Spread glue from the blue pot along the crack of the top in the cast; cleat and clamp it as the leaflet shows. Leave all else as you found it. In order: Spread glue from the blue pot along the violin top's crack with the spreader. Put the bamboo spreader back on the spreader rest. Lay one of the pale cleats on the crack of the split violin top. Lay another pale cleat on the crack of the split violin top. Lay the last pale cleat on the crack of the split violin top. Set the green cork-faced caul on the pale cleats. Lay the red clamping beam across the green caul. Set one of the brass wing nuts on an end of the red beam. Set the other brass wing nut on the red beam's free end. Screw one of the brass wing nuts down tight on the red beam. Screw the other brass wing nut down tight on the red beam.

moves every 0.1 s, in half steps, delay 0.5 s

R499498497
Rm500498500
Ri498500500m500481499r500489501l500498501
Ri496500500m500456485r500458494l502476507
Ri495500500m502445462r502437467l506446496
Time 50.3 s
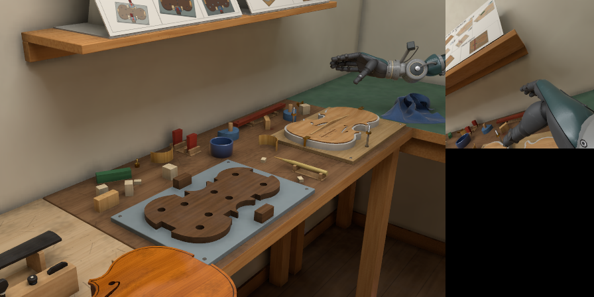C524 R600601638412527460452461579096t515488623i521606624m504606625r487607622l472604602e731575632

Rm502458456r503449447l507439468
Ri498500500m502482468r502476456l504462454
Rr501496479l502488463
Rm500499494l500500483
Rm500500496r500501495l501500494
B500501500
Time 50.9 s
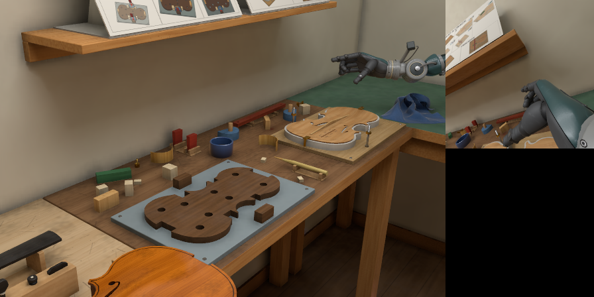C524 R600601638412527460452461579076t515488623i517605624m505553600r488551603l476563606e731575632

B500505501
Rr500500499 B500511502
B501517503
B501522503
B501528504
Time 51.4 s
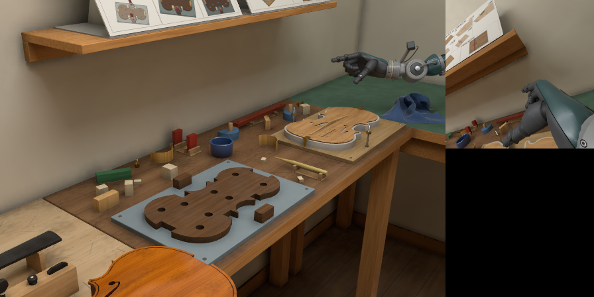C524 R600601638412527460452461579072t515488623i516605624m506544575r490540567l479539560e731575632

B501533505
R499498495 B501538506
B501542507
B501547507
B502551508
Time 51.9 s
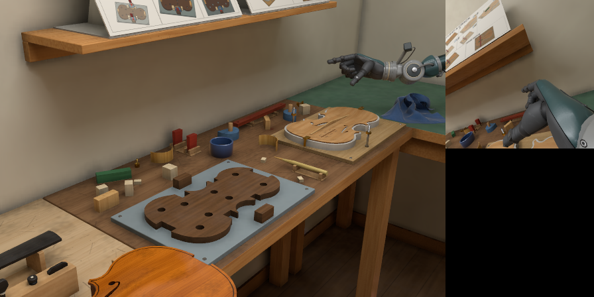C524 R595601631413527459452461578072t515488623i516605624m506544575r490540566l479539559e727575628

B502555508
B502559509
B502563510
B502567510
B502570511
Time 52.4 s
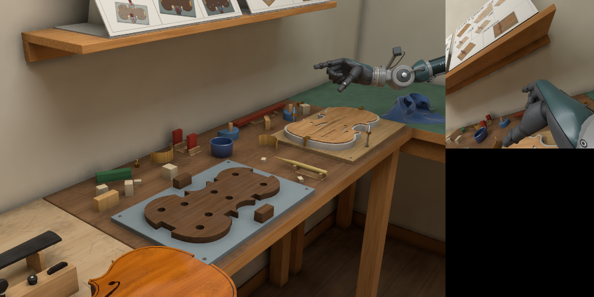C524 R581601612414527457450461577072t515488623i516605624m506544575r490540566l479539559e713575613

B502572511
B502574512
B502575512
B502577512
B502578512
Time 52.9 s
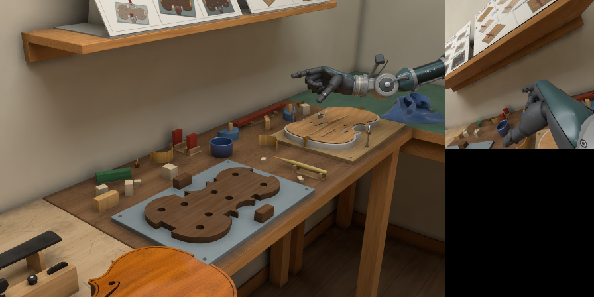C524 R557601579415527454447461575072t515488623i516605624m506544575r490540566l479539559e688575583

B502580512
B502580512
B502580512
B502579512
B502578512
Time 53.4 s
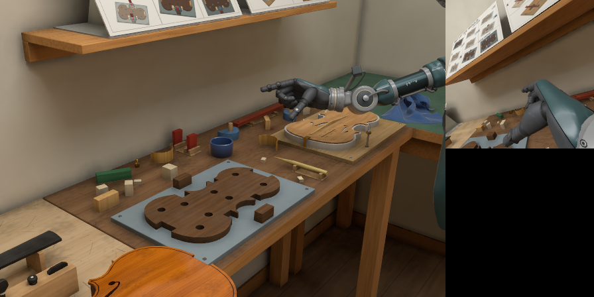C524 R535601546417527451444461573072t515488623i516605624m506544575r490540566l479539559e668575558

B502576512
B502575512
B502573512
B502571511
B502568510
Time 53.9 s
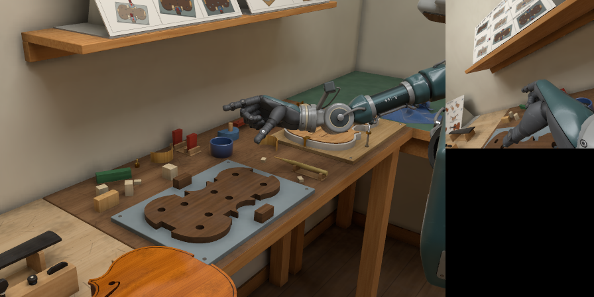C524 R509601502419527447441461571072t515488623i516605624m506544575r490540566l479539559e639575517

B502565510
B501562510
B501558509
B502554508
B502550507
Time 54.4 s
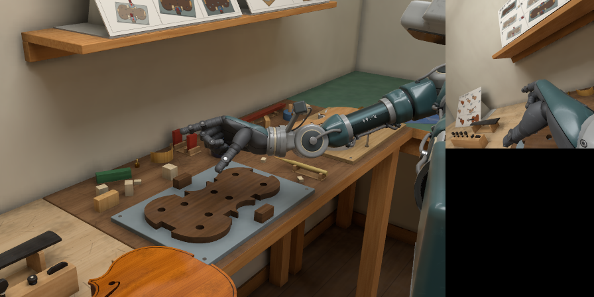C524 R489601464422527444438461568072t515488623i516605624m506544575r490540566l479539559e618575485

B502545507
B501540507
B501535506
B501531505
B501525503
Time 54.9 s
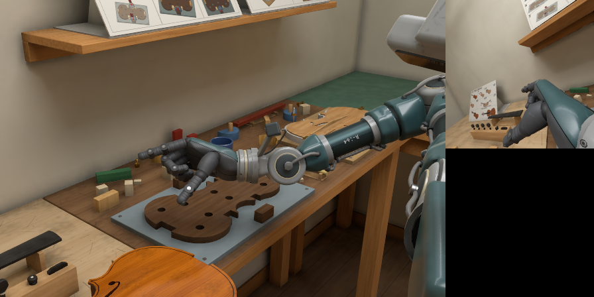C524 R474601434423527441436461566072t515488623i516605624m506544575r490540566l479539559e603575459

B501520503
B500514502
B500509502
hold
hold
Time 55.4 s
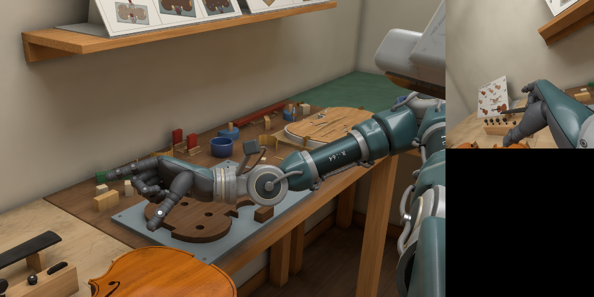C524 R466601417425527440435461565072t515488623i516605624m506544575r490540566l479539559e595575445

hold
hold
hold
R514504515499508495500t500503501i500497501
R533510539497516489500t500509501i500492501
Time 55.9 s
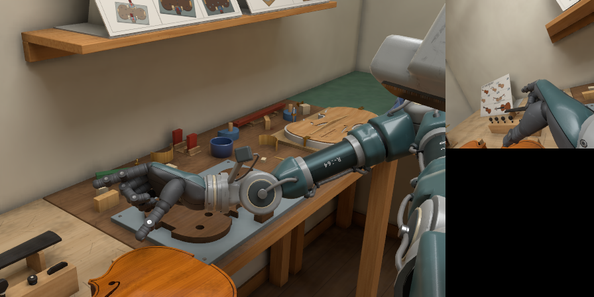C524 R464601412425527440434461565072t515488623i516605624m506544575r490540566l479539559e592575439

R553516565496524484500t500511501i500489501
R566520582493530480500t500511501i500488500
R574524593492536477500t500509497i499487491
R576524596492538477500t500511491i500487485
R576526596493536475500t500512485i501489484
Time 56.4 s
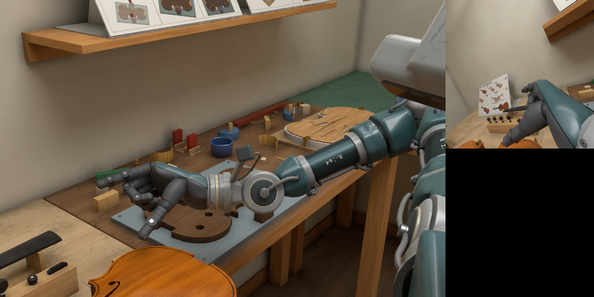C524 R465602415424528442436463567070t515489623i516604624m506544575r490540566l479539559e592573439

R576526596492536474500t500510485i501490490
R576526596492536474500t501511490i501490496
R576526596492538474500t501512495i501490499
R575526598493538475500t501510498i500495500
R574528595493536475500t501509499i500495500
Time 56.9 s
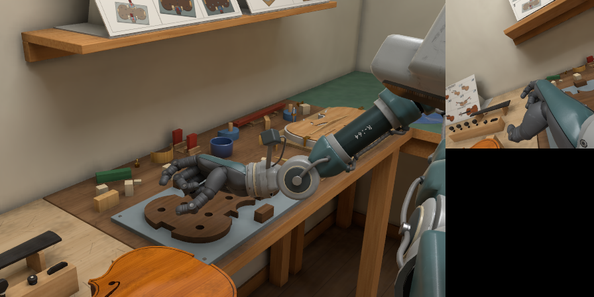C524 R482608437416540462452479585039t515508619i515581614m506544575r490540566l479539559e596547429

R572526596492536477500t501500500i500499500
R573526597491538476500t500500499i501493498m500500498r500500498l500501499
R572524596492538474500t500499500i500498500m501500500r500499500l500501500
R572524596492536474500t500503500m500500501r500500501
R572524596492536474500t500501500i500499500m500500501r500500501l500500501
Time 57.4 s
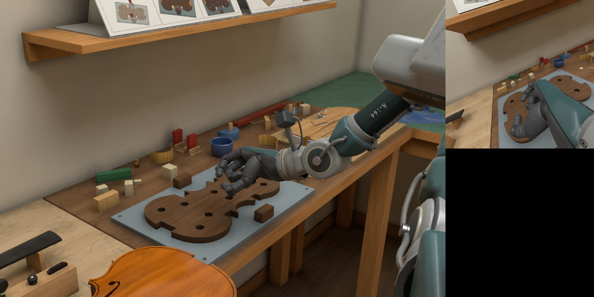C524 R501616464418556486478493597016t517525606i517568608m506544575r490540566l479539559e596534421

R572526596493536475500t500507498i501493497m500500498r500501498l500500499
R571524598493538475500t501500500i500499500m500500499r500500499l500499500
R571526598492538474500t501504499i501497499m500500499r500500499l500500499
R571526598492538474500t500499501i499504502m500500501r500500501l500500501
R569526597493536475500m500500501
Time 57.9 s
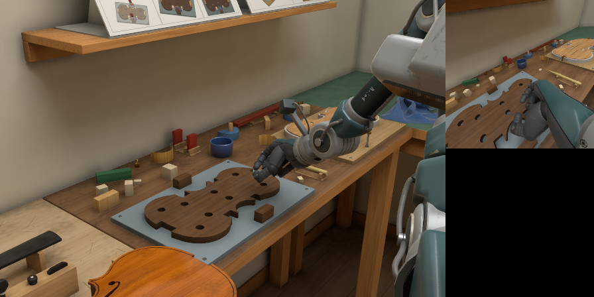C524 R520624490430572505510503599012t517527606i518565608m506544574r490540566l479540559e585528420

R567524596493536475500
R566524591493534475500
R552520571495528481500
R537514549496520486500
R521504524
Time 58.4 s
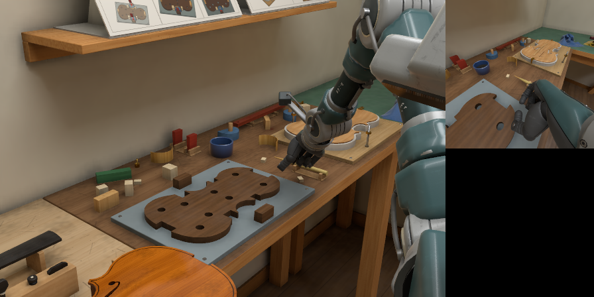C524 R540632519454587519545504589008t518530606i518563607m506544574r490540566l478539559e561534427

hold
hold
hold
hold
hold
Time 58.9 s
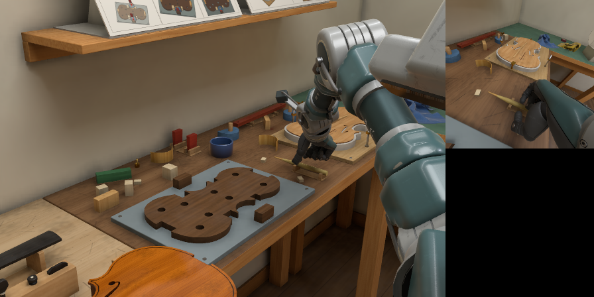C524 R552637535471593522562501578009t517530606i518565608m506544574r490540566l478539560e552547434

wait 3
R504508505
R504518514
R505524512
R503522506
R501516498
R500512496
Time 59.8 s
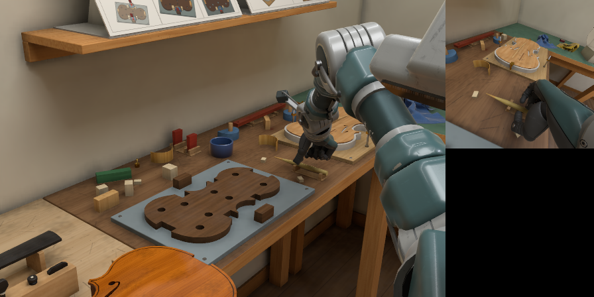C524 R553637536471593523562500578009t517530606i518565608m506544574r490540566l478539560e552549434

R500508496
hold
hold
hold
hold
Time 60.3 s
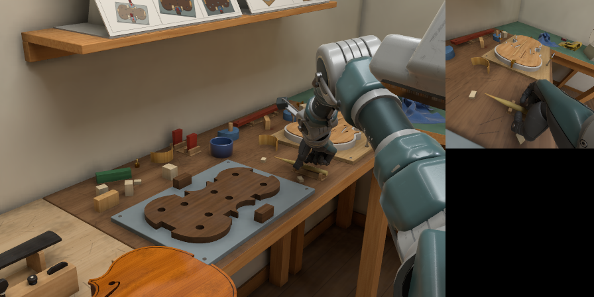C524 R553643538471593523562500578009t517530606i518565608m506544574r490540566l478539560e553554437

hold
R502496497
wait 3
Rt500505500i500495500
hold
Ri501495500
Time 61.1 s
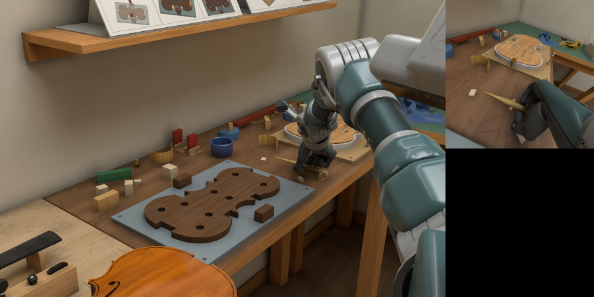C524 R553643538471593523563500578009t517530606i518565608m506544574r490540566l478539560e553554437

Ri501495500
Ri501495500
Rt500501500i500499499
Rt500502500
Rt500501500
Rt500500499i500496499l501500499
Rt501502498i501494498m500500497r500500497l501500497
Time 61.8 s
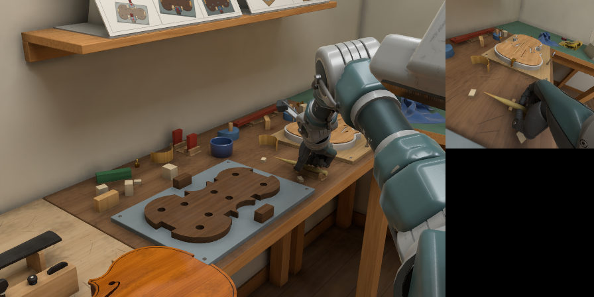C524 R553643538471593523562500578001t517535606i518559608m506544574r490540566l478539560e553554437

hold
Rm500500497r500500497
Rt500502499m500500497r500500497l500500498
Rm500500497l500500498
Rm500500497r500500497l500501498
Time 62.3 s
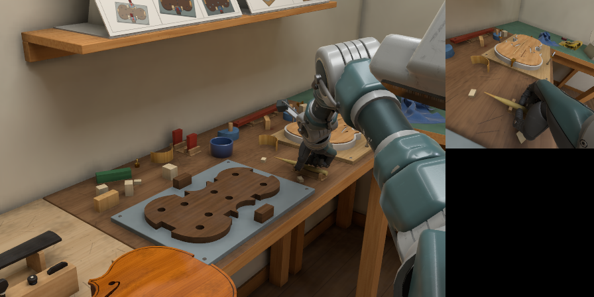C524 R553643538471593523562500578000t517535606i518558608m506544574r490540566l479539559e553554437

R500490496m500500497r500500497l501501498
R500474496
R500448496m500500497r500501498l500501498
R499420497e506464485
R500410496
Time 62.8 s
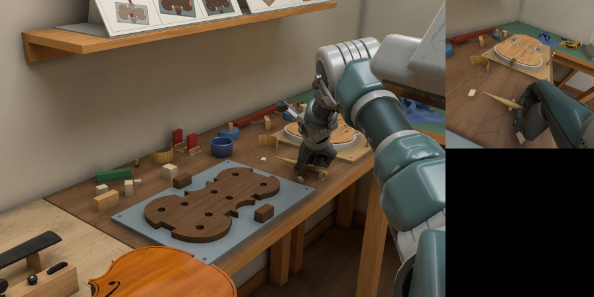C524 R553643538471593523563500578000t518536605i519557608m507544569r490540561l479540555e553554437

R500420496m500501500r499501499
R502448497
R503476499
hold
hold
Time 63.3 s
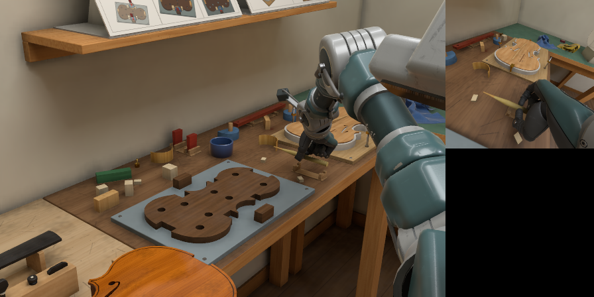C524 R553631538471593523562500578000t518535605i519556608m507544565r490541558l478541553e553546433

hold
B499499500
B498496501
B496492503
B494488505
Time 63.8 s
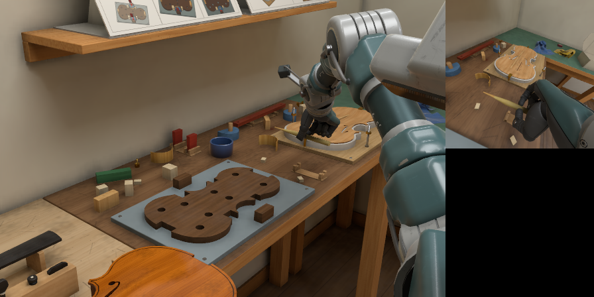C524 R553623538471593523562500578000t518535605i519556608m507545565r490542557l478541552e555542432

B491484506
B489481507
B487477508
B485473509
B483469511
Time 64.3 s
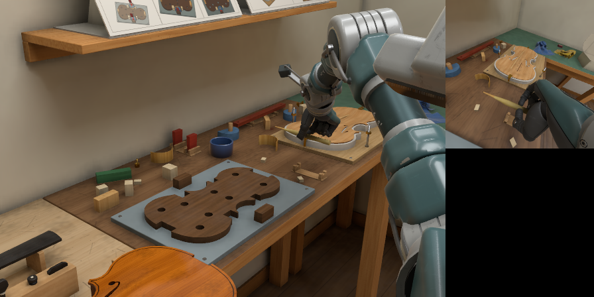C524 R554623540471593523562500579000t518535605i519556608m507545565r490542557l478541552e556542434

B482467512
B480464513
B479461514
R500496496 B477458516
B476455516
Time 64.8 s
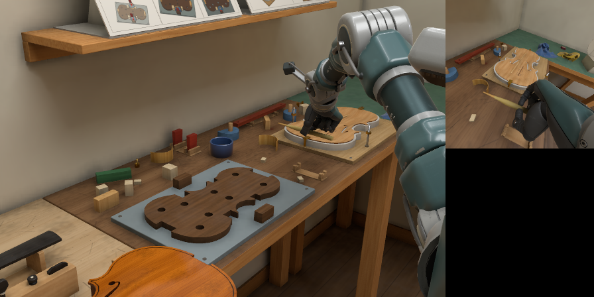C524 R558623549471593522560500580000t518535605i519556608m507545565r490542557l478541552e563542443

B475453517
B474451517
B473450518
B473449518
B473448519
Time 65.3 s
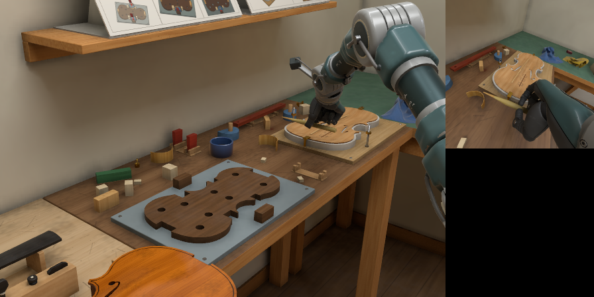C524 R562623564469593520555500583000t518535605i519556608m507545565r490542557l478541552e573542458

B472448519
B471447519
B471447519
B472447519
B473449519
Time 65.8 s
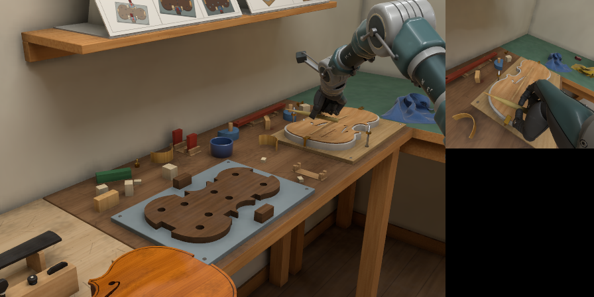C524 R567623581468593518550500586000t518535605i519556608m507545565r490542557l478541552e583542474

B473450518
B473451518
B474452517
B475454516
B477456515
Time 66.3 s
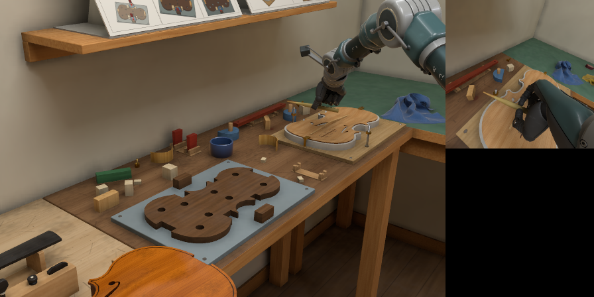C524 R571623602467593516544500590000t518535605i519556608m507545565r490542557l478541552e594542496

B478459515
B479462514
B480465513
B482468512
B485471511
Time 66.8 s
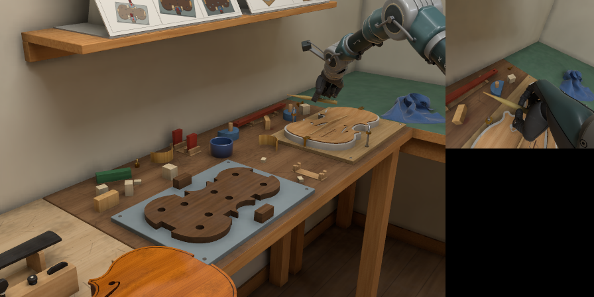C524 R574623623466593514538500592000t518535605i519556608m507545565r490542557l478541552e605542520

B487474509
B488478508
B490482506
B492486505
B494490503
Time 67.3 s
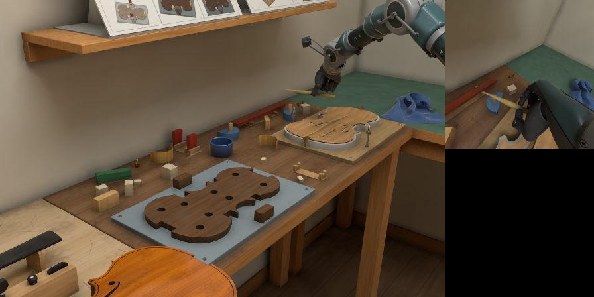C524 R574623636465593512534500594000t518535605i519556608m507545565r490542557l478541552e610542535

B497494503
hold
hold
hold
hold
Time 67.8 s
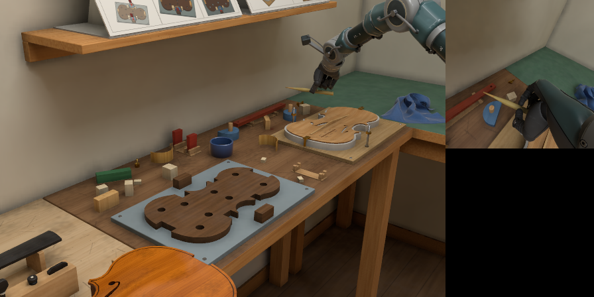C524 R575623643465593512532500595000t518535605i519556608m507545565r490542557l478541552e612542543

hold
hold
hold
R485496482503492495500
R465492464505482487500t500506497i501494497r500501500
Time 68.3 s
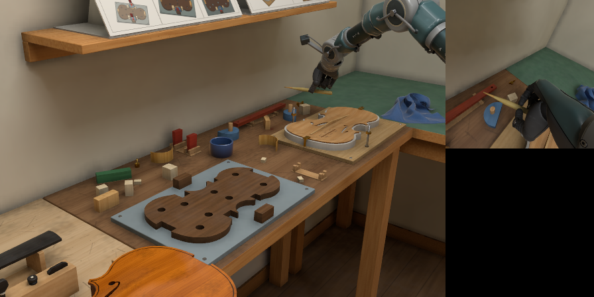C524 R574623643465593512532500595000t518535605i519556608m507545565r490542557l478541552e612542544

R439488442508470477500t500510495i502490495
R424488427511462469500t500512494i502489494m500500499r500501499l500500499
R413486418513456466500i502488493
R413488418512456468500t501512494m500500498
R421490425511460469500e465494461
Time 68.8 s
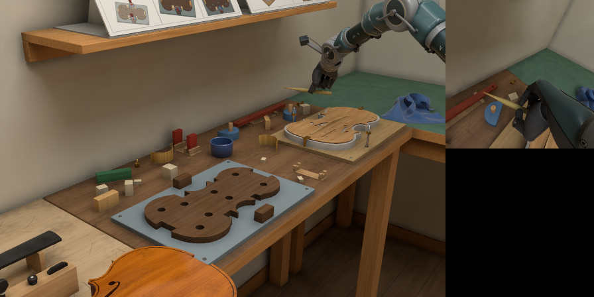C524 R571622640468594511526497596000t518535605i519556608m507545565r490542557l478541552e610541542

R429492432510464471500r500501499e488494481
R429490432509462473500e505492499
R423488426510460471500e510494503
R418488418512456468500e501502503
R412488415513456466500e492510502
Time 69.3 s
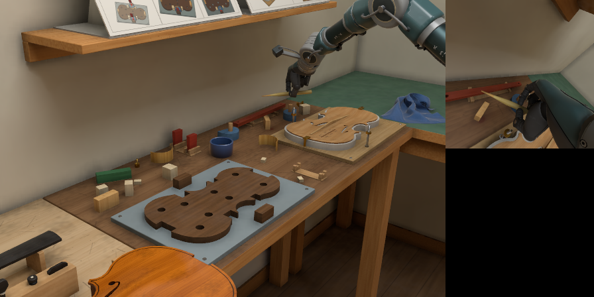C524 R553620623489599513492486599000t517536605i521556608m507545563r490543557l478541551e599537530

R412490415513454466500e486516501
R412490415512454468500e480524502
R415492415512456468500e475530500
R419492417512458468500e470536499
R429494427510462471500e469538498
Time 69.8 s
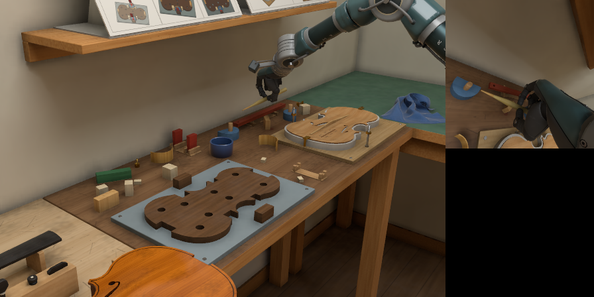C524 R531618603512596524450485585000t517536606i521556608m507545563r490543556l478541551e597535526

R447494444506470478500e475534500
R467496465503480486500t503512494e483526502
R487496483
hold
hold
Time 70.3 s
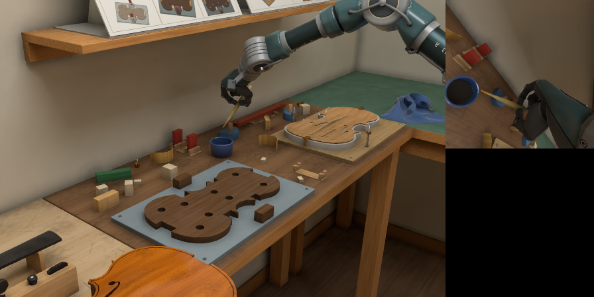C524 R510615583526587542420496559000t517536606i521556608m507545563r490543556l478541551e591541525

R510518499e500512512
R513540501501500503500e502520520
R513552501e502528524
R509548500e498534524
R505538499e496532519
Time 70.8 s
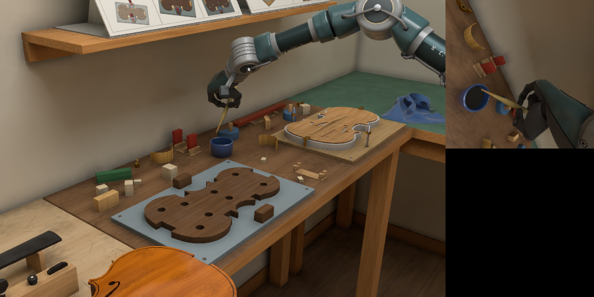C524 R506615579528585545415501552000t518536606i521556608m507545563r490543556l478541551e589543524

R504530498e495528513
R504522498e494524510
R504516498e497518510
Re496514507
hold
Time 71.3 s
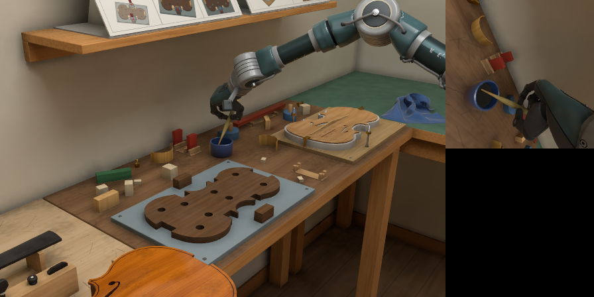C524 R507625579527585546415500552000t518536606i521556608m507545563r490543556l478541551e590547529

R501498498
hold
R502494497t503514492i500486491
R504474498t503516491i501484489e506502510
R505450499e518496517
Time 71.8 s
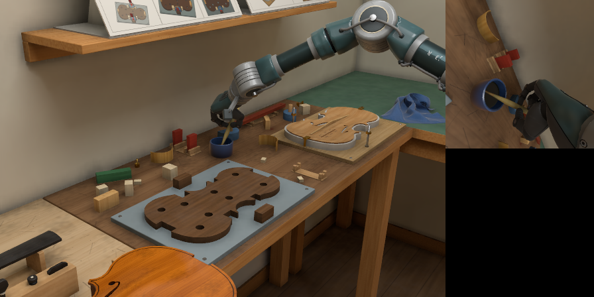C524 R507630579527585546415499552000t518536606i521556608m507545563r490543556l478541551e590551531

R515438502e528486520
R529438505500502500500t503516490
R568460518496504502500
R606486528494508503500
R629506537493508505500
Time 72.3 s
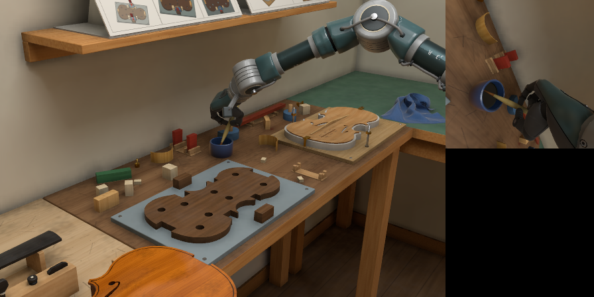C524 R507625579527585545415499552000t518536606i519556608m507545563r490543556l478541551e592550533

R630508535493508505500
R628508534493508505500e622510561
R626506533493510505500
R626506533491510504500
R626504533492508502500
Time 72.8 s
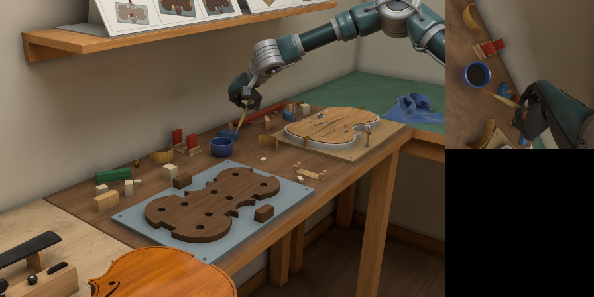C524 R523617584527587542417499555000t518536606i519556608m507545563r490543556l478541551e605543540

R628504534494508503500
R627504536494510503500
R625508535494510503500
R613514532494508503500
R578528521496506502500
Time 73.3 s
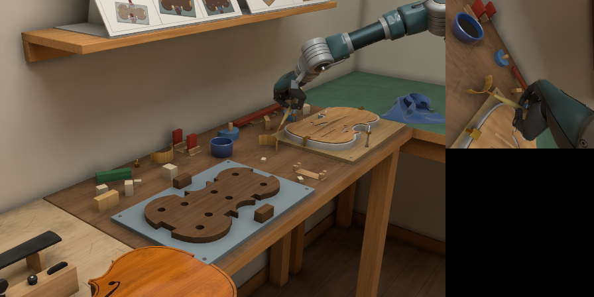C524 R555619593525591534421499561000t518536606i519556608m507545563r490543556l478541551e637544553

R541538509
R511530501
R501510498500500500500
hold
hold
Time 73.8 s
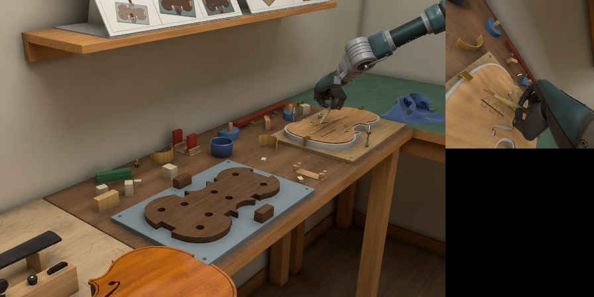C524 R586623602523593527425499566000t518536606i519556608m507545563r490543556l478541551e662537549

R501502505504498498500
R500506512505498496500
R500508509505498496500
R501508503
R501510498
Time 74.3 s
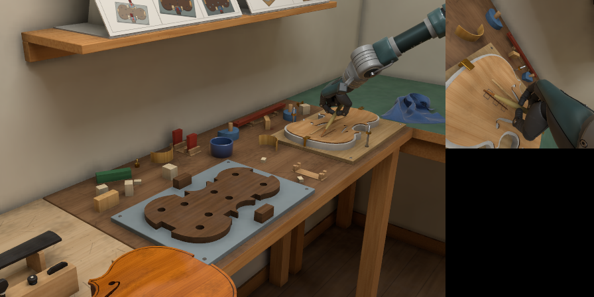C524 R587627602523594527425499567000t518536606i519556608m507545563r490543556l478541551e662538549

R502510497
hold
R501502498
hold
hold
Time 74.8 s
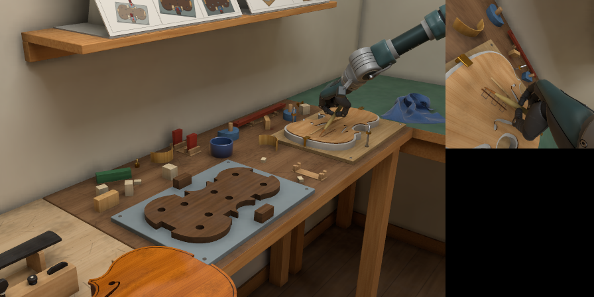C524 R587629604525592530425499566000t519536606i519556608m507545563r490543556l478541551e661539551

hold
hold
hold
R499500497
hold
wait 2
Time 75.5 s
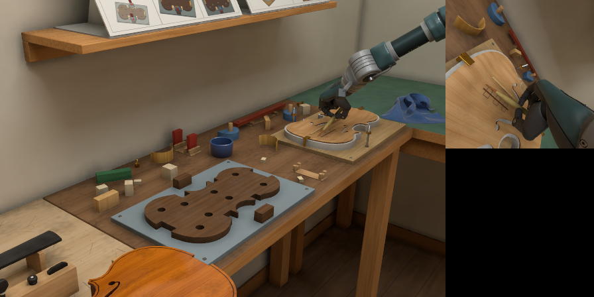C524 R588630604525592529425499566000t519536606i519556608m507545563r490543556l478541551e660540551

R505490496
R507484495
R511490493
R512504491
R508512493
R505512496
hold
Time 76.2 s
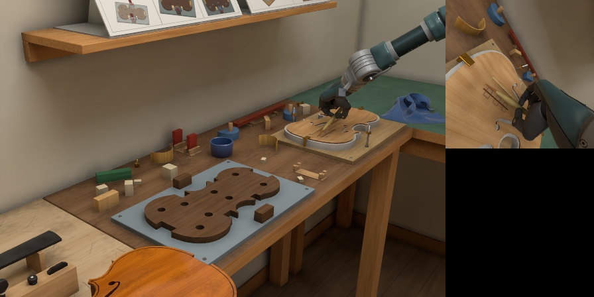C524 R588629604525592530425499566000t519536606i519556608m507545563r490543556l478541551e661539550

R501502498
hold
Rt500517490
hold
R505498503
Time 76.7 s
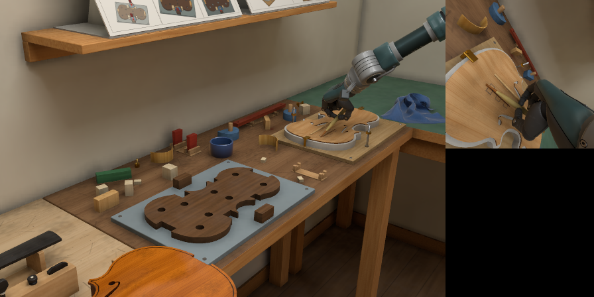C524 R590631603525592529425499566000t519536606i519556608m507545563r490543556l478541551e662539550

R510500510
R514500512
R514500512
R514498512
R514498512
R512498511
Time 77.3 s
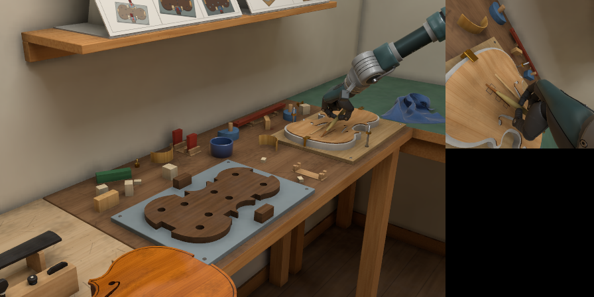C524 R590631604525592529425499566000t518536606i519556608m507545563r490543556l478541551e662539550

R512500511
R511500513
R511500513
R514500512
R513500510
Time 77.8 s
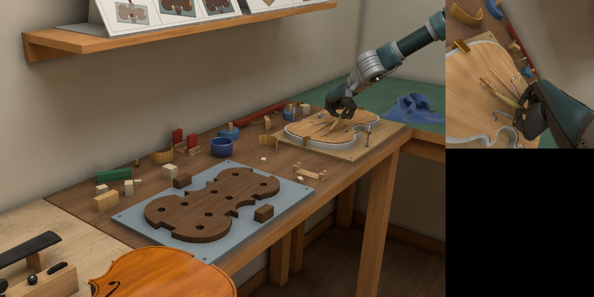C524 R593631607525592529425499566000t518536606i519556608m507545563r490543556l478541551e663538550

R509500505
hold
hold
hold
R502502504
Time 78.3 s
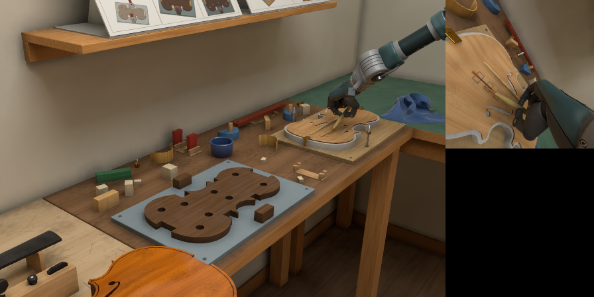C524 R596631611525592529425499566000t518536606i519556608m507545563r490543556l478541551e663538549

R503506511
R505508515
R507506516
R508502514
R507500516
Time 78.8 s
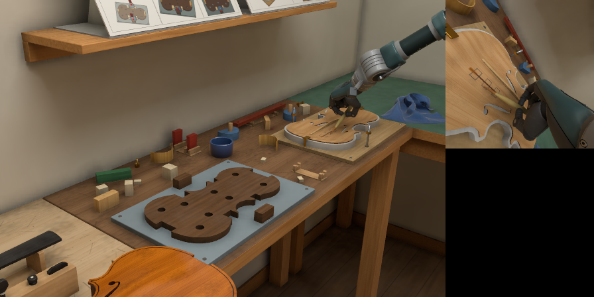C524 R597631612525592529425499566000t518536606i519556608m507545563r490543556l478541551e663538549

R508500514
R511500513
R514500512
R514498512
R514500512
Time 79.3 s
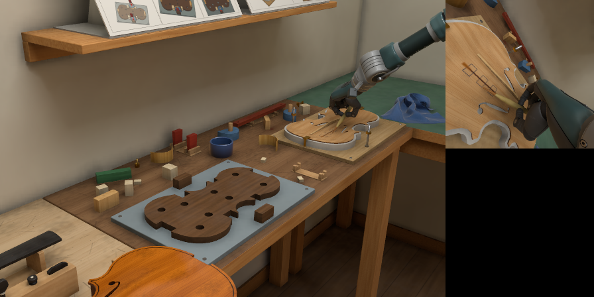C524 R598633616525592529425500566000t517536606i519556609m507545563r490543556l478541551e662539550

R514500512
R514500512
R512500511
hold
hold
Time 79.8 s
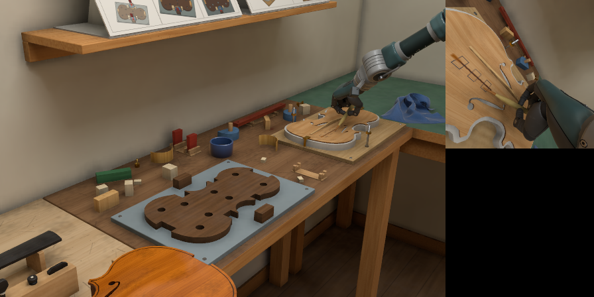C524 R601633620525592529425500566000t517536606i519556609m507545563r490543556l478541551e662539550

hold
hold
R501498498
R499494497
R498484496
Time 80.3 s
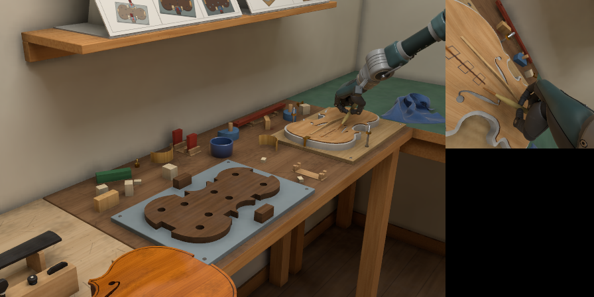C524 R603633623525592529425500566000t517536606i519556609m507545563r490543556l478541551e662539550

R489482487
R479490476
R470500467
R467502465
R469502466
R470502464
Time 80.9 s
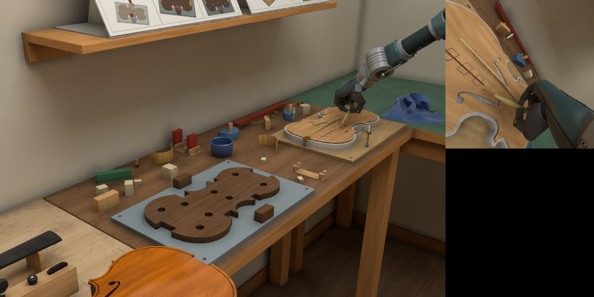C524 R602631622525592529425499566000t517536606i519556609m507545563r490543556l478541551e662538549

R470500464
R469500466
R473502471
R481508477
R490510485
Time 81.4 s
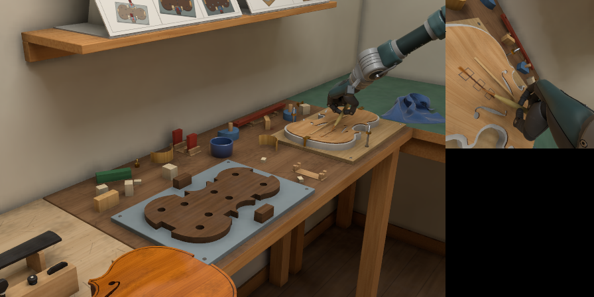C524 R594631614525592530425499566000t517536606i519556609m507545563r490543556l478541551e661539550

R497512494t504516491i504483488
R499510497
hold
hold
hold
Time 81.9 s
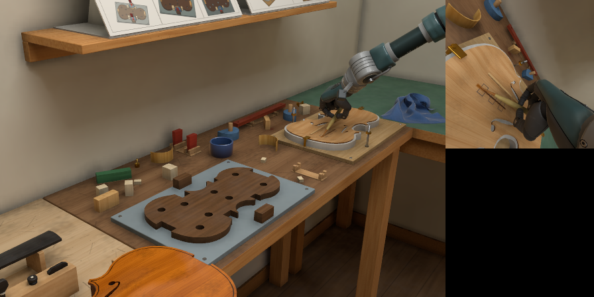C524 R588632608525592529425499566000t517536606i519556609m507545563r490543556l478541551e659540551

hold
R506500501
R512500507
R515500511
R515500511
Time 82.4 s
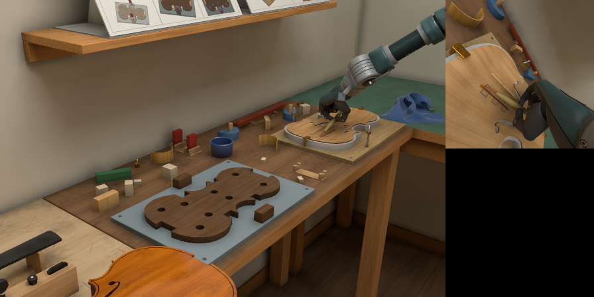C524 R588634608525592529425499566000t518536606i518556609m507545563r490543556l478541551e658541552

R515500511
R515500511
R512498511
R512500511
R512500511
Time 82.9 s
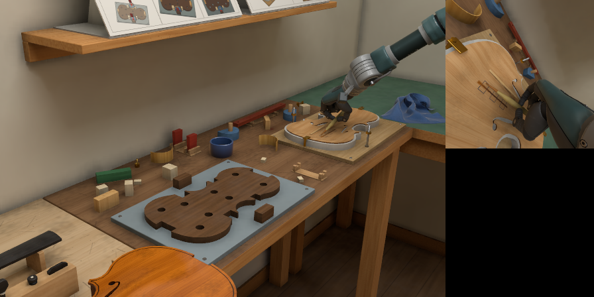C524 R591634610525592529425499566000t518536606i518556609m507545563r490543556l478541551e659541552

R512500511
R512498511
R510500510
R508500507
hold
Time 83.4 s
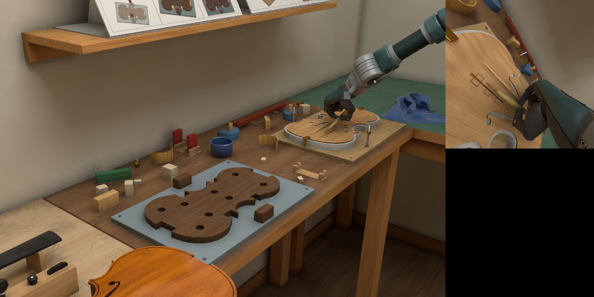C524 R594635613525592529425500566000t519536606i518556609m507545563r490543556l478541551e660540551

hold
hold
R505502499t501516491i504483487
R512506502
R516506504
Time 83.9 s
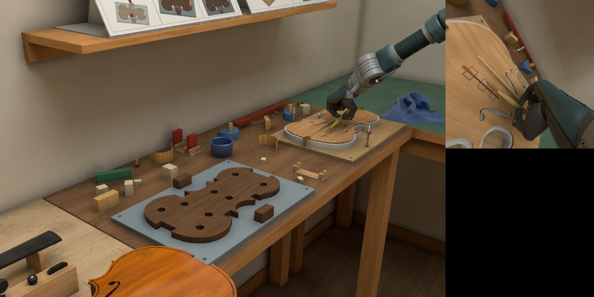C524 R596635616525592529425500566000t519536606i518556609m507545563r490543556l478541551e660540551

R515504506
R515502506
R515502506
R516500509
R515500511
R512500511
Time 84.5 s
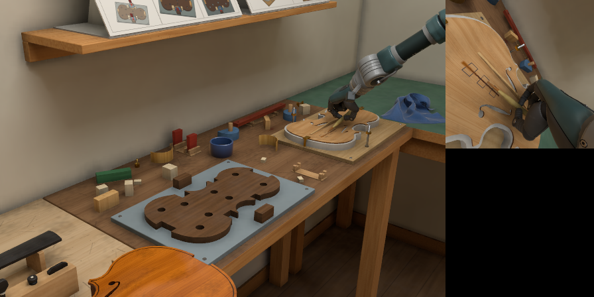C524 R597636616525592529425499566000t519536606i519556609m507545563r490543556l478541551e660540551

R512500511
R512500511
R512500511
R510500510
R510500510
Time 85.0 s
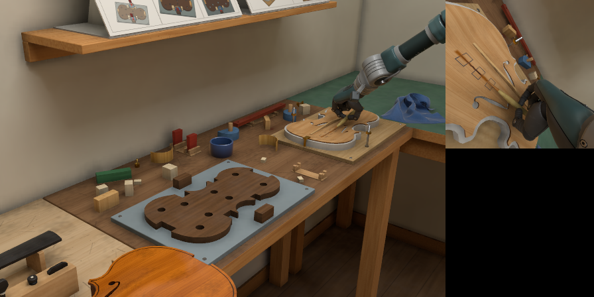C524 R601636619525592529425499566000t518536606i519556608m507545563r490543556l478541551e661540551

hold
hold
hold
R502484497
R501470498e502490492
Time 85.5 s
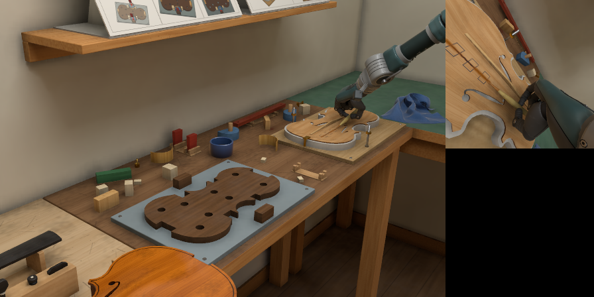C524 R604636623525592529425500566000t518536606i519556608m507545563r490543556l478541551e660540551

R501462498e501484489
R501464498
R499476497
hold
hold
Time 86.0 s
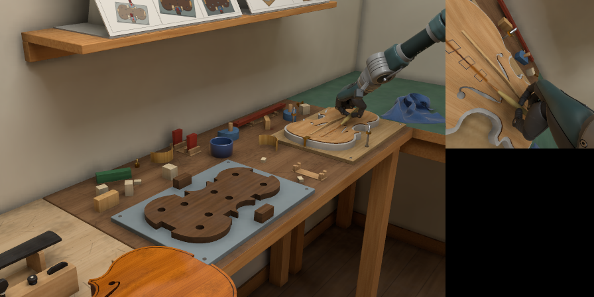C524 R604634623525592529424500566000t518536606i519556608m507545563r490543556l478541551e661538550

hold
hold
R497476494t501515491i504484488
R487456490503500499500t500514492i503485489
R454450476505498499500
R419462461507494495500t500513493i503486490
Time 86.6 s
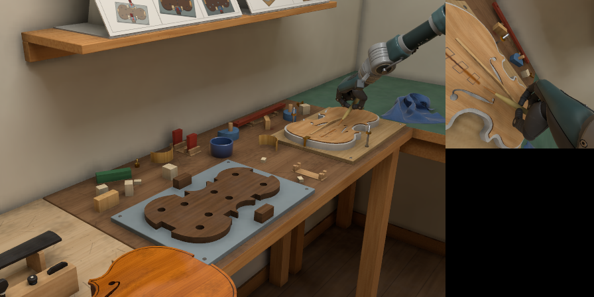C524 R604629623525592529425500566000t518536606i519556608m507545563r490543556l478541551e661535548

R394476448508494493500
R386488446508494493500t501512494
R384492445510494494500i502487491
R386492446511492493500
R387492444511492493500
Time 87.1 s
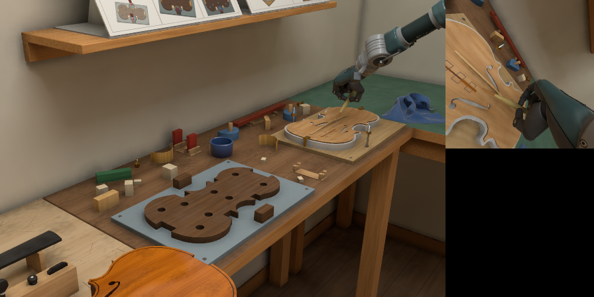C524 R596620619526591533423499564000t517536606i519556609m507545563r490543556l478541551e658532546

R388490445510494494500e411516498
R387490447510494494500t501511494e403512488
R387488447510492494500e397510478
R386488446510492494500
R387490444510492494500
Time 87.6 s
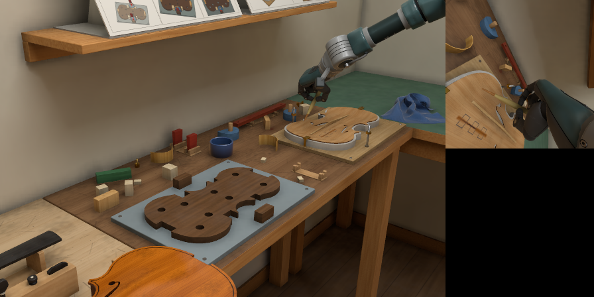C524 R569618608529586541420499560000t517536606i520556609m507545563r490543556l478541551e644533547

R387490444510492494500e404532470
R388490445510492494500e413548478
R391490449510494494500e417556476
R399492451509494496500e418554467
R422496460506494497500
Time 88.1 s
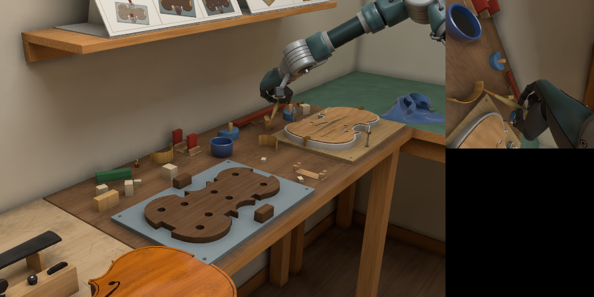C524 R540616594532580550417499555000t517536606i520556609m507545563r490543556l478541551e620536543

R450500471504496498500
R477500484
R494498494502498501500
hold
hold
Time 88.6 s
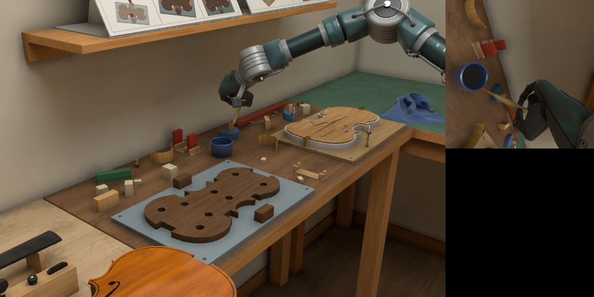C524 R510614581534574559414499550000t517536606i520556609m507545563r490543556l478541551e594547533

hold
hold
R498518499
R495536501
R495548501
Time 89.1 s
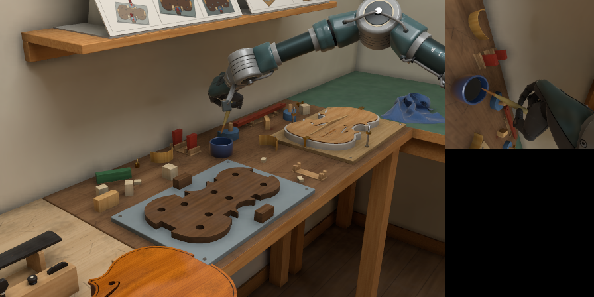C524 R507615580533573560413499549000t517536606i520556609m507545563r490543556l478541551e591549530

R498544499499500502500
R501536498
R503526499
R503518499
R504514498t502511495
hold
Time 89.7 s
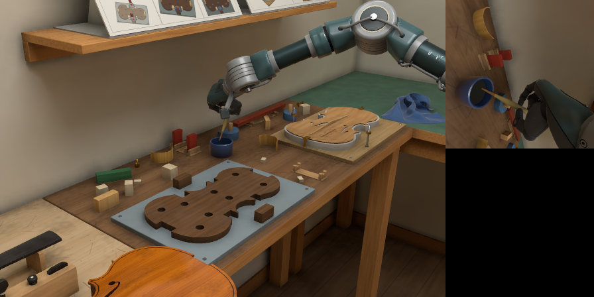C524 R506622580533573560413499549000t517536606i520556609m507545563r490543556l478541551e588553530

R502502497
hold
hold
hold
hold
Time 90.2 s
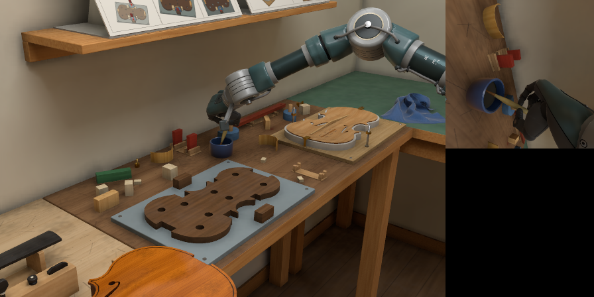C524 R506629580533573559413499549000t517536606i520556609m507545563r490543556l478541551e587555530

hold
R505496499
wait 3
R501474498t503514493i502485490
R504450498t503515491i503484488
R515432502t503516491
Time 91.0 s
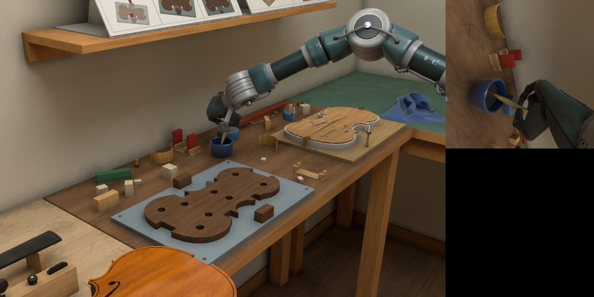C524 R506629580533573559413499549000t517536606i520556609m507545563r490543556l478541551e586555530

R535440506497504501500i504484488e537470524
R571462520494508503500e564468546
R607490531493510505500e591472563
R629504537492510507500
R632506534492512507500
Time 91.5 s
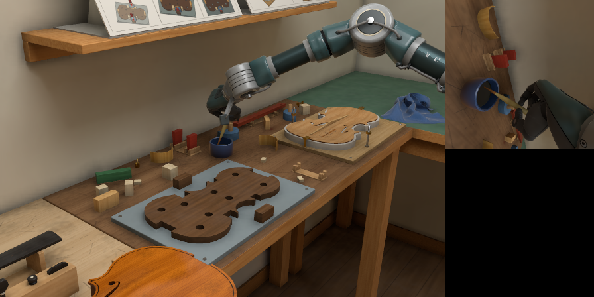C524 R507621580533573560413499549000t519536606i519555608m507545563r490543556l478541551e589551530

R631506533490512506500
R630506535491512504500
R626506533491512504500
R625506532493512505500e611500524
R626506533493512505500e601482505
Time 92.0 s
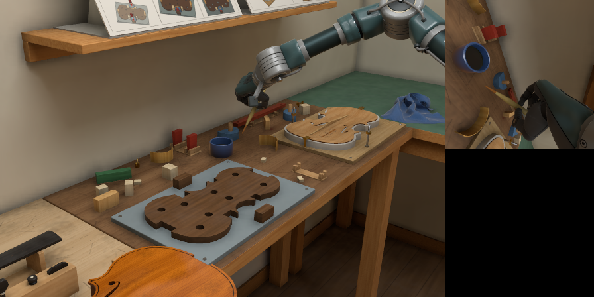C524 R532617588533579552417498556000t519536606i519555608m507545563r490543556l478541551e613544545

R629504537493512505500e596470490
R627508536490512506500e587466481
R619514533493512505500e573470477
R586526524494510503500
R544538511
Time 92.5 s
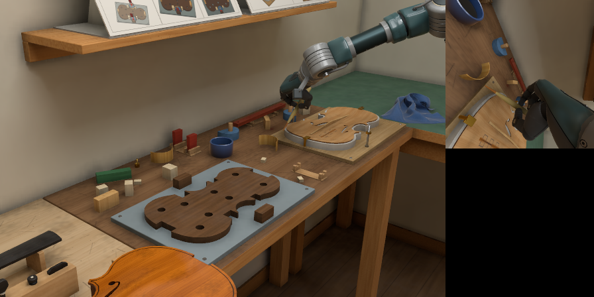C524 R564619597533584543423498564000t519536606i519555608m507545563r490543556l478541551e643543554

R514530503
R503514499
hold
hold
Rt501516491
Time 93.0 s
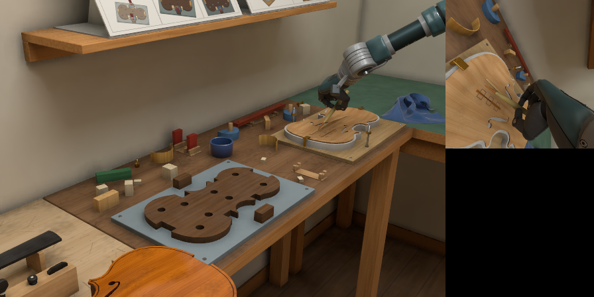C524 R588625603533588535428499570000t519536606i519555608m507545563r490543556l478541551e659538550

hold
hold
R498498499
hold
hold
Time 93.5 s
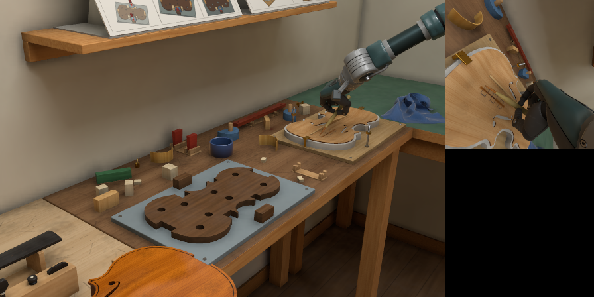C524 R588627604533588535428500570000t519536606i519555608m507545563r490543556l478541551e658539551

hold
R502502504506492497500
R502506508510484494500
R500510507507486495500
R501512503
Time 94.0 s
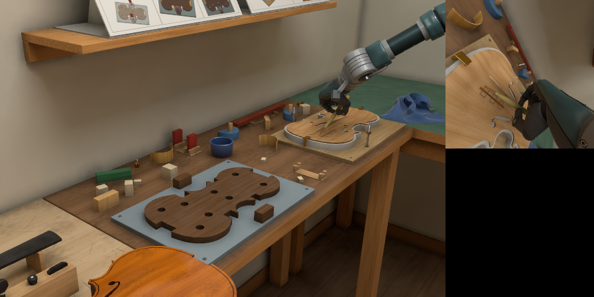C524 R588627604533588535428500570000t519536606i519555608m507545563r490543556l478541551e658539551

R502512501
R503512499t500516490
hold
hold
R500500496501498498500
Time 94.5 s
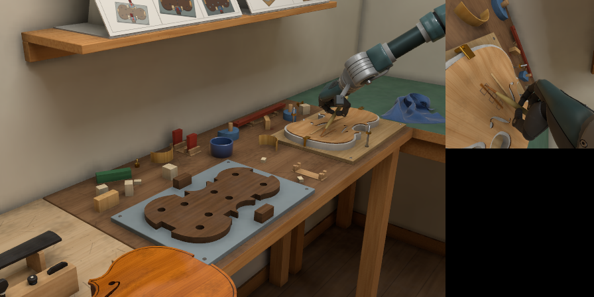C524 R588628606533585541423499564000t519536606i519555608m507545563r490543556l478541551e658540551

hold
R501500498
hold
R507500504
R511500509
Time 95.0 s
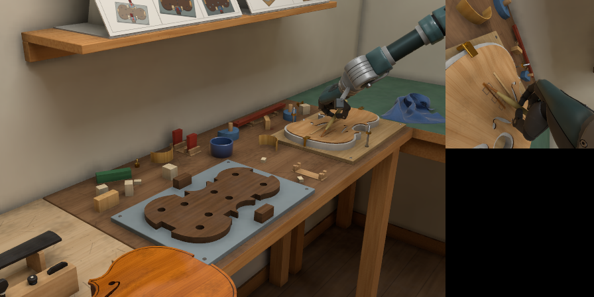C524 R588630606533585541423499564000t518536606i519556608m507545563r490543556l478541551e657540552

R515500511
R515500511
R514498512
R514498512
R514500512
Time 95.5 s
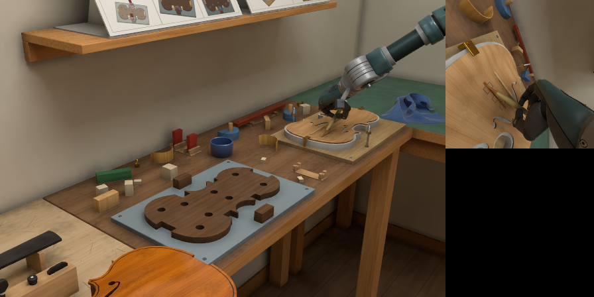C524 R589630606533585541423499563000t517536606i519556608m507545563r490543556l478541551e657540552

R513500514
R513498514
R514498512
R514500512
R512500511
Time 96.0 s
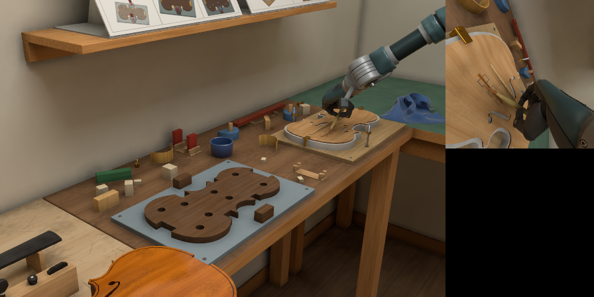C524 R592631610533585541423499563000t517536606i518556609m507545563r490543556l478541551e659540551

R512500511
R512500511
R508500507
hold
hold
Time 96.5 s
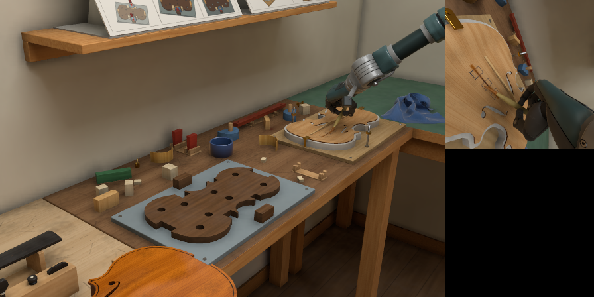C524 R595631614533585541422499563000t517536606i518556609m507545563r490543556l478541551e659539551

R501484498
R501470498
R501460498
R500464496
R499476497
hold
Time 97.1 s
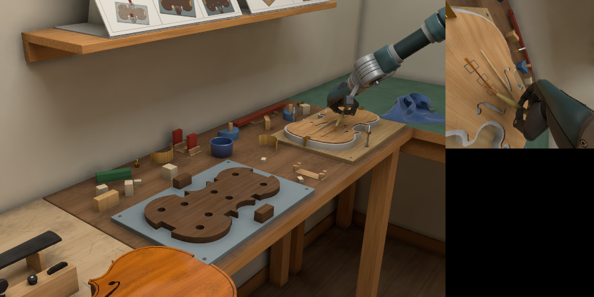C524 R597631616533585541423499563000t517536606i518556609m507545563r490543556l478541551e660539550

hold
hold
R492480493t503515492
R476464486502500501500t503514493i504485489
R441464473505500499500
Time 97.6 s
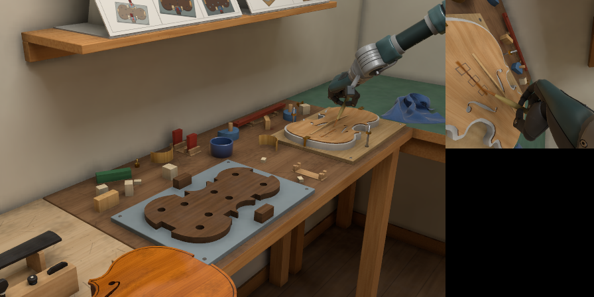C524 R597623615533585542422499563000t516536605i518556609m507545563r490543556l478541551e660534547

R409482462507500495500t502513494i503486490
R388494454507498492500
R383496451507498492500t501512494
R383492451507498495500
R384490452509498496500
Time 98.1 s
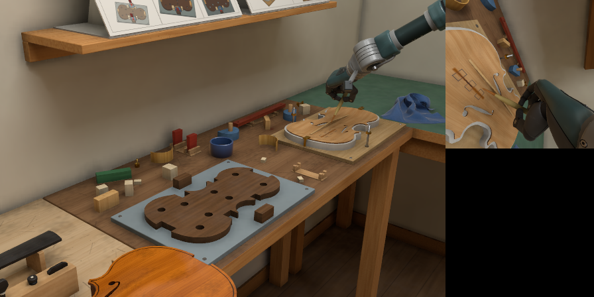C524 R593619614533584542423499563000t517536606i518556609m507545563r490543556l478541551e660533546

R386490453509498496500
R385490451507498495500i502487491
R384490450507498495500
R384490450507498495500
R384492452509498496500
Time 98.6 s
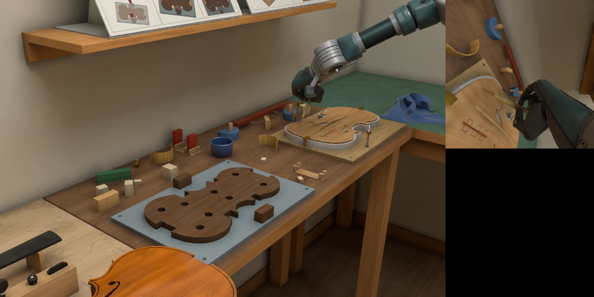C524 R562616602537579549422499562000t517536606i519556609m507545563r490543556l478541551e637540551

R384490452509496496500e389532444
R387492452507496495500e399546447
R397492455506498497500e407552445
R421498464505498499500
R448500475
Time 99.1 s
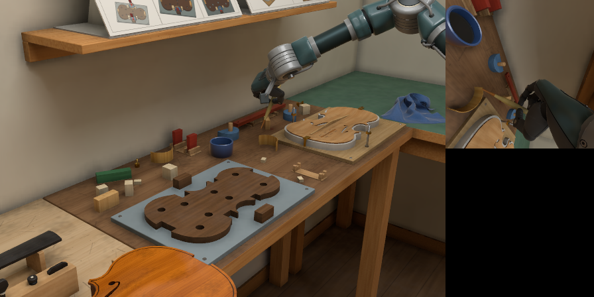C524 R532615590541573554421499562000t517536606i519556609m507545563r490543556l478541551e607542540

R476500489503498499500
hold
hold
hold
Rt502511495
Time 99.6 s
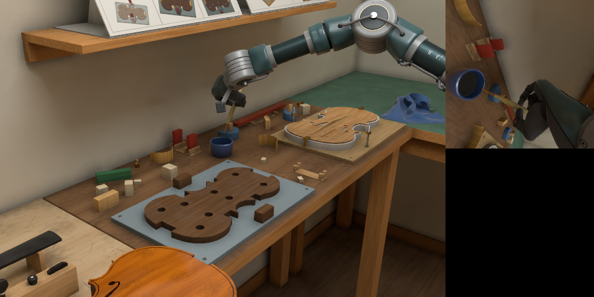C524 R508614580543569558420499560000t517536606i519556609m507545563r490543556l478541551e586552527

hold
R504496498
R505496496
hold
hold
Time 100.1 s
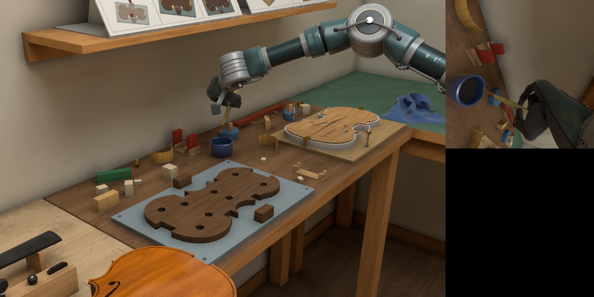C524 R507614580543569559420499560000t517536606i519556609m507545563r490543556l478541551e585553526

hold
R503518495e494518506
R503538490e491532511
R502548492498500499500e491536508
R501544494e487530502
R502534497e489522499
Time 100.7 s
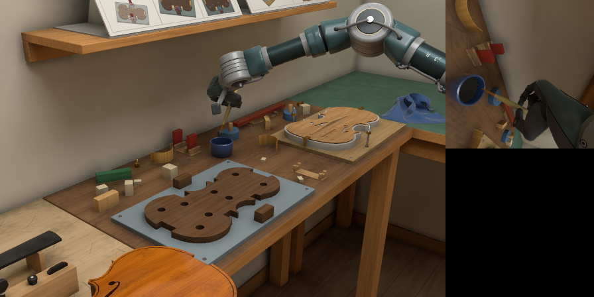C524 R508614580543569559420499560000t517536606i519556609m507545563r490543556l478541551e586552527

R503526495e489520499
R502518497
R502514497
R503508499
hold
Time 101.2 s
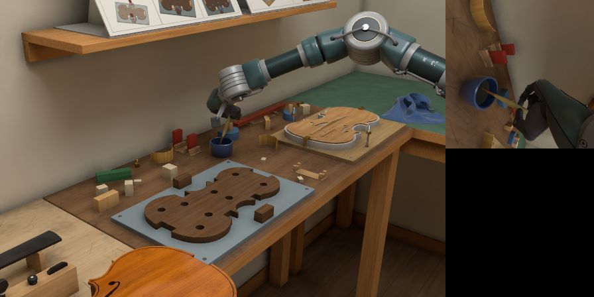C524 R508624579543569558420500560000t517536606i519556609m507545563r490543556l478541551e584557528

hold
hold
R502472497t503515492i503484488
R504448498t503516492
R515434502t503517491i503483487
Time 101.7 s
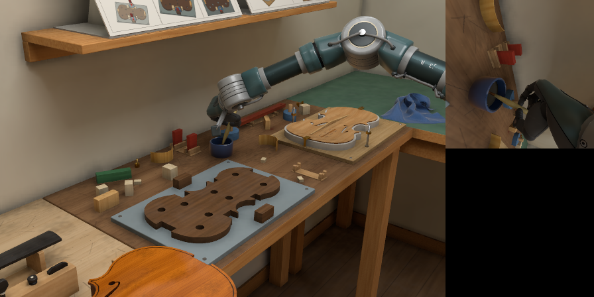C524 R508628579543569558420500560000t517536606i519556609m507545563r490543556l478541551e583560528

R533440507499502502500
R570462522495506504500
R606488533492506507500e595466572
R629506539489506507500e616480587
R632510539489506507500e623496584
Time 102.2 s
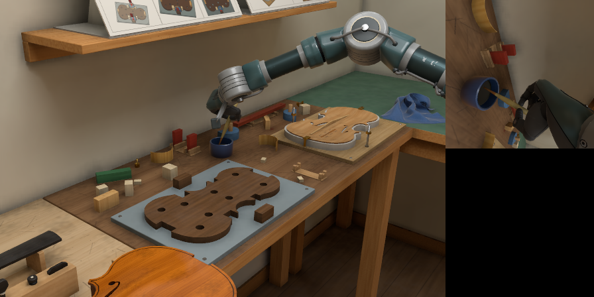C524 R508620579543569558420499560000t517536606i519556609m507545563r490543556l478541551e586555528

R629508537491508508500
R625508535491508508500
R617508532492506507500e621522551
R609506530490506506500e601492521
R609502530492506507500e591466499
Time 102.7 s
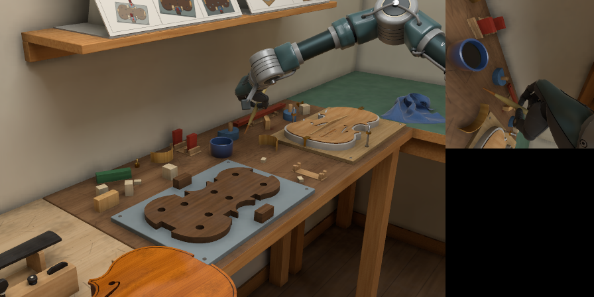C524 R533616587541575552422499563000t517536606i519556609m507545563r490543556l478541551e611547546

R616500534492508507500e594458489
R623508535492508507500
R622514537492506507500
R599524529493506505500
R560536516
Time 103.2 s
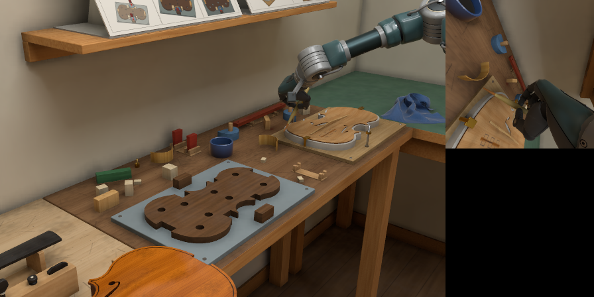C524 R562619596537582543426499567000t517536606i519556609m507545563r490543556l478541551e640547555

R524536507497502501500
R506520501
hold
hold
hold
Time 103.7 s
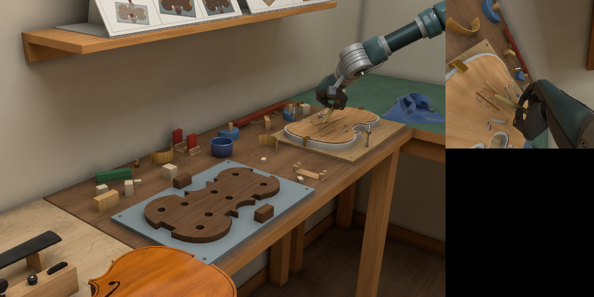C524 R587623603535586536429499570000t517536606i519556609m507545563r490543556l478541551e657539551

hold
hold
R498500499
hold
hold
hold
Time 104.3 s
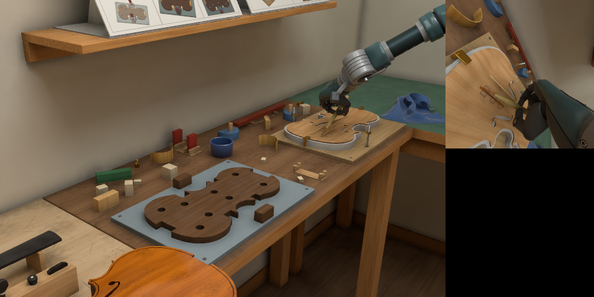C524 R588627604535587535429500571000t517536606i519556609m507545563r490543556l478541551e658540552

R504502505499494502500
R506506510498490503500
R506508510500492504500
R503510502
R501510498500498500500
R499510497
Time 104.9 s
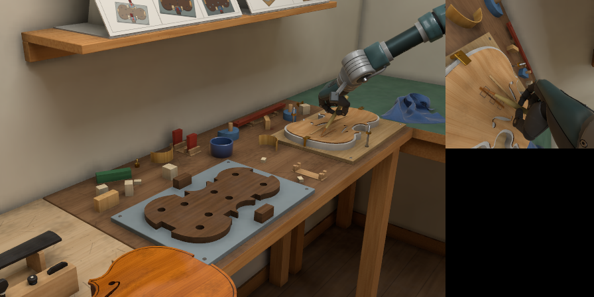C524 R588627604534587536428500570000t517536606i519556609m507545563r490543556l478541551e658540552

R501506498500500500500
hold
hold
hold
R505498503
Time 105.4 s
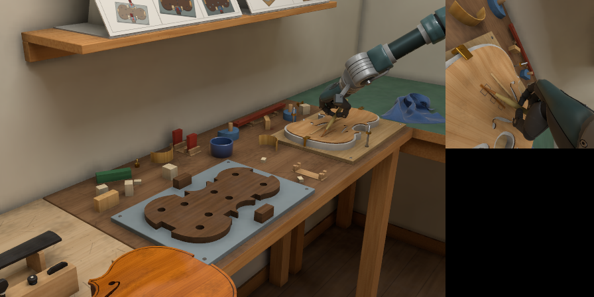C524 R589630606532588536426499567000t518536606i519556609m507545563r490543556l478541551e659541552

R510500510
R513500514
R514500512
R512500511
R512498511
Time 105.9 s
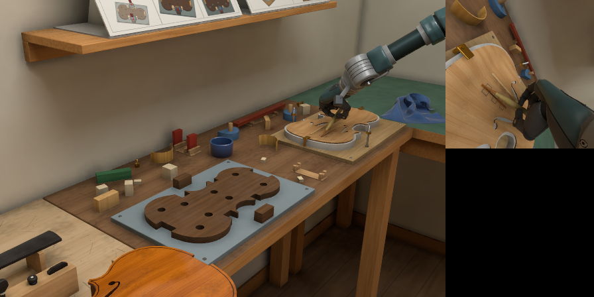C524 R589630606531588536426499567000t518536606i519556609m507545563r490543556l478541551e659541552

R512500511
R514500512
R514500512
R512498511
R512500511
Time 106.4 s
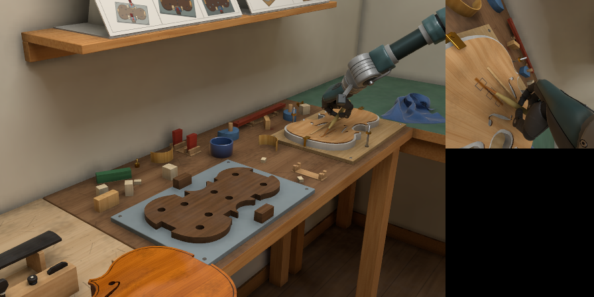C524 R591631609531588536426499567000t518536606i519556609m507545563r490543556l478541551e660541552

R514500512
R513500514
R512498511
hold
R503498499
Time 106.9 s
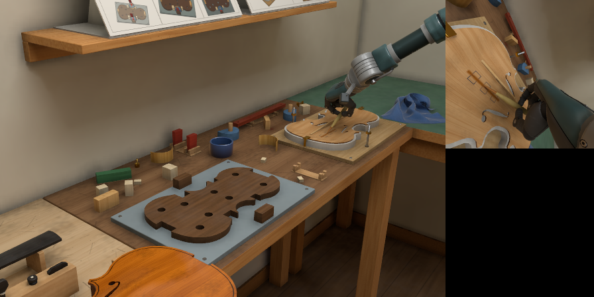C524 R595631613531588536426499567000t518536606i519556609m507545563r490543556l478541551e661540551

hold
hold
R501492498
R501482498
R501466498
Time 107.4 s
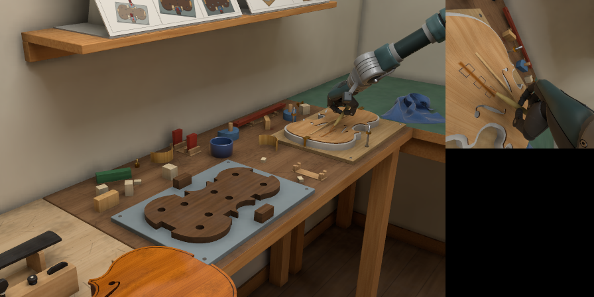C524 R597631616531588536426499567000t518536606i519556609m507545563r490543556l478541551e661540551

R501458498e509486489
R501456498
R499464497
R499478497
hold
R501500498
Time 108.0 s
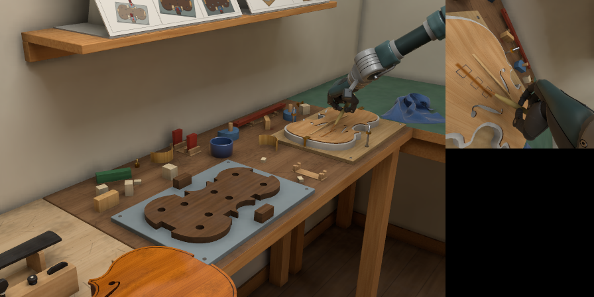C524 R597626616532588536426499567000t518536606i519556609m507545563r490543556l478541551e662537549

hold
hold
hold
hold
hold
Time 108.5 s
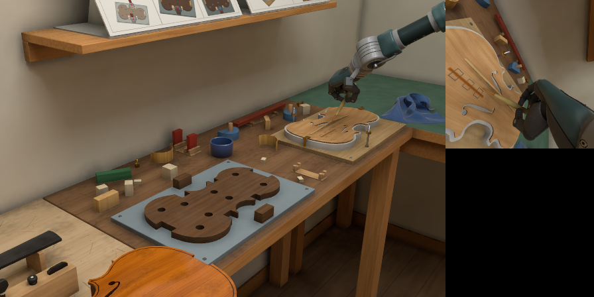C524 R597620616532588536426499567000t518536606i519556609m507545563r490543556l478541551e663535548

hold
B503502500
B512506500
B526513500
B540519500
R492500493 B550525501
B555528501
B557529501
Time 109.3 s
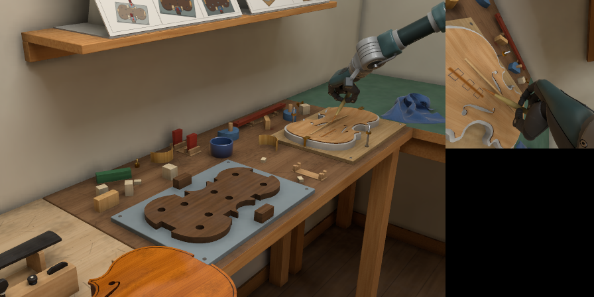C524 R596621616531588536426499567000t518536606i519556609m507545563r490543556l478541551e663535547

B554527500
B547523500
B537518500
B525512501
B511506500
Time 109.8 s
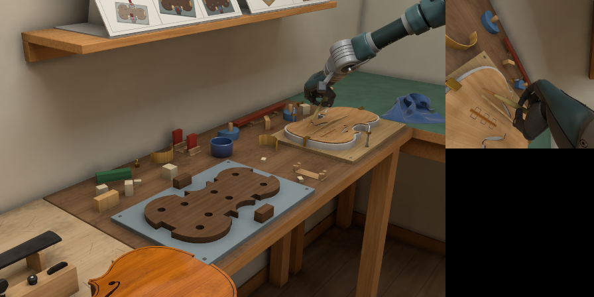C524 R571621602532588537426499567000t518536606i519556609m507545563r490543556l478541551e637535534

hold
hold
hold
R496498495
hold
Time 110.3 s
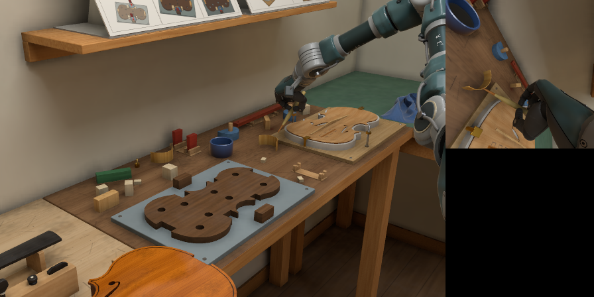C524 R553621593532588537425499567000t518536606i519556609m507545563r490543556l478541551e620535525

hold
hold
hold
R501504478500516504500
R501510457500532512500t503515492i503484489
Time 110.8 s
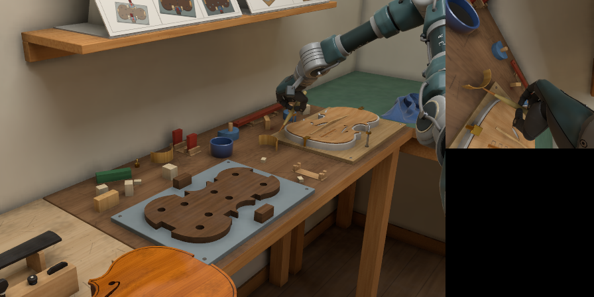C524 R554621593532588536426499567000t518536606i519556609m507545563r490543556l478541551e620535525

R501516438500546516500
R503520430499554518500t503514493i503485490
R503522426498560520500t502513493i503486490
R503520426500560521500i503486491
R503520426500560521500i503487491
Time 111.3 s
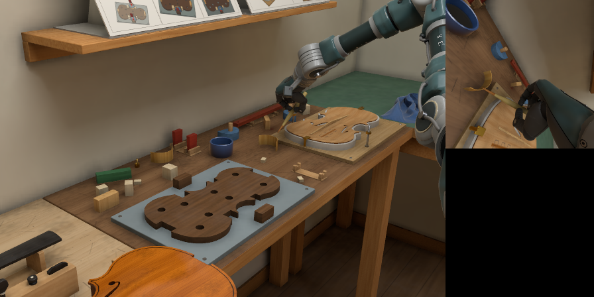C524 R554621591532588534430498572000t518536606i519556609m507545563r490543556l478541551e620535525

R503520426499558518500
R505522427498558520500
R505522427498558520500t501513493
R506520425498560520500e483544525
R504520424498560520500e483546525
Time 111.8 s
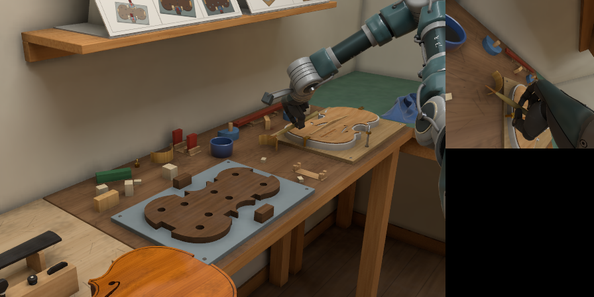C524 R554627571528595517478489597000t519536607i519555608m507545563r490543556l478541551e616538528

R504522424498558520500
R505522427499556518500
R504518436498550515500
R504512449499540513500
R502506471500522507500
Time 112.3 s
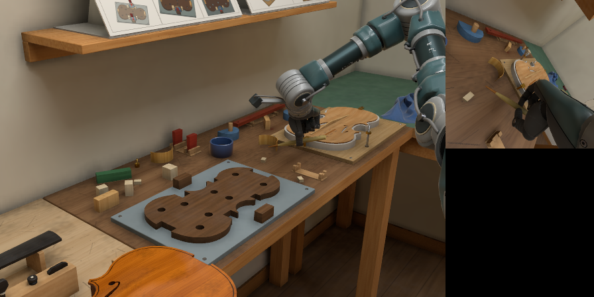C524 R555633552515599504531491595000t519536607i519555608m507545563r490543556l478541551e612547533

R501502489499508502500
R501500498
hold
R501500498501498503500
R501508503508494509500
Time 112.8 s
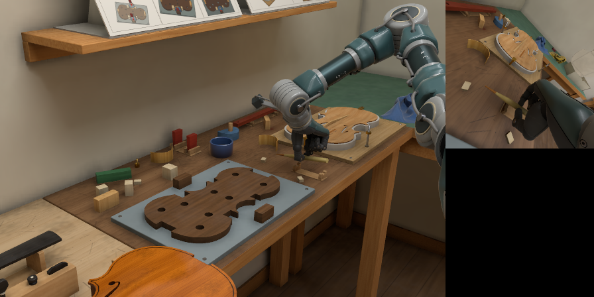C524 R555637538503600500564498576000t519536607i519555608m507545563r490543556l478541551e609554537

R501516505515490518500
R500520504515490518500
R501520503513492514500
R500518500507496508500
R501514498
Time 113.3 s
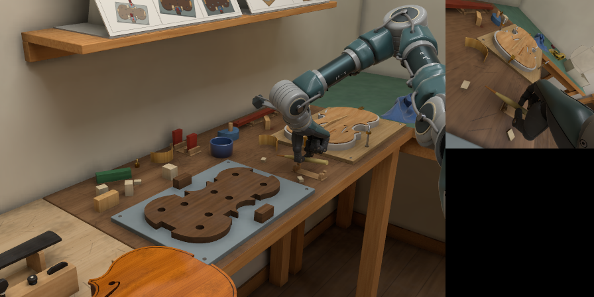C524 R555638538501600502564498577000t519536607i519555608m507545563r490543556l478541551e609554536

R502508497
hold
hold
R501500498t500507497i501493497
R501498498t500500501i500499500
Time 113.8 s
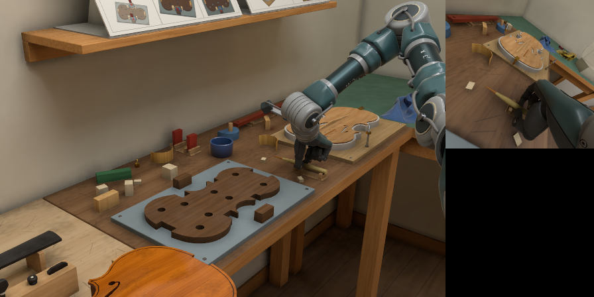C524 R554643539490599510559498580000t519536607i519555608m507545563r490543556l478541551e610553536

R501496498t500499500i500501500
Rt500498500i500502500
Rt500498499i500502499
R502498497t500497501i499503500
Rt500494500i499508500m500499504r500498503l500500501
Rt499496500i499507500m500498507r500499503l501498505
Rt499499499m500498507r500498506l500499504
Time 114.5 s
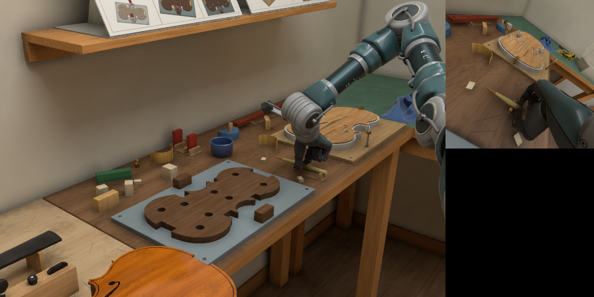C524 R554642539490599510559498580001t519534607i518556609m507545563r490543556l478541551e610552536

Rm500500506r500499504
Rm500501505l500500502
Rr500500502
Rr500500502l501500502
Rr500500502
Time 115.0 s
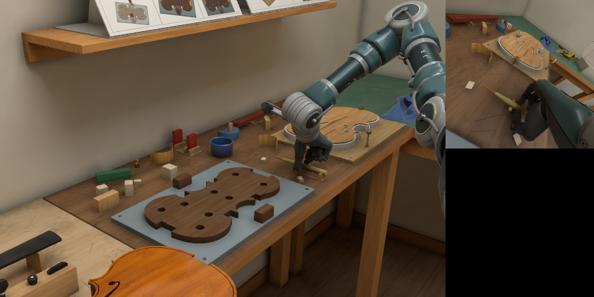C524 R555642539490599510559498580010t518528607i517564608m507543568r490542559l478540554e610552536

Rr500500502l501500502
R502498501
hold
R501498498r500499501l500499501
hold
hold
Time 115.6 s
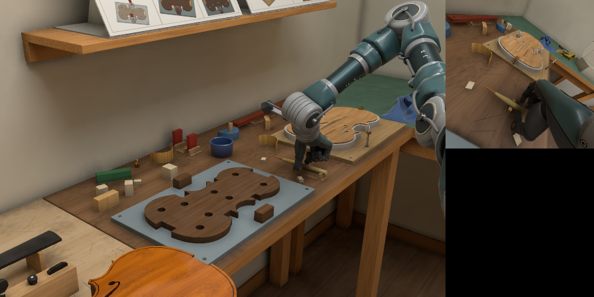C524 R555642539490599510560498580010t518530606i517565608m507544574r490541564l478540558e610552536

R497476498500498500500t500497500i500502500
R489452496499492497500
R461444492500476493500
R431454488498458487500
R411474486498448483500
R407490486498444483500
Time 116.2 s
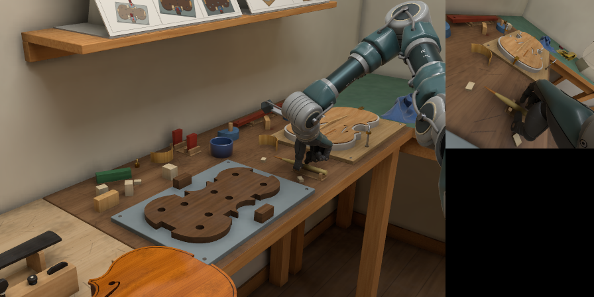C524 R555642539490599510559498580010t518530606i517565608m507544574r490540566l478539560e610552536

R408500484500444484500e443540511
R409500485499444486500e441512499
R408498484500444484500e437488489
R405496485502442485500e435472481
R403496484503442486500
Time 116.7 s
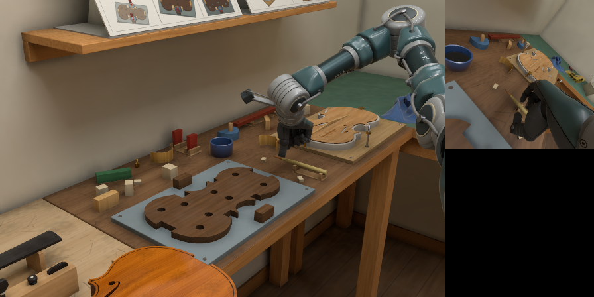C524 R538631537499600507528494596013t518527606i517567608m507544574r490540566l478539560e604558538

R403496481503442486500
R403498479505442487500
R405498480507440488500
R406498483509440489500
R406496483509442489500
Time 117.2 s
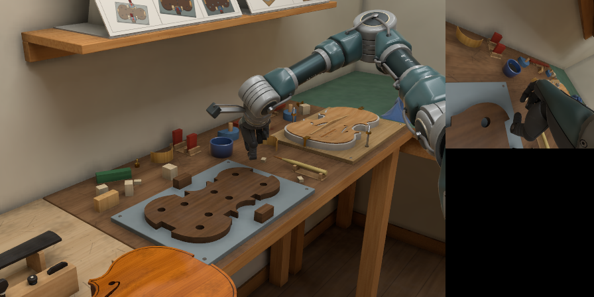C524 R517631534510599509483493598013t518527606i517567608m507544574r490540566l478539560e591557536

R405496480510442490500
R406496479512442491500
R408498480514442492500
R408498480516442493500e455518479
R409498482516440493500e457526482
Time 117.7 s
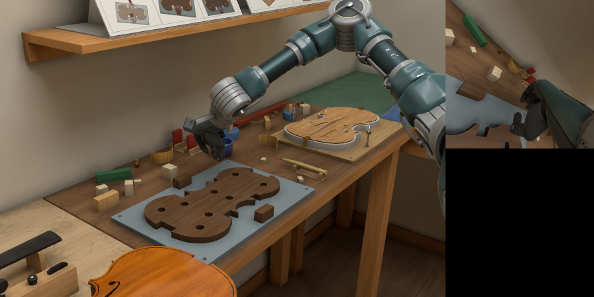C524 R492631530516596521436493576013t518527606i517567608m507544574r490540566l478539560e574549527

R410500483516442493500
R411506482515442495500
R417516480513446494500
R441530487509462496500
R470538492504480500500
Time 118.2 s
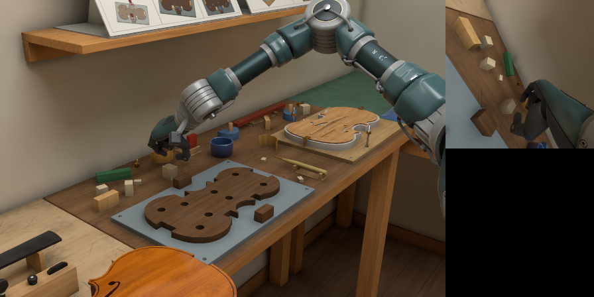C524 R466631525508591541405495530013t518527606i517567608m507544574r490540566l478539560e558550518

R493530496502492501500
hold
hold
hold
hold
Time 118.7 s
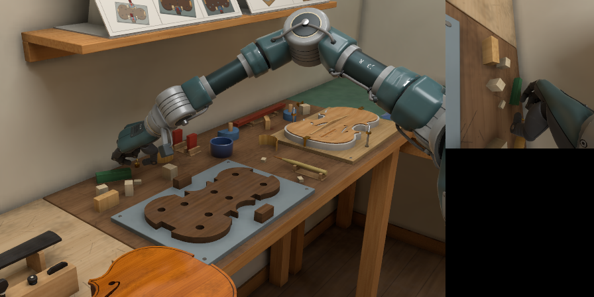C524 R449636523497586550400500494013t518527606i517567608m507544574r490540566l478539560e549554512

hold
R507514492500498500500
R512528486500496500500
R512534486500494500500
R509528492
R506524494e495520504
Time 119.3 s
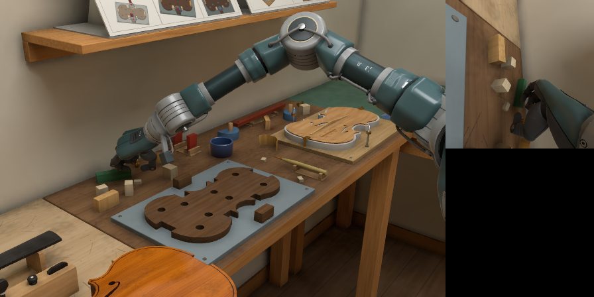C524 R448638523495586551400499492013t518527606i517567608m507544574r490540566l478539560e547556511

R504518498
hold
Ri500501500
hold
hold
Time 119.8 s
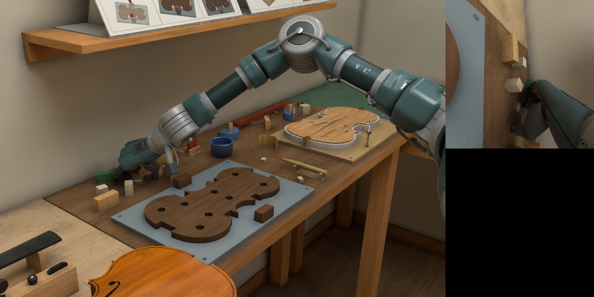C524 R450645520494586550401499489013t518527606i517567608m507544574r490540566l478539560e547558512

R503502499t500505500i500496500
R503500499
hold
Ri500496500
Ri500496501
Rt500501500
Rt500499500i500499500
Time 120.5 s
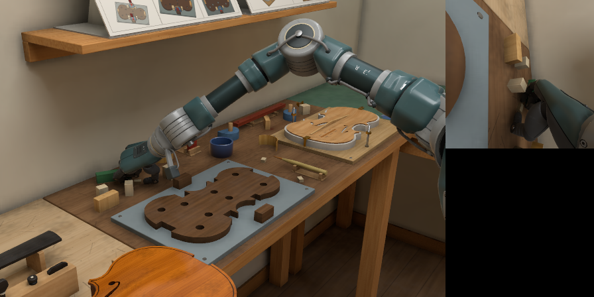C524 R450646520494586550401499489013t517527606i517567607m507544574r490540566l478539560e546560512

Rt500502498i500498498m500500497r500500497l501501498
hold
Rt501504499i501496499m500500497r500500497l501500497
Rm500500497r500500497l500500498
Rm500500497r500500497l500500498
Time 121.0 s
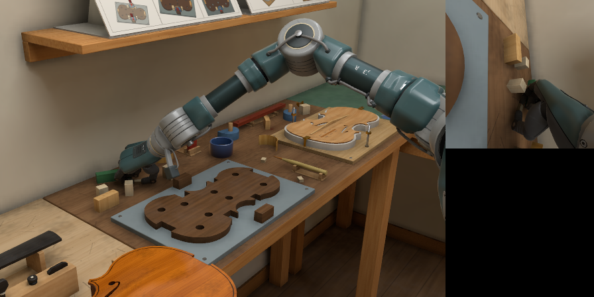C524 R449646520493586550401499489006t517531606i518562608m507544574r490540566l478539560e546559512

R504498498m500500497r500500497l500500498
R504486498m500500497r500500497l501501498
R503466499
R503434499t500502499i500497499m500501498r500501499l500501498
R504408498i500498499m500501500r500502500l500500499
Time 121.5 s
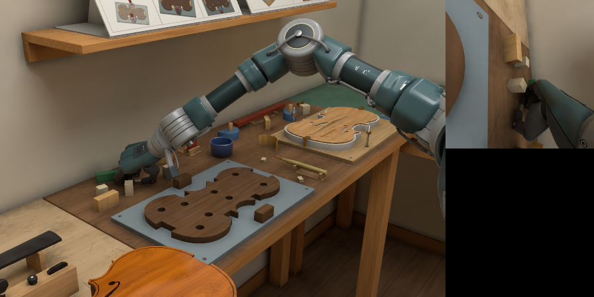C524 R450646520494586550401499489005t518532606i518562607m507544569r490540562l479539556e546559512

R502392497m500500501l500500501e528460504
R502390497r500501501e528464504
R501408498m500499502e521472503
R502430497
R501464498
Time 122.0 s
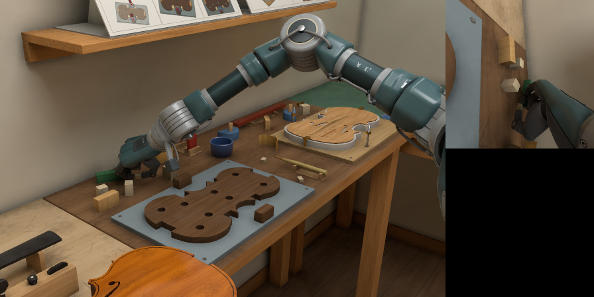C524 R450638521494586550401499489006t518532606i518561608m507544566r490540559l479541553e550553513

R501486498
hold
hold
B500499499
B500495491
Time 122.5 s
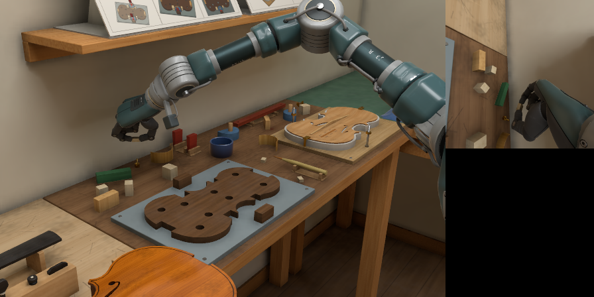C524 R450615520494586550401499489005t518532606i518561608m507544568r490542560l479541554e555546513

R504498498 B501487476
B503477457
B504468442
B504463433
B503461429
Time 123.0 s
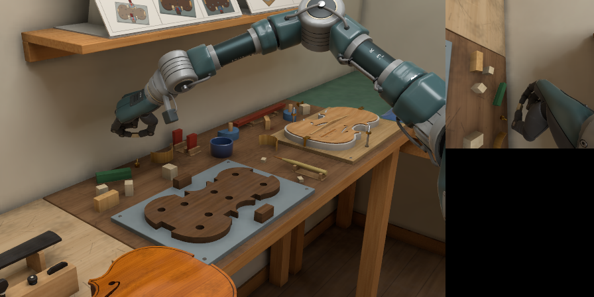C524 R450615521494586550401499489005t518532606i518561608m507543568r490542560l479541554e555546513

B503463431
B503467438
B503474451
B502483467
B501493485
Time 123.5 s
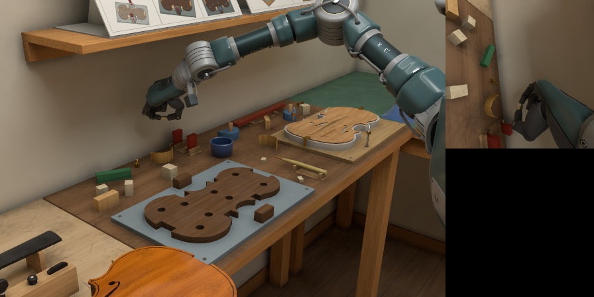C524 R467615558502586551400499504005t518532606i518561608m507543568r490542560l479541554e569546534

hold
hold
hold
hold
hold
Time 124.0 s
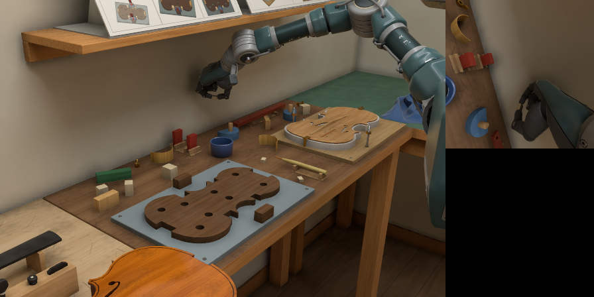C524 R498615603512586549403499525005t518532606i518561608m507543568r490542560l479541554e594546559

hold
hold
hold
R527504497500504500500
R557512498500508500500
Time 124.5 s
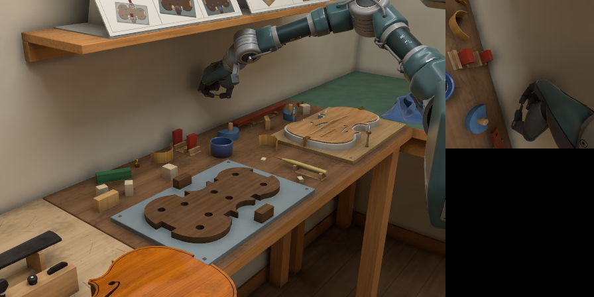C524 R497615601512586549403499525005t518532606i518561608m507543568r490542560l479541554e593546558

R592520500500512500500
R614524498500516500500e593508528
R628528497500518500500
R632528499500518500500
R632528499498518499500i500496498
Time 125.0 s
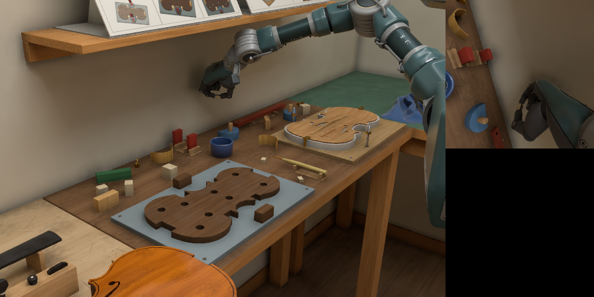C524 R499615602512586549403499525005t518532606i518561608m507543568r490542560l479541554e595545558

R630528498499518497500i501496498m500500499e621566518
R619528494499516497500t499503499l500500499e609556507
R609526495499514497500i501495498m500501498r499500499e580510488
R608522497501516498500m500501498r499500498l500500498e564464472
R617522500501518498500t500503499m500501498
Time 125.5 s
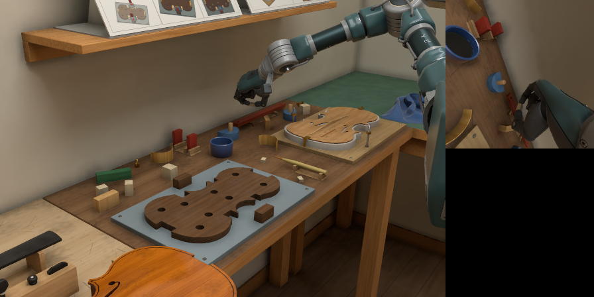C524 R527621603518586547407498538005t518532606i518561608m507543568r490542560l479541554e619548565

R625524500500518500500l500501499
R628526502498518499500t500502499i500496498r500501499
R613526500499516497500r500501500
R582526498499512497500t500501500i500497499m500499501r500500501l501499501
R548520497501508498500m500499502r500499502
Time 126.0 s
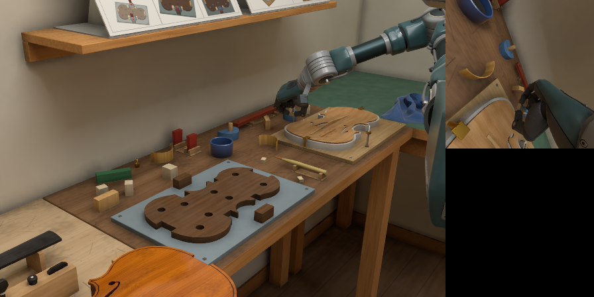C524 R560629602525586544414498552006t517532606i518561608m507544566r490542559l478541553e647551562

R522510499l501499502
Rm500500502
hold
hold
hold
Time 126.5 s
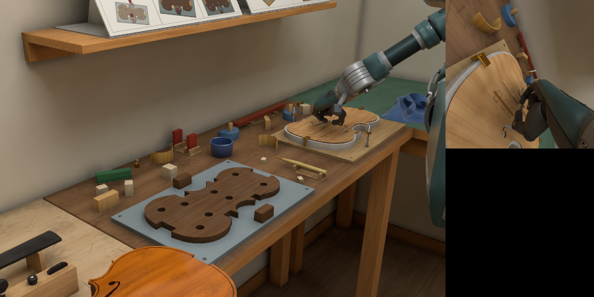C524 R587635602530587540421499562006t517532607i518561608m507544566r490542558l478541553e656542553

R496508502500498500500
R494518506
R495520504500498500500
R499514502500498500500
R499506497
hold
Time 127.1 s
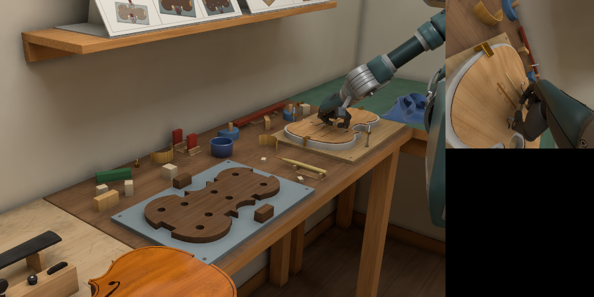C524 R588636603531586540422499563006t517531607i518561608m507544568r490541560l479540554e656543554

Rt501503499r500500501
hold
Rt501504498i501497498m500500499r500500499
R499498497t500505498i501496498l500500499
R499494497m500500498r500501498l500501498
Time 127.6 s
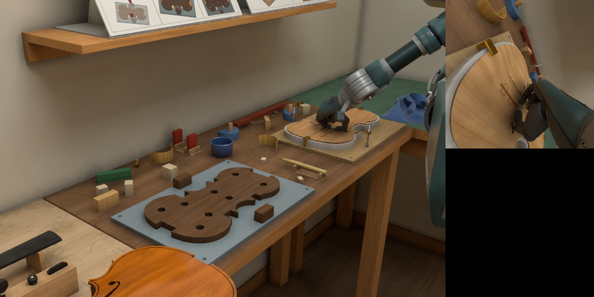C524 R587639604530586540421499561006t517531607i518561608m507544568r490541560l479540554e656545555

R498496496r500501498
R498500496t500503499i500497499
R499504495r500500501l501500501
Rm500500501
Rm500500502r500499502
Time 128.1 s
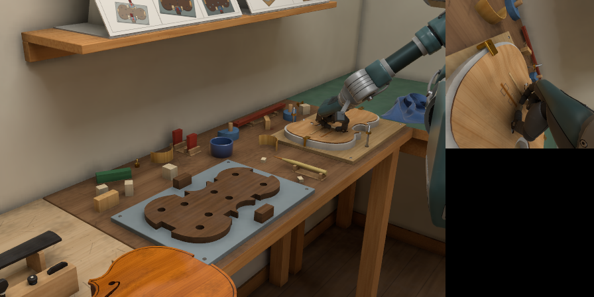C524 R587639604530586540421499561005t518532607i518561607m507544567r490541559l478540554e656545555

Rl500499501
Rt500502499i500498499
R501498498t500501500i500499500m500500499l500500499
Rt500499500i500501500r500501499l500501499
R500496500i500501500
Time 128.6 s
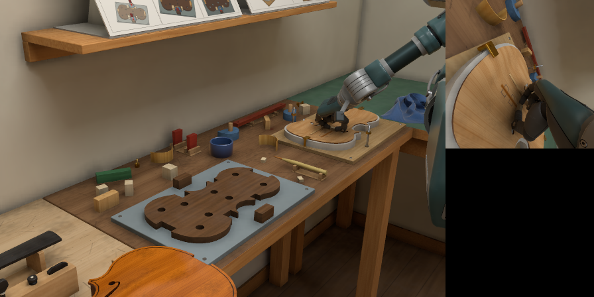C524 R587639603530586540421499561005t517532607i518561608m507544567r490541560l479541554e655545556

Rt500498500i500502500
Rt500497500i500503500
Rt500495501i499505500m500500501r500499501l501500501
Rt500497500m500500504r500498503l501498503
Rm500500506r500498503l500499504
Rt500500499r500498503l500499504
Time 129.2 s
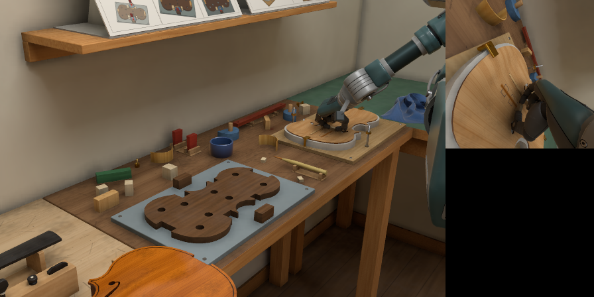C524 R587639603530586540421499561007t517531607i518562608m507544567r490542559l478541553e655545555

Rm499500504r500500502l500499502
Rr500500502l500500502
Rr500500502
R499494497r500500502
R497474494499502502500l501500501
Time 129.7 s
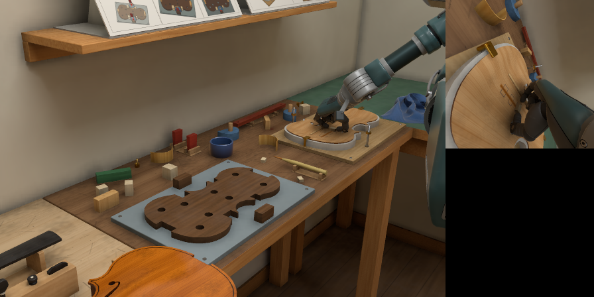C524 R587639603530586540421499561014t517526607i517567608m507544572r490540563l478540557e655545555

R487456486501508503500
R460456466499524506500
R432470445497538510500
R432486442496540511500
R446496453498534508500
R456500461499528506500
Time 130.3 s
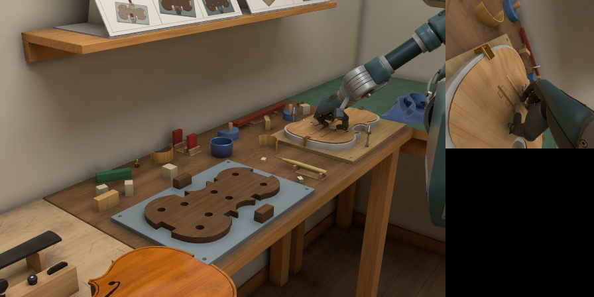C524 R586634602530587540422498563014t517526607i517568608m506543574r490540566l479539560e655542554

R457500462497526505500e459582539
R463498465496526507500e453548526
R467496469499524506500e446498513
R467494469500522507500e433456501
R465496469499520506500e428440493
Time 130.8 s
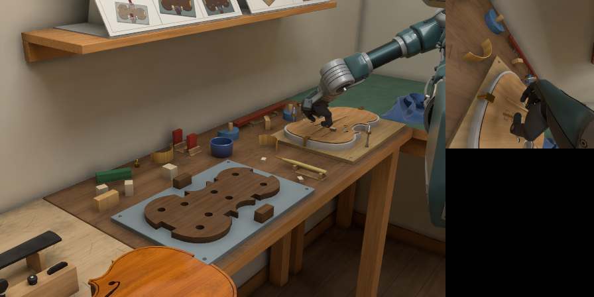C524 R571631590533590528445495583014t517526607i517568608m506543574r490540566l479539560e647559565

R465496469499520506500
R454496460498530508500
R433496443498542512500
R414498428497552514500
R408498422496556516500
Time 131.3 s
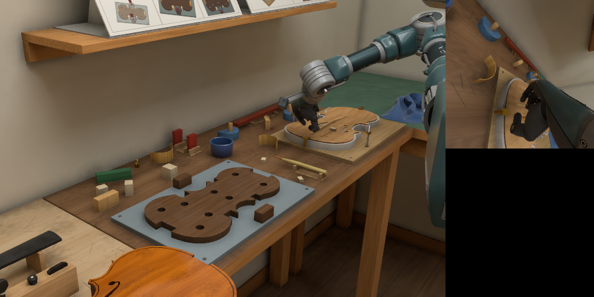C524 R562631582533593519464494593014t517526607i517568608m506543574r490540566l479539560e632557568

R413504423496556516500
R422512428496552516500e395512466
R440526443496540511500e421530480
R467538469496522507500e453534494
R490536490498508503500e477524501
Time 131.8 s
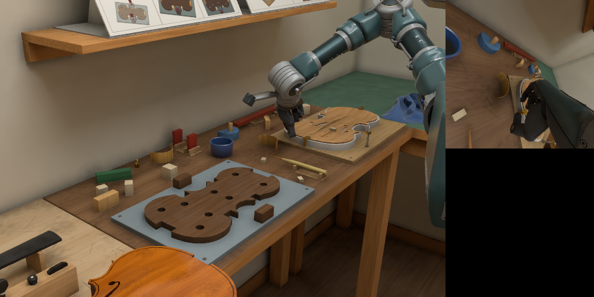C524 R544631567527596505500495600014t517526607i517568608m506543574r490540566l479539560e601546561

R500518496
hold
hold
hold
R500516500500502500500
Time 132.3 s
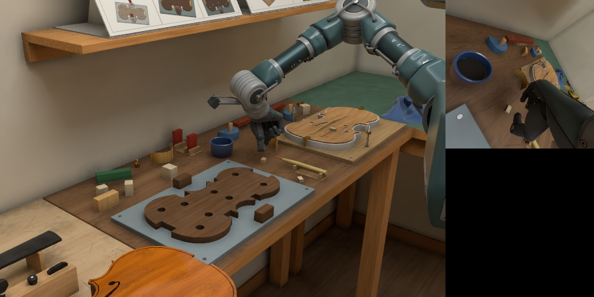C524 R531637555520598495529499596014t517526607i517568608m506543574r490540566l479539560e584550556

R500532500500504500500
R499536497501504498500
R499528497
R501520498
R503516499
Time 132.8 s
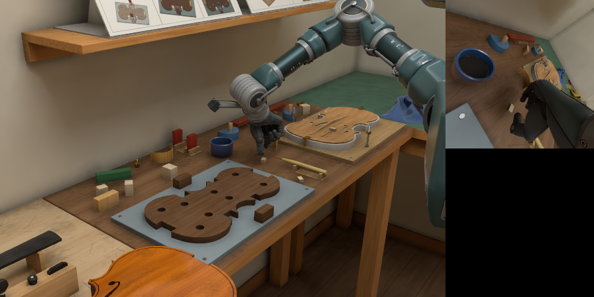C524 R531639555519598495529500596014t517526607i517568608m506543574r490540566l479539560e583551556

R501510498
hold
hold
R499502497t500505500i500496501
hold
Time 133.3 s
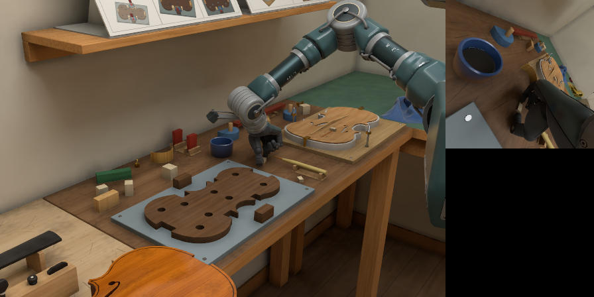C524 R531647555520598494532499595014t517526607i517567608m506543574r490540566l479539560e580555555

Ri500495501
Ri500495500
Rt500501500
Rt500501500i500495500
R502500497t500498500i500499500
Rt500501499i500498499m500500498r500501498l500500498
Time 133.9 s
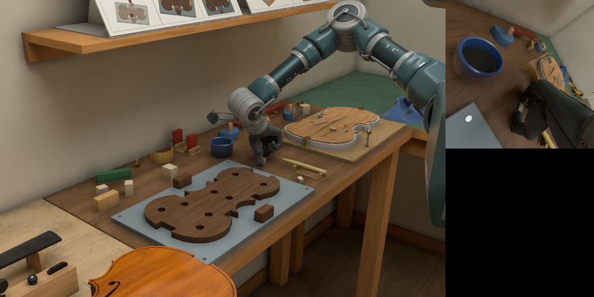C524 R530647555520598495532499595009t517530606i517565607m506543574r490540566l479539560e579555555

Ri500498499m501500497r500500497
Rt501504498i501497499l500500497
Rt501503499i501496500m500500497r500500497
Rm500500497r500500497l501500498
R501498498i500496499m500500497r500500497l501501498
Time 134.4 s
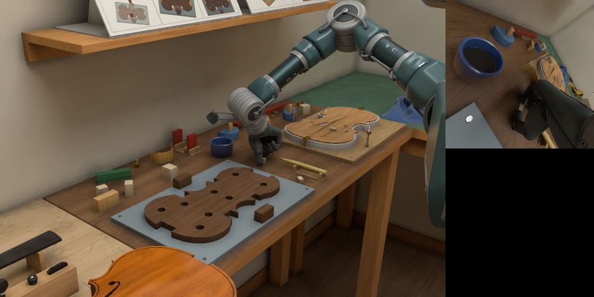C524 R530647555520598495532499595007t517530606i518562607m506543574r490540566l479539560e579555555

R501486498t500503499m500500497r500500497l500501498
R501466498m500500497l500500498
R508434502500496500500t500502499i501497499m500501498r499501499l500500498e533476507
R521416512500488500500m500501500r499502500
R548434537498468499500m500500501l500501500
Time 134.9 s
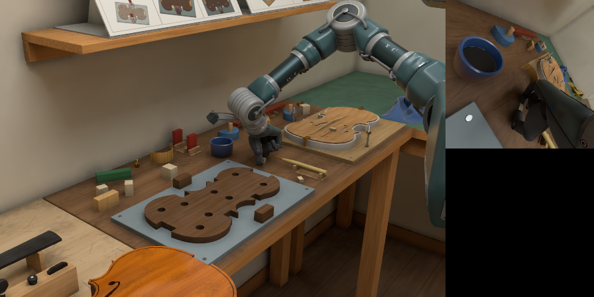C524 R530647555520598494531499595005t518532606i519561607m506543569r490540561l479539556e579555555

R576468560498448499500m500500502r500501501l500500501
R595492572498438499500i500497499
R593498571500438500500e675554552
R576500557500448500500e656576538
R560502544500458500500m500500499
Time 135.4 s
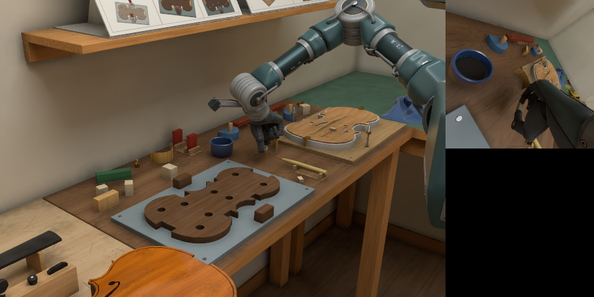C524 R533634557520598496526499597006t518532606i518561608m506544566r490541559l479540553e591548558

R552502539501462498500t500503499i501496498r500500499l501500499
R547502534500464500500i501495498m500500498r500501498
R540502530500466500500m500500498l500501498e589700486
R538504526500470500500
R540502530501472498500
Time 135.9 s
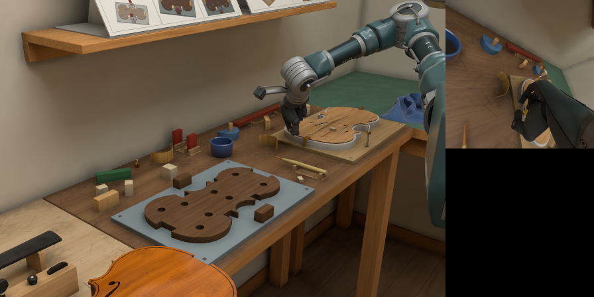C524 R554631575520598505477500597006t518532606i518561608m507544568r490542560l478540554e631561569

R542498531500472500500
R558500544500462500500
R576504560502450501500
R570518554503456499500e558564434
R546532533503472499500e547522458
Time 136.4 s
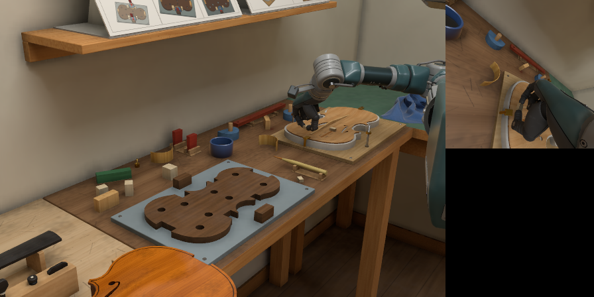C524 R564632583518598510452500588005t518532606i518561608m507544565r490542558l478541552e649597567

R516528512503486499500e530500480
Rr500500499
Rt499502499i500497498r500499500l501500501
R499498497m500500501r500499501
Rt500502499m500500502r500499502l501499502
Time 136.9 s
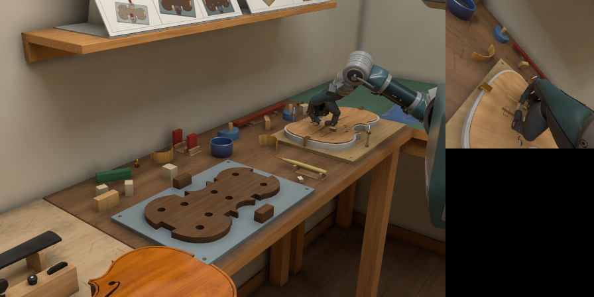C524 R580634597513598516425500566005t518532606i518561608m507544565r490542558l478541552e664621551

hold
hold
hold
hold
R505506499500506500500
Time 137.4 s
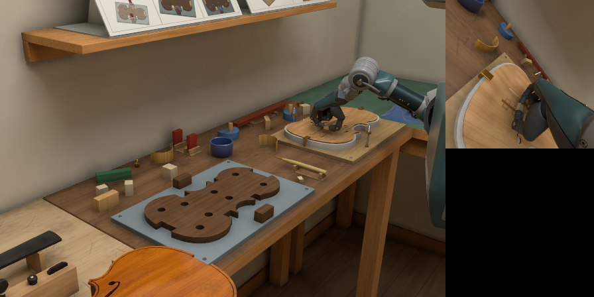C524 R581637598513598517422499563006t517532606i518561608m507544566r490542558l479541553e666621550

R510512499500512500500e510494494
R510516499500510500500e514488496
R504512498500504500500e514484499
R501508498
hold
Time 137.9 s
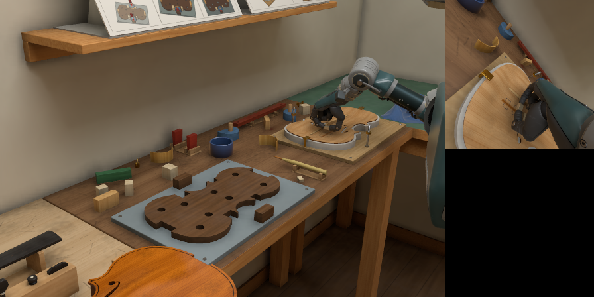C524 R581637598513598517422499563006t518532606i518561608m507544567r490541560l479540554e666621550

hold
hold
R501498498t500501499i501497499m500500501r500500501
R501496498t500501500i500499500r500500501
Rt500499500i500501500m500500499r500500499
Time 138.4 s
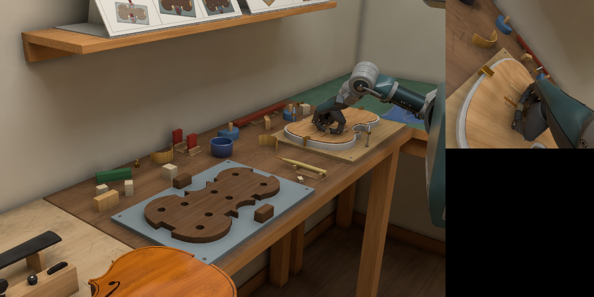C524 R583640598514598516426499567006t518532606i518561608m507544567r490541560l479540554e669619549

R499496497t500498500i500501500m500500499r500500499
Rt500498500i500502500
Rt500497500i500503500
Rt499496500i499505499m500500501r500500501l500500501
Ri499504500m500499504r500499503l500500502
Rm500500505r500499505l500500503
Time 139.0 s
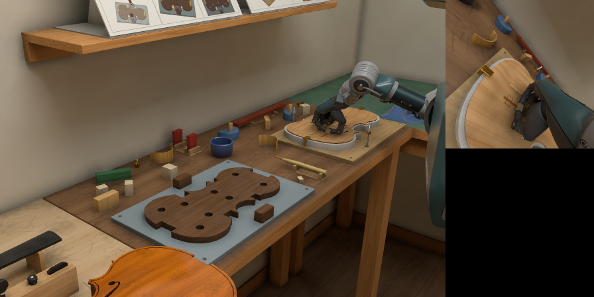C524 R583640598514598516426499567007t518531607i518562608m507544567r490541560l479540554e669619549

Rm500500505
Rm500500504l500500502
Rr500500502
R499494497l500500501
R499474495
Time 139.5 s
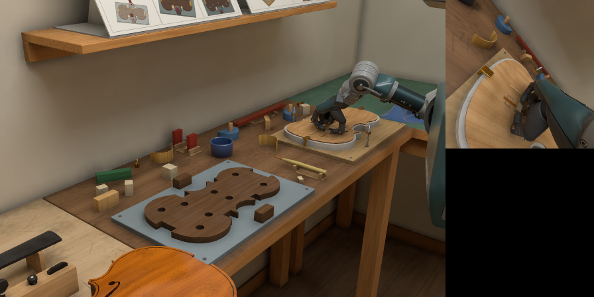C524 R583639598514598516426499567014t517526606i517567608m507543570r490540562l479540556e668619549

R494454483501502498500l500499501
R479454449503508495500
R464464415507514492500
R453480393508518491500
R450492386506518490500
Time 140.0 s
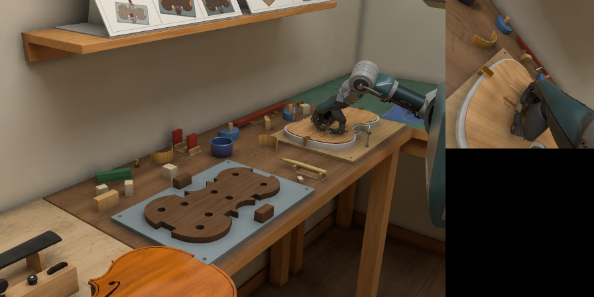C524 R583638598514598516426499567014t517526606i517568608m507543574r490540566l478540558e668619550

R453498393505516491500
R458498400505516491500
R462496409504516493500
R467496417506516494500
R468496419506514494500
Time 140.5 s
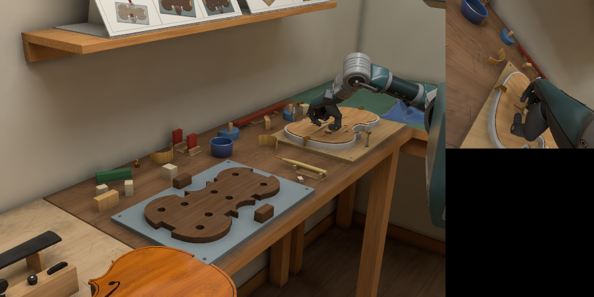C524 R575630580520596519433500574014t517526606i517568608m507543574r490540566l478539559e663610557

R463496412504514493500
R456496399504516493500
R451502392507518492500e311402436
R453512393507518492500e318426415
R463524412506514494500
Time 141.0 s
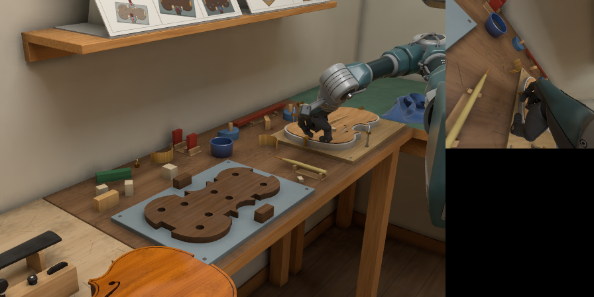C524 R565630556529594520443500582014t517526606i517568608m507543574r490540566l478539559e638574570

R480536447
R493536480
R500522496
R501506498500502500500
hold
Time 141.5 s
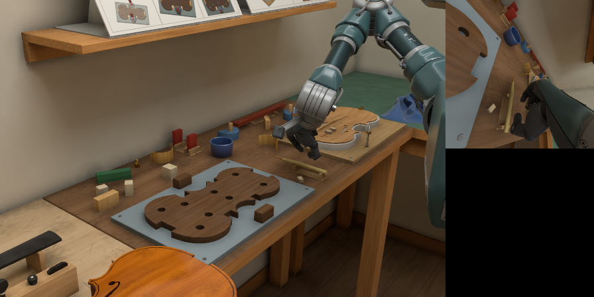C524 R554633529539590521455499589014t517526606i517568608m507543574r490540566l478539559e586543553

R499498497500500500500
R498504496500496500500
R495520493500490500500
R494530490500488500500
R496532491500490500500
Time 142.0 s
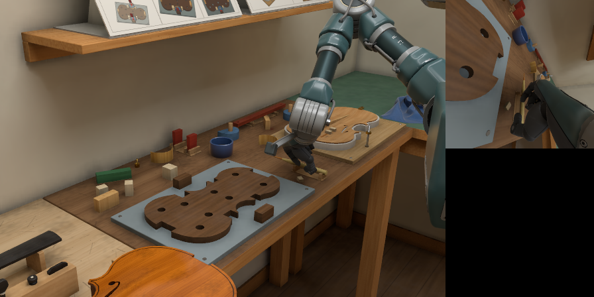C524 R553638527540590520457499590014t517526606i517568608m507543574r490540566l478539559e580546551

R497526494e484522500
R500522496e488524505
R501514498e496518507
R501506498
hold
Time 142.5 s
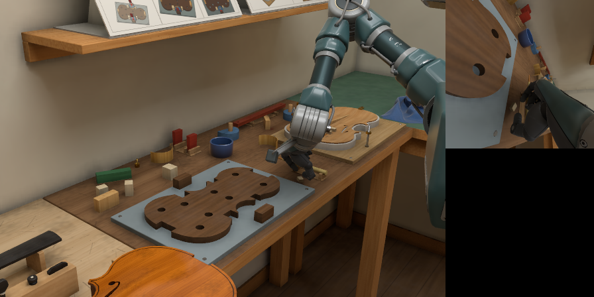C524 R552643526538590522451499587014t517526606i517568608m507543574r490540566l478539559e576548550

hold
Rt501505500i501495500
hold
Ri501495500
Rt500502500i500495500
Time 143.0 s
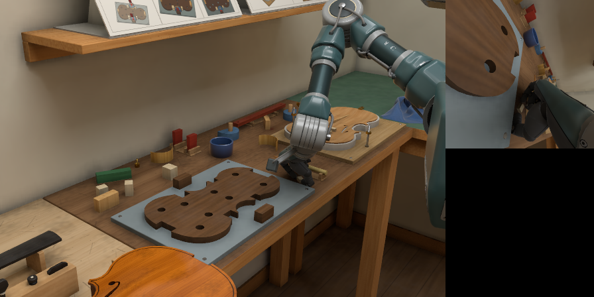C524 R551646525538590522450499587014t517526606i517568608m507543574r490540566l478539559e575551551

Ri500495500
Rt500502500i501495500
Rt500499499i500499499
Rt500502498i500497498m500500498r500501498l501500498
Rm500500497r500500497
R501500498t500503499m500500497l501501497
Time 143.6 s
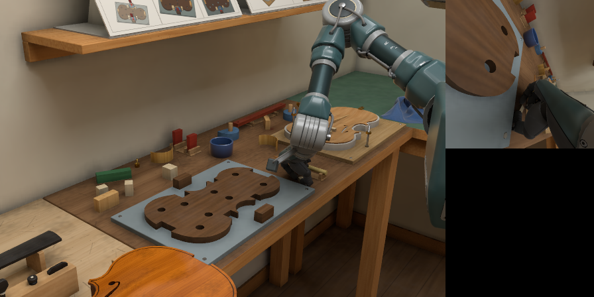C524 R551646525538590522450499587006t518531607i518561608m507543574r490540566l478539559e575551551

Rm500500497r500500497
Rm500500497l500501498
hold
R501498498t500501499i500498499
R501496498t500500499i500499500m500500502r500500501l500500501
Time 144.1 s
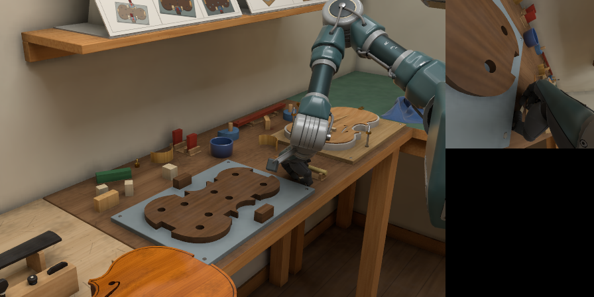C524 R551646525538590522450499587006t518531606i518560608m507543572r490541564l479539558e575551551

Rt500499500i500501500m500500502
R501496498t500498501i500502500
R501496498t500497501i500503500
Rt499495500i499506500m500500501r500500501l500499501
Rt500497500m500500503r500500502l500499502
Rt500498499l500499503
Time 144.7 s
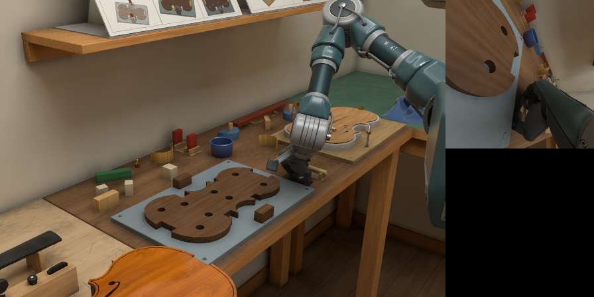C524 R551646525538590522450499587006t518531606i518561608m507543569r491541562l479540555e575551551

Ri500501499r499500502l500500502
Rm500500501
Rr500500501
Rr500500501l501500501
hold
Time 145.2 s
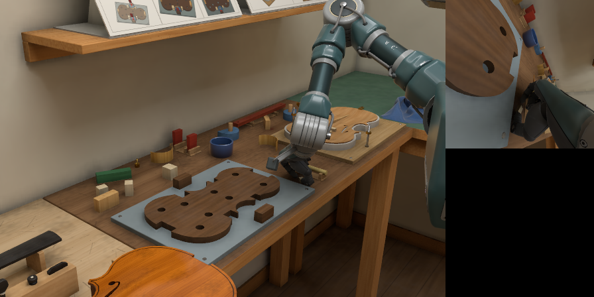C524 R551645525538590522450499587014t517526607i517567608m507543572r491540564l478539557e575551551

R502498497502504501500
R507500495502514501500
R509502496500520500500
R506506497500516500500
R504506498500510500500
hold
R502502497
hold
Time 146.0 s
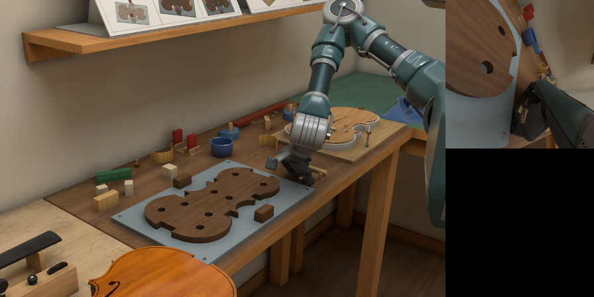C524 R552646525539590520456499590014t517526606i517567607m507543574r490540566l479539560e574551550

Ri500500501
Rt501504501i501496501
R502500497e503506506
R502500497t501504500i501495500
R501500498i500495500
Rt500502500i500495500
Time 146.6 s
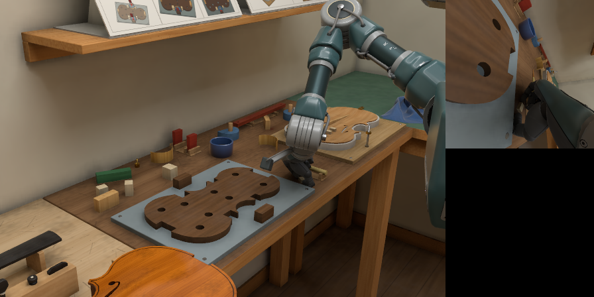C524 R553647525540590518461499592014t517526606i517567607m507543574r490540566l479539560e574552550

Rt500502500i500495500
Rt500499499i500499499
Rt500502498i500498498m500500498r500500497l500500497
Rm500500497
Ri500498500m500500497r500500497
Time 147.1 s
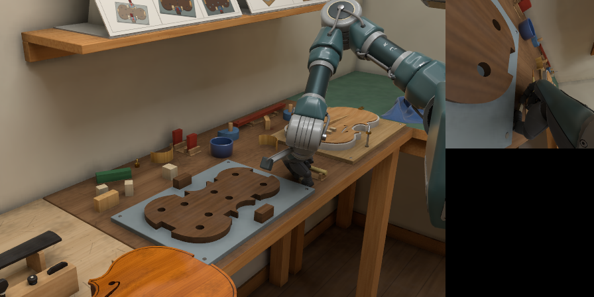C524 R553646525540590518461499592007t518531606i518562608m507543574r490540566l479539560e574553551

Rt500501500m500500497r500500497l500500498
Rm500500497l500501498
Rr500501498
hold
hold
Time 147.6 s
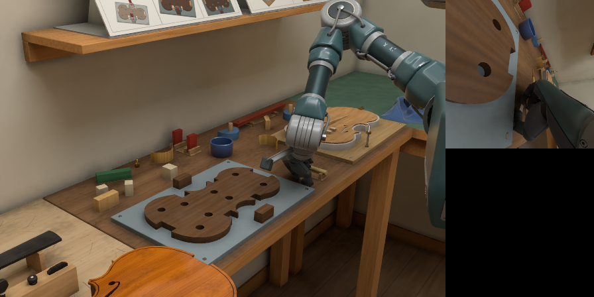C524 R553646525540590518461499592005t518532606i518561607m507543571r490540563l479539557e574553551

hold
R501486498
R503466499
R503436502500498500500
R508418514500496500500e565458519
R520434553500486500500e603478545
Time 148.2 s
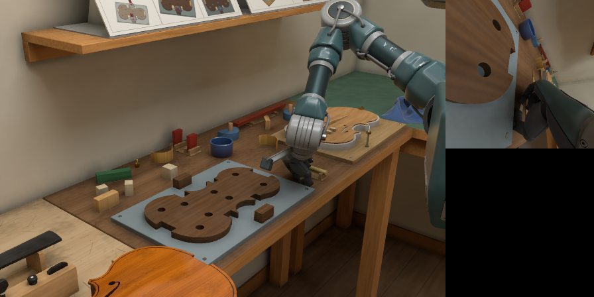C524 R553646525540590518461499592005t518532606i518561608m507543568r490541561l478540555e574553551

R536464594500478500500e640502566
R545488618498474499500e665520566
R548498617500472500500e676548559
R543502603501474498500t500502499i501495498m500501499r500500499l500500499e667576547
R536502590501476498500t500503499
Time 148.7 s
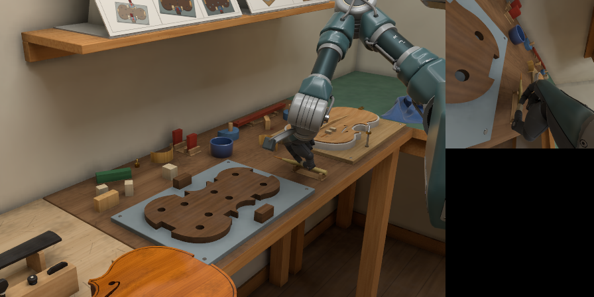C524 R554632530539590520457499590006t518532606i518561608m507543568r490541561l478540555e587545555

R529500579502480501500i501495498m500501498r500501498l500500498
R522502563502482501500m500500498
R516502548502486501500r500501498l500501498e586694494
R514502540501488498500e556688479
R517502542501490498500
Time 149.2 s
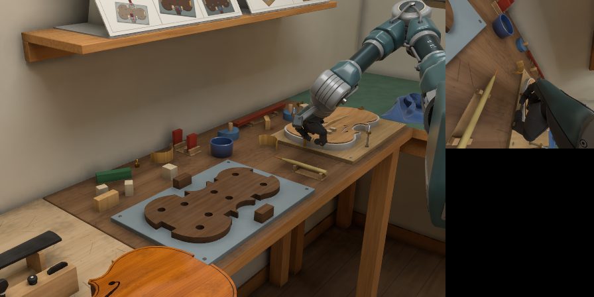C524 R565630558535590527439500579006t518531606i518561608m507544567r490541560l478540554e629559568

R516500544503488499500
R524502562502484501500e553576456
R534504589500478500500e565560450
R536516583500482500500e560540456
R523530552503488499500e545516470
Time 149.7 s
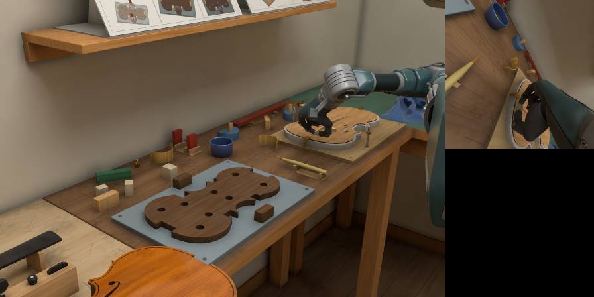C524 R569631571531590531430500572006t518532607i518560608m507544565r490542558l478541552e648593568

R508528518e527500485
Rm500500499
R499502497t500502499i500497499m499500500l501500501
Rm500500501r500500501l501499501
Rm500500502r500499502l501499502
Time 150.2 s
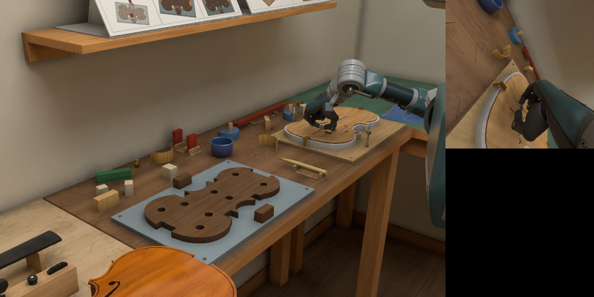C524 R576634590527590535421500561006t518532607i518560608m507544565r490542558l478541552e662613556

R503504502m500500502
R509514505
R509518505
R504516500499502502500e510498494
R501508498e507492500
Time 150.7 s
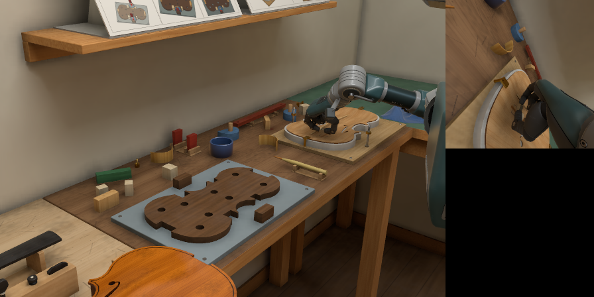C524 R576636591527589536420499560006t518532607i518561608m507544566r490542559l479541553e663612556

hold
hold
hold
Rt500501499i500498499
R499496497t500501500i500499500
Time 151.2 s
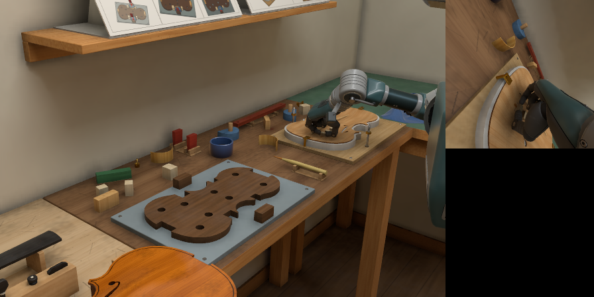C524 R578640592526590535421499561006t518532607i518561608m506544567r490541560l479540554e665613555

Rt500499500i500501500
Rt500498500i500501500
R501498498t500497500i500502500
Rt500497500i500503500
R501498498t499495500i499506499m500500502r500500502l500500501
Rt499498499m500499504r500499503l500500502
Rt500499500m500499505r500498503l500500503
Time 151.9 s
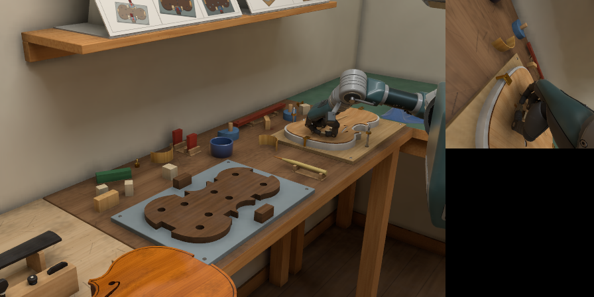C524 R578639592526590535421499561007t517531607i518562609m506544567r490541560l479540554e665612555

Rm500500504r500499503
Ri500499500m500500503
Ri500499500r500500502l500500502
R499496497r500500502
R501478498
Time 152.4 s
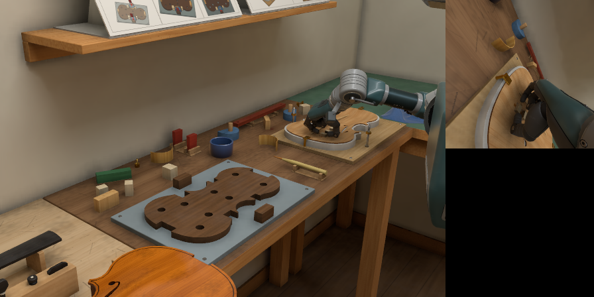C524 R578639592526590535421499561015t517526606i517568608m506543570r490541562l479540555e665612555

R501458498l500499501
R499448497
R499454497
R501472498
R501488498
hold
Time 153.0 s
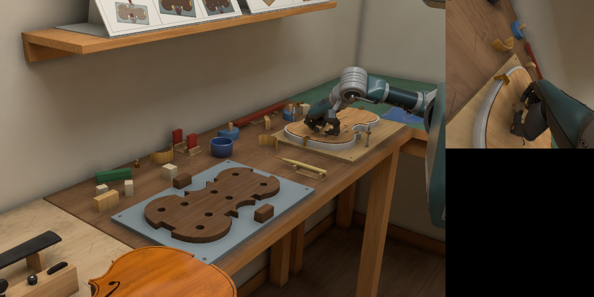C524 R578635592526590535421499561014t517526607i517567608m506543574r490540566l478540559e665612555

hold
hold
Rt500498504i500504506m500500505
Rt501488513i500516515m499505523
Rt500475517i503529517m498529544
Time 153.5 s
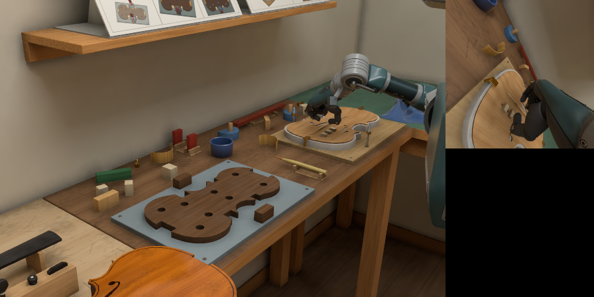C524 R578629592526590535421499561014t517526607i517567608m506543574r490540566l478539559e663610557

Rt499468512i506531509m500552544
Rt500475504i505518502m501552527
Rt498486499i504506500m502537508
Rt498494498i502504499m501518500
Rt498497499
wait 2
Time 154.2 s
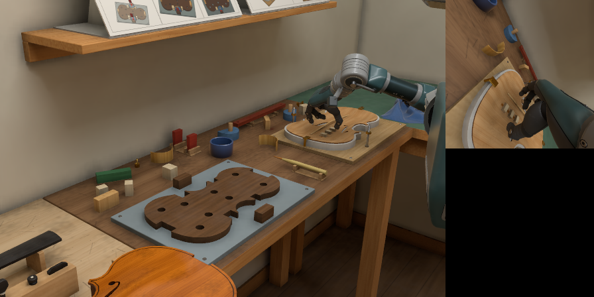C524 R578629592526590535421499561077t517498625i521600625m505579623r490540566l478539559e663610557

hold
hold
hold
hold
hold
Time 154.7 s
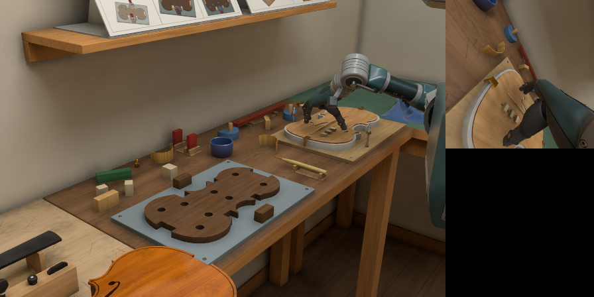C524 R578629592526590535421499561096t515488623i524606624m506606625r490540566l478539559e663610557

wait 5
R484484491499500502500t500509501i500491501m500495500
R464474482497502505500t500515501i500486501m500490500
R428476466491506511500t500515501i500485501m500488500
R401488452488510516500t500513500i500487500m500488500
R386494446486512520500t500513500i500487500m500488500
R384496445486514520500t500514500i500488500m500488500
R382496444485514522500t500513500i500488500m500488500e395350523
R380496443485512522500t500504500i500495500m500488500e383374507
R381498441484512521500t500502500i500495500m500495500
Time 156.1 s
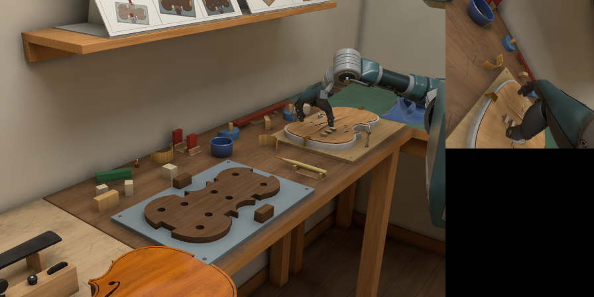C524 R564625586521593530423497564072t515504624i524589625m506594625r490540566l478539559e654598565

R380496443484512521500t500502500i500498500m500495500
R380496443484512523500t500502500m500499500
R381496441484510523500t500510498i500495499m500495499r500501498l501500498
R381496441485510522500t500501500i500499500m500499500r500501500l501500500e391464465
R380496443485512522500t500506499i500497499m500496499r500500499l500500499
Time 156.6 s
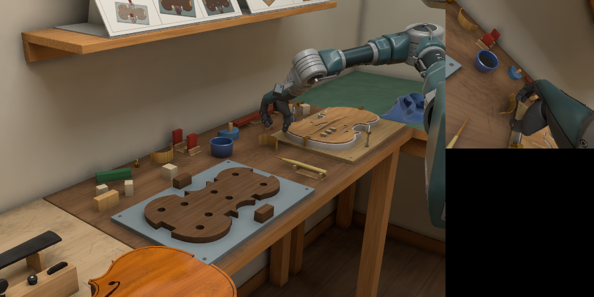C524 R537625573509598517430493571042t515518624i524575625m506577625r490540566l478539559e632568570

R380496443485512522500t500496501i500503501m500500501r500500501l500500501
R383498442485512522500
R383498442487510523500
R383498442487510523500e407526456
R400498450486510520500e426540469
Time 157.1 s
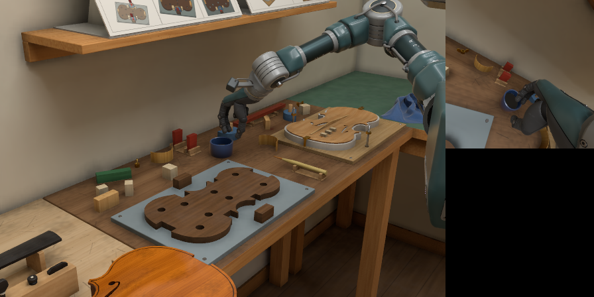C524 R505625558492600503439493579033t515524624i524571625m506573625r490540565l479539559e602553564

R443498470e460534486
R484496491
R503496499
hold
hold
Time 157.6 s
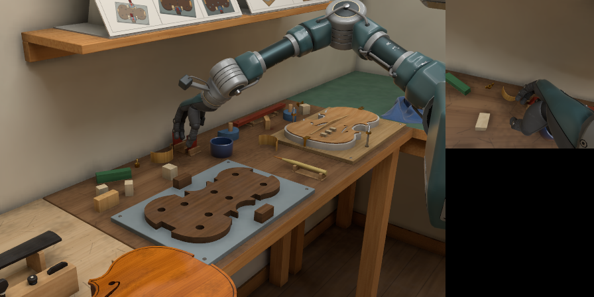C524 R474625543474596492448493585037t515521624i524573626m506573626r490540566l479539559e577553553

hold
R503498502 B500500501
R507498504500502500500 B501500503
R511498509 B501500506
R515498511500504500500 B502499508
R521498516500504500500 B502498510
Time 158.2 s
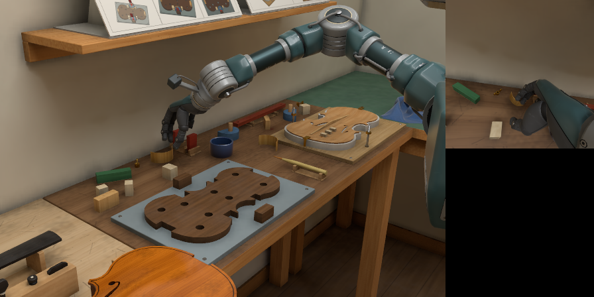C524 R469625541471595490450494586037t515521624i524573626m506573626r490540566l479539559e572557551

R523498520502506501500 B503498512
R527500525500506500500 B503498515
R530500524500506500500 B504498517
R533498528500508500500 B504498518
R536498530500508500500e528508523 B504498519
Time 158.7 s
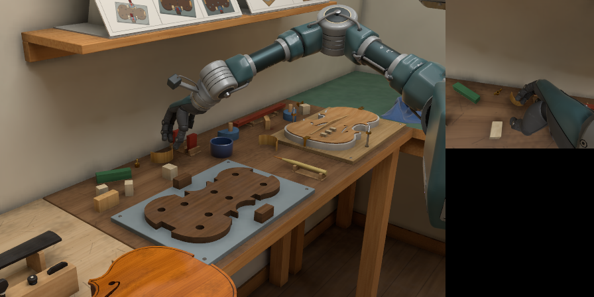C524 R469625541471595490450494587037t515521624i524573626m506573626r490540566l479539559e572556552

R537498532500508500500 B505497521
R540500534500508500500 B505497523
R541500537500510500500 B505497524
R544500539500510500500 B505497524
R545496537500510500500 B506497525
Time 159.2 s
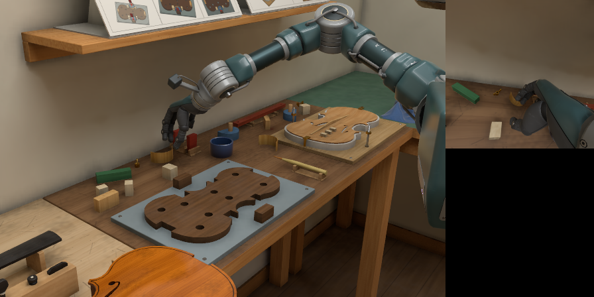C524 R470625541470595490451494587037t515521624i524573626m506573626r490540566l479539559e570556555

R546500540501510498500 B506497525
R544500539501510498500e540514527 B506497525
R544500539500510500500 B505496525
R546498540500510500500 B505496525
R544498539500510500500 B505497525
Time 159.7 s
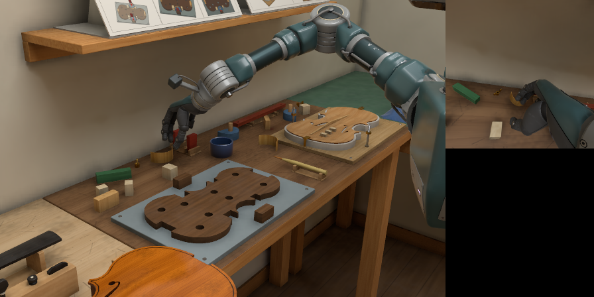C524 R470625541470595490450494587037t515521624i524573626m506573626r490540566l479539559e569556560

R544498536500510500500 B506497524
R540498534500510500500 B505497523
R538500533501510498500 B505497522
R537500532501508498500 B504498520
R534498529502506501500 B504498519
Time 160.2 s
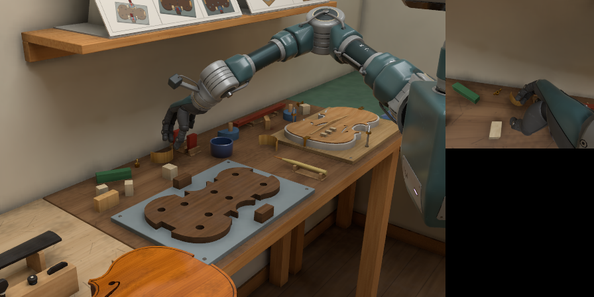C524 R470625541470595490450494587037t515521624i524573626m506573626r490540566l479539559e567558564

R531498527502506501500 B504498517
R528500523500506500500 B504498516
R523500520500506500500 B503498513
R521500516500504500500 B502498511
R518498513500504500500 B502498509
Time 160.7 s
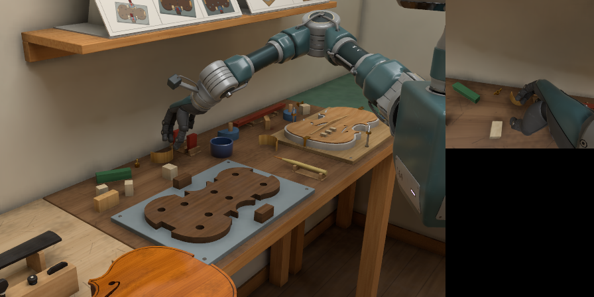C524 R470625541470595490450494587037t515521624i524573626m506573626r490540566l479539559e565562568

R514498508 B502499507
R509498505 B501500505
hold
hold
hold
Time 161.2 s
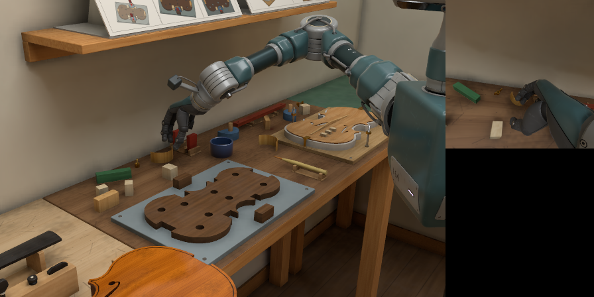C524 R469625541470595490450494586037t515521624i524573626m506573626r490540566l479539559e564564570

hold
hold
R479502488498502503500
R451506477495506509500e452468470
R420510463490508513500e424454447
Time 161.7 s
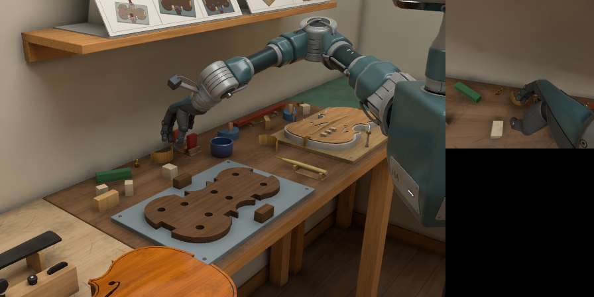C524 R469625540470595490450494586037t515521624i524573626m506573626r490540566l479539559e564565570

R400512454488512516500e408444427
R390512451487512518500e402458417
R393512453486512520500
R420516463489508515500
R449518476494506510500
R478512490
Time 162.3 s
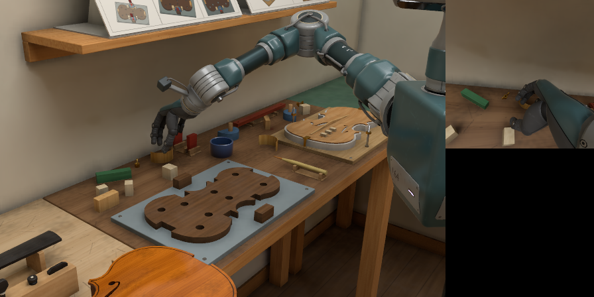C524 R457627535464592486454495589037t515521624i524573626m506573626r490540566l479539559e550557560

hold
R501498498499500502500
hold
R502500497
R503512490
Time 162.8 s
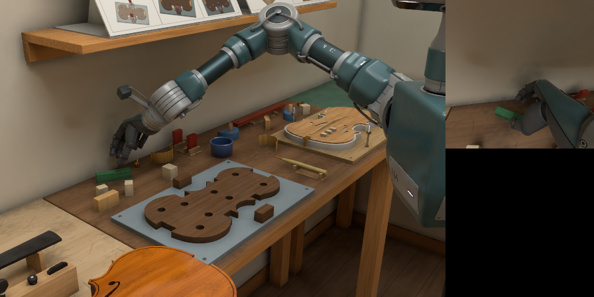C524 R437631526453587482461498592037t515521624i524573626m506573626r490540566l479539559e536555548

R503524483
R501530482
R501524489500500500500
R502520497
R503516499
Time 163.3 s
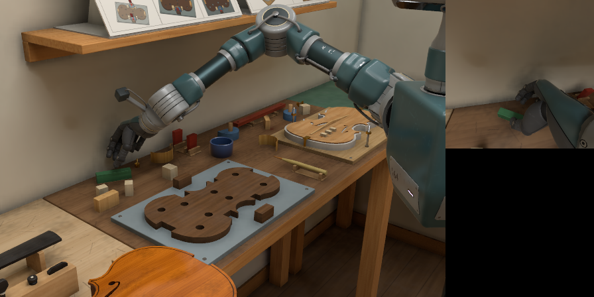C524 R435631526452586481462499592037t515521624i524573626m506573626r490540566l479539559e535556547

hold
hold
hold
hold
hold
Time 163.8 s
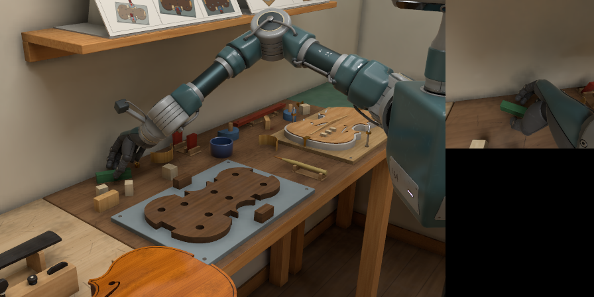C524 R435638523452586481461499592037t515521624i524573626m506573626r490540566l479539559e532559545

Rt500506500i500494500m500494500
hold
Ri500493500m500494500
Rt500504500i500493500m500494500
Rt500504500i500493500m500494500
Rt500504500i500493499m500494499
Rt500504500i500493499m500494499
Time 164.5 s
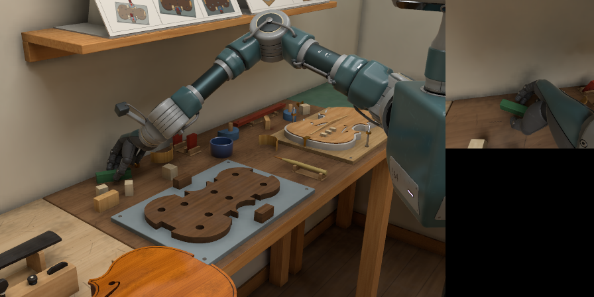C524 R435639523452586481461499592032t515523624i524570626m506570626r490540566l479539559e532559545

Rt500502500i500494500m500494500
Rt500503499i500499499m500499499
Rt500509497i499498498m500498498r500500499l500500499
Rt501515495i499496497m500496497r500500497l500500497
Rt501516496i499494498m500494498l501500497
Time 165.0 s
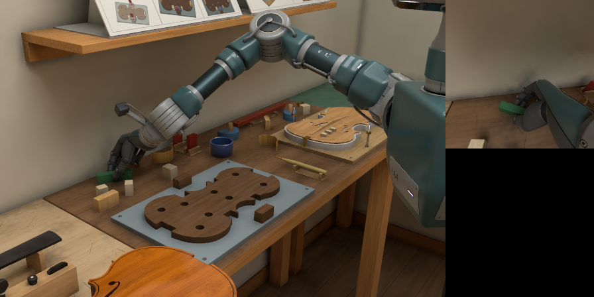C524 R435639523452586481461499592016t515529625i524560626m506560625r490540566l479539559e532559545

Rt501513496i499493498m500494497r500500497
Rm499493497r500500497l501501498
Ri498492498l500500498
Rr499500497l500500498
Rr499500497l500500498
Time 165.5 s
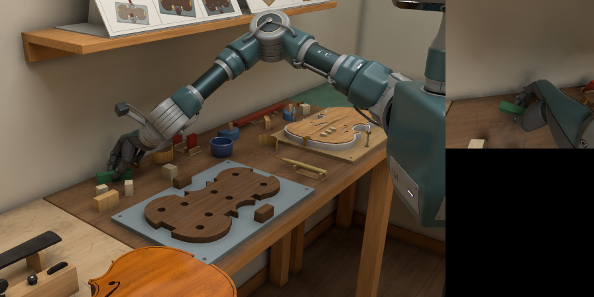C524 R435639523452586481461499592013t515531624i524560625m506560625r491540563l479539557e532559545

hold
Rr500501498l500501498
hold
hold
R503484499r500501499l500501499
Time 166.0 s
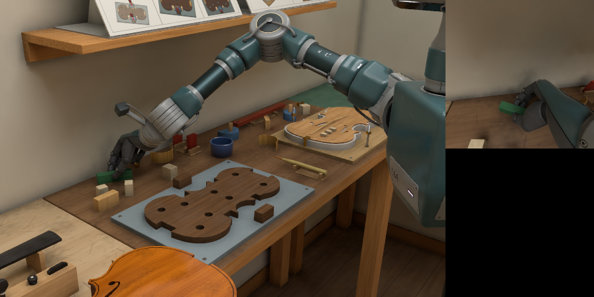C524 R435639523452586481461499592013t515531624i523559626m506559625r490540559l479540554e532559545

R503464499
R503434499e517478510
R504410498r500501499e524470511
R501394498e526462508
R501392498498500499500e524462502
R501408498e521468500
R504432498e513480501
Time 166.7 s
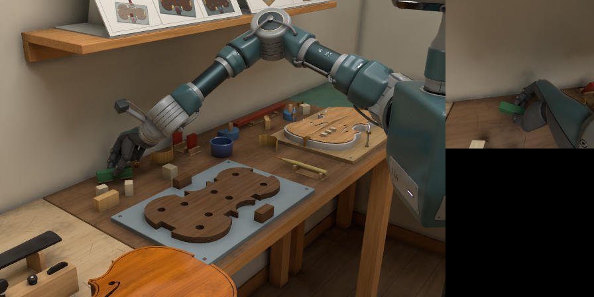C524 R435636523452586481461499592013t515531624i523559626m506559625r490541557l478541552e533558545

R502464497
R501486498
hold
hold
B500500499
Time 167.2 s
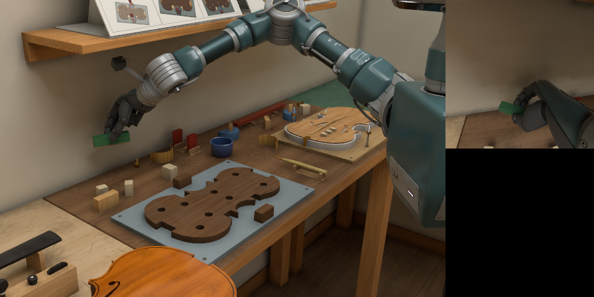C524 R436612523452586481462500592013t515531624i523559626m506559625r490542556l478542551e539549547

B496497491
B488491476
B479484458
B471479443
B466476432
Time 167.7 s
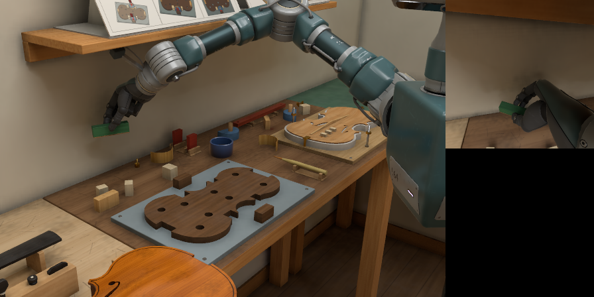C524 R436607523453586481462500592013t515531624i523559626m506559625r490542556l478542551e540547547

B463474427
B464475428
B467477434
B472481444
B479485458
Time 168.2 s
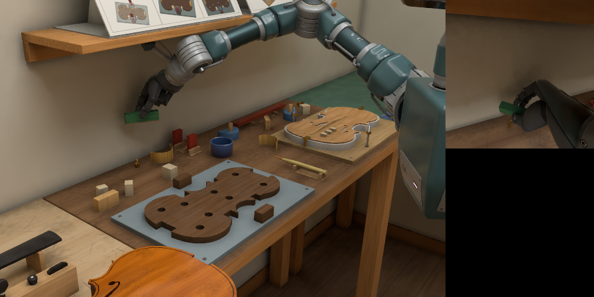C524 R459607558450586488476500597013t515531624i523559626m506559625r490542556l478542551e567547565

B488491475
hold
hold
hold
hold
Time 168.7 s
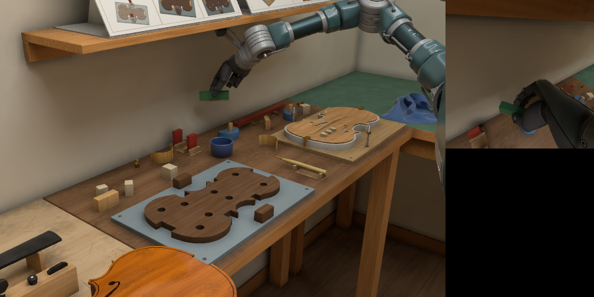C524 R499607597449586498497500600013t515531624i523559626m506559625r490542556l478542551e602547581

hold
hold
hold
hold
R526504494500492500500
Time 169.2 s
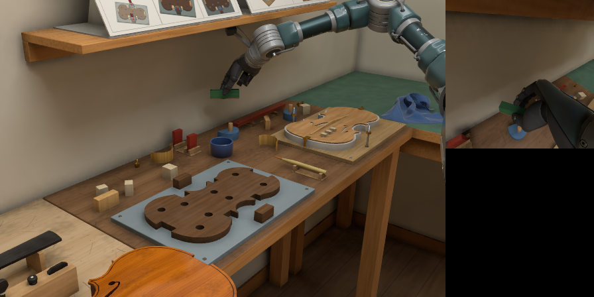C524 R503608601449586500499499600013t515531624i523559626m506559625r490542556l478542551e610547584

R557512493500484500500
R594520496500472500500
R615528492498464499500e640554550
R628532490498460499500e662584547
R627532487498460499500e663616533
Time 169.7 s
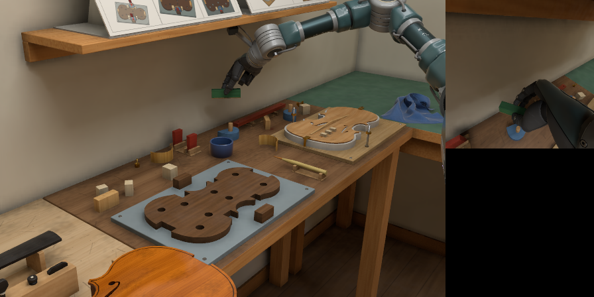C524 R506608601449586499497499600013t515531624i523559626m506559625r490542556l478542551e612547585

R616528486498462499500e651636515
R606528484498464499500
R602528482498464499500e617686472
R612530486498462499500i499492497m500495498r499501500e604688447
R621530491498462499500e595664426
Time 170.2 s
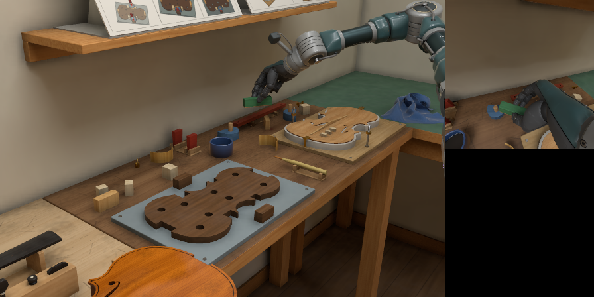C524 R531614600451586486472500596013t515531624i523559626m506559625r490542556l478542551e639557594

R624530493498462499500e585632415
R611526492498464499500e568594421
R586520494498472499500
R556512495500482500500
hold
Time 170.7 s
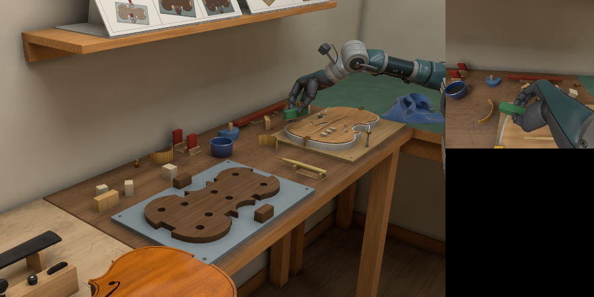C524 R560621597458586471443500582013t515531624i523559625m506559625r490543556l478542551e672598591

R507502500
R500500500499498497500
hold
hold
R500510509498502499500
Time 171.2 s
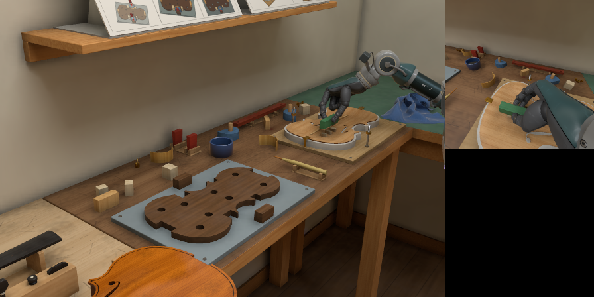C524 R582626595466586462426500567013t515531624i523558625m506559625r489543556l478542551e687621574

R501520519498504499500
R502524517
R500518507
R500510500
hold
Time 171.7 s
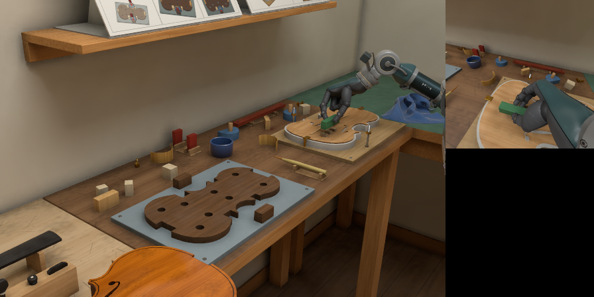C524 R582626595467586461425501566013t515531624i523558625m506559625r489543556l478542551e687621574

hold
hold
Rt501510497i499495498m500496498
R501498498t500503499i500498499m500499499
Rt500499500i500501500m500501500
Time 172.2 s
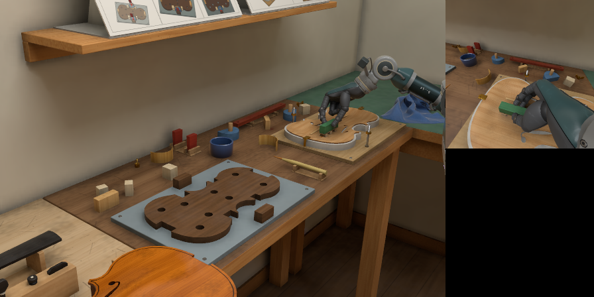C524 R582631598467586461426502567013t515531624i524558625m506559625r489543556l478542551e688622573

R499496497t500499500i500501500m500501500
Rt500499500i500502500m500502500
Rt500498500i500503500m500503500
Rt500494500i500507500m500507500r500499501l500499501
Rt500491500i500511500m500510500r500500503l500498504
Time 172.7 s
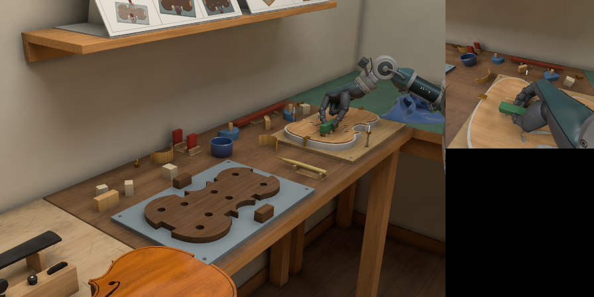C524 R583631598467586461426502567015t515530624i524559625m506560625r489543556l478542551e688622573

Rt500494500i500510500m500509500r500498506l500499503
Rr500499504l501498503
Rr501497504l501499504
Rr501498503l501499504
Rr500499503
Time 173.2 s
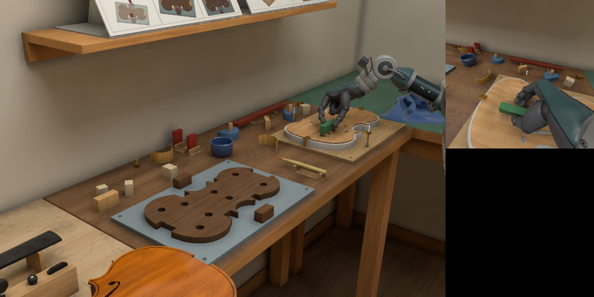C524 R582631598467586461426502567028t514524624i524567625m506568625r490542557l478541553e688622573

Rt501500500
Rr500501501l500500501
R498500499r500501501
hold
Rr500500501
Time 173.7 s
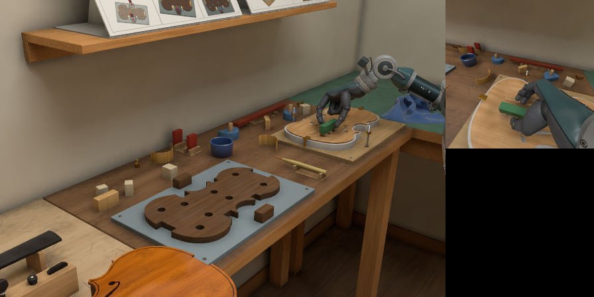C524 R582631598467586461426502567037t514521624i524573625m506573625r490539565l479539559e688622573

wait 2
R497474501501500498500
R491448508506500494500
R465434533521498484500
R440442560533496475500
R418464580535496471500
R407486585530496476500
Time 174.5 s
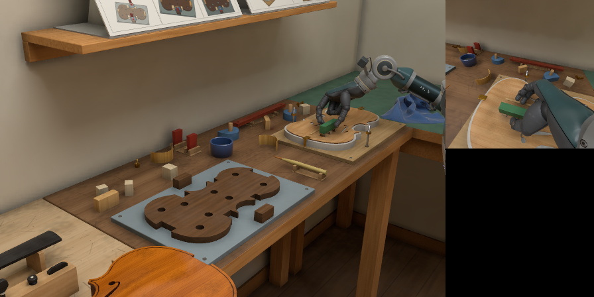C524 R582630598467586461426502567037t515521624i524573625m506573625r490540566l478539559e687621574

R404504588524498482500
R404512588521498487500
R404514588520500489500e385380520
R405516586519500490500e373408508
R411528578517498491500e367434500
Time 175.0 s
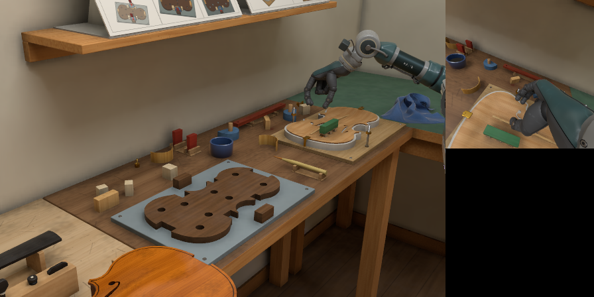C524 R572618610481595477425502566037t515521624i524573625m506573625r490540566l478539559e676601589

R425540570514498492500e373458492
R454548545510500494500e411480491
R481550521e448496494
R500532504503502502500
R503512499
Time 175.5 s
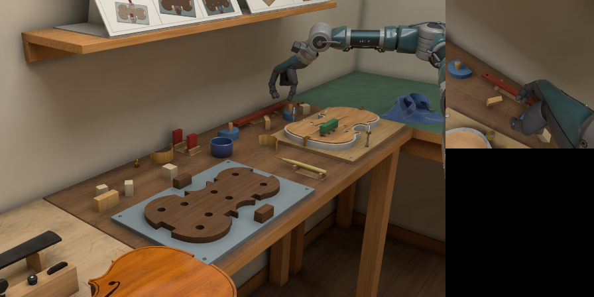C524 R545622635497600495423501564037t515521624i524573625m506573625r490540566l478539559e641566596

hold
hold
hold
hold
hold
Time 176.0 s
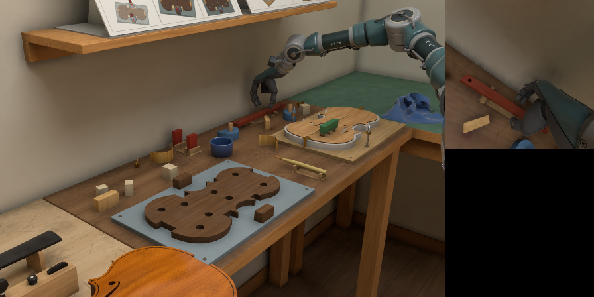C524 R536632643500600501423500564037t515521624i524573625m506573625r490540566l478539559e629562595

R504498498
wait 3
R489498491500498500500
R479496488502496501500
R481496489
hold
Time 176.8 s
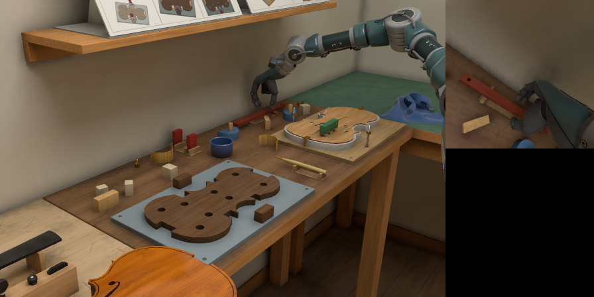C524 R536632643500600501423500564037t515521624i524573625m506573625r490540566l478539559e629562595

R502496497500500500500
hold
R502500497
R503510499
R505520503
R505522503
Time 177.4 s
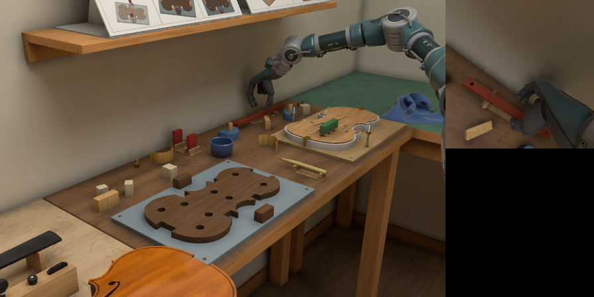C524 R533632642500600501422499563037t515521624i524573625m506573625r490540566l478539559e626562594

R504520500
R502514497e489500499
R502512497e488498498
Re490496497
hold
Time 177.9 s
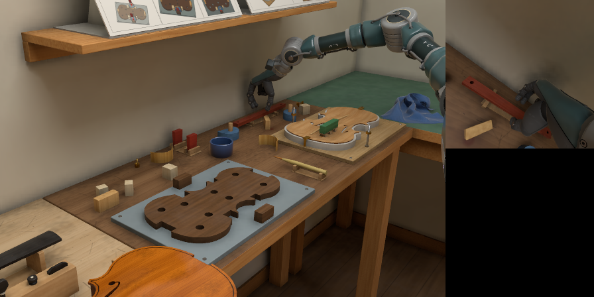C524 R533634643500600501422499563037t515521624i524573625m506573625r490540566l478539559e626563595

hold
hold
Rt501506501i497496501m498495501
Rt500508501i499496501m498496501
Rt500509501m498496501
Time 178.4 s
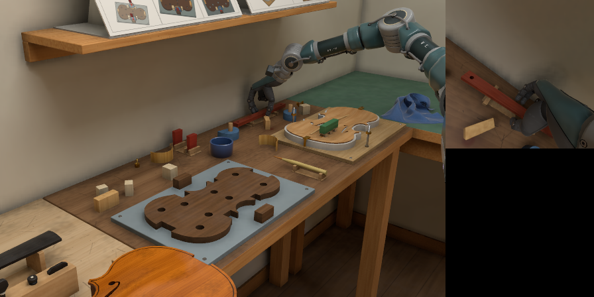C524 R534638643500600501422499563037t515521624i524573625m506573625r490540566l478539559e624562594

Rt500510500i500496501m499495500
Rt501511499i500496500m499494500
Rt502512498i499495499m500494499
Rt502514497i499493499m500493499
Rt501516496m500493498
Rt500516496i500494499
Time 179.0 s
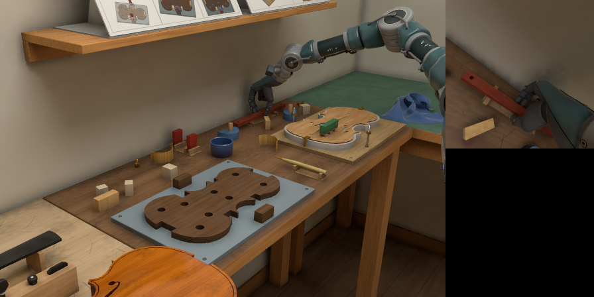C524 R534638643500600501422499563027t515527625i522569626m504569626r490540566l478539559e624562594

Rt499516495
Rt498517495
hold
R502496497
R502484497
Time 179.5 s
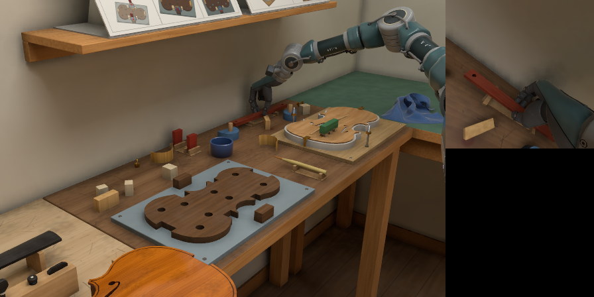C524 R534638643500600501422499563017t516534625i522567627m503566627r490540566l478539559e624562594

R503466495500502500500
R509438489500508500500
R516418479500516500500
R537424459500532500500e544454491
R558446439500550500500e554454490
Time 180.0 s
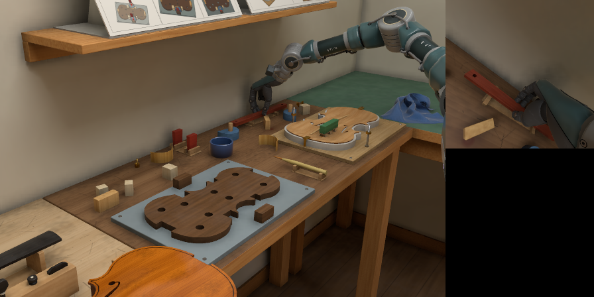C524 R534638643500600501422499563017t515535626i522568627m503567627r490540566l478539559e625562594

R570464430499560502500e552456486
R571470428500562500500e541460484
R569476427500562500500
R569480427498564499500
R571488428498564499500
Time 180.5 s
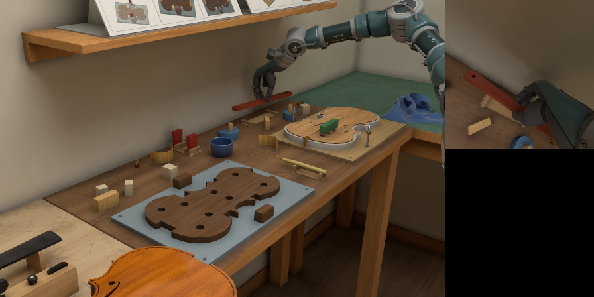C524 R539623638500600501433499575017t515536626i522568627m503567627r490540566l478539559e634552592

R571492428498562499500
R571500428499562497500
R569504427498564499500
R569508427498564499500
R568510429498560499500
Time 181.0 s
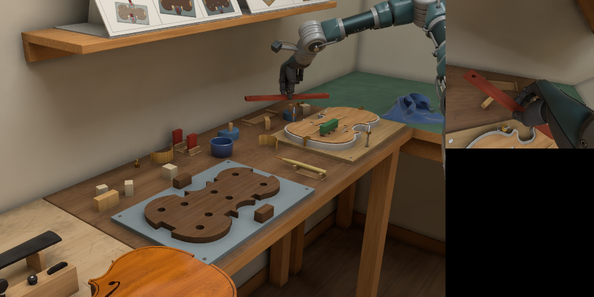C524 R555616622498600501477499597017t515536626i522568627m503567627r490540566l478539559e642544589

R561510438499552497500e498496496
R546508452499540497500
R526504471498524499500
hold
hold
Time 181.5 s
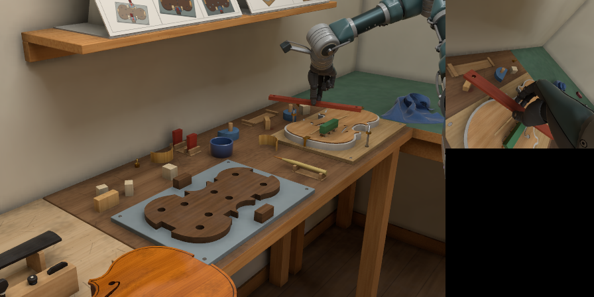C524 R572616604497600502531499595017t515536626i522568627m503567627r490540566l478539559e643537585

R501500498
R501500498498500499500
R498504499497502498500
R496508502495504497500
R495510504495506497500
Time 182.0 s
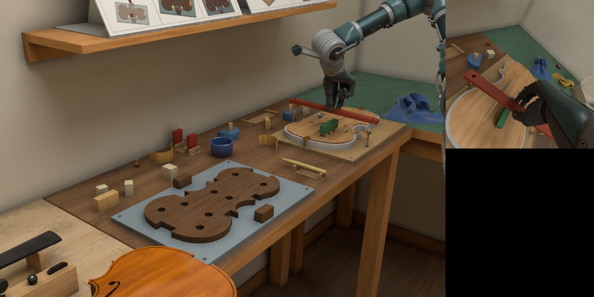C524 R582618595498600502557500582017t515536626i522568627m503567627r490540566l478539559e643536584

R496510502
R497504501497502501500
hold
hold
hold
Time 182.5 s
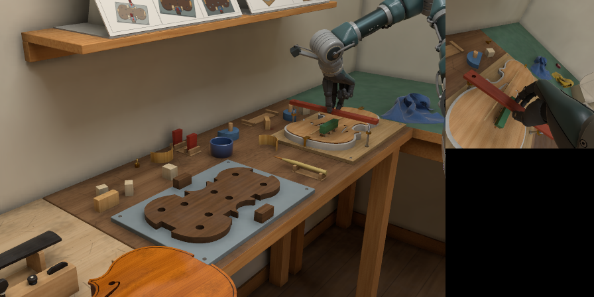C524 R581620596500600499559501581017t515536626i522568627m503567627r490540566l478539559e641537584

R501498498502500501500
R501498498503502502500
hold
hold
R499498497502500501500
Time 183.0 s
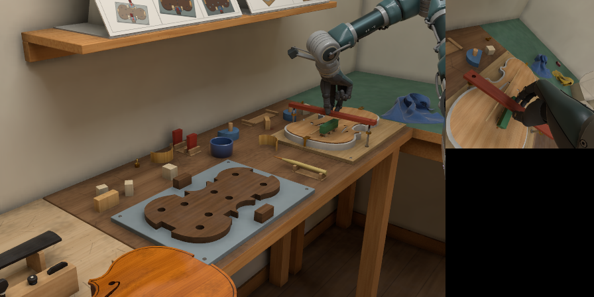C524 R581621596500600497560502580017t515536626i522568627m503567627r490540566l478539559e640538585

hold
R501498498503500499500
hold
hold
hold
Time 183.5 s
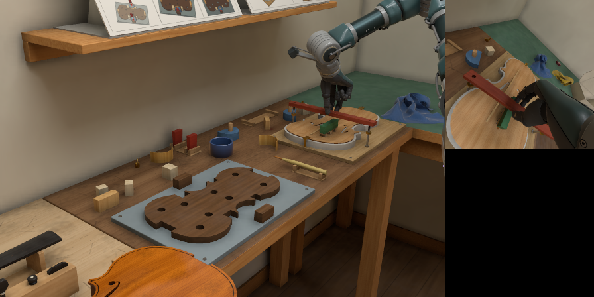C524 R581621596499600499561502579017t515536626i522568627m503567627r490540566l478539559e640537585

R502498497
hold
hold
R502498497500498500500
hold
R501498498500500500500
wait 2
R501504498
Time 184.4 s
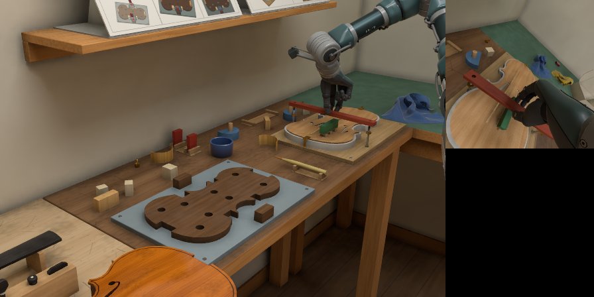C524 R581620596499600500561501579017t515536626i522568627m503567627r490540566l478539559e640537584

R501510498497500501500
R501512498
R501510498
R500510496
R500512496
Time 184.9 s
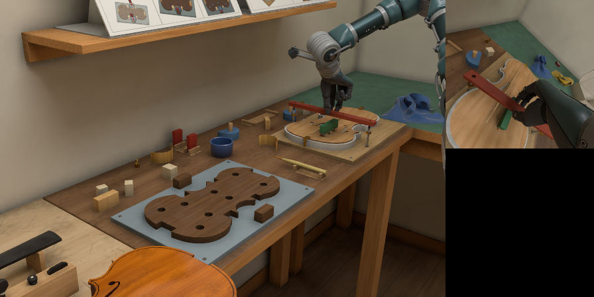C524 R581620596499600499561501580017t515536626i522568627m503567627r490540566l478539559e640537584

R502514497
R501512498
R501508498
hold
hold
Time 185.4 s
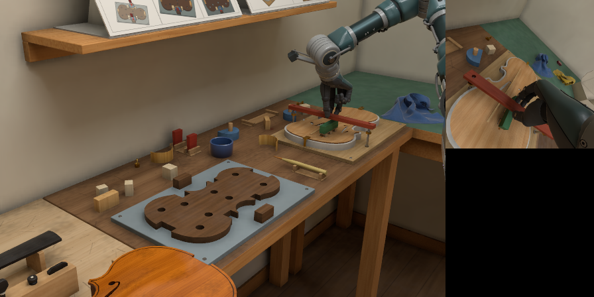C524 R581624596499600498561502580017t515536626i522568627m503567627r490540566l478539559e639539585

hold
Rt499504499i500497500m500496499
R502496497t500499500i500499500m500499500
Ri500501500m500501500
R501494498t500499500i500502500m500502500
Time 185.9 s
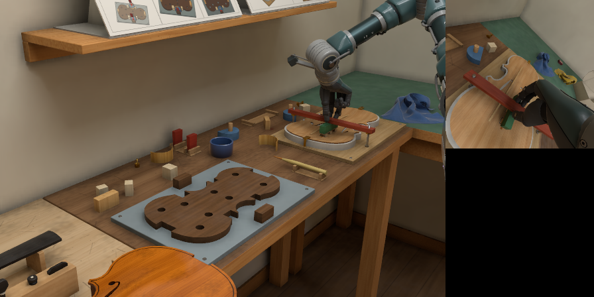C524 R581626596499600498561502580017t515536626i522568627m503567627r490540566l478539559e638539586

R501494498t500499500i500503500m500503500
R501494498t500498500i499503500m500503500
Rt500490499i500506499m501507499
R501496498t500486498i501508498m502510498
Rt500489499i502504499m503506499
Ri501499499m502501499
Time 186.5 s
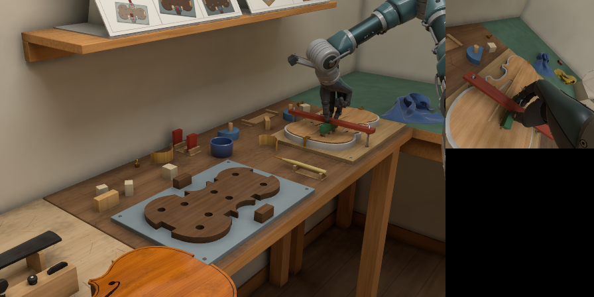C524 R581625596499600498561502580021t515533626i522570627m502569627r490540566l478539559e639539586

Rt500499500m502497500
Rm501495500
R500496496m501497500
R500488496
R501478498i501499500
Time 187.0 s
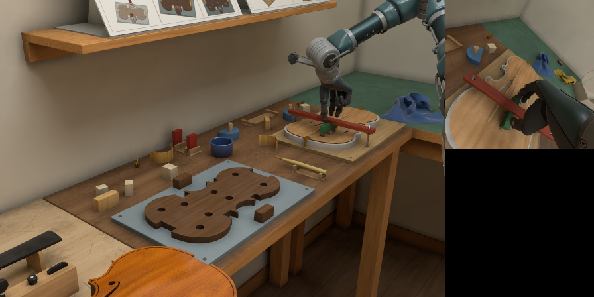C524 R581625596499600498561502580042t515521625i523577626m505578626r490540566l478539559e639539586

R501474498
R501476498i500499500
hold
R501494498
hold
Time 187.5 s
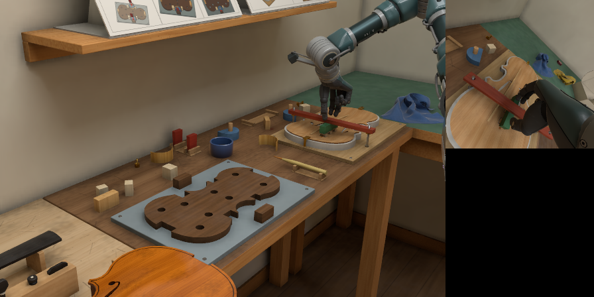C524 R581624596499600498560502580039t515520624i523574625m507574626r490540566l478539559e639538585

R502498497
hold
Rt500497500i499505501m499495498
Rt500487502i497516502m498482487
Rt500476500i496526500m499471467
Rt501476499i495525498m500477458
Rt500480497i494517496m501489464
Rt500488498m501497484
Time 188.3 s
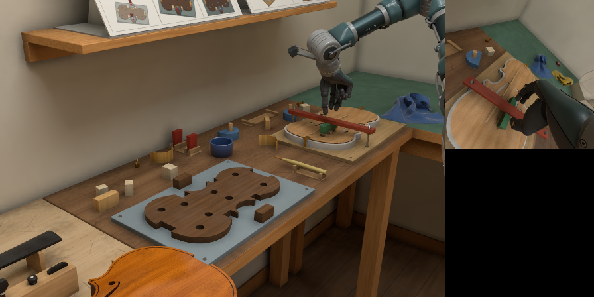C524 R581620596499600498561502580038t515520624i523573625m507574626r490540566l478539559e641537584

Rm501499494
Rm500500497
Rm500501497
hold
hold
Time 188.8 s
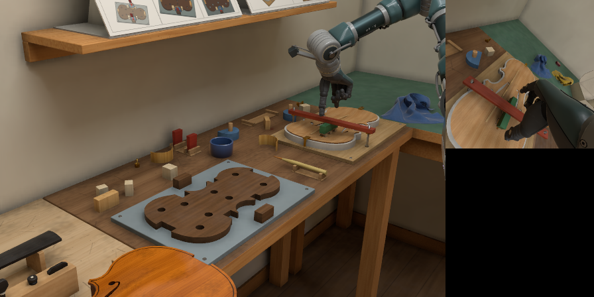C524 R581620596499600498561502580068t515491624i516604624m506544579r490540566l478539559e641537584

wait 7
R498504524500488496500t500508501i500491502
R495508553501476489500t500513501i500485502
R490516586503460483500t500515500i500483496
R488518606502450480500t500512495i500487492
R487520619503444479500t500512488i501488484
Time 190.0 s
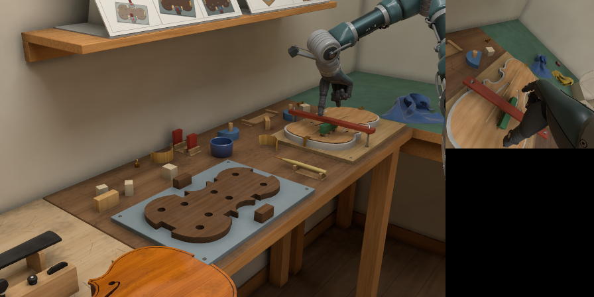C524 R581620596499600498561502580072t515488623i515606623m506544574r490540566l478539559e641537584

R490520623504442477500t501512484i501489487
R488522622504442477500t501510487i501490491
R488522622504442477500t501511493i501490497
R488522622504442477500t501510497i501494499
R488520622505440480500t501508499i501495500
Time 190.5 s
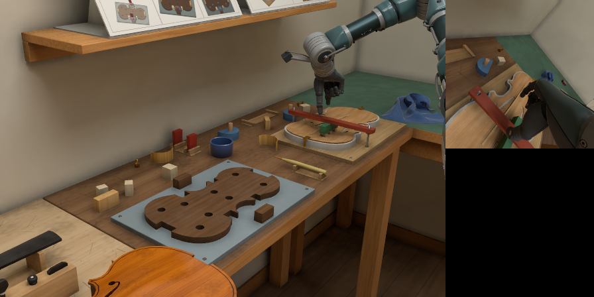C524 R579623612510600500539496592046t515504623i515586621m506544574r490540566l478539559e640540586

R488520622505440480500t500502500i500499500
R491520621503440479500t500501499i501494498m500500498r500501498l501501499
R489518620503442479500t500498500i500498500m500499500r500501500l501500500
R489518611505446480500t500503500m500500501r500500501
R493526581505460487500t500503500i500498500m500500501r500500501
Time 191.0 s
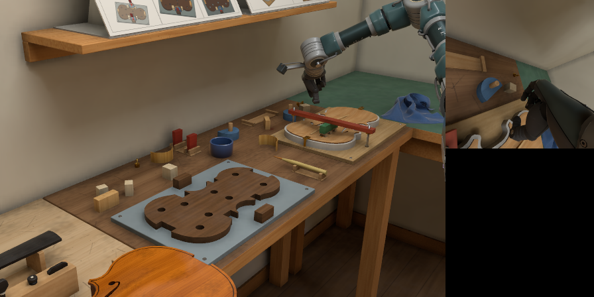C524 R576629647530595513483492598019t517523606i517570607m506544574r490540566l478539559e637548590

R495532545504476493500t501509498i502492497m500500497r500500497l500500498
R499522518t500501500i500500501m500501500r499500500l499500500
R499506502m500500501r500500501l500500501
Ri499505502
hold
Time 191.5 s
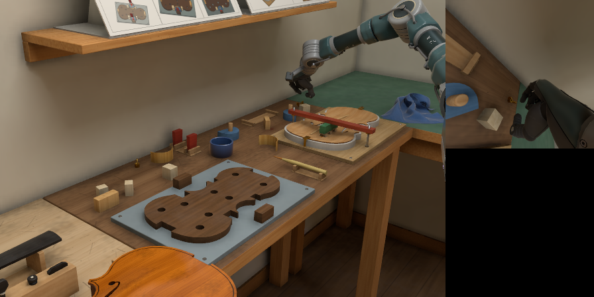C524 R573635678537587531438499578014t517525606i517566607m506543574r490540566l479539559e629559594

hold
hold
R501512489500504500500
R502524485500506500500
R501528487501506498500
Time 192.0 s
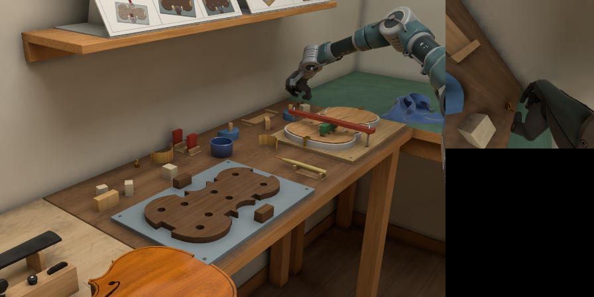C524 R573638682537586534433499574011t517528606i518566608m506543574r490540566l479539560e627562595

R500522491
R501518494
R503514495
R502508497
hold
hold
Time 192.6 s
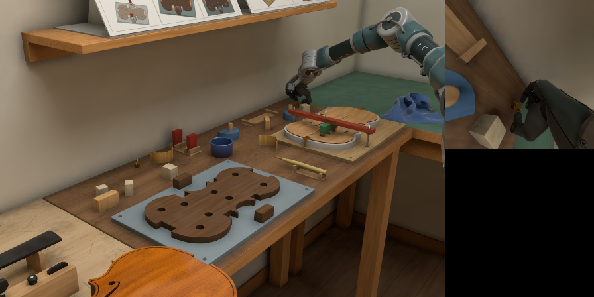C524 R573643680538586533435499576012t517527606i518566608m506543574r490540566l479539560e624563594

R502500497
R502502497
hold
hold
R502498497
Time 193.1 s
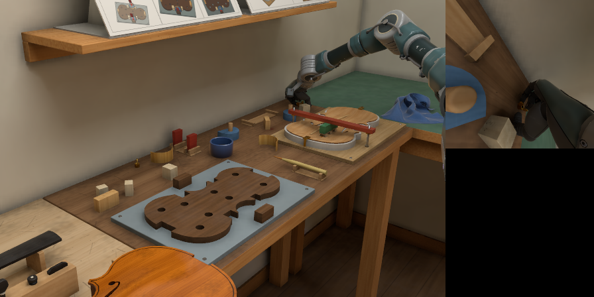C524 R573646680538586533435499576012t517527606i518566607m506543574r490540566l479539560e623564594

R502496497i499500501
R503496499
hold
R503500499
R502502497
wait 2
Rt501505500i501495500
R502500497
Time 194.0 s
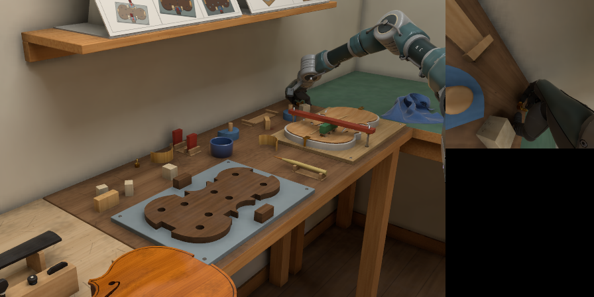C524 R573646681538586533435499576012t517527606i517566608m506543574r490540566l479539560e623564594

Ri501495500
Rt500502500i500495500
Ri500495500
Rt500502500
Rt500503500i501495500
Rt500504500i501495500
Rt500500499i500499499
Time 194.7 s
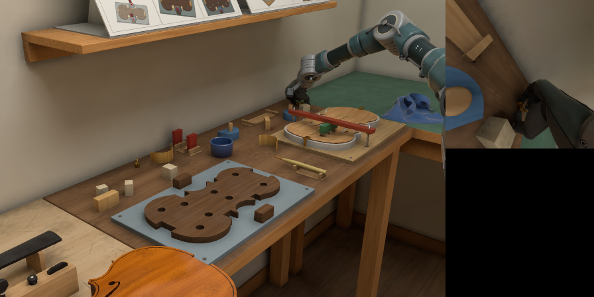C524 R573646681538586533435499576006t518532606i518562608m506543574r490540566l479539560e623565594

Rt500502498i500497498m500500497r500500497l500500498
Rl501500497
Rt501504499i501496499m500500497
R503498495m500500497r500500497l501500497
R503486495m500500497
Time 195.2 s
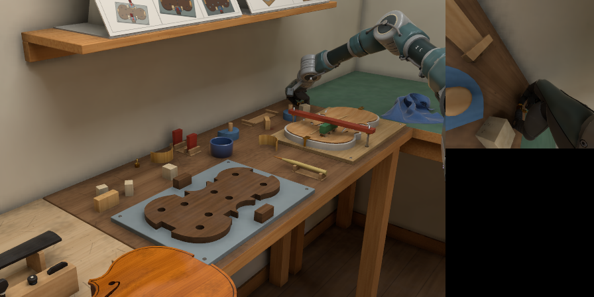C524 R573646681538586533435499576001t518534607i519557608m506543574r490540566l479539560e623565594

R503468495m500500497r500500497l500500498
R500434496m500500497r499500497l500501498
R499410490t500502499i500498499r499501498e530470496
R494400467500492500500l500501499e549460496
R488410436500482500500r500501500
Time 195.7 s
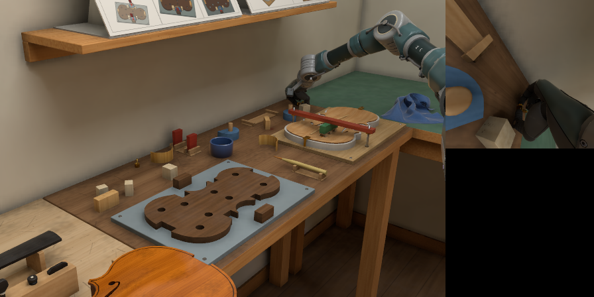C524 R573646681538586533435499576001t518534606i519557608m506543570r491540562l479539556e623564594

R478442402500474500500m500500501l500500501
R473476378500468500500
R470498368500464500500t500503498i500496498
R470502368498464499500t500504498e551496495
R471502369498464499500i501496498m500501499l500501499
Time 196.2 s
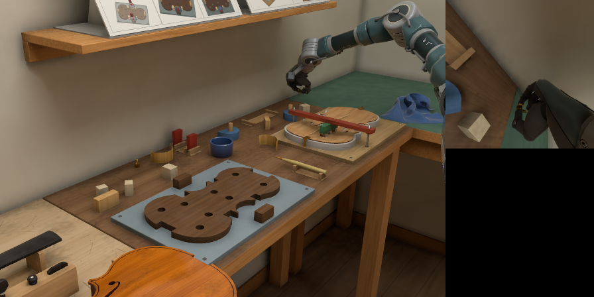C524 R572630679537586534434499575001t518534607i519557608m506543567r490541559l479540554e630557594

R470502370498464499500m500501498r500501499
R470502370500464500500r500501498l500501498
R473502378500466500500i501495497m500500498
R478504405498474499500
R486506436498482499500
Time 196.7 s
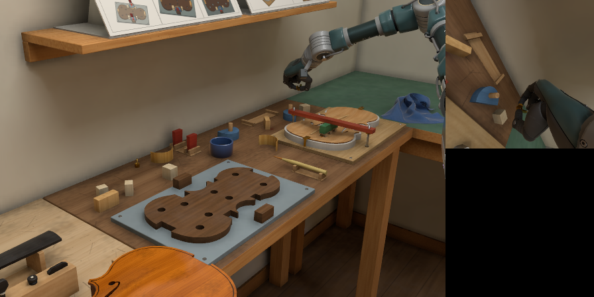C524 R564622647525586545414498551001t517534606i518557608m506543567r490541560l478540555e648550591

R493506468
Rt501503499i500497498
Rm500500502r500500501l501499501
hold
Rm500500503r500499502l501499502
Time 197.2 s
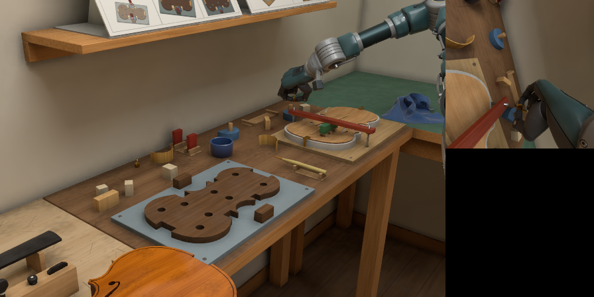C524 R557622621513586550404498527001t517534606i519557608m506544565r490542558l478541553e651548590

hold
hold
R499496497
hold
hold
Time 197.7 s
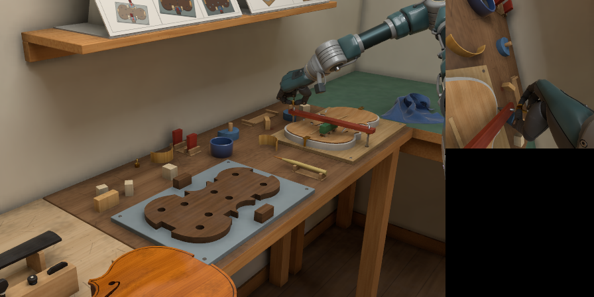C524 R556623617511586550403499524001t518534606i518557608m506544566r490542559l479540553e651548590

hold
R504506500492500502500
R505510503482500503500
R505512503485500503500
R503510502492500502500
R502510497
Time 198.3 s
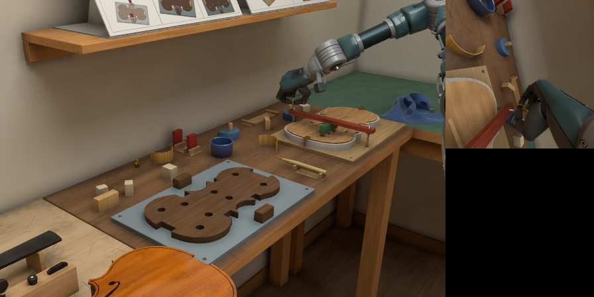C524 R556623617511586550403499524001t518534606i518557608m506544568r490541560l479540555e650547590

R502508497
R500510496
R499508497
hold
hold
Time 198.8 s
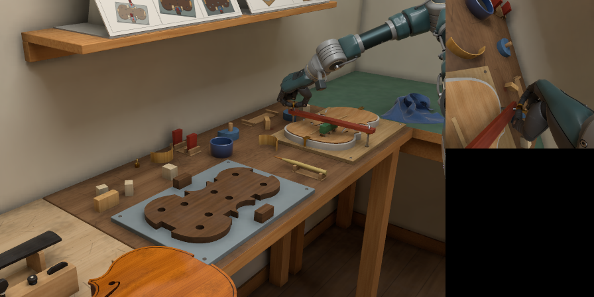C524 R557626618510590542403499524001t518534606i518557608m506544568r490541560l479540555e652549590

R501500498t500502499i500498499
R501498498t501500500i500499500
R501496498t500499500i500501500
Rt500498500i500502500
R499496497t500497501i500503500
Rt500496501i500504500
Rt500493501i499507500m500500502r500500502l500500502
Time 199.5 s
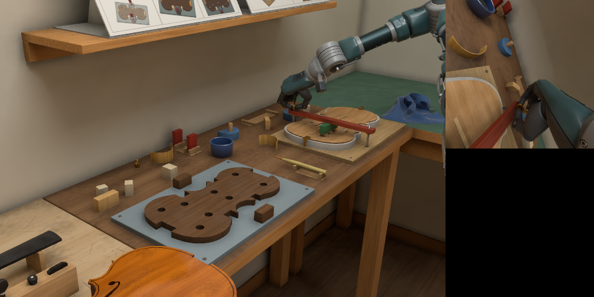C524 R557627617509590542403499524002t518533607i518557608m506544568r490541560l479540555e652550591

Rt500496500i499506500m500499504r500499504
Rt499499499m500499505r500499505l500500503
Rt499502499m500500504r500499503
Rr500500502l500500502
hold
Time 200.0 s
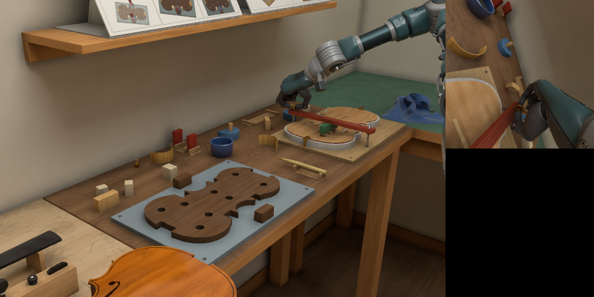C524 R557627617509590542403499524010t518528608i518562608m506544568r490541560l479540555e652550591

R501496498m500500501
R501480498l500499501
R501464498e508488493
R502454497500500500500e509484492
R502460497e507486492
R501474498
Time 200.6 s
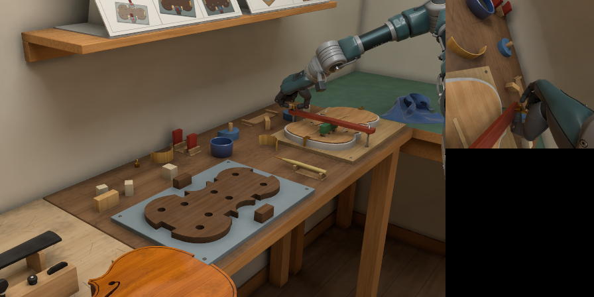C524 R557627617509590542403499524012t517528607i518566608m506544574r490540565l478540559e652550590

hold
hold
hold
B500500501
B501502508
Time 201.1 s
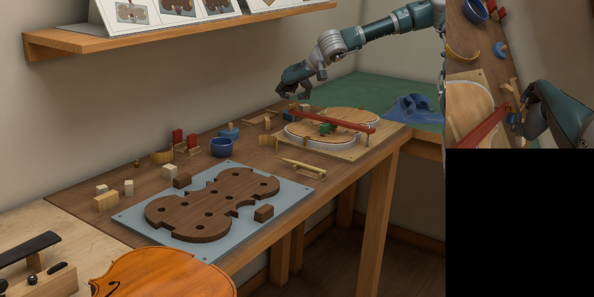C524 R557618617509590542403499524011t517528607i518566608m506543574r490540566l478539559e654546588

B503506520
B506510536
B508513551
B509516563
B510519571
B510521575
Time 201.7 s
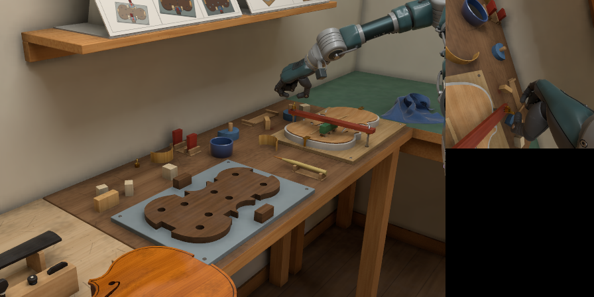C524 R553618615508591542402499521011t517528607i518566608m506543574r490540566l478539559e651546588

B510521577
B510520576
B510518572
B509516563
B507514553
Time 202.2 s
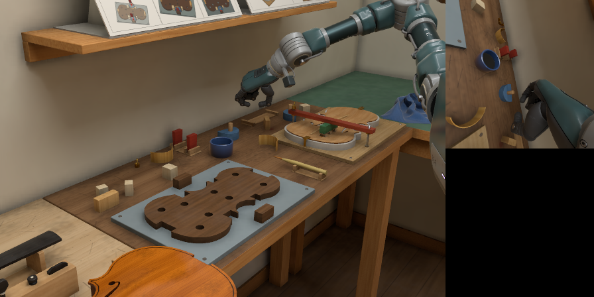C524 R520618590501591542400500502011t517528607i518566608m506543574r490540566l478539559e625546583

B505511539
B503507525
hold
hold
hold
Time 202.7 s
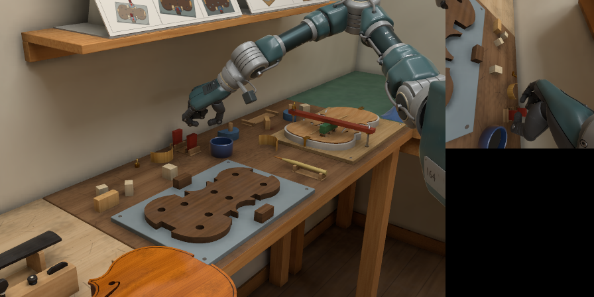C524 R485618545489590541403500476011t517528607i518566608m506543574r490540566l478539559e585546565

hold
hold
hold
hold
hold
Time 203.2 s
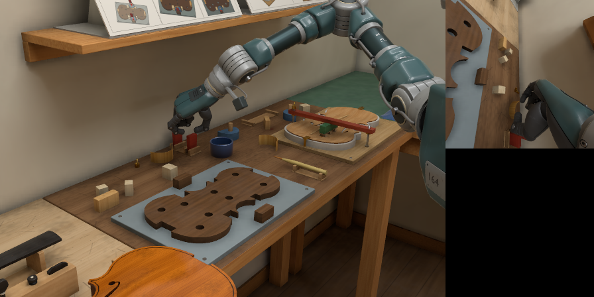C524 R481618537487591541404499471011t517528607i518566608m506543574r490540566l478539559e579546561

R479512504502504501500
R455528511504510500500
R425546519509518500500
R404556523511522501500
R394562525511524504500
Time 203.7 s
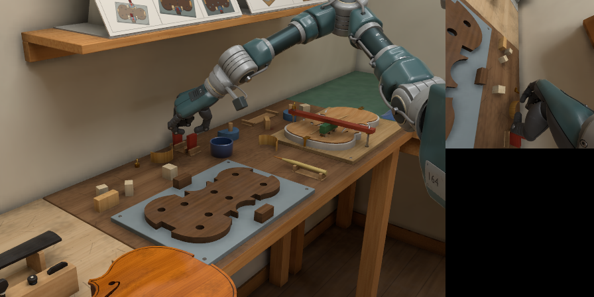C524 R481618537487590541404500471011t517528607i518566608m506543574r490540566l478539559e579546561

R397560524511524504500
R417546520509518505500
R442532513505512503500
R473514507
R492502502501502503500
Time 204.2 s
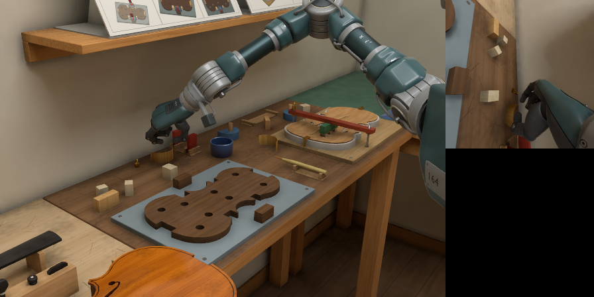C524 R461630542494588548401501486011t517528607i518566608m506543574r490540566l478539559e556547548

hold
hold
hold
hold
hold
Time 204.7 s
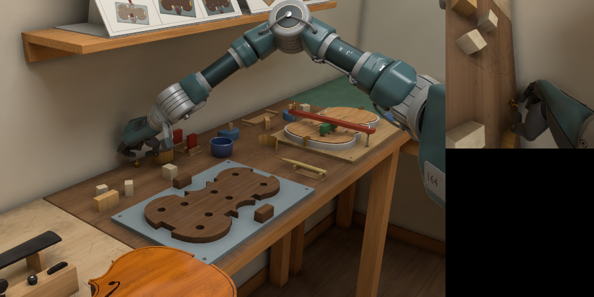C524 R448638545498586552400500496011t517528607i518566608m506543574r490540566l478539559e543553538

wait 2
R501496498502490501500
R498496499502482501500
R497498498502478501500
R497498498502480501500
R499498497500488500500
hold
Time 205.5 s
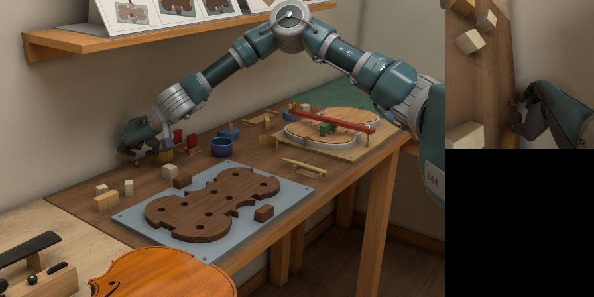C524 R448638545496585552400499494011t517528607i518566608m506543574r490540566l478539559e543552538

hold
R503514499500502500500
R503528499500506500500
R503534499
R501524498
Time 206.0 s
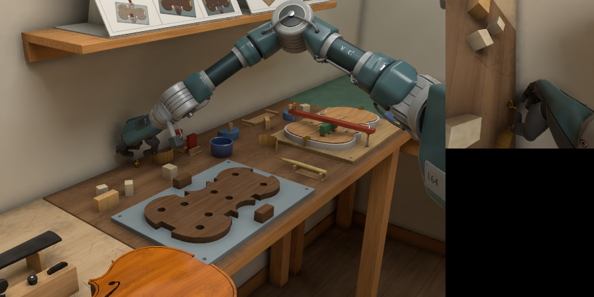C524 R446638545489585552402499481011t517528607i518566608m506543574r490540566l478539559e545553540

R503520499
R504514498
R504508498
hold
R503500499
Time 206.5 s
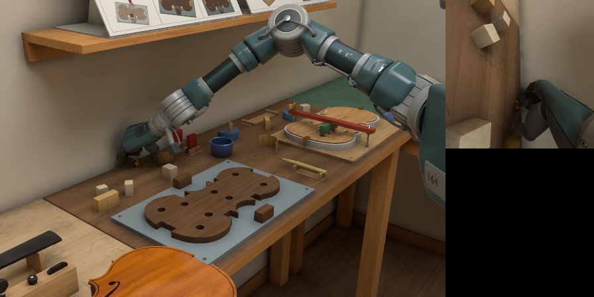C524 R446644545491585552401500484011t517528607i518566608m506543574r490540566l478539559e542556539

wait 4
Ri500501500
Rt501500499
hold
R503500499
hold
R503500499
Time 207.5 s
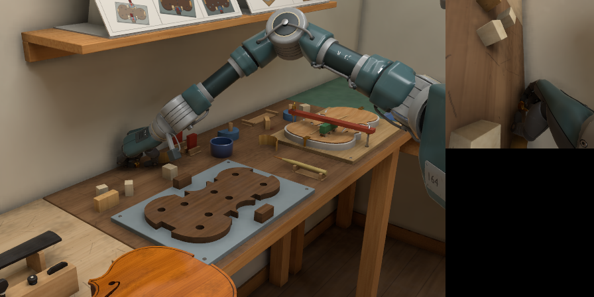C524 R446646545491585552401499484012t518528606i518566607m506543574r490540566l478539559e542557539

R503502499t499500501i499500501
R503504499
R503504499500502500500
hold
Ri499501501
Rt501499500
R502502501
R501498503i499501502
R501498503
R500498504
R498500503
R499504502
hold
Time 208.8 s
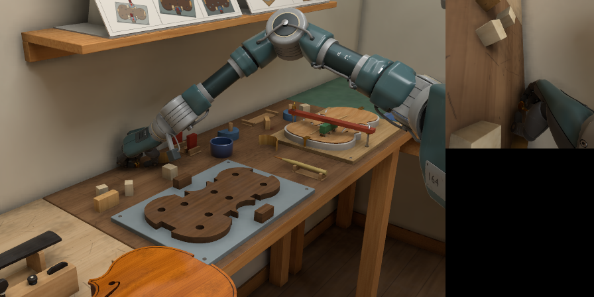C524 R446646545491585551401499484011t517528606i517566607m506543574r490540566l478539559e542557539

hold
R504500498i499502501
R505498496
R505498496
R505498496
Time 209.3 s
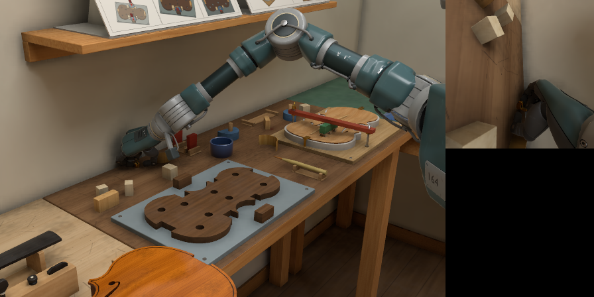C524 R445646546491585552401499484012t518527606i517565608m506543574r490540566l478539559e541557539

R505502496i500502500
R502504497
R502504497
Ri499500500
hold
Rt500501500
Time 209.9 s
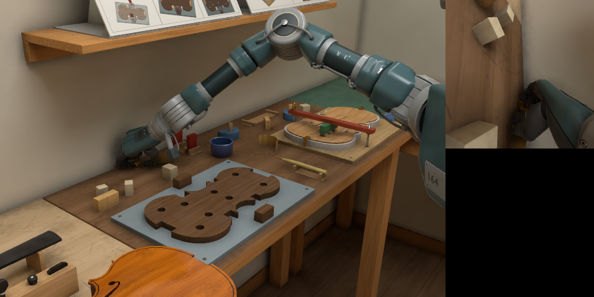C524 R446646545491585552401499484013t518527606i517567609m506544574r490540566l478539559e541557539

Rt500503500i500498500
Rt500505500i501495500
hold
Ri500495500
Ri500495500
Rt500501500
Rt500502500i500496500
Rt500503500i500496500
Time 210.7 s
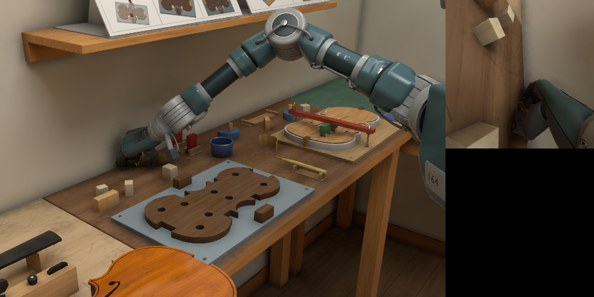C524 R446646545491585551401499484008t517531606i518565607m506543574r490540566l478539559e541557538

Ri500496501
Rt500503500i500496501
R504502500t500500499i500499500
Rt501502498i501497498m500500497r500500498l501501498
Rr500500497
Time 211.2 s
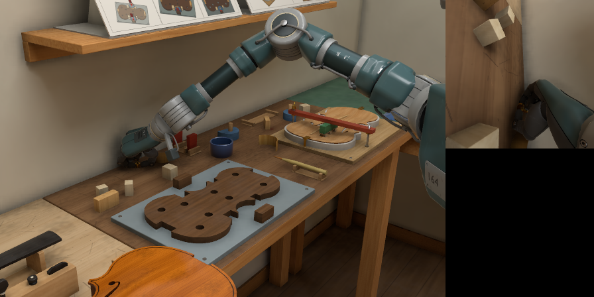C524 R446646545491585551401499484003t517534606i518559607m506543574r490540566l478539559e541557538

Rt501504499i501496499m500500497l501501497
Rt500504499m500500497r500500497
Rm500500497r500500497l500500498
Rm500500497l500500498
Ri500496498m500500497r500500497l500500498
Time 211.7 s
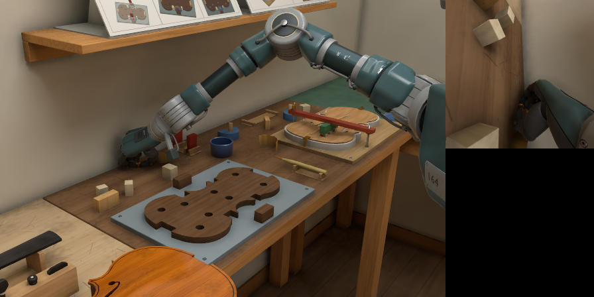C524 R446646545491585551401499484001t518534606i519558607m507544572r490540564l479540558e541557538

hold
Rm500500497r500501498l500501498
hold
hold
R504488500m500501499r499501499
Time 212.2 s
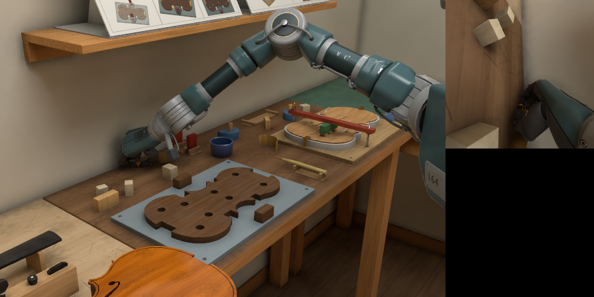C524 R446646545491585551401499484001t517534606i519558608m507544568r490540560l479540555e541557538

R504468500e509492508
R503434499i501497499
R502408497t500502499i500498499m500500502r500501501
R502392497r500500502l500499501
R502390497m500499503
R501408498t501502499l501499502
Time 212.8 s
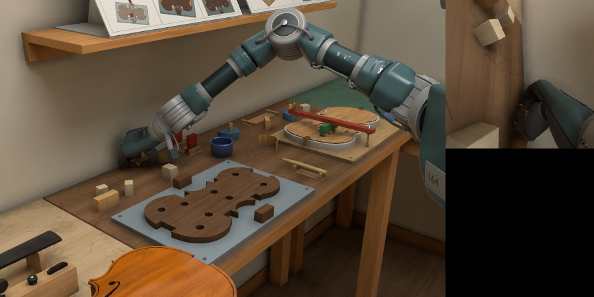C524 R446646545491585551401500484001t517534606i518558608m507544565r490541558l479541553e541557539

R501432498
R502464497
hold
R504498498
hold
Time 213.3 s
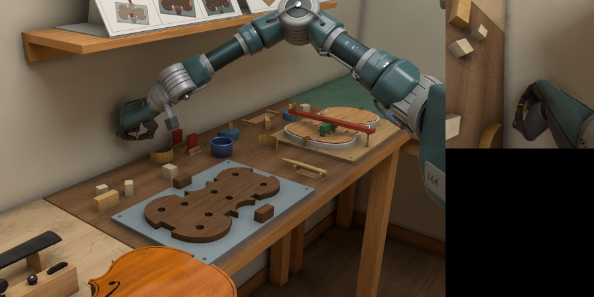C524 R446621545491585552401499484001t517534606i518558608m507544567r490542559l478540554e549545540

B500500499
B498500493
B494500482
B489501469
B484502456
B480503445
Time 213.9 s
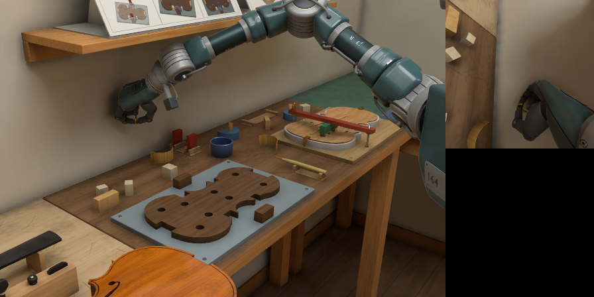C524 R446615545491585552401499484001t518534606i518558608m507543567r490542560l479540555e550544540

B477504435
B475504428
B473504422
B472504419
B472505418
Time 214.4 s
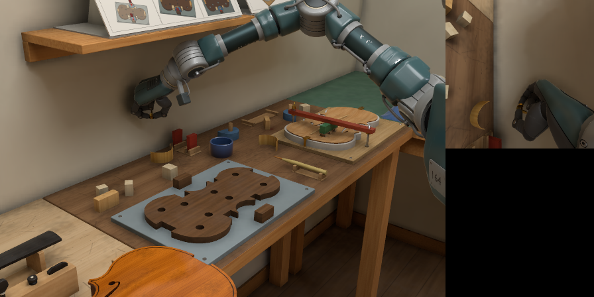C524 R457615559495585552400500492001t518534606i518558608m507543567r490542560l479540555e561543546

B473505419
Rt499502499i500497498m500500501r500500501 B474505423
B475504429
B478503437
B481503446
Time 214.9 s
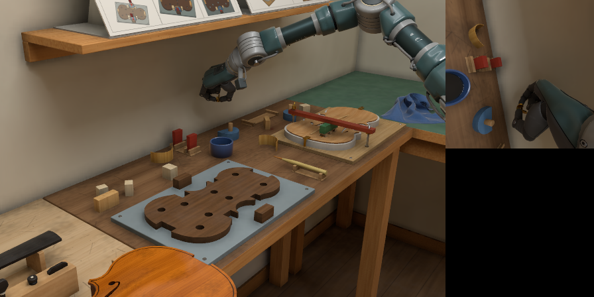C524 R504615599509585552402499518001t518534606i518558608m507543567r490542560l479540555e601543560

B486502457
B490501469
B494500483
hold
hold
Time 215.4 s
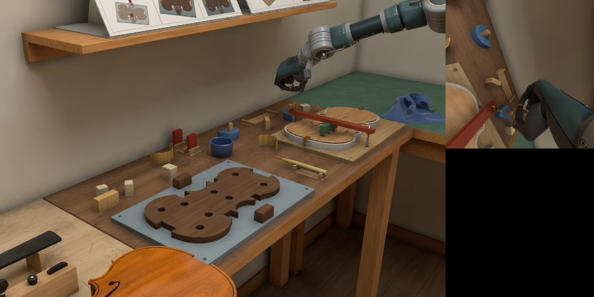C524 R560615625522585548410499543001t517534606i518558608m507543568r490541561l479540555e643544562

hold
hold
hold
hold
hold
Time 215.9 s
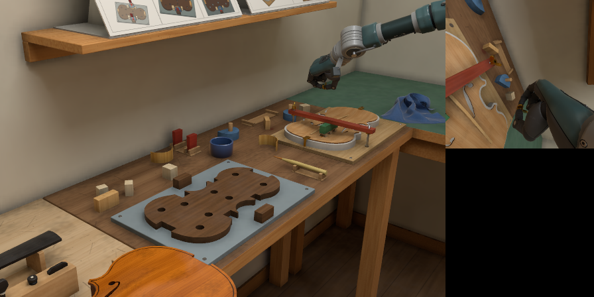C524 R582615632527585545414499552001t517534606i518558607m507543568r490542561l479540555e659544561

hold
R509502475500496500500
R522506450500492500500
R538508421500490500500
R548512401500486500500
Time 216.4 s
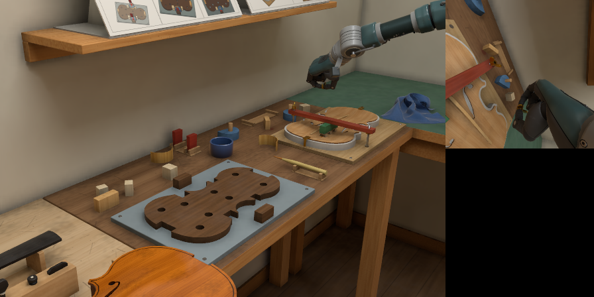C524 R582615631527585545414499551001t517534606i518558607m507543568r490542561l479540555e659544561

R551516386499484502500e592502497
R553518383499482502500e593516498
R553518383498482499500t501503499e590522496
R553516383498482499500i501496498m500501499r500500499
R549516385498484499500r500500498l500501499
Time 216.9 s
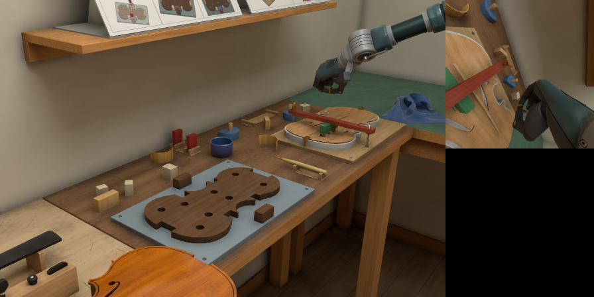C524 R588617618523585547411499545001t517534606i518558607m507543568r490542561l479540555e671540559

R547516393498486499500t501504499m500501498l500501498
R537512415498488499500m500500498r500501498
R528508440498492499500m500500498
R515504469t500504498r500501499
Rt500503499i500497499
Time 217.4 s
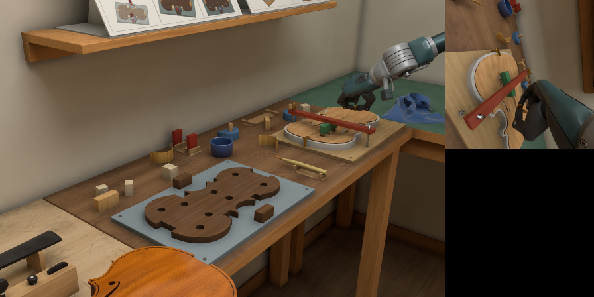C524 R601621589514585550405498531002t517534606i519557607m507544567r490542560l479540555e693545558

Rt500502499m500500501r500499501l500500501
R499500497500498500500m500500502
Rr500499502
Rm500500502
R501498498
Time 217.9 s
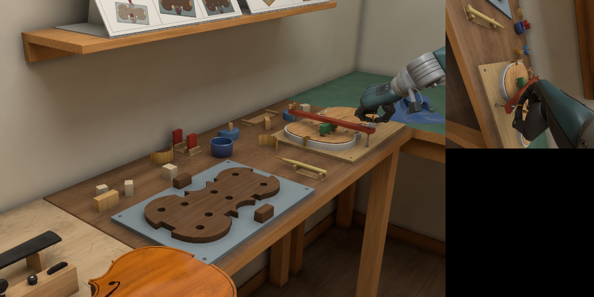C524 R607623576512586551403498525001t517534607i519557608m507544565r490543558l479541553e700547556

hold
R500500500497500501500
R496502502493500500500
R494502506487500502500
R492502507487500502500
R494502506489500503500
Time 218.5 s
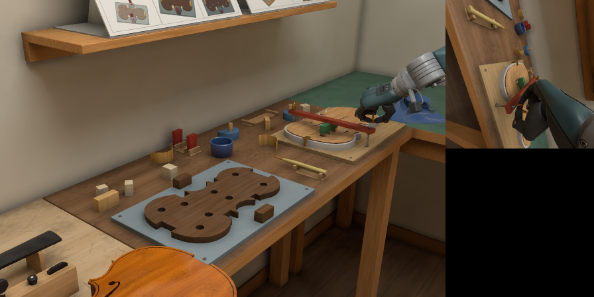C524 R607623576511586550403498524001t517534607i518557608m507544568r490541560l478541554e701547556

hold
hold
hold
hold
R499498497
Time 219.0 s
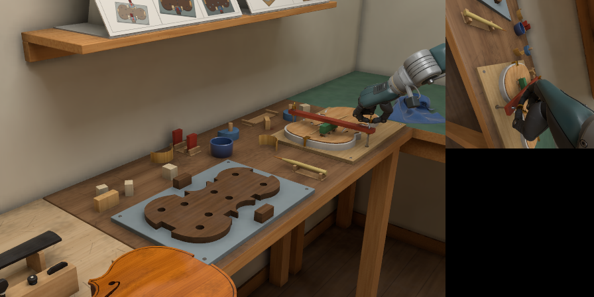C524 R606624578510590543403499524002t517534607i518557608m507544568r490541560l478541554e700547556

R498498496
R496498495
R498498496
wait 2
R501506498
R503512499498500499500
R503514499
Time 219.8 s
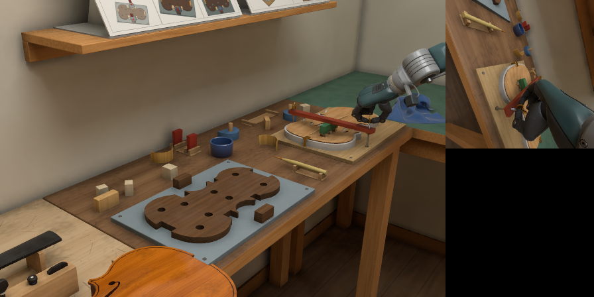C524 R605624578510590542403499524002t517534607i518557608m507544568r490541560l478541554e700547556

R501510498
R500508496
R499506497
R499504497
hold
hold
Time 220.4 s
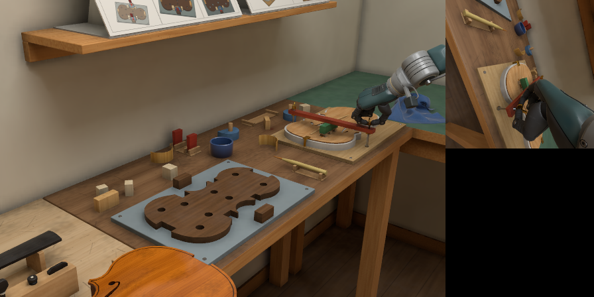C524 R606626578510591541403500524002t517534607i518557608m507544568r490541560l478541554e700548556

R499500497t500502499i500499499
R499496497t501500500i500499500
Rt500499500i500501500
R499496497t500498500i500502500
Rt500497501i500503500
R501496498t500496501i500504500
Rt500494501i499507500m500500502r500500502l500500502
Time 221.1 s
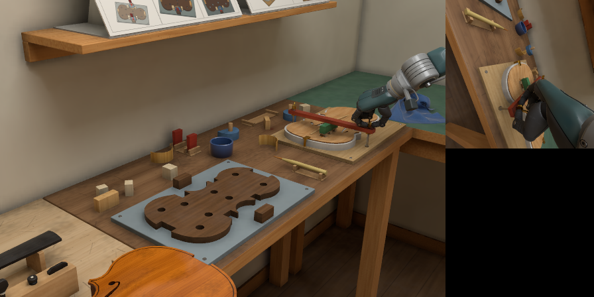C524 R606627578510591541403500524002t517533607i518557608m507544568r490541560l478541554e700549557

Rt500497499m500499504l500499504
Rm500499505
Rt500501499r500500502l501499503
Ri500501500m500500503l501499502
Rr500500502
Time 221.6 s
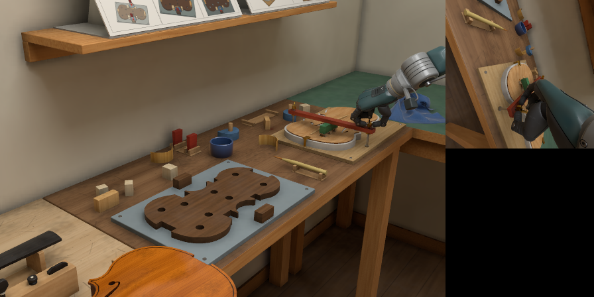C524 R605627578510591541403500524010t517528608i518562608m507544568r490541560l478541554e700548557

R499494497r500500502
R499474497
R499450497r500499501
R500438496r500499501
R500444496
R501466498
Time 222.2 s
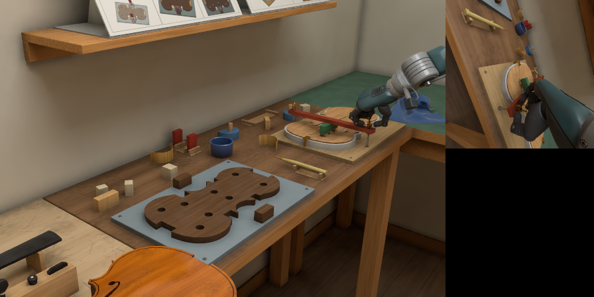C524 R606627578510591541403500524012t517527607i518566608m507543574r490541564l479539559e700548557

R500486500
hold
hold
hold
Rt513507502i499509505m499500506r500500502
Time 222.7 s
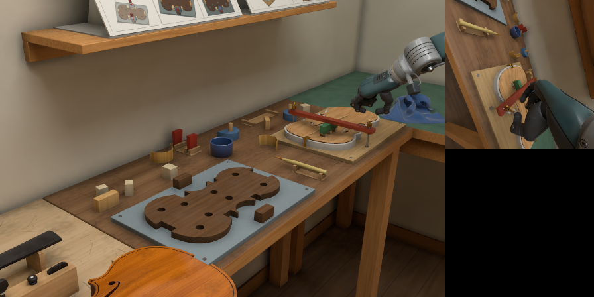C524 R605615578510591541403500524012t517527607i518566608m507543574r490540566l479539559e701539551

Rt535523500i499534510m498511531r499500517l500498505
Rt546542489i503559501m497553550r496527548l497507529
Rt535554475i507559489m498597529r491578546l488542544
Rt508555467i508540483m500597495r493598516l479578524
Rt490539473i507520485m501560476r496578485l481572500
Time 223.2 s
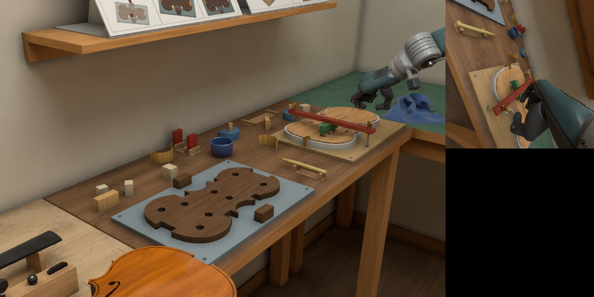C524 R605615578510591541403500524012t518528607i518566608m507543574r490540566l479539559e701539551

Rt488520486i504505496m501513491r501526487l494540487
Rt493503499i499490509m500493506r501504496l500513490
Rt498486510i491460526m499452521r501475513l502498501
Rt491471514i490429526m500411499r504429508l507462513
Rt479459510i495424514m502411467r506408474l515427496
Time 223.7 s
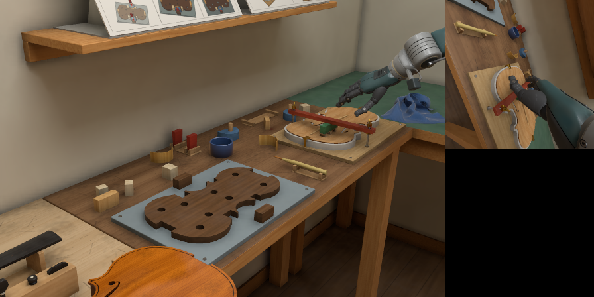C524 R605615578510591541403500524033t568592581i523637603m504642612r482624614l462595604e701539551

Rt469457497i500444500m503445450r506432453l515430468
Rt476469494i502474496m502483465r503473457l505460457
Rt485485495i500495499l505491472
Rt492493497i500499500m500499496r500499493l504500493
R499500497499502502500r500500495l502500497
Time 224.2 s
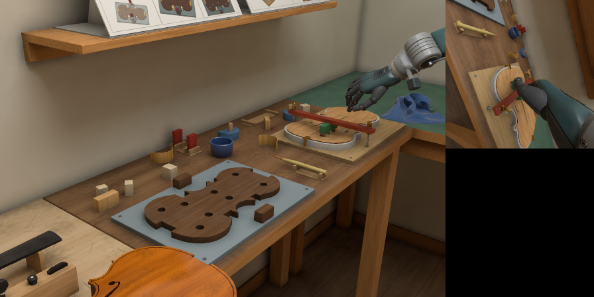C524 R605615578510591541403500524000t551584586i516589628m503577621r486588619l465595602e701539551

R498502499493510505500i500497499l501500498
R499504502483520509500t499499499i500499500
R497506505474530513500
R496506507469536517500
R493508508467538518500
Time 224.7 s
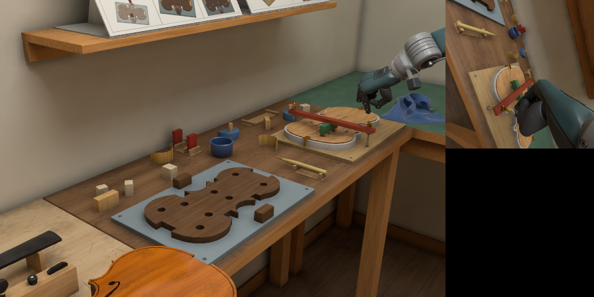C524 R605615578510591541403500524000t523546582i517550625m506544575r490540569l477538562e701539551

R496506507468536516500
R497506505473530515500
R498504503480524511500
R497502501490514506500
R499500497
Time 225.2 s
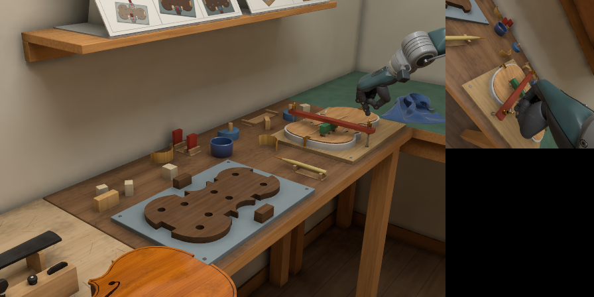C524 R604616579507598521411497545000t522545580i517548625m506544575r490540566l478539560e701543553

R500500496500500500500
hold
hold
R499508497
R499518497
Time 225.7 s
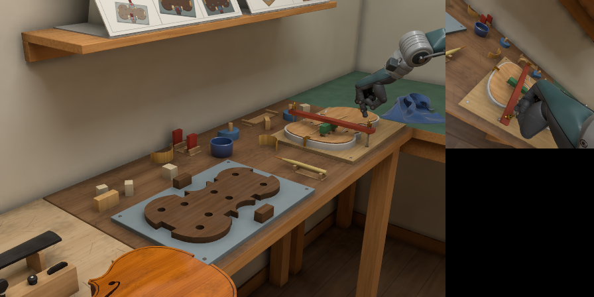C524 R603618580500600502423499563000t522545580i517548625m506544575r490540566l478539560e702548555

R499524497
R501522498
R512512502
R522504506
R531498499
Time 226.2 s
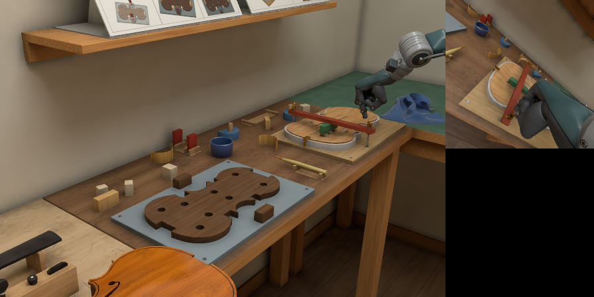C524 R603619579500600501423499563000t522545580i517548625m506544575r490540566l478539560e702548555

R533498491i500499500
R530498480
R523500472
R510500467i501494498
R498498464
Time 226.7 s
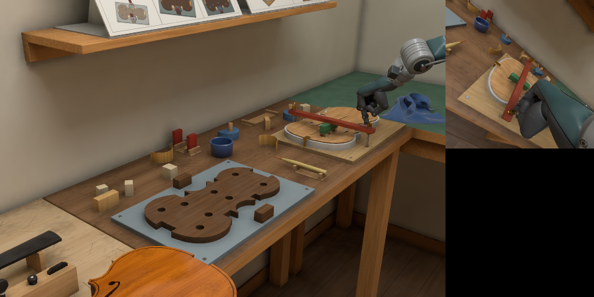C524 R606623580499600501422499563000t522545580i517550625m506544575r490540566l478539560e705550555

R485498470i501496499
R475500479
R470500492
R468500504i499502501
R472500516
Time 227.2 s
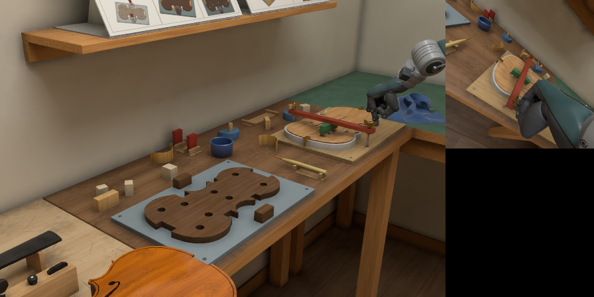C524 R611623576500600502423499563000t522545580i517547624m506544574r490540566l478539560e708547551

R480500523i499503501
R491498527
R503498527
R515498522
R524498514
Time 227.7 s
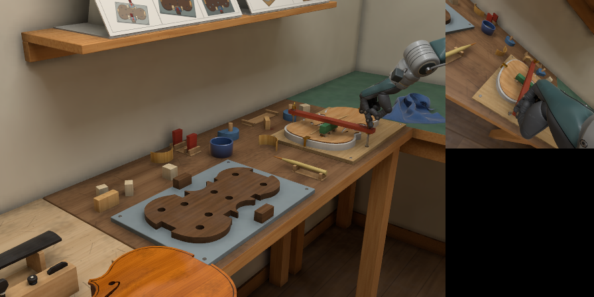C524 R604623573500600501423499563000t522544580i518546624m506544574r490540566l478539560e704550555

R529498502
R533500494
R531500483i500498499
R525500473
R513500466i501495499
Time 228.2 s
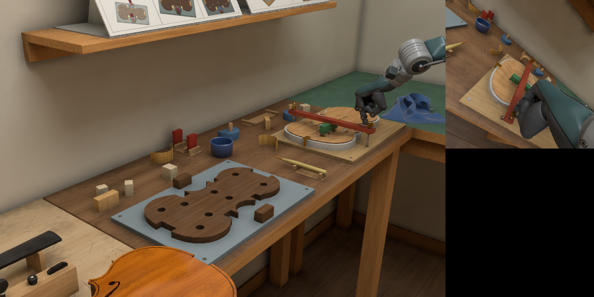C524 R604623580500600501422499563000t522544580i517548625m506544574r490540566l478539560e703552557

R501500462i500498500
R487500467i500499500
R476500477
R468500491e479514520
R468500503
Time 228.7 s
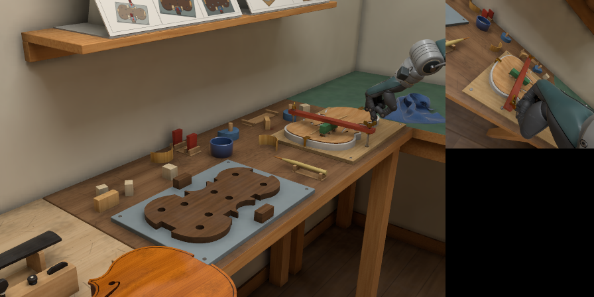C524 R611623577500600502423499563000t522544580i517547624m506544574r490540566l478539560e709548552

R470500515
R476498526
R488498532i499505502
R502500533i499506502
R515500527i499506502
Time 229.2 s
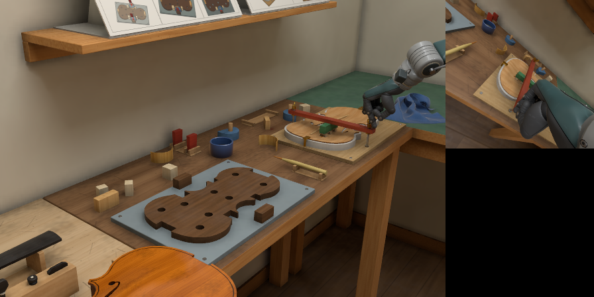C524 R607623572500600501422499563000t522544580i518543623m506544574r490540566l478539560e706550555

R522498517i499506502
R530498508
R534498497i499504501
R532500484
R525500473
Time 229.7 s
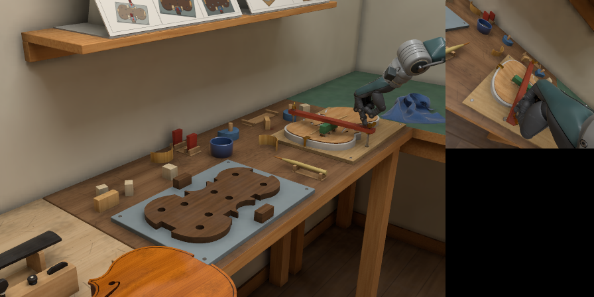C524 R603623579500600501422499563000t522544580i518546624m506544574r490540566l478539560e703553557

R513500466i500498500
R502498464i500497499
R489498466
R478500474i501494498
R469500485i501493498
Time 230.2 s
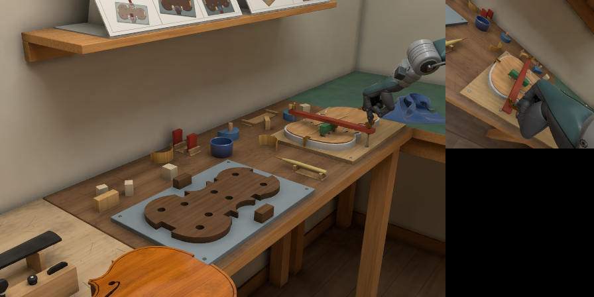C524 R610623578500600501423499563000t522544580i516553626m506544574r490540566l478539560e708550553

R466500499i501495498
R470500513
R475500523i500502501
R486500529
R498500531i499506503
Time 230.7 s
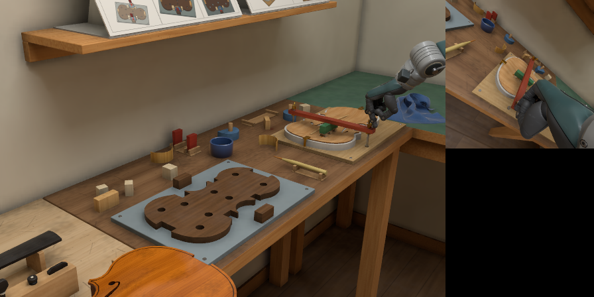C524 R608623572500600502423499563000t522544580i517546624m506544574r490540566l478539560e707551555

R513500526i499506502
R521500519i498506502
R529500510
R535500499i499505501
R532498484
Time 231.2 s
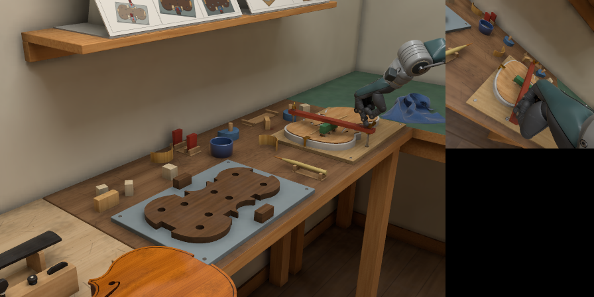C524 R602623577500600501422499563000t522544580i518543623m506544574r490540566l478539560e702554558

R528498472i499500500
R515498465i500498500
R505498464
R489500466i500498499
R479500472i501494498
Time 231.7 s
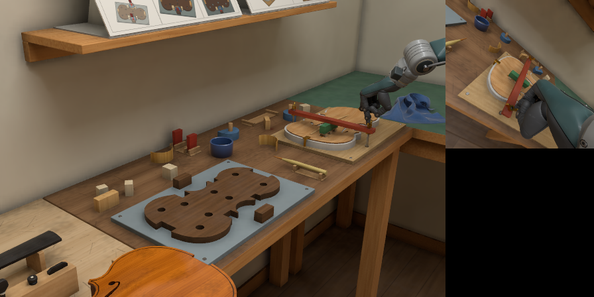C524 R608624580500600501423499563000t522544580i517552626m506544574r490540566l478539560e707553555

R470500483
R467500497
R468500512i499502501
R473500519i499502501
R485500526
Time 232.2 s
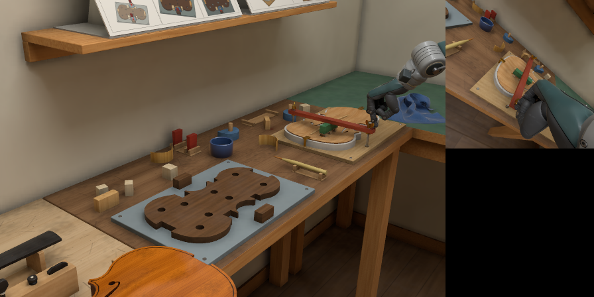C524 R610623573500600502423499563000t522544580i517550625m506544574r490540566l478539560e708551554

R497500530
R510500527i499503501
R519500520i499504501
R525498512i499504501
R529498502i499503501
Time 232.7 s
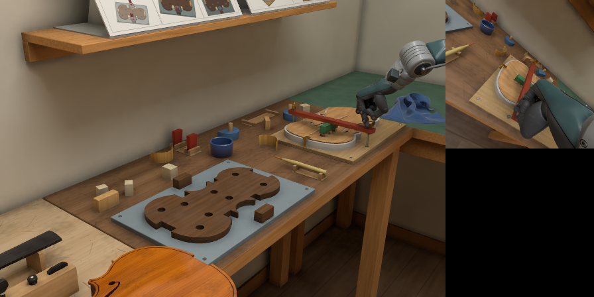C524 R603624576500600501423499563000t522544580i518545623m506544574r490540566l478539560e703556559

R526498494i499504501
R520500489
R517500487i500499500
R514500483i500499500
Ri500498499
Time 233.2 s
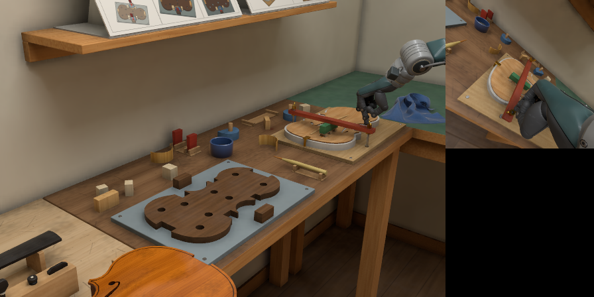C524 R606624581500600501423499563000t522544580i517548624m506544574r490540566l478539560e705556557

Ri500497499
Ri500495498
Ri500498499
R501498494i500498499
R503498490
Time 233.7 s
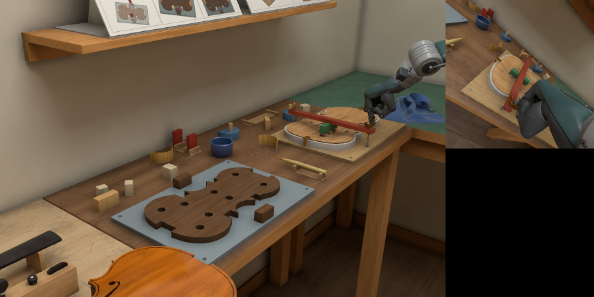C524 R611624579500600502423499563000t522544580i516552626m506544574r490540566l478539560e709552553

R504498484i500501500
R504498481
R502498480
hold
hold
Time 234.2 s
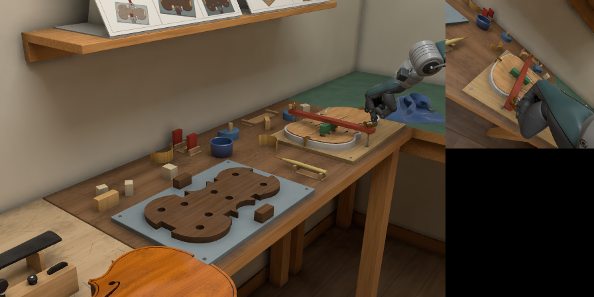C524 R611624578500600501423499563000t522544580i517547624m506544574r490540566l478539560e709552553

Ri499502501
hold
R498498496i499502501
R494500487i499503501
R486500480i499503501
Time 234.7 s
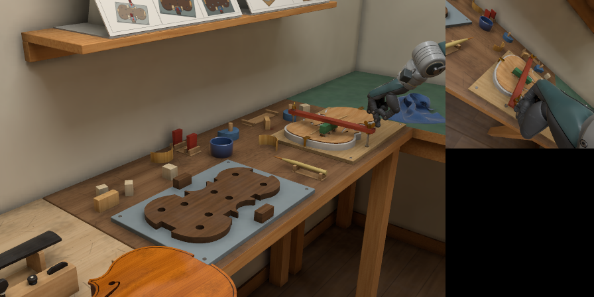C524 R611624575500600501423499563000t522544580i518546624m506544574r490540566l478539560e710551553

R479500481
R474500485
R470500497i499502501
R471500506
R476500518
R482498524
R489498531i499505502
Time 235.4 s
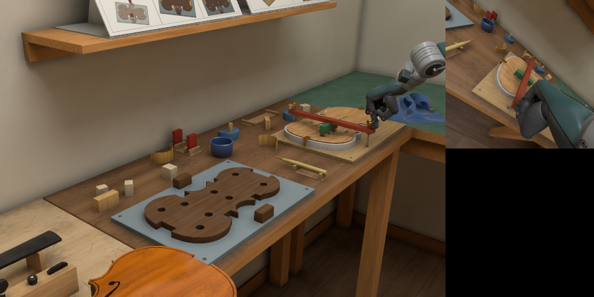C524 R609624573500600502423499563000t522544580i517547624m506544574r490540566l478539560e708554555

R499498534i498509503
R511498534i498512504
R522498531i497515505
R533498528i497516506
R537500524i496517506
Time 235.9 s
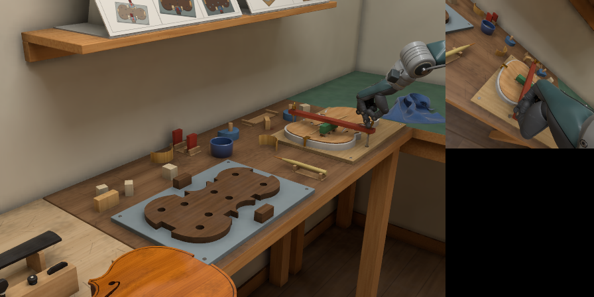C524 R603624574500600501422499563000t521544580i518543623m506544574r490540566l478539560e704558559

R536500521i496518505
R537502519i497515504
R537504516i496515504
R534504517
R530506520
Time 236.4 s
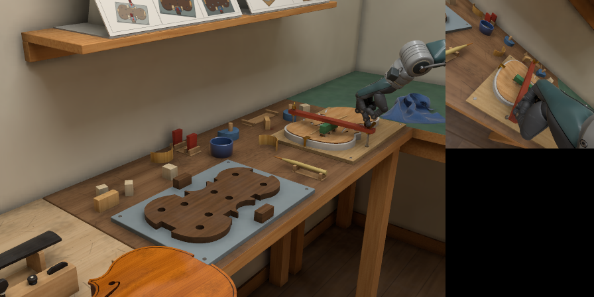C524 R604623576498600500422499562000t521543580i519541622m506544574r490540566l478539560e707557557

Ri496508501
Ri495505500
Ri495504500
Ri495502500
R522508526
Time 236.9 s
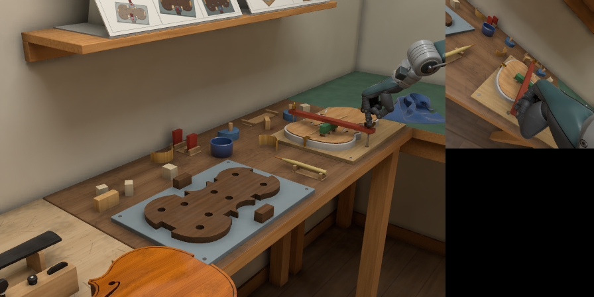C524 R607623574497600500421498561000t522544580i518554626m506544574r490540566l478539560e709554554

R518506522i495502500
R513504514i495499499
R507502508i496497499
R504500505i497496498
R505490503i498494498
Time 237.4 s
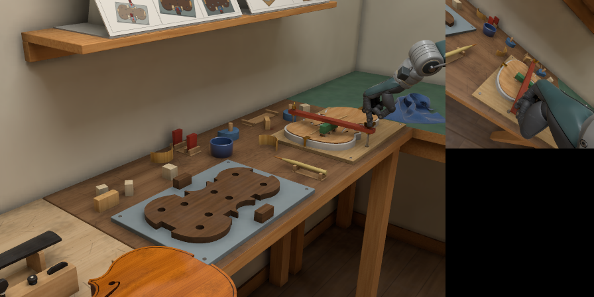C524 R608623574497600500421498561000t522544580i518555627m506544574r490540566l478539560e710553554

R506480501i498494498
R504472500i498496499
R499474495i500497499
R497484494
Ri500499500
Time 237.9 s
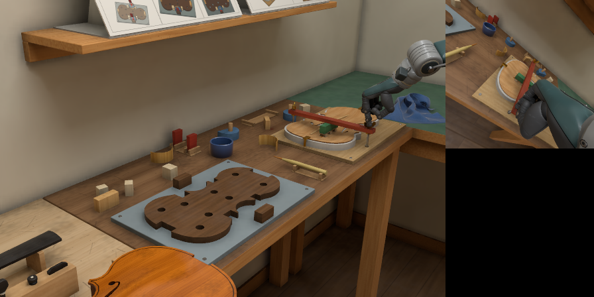C524 R607623573498600500422499562000t522544580i516555626m506544574r490540566l478539560e709555555

R501498498
R501498498
R500498500
R500504509
R501510522
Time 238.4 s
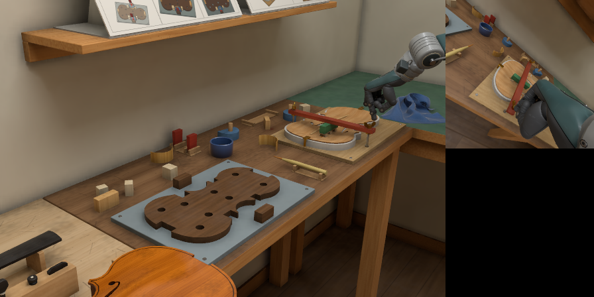C524 R608618574500600501423499563000t522544580i517547624m506544574r490540566l478539560e709553554

R502516529
R503518527
R500520516
R500520504
R504514498
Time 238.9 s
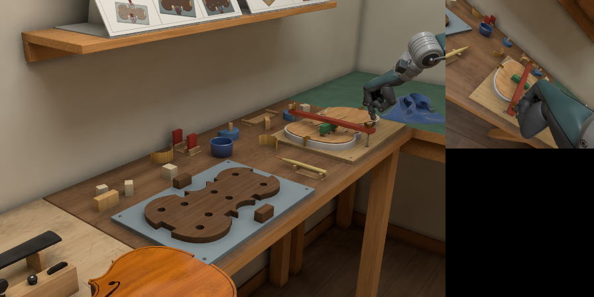C524 R608618575500600502423499563000t522544580i517548625m506544574r490540566l478539560e708553554

R508506493
R512498486
R515498481
R512498479
R508500477i500497499
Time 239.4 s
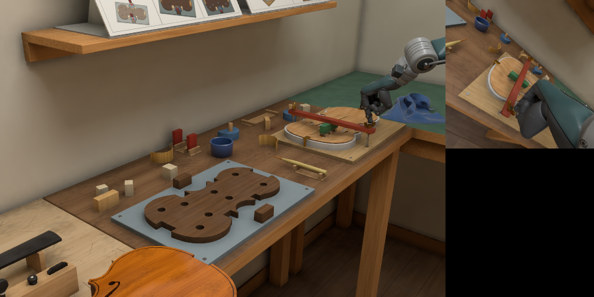C524 R608623580500600501423499563000t522544580i517548625m506544574r490540566l478539560e708556556

R505500475i501492498
R503500474i502488497
Ri503485496
Ri503482495
R499502481i503480494
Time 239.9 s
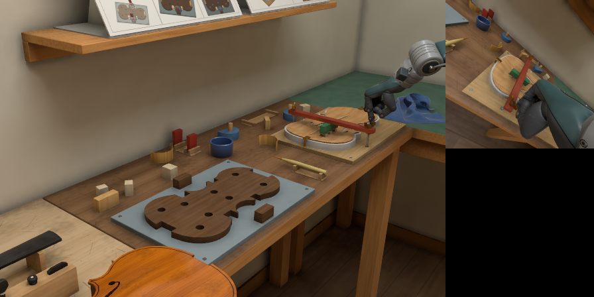C524 R610623578500600502423498563000t522544580i516555627m506544574r490540566l478539560e710553554

Ri504478494
R500502484i504477493
R500502493i504475492
R499502502i504475492
R496498507i504475491
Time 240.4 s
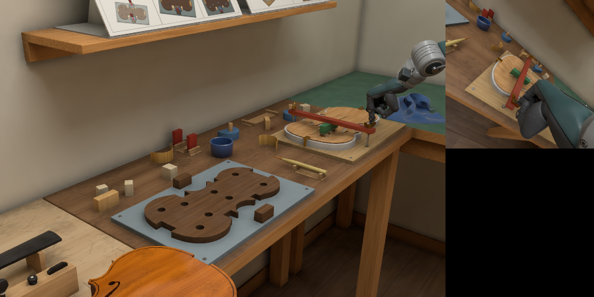C524 R611623577500600502423498564000t522544580i515561628m506544574r490540566l478539560e710552553

R492490509i504477491
R492462507i503479491
R488436505i502482492
R467444518i502489495
R442476541i499504502e448514535
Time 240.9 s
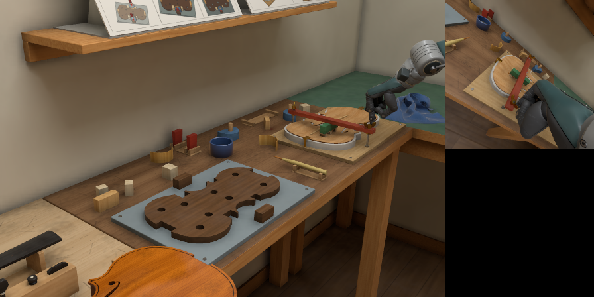C524 R610623578500600502423498564000t522544580i516554626m506544574r490540566l478539560e710553554

R426498557i499507503e422486532
R420498560i499507502e406456520
R412496561i500502501
R405496566i500502501
R400496570
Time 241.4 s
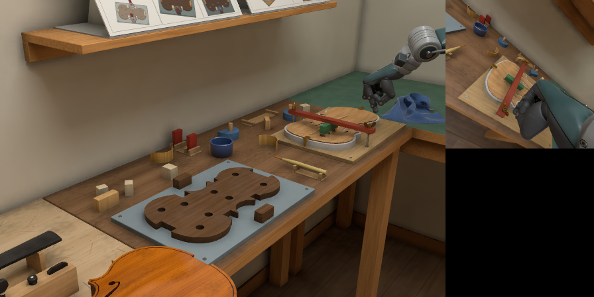C524 R607614581500600502423498563000t521543581i519540621m506544574r490540566l478539560e708553555

R397496572502500504500i499502501
R397496572
R399496571
R404496567
R429510547
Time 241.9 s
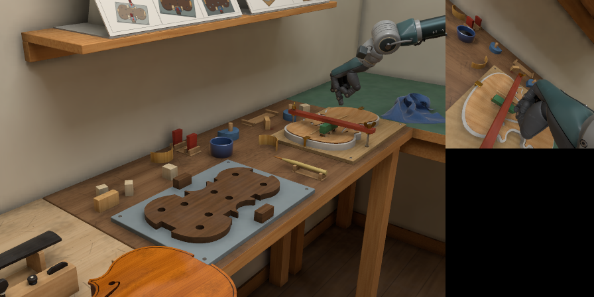C524 R586614597501600501422500563000t522544580i518546624m506544574r490540566l478539560e683545561

R460522526
R488518509
R499504502
R501498498
hold
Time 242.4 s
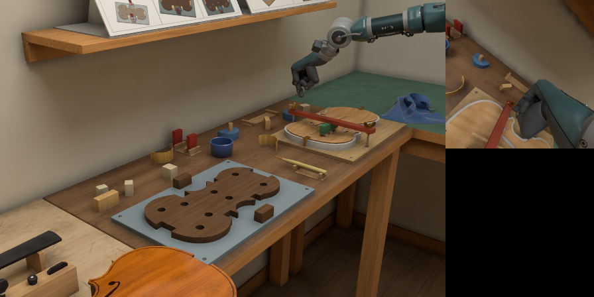C524 R557614616500600500422500563000t522544580i517548625m506544574r490540566l478539560e648552562

hold
R502508497
R503518495
R502524497
R502520497
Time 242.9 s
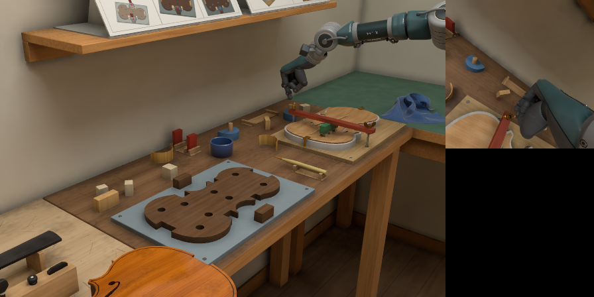C524 R554618619499600501422499563000t522544580i517548625m506544574r490540566l478539560e645554563

R511510501
R522502506
R531498502
R533498491
R532500481
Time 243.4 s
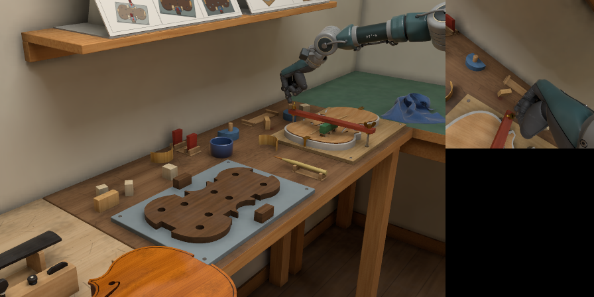C524 R554622619499600501422499563000t522544580i517548625m506544574r490540566l478539560e645555563

R527500474i500498499
R514500467
R502498464i501493498
R487498467i501494498
R477498475i501494498
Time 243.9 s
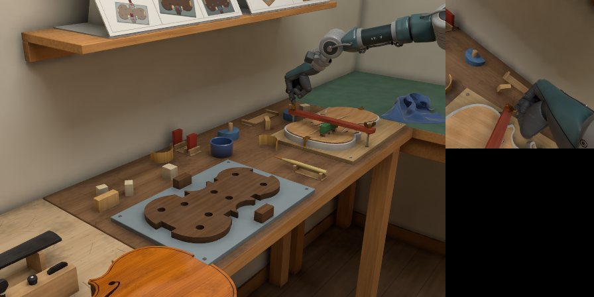C524 R560623619499600501422498563000t522544580i517551626m506544574r490540566l478539560e651554564

R470498488
R468498500i500499500
R471498514i499503501
R477498524
R490498529
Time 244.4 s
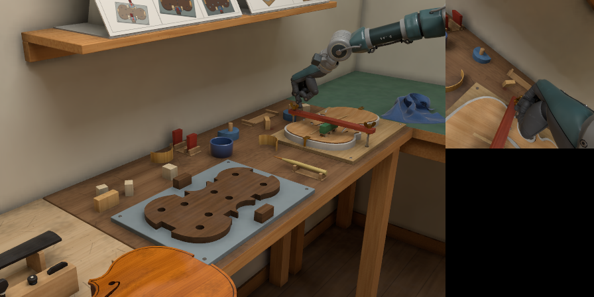C524 R561623612499600501422499563000t522544580i517546624m506544574r490540566l478539560e652550563

R501498531i499506502
R513498526i499507503
R524498518i499507503
R533498507i499506502
R537500496
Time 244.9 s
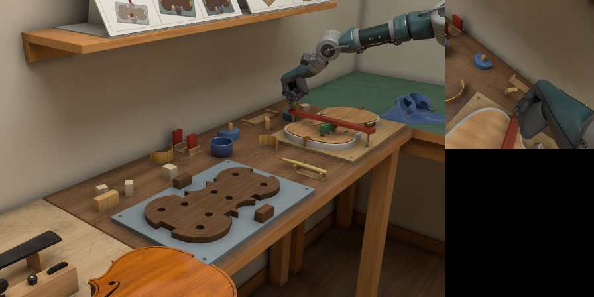C524 R554623614500600501422499563000t522544580i518542622m506544574r490540566l478539560e645554562

R533500482
R529500473
R515498465
R505498464i500499500
R488498468e495498497
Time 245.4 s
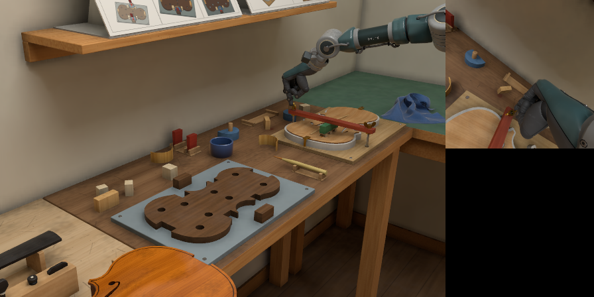C524 R558623620499600501422499563000t522544580i517550625m506544574r490540566l478539560e649555564

R478498474i500498499e485504498
R471500486
R467498497i500498499
R471500511i500499500
R476500521i500501501
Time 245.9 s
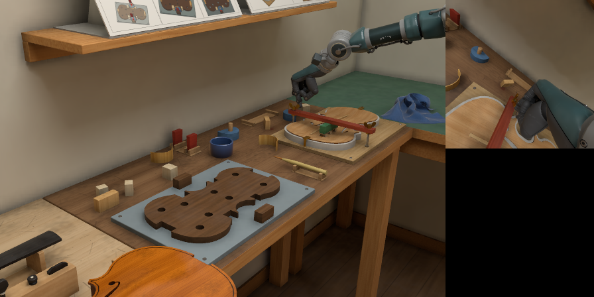C524 R562623614499600501422499563000t522544580i517550625m506544574r490540566l478539560e654550563

R489498528i500501501
R499498530i499505502
R513498526i499506502
R523498520i498507502
R532498509
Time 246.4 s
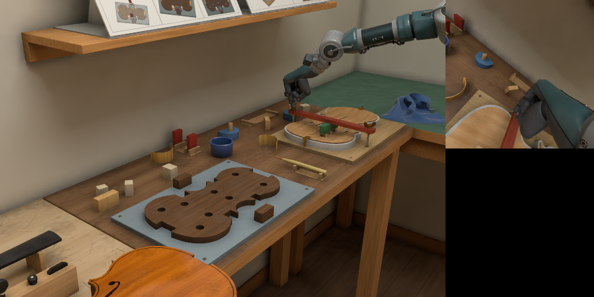C524 R556623612499600501422499563000t522544580i518544623m506544574r490540566l478539560e648552563

R536500498i499505501
R534500485i499505501
R531500474i499503501
R519498467i499501500
R506498465
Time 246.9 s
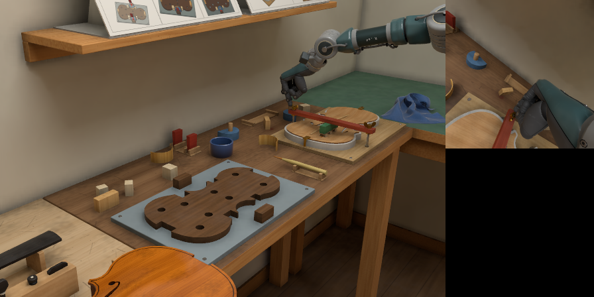C524 R556623619499600501422499563000t522544580i517547624m506544574r490540566l478539560e647556564

R489498466i500496499
R479498472i501493498
R471498481i501492498
R467498493i500498499
R468500507i500499500
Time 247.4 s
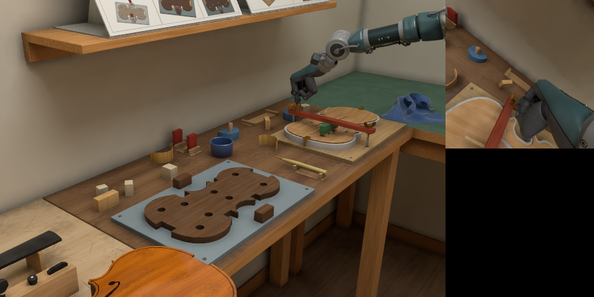C524 R563623616499600501423498563000t522544580i516554626m506544574r490540566l478539560e654552564

R475500520i499502501
R487498527i499502501
R497498530i499504501
R510498527i499504501
R520498521i499506502
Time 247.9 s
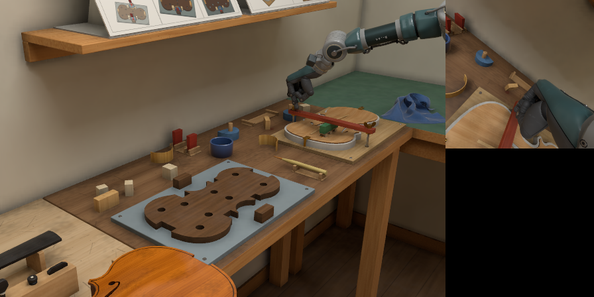C524 R557623612499600501422499563000t522544580i518546624m506544574r490540566l478539560e650551563

R531498511
R537500500i499506502
R536500486i500501500
R530500476
R519498467i501493498
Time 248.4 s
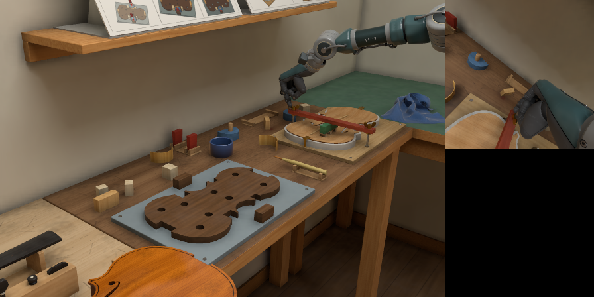C524 R554623618499600501422499563000t522544580i518544623m506544574r490540566l478539560e645556563

R508498466i500494498
R494498467i501493498
R482498471i501494498
R471498481i501494498
R467498493i500499499
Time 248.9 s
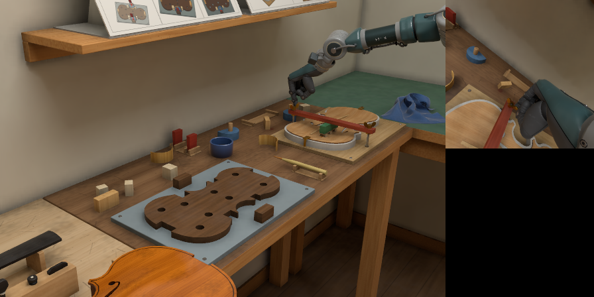C524 R562623617499600501422498563000t522544580i516555626m506544574r490540566l478539560e653553564

R468498507i500499499
R474500517i500499500
R485500526i499502501
R495500529i500501500
R509498528
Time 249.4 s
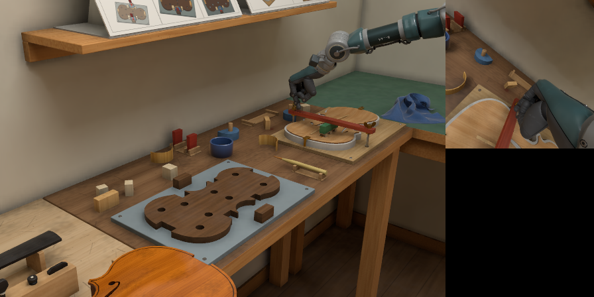C524 R559623612499600501422499563000t522544580i518544623m506544574r490540566l478539560e650551563

R519498523
R527498513i499503502
R531498506i499502502
R531500502
R529502498
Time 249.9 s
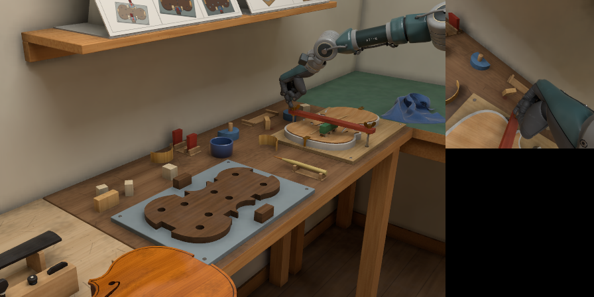C524 R554624617499600501422499563000t522544580i519539620m506544574r490540566l478539560e644556563

R520502489
R513498482i499505502
Ri499506502
R504498493
R502498497i500502501
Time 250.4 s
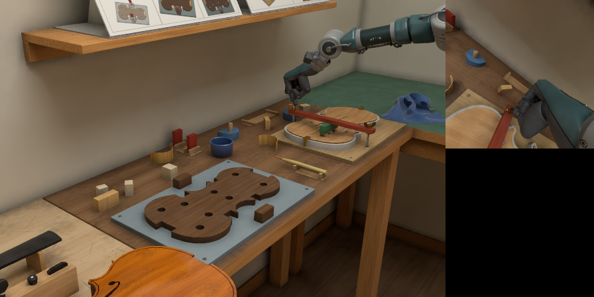C524 R559623620499600501422499563000t522544580i519540621m506544574r490540566l478539560e650555564

Ri500499500
Ri500499500
Ri500501500
R502496501
R504494514
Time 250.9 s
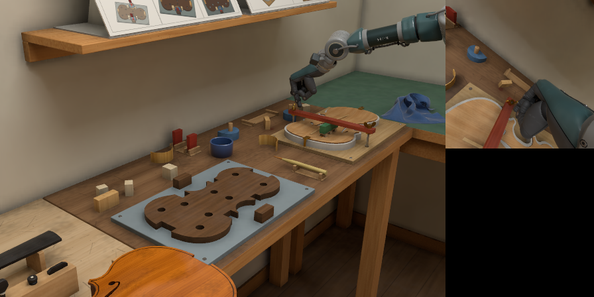C524 R562624618499600501422499563000t522544580i517546624m506544574r490540566l478539560e652554564

R500494521
R488496521
R475498511i499502501
R469498501
R471498490
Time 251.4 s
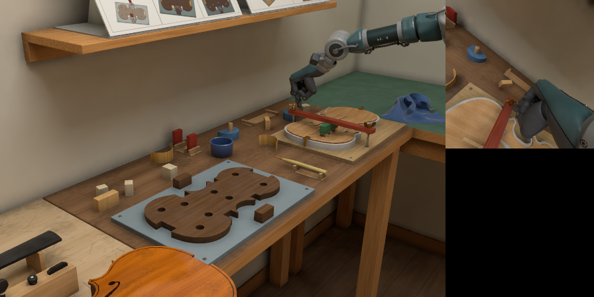C524 R562623618499600501422499563000t522544580i518546624m506544574r490540566l478539560e652554564

R479498484
R487498479
R495498476
R504500481
R509500492
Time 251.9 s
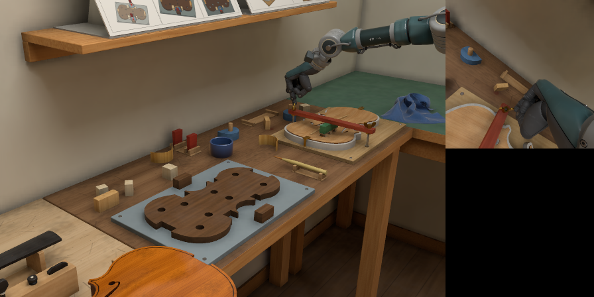C524 R558623622499600501422499563000t522544580i517547624m506544574r490540566l478539560e647557564

R513500501
R514500503
R516500500
R517498498
R518498497
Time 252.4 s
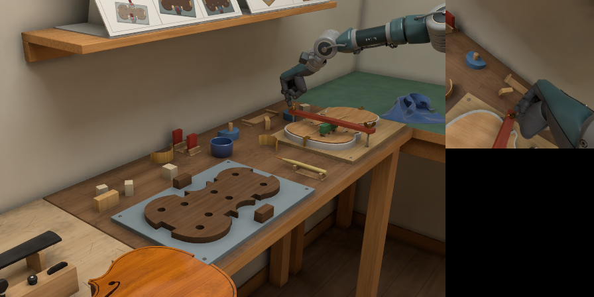C524 R555623618499600501422499563000t522544580i517548625m506544574r490540566l478539560e645555563

R519500495
R516500496
hold
Ri501493498
R505500496i501491497
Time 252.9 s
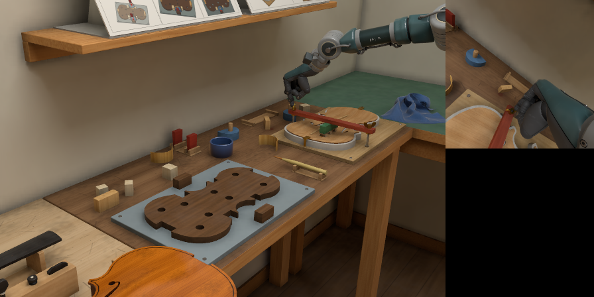C524 R558623619499600501422499563000t522544580i517551625m506544574r490540566l478539560e648555564

Ri502491497
Ri501492498
Ri502490497
R506500494
R508500491i502490496
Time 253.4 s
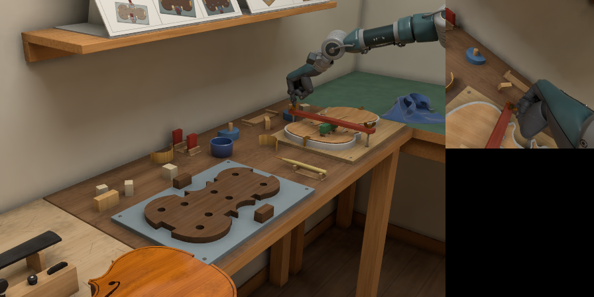C524 R559623619499600501422498563000t522544580i516553626m506544574r490540566l478539560e650554564

R508500486i501489496
R509500484i501489496e507506504
R506500485i502486495
R506502485
Ri503483494
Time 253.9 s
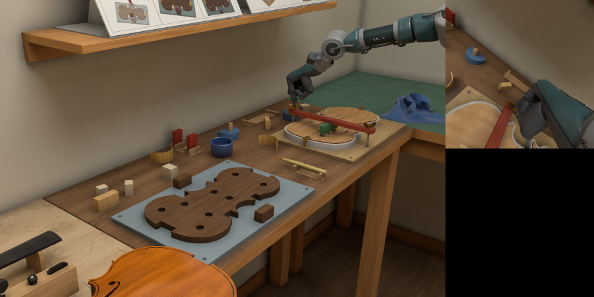C524 R560623619499600501422498563000t522544580i517552626m506544574r490540566l478539560e650554564

R505502487i503482494
Ri503481493
Ri504480493
hold
Ri504480492
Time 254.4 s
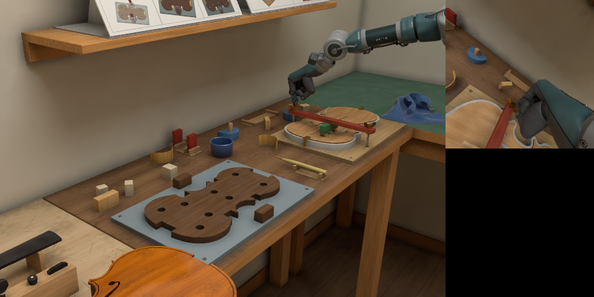C524 R560623618499600502423498563000t522544580i516555626m506544574r490540566l478539560e652554564

hold
Ri504480492
R504500484i504479491
R506500481i504478491
R505502480
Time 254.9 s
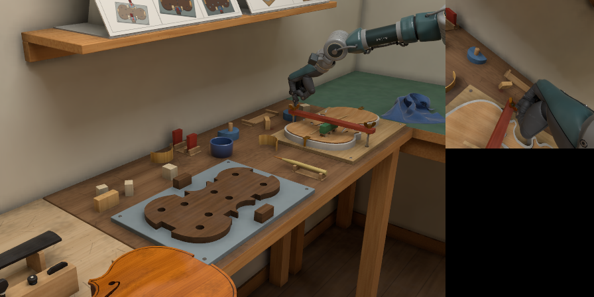C524 R560623618499600502423498563000t522544580i516552626m506544574r490540566l478539560e652553564

R505502480i504477490
hold
Ri505475489
hold
Ri505474489
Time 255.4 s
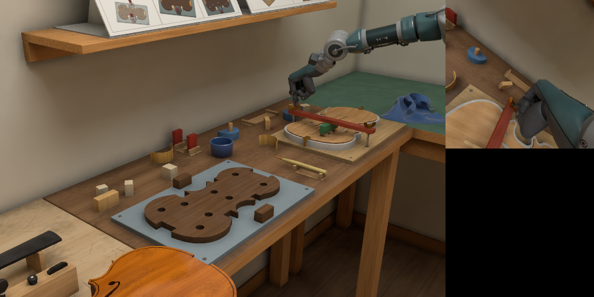C524 R561623617499600502423498563000t522544580i516553626m506544574r490540566l478539560e653553564

Ri505474488
R502502488i505473488
R502502497i506472487
R500498504i506472487
R495492509i506473486
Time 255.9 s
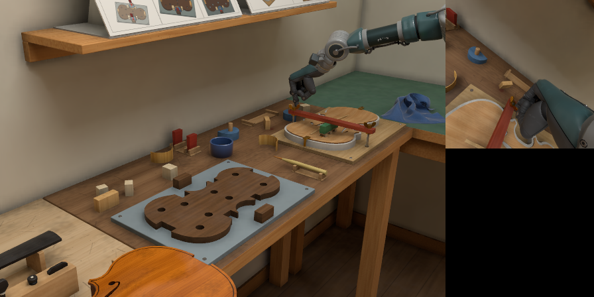C524 R561623617499600502423498564000t522544580i516554626m506544574r490540566l478539560e653552564

R503478499502500501500
R522458478504502505500i505479488
R547442451508504509500
R571440432515506513500i501497499
R586446422517506514500i499504502e624450476
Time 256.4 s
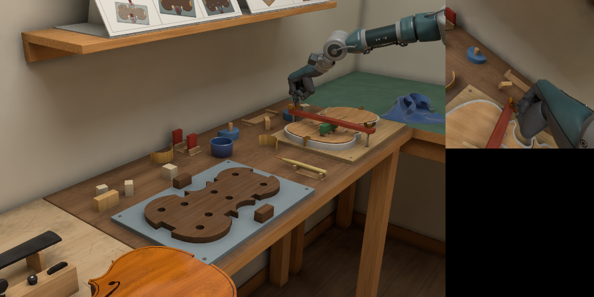C524 R560624619499600501423498563000t522544580i518546624m506544574r490540566l478539560e651554564

R590450415516506516500i499505502e636478479
R586450418516506516500i500502501e636508483
R582452420514506515500i500502501e630536487
R577454426515506513500e622564492
R570458430514504512500i499502501e602554482
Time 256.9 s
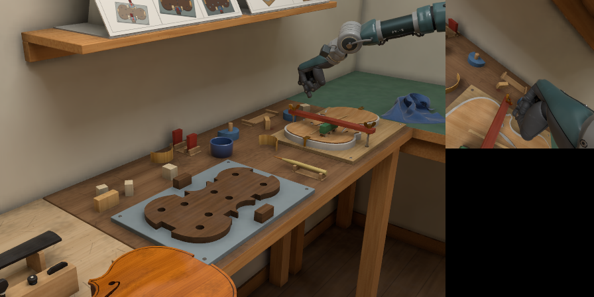C524 R570612610492599510425487565000t521542581i519538621m506544574r490540566l478539560e671542560

R564458435514504512500i499502501e582510462
R558464443513504510500i499502501
R548470456510504506500i500502501
R532482472505504503500i500502501
hold
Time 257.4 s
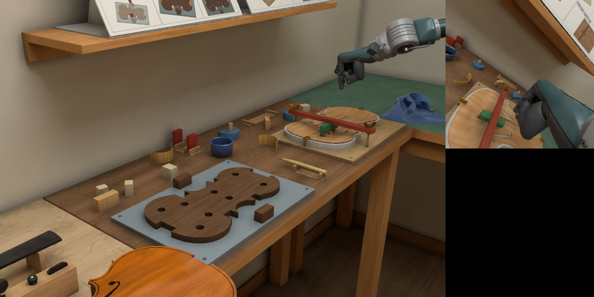C524 R591599592478594525432467565000t521544580i518544623m506544574r490540566l478539560e703551556

hold
R500500500
R501498498500500500500
hold
R499498497
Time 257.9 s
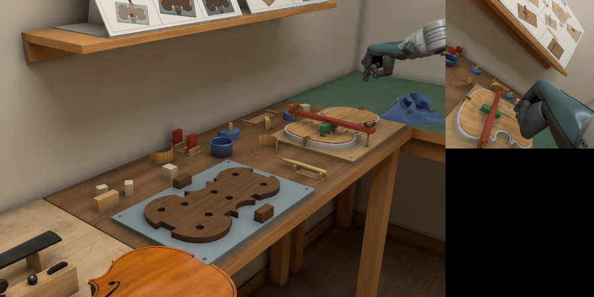C524 R603592581472590533437457564000t522544580i518548624m506544574r490540566l478539560e715549548

Rt499500503i499504501m500500501
Rt498498519i498519504m499501513r500499506l500500502
Rt496480539i499539504m498515535r499500526l501498517
Rt495451540i503551500m498545547r498526551l498513541
Rt496447523i503537497m499553535r498563548l494546545
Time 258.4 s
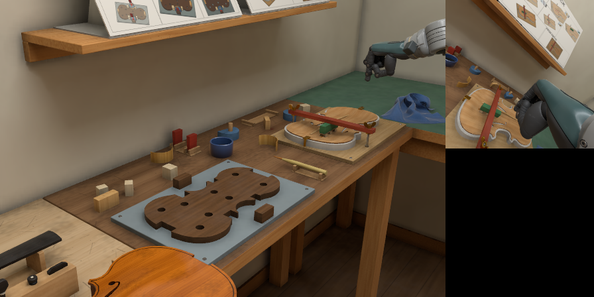C524 R603592581472590533437457564000t522544580i518547624m506544574r490540566l478539560e715549548

Rt498465505i504522496m500543515r498565527l493566524
Rt499484497i503510497m500524502l497548504
Rm500512500r500515498l500524493
Rl500508496
Ri500501500
Rm500501500
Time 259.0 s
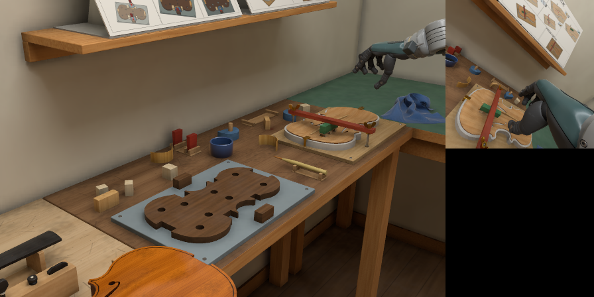C524 R603592581472590533437457564081t516497625i519598626m504589625r488579623l474565608e715549548

hold
hold
hold
hold
hold
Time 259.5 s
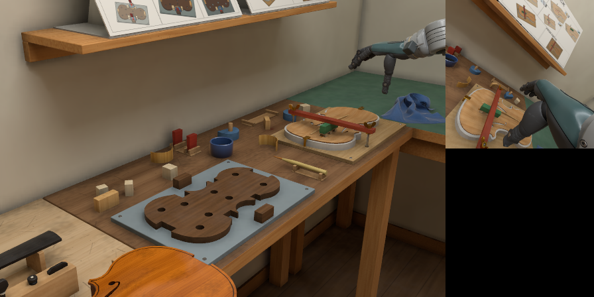C524 R603592581472590533437457564096t515488623i521606624m504606625r488607622l472603603e715549548

hold
hold
hold
hold
hold
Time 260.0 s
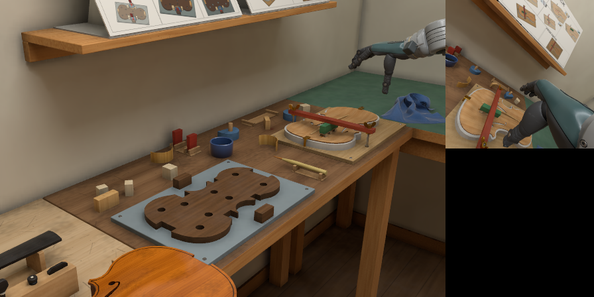C524 R603592581472590533437457564096t515488623i521606624m504606625r488607622l472604602e715549548

hold
hold
hold
hold
hold
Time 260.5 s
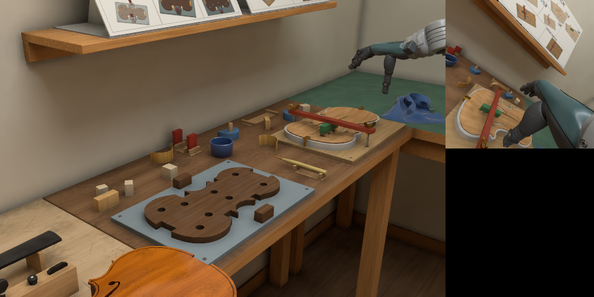C524 R603592581472590533437457564096t515488623i521606624m504606625r488607622l472604602e715549548

done
